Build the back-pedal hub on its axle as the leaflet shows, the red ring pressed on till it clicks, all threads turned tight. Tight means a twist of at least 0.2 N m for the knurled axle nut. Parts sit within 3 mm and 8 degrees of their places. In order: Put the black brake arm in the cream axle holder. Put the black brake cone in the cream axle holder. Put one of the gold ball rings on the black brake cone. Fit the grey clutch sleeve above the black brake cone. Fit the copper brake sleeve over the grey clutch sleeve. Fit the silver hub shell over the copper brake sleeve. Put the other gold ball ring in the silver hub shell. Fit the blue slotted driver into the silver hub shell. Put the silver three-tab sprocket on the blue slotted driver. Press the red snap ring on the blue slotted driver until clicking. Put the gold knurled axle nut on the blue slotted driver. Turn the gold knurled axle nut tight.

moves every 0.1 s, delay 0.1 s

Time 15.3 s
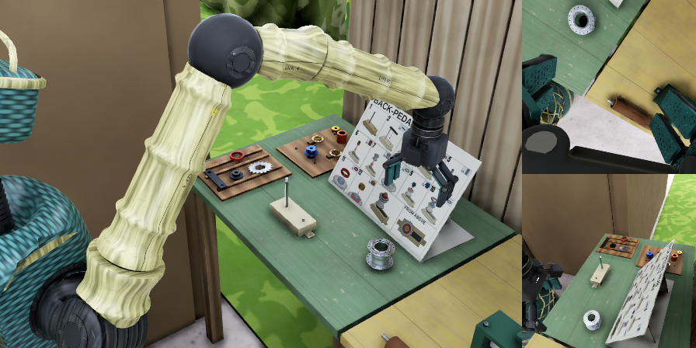C535 R581710531501600500578500437112e483605480

hold
B502500504
B508500514
B515500528
R500501505 B521501542
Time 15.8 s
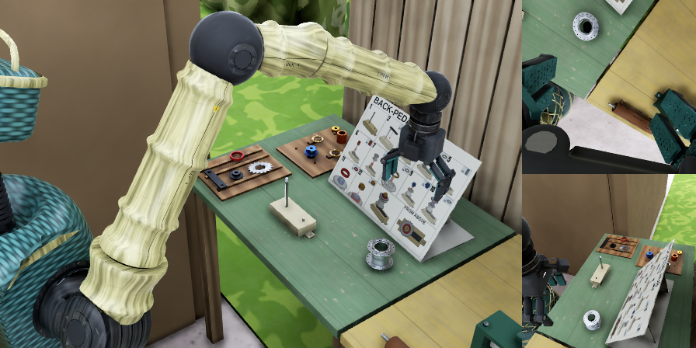C535 R580710538501600501580500439112e484605483

R499501504 B527501554
R498500503 B532502561
B536502568
B538503572
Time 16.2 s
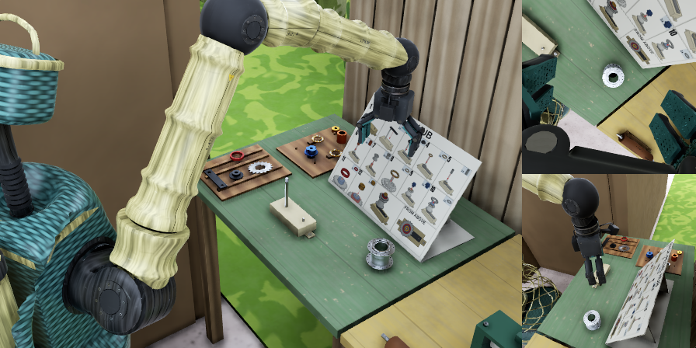C535 R569710591500600501590500456112e485605519

B538503573
B537502568
B534502563
B529502557
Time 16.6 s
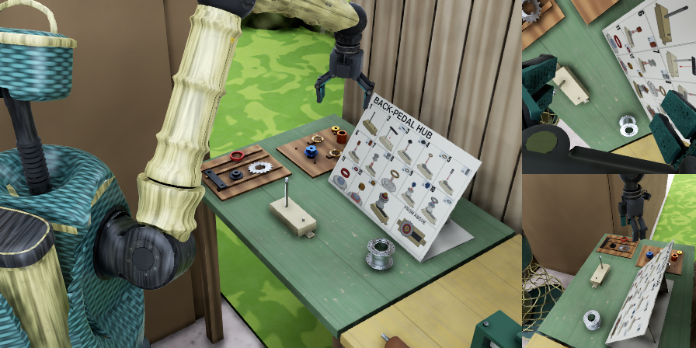C535 R548710638501600500597500474112e480605547

B524501546
B518501533
R501498497 B511501520
R501498496
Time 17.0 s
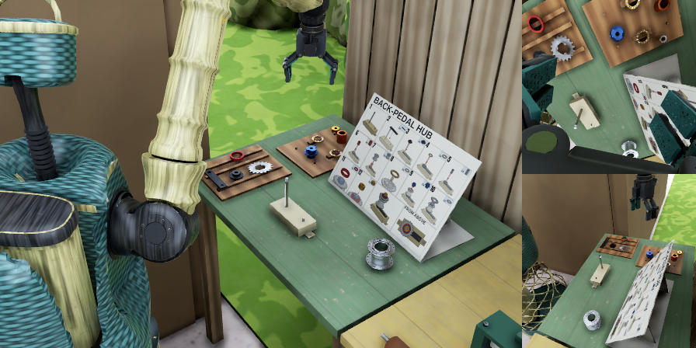C535 R529710667501600500599499487112e472605573

R502499497
R501499498
hold
hold
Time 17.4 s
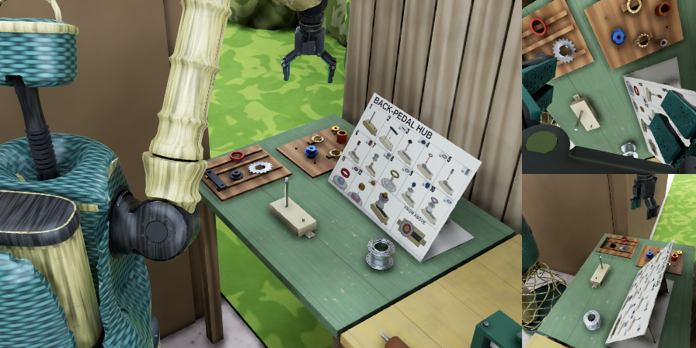C535 R530710667500600501599500487112e472605572

hold
R500499499
hold
hold
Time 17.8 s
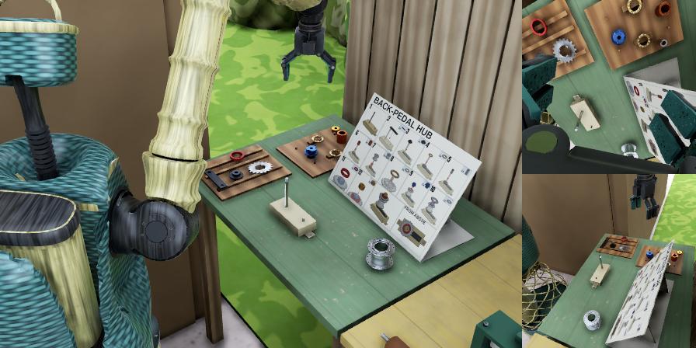C535 R530710667500600501599500487112e472605572

R488505496500498500460
R476510491500495500460
R465515487500492500460
R459518485500490500460
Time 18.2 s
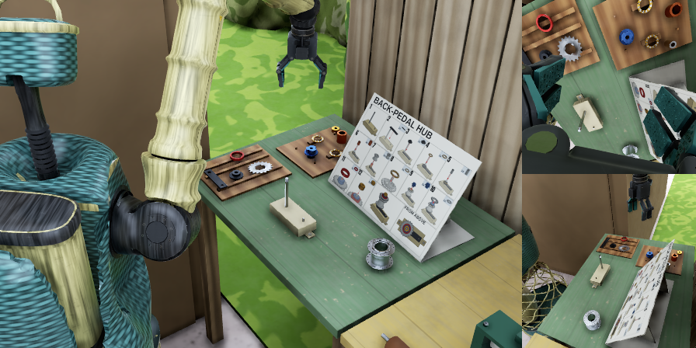C535 R523713665500600501600500492088e470604571

R455520484500490500470
R454521483500490500500
R454520483500490500500
R454520483499489500500
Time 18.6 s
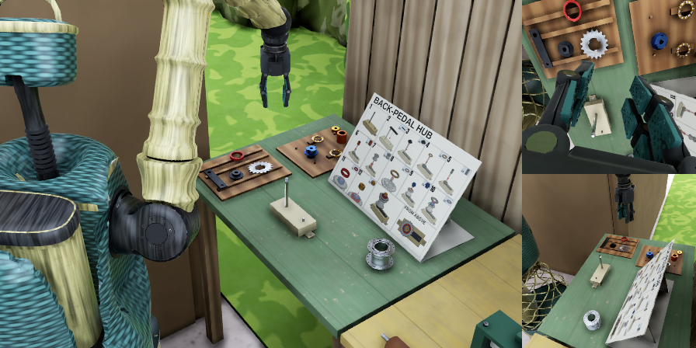C535 R503723658501600501600499508046e463600566

R455521484499489500500
R455522484500490501500
R456524484500490501500
R459528484499490501500e486501504
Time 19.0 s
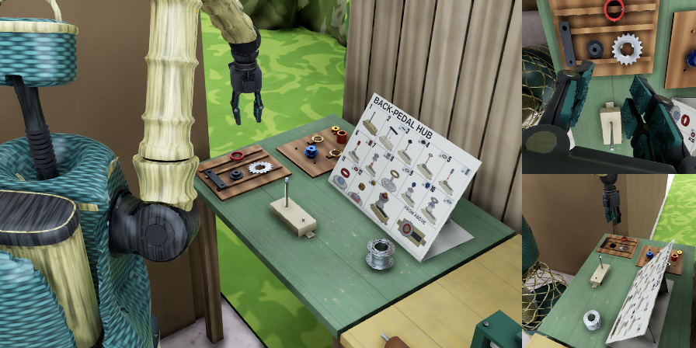C535 R483732651501600501597499524046e456598563

R463533486499490500500e489504510
R466538488500489500500e494507515
R473542490500490501500e499511521
R480545492500490501500
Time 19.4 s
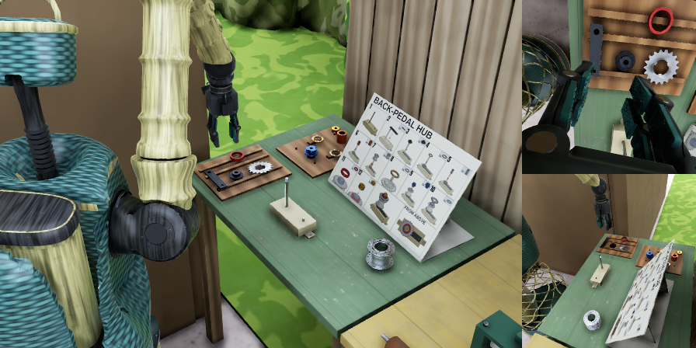C535 R467748646501600500592499539046e451599567

R488546496500490501500
R493544497500491501500
R497534499500494500500
R499523499500496500500
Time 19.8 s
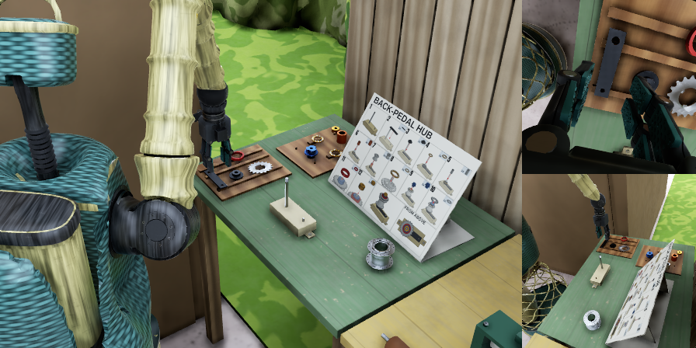C535 R462768644501600500586500552046e453607580

R499511499
hold
hold
hold
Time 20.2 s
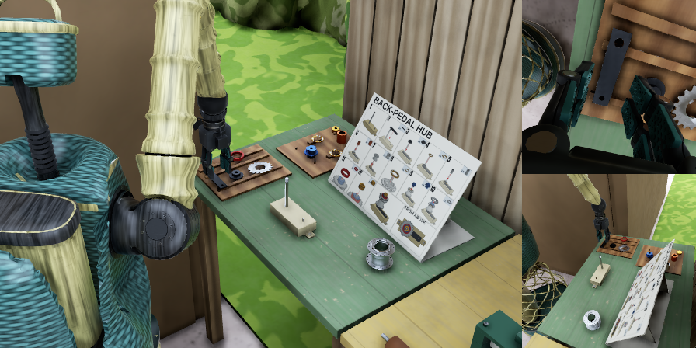C535 R462772644501600500584500554046e454610585

R498508501502500497500
R496516501503499494500
R496517500502499494500
R498512500
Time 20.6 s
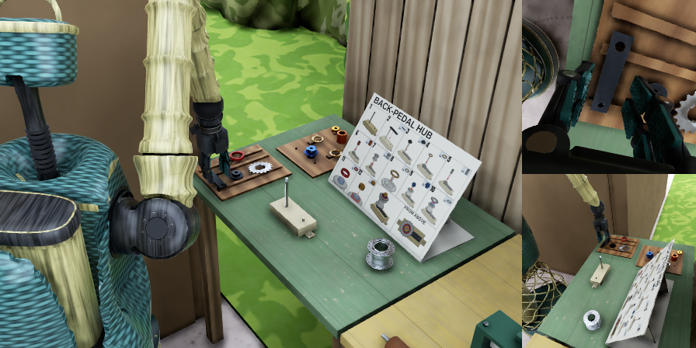C535 R461776644506600502584494554046e449612588

R500506499501500499500
R501502500
hold
hold
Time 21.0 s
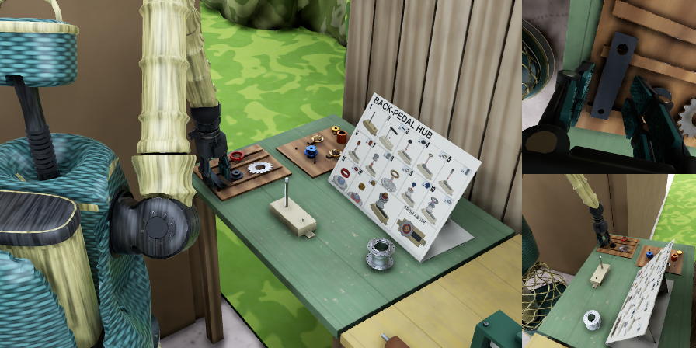C535 R461779644508600503584492554046e445614590

R500499500500500500466
hold
hold
hold
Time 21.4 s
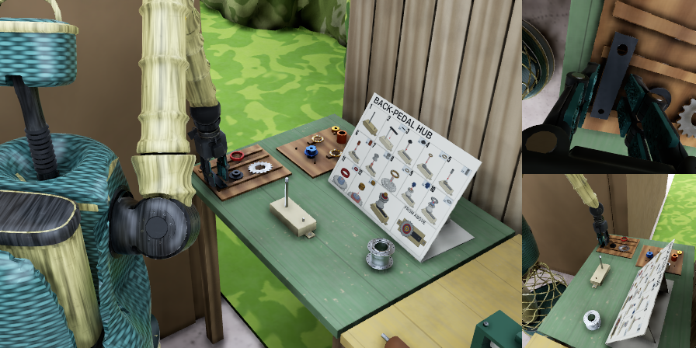C535 R461779644508600503584492554023e444614590

hold
hold
hold
R500501500
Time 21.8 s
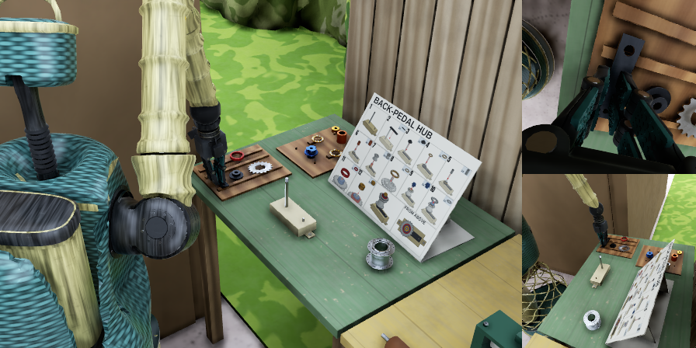C535 R461779644508600504584492554011e445614590

hold
hold
hold
R500496500499500501500
R500490500499500503534
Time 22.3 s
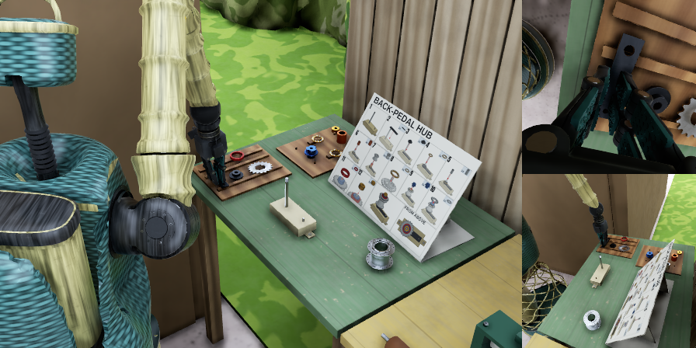C535 R461779644508600504584491554011e445614590

R501488501499500505500
R501489500498500505500
R500493500
R499497500499500501500
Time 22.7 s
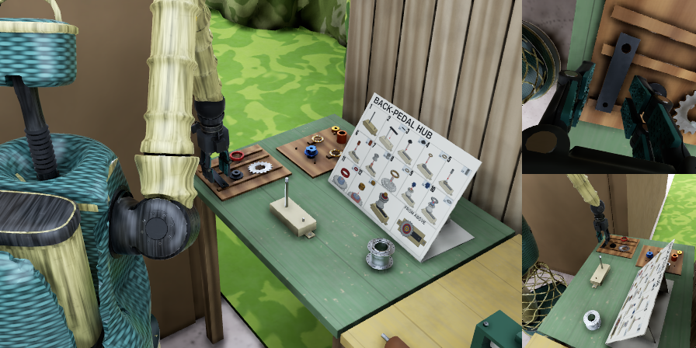C535 R461774644502600502584497554046e453611587

hold
hold
hold
R502507502500501500500
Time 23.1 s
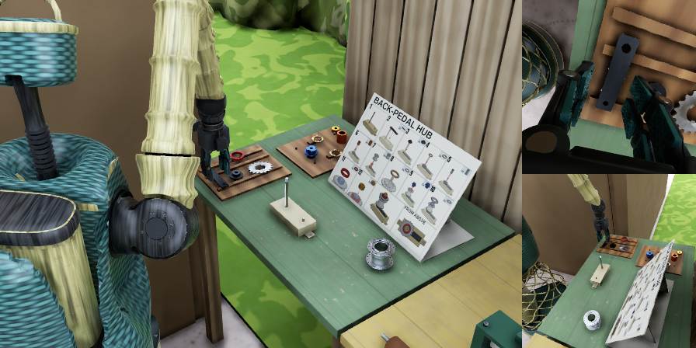C535 R461774644501600501584499554045e454611586

R504513504500502500500
R503514504
R501511501
hold
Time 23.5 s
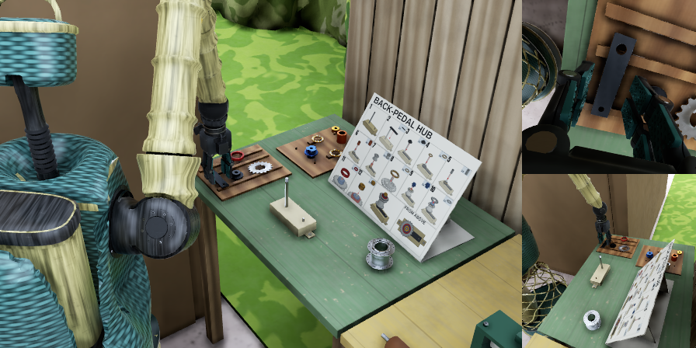C535 R462778646501600501585499553045e455614590

hold
R500500500
R500501500500500500466
hold
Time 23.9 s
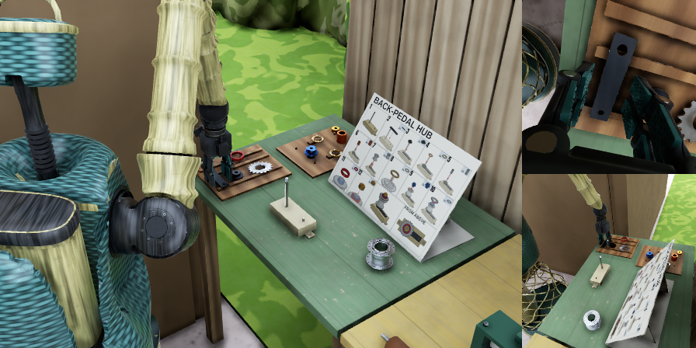C535 R462779646501600501585499553045e455615591

hold
hold
hold
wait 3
R500489500
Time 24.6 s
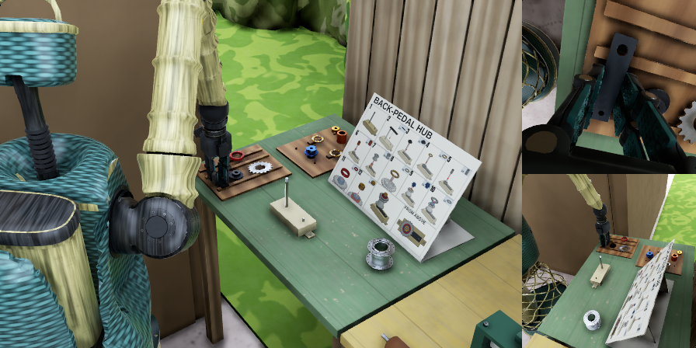C535 R462779646501600501585499553023e455615591

R501477499
R507465493
R516460487
R526464479
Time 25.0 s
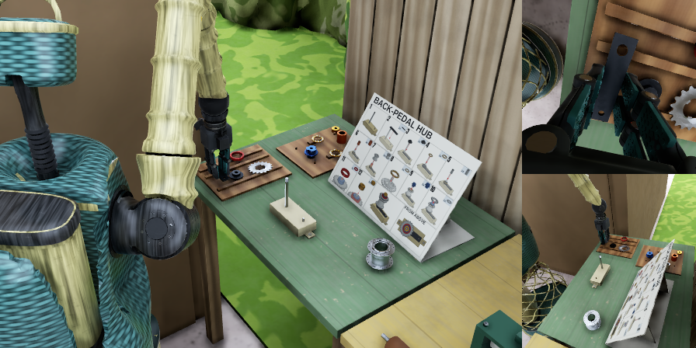C535 R464771644501600501585499553023e456610584

R534472472e520480463
R539479469500499500500e522484465
R540483467e523487467
R540485466e522488467
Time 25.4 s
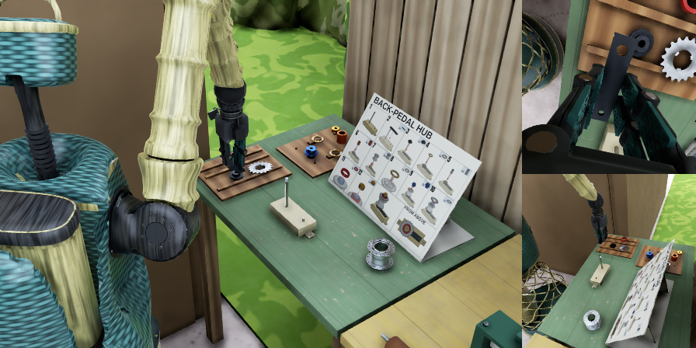C535 R477758633500600502585499553023e464600567

R540485467e521490467
R541485467499499499500e520491466
R541485467e519492465
R541485467e517494465
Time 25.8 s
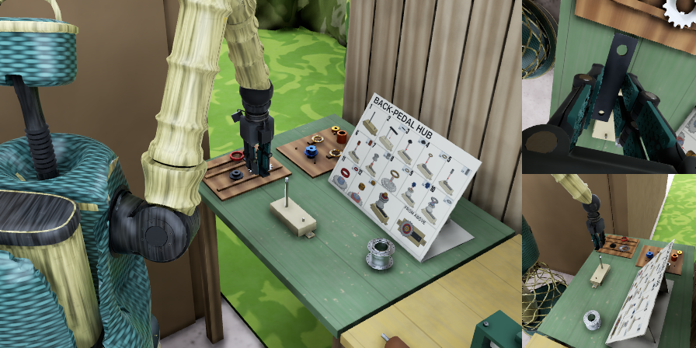C535 R495751618500600502584499554023e475596551

R540486467e515495466
R537490469499499500500e509496474
R534495472e497496489
R523503482e495499502
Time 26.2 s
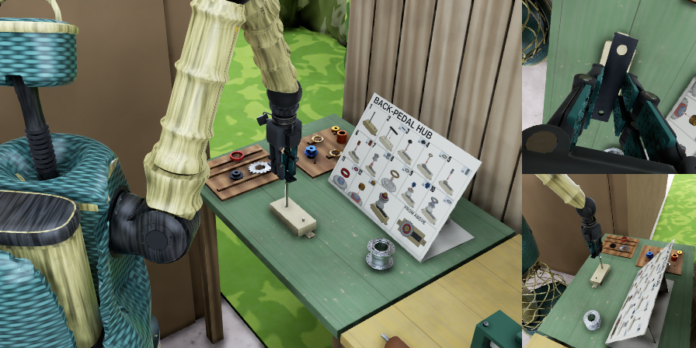C535 R512746604500600502584499555023e482593536

R512509491
R505508496
hold
hold
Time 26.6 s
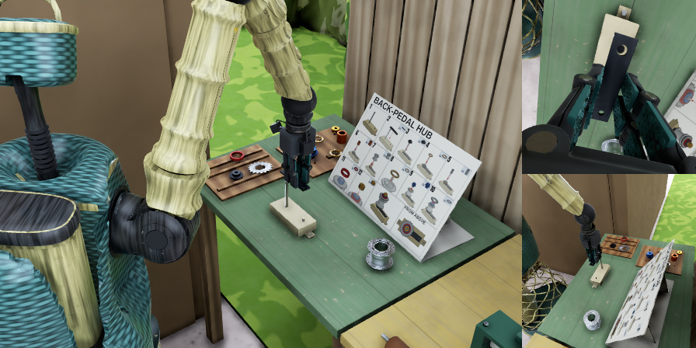C535 R519748598500600501583499555023e483594537

hold
hold
hold
R500503499
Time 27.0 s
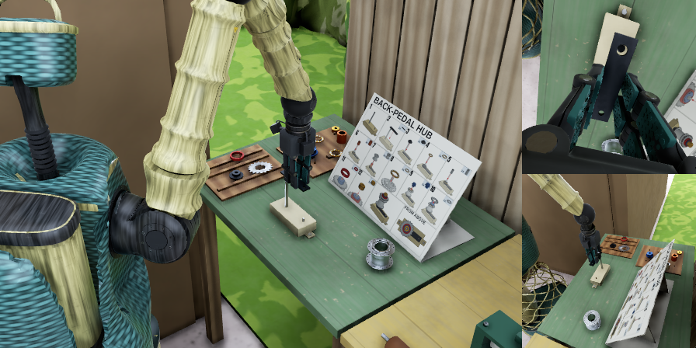C535 R519748598500600501583499555023e482594537

R500506499
R500507499
R500505500
R500502500
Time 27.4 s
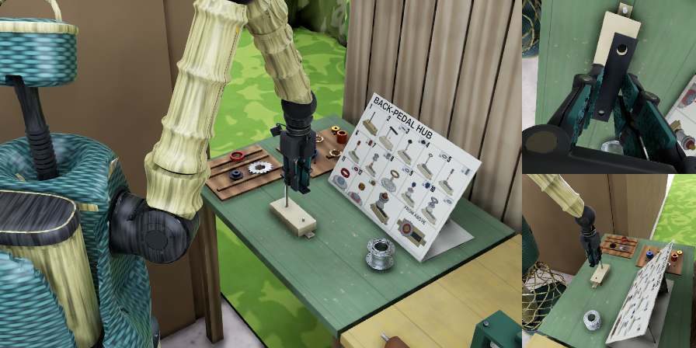C535 R519750598500600501583499555023e484594538

hold
hold
R499500501501500500500
R499501501
R499502501
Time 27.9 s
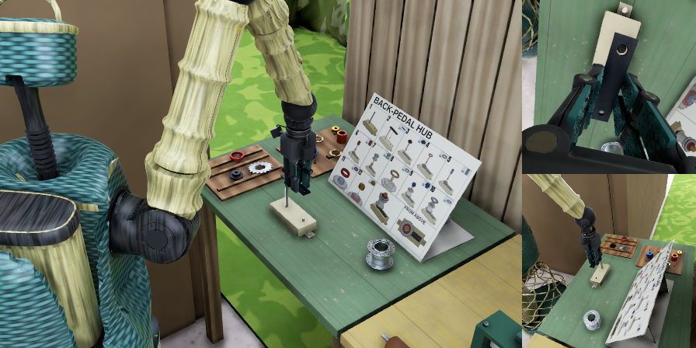C535 R519751598500600501583499555023e484595539

R499502500
R500502500
R500503500
hold
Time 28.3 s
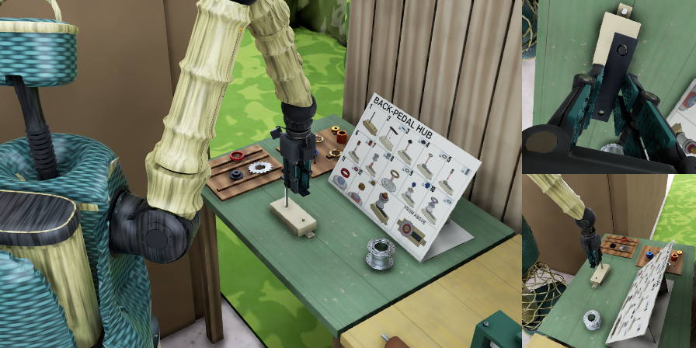C535 R519752598500600502583499555023e485595539

hold
hold
hold
hold
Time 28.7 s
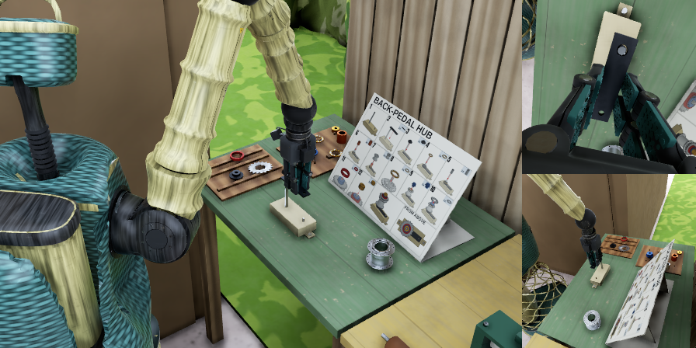C535 R519753598500600502583499555023e485595540

R499511500
R499523500
R500534500
R500537500
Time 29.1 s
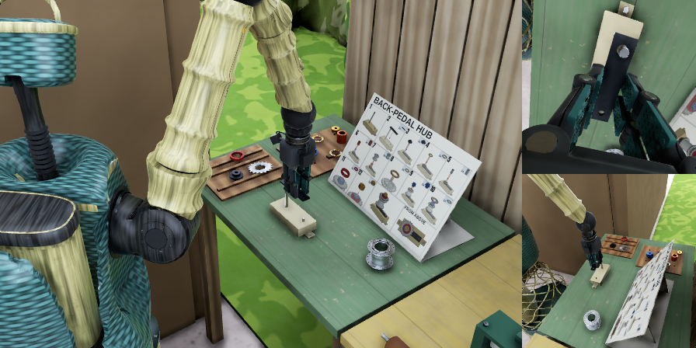C535 R519758598500600502583499555023e488597544

R499531500
R499521499
R499512499500500499500
R499506499
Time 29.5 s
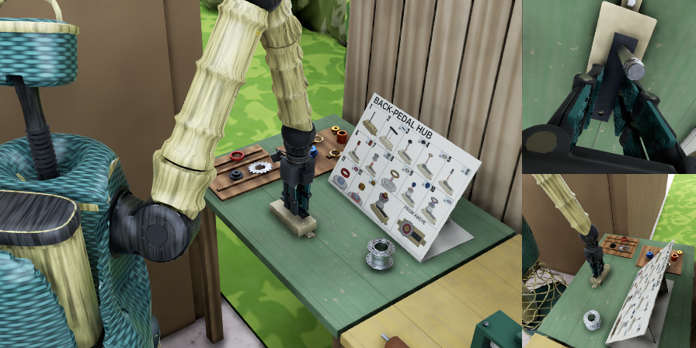C535 R519772598500600502583499555023e495604555

R500504500
R500503500
R500502500
hold
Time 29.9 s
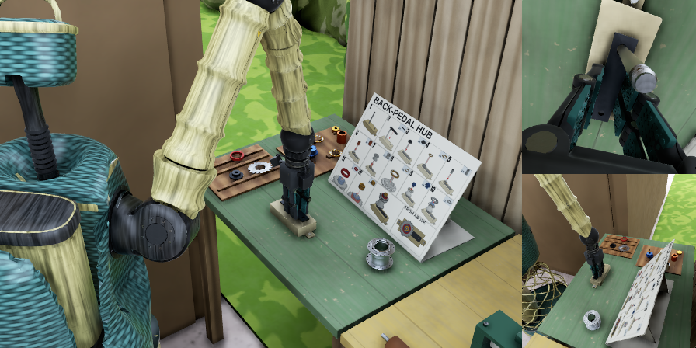C535 R519774598501600501583499555023e495606558

hold
hold
hold
R499502500
R499504500
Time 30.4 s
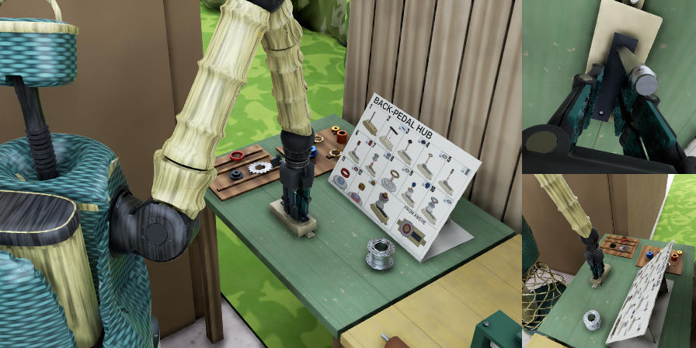C535 R519774598501600501583499555023e495606558

R500505500
R500504500
hold
hold
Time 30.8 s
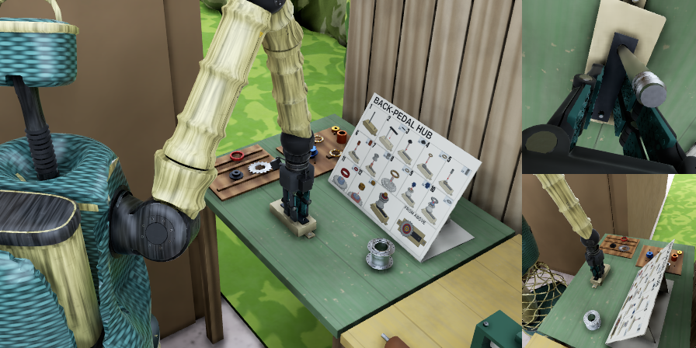C535 R519776598501600501583499555023e496607560

R500499500 B500500500
hold
hold
hold
R499500500500500500514
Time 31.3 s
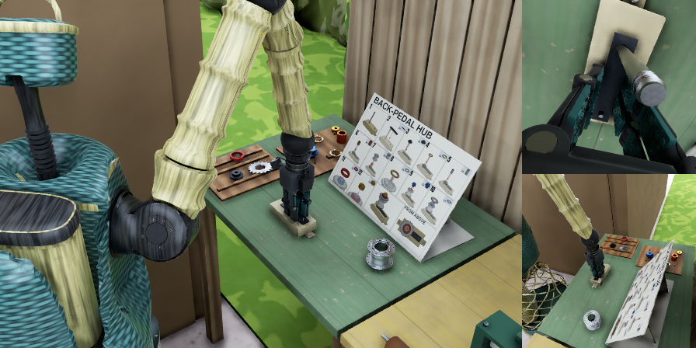C535 R519776598501600501583499555023e496607560

hold
hold
hold
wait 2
R500487500
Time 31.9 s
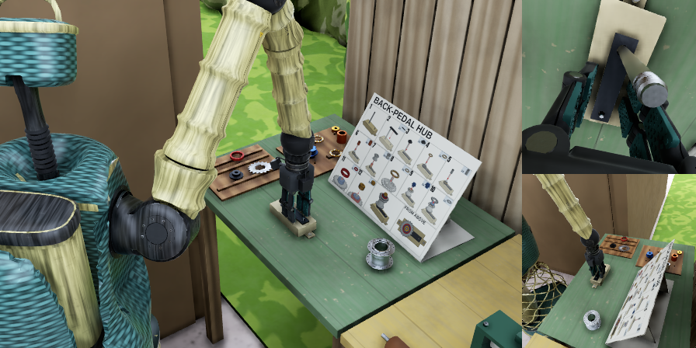C535 R519776598501600501583499555037e496607560

R500473500
R499459499
R498451500
R497448503500501500500
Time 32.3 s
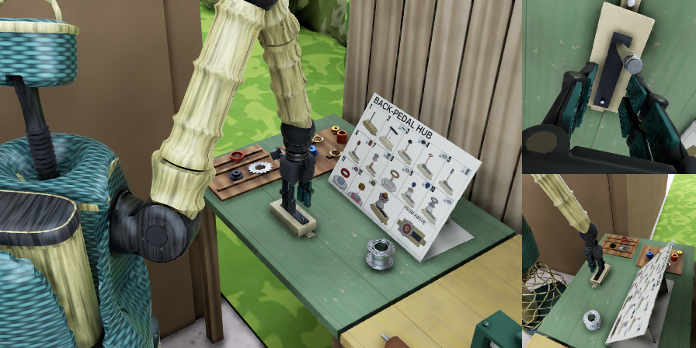C535 R519766598501600502583498555037e491601551

R493452508500504500510
R482471522500509500500
R471493536499512501500
R466510542499514501500
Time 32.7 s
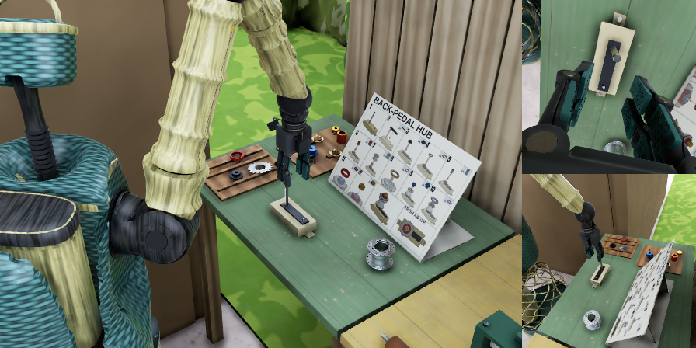C535 R515747602501600502587498549048e479593539

R467516541500514500500
R466517539500514500500e472512546
R465518540501514501500e473514544
R466519541501514501500e474516541
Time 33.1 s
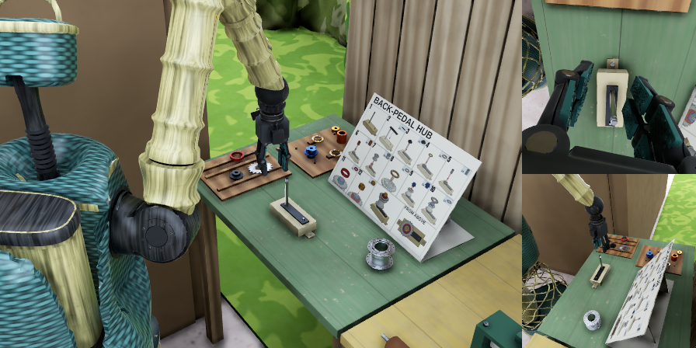C535 R502752620501600501595498530047e467597558

R467519540501514500500e474517539
R466520540501514500500e474519538
R467521539501514501500e474521536
R470524536501514501500e477523535
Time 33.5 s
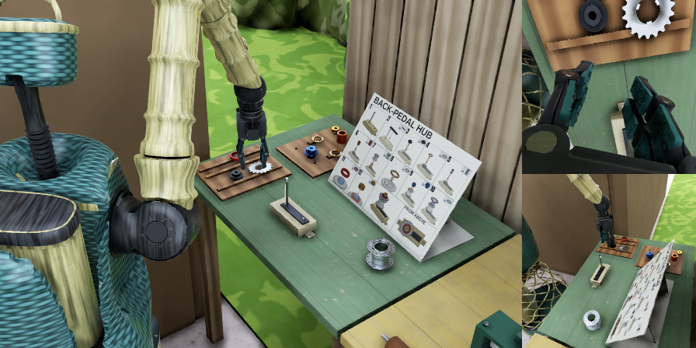C535 R485761640502600501600498507047e451607580

R474527531501512500500
R482525520501509500500
R490521510500506501500
R497512504
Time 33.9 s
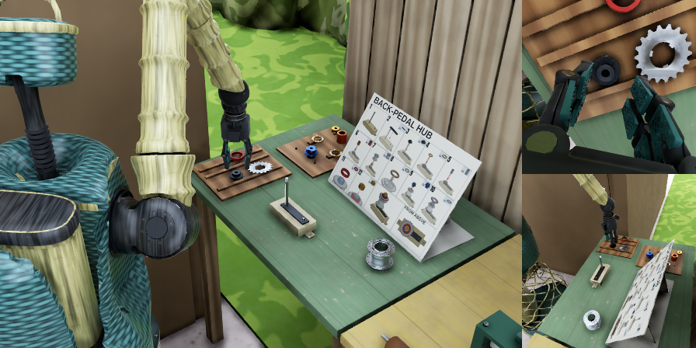C535 R476771651501600501600499491047e445615592

hold
R499500500501500500500
hold
R500501500
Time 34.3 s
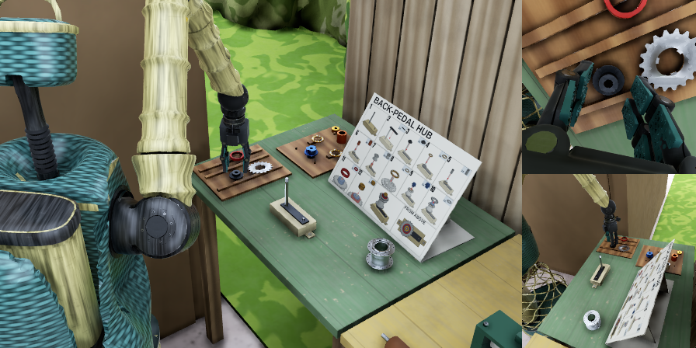C535 R476773652501600501599499489047e446616592

R500507500
R499512499
R499512499
R500509500
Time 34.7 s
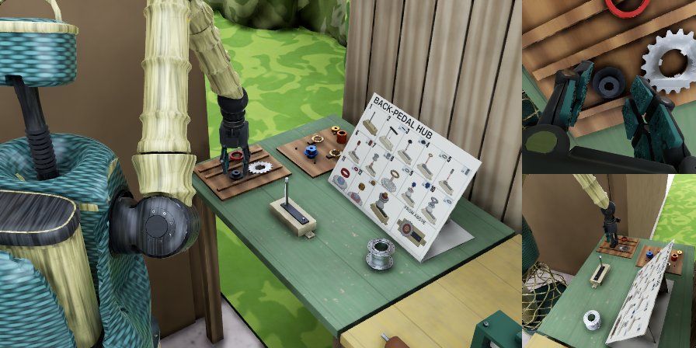C535 R475777652501600501599499489047e447618595

hold
R499501500
R499499500500500500464
hold
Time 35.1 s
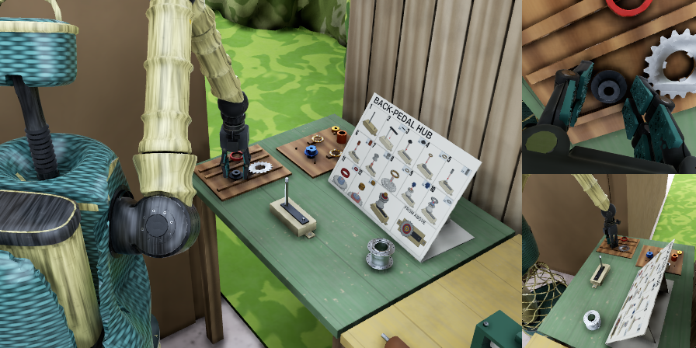C535 R476779652501600501599499489047e447619596

R500500500
hold
hold
hold
R500491500
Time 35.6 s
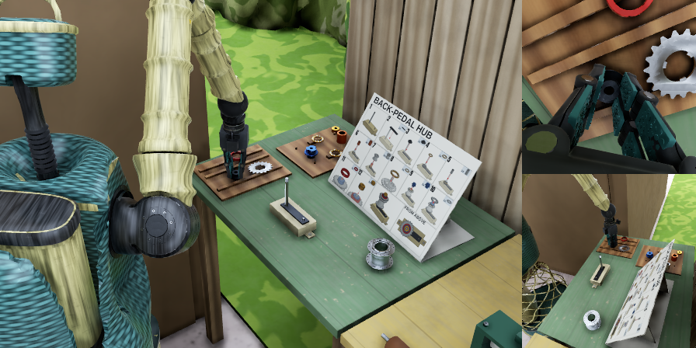C535 R476779652501600501599499489021e447619596

R500480499500499500500
R503468496500494500500
R507461491500487500500
R514462484500484500500
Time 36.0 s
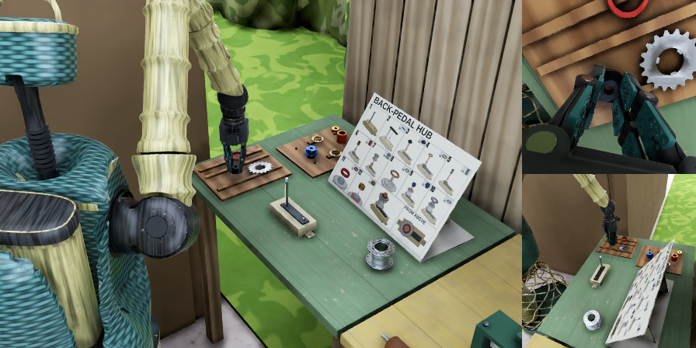C535 R476771651501600501600499493021e447614590

R521468477500483500500
R525475472500483500500
R527481469499483500500e524484468
R528484467499483500500e525486468
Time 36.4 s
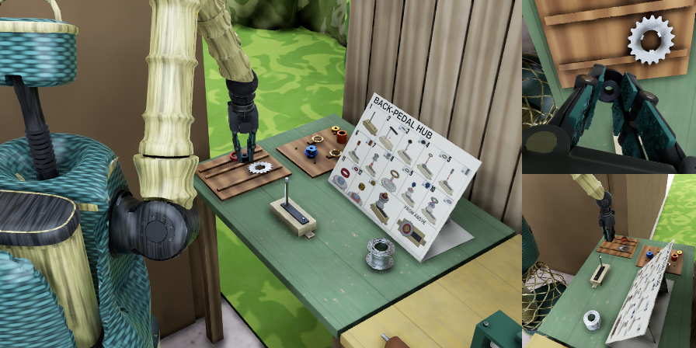C535 R484756642500600502598499519021e456603574

R528485467500483499500
R529485467500483499500
R529485467499483500500
R529485467499482500500
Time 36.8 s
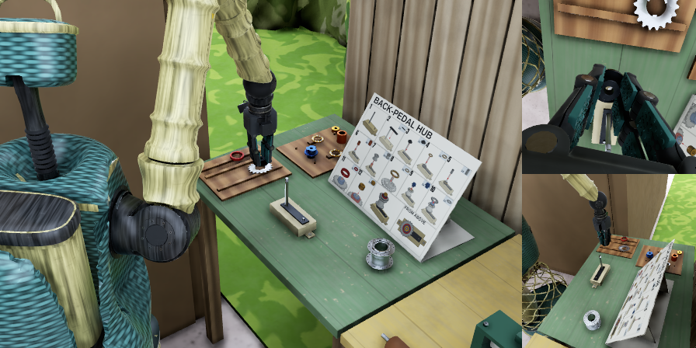C535 R497750627500600502590499544021e468597559

R528487467499482499500
R527492469499484499500
R524499473499486499500
R515508483500491499500
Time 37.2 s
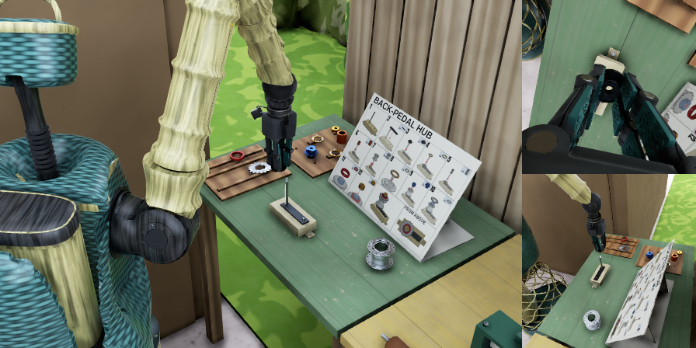C535 R509745612500600502575499566021e480594541

R506512493500496500500
R501509499
hold
R499499500500500499500
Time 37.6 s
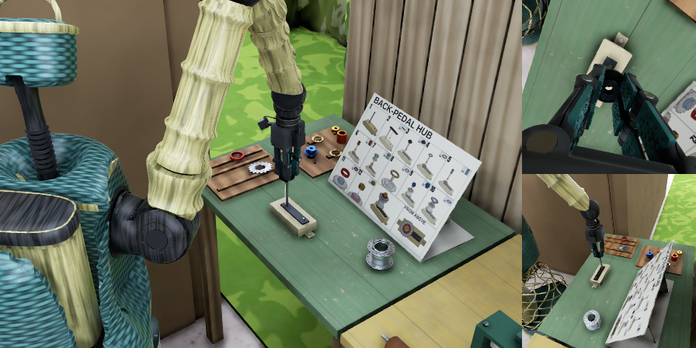C535 R513749608500600502569499572021e486596540

hold
hold
R500500500
hold
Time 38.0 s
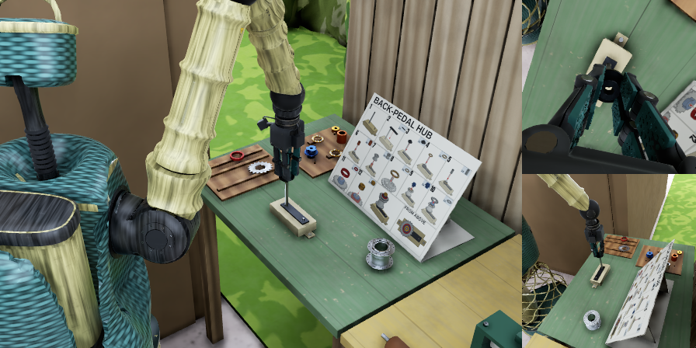C535 R513749608501600502569498572021e485595540

R500500500
R499501500
R499503500
R500503500
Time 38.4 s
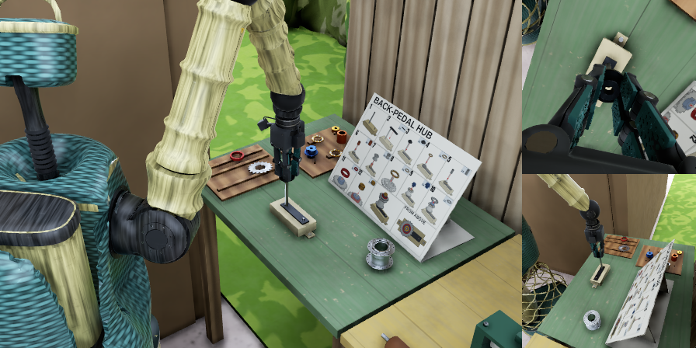C535 R513749608501600502569498572021e485595540

R500503500
R500503500
R499502500
hold
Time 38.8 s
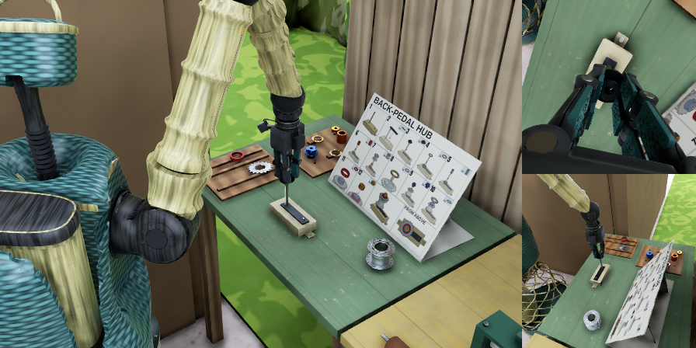C535 R513751608501600502569498572021e486596542

hold
hold
R500508500
R500517500
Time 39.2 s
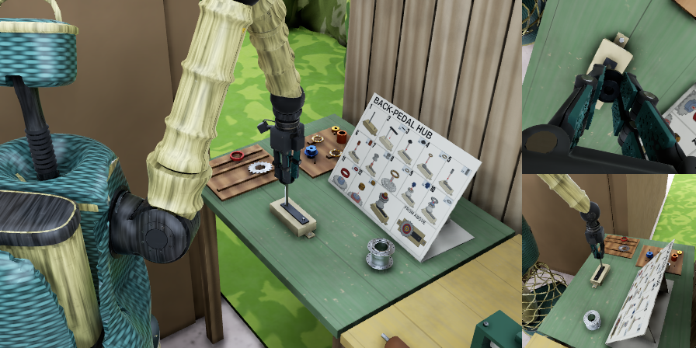C535 R513751608501600502569498572021e486596542

R500525500
R500530500
R499532499
R499529499
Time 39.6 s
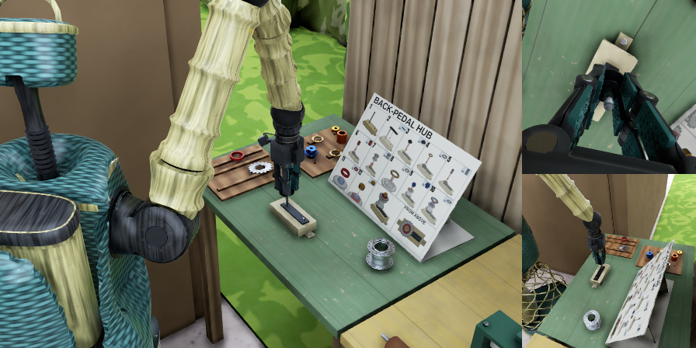C535 R513763608500600501569499572021e490600551

R500522499
R500515499
R499509499
R499504500
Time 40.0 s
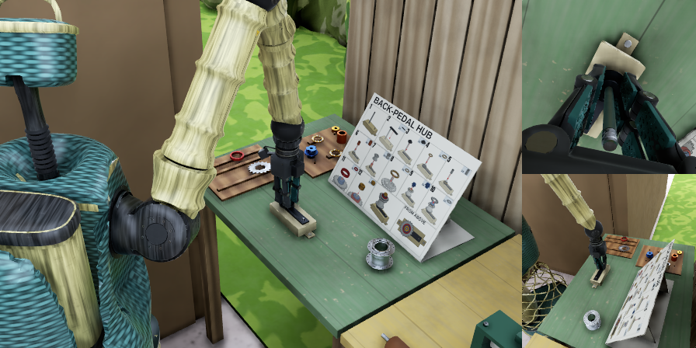C535 R513772608501600501569499572021e493606560

R499503500
hold
hold
R499503500500509501500
R499503500500518501500
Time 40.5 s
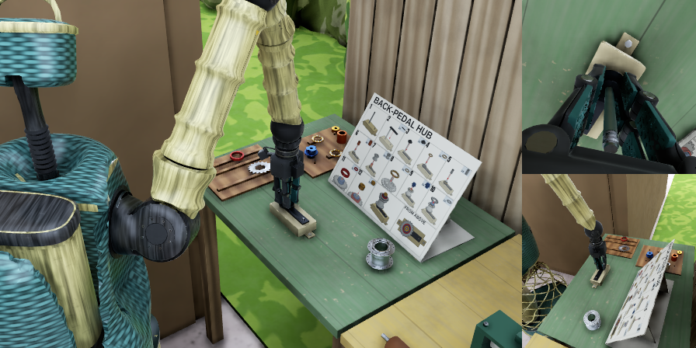C535 R513772608501600502569498572021e493606560

R500503500500521500500
R500503500500521500500
R500502500499521500500
R500499500500522500500
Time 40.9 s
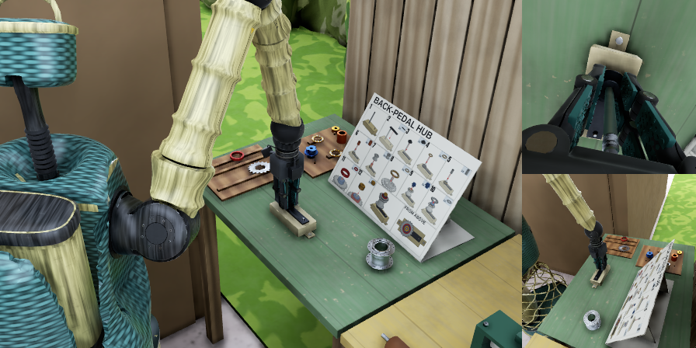C535 R513773608500600502587499549021e490606563

R499499499500522500500
R499499500500493500500
hold
hold
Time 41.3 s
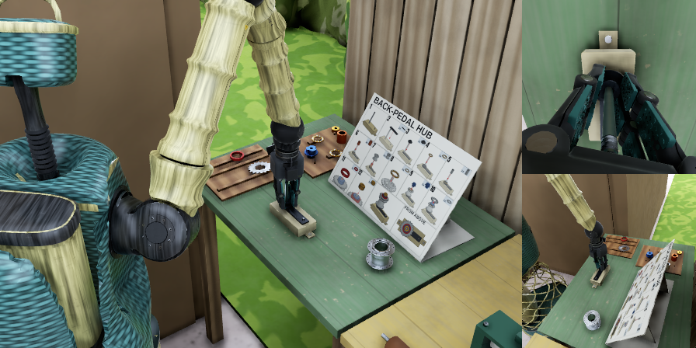C535 R513773608501600502593499536021e488606565

hold
hold
R500500499500499500516
hold
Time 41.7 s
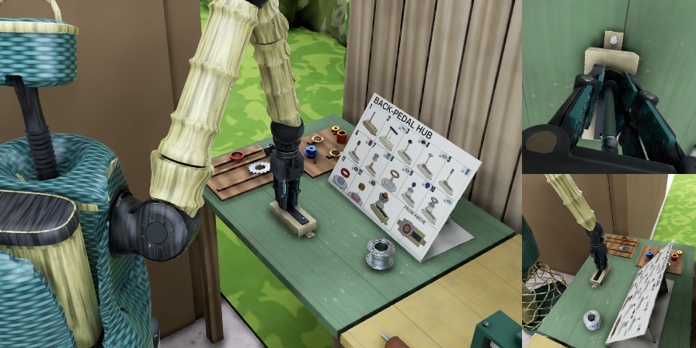C535 R513773608501600502591499540021e489606564

hold
hold
hold
hold
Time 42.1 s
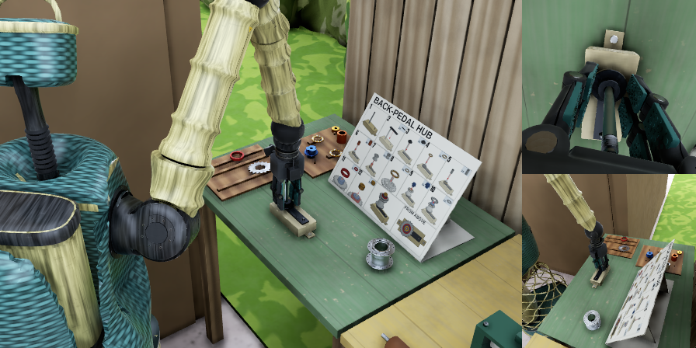C535 R513773608500600502591499541037e489606564

R500486500
R499471501
R499457500
R500451501
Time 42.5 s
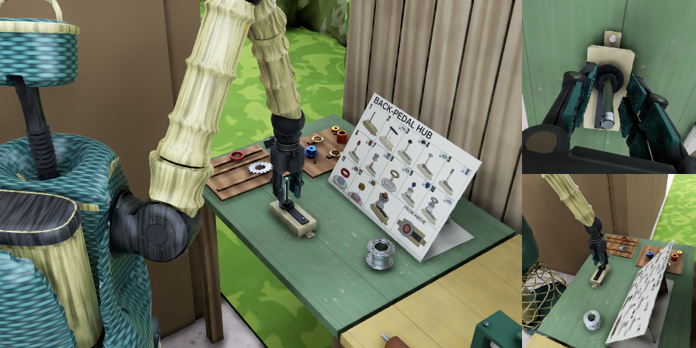C535 R513762608500600502591499541037e484600555

R503453509
R506460520499500500523
R510479535e495502510
R513497548
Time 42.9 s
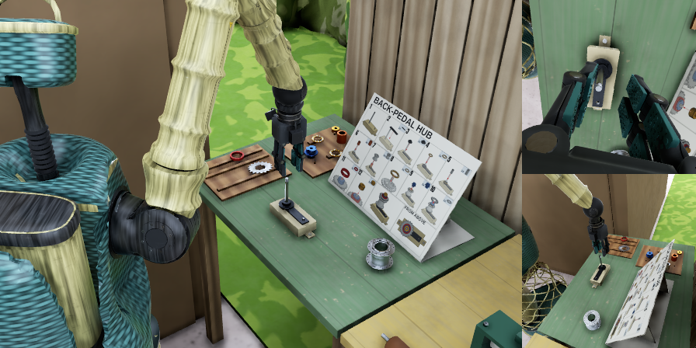C535 R515746614501600502591499541042e479595546

R515509553
R516512552
R515513550
R514513551
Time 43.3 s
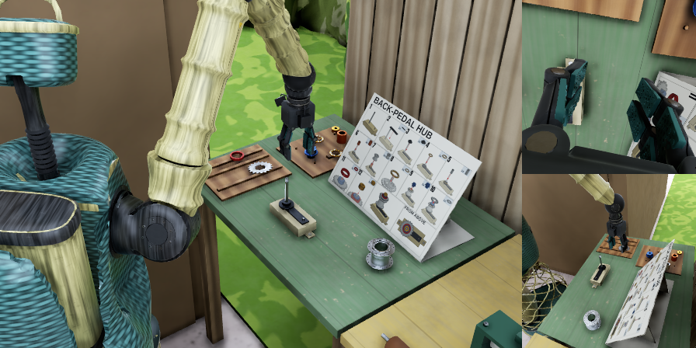C535 R522749636500600500591500541060e483602561

R514513552
R515513551
R515513551e508529537
R515514551
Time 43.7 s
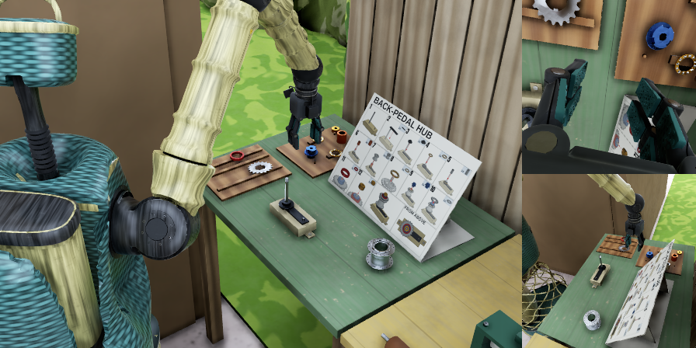C535 R528754658500600500591500541060e488614577

R514514552
R514514551
R515514550
R514516550
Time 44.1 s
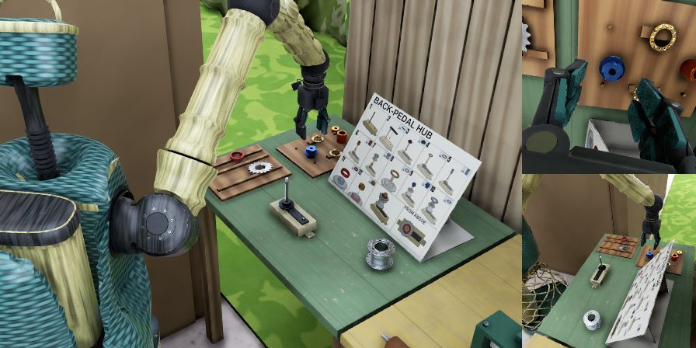C535 R536761683500600500591500541060e493632596

R513520547
R512523540
R508522526
R504519513
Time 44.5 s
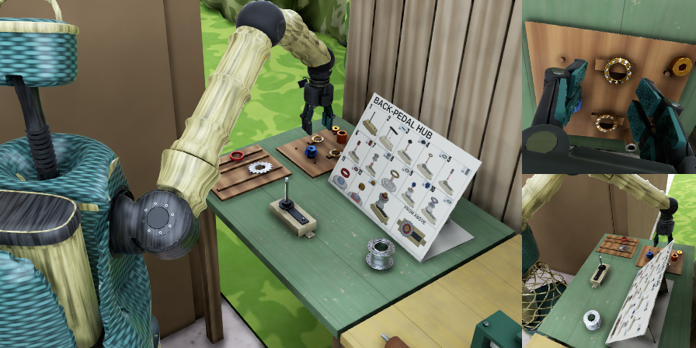C535 R541770700500600500591500541060e496649608

R501511505
hold
hold
R500499499500500500500
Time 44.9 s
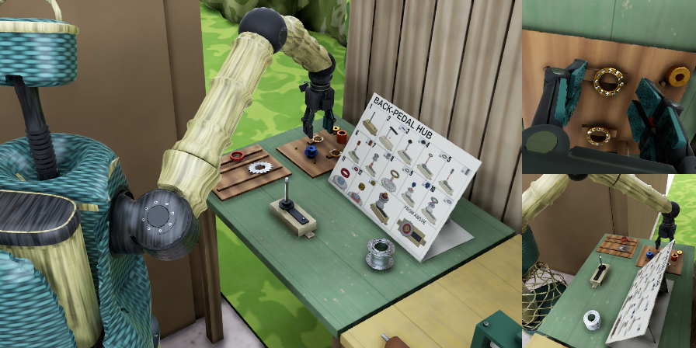C535 R542773701501600501591499541060e497652609

hold
hold
R499507500
R500514500
R500515500
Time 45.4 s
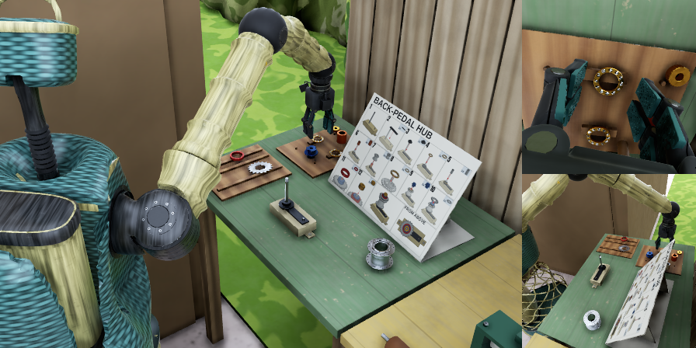C535 R542775701500600501591499541060e497653610

R500511500
R499505499
hold
hold
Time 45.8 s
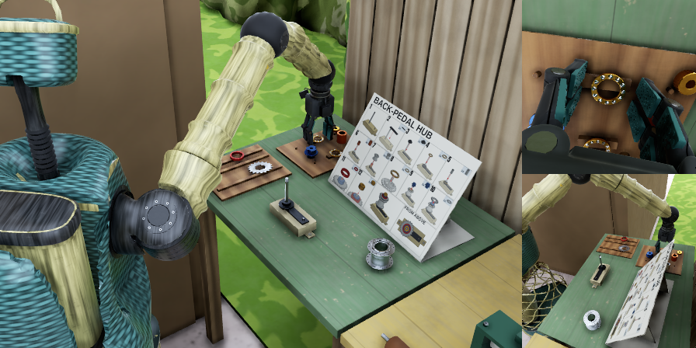C535 R542779701500600501591499541060e498655611

R500499500500500500466
hold
hold
hold
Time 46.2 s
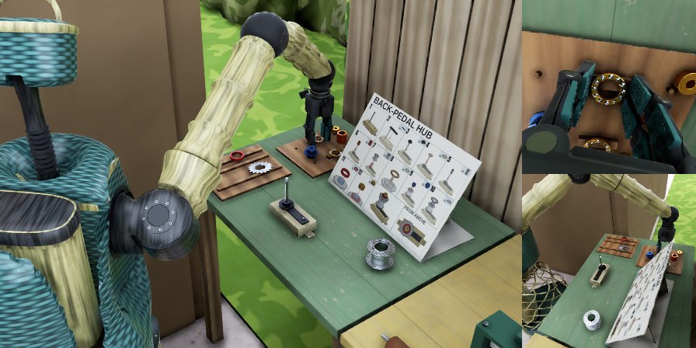C535 R542779701500600501591499541037e498655611

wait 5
R499499500
hold
hold
hold
R500489500
R499477499
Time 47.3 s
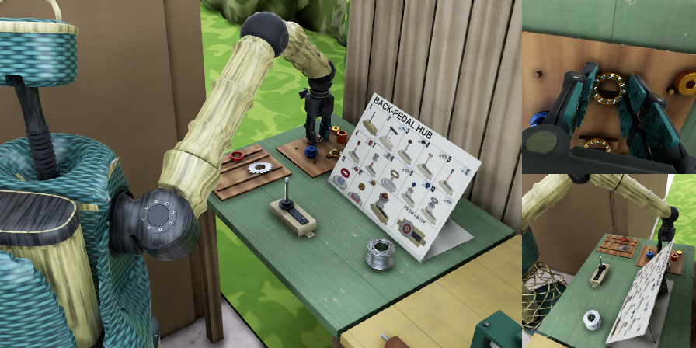C535 R542779701500600501591499541036e498655611

R497463494
R495456488501500500500e492468482
R492460475
R489469461501500501500
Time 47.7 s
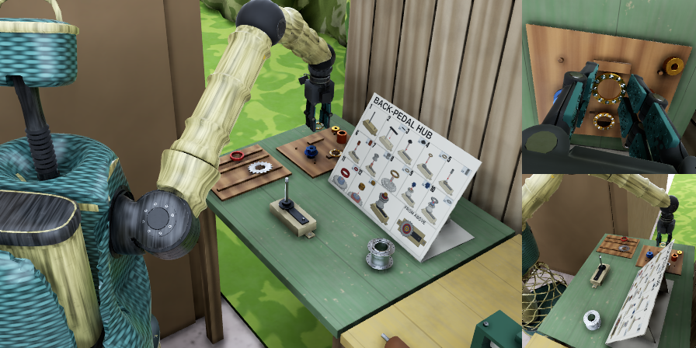C535 R540761695500600502591499541036e495640602

R487479453
R485487450500500501500
R484491449500500501500
R484492448
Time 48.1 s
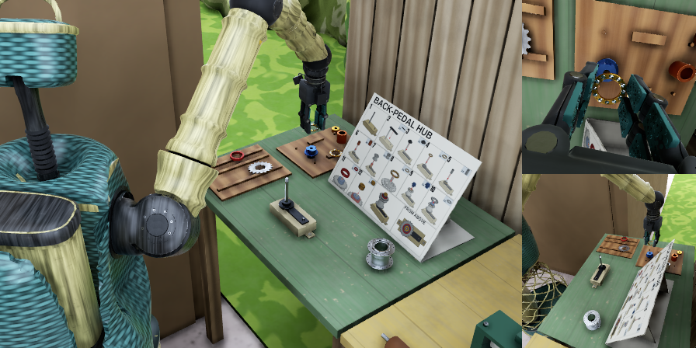C535 R534755677500600504591499541036e493627590

R485491448501500501500
R485491448
R485492448500500501500e491473465
R485492449500500501500
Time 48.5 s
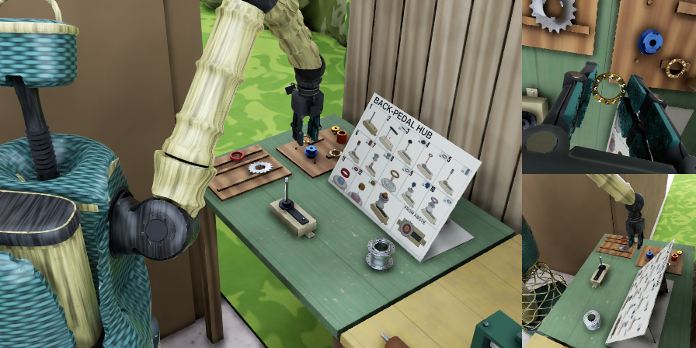C535 R527751652499600507591499541036e490610570

R484492449500500501500
R485492448500500501500
R485491448501500501500
R485492448
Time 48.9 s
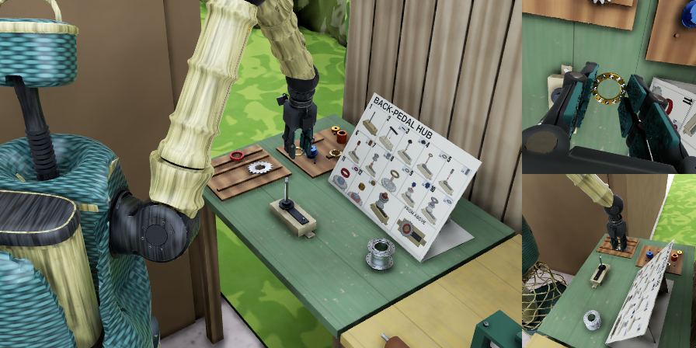C535 R521748632498600508591499541036e488602557

R484494448500500500500
R485500451500500500500
R489518465500500501500
R495537480
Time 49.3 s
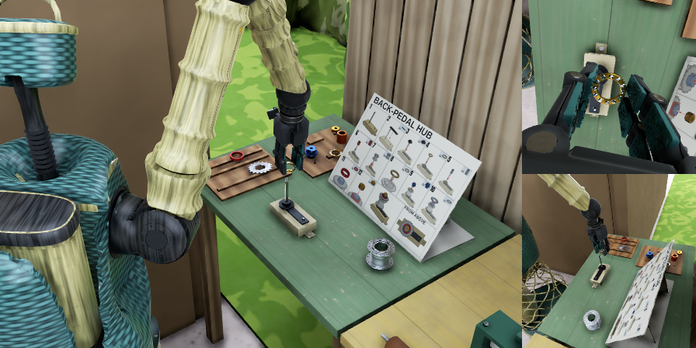C535 R514747611497599510591498541036e485595539

R499546493
R499544498500500500500
R499531499
R499520499
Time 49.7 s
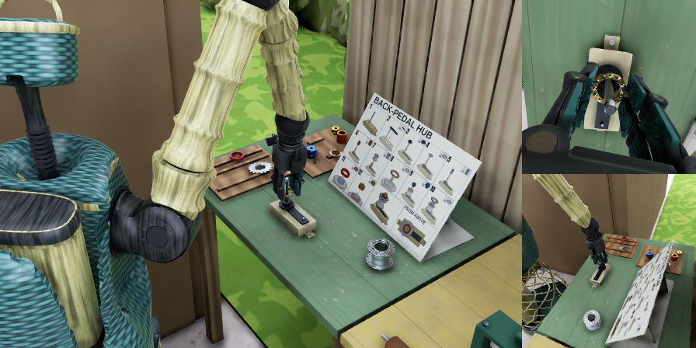C535 R513766607496599509591500541036e493601549

R499510499
hold
hold
hold
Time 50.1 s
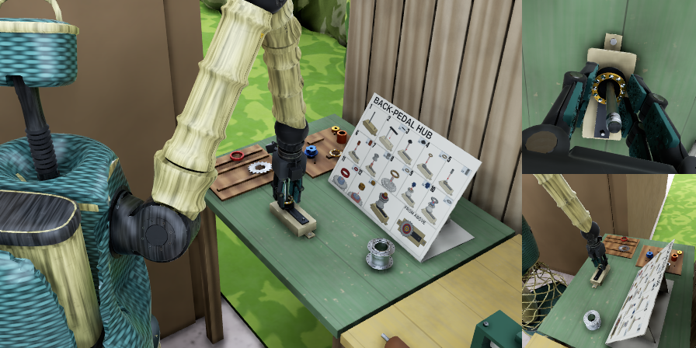C535 R513770607496599510591499541036e496604553

R500502501
R500503501
R500503500
R500502500
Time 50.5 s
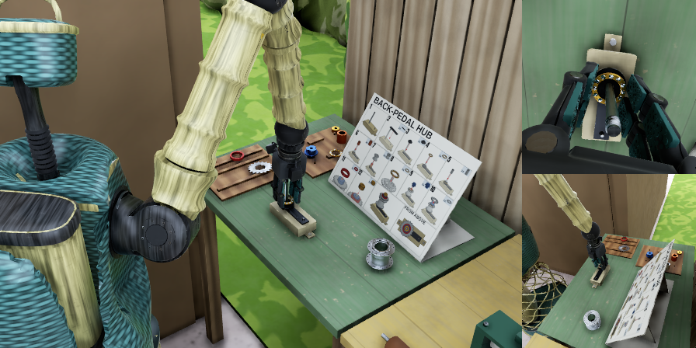C535 R513771607496599510591499541036e496605554

R499501501
R498501502
R499501502499500499500
R499501501497500498500
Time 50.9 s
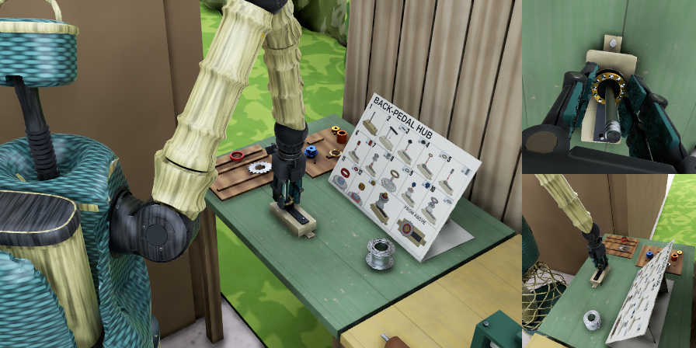C535 R513772608497599510591499541036e496605555

R499501501495500498500
R499501500495500498500
R499500500497500499500
hold
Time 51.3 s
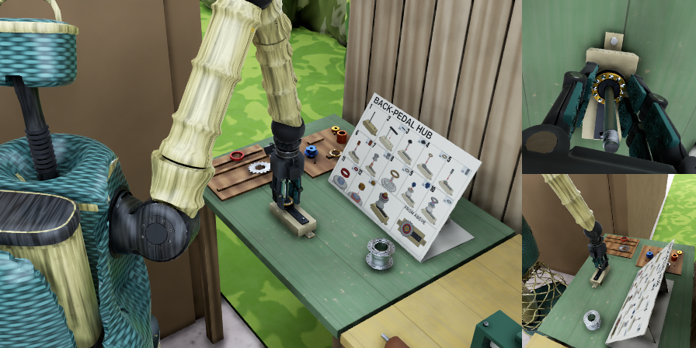C535 R513772608500600503591499541036e490605561

hold
hold
R500501500499500499500
R500502500498500499500
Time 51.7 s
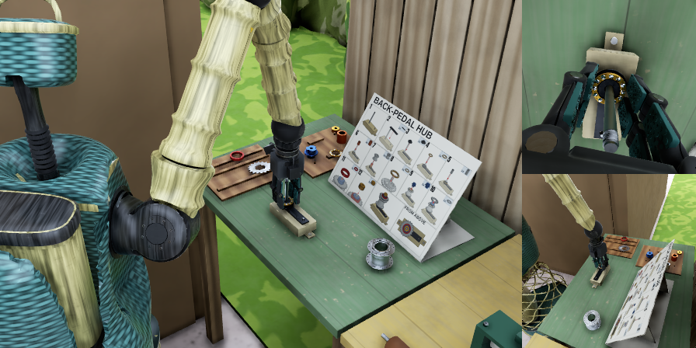C535 R513772608500600502591499541036e489605563

R499503500
R500503500
hold
hold
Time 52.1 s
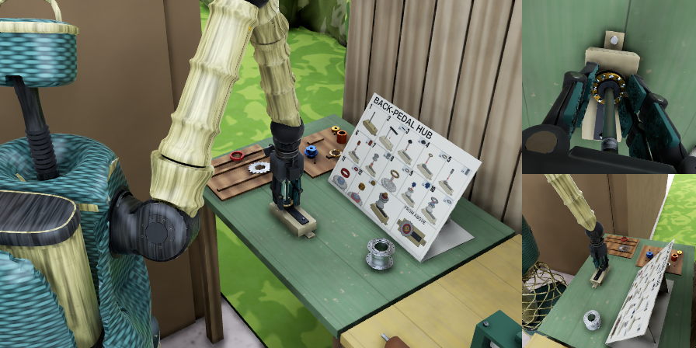C535 R513773608500600501591499541036e489606565

hold
R499500500500500500516
hold
hold
hold
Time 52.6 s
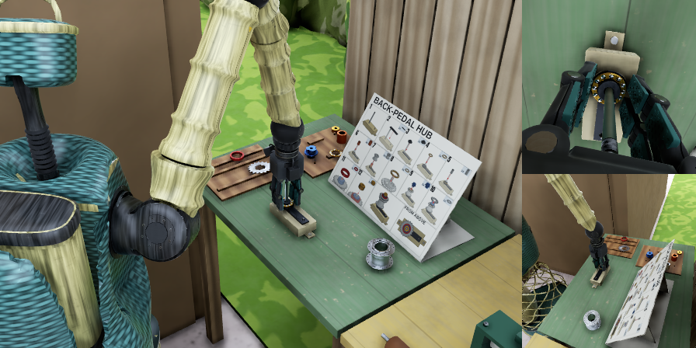C535 R513774608500600501591499541048e489606565

hold
hold
R500486500
R500470500
R499457499e477478469
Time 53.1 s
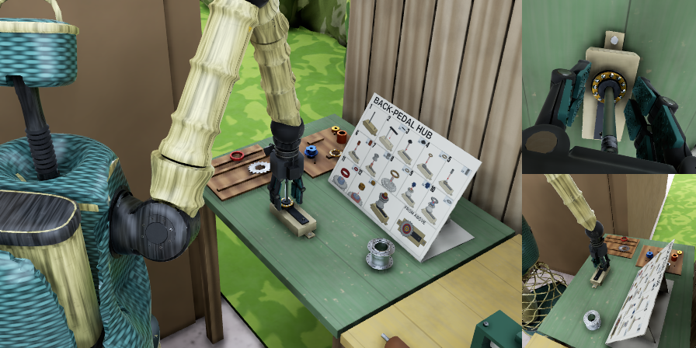C535 R513771608500600501591499541052e488605563

R499450501500501500500e473477465
R502452507500505500500e475482470
R506459515499510500487e479489483
R511475528499515500500e486499507
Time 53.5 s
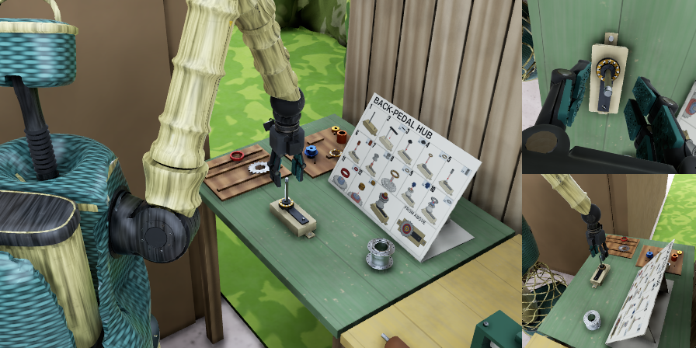C535 R513751609501600502592499538052e477596549

R515491539500518500500e493508528
R517502544500519500500
R517506543500519500500
R517507541500518500500
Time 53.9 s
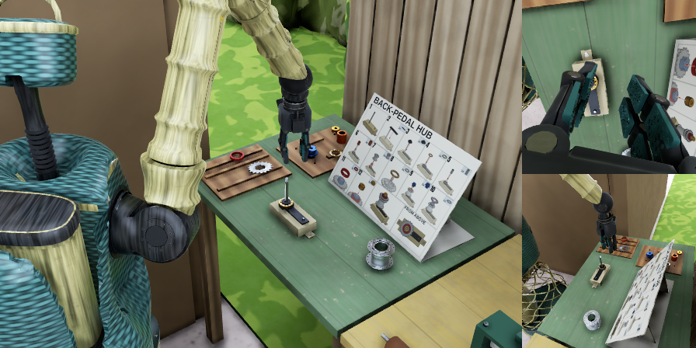C535 R519745624501600501599499514039e473598557

R517507542501518500500
R517507542501519499500
R516507542501519499500
R516506542501519500500
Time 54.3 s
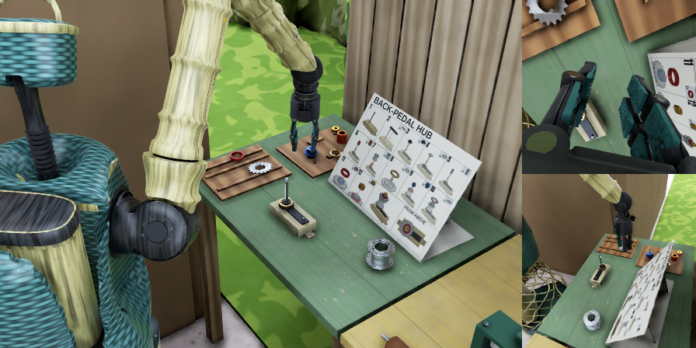C535 R527748642501600500599499485039e473607574

R517507542500519500500
R519508541500519500500
R519508541501519499500e498529534
R520507540501518499500e500530532
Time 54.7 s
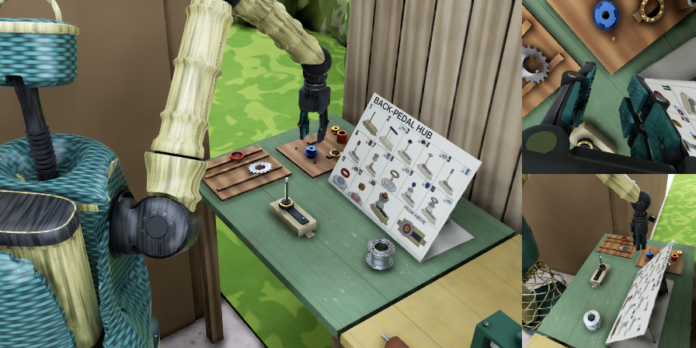C535 R535751661500600500590500457039e473618590

R521508538501518500500e504532530
R525509536501519500500e509533528
R529510532501519499500e512533525
R535510521501519499500e517530520
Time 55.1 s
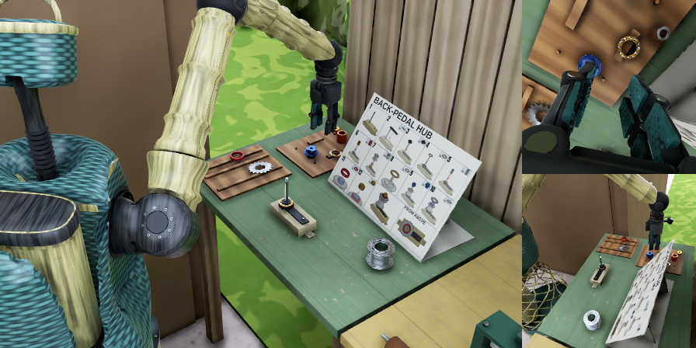C535 R547755679500600500572500431039e476636607

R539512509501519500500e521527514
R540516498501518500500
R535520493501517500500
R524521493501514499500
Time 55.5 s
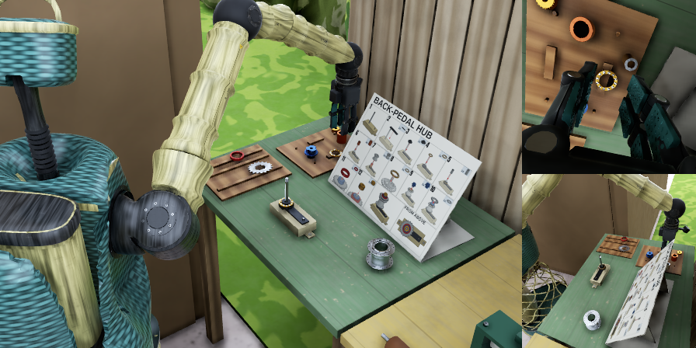C535 R561760683500600500553500415039e483645611

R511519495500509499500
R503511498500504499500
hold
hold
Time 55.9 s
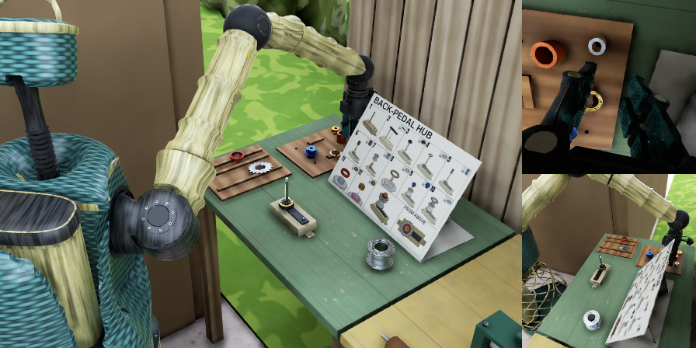C535 R568768681500600500540500408039e488651614

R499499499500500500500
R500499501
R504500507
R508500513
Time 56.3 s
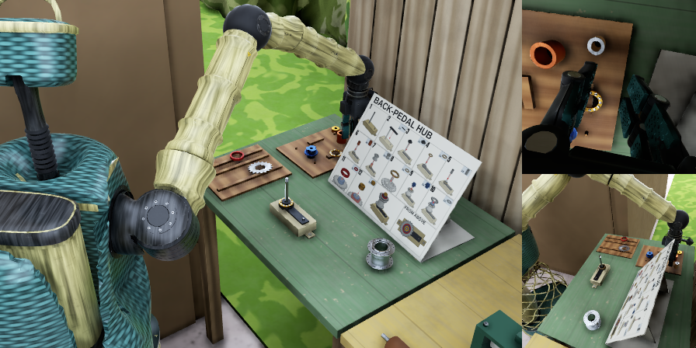C535 R568768681500600500539500408039e488651613

R510500517
R511500518501500500500
R509499515
R506500510
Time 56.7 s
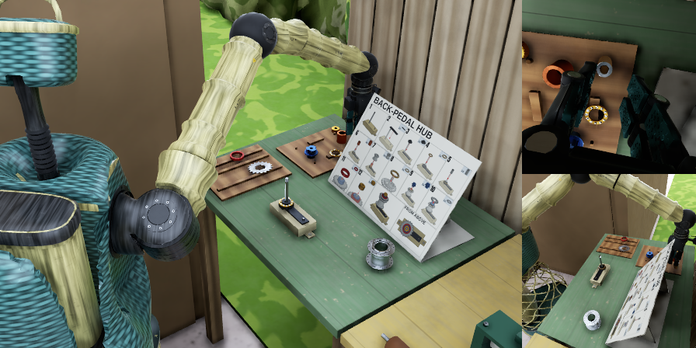C535 R572768688500600500540500408039e492658616

R502499505
hold
R499499500
hold
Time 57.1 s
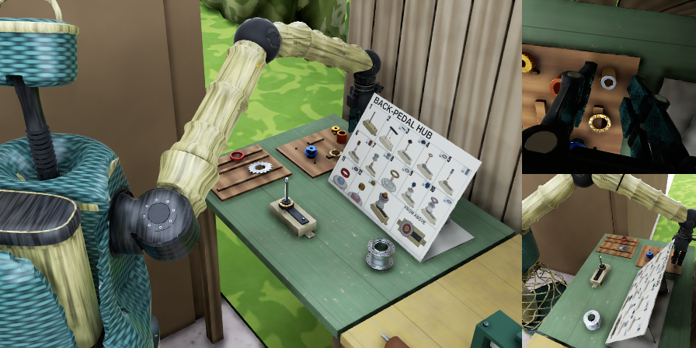C535 R574768691500600501539501408039e493661616

R500502500
R500510500
R499518500
R499520500
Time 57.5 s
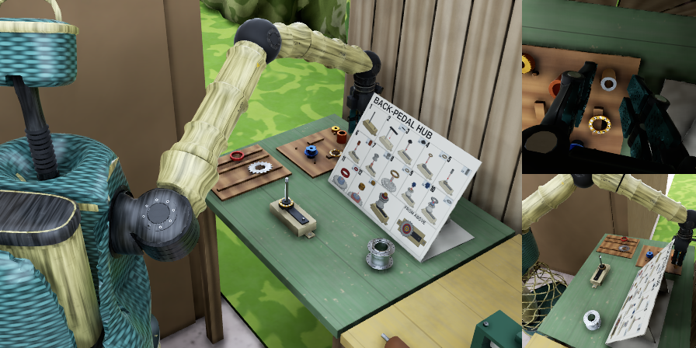C535 R574770691500600501539501408039e494662617

R500515500
R500507499
R499502499
hold
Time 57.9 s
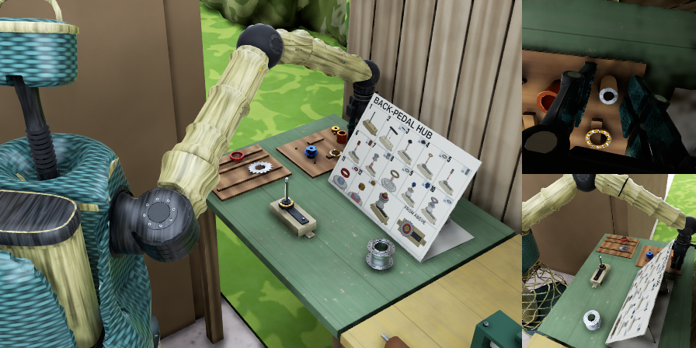C535 R574777691500600501540501408039e495665618

hold
R500499500500500500468
hold
hold
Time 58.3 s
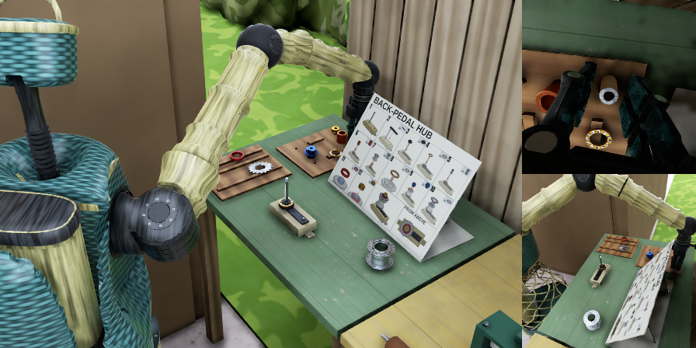C535 R574777691500600501540501408031e495665618

hold
hold
hold
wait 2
R499489500
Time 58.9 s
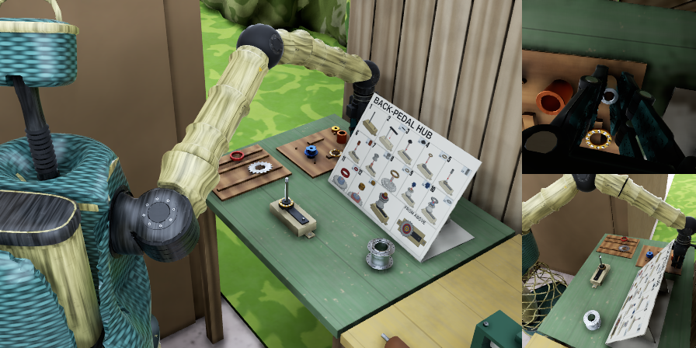C535 R574777691500600501539501408015e495665618

R499477500e493490498
R497462500
R492453502
R480455505
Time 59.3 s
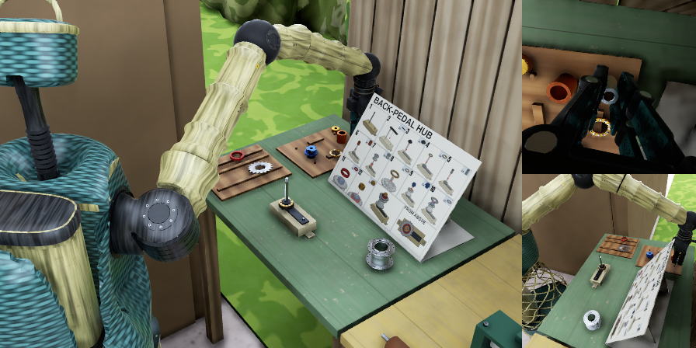C535 R574768691500600501539501408015e493661616

R467463507
R457475502
R454484491
R459489475
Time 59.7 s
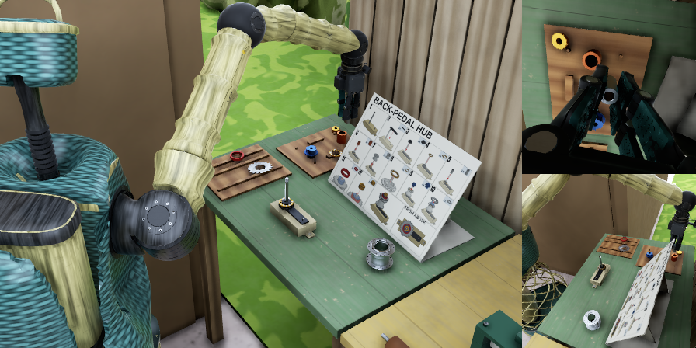C535 R561752693500600501540501408015e482649614

R465490463e466465483
R470491456e469465480
R473492454
R476493451
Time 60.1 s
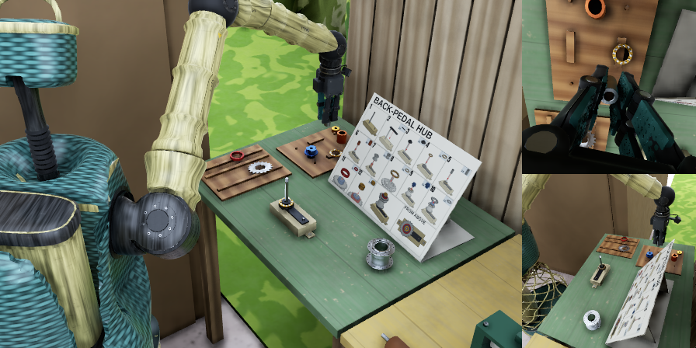C535 R545748679501600502539502408015e467633607

R478494450
R478493451
R479493451
R479493450
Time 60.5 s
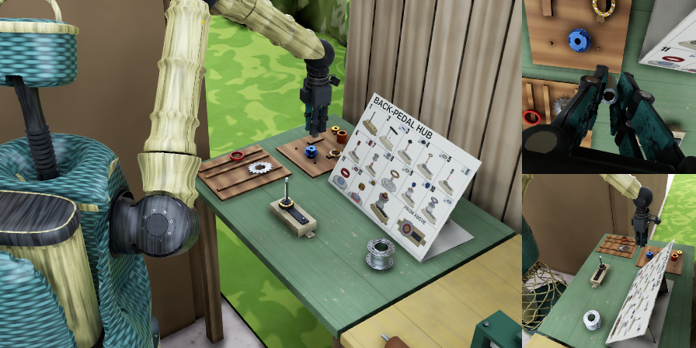C535 R533745655501600502540502408015e456616591

R479494450e480478473
R479494450
R479493451
R480493451
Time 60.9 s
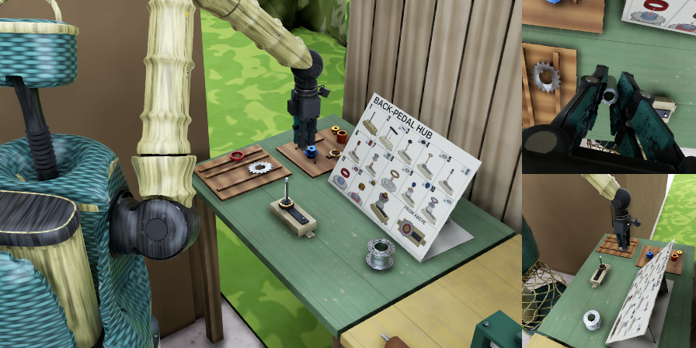C535 R525743636500600502540502408015e450608582

R480495450
R481499454499500500500
R483503461
R489510475
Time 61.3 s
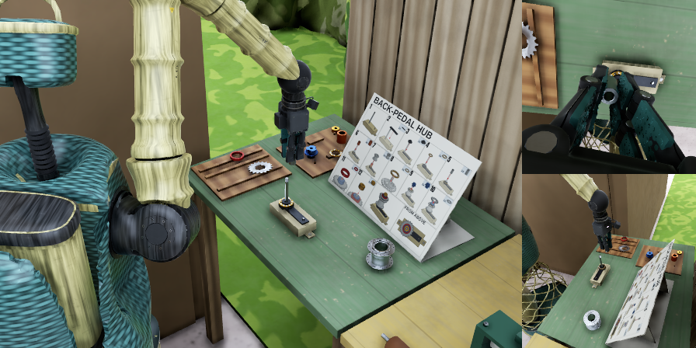C535 R516741615501600502540501408015e444600568

R495513489
R499509497
hold
R499499499
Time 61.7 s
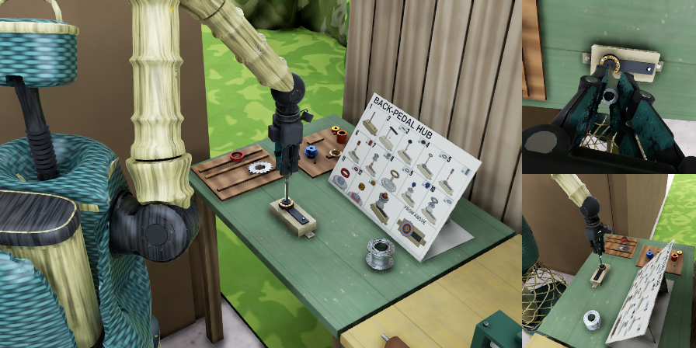C535 R513746608500600501540501408015e444599566

hold
hold
R500502500
R500503500
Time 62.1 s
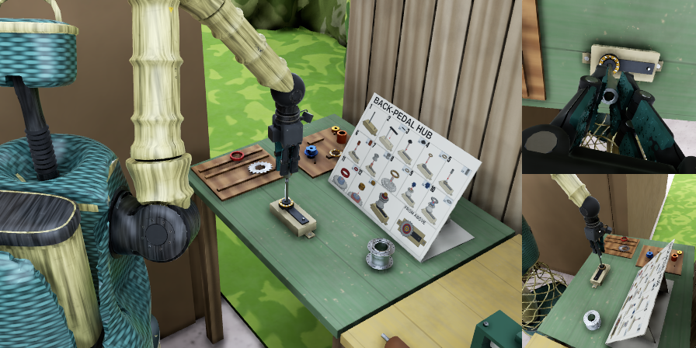C535 R513746608500600501540501408015e445599566

R500503500
R499503500
R499503500
R500503500
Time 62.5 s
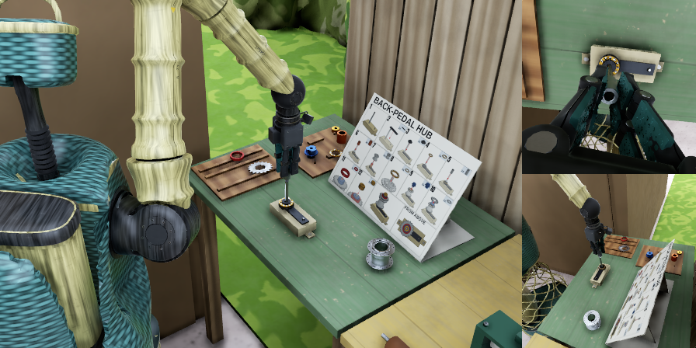C535 R513747608500600501540501408015e445599566

hold
hold
hold
R499510500
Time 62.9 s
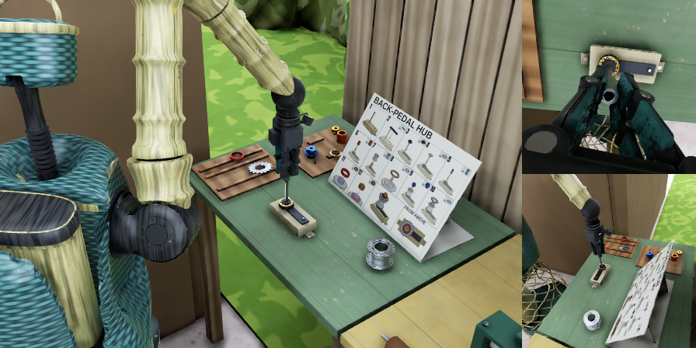C535 R513748608500600501540501408015e446599567

R499522500e513507514
R500532501
R500534500
R500529500
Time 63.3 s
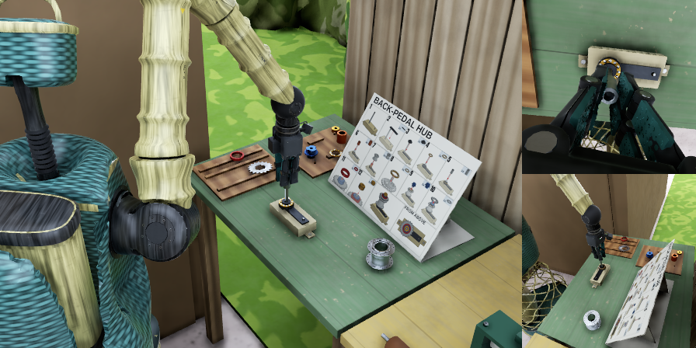C535 R513757608500600501540500408015e452602572

R499520500
R499511500
R499505500
hold
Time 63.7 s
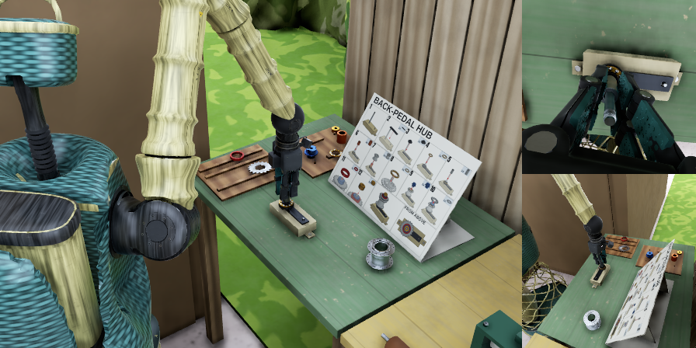C535 R513767608500600501540501408015e460606577

hold
R500500500500500500516
hold
hold
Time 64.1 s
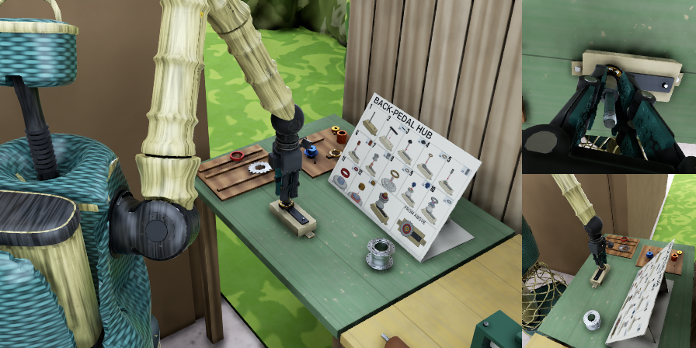C535 R513767608500600501540501408025e460606577

hold
hold
R499500500
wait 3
R500486500
R500471500
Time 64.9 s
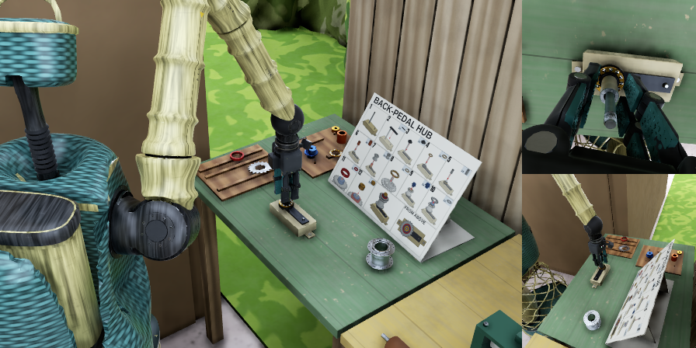C535 R513767608500600501540501408031e460606577

R499457500
R500452504500500500521
R508463522e475498496
R515479540
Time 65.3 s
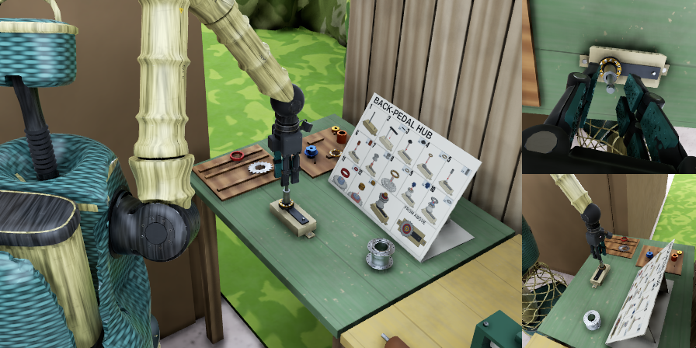C535 R513750608501600501540501408037e448600568

R518496551
R518506552
R518510551
R518510552
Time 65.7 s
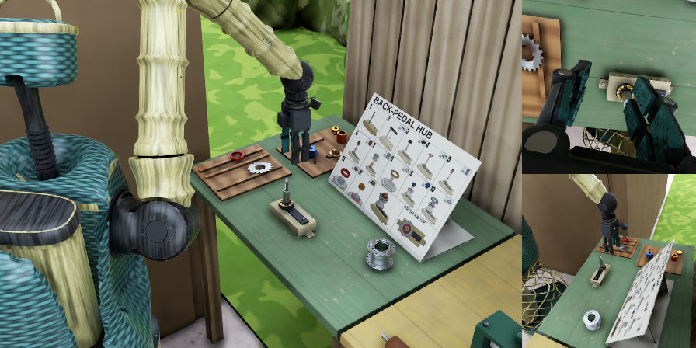C535 R520746628500600500540500408052e448606579

R519511552e515526534
R519512551
R520511551
R521511550
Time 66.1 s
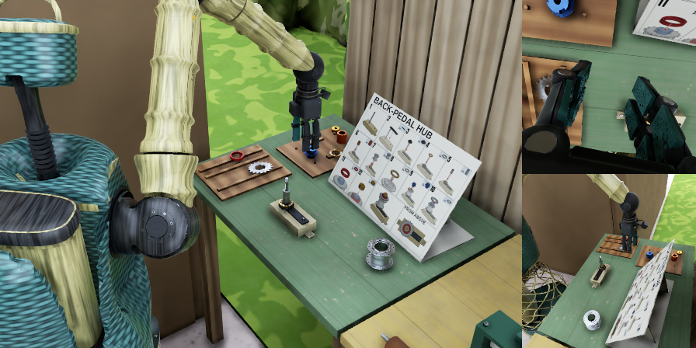C535 R529750650500600500540500408052e455617593

R523511549
R524511549
R527511548e522536527
R529512546
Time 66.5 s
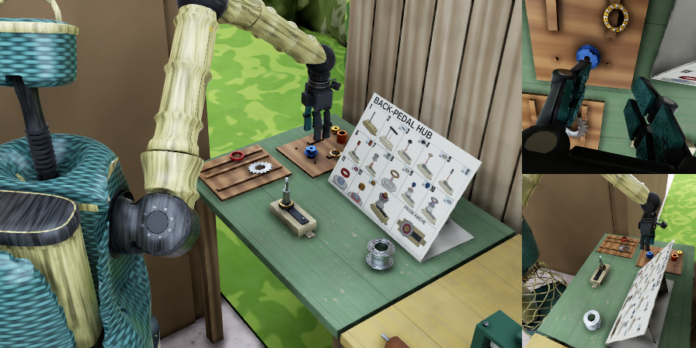C535 R539755672500600500540500408052e464631606

R531512544
R533513542
R532517538
R528521533
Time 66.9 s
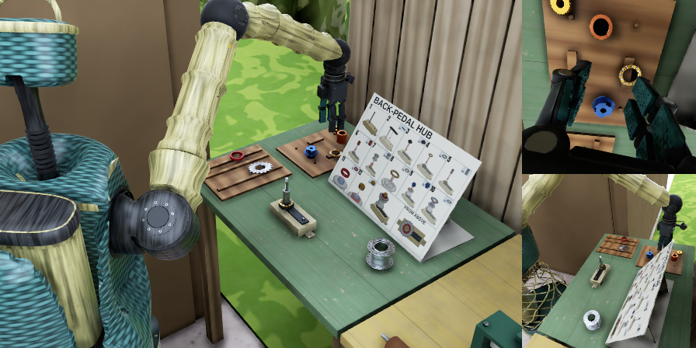C535 R554760693500600500540500408052e479653618

R519522522
R509520511
R503511504
hold
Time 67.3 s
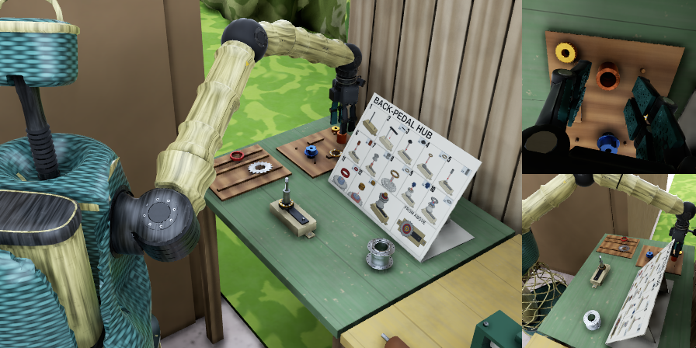C535 R562768701500600500540500408052e486663621

hold
R500510500
R499519500
R499520500
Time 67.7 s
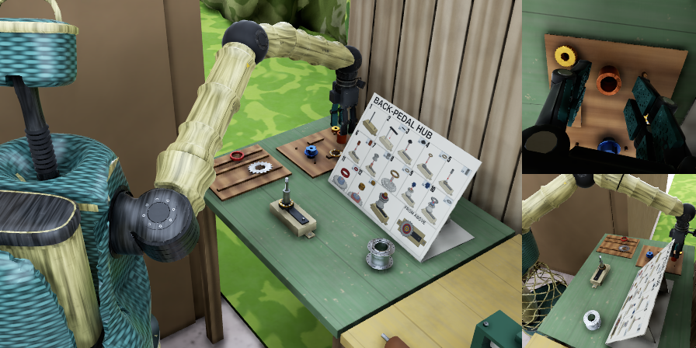C535 R562770701500600501540501408052e486665621

R500513500e499508504
R500506499
hold
hold
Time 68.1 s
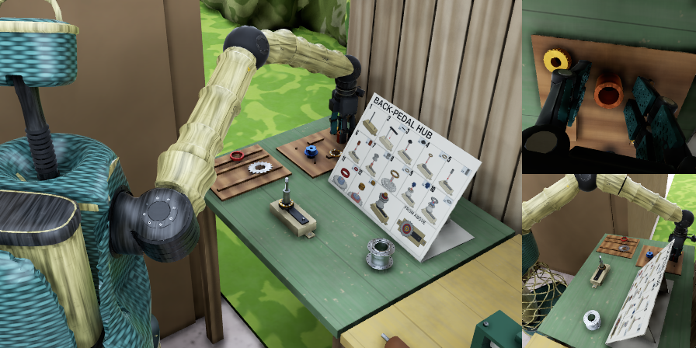C535 R562777702500600501539501408052e486668623

R499499499500500500466
hold
R499499500
hold
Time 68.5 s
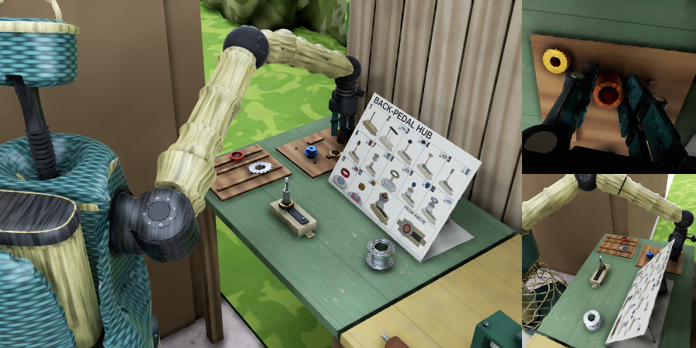C535 R562777701500600501539501408029e486668623

hold
hold
R500489500
R499478499
R494465493
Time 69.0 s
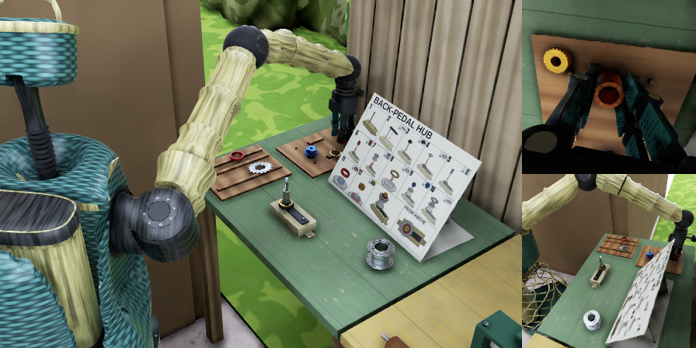C535 R562776702500600501539501408029e486667622

R488458485501500499500
R480462475501500498500
R473472465
R470482461500500499500e466459482
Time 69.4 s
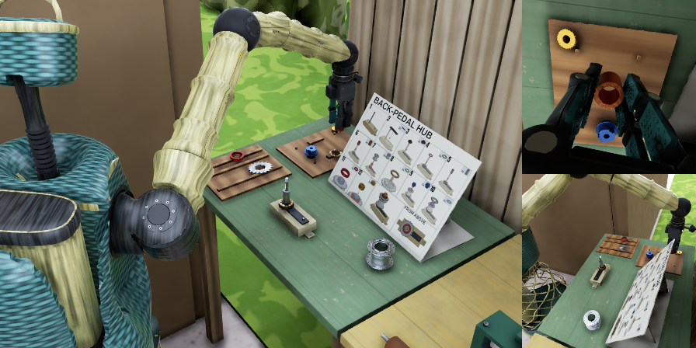C535 R557761695502600502539502408029e479652617

R470487458500500499500
R470489457499500498500
R470489456
R471489455499500499500
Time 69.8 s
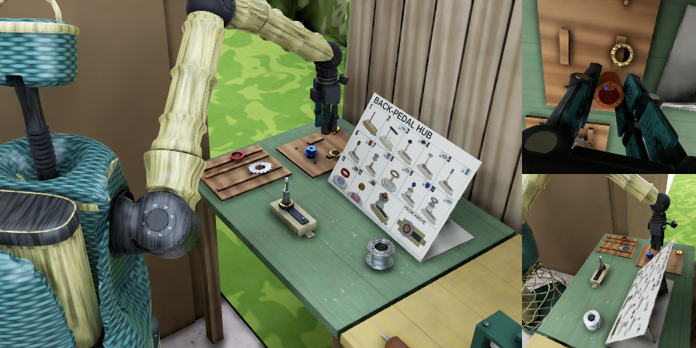C535 R544755677504600504540502408029e465634608

R472490455500500499500
R473490454
R475489453500501499500e475474473
R477489453e475476473
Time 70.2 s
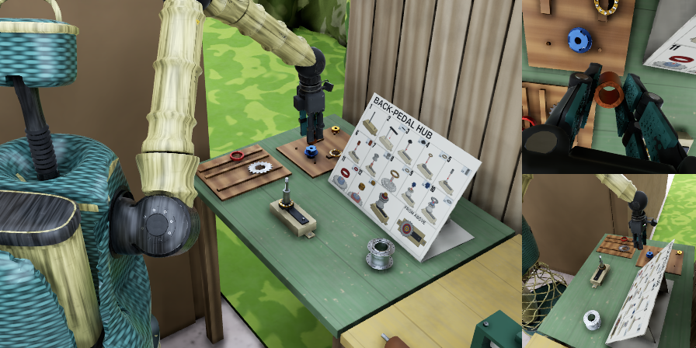C535 R532750658506600504540501408029e454619596

R478490453500500499500
R480490451
R482490450499500499500
R483490450499500499500
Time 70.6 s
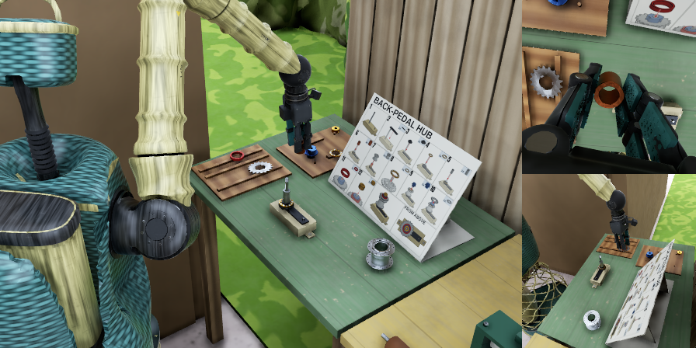C535 R522746637508600505539502408029e445608582

R483491451500500498500
R484495451
R485503453500500499500e490488475
R490520469
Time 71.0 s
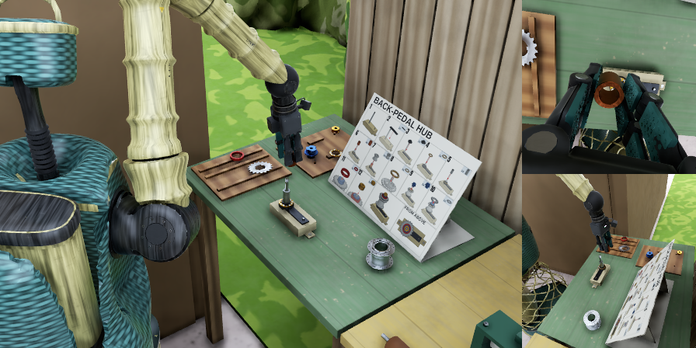C535 R514743615511599506540501408029e438599567

R496533488
R500533499
R500522501
R499508499
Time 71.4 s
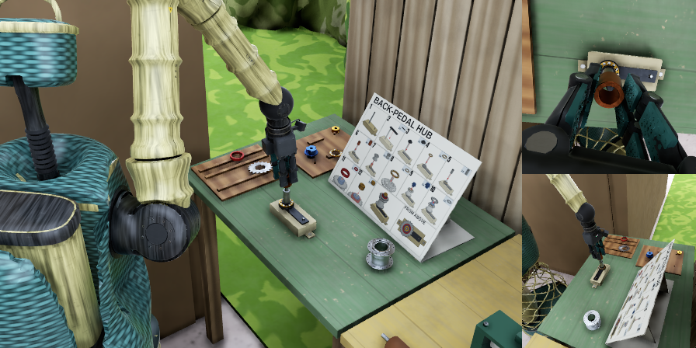C535 R512755608511599505540501408029e444600569

hold
hold
hold
hold
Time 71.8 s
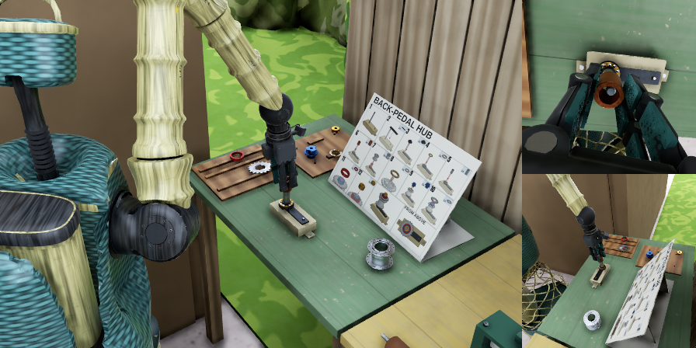C535 R512757607511599506540501408029e447601570

hold
R499501500
R499503500
R500503500
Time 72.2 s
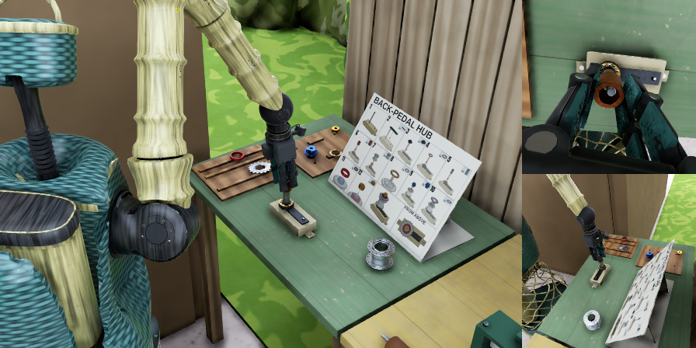C535 R512757607511599506540501408029e447601570

R500502500
hold
R501500500
R502500501499500502500
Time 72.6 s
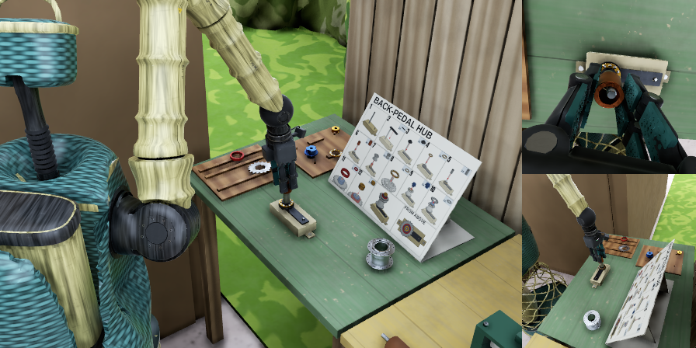C535 R512758608511599506540501408029e448601571

R502500501498500504500
R502501501498500505500
R500501500498500506500
R500500500
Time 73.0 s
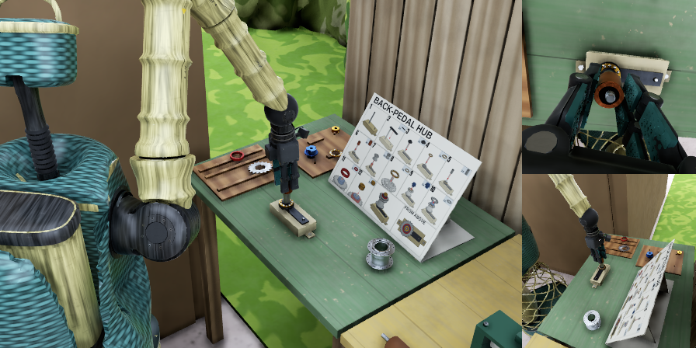C535 R513759608505600503540501408029e453602572

R500500500499500501500
R499499500
hold
R500501500
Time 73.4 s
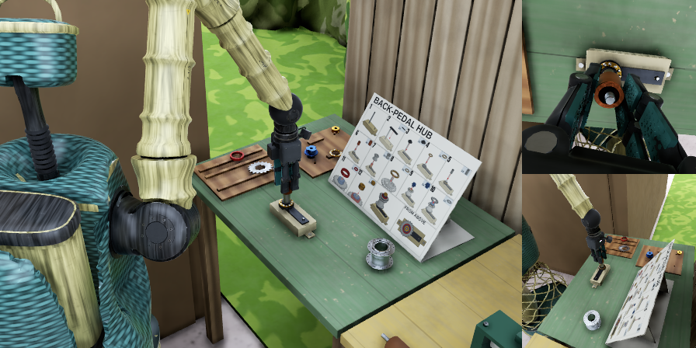C535 R513759608502600502540501408029e453602572

R500508499500500501500
R500516500
R500518500499500501500
R500515500
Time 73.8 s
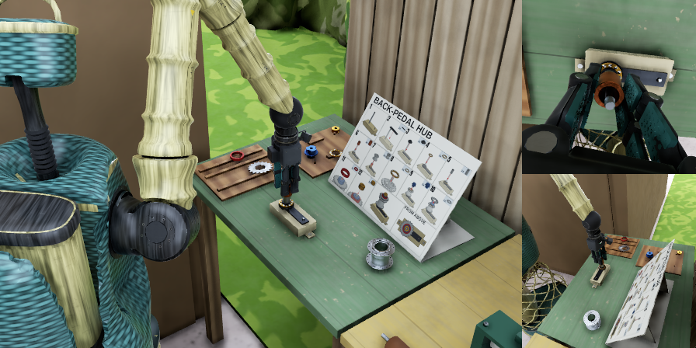C535 R513763608502600502540501408029e456604574

R499508500500500501500
R499504499
hold
hold
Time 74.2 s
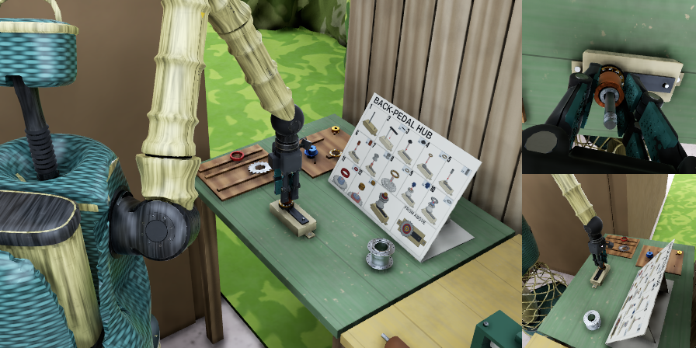C535 R513767608500600501540501408029e461606577

hold
hold
R500500500500500500515
hold
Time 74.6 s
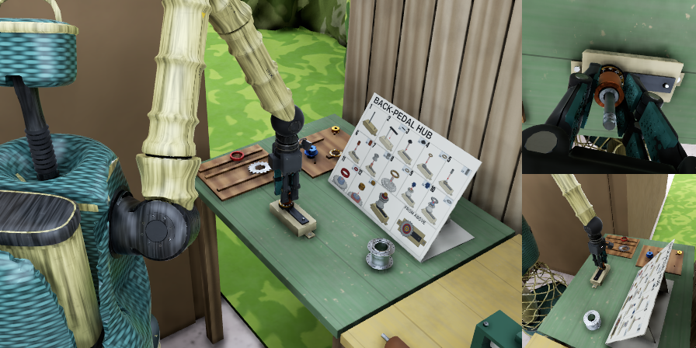C535 R513768608500600501540501408029e461606577

hold
hold
hold
hold
R499487500
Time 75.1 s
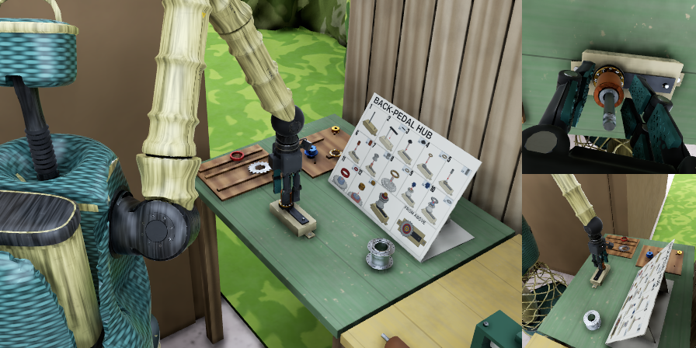C535 R513768608500600501540501408044e461606577

R499472500
R499458500
R502453498500500500540
R515463489500500500540e482488479
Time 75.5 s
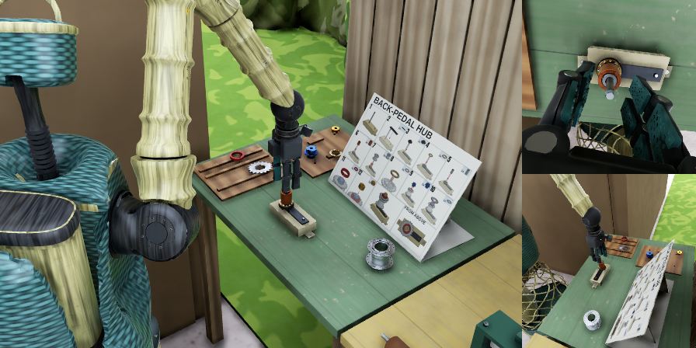C535 R513754608500600501540501408044e453602571

R529477478500500500540e504492483
R537493470499500500529
R540504467
R540510467
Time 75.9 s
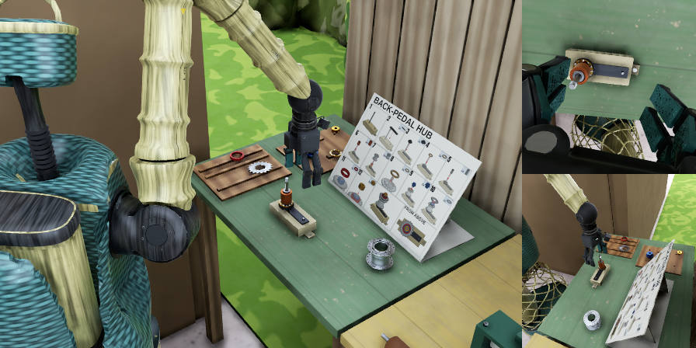C535 R525746597500600501540501408091e453597563

R540512467
R540512467
R541512467
R540512466
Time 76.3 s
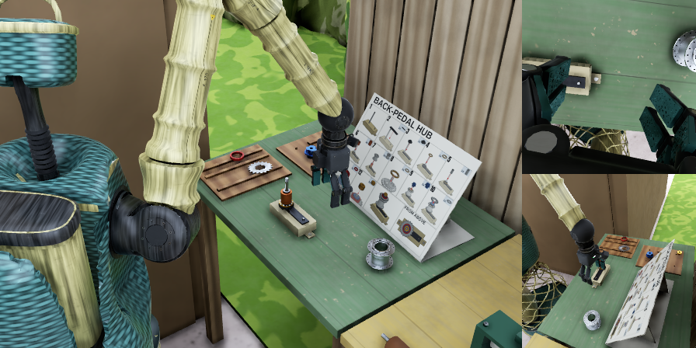C535 R543751583500600501540501408091e472598558

R541513466
R541514467
R539515468
R535518470
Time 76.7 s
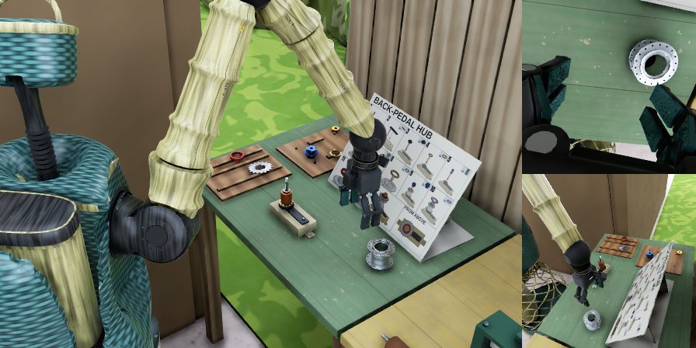C535 R560757568500600501540501408091e490601551

R531521474
R521521483
R510519491
R503510497
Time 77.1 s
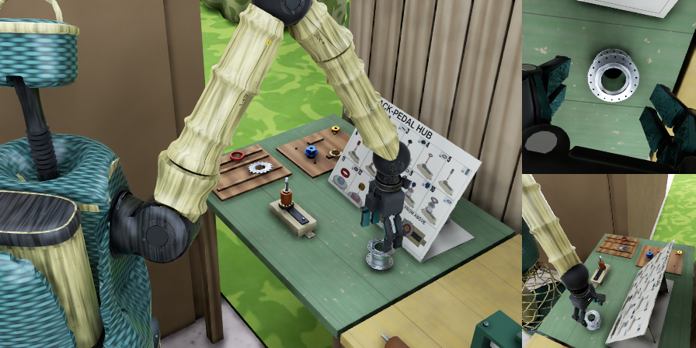C535 R571766558500600501540501408091e506606546

R500503499
hold
hold
R500508500
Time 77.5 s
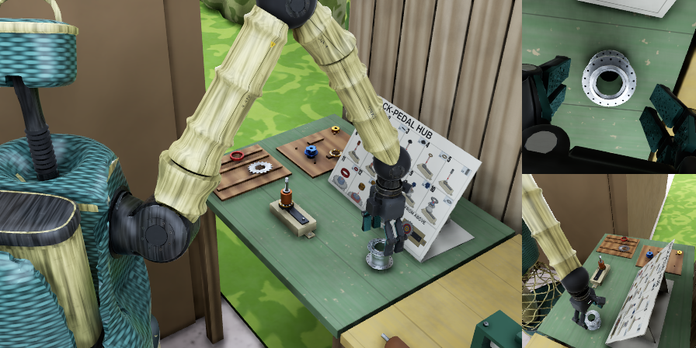C535 R572768558500600501540500408091e509608547

R500515500
R501516500
R500512500
R499506499
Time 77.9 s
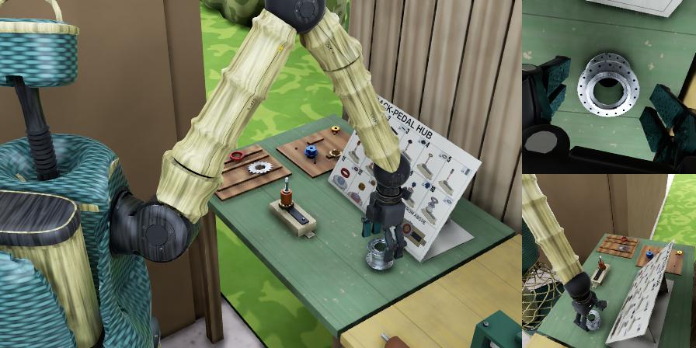C535 R572774558500600500540500408091e513611547

hold
hold
R499499500500501500466
hold
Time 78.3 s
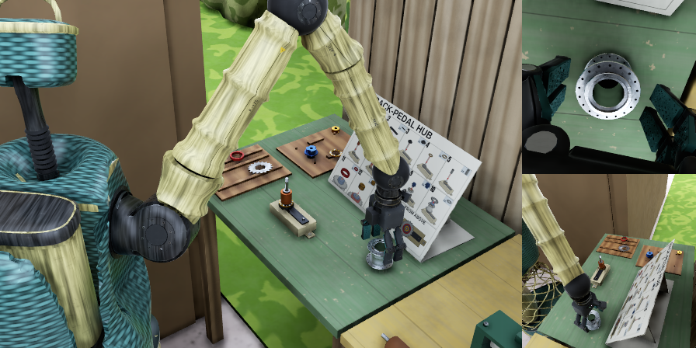C535 R572774558501600501539500408091e514612547

hold
hold
hold
hold
R500490501
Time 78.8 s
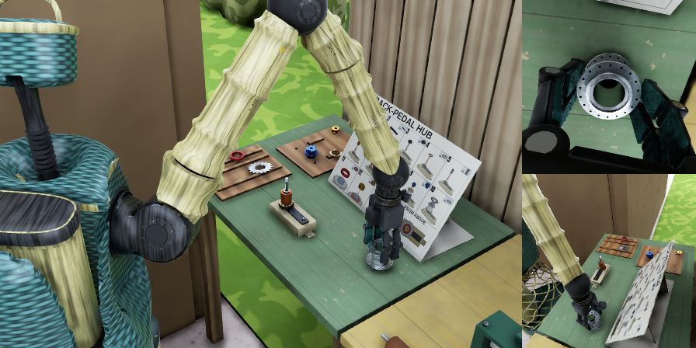C535 R572774558500600500539500408067e514612548

R499479502
R492466506501499499500
R483459511e460478501
R475462519500500499500
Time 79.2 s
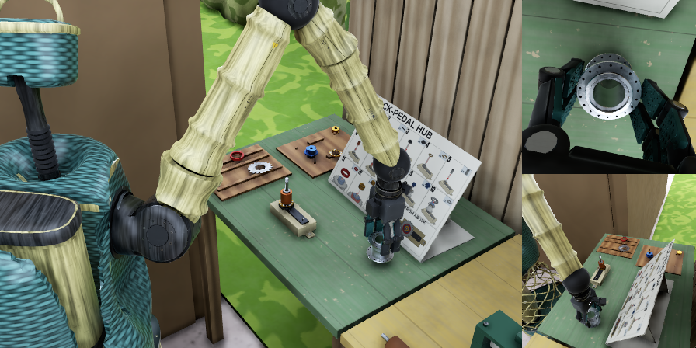C535 R571767559501600501539501408067e507607546

R467470526500500499500
R464478529501500499500
R462482530
R460484530501500499500
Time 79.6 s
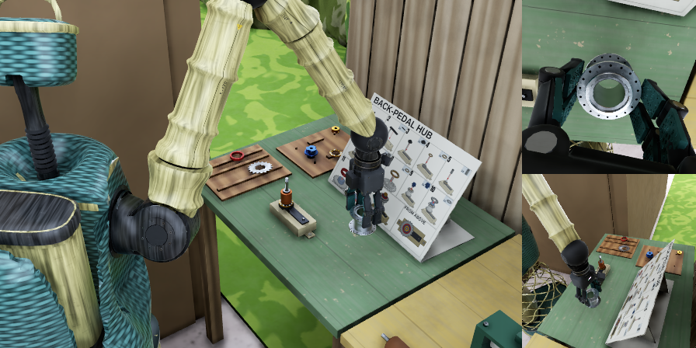C535 R558753569503600502539500408067e487599551

R460484531
R461483531501500499500
R461484530
R461484530501500499500
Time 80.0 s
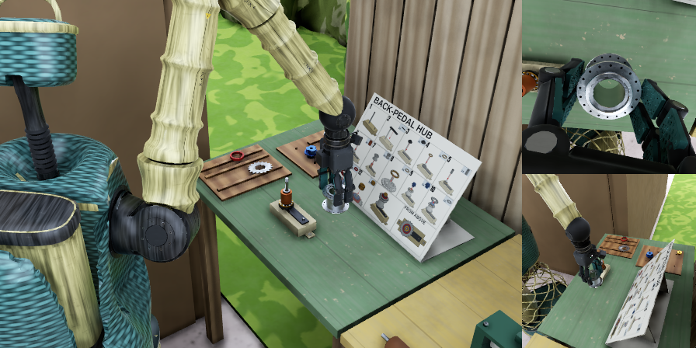C535 R539746585505600503539500408067e462595556

R461484531
R460484531
R461486530501500499500e455504505
R464496529e463505509
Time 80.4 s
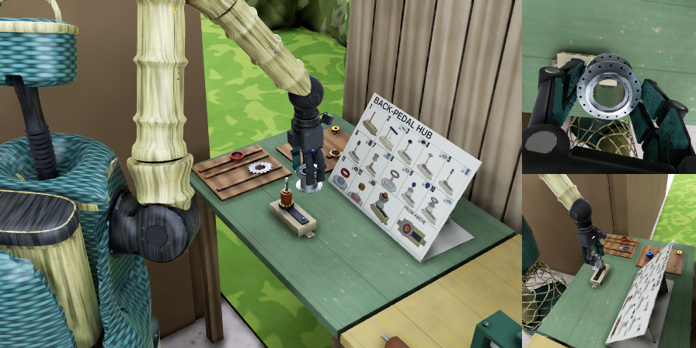C535 R524740597506600503539500408067e447595558

R467508526e478507512
R481524516501500500500e501507515
R495533505
R501529499
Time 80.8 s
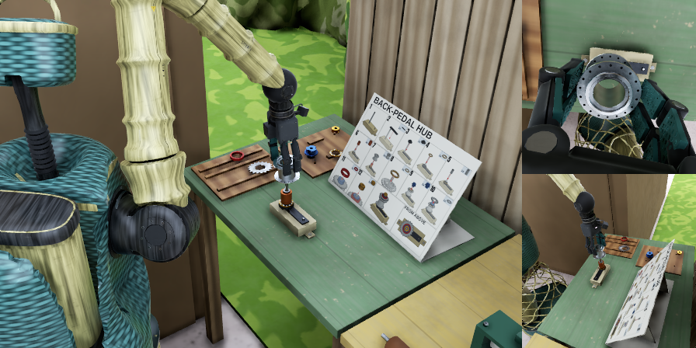C535 R511743607508600504539500408067e436598564

R500520499
R498509499
hold
R500498500
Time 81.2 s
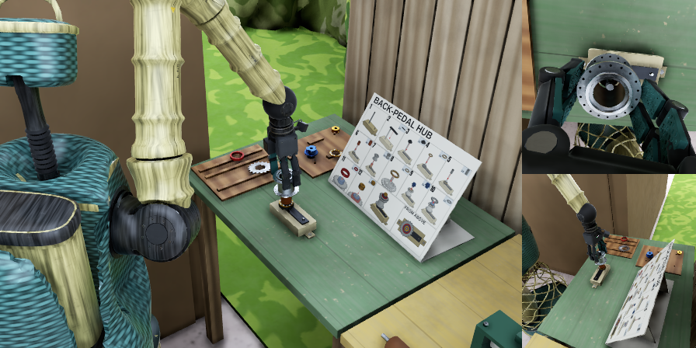C535 R512753607508600504539501408067e445600569

hold
hold
hold
R499500499
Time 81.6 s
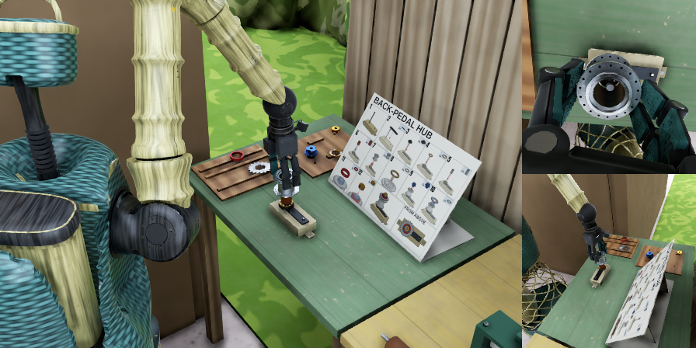C535 R512753607508600504539501408067e445600569

R499501499
R500502500
R500501500
R501500500
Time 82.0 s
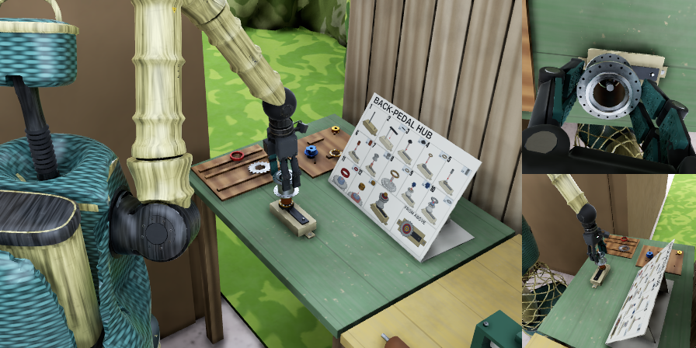C535 R512754607508600504539501408067e446600569

R501499501
R502499501499500501500
R502500501499500502500
R501501501499500503500
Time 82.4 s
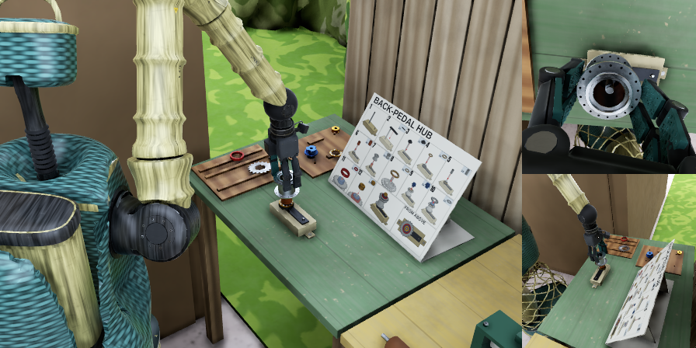C535 R512754607507600504539501408067e446601570

R501500500498500504500
hold
hold
hold
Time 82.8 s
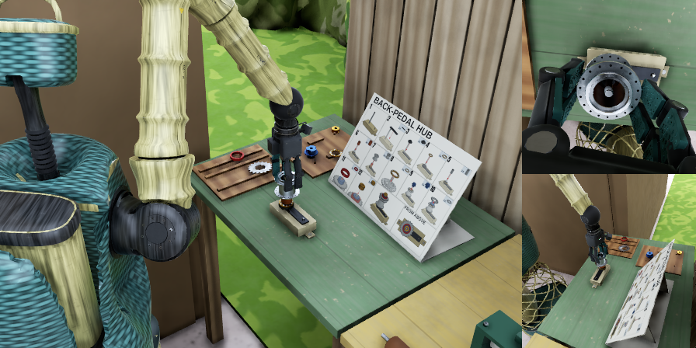C535 R513755608502600501539501408067e449601571

R499507500500500501500
R499515500
R500517500500500501500
R499513500
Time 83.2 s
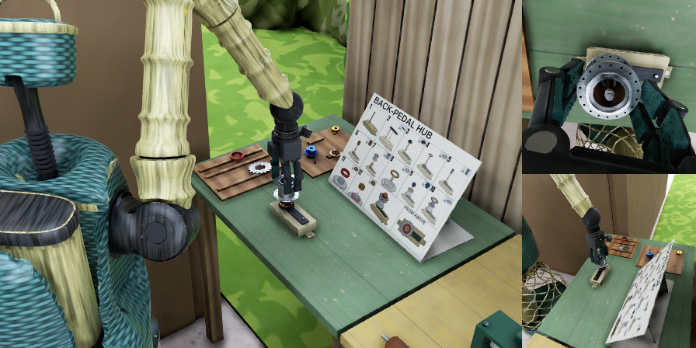C535 R513759608501600501539501408067e453602573

R499507500
R499503500500500500500
hold
hold
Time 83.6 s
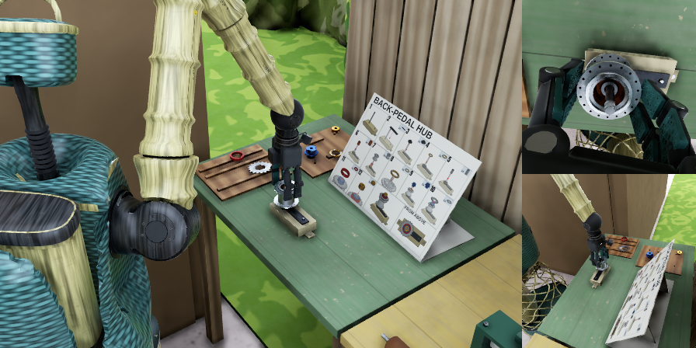C535 R513763608501600501539501408067e457604575

hold
R500500500500500500516
hold
hold
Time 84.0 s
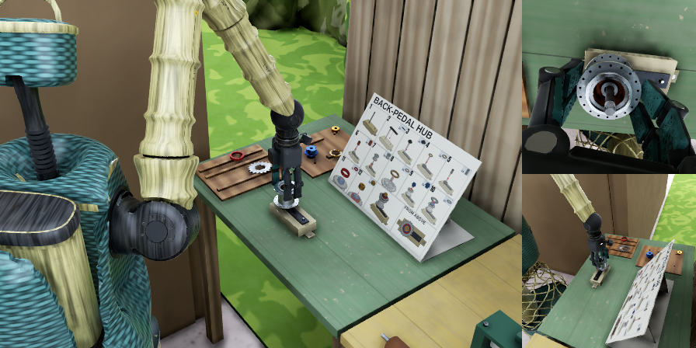C535 R513763608500600501539501408080e457604575

hold
hold
hold
R499486500
R499471501
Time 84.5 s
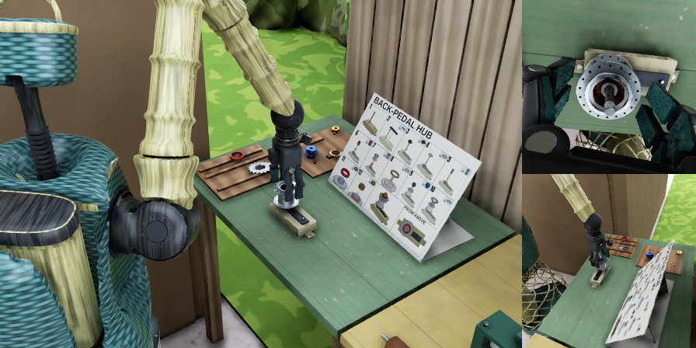C535 R513763608500600501539501408083e457604575

R501459506
R504458515500501500477
R510476532e483506510
R514497547499501500500e499517530
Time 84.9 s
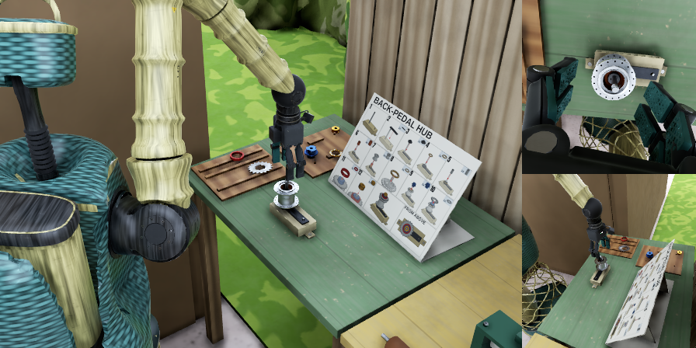C535 R515746615501600502539501408060e445601571

R516511554499502500500e510523538
R516515552e514525537
R517515550501501500500e516526536
R518516551501501500500
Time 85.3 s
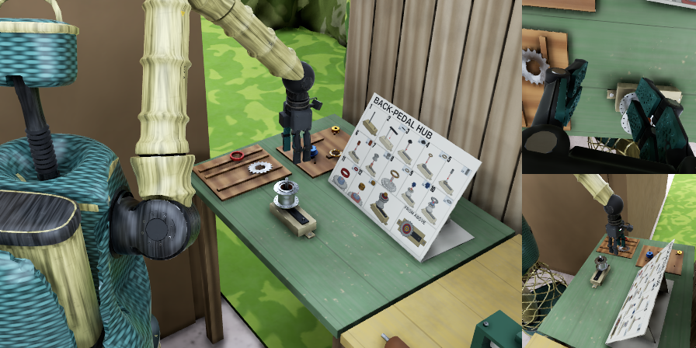C535 R521750635500600500537500407060e448609583

R520517551501502500500
R522517549
R525516546501501500500
R529517545501502500500
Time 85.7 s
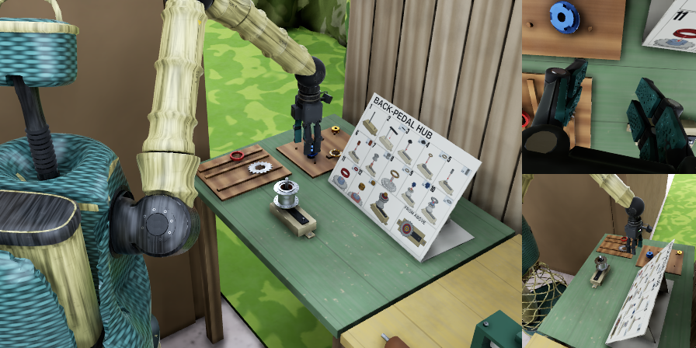C535 R531757656500600500535500406060e456621598

R535517542e526536528
R539518537501502499500e528537525
R537521531e531536521
R533524525501501500500e530534517
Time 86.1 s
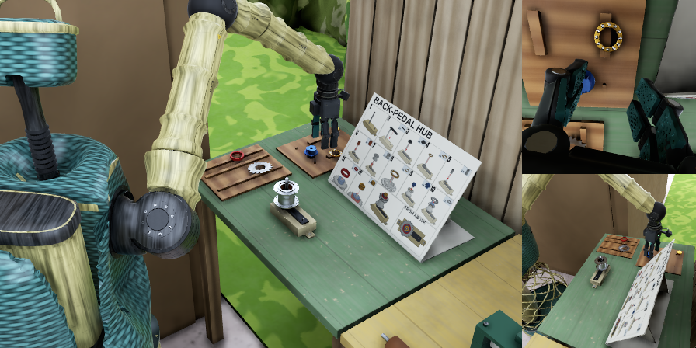C535 R548766675500600500532500405060e471641612

R523524516501501500500
R512521508
R504511502
hold
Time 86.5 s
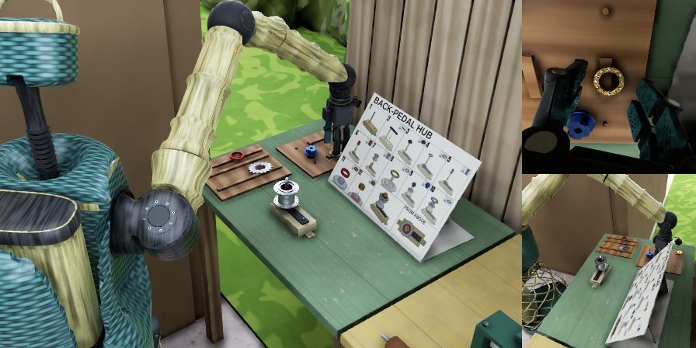C535 R555774680499600500531500405060e478649616

hold
hold
R499506500
R499511500
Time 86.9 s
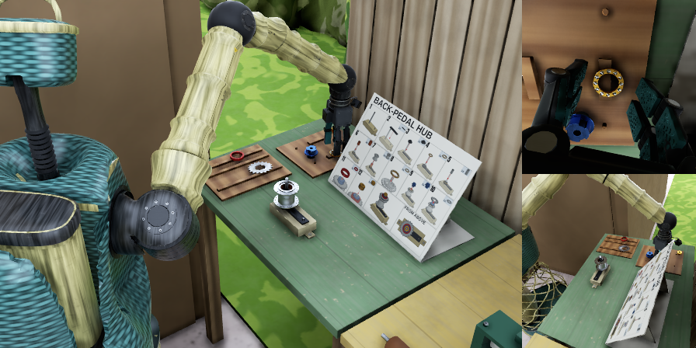C535 R555775680500600501531501405060e478650616

R499511500
R500507500
R500503500
hold
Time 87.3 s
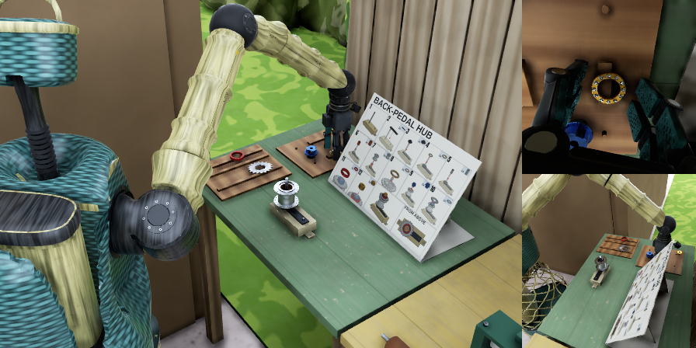C535 R555779680500600501531501405060e479652617

R499500500500500499500
R499500500500500499467
hold
hold
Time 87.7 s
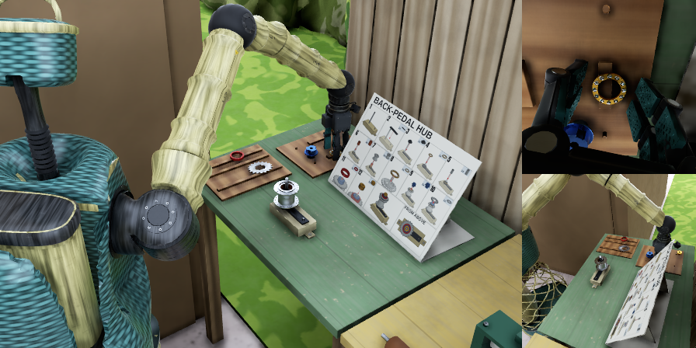C535 R555779680501600501531500405043e478652617

hold
hold
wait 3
R500489499
R499478499
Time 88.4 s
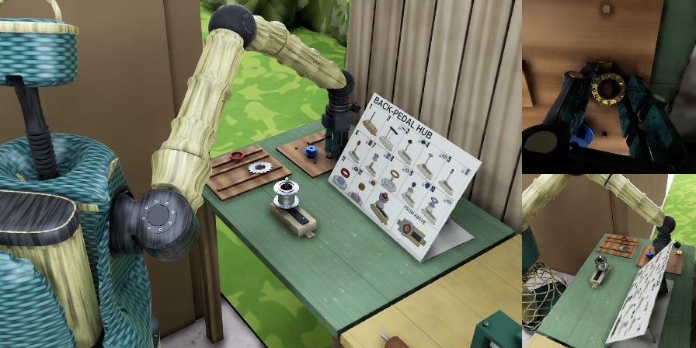C535 R555779680501600501531500405037e478652617

R496465496
R493457491
R485460480500500499500e477467483
R478468470e470465480
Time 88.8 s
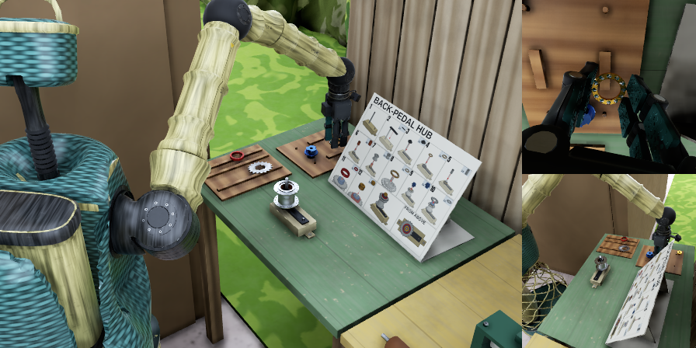C535 R553766678501600501531501405037e475643612

R472478463500500499500
R470485459500500499500
R470489458500500499500
R471490457499500499500
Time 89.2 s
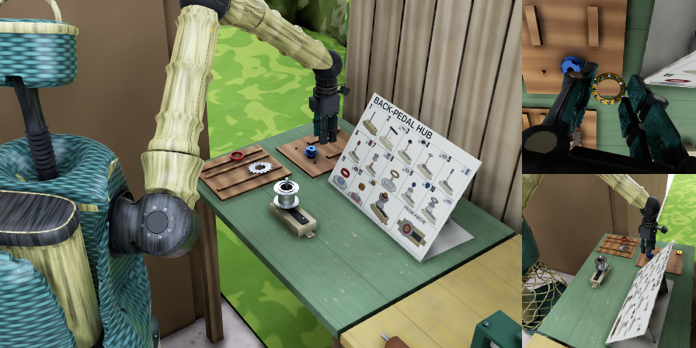C535 R542755663503600503531502405037e463628603

R472490456499500499500
R473490456499500499500
R475490455499501499500e475477474
R476491454500500499500e476478473
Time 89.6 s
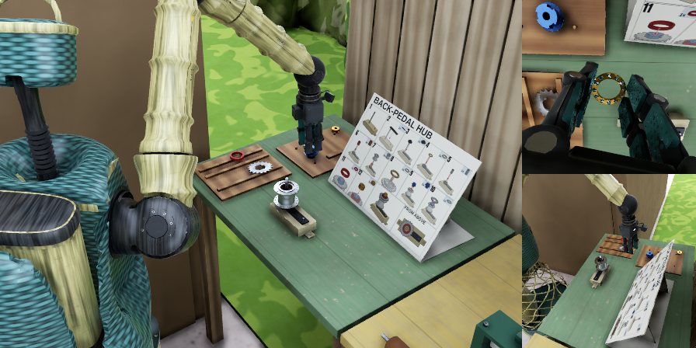C535 R530751644505600503531501405037e452615591

R478491453500500499500
R479491452
R480493452499500499500
R481497454
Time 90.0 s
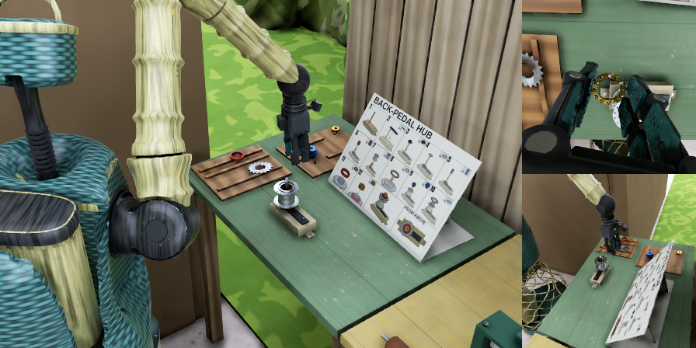C535 R519747624507600504531501405037e443605578

R485511465
R491524480
R497527492499500500500
R499520498
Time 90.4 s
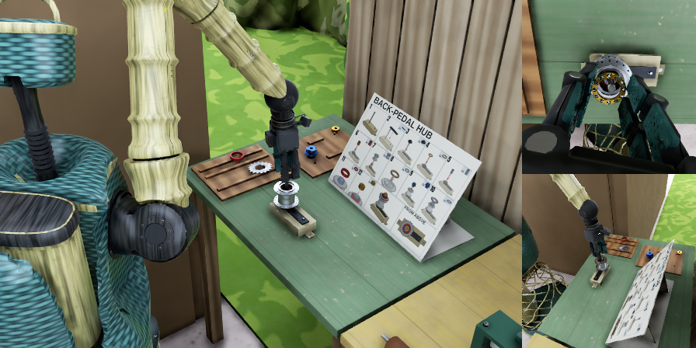C535 R513751609508600503531501405037e442601571

R499509499
hold
hold
hold
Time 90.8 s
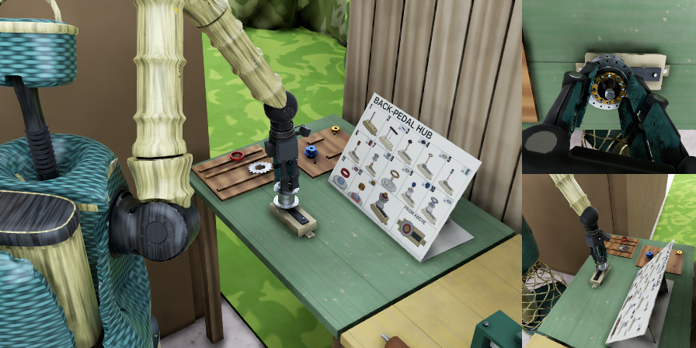C535 R513757608508600503531500405037e446602573

hold
R500501500
R500502500501500500500
R500502500
R499502500
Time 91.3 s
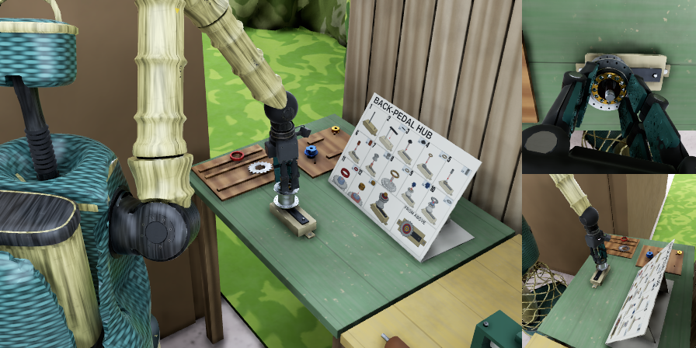C535 R513758608508600503531501405037e447602573

R498501499
R497501499
R498500499499500502500
R500500500499500503500
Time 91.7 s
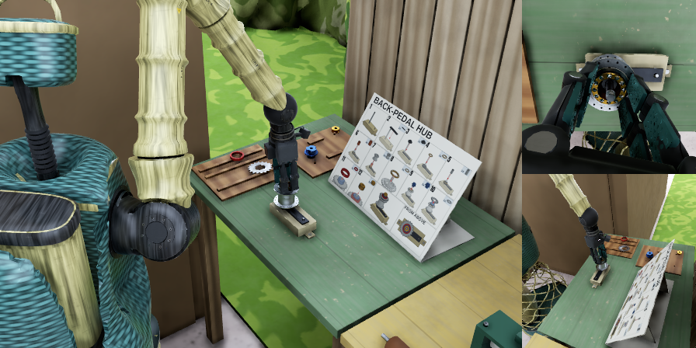C535 R512758608508600504531501405037e447602573

R502501500498500505500
R502501500498500505500
R501501500499500503500
R500500500
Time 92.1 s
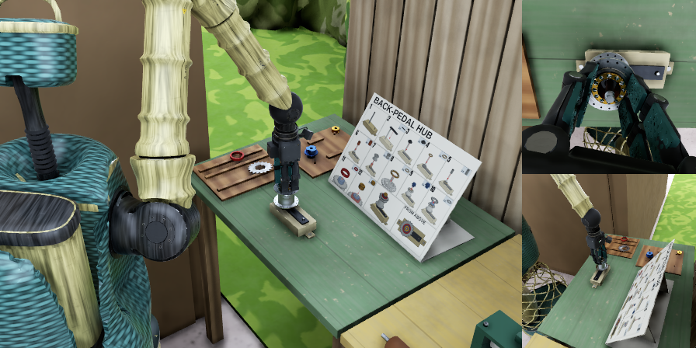C535 R513758608501600501531501405037e451603574

R500500500
hold
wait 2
R500500500500500500515
hold
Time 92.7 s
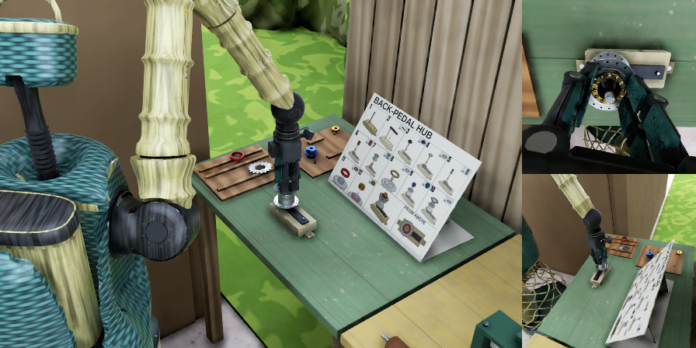C535 R513758608500600501531501405037e452603574

hold
hold
hold
hold
R499487500e487497495
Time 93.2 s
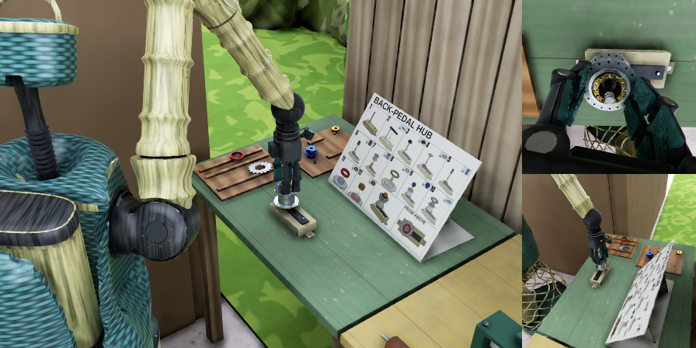C535 R513759608500600501531501405052e452603574

R500474502e478494490
R503468513500499500500
R507472526500497500503
R512488539500496500500
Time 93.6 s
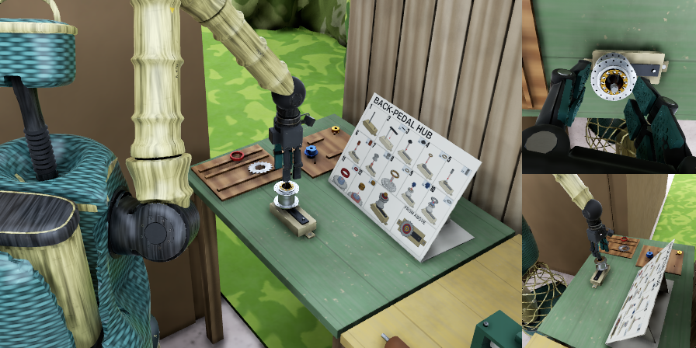C535 R514748612501600501532501405052e445601571

R514503548500496500500
R515512551500496500500
R515515551500496500500e516523534
R514515550501496500500e516524532
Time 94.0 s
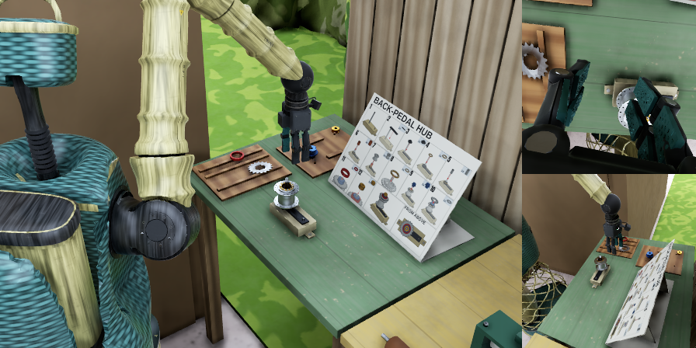C535 R520749632500600500538500408055e448607580

R514514550501495500500e517524530
R515514549501495500500e517525529
R514515549501496500500
R514517550501496500500
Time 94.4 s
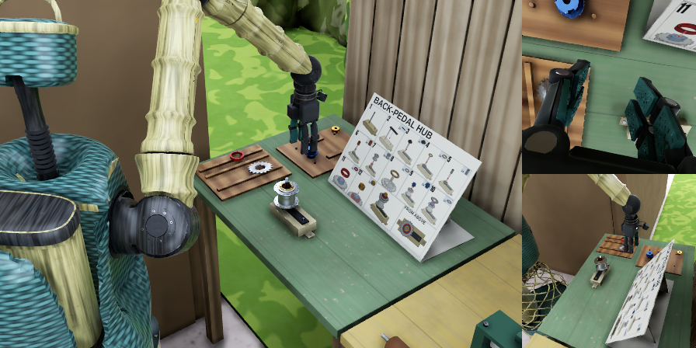C535 R527755654500600500544500410055e455618594

R514518549501496500500
R513521544501496499500
R511523537501496499500
R506522525
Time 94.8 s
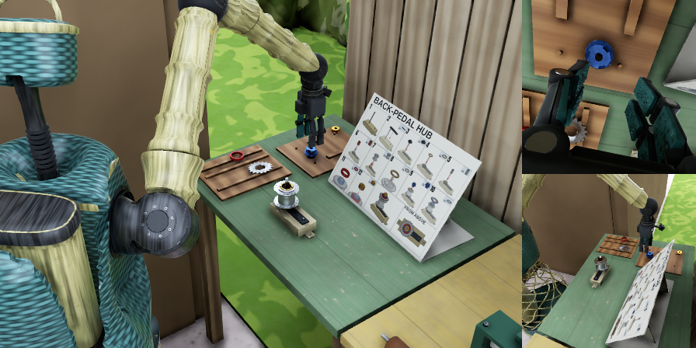C535 R533763674500600500550500413055e462632607

R503520513502498500500
R501511505
R500503501
hold
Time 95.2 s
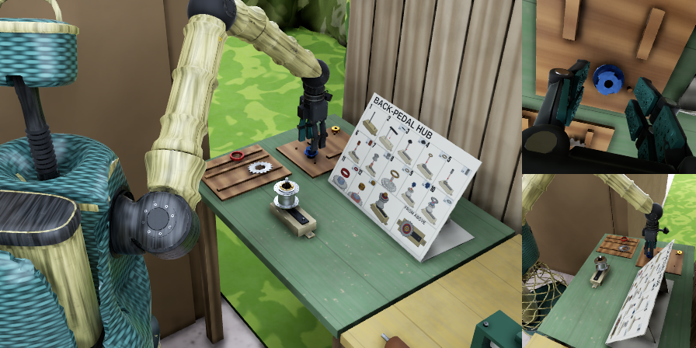C535 R535770679500600501552501415055e467639611

hold
R500508500
R500515500499500500500
R500516500
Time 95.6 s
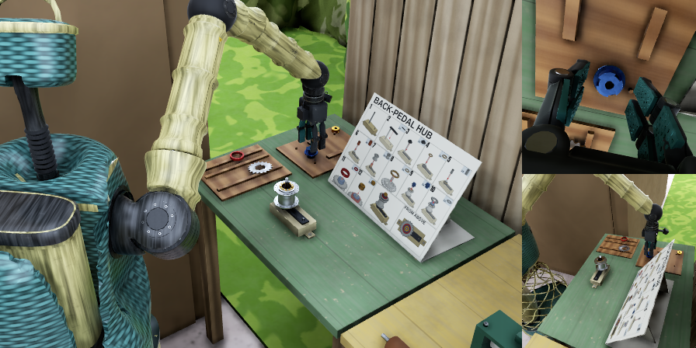C535 R535772679500600501552501415055e467640612

R500511500
R499505499
hold
hold
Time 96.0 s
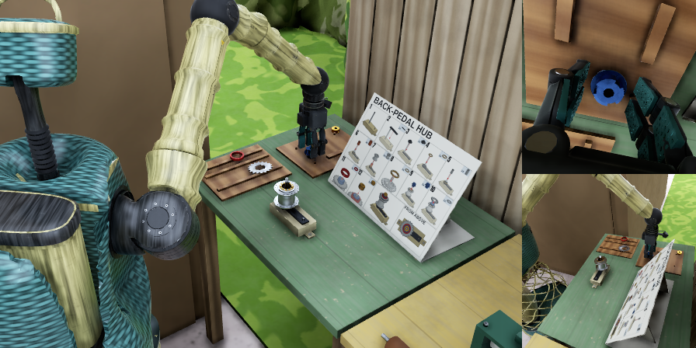C535 R535776679500600500552500415055e469643614

R500500500500499500465
hold
hold
hold
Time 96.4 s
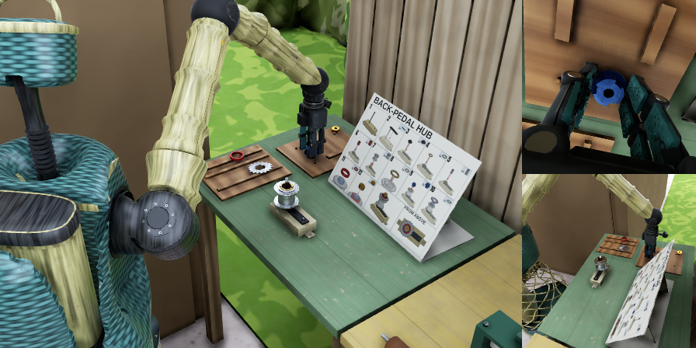C535 R535776679500600500553500415031e469642614

hold
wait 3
R499490500500499500500e495496498
R499479498500497500500e494488493
R497467491500491500500e495477484
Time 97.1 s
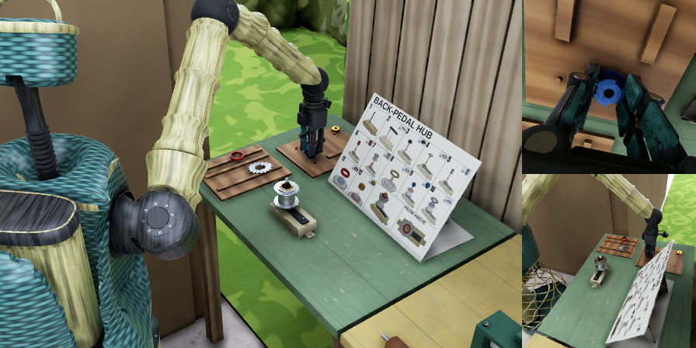C535 R535775679500600500553500415031e468642613

R495461483500486500500
R492465473500483500500
R489472464500482500500
R487479459500482500500
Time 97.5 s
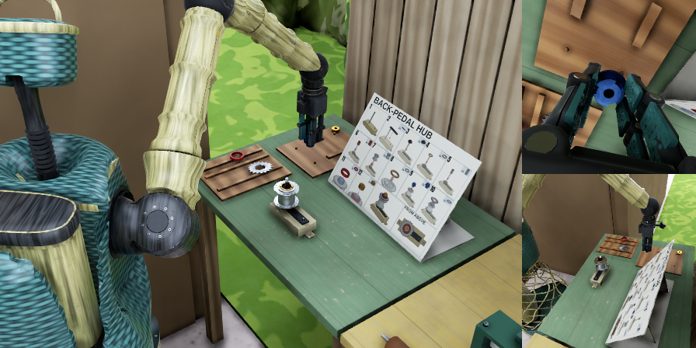C535 R533760672501600501568500427031e466629603

R487483457499483500500
R487485456499483500500
R487486455499482501500
R487486454499482501500e501474463
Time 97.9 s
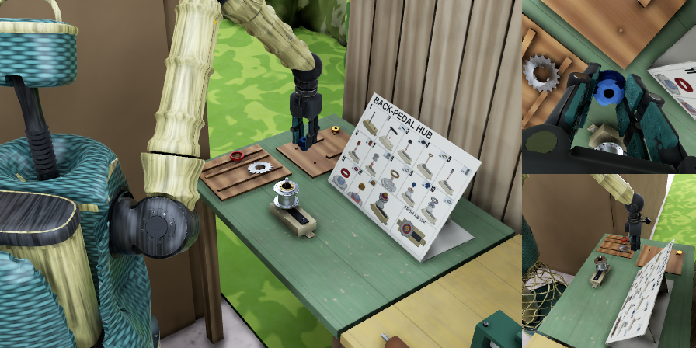C535 R527753654501600502585500447031e466614588

R487486455499482500500
R486486456499482500500
R486486456499482500500
R487486455499483500500
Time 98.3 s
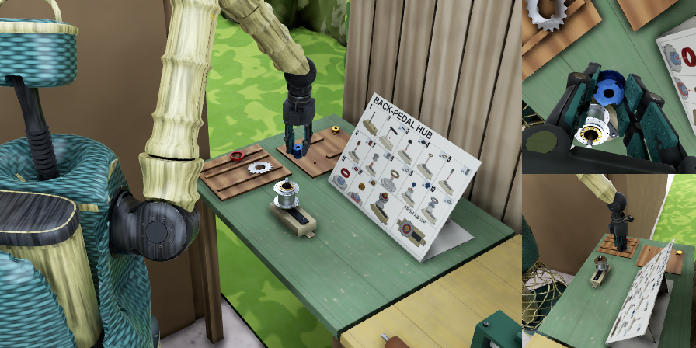C535 R521747634500600501596500473031e467603570

R487487456500483500500
R487491458500483500500
R489497462499485500500
R493505475499490500500
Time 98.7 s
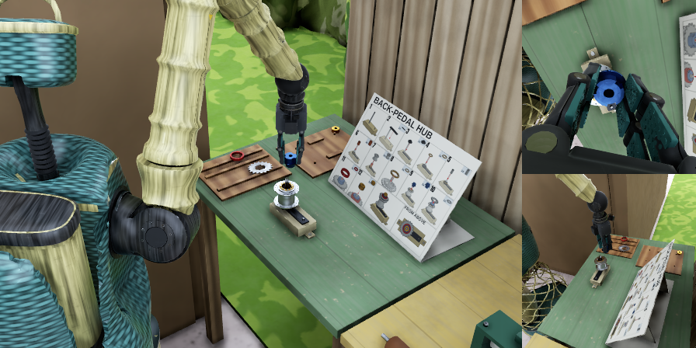C535 R515742615500600502600500499031e467594550

R496511489499495500500
R499509497499498500500
hold
hold
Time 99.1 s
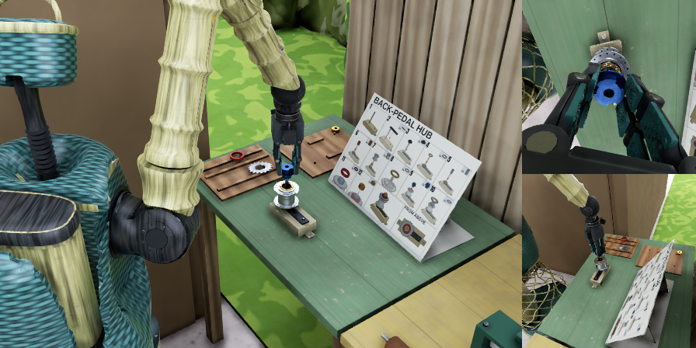C535 R513745608500600501600500509031e469593547

hold
R499501501
R500502500
R500503500
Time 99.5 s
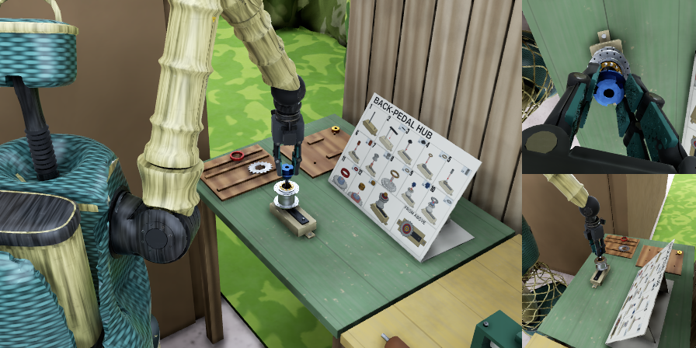C535 R513745608500600501600500509031e470593547

R499503500
R499503500
R500502500
R500501500
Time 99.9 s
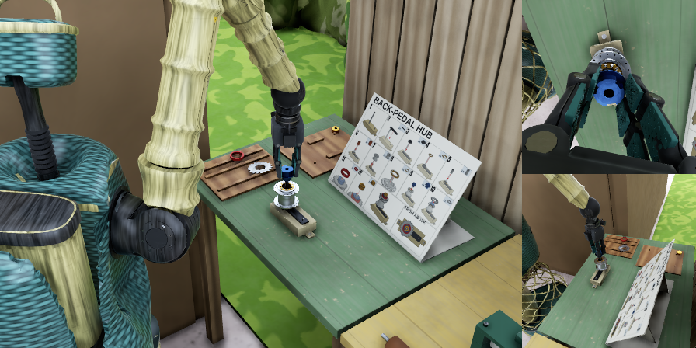C535 R513747608500600501600500509031e470594548

hold
hold
hold
R499509499
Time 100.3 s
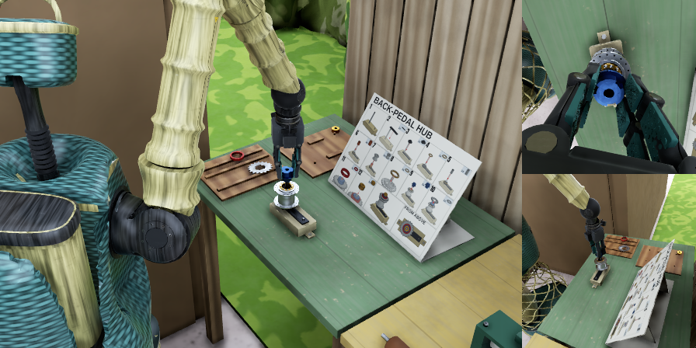C535 R513747608500600501600500509031e471594548

R499518499
R500519499
R500515499
R499510499
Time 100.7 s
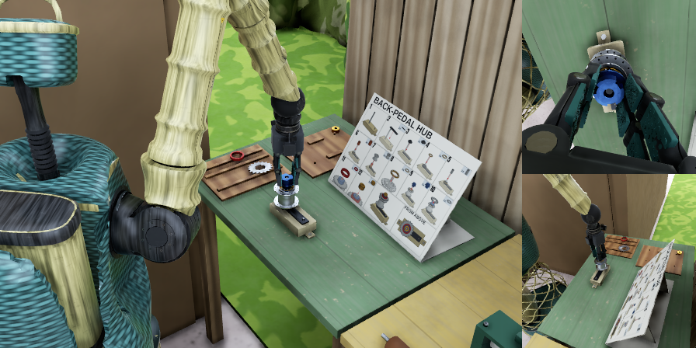C535 R513754608500600501600500509031e474596553

R499505499
hold
hold
R499500499500500500515
hold
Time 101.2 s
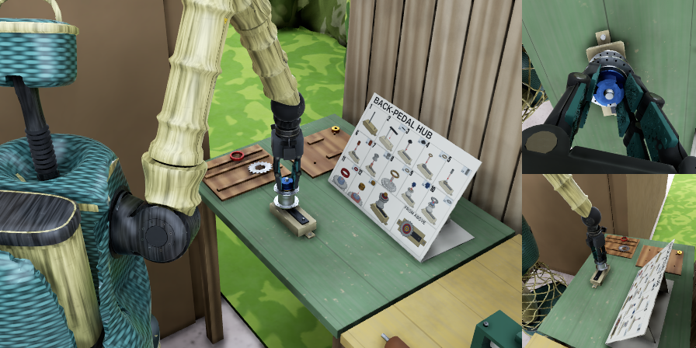C535 R513757608500600501600499509031e475598555

hold
hold
hold
hold
R500488500
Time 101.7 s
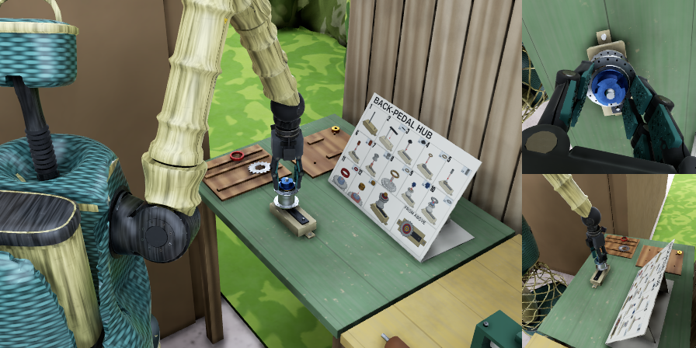C535 R513757608500600501600500509046e475598555

R499477502500499500500
R494476514498496499500e479494498
R490484527496494498540e475501517
R486500539494493498540
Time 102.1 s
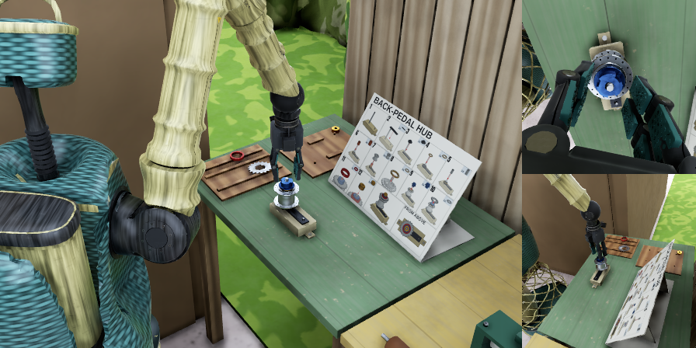C535 R512749610501600500599499512046e470595552

R485514542494492498540
R485520541495491498525
R485521542496491498500
R484522542495492498500
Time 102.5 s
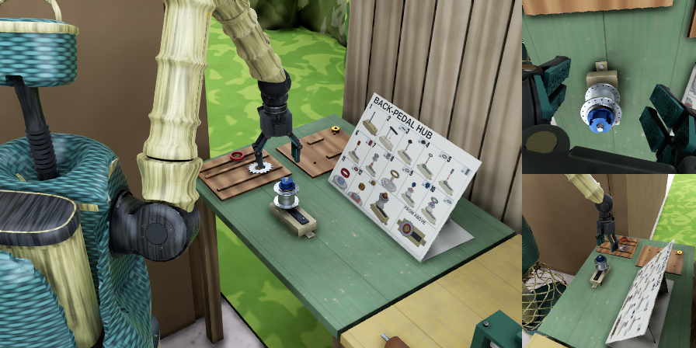C535 R506753627505600492597497524092e463602569

R485523541495492499500
R486524540495492499500
R486525539495492499500
R487527535496492499500
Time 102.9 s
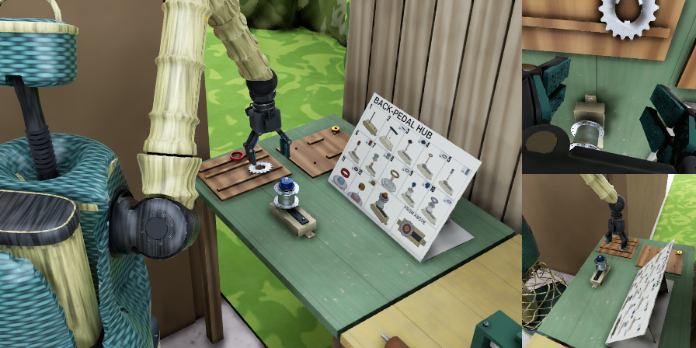C535 R500763646509598484593498536092e459613588

R490527528496493499500e491529532
R494524517497495499500
R496518508499497500500
R498509503
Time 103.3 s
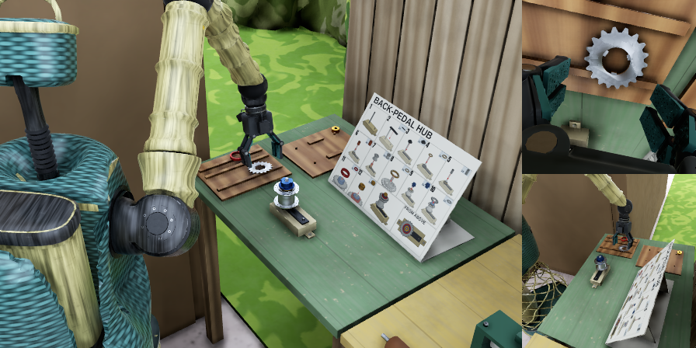C535 R496774658512597478589500545092e455626603

hold
hold
hold
R501505500500500499500
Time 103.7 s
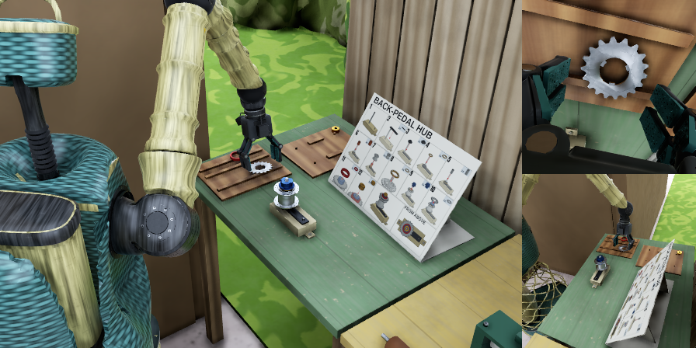C535 R495777659512597478589500546092e456628604

R501510500
R500511500
R500508500
R500504499
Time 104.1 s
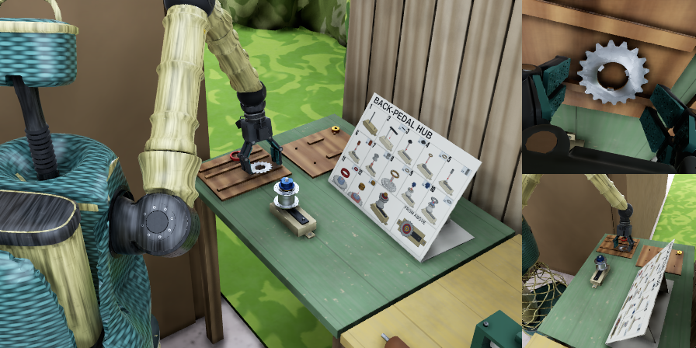C535 R495781659513597478589499546092e456630606

hold
hold
R500499500500500500472
hold
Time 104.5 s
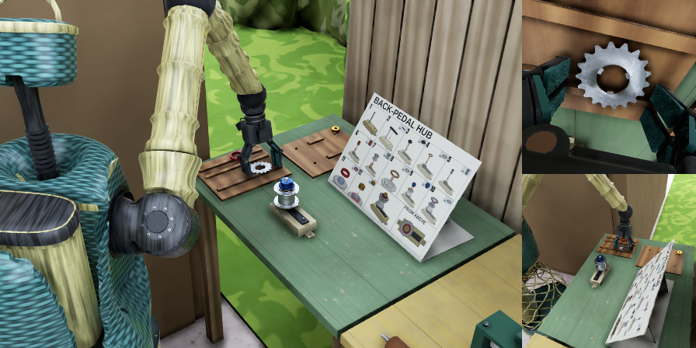C535 R495781659513597478589499546092e456630606

hold
R499501500
hold
hold
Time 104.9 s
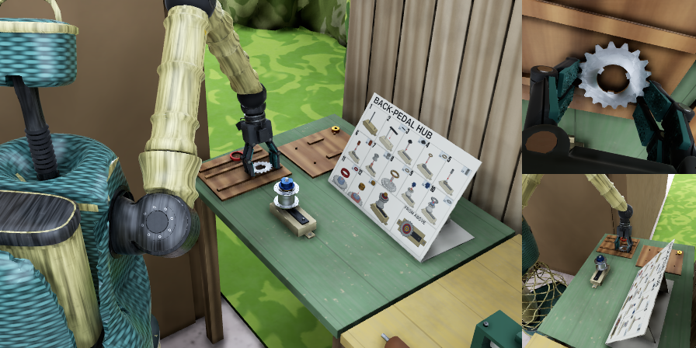C535 R495781659513597478589499546075e456630606

hold
R500490500
R500477498
R503464490502500502500
R507459480503500503500
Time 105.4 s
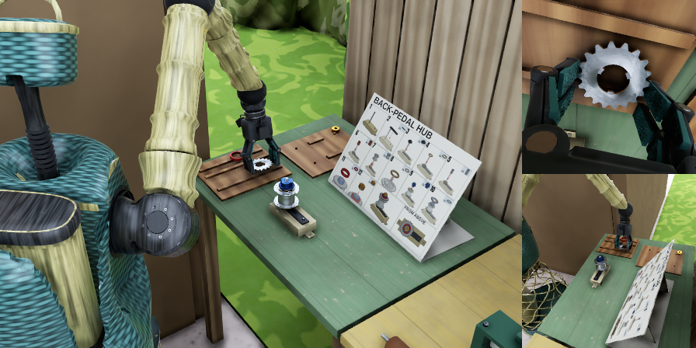C535 R496777659513597478589499546075e455627604

R512462468504500503500
R515470460503501503500
R516476455503501503500
R517480452503500503500e517473457
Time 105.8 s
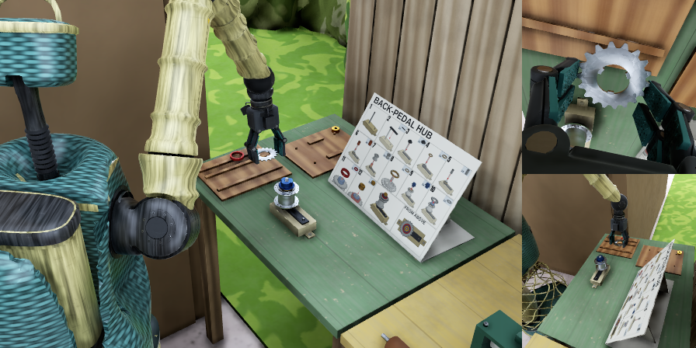C535 R500761646508598484589500546075e462612586

R517482451503501503500
R518482452503501503500
R518482452503500503500
R517484452503500502500
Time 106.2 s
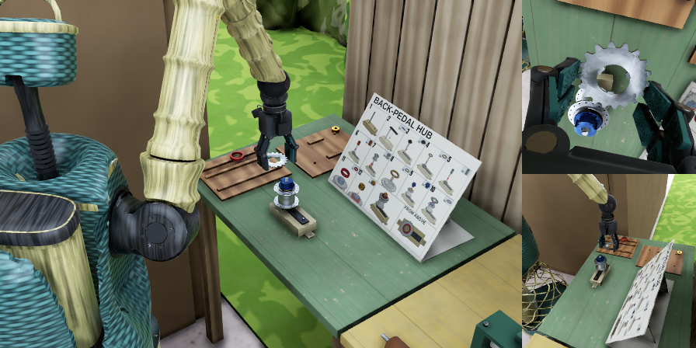C535 R507753625504599490589501545075e470601566

R515492456503501502500
R513502464502501502500
R509512479501500501500
R503516493
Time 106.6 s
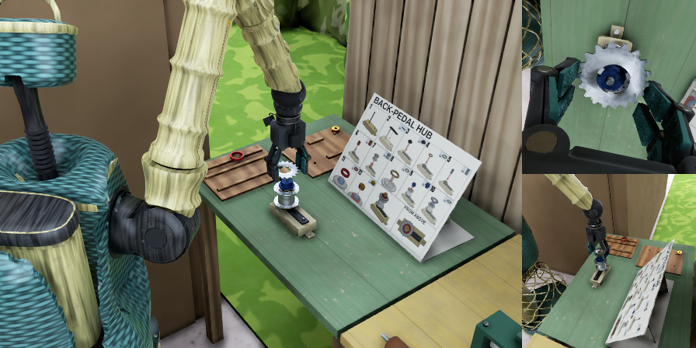C535 R514749606500600495589502545075e479595547

R499511500
hold
hold
hold
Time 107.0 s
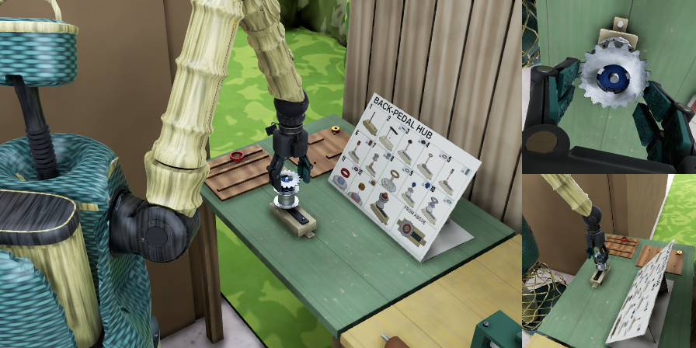C535 R515754604500600495589502545075e481597549

R500501500500500501500
R500503500
R500503500500499501500
R500502500
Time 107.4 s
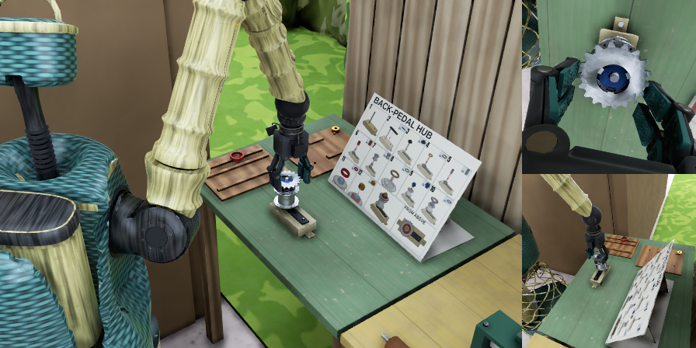C535 R515755604499600495589503545075e482597549

R499501501
R498500502
R498501502499500499500
R499501501498500498500
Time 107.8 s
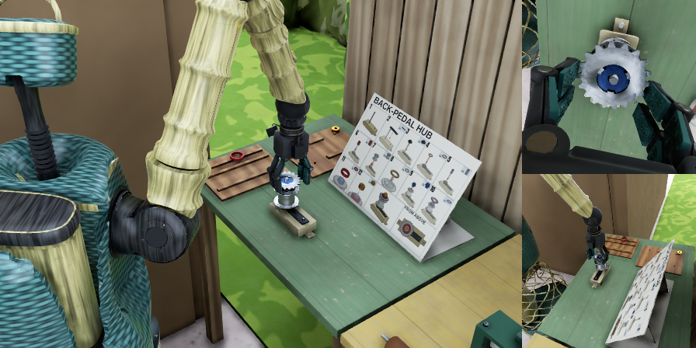C535 R515756605499600495589504546075e482598551

R499501500497500497500
R499500499497500497500
hold
R500500500499500500500
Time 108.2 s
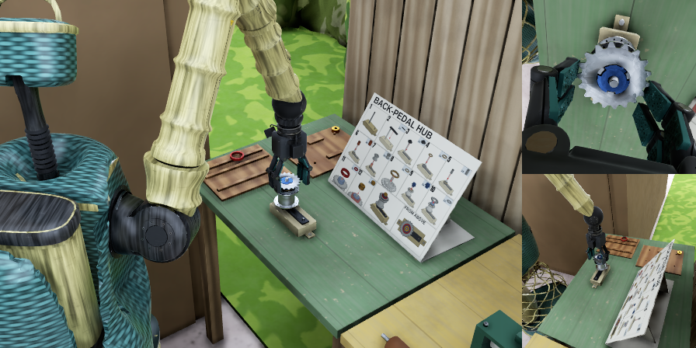C535 R514756605502600491589502546075e478598555

hold
hold
R499502500499500499500
R500505499
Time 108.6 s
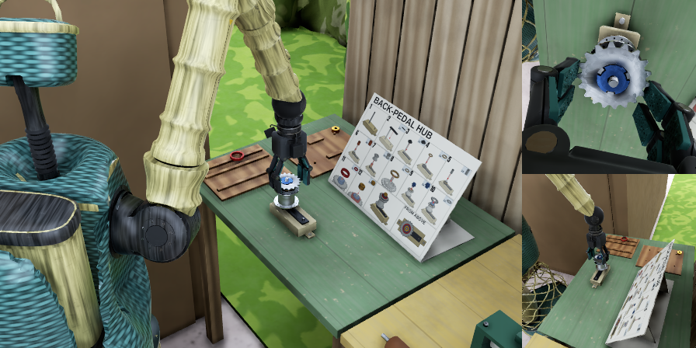C535 R515756605502599490589503546075e478598555

R500506500499500499500
R500504500
hold
hold
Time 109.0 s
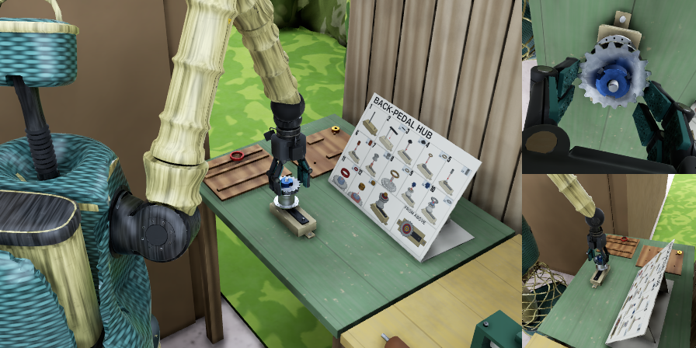C535 R515759605503599489589502546075e477599559

R500500499500500500515
hold
hold
hold
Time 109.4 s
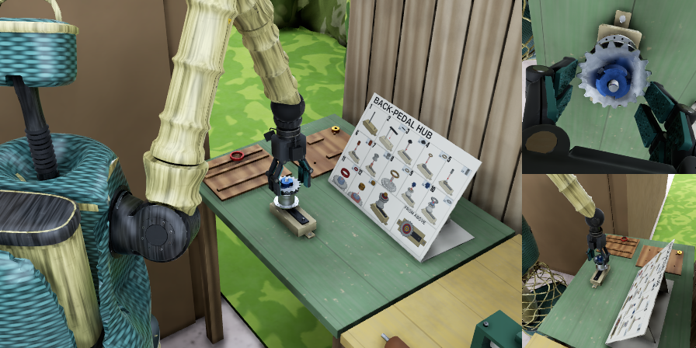C535 R515759604503599489589502546088e477599559

hold
hold
R499488500
R498475502
R493468511501500500500
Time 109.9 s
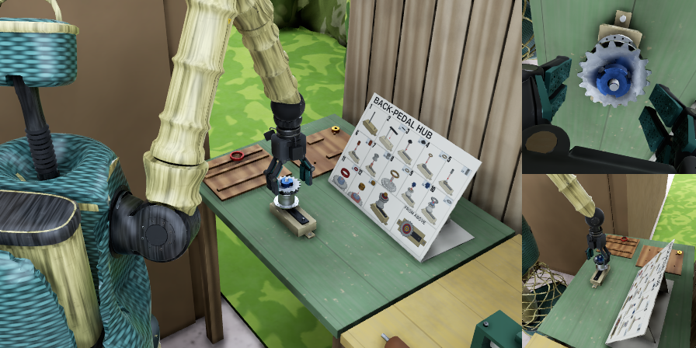C535 R515757604503599489589502546090e476599557

R487472522501500500474e483493490
R482487534501500501500e486501508
R477503542502500501500
R476512544
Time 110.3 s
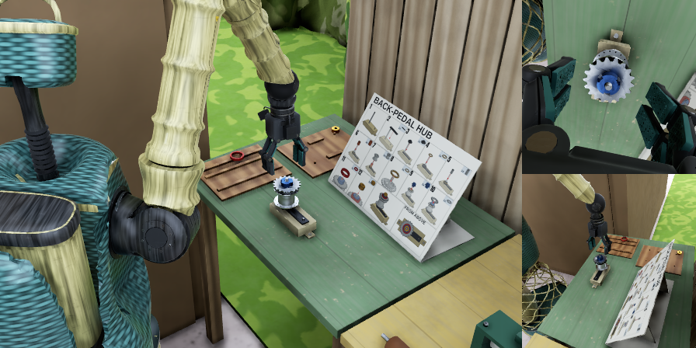C535 R510746613503599490589502546073e470596554

R475515543502500501500
R475516543503500501500
R475516544503500501500
R475515544
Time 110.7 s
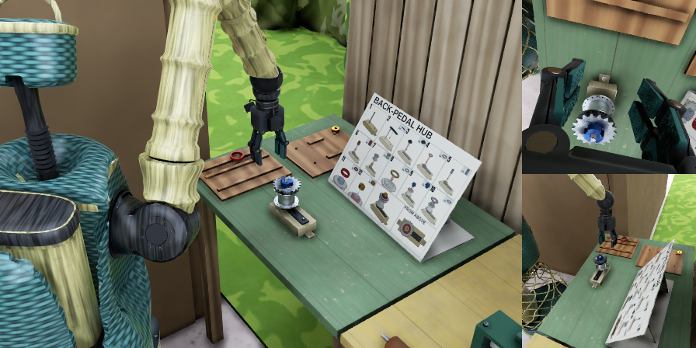C535 R498752635502600493589501546064e466603571

R476515543503500501500
R476516543
R475516543503500501500
R475518544503500501500
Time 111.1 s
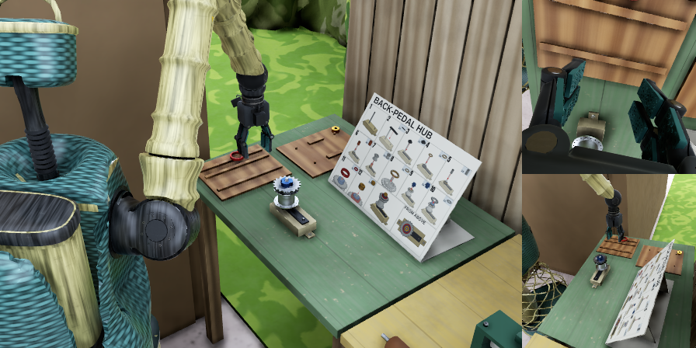C535 R489758652502600495589501546064e463609581

R476519542503500501500
R479522538503500500500e488523529
R482524532503500500500e489523527
R487523521e496519521
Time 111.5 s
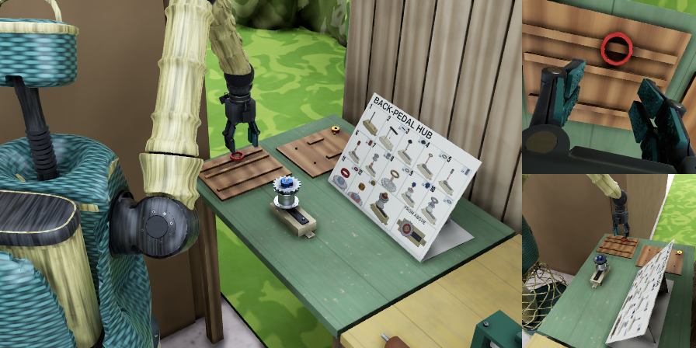C535 R479766670501600499589500546064e458619594

R494519510e501513514
R499511504e502507507
Re501502502
hold
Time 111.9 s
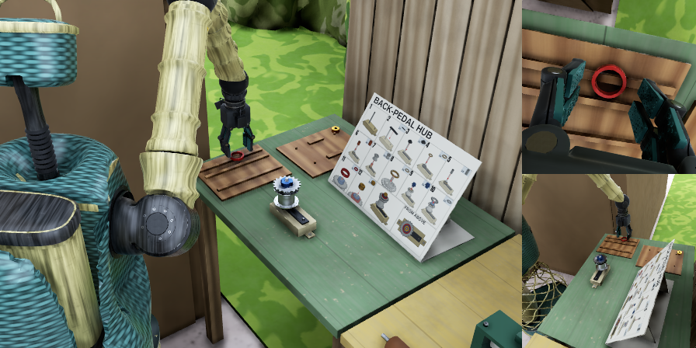C535 R476774676501600500589499546064e457625601

hold
R500506499
R499511499
R499511500
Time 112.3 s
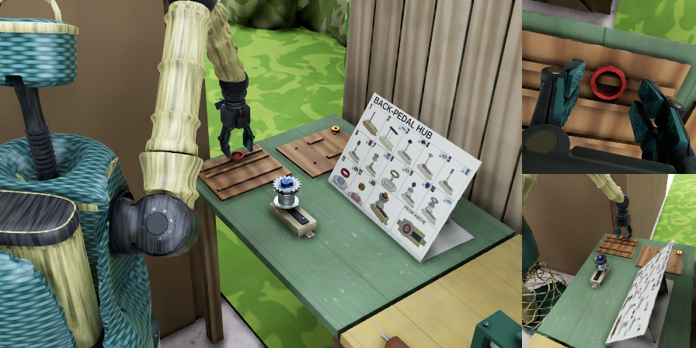C535 R476775676501600501589499546064e458625602

R500508500
R500504499501500501500
hold
R500499500500500500500
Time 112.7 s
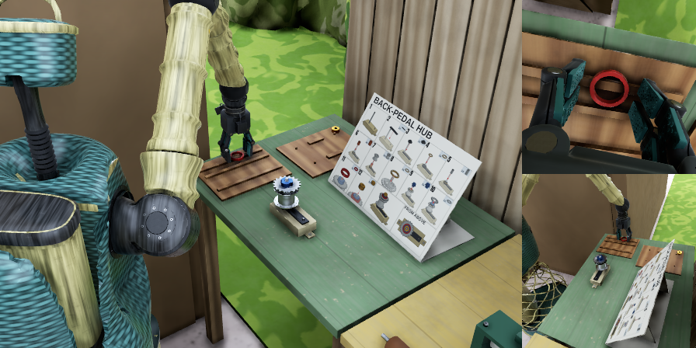C535 R475779676500600501589499546064e459627603

hold
R499500500500500500468
hold
hold
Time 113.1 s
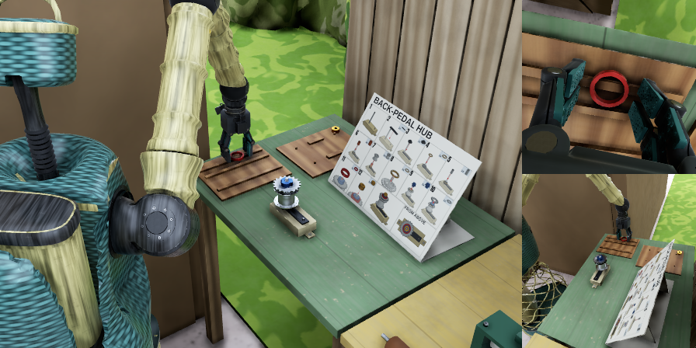C535 R475779676500600501589500546062e459627603

hold
hold
hold
hold
R500500500
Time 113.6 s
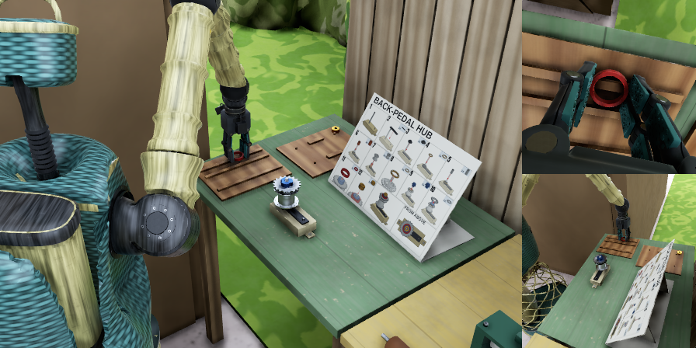C535 R475779676500600501589500546041e459627603

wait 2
R500490500
R501479498
R504468491
R509463483501500500500
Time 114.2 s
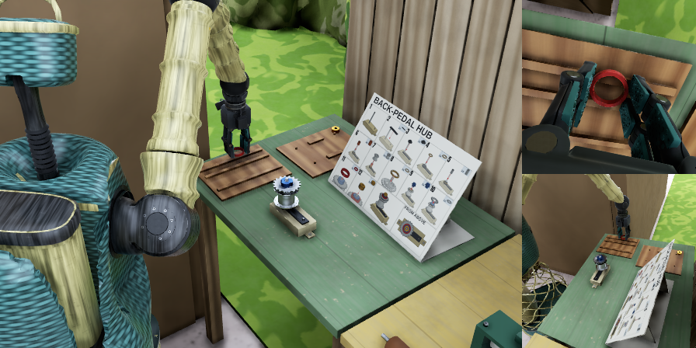C535 R476773676500600501589499546041e459625601

R516466472501500501500
R521474463501500501500
R523481459e514477466
R524485457500500500500e514479467
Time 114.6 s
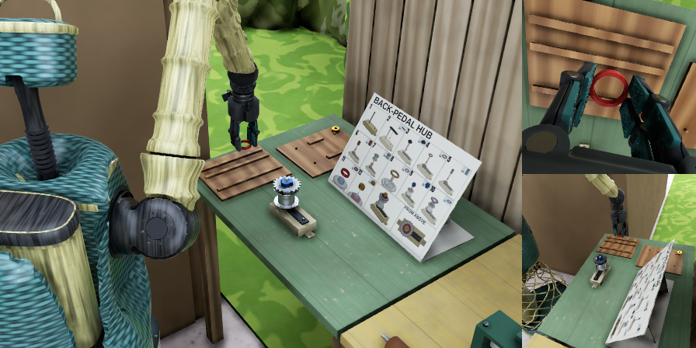C535 R483759662499600504589499546041e463613586

R524487457500500500500e516481466
R524488456501500501500e517482465
R524488456e517484464
R524487457500500500500e516485463
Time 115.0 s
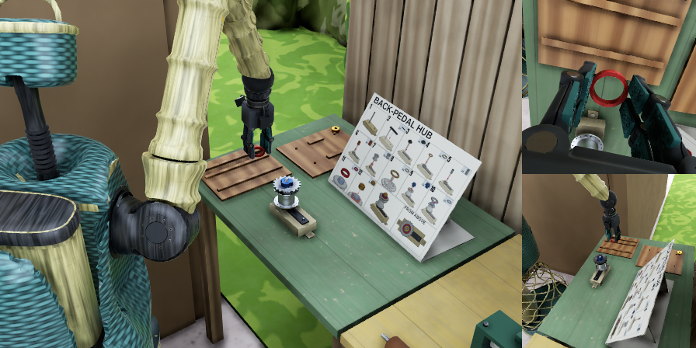C535 R495753640498600506589499546041e473602566

R524487457500500500500e515486462
R525487456500500500500e514487461
R525488456501500500500e513488460
R524490457e512491461
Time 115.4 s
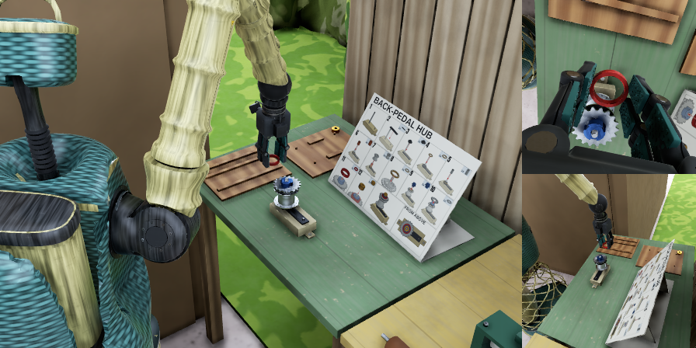C535 R504748623497600507589499546041e478597552

R522496461500500500500e513495468
R518504468500500500500e512499480
R511512482e510502496
R504515494e506505509
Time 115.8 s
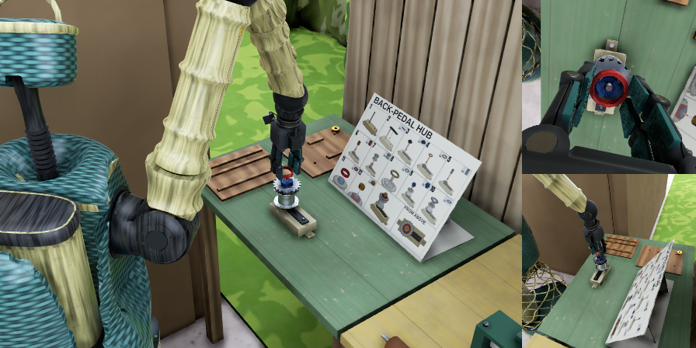C535 R513748607496600509589499546041e485595537

R500510500e502503510
Re500501504
hold
hold
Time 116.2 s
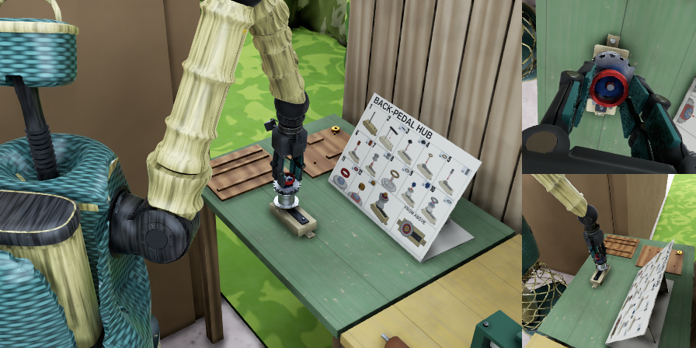C535 R513752607497600508589499546041e487596540

R500501501
R500503501
R500503500
R500502500
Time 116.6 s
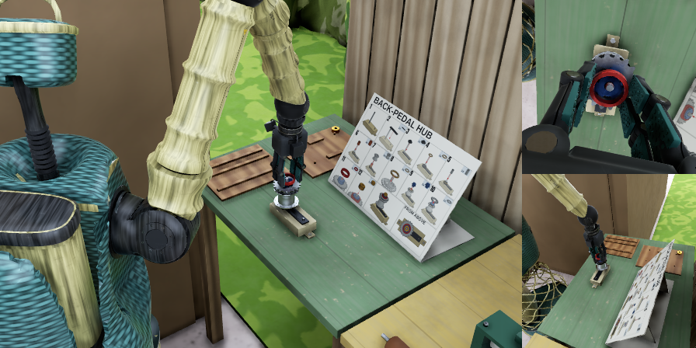C535 R513753607497600508589499546041e487596541

R499501501
R498500502
R498501502499500500500
R499501501498500499500
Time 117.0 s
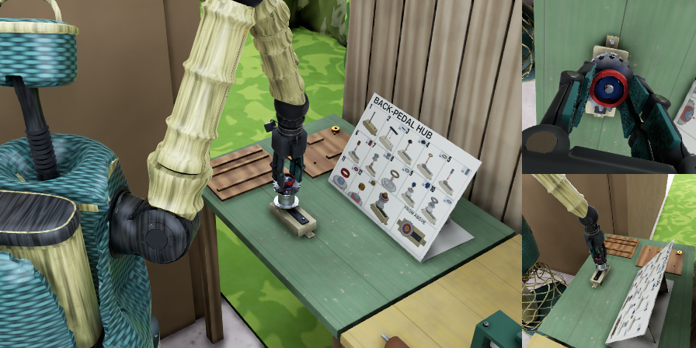C535 R513753608497600507589499546041e487597542

R499502500496500498500
R499501500496500498500
hold
hold
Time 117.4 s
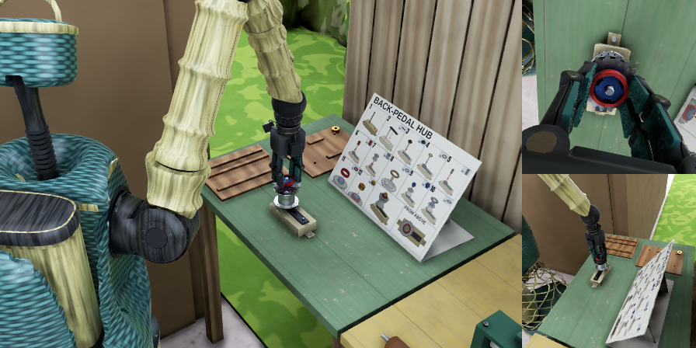C535 R513754608499600503589499546041e483597546

R500502499499500499500
R500504500498500499500
R500505501
R500504500
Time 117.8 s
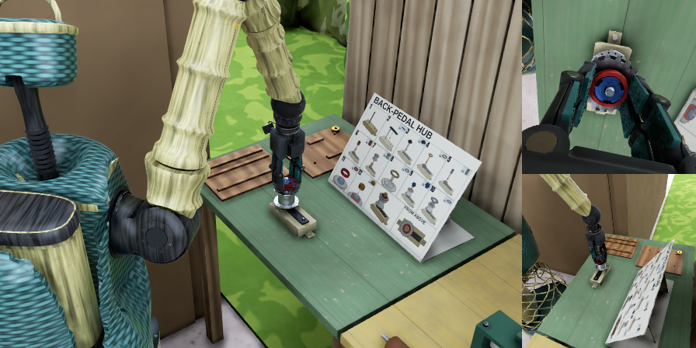C535 R513755608500600501589500546041e482597548

R500504499
R500506499
R500508500
R500509499
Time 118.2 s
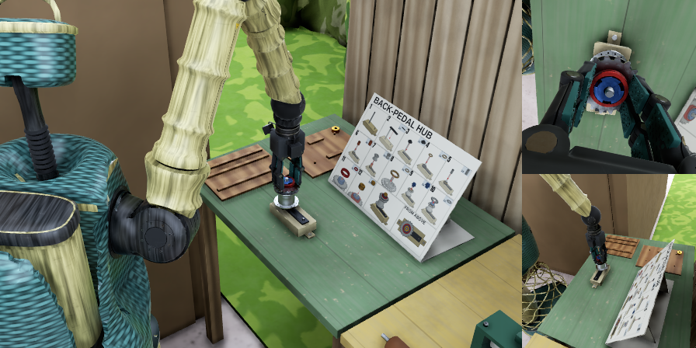C535 R513755608500600501589499546041e482597549

hold
R500508500
hold
hold
R500504499500500500517
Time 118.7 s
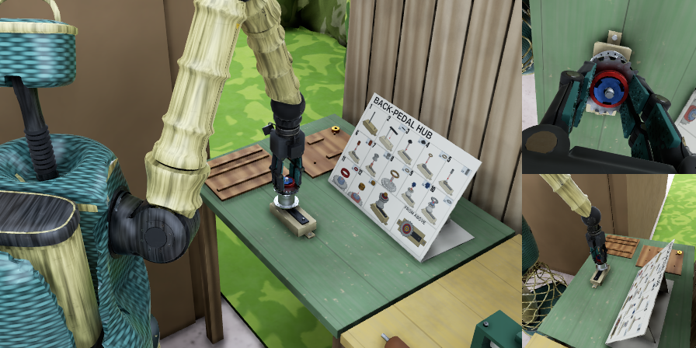C535 R513756608500600501589499546041e483598550

R500500499
hold
R499497500
hold
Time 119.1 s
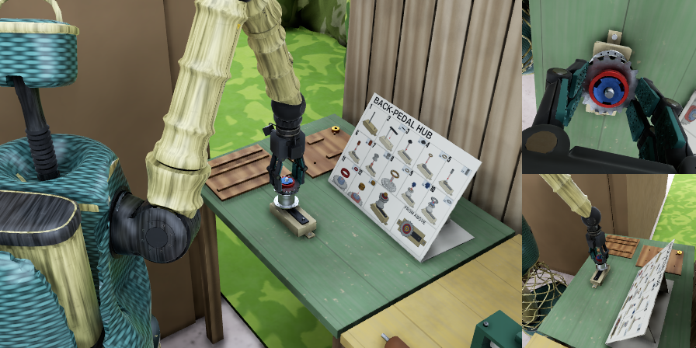C535 R513756608500600501589499546058e483598549

hold
hold
hold
R500486500
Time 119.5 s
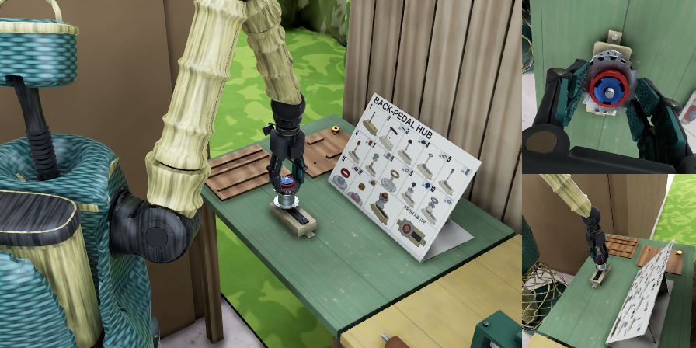C535 R513756608500600501589499546058e482597549

R501473504500501500488
R506472520500504500500
R511482538499506500500e493504518
R515497551499507500500e499512535
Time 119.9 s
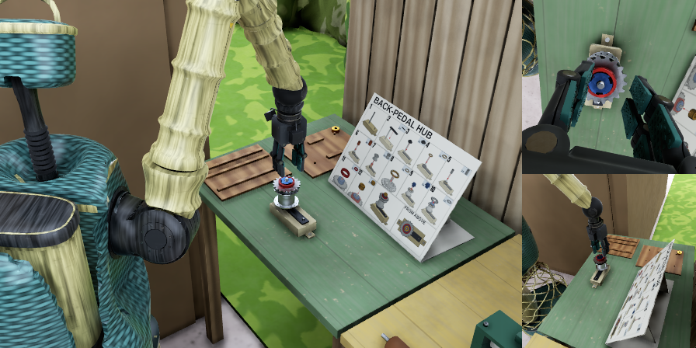C535 R515746613500600501590499543046e479595545

R515507554500508500500e505518542
R516510552501508500500e507521543
R516511552501507500500
R516512553501507500500
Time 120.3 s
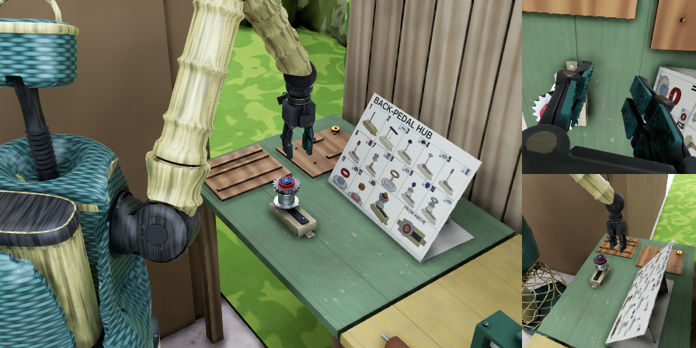C535 R522748636500600501595500532046e480602562

R517513552500507500500
R518512551501508500500
R519512551501508499500
R520512551501507499500
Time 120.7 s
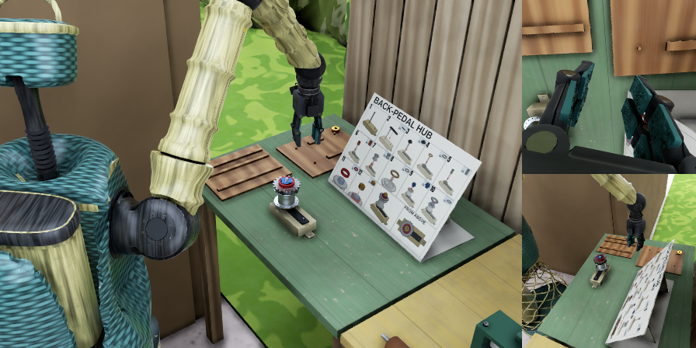C535 R530753659500600500598500521046e484614580

R520513551501507500500
R522513550501507500500
R523512550501508499500
R523512550501508499500e506541534
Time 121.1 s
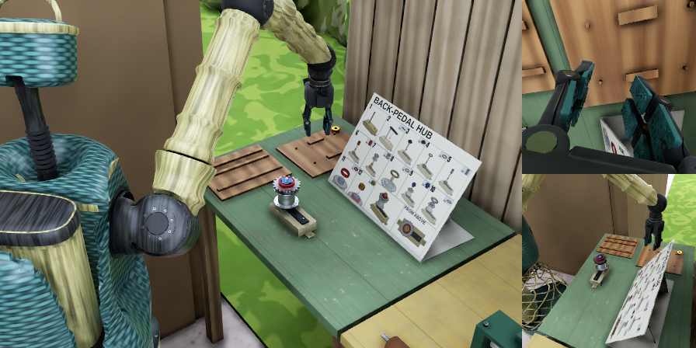C535 R540758681500600500600500510046e489629596

R523512549501507499500e508545532
R523513548501507500500e511549530
R524515548501508500500
R523519545502507499500
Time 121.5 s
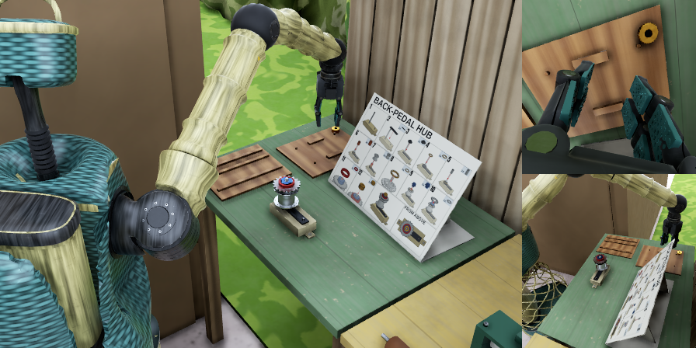C535 R550763702499600500600501498046e492649610

R519523539502506499500
R513522526501505500500
R508520514501503500500
R503511505
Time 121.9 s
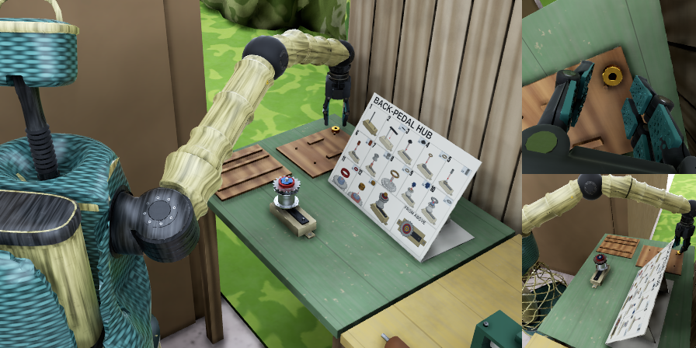C535 R558772717499600500599501490046e498673620

R500503501501501499500
hold
hold
hold
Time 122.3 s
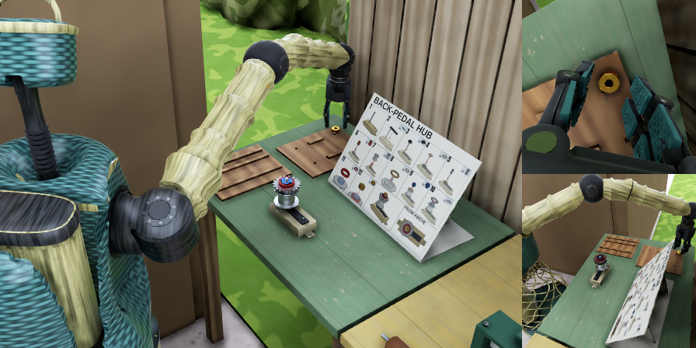C535 R558774718500600501599500489046e499677621

hold
R499505500
R499512500
R500514500
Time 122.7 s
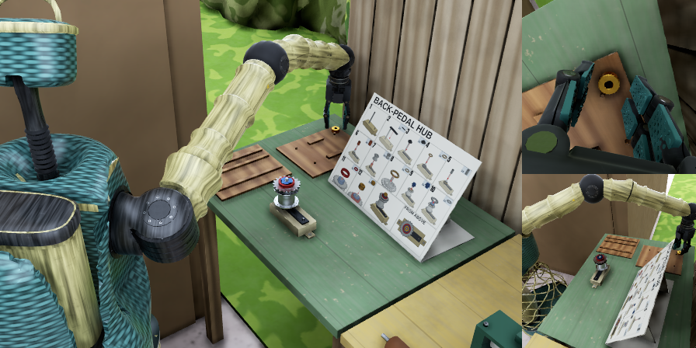C535 R558776718500600501599500489046e499677621

R500510500
hold
R499500499
R499499500500500500467
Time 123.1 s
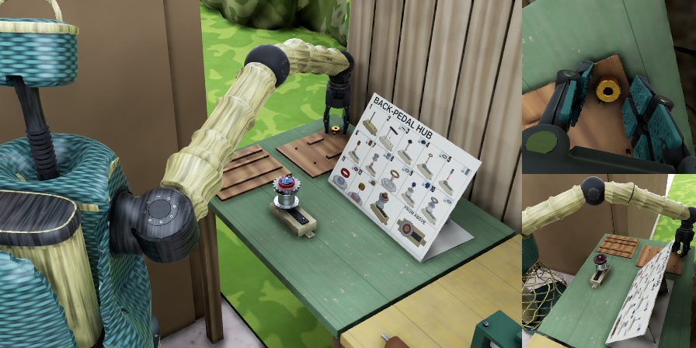C535 R558780718500600501599500489046e499680622

R500500500
hold
hold
hold
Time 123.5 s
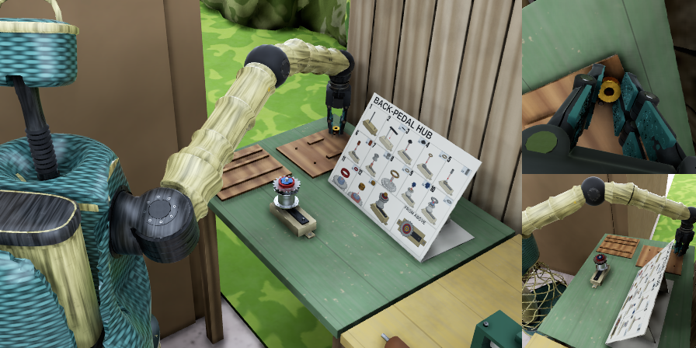C535 R558780718500600501599500489022e499680622

hold
R499489499500497500500
R498477498500494500500
R496467492501489500500
R493466484500484500500
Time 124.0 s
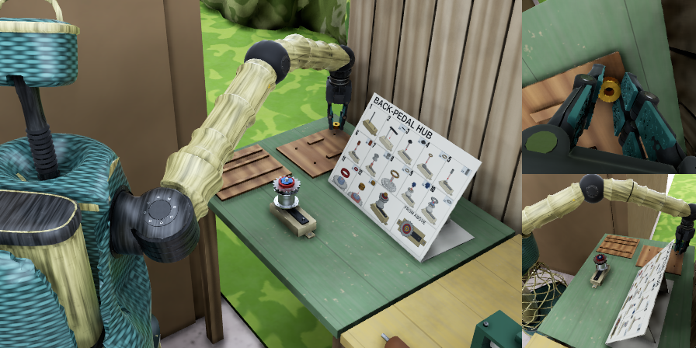C535 R558774717500600501600500495022e499677620

R490470476500482500500
R487477470499481500500
R486484465499481500500
R485488463500482500500
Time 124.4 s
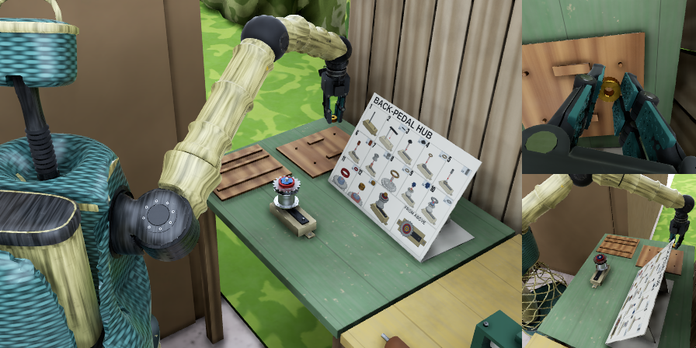C535 R553762704500600501596499527022e498652610

R485491463500482500500
R485491463499481500500e499466475
R485492463499481500500
R485492463499482500500
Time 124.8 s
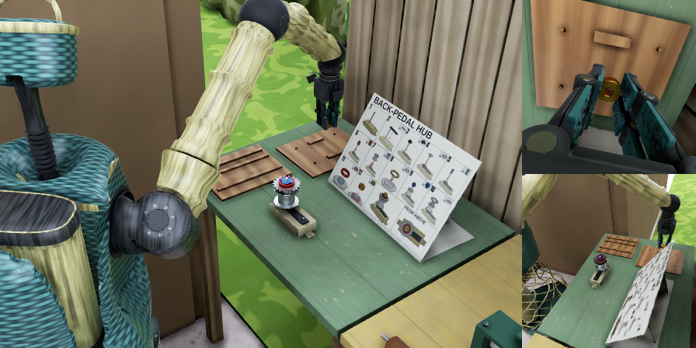C535 R547759690501600502587499550022e498640601

R486492462499482501500
R486492463499481501500
R485492463499481500500
R485492463499482500500
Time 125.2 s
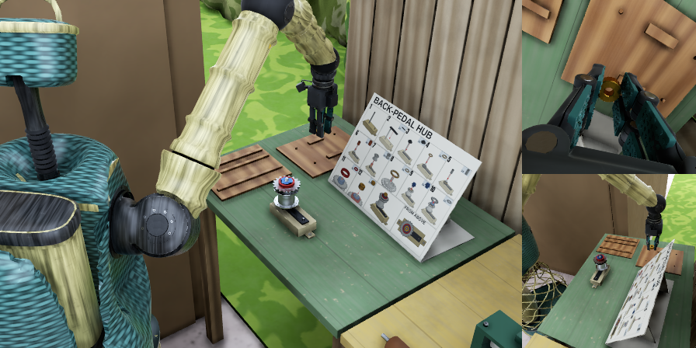C535 R540756673500600502569499572022e500627587

R485491463499482500500
R486492463500481500500
R486492463500481500500
R485492463499482500500e503483469
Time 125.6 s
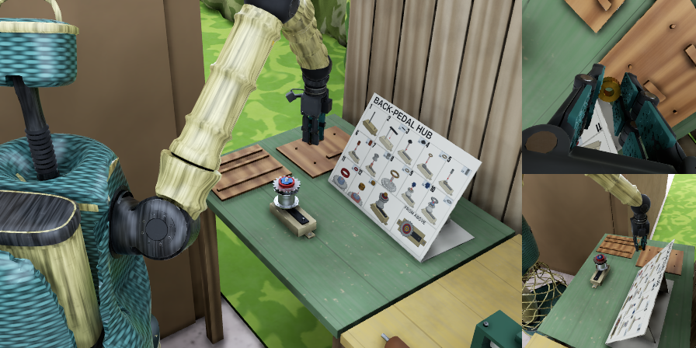C535 R533753657500600502546498589022e502617573

R485492463499482500500e503484469
R485492463499482500500e505485467
R485492463499481501500e505487466
R485492463499481501500e505488466
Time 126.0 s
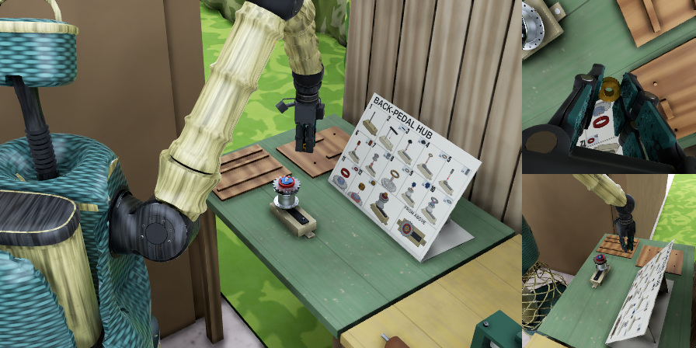C535 R527750641500600502519498598022e503610558

R485492463499482500500e505489465
R485492464499482500500e505490464
R485492463499481500500
R486493463500482500500
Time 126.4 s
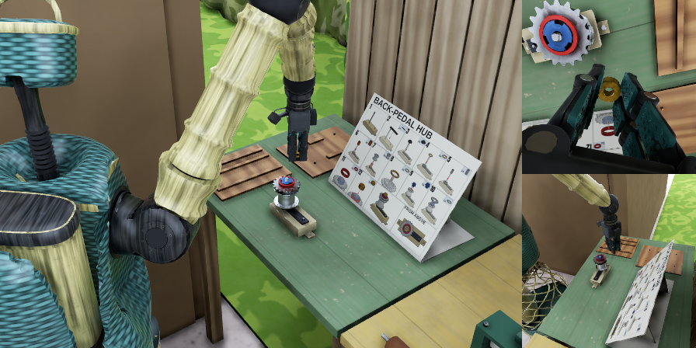C535 R520747625500600501491499600022e505605542

R486497465500483500500e490488475
R487500468499483500500e463481497
R490506478499487500500e465485508
R493511487499492500500
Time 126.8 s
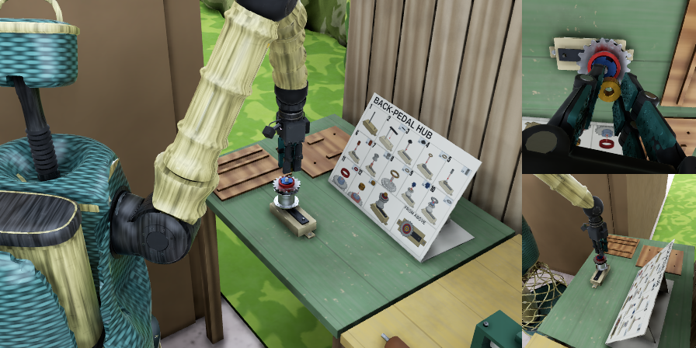C535 R514746610500600501465499594022e499599532

R499510494
hold
R499499500500500500500
hold
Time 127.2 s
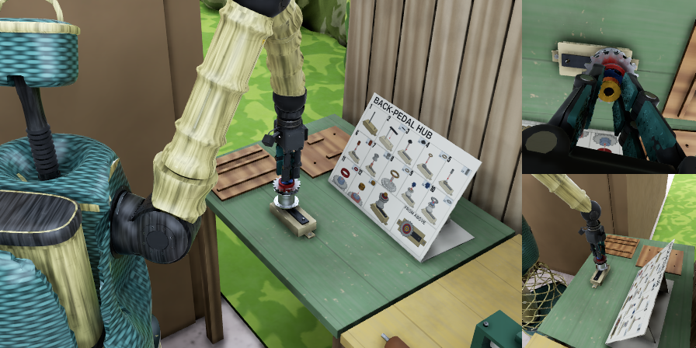C535 R513750608500600500461499592022e496598535

hold
R500502500
R498503500
hold
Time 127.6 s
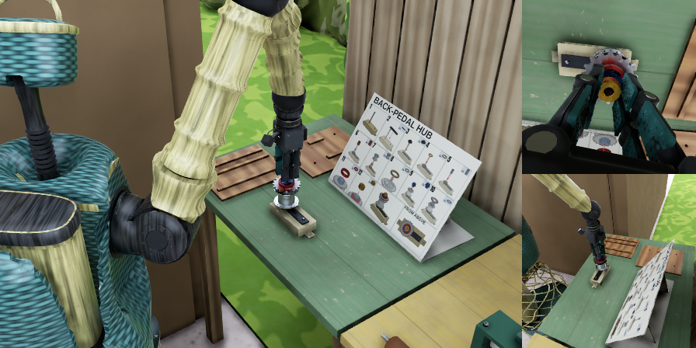C535 R513750608500600500461499592022e496598535

hold
hold
R500503500
R500505501500503499500
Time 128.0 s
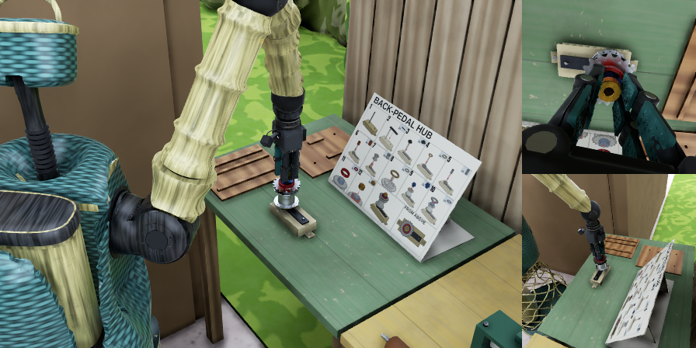C535 R513750608500600501461499592022e496598535

R500504501500522499500
R499502500500542499500
R499502500500551499500e459494526
R499502500500553499500
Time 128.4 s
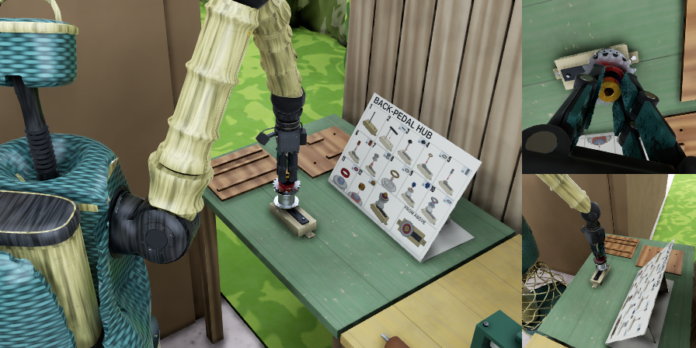C535 R513751608500600501502499600022e489597541

R499502500500552499500e458498529
R499502500499553500500
R499501500499553500500
R499501500499553499500e458505530
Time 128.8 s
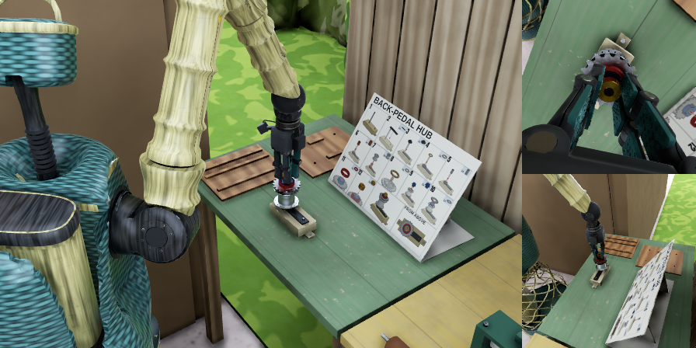C535 R513751608500600501573500569022e472595552

R499501500499553499500
R499501500499553500500e458510531
R499501500499553500500
R499501500499552499500
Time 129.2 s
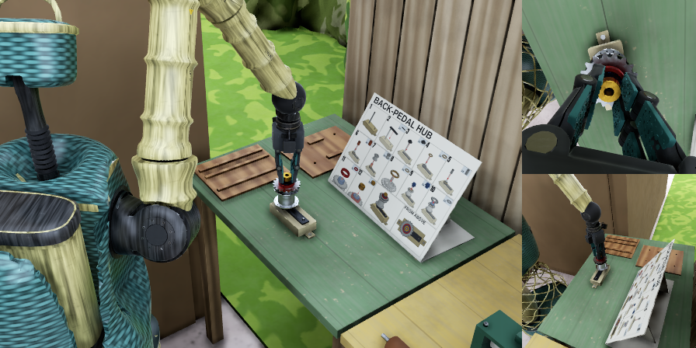C535 R513751608500600500600501496022e456598563

R499501500499553499500e459517532
R499501500499553500500e459520533
R499501500499553500500
R499501501499552499500
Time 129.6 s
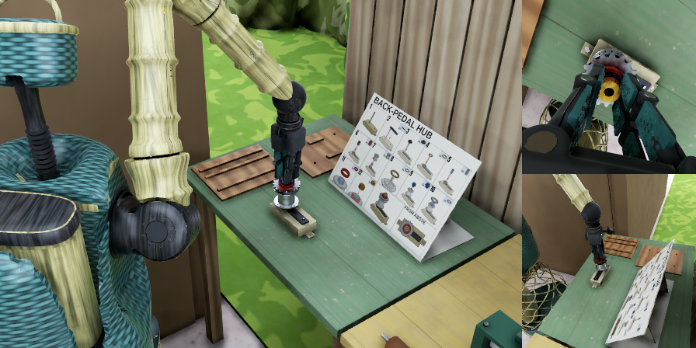C535 R513751608499600500567501425022e439605576

R499501501499550499500e479515518
R499501501500547500500e493505506
R499501500500546500500e500500500
R499501501500545500500e502499498
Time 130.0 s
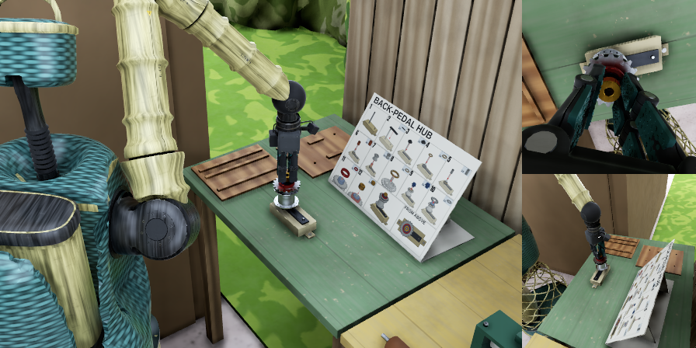C535 R513751608500600500498500400022e430611584

R499501501500545500500e503498498
R499501501500546501500e502499499
R499501501500546501500e502499500
R499500501500546500500e501499500
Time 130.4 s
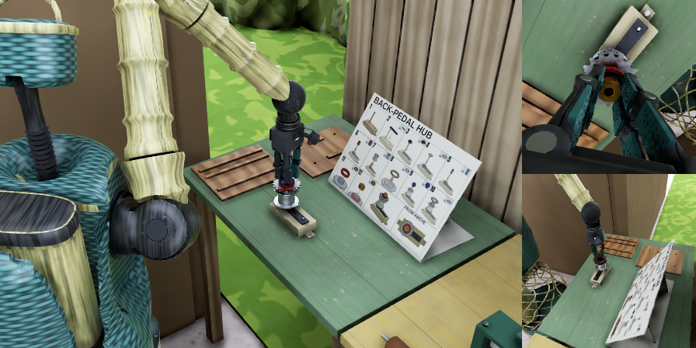C535 R513751608500600501435500424022e430611584

R499500501500546500500e501499499
R499500501500545500500e501499499
R499500501500546500500e501499499
R499500501500535500500e499501501
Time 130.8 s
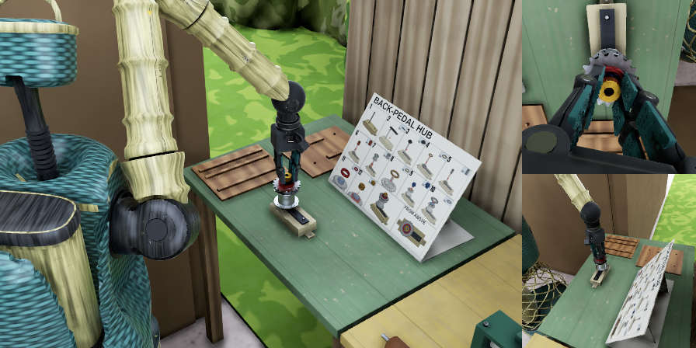C535 R513751608500600501401500483022e430610584

R499500501500517500500
hold
hold
R500500500
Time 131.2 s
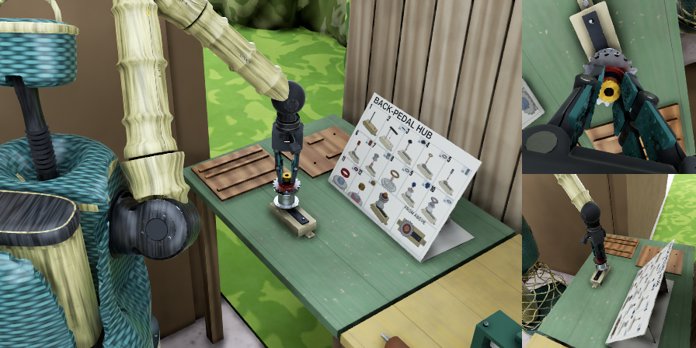C535 R513751608500600501400500507022e429611584

hold
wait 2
R499500501500498500512
R499500501500493500500
R499500501500475500500
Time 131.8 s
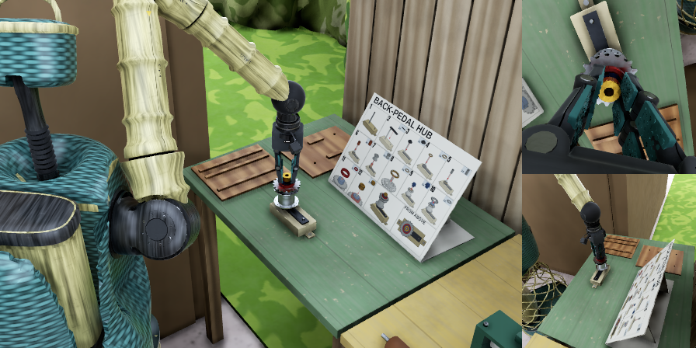C535 R513751608500600501400500505025e429611584

R499500500500456500500
R500500499501448500500
R500500499501447501500
R500499500500447500500
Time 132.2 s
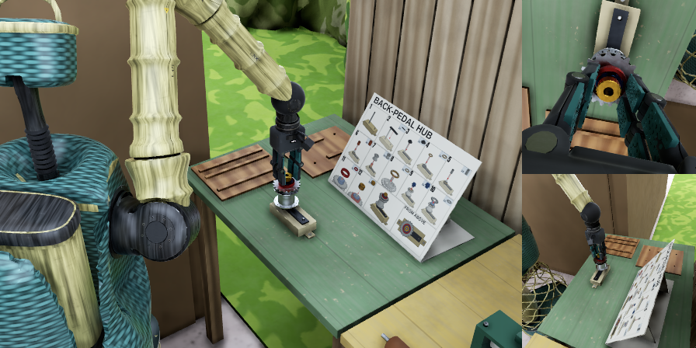C535 R513752608500600501418501443034e441604575

R500499501500447500500
R499500500500448500500
R499500499500447500500
R500500500500447500500
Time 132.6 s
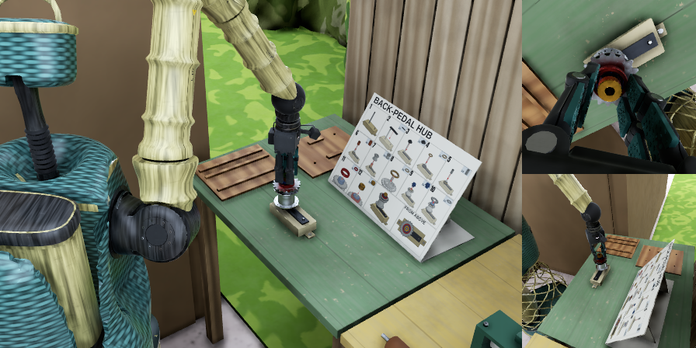C535 R513752608500600501485501401034e458598563

R500500500500447500500
R499500500500447500500
R499499500500448500500
R500499500500447500500e542502473
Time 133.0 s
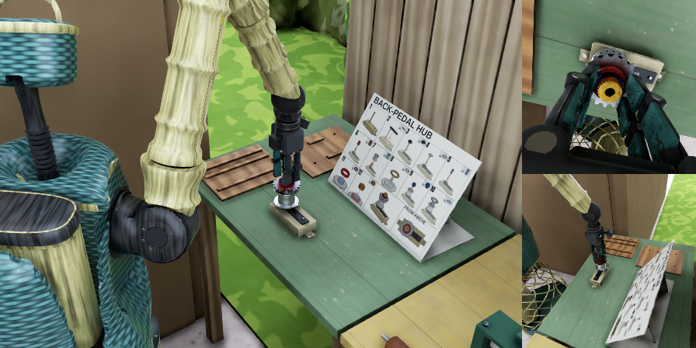C535 R513752608500600500562500421034e474596551

R500500500500447500500
R500501499500447500500
R499500500500447500500
R499499500500448501500
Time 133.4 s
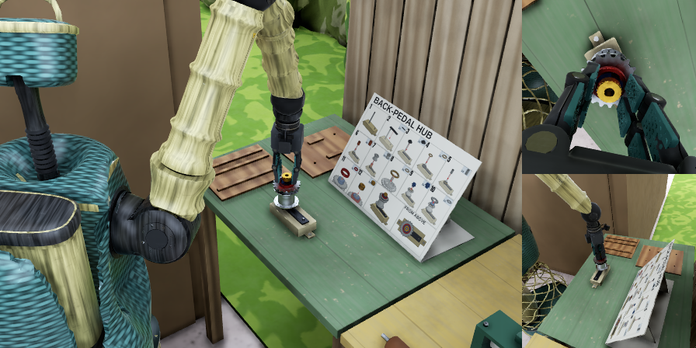C535 R513752608500600500600500491034e491598540

R500500500500448501500e538513477
R500501500500448500500e520508488
R499500500500450500500e505502497
R498499500500450500500e499499500
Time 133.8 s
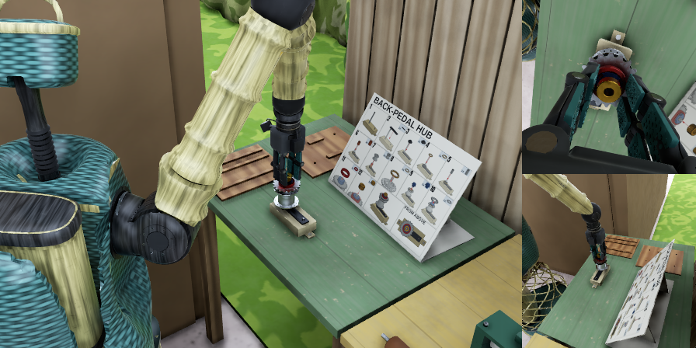C535 R513752608500600500575500566034e506602531

R499499500501450500500e498499501
R500500500501449500500e499499500
R500500500500449500500e499499500
R499500500500449500500e499500501
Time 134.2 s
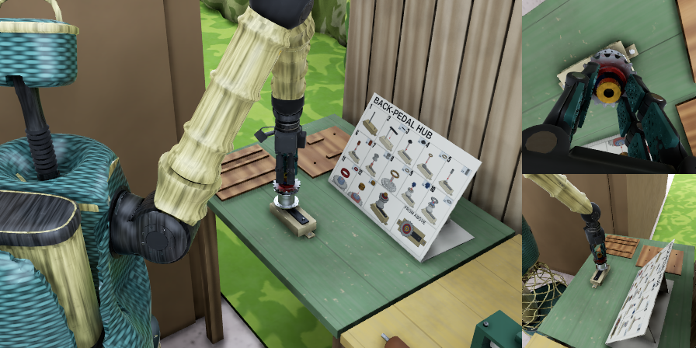C535 R513752608500600501508499600034e506602531

R500500500500450500500e499499500
R500500500500450500500e499500500
R500500500500449500500e499500500
R499499500500462500466e499499500
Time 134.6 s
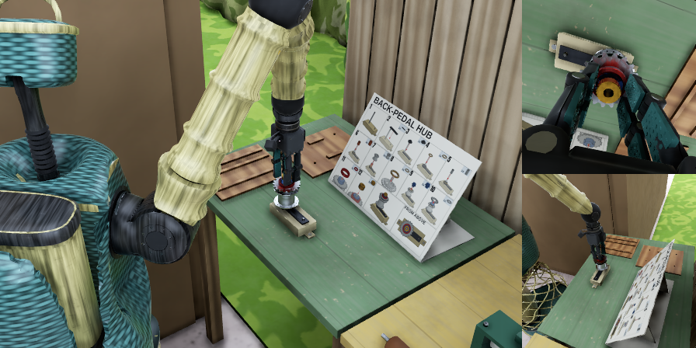C535 R513752608500600501436500577034e505602531

hold
R500500500500511500500e487495508
R499500500500536500500
R499500500500550500500e459487525
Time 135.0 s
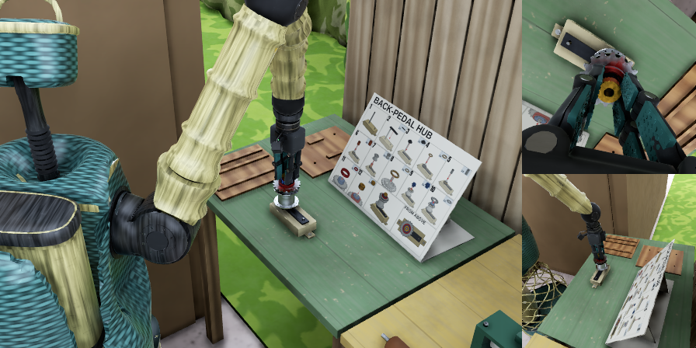C535 R513752608500600501430499571022e503601532

R499500500500555500500
R499500500500556500500
R499500500499556499500
R499500500499555499500e454497530
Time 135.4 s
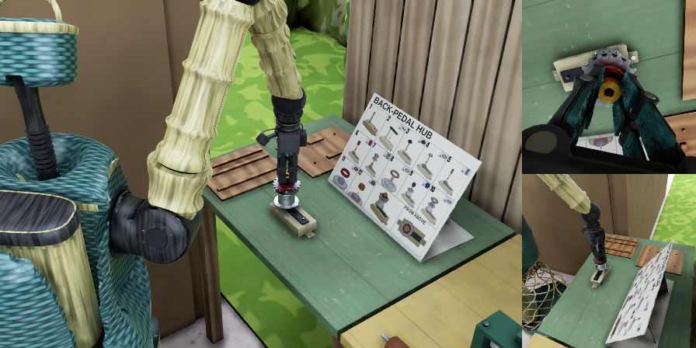C535 R513752608500600502505499600022e486596543

R499500500499554500500
R499500500499554500500
R499500500499554500500e456504530
R499500500499555500500
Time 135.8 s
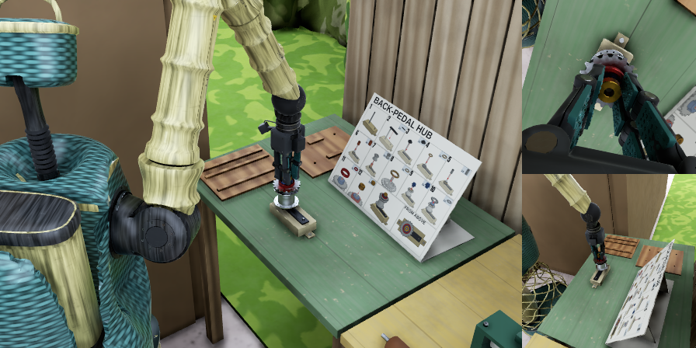C535 R513752608500600501577499563022e469596554

R499500501499555499500
R499500500499554500500
R499500500499554500500e456516533
R499500501499555500500
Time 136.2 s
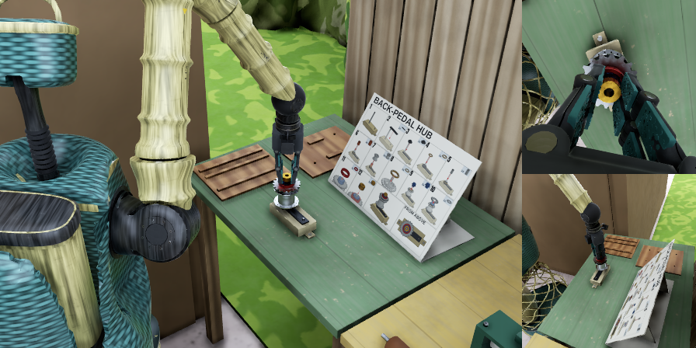C535 R513752608500600501599500485022e452599567

R499500501499554500500
R499500501499552500500e461523532
R499500501499548500500e470519524
R499500501499545500500e485510512
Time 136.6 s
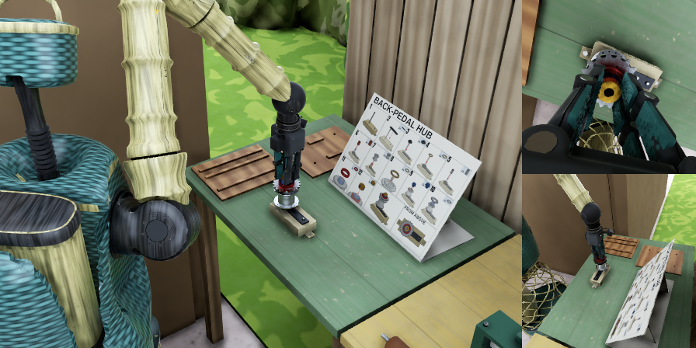C535 R513752608500600501556501417022e434608581

R499500501500545500500e495504504
R499500501500545500500e498501501
R499500501500545500500e501500500
R499500501500545500500e502499499
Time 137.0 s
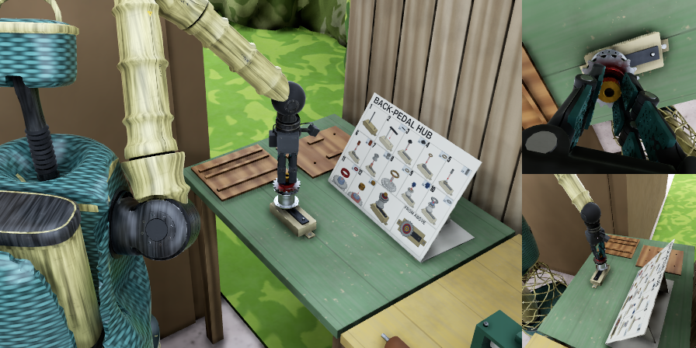C535 R513752608500600501491501400022e430611584

R499500501500545501500e501499499
R499500501500545501500e500500500
R499500501500545500500e500500500
R499500501500545500500e505497497
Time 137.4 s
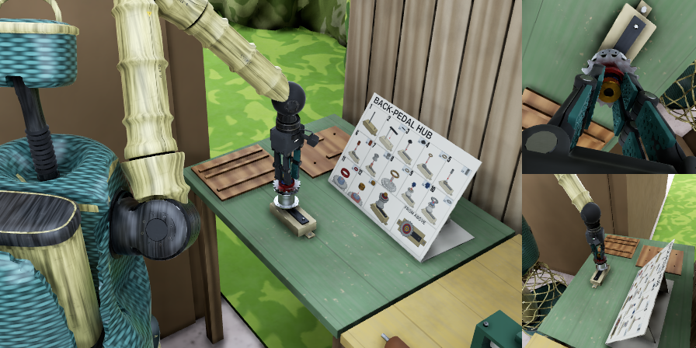C535 R513752608500600501429500429022e429611585

R499500501500546501500e505496496
R499500501500545501500e503498498
R499500501500545500500e502498499
R499500501500541500500e502499499
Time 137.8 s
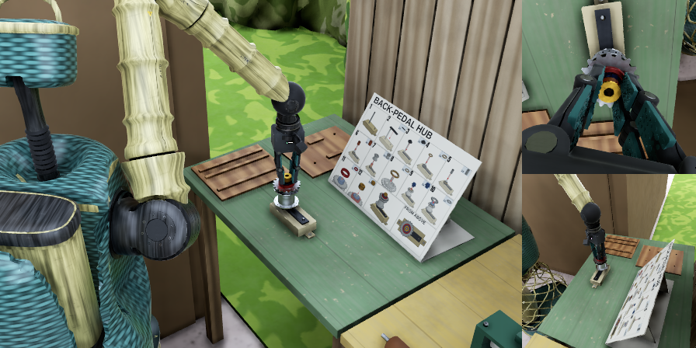C535 R513752608500600501400500492022e430611584

R499500501500524501500
hold
hold
R500500500500500500500
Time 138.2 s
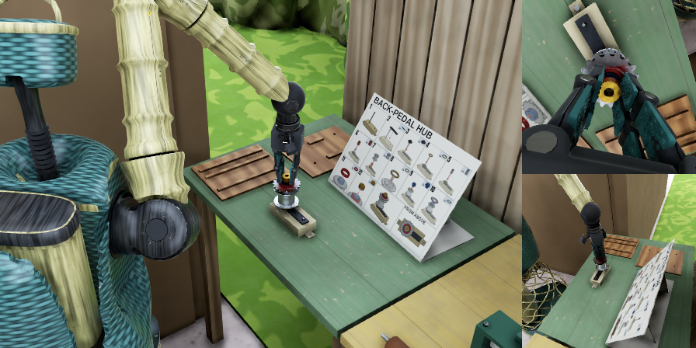C535 R513752608500600501402500522022e429611584

hold
hold
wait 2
R500500500500500500500
hold
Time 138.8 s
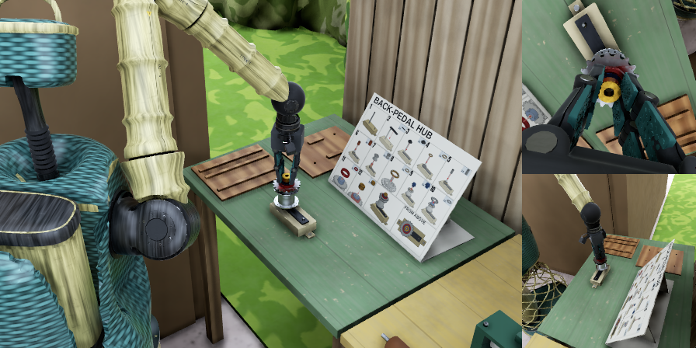C535 R513752608500600501403500523022e429611585

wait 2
R499500501500498500512
R499500501500492500500
R499500500501474500500
R499500499500455500500
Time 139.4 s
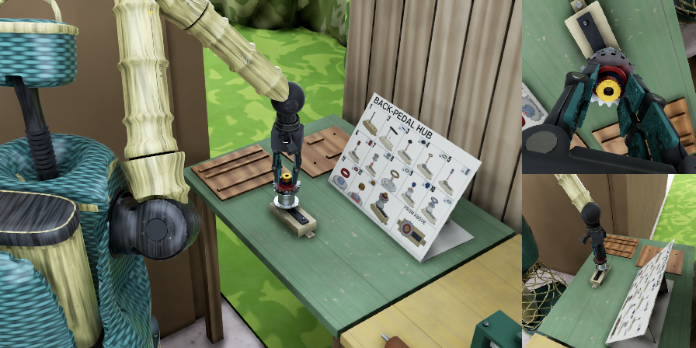C535 R513752608500600501401500512034e430611584

R500499499500447500500
R500499500500445500500
R500500500500445500500
R500500500500446501500
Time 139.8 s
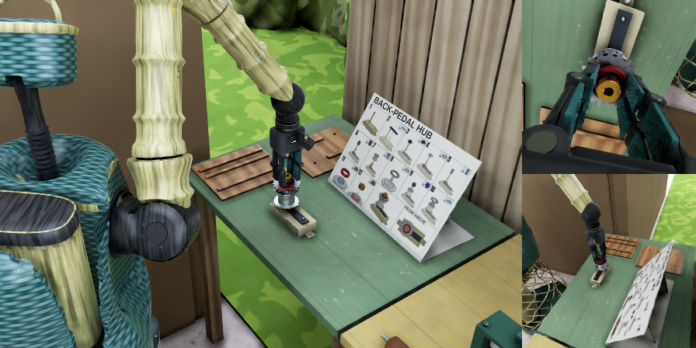C535 R513752608500600501430501429034e450600569

R500499500500446501500
R499499500500446500500
R499500500501446500500
R499500500500446500500e542496472
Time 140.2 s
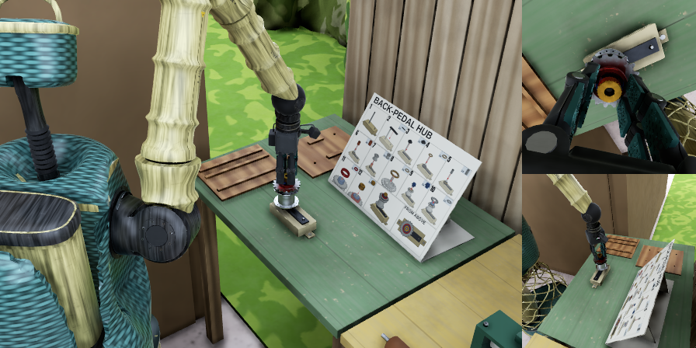C535 R513752608500600500495500400034e462597559

R500500500500446500500
R500500500500446500500
R500499500500446500500
R500499500500446500500
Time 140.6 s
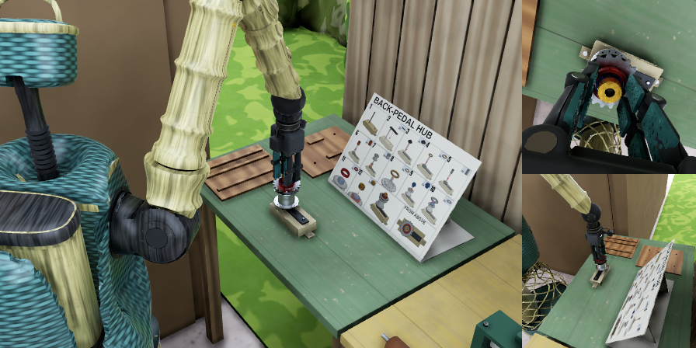C535 R513752608500600500578500437034e484597545

R500500499500446500500
R499500499500446500500
R499500500500448500500
R500500500500450500500e535513480
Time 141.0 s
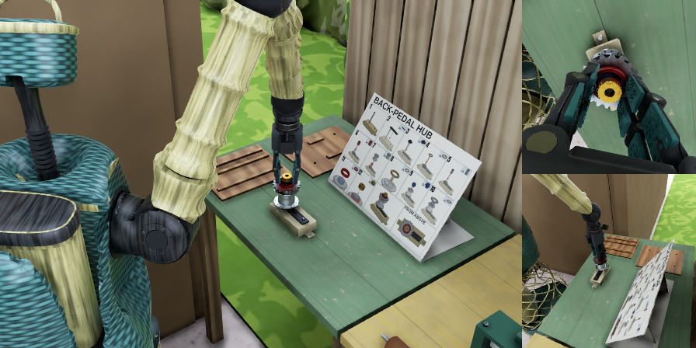C535 R513752608500600500600500504034e497599536

R500500500500451500500e520508489
R499500500500451500500e505502497
R498499500500451500500e499499501
R499499500500450500500e498499501
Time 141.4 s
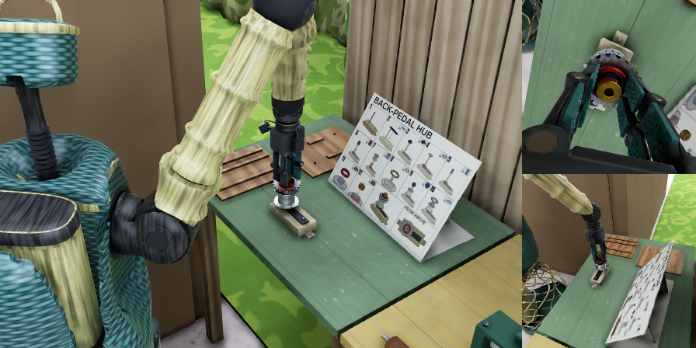C535 R513752608501600500569499572034e507603531

R500500500500451501500e498499501
R500500500500451501500e498500500
R499499500500451500500e499499500
R499499500501450500500e499499500
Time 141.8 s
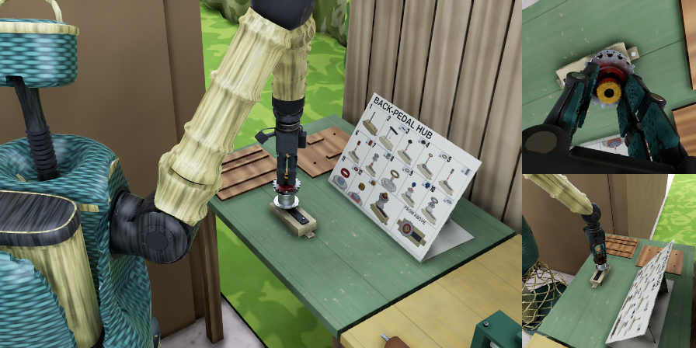C535 R513752608500600501501499600034e506603531

R500500500501450500500e499500500
R500500500500450500500e499500500
R500500500500452500466e499500501
R499500500500469500500e498499501
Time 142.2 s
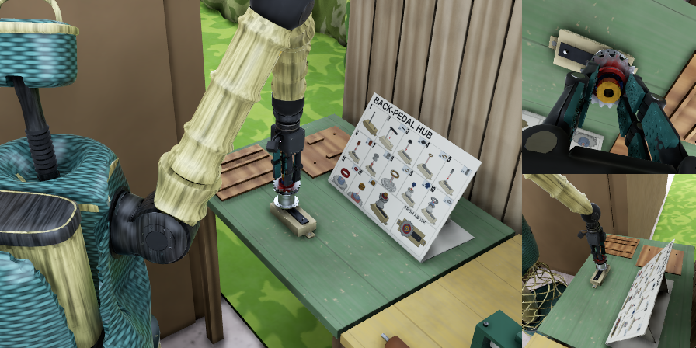C535 R513752608500600501432499573034e506602531

R499500500500491500500
R499499500500519500500
R499500500500542500500
R499500500500553500500e456487526
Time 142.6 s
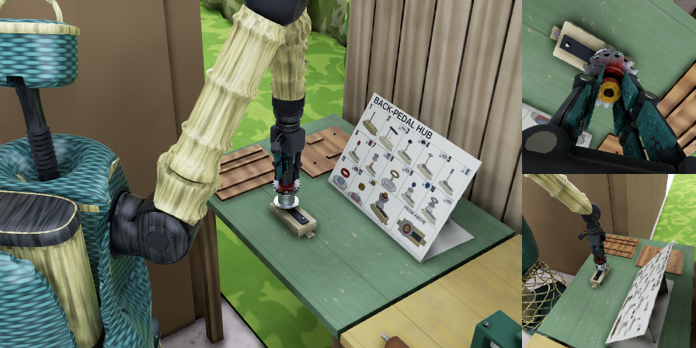C535 R513752608500600501434499575023e503601533

R499500500500556500500
R499500500499555499500
R499500500499554499500
R499499500499554499500
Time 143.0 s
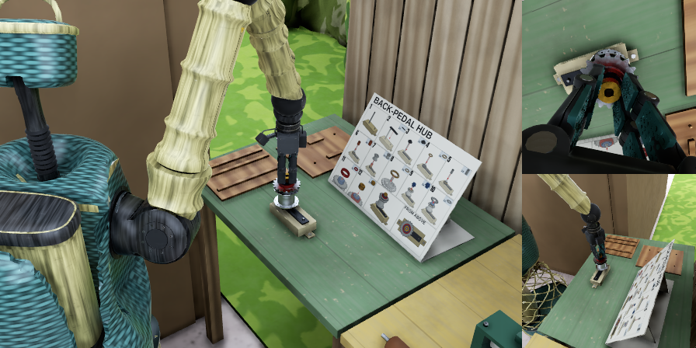C535 R513752608500600501522499598022e481596547

R499499500499555500500e457499529
R499499500499555500500
R499499500499555500500
R499499500499555500500e457507530
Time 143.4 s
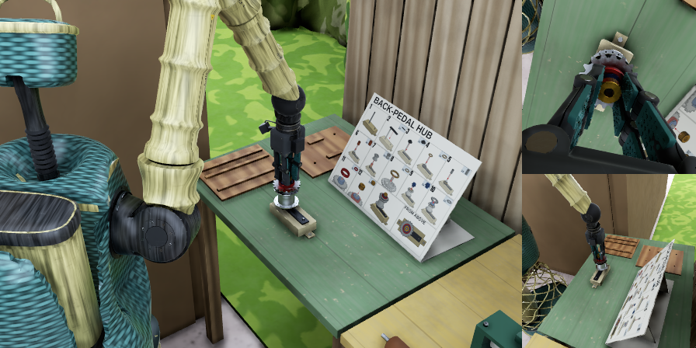C535 R513752608500600501582499558022e468596556

R499500500499554500500
R499500500499553499500
R499500500499554500500e456516532
R499499500499554500500
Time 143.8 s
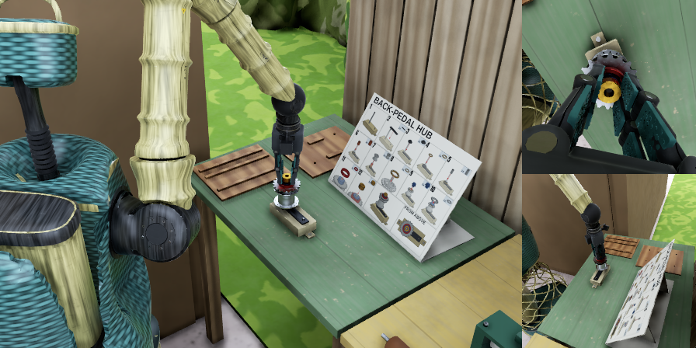C535 R513752608500600501598501479022e451600568

R499500501499554500500
R499500501499551500500e460523532
R499499501499547500500e468520525
R499499501499546500500e483512513
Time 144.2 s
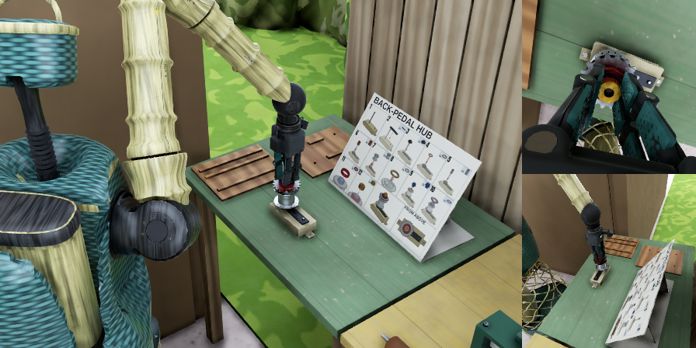C535 R513753608499600501553501415022e434608581

R499499501499546500500e494504505
R499499501499545500500e499501501
R499499501500545500500e502499498
R499499501500545500500e504497496
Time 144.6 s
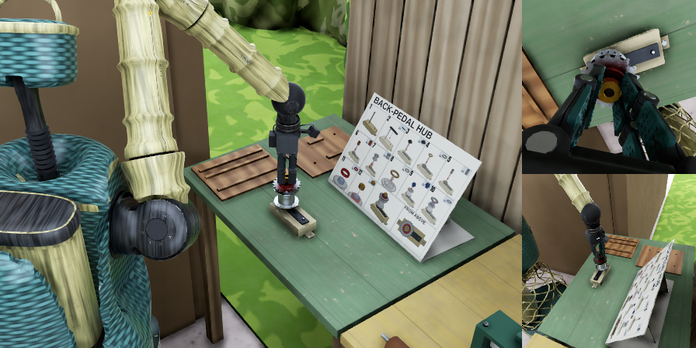C535 R513753608500600501485501401022e430611585

R499499501500545501500e505496496
R499499501500545501500e503498498
R499499501500545500500e501499499
R499499501500545500500e500500500
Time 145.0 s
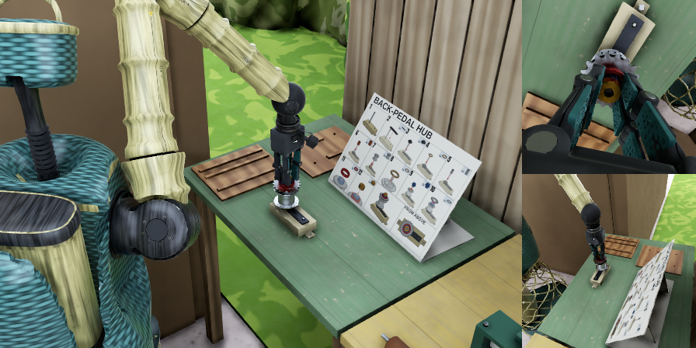C535 R513753608500600501425501434022e430611584

R499499501500545501500e500500500
R499499501500545501500e500500499
R499499501500545500500e502499498
R499499501500537500500e500500501
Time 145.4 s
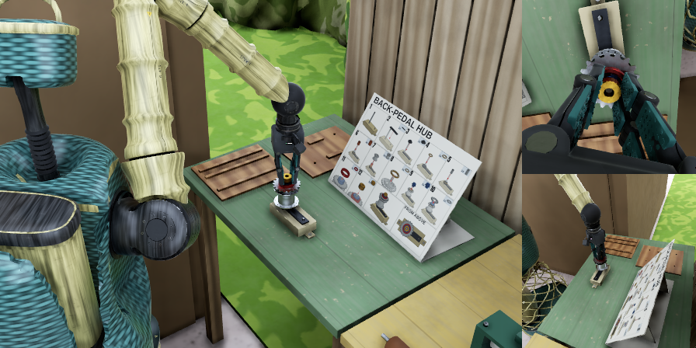C535 R513753608500600501400500497022e429612585

R499499501500519500500
hold
hold
R500500500500500500500
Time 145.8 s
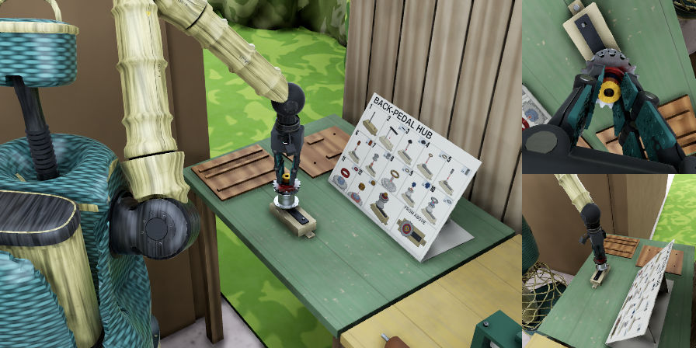C535 R513753608500600501403500523022e429612586

hold
hold
hold
R500500500500500500500
hold
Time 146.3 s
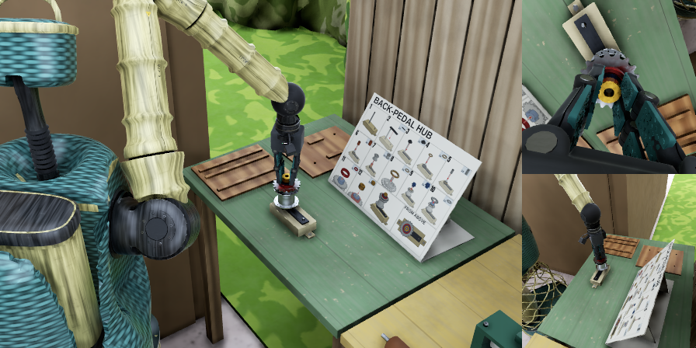C535 R513753608500600501403500523022e429612586

hold
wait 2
R499500501500497500512
R499499501500491500500
R499499501500473500500
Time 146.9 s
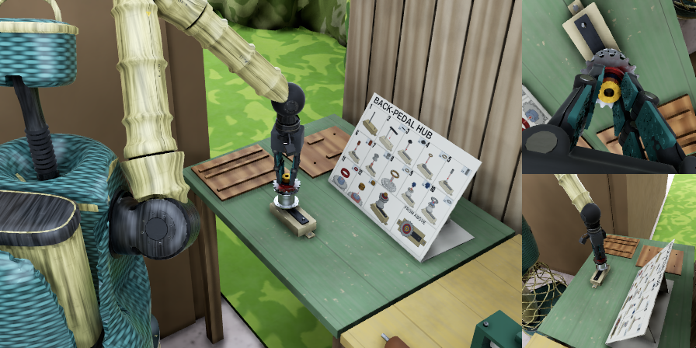C535 R513753608500600501403500522022e429612585

R499500500500455500500
R500500499501447501500
R500500499500445501500
R500499500500446500500
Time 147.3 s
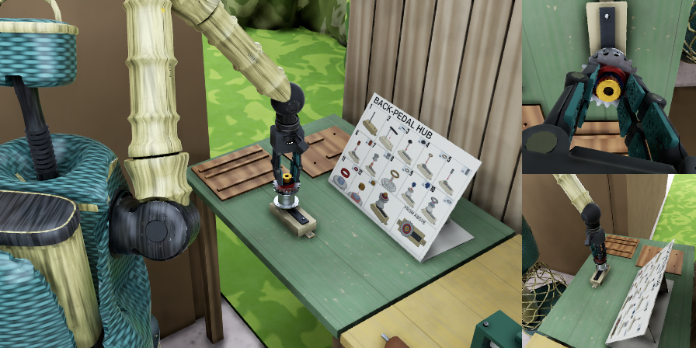C535 R513753608500600501407500464034e441604576

R499499500500446500500
R499500499500446500500
R500500499501446500500
R500500500501446500500
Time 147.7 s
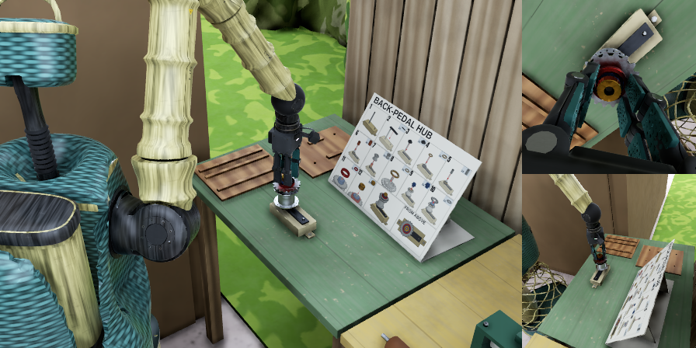C535 R513753608500600500464500407034e458598564

R500499500500445500500
R500499500500446500500
R500500500500446500500e541500474
R499500500500446500500
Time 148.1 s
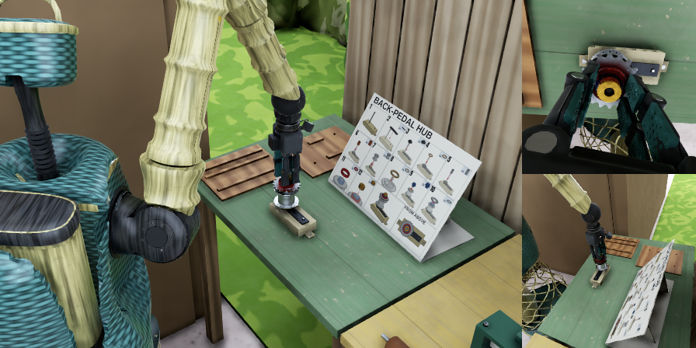C535 R513752608500600501545501411034e474596552

R499500500500446500500
R500500500500446500500
R500499500500446500500
R500500499500446500500
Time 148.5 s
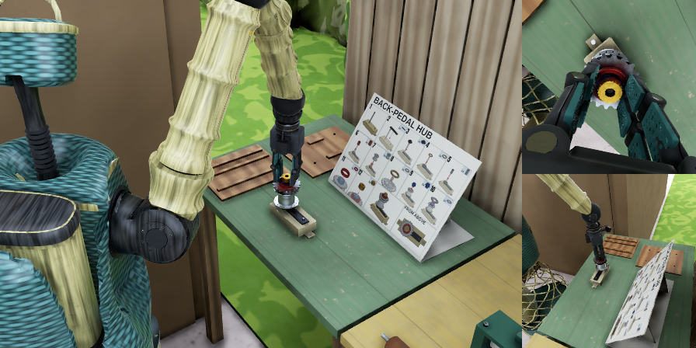C535 R513753608500600500597500474034e492598540

R499500500500446500500
R499500500500448500500e527511484
R500500500500450500500e509504494
R499499500500451500500e500500500
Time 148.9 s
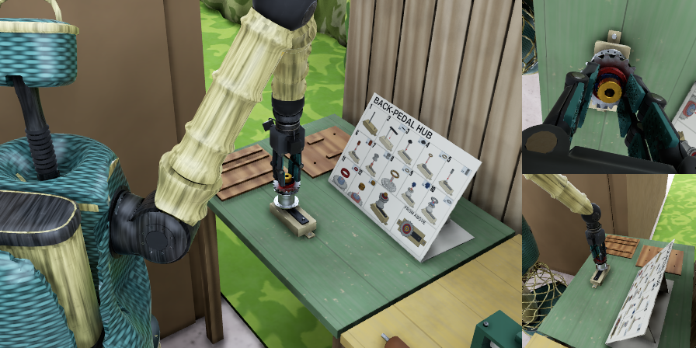C535 R513753608500600500579499561034e508603530

R498499500500451500500e498499501
R500500500500451500500e498499501
R500500500500450500500e499500500
R499500500500450500500e499499500
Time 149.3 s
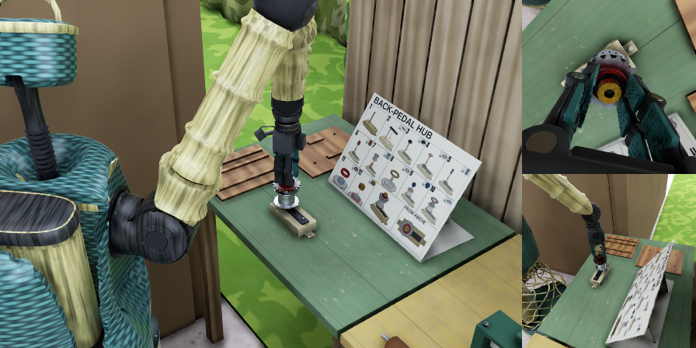C535 R513753608501600500525499597034e508603531

R499500500500451501500e499499500
R500500500500451501500e499499500
R500500500501450500500e499499500
R499499500501454500466e499499500
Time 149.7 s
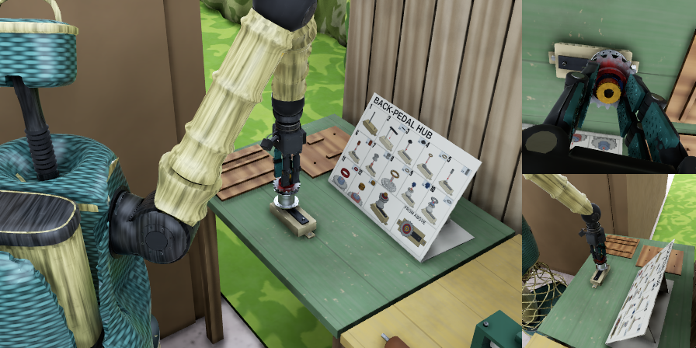C535 R513753608500600501452499588034e507603531

R499499500500473500500
R500499500500497500500e494498503
R499500500500524500500
R499500500500545500500
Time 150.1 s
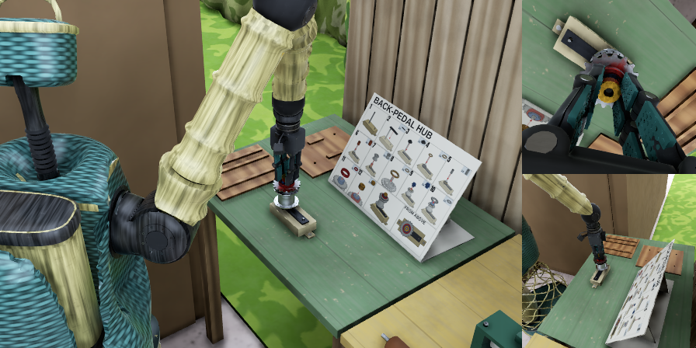C535 R513753608500600501421499561022e506602531

R499500500499554500500
R499500500499556500500
R499500500499556499500e453491530
R499500500499555499500
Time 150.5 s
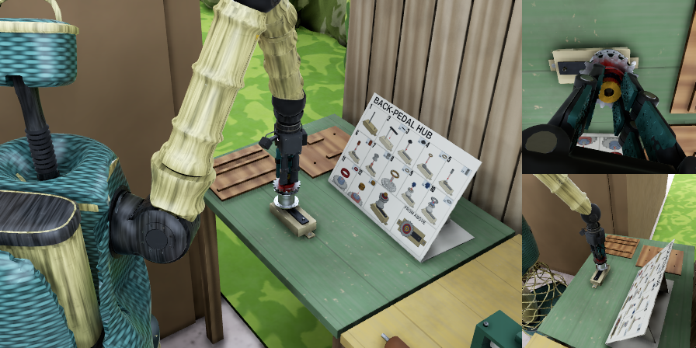C535 R513753608499600501495498600022e486597544

R499500500499555499500e454497530
R499500500499555500500
R499500500499554500500
R499500500498555500500e456505531
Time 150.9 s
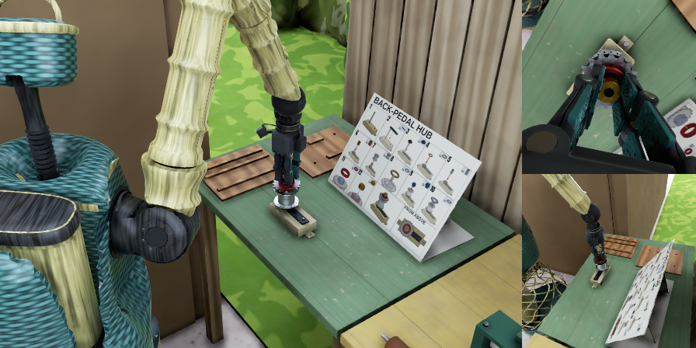C535 R513753608500600502563499578022e473596552

R499500500498555500500
R499500500499554500500
R499500500499554500500e457512532
R499500500499555500500
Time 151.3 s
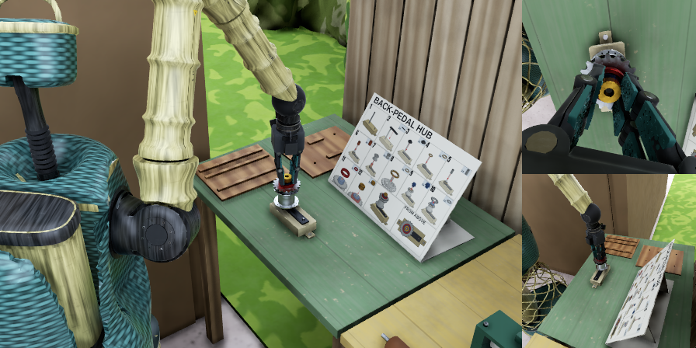C535 R513753608500600501600500505022e456598564

R499500501499555500500
R499500501499553500500e457522533
R499500501499550500500
R499500501499547500500
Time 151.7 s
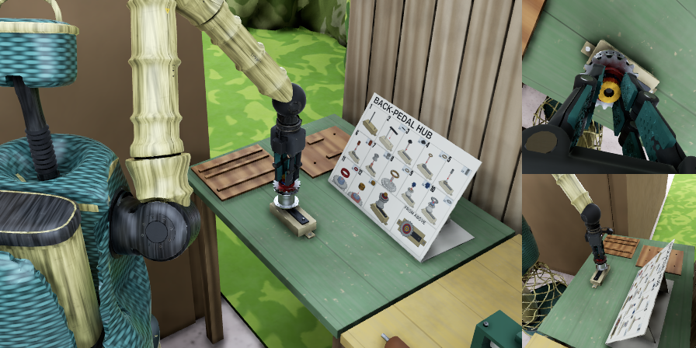C535 R513753608499600501571501430022e438606578

R499500501499545500500e481513516
R499500501499545500500e493504505
R499500501499545500500e500500500
R499500501500545500500e501499499
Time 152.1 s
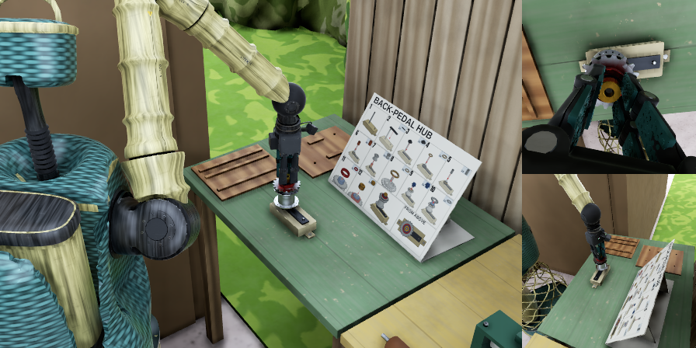C535 R513753608500600501508501400021e430612585

R499500501500545500500e500500500
R499500501500545501500e505497497
R499500501500546501500e506496496
R499500501500545501500e503498498
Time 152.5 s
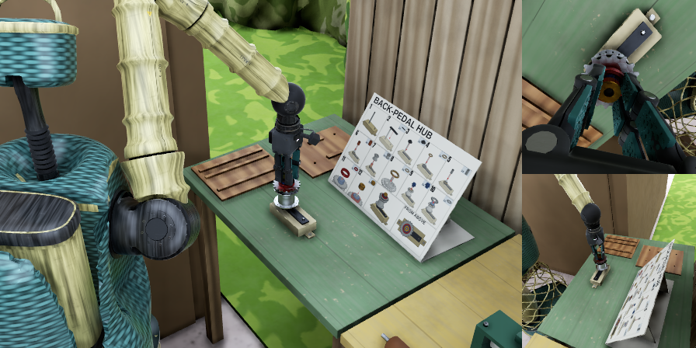C535 R513753608500600501442501418021e430611585

R499500501500545500500e501499499
R499500501500545500500e502499499
R499500501500545501500e502499499
R499500501500545501500e502499499
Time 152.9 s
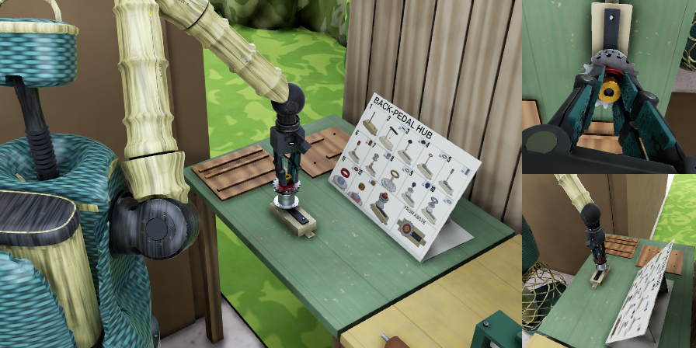C535 R513753608500600501403501474021e430611585

R499500501500533501500e504497498
R499500501500514500500
hold
hold
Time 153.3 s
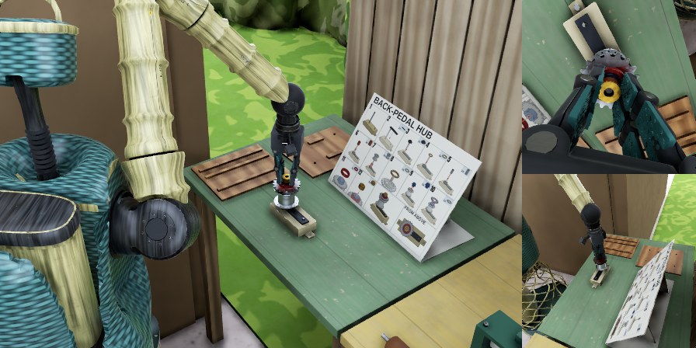C535 R513753608500600501402500522021e430611585

R499500500500500500500
hold
hold
hold
R500500500500500500500
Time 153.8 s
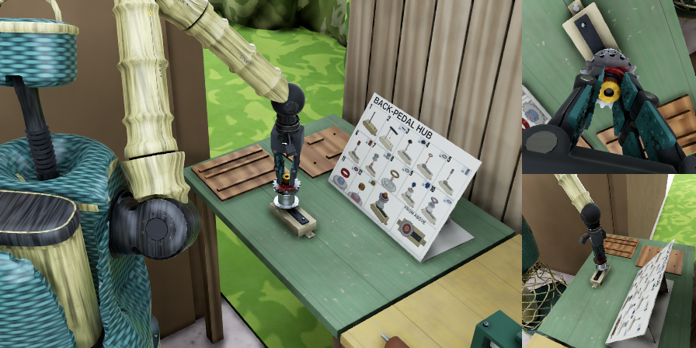C535 R513753608500600501403500523021e430611585

hold
hold
hold
R499500501500497500512
R499500501500491500500
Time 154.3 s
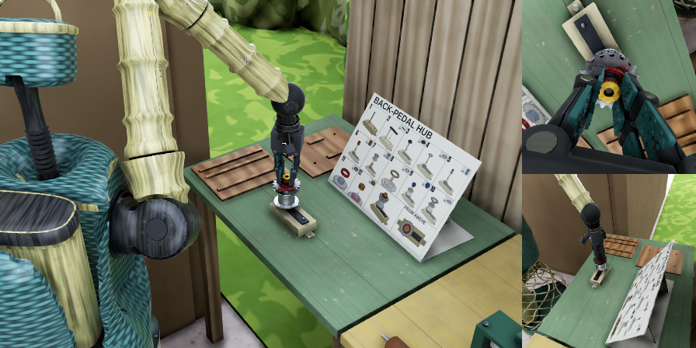C535 R513753608500600501403500524021e430611585

R499500501500473501500
R499500500500456501500
R501499499501448500500
R500499499501447500500
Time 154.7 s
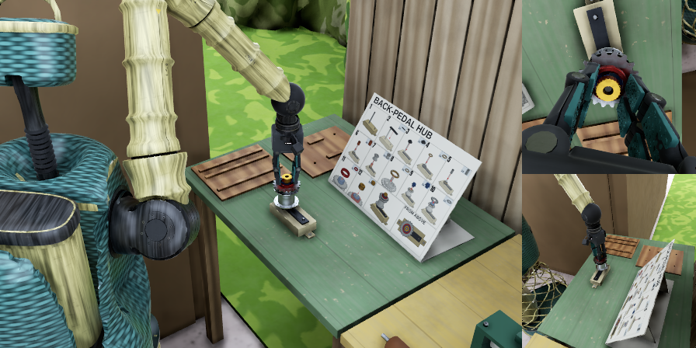C535 R513753608500600500401500485034e437606579

R499500500500447500500
R499500500500447500500
R500500500500447500500
R500499499500447500500
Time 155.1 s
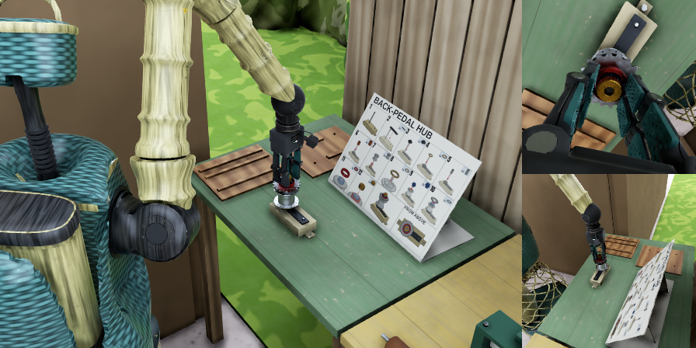C535 R513753608500600501443500418034e454599567

R500499500500447500500
R499500500500447500500
R499500500500448500500e540498473
R500500499500448500500
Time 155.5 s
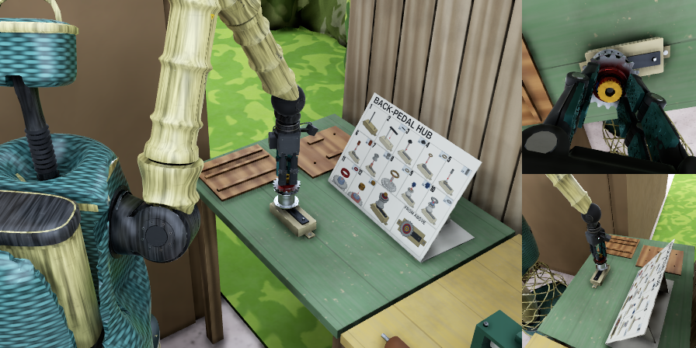C535 R513753608500600500531500405034e475596552

R500499499500448501500
R499499500500447501500
R500500501500447500500
R500500500501447500500
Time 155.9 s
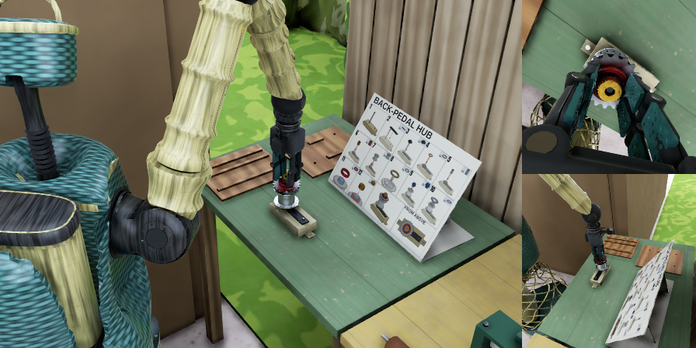C535 R513753608499600500585500447034e488597543

R499500500500447500500
R500500499500447500500
R500500500500448500500e533512481
R500500500500449500500e516506491
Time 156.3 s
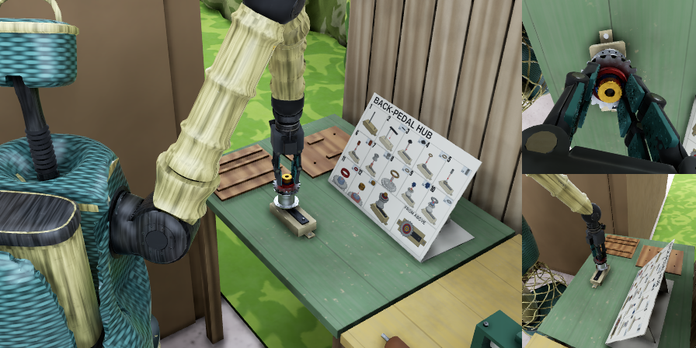C535 R513753608500600500597500526034e505602533

R499500500500450500500e503501498
R498500500500451500500e498499500
R499499500500450500500e498499500
R500499500500450500500e499499500
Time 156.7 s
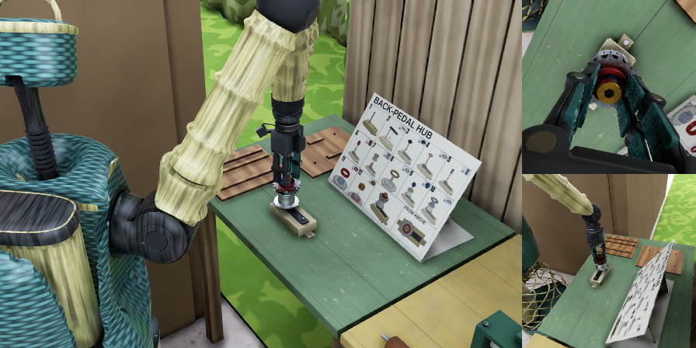C535 R513753608501600500551499586034e509604530

R500500500500449501500e499499500
R499500500500449501500e498499501
R499500500501449500500e498499500
R500500500501450500500e499499500
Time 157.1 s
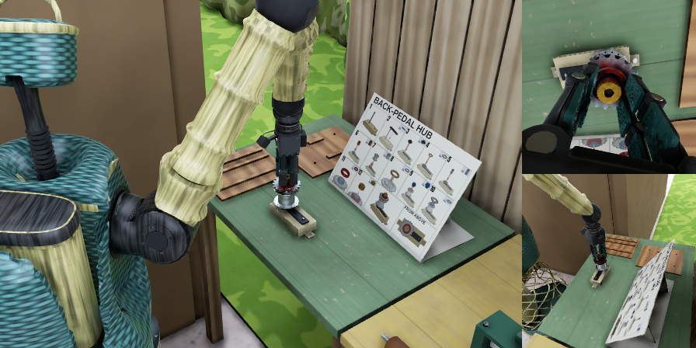C535 R513753608500600500476500597034e508604530

R500499500500463500466e499499501
hold
R499500500500509500500
R499500500500533500500
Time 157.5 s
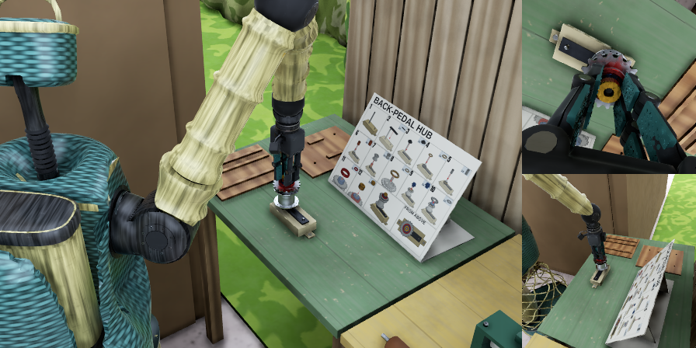C535 R513753608500600501432499574023e507602532

R499500500500547500500e459486524
R499500500500551500500
R499500500499552499500
R499500500499551499500
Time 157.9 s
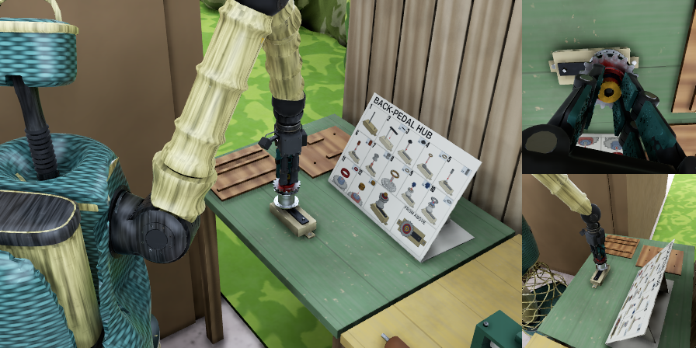C535 R513753608500600501494499600022e490597542

R499500500499551499500
R499500500499550500500
R499500500499551500500e460499527
R499500500499551500500
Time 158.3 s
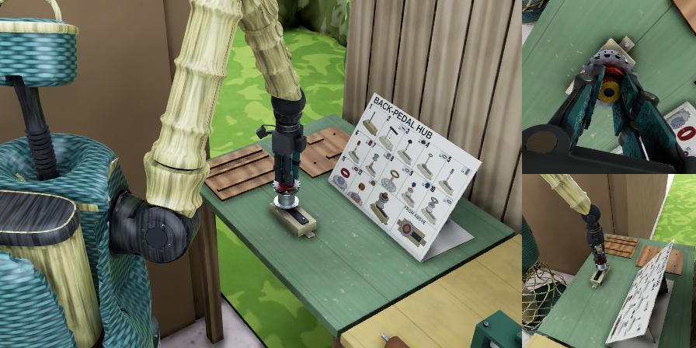C535 R513753608500600501559499581022e479596549

R499500500499551499500
R499501500499550499500
R499501500499550500500e462508529
R499502500499551500500
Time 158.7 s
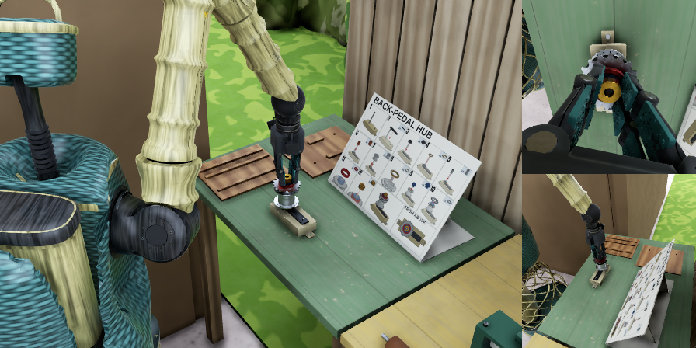C535 R513753608500600501599500516022e462597560

R499503501499551500500
R499504500499550500500e463516530
R499505500500550500500e462519531
R499505501499551500500e463521532
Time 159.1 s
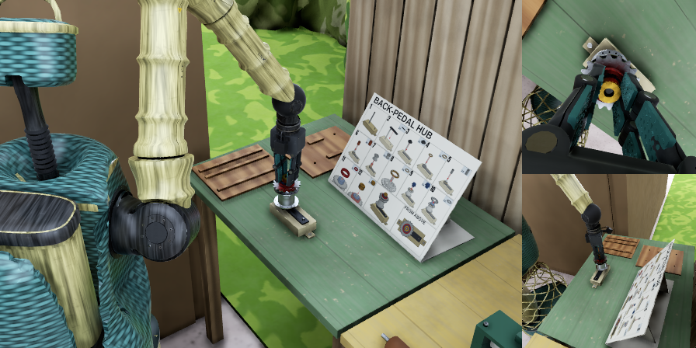C535 R513753608499600501582501443021e446602573

R499506501499550500500e466523531
R499506501499547500500e469523528
R499505501500545500500e482515518
R499505501500544500500e496505507
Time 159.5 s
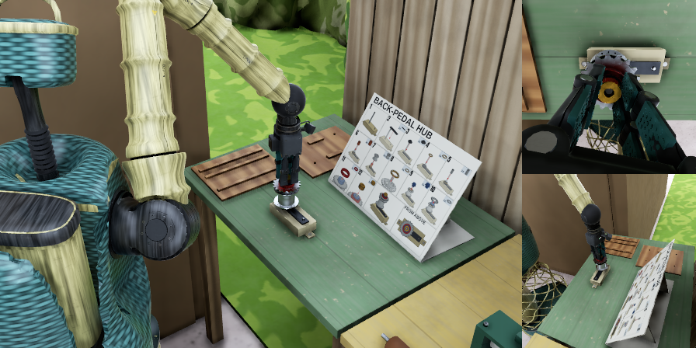C535 R513753608500600501521501402022e431611585

R499505501500544501500e504500501
R499505501500545501500e505499500
R499505501500545501500e505499500
R499505501500545501500e504500501
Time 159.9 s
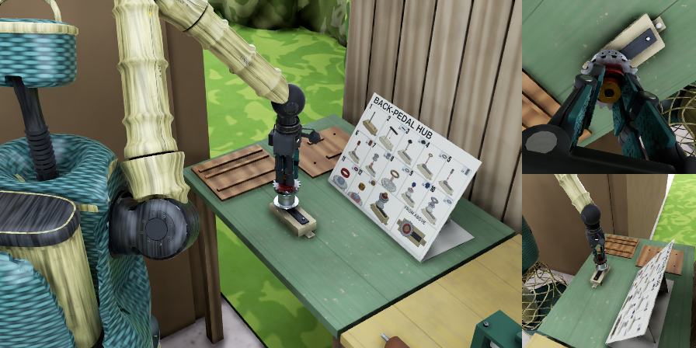C535 R513753608500600501456501410022e429612586

R499504501500545501500e502501502
R499504501500538501500e500503504
R499504501500521500500e500502504
R499504501500507500500e502501502
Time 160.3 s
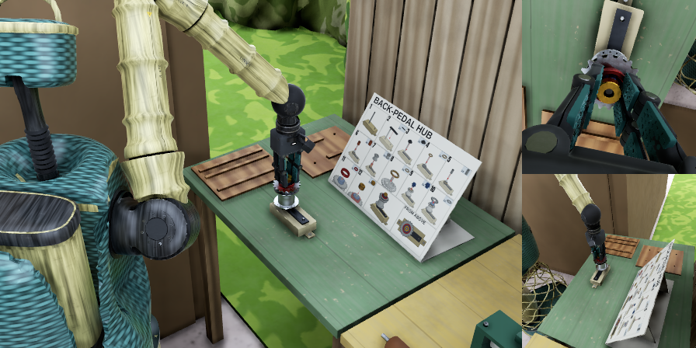C535 R513754608500600501411500454024e429613587

Re504500501
hold
R499504501500505501500e506498499
R499505501500519501500e506498499
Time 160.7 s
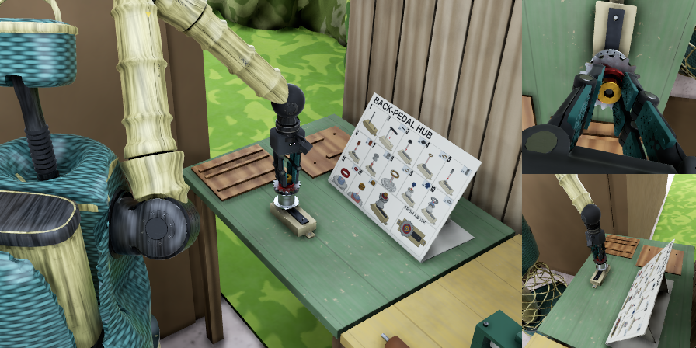C535 R513754608500600501408501460022e428613587

R499505501501531500500e507498499
R499506501500535500500e506499500
R499506501500531501500e507499499
R499506501501518500500e507499499
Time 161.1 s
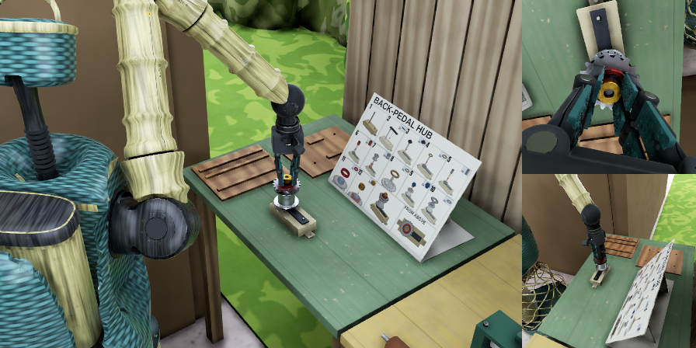C535 R513754608500600500400500497022e429613587

Re505500501
hold
hold
R499503501500501501516
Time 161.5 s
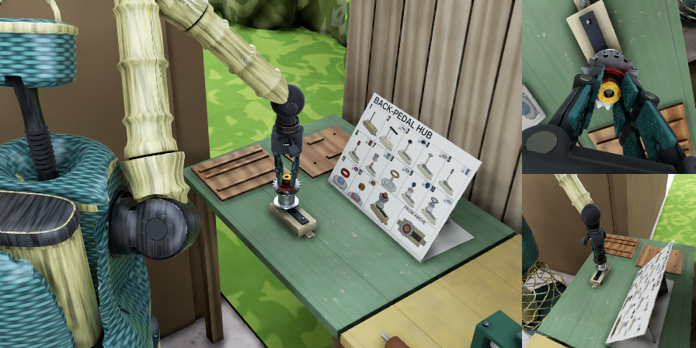C535 R513754608501600501401501512023e430612586

R499501501
R499500501
hold
R500499499
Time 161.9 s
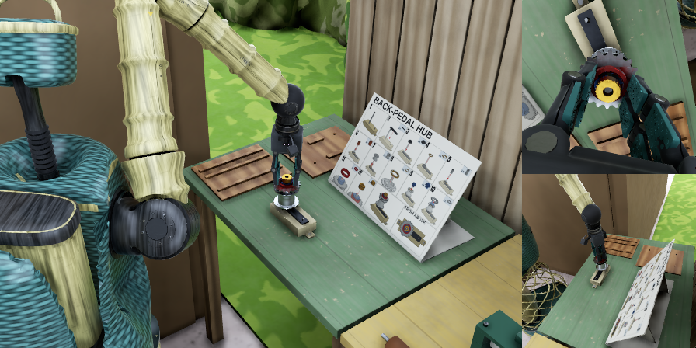C535 R513754608500600501401500512039e430612586

hold
hold
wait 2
R500488500e499492489
R500475500500500500540e497485478
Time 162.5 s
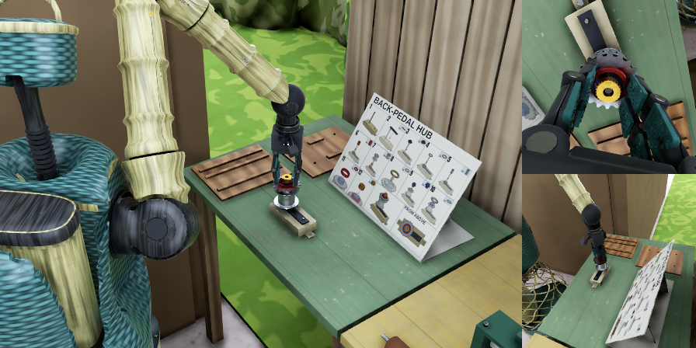C535 R513754608500600501401500513039e430612586

R499463499500500500540e495480469
R499456500500500500540e493478464
R499457500500500500525e496479463
R500462500e495485469
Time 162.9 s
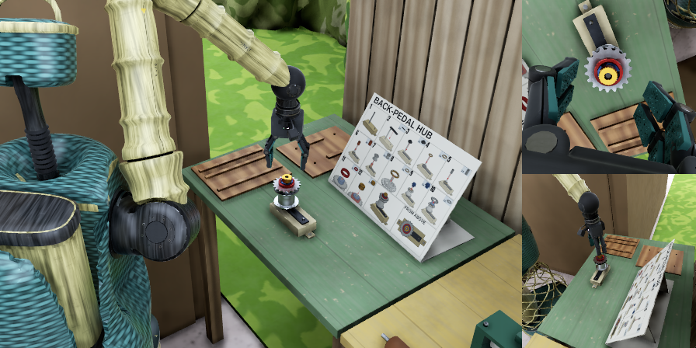C535 R513739608500600501401500513084e428604573

R501471500e493492481
R500481501
R499491501
hold
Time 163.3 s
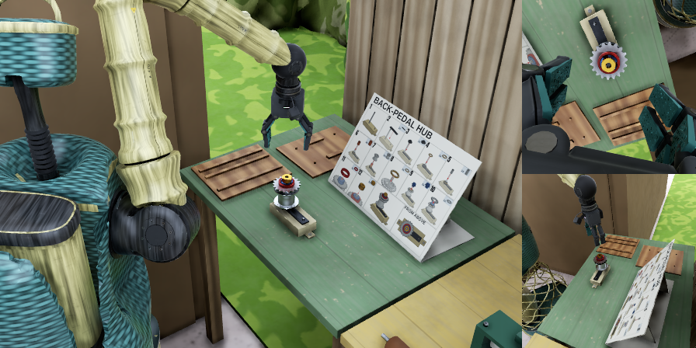C535 R513725608500600501401500513090e425599563

hold
hold
hold
hold
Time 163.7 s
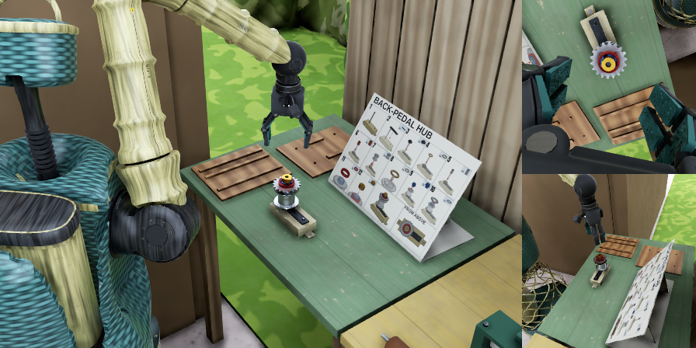C535 R513725608500600501401500513090e424599563

R500500500
hold
hold
hold
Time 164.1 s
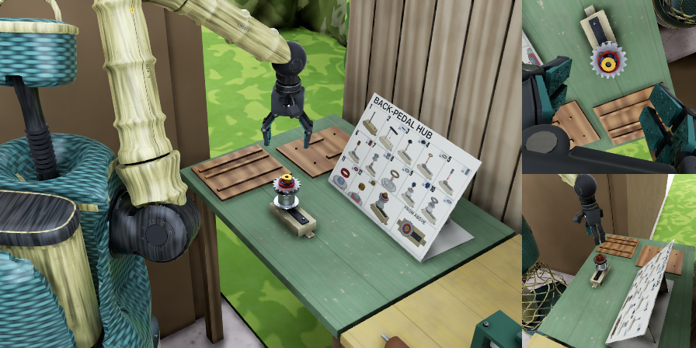C535 R513725608500600501401500513090e424599563

hold
hold
hold
hold
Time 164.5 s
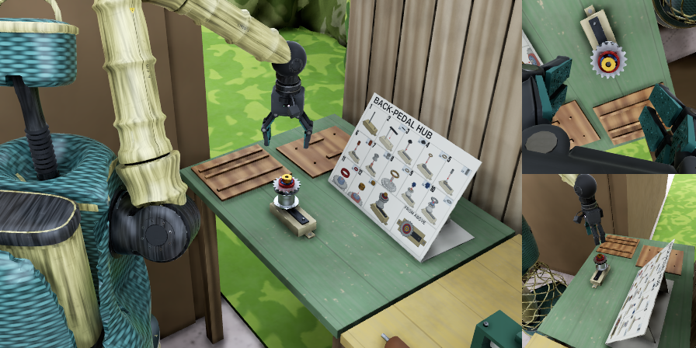C535 R513725608500600501401500513090e424599563

done
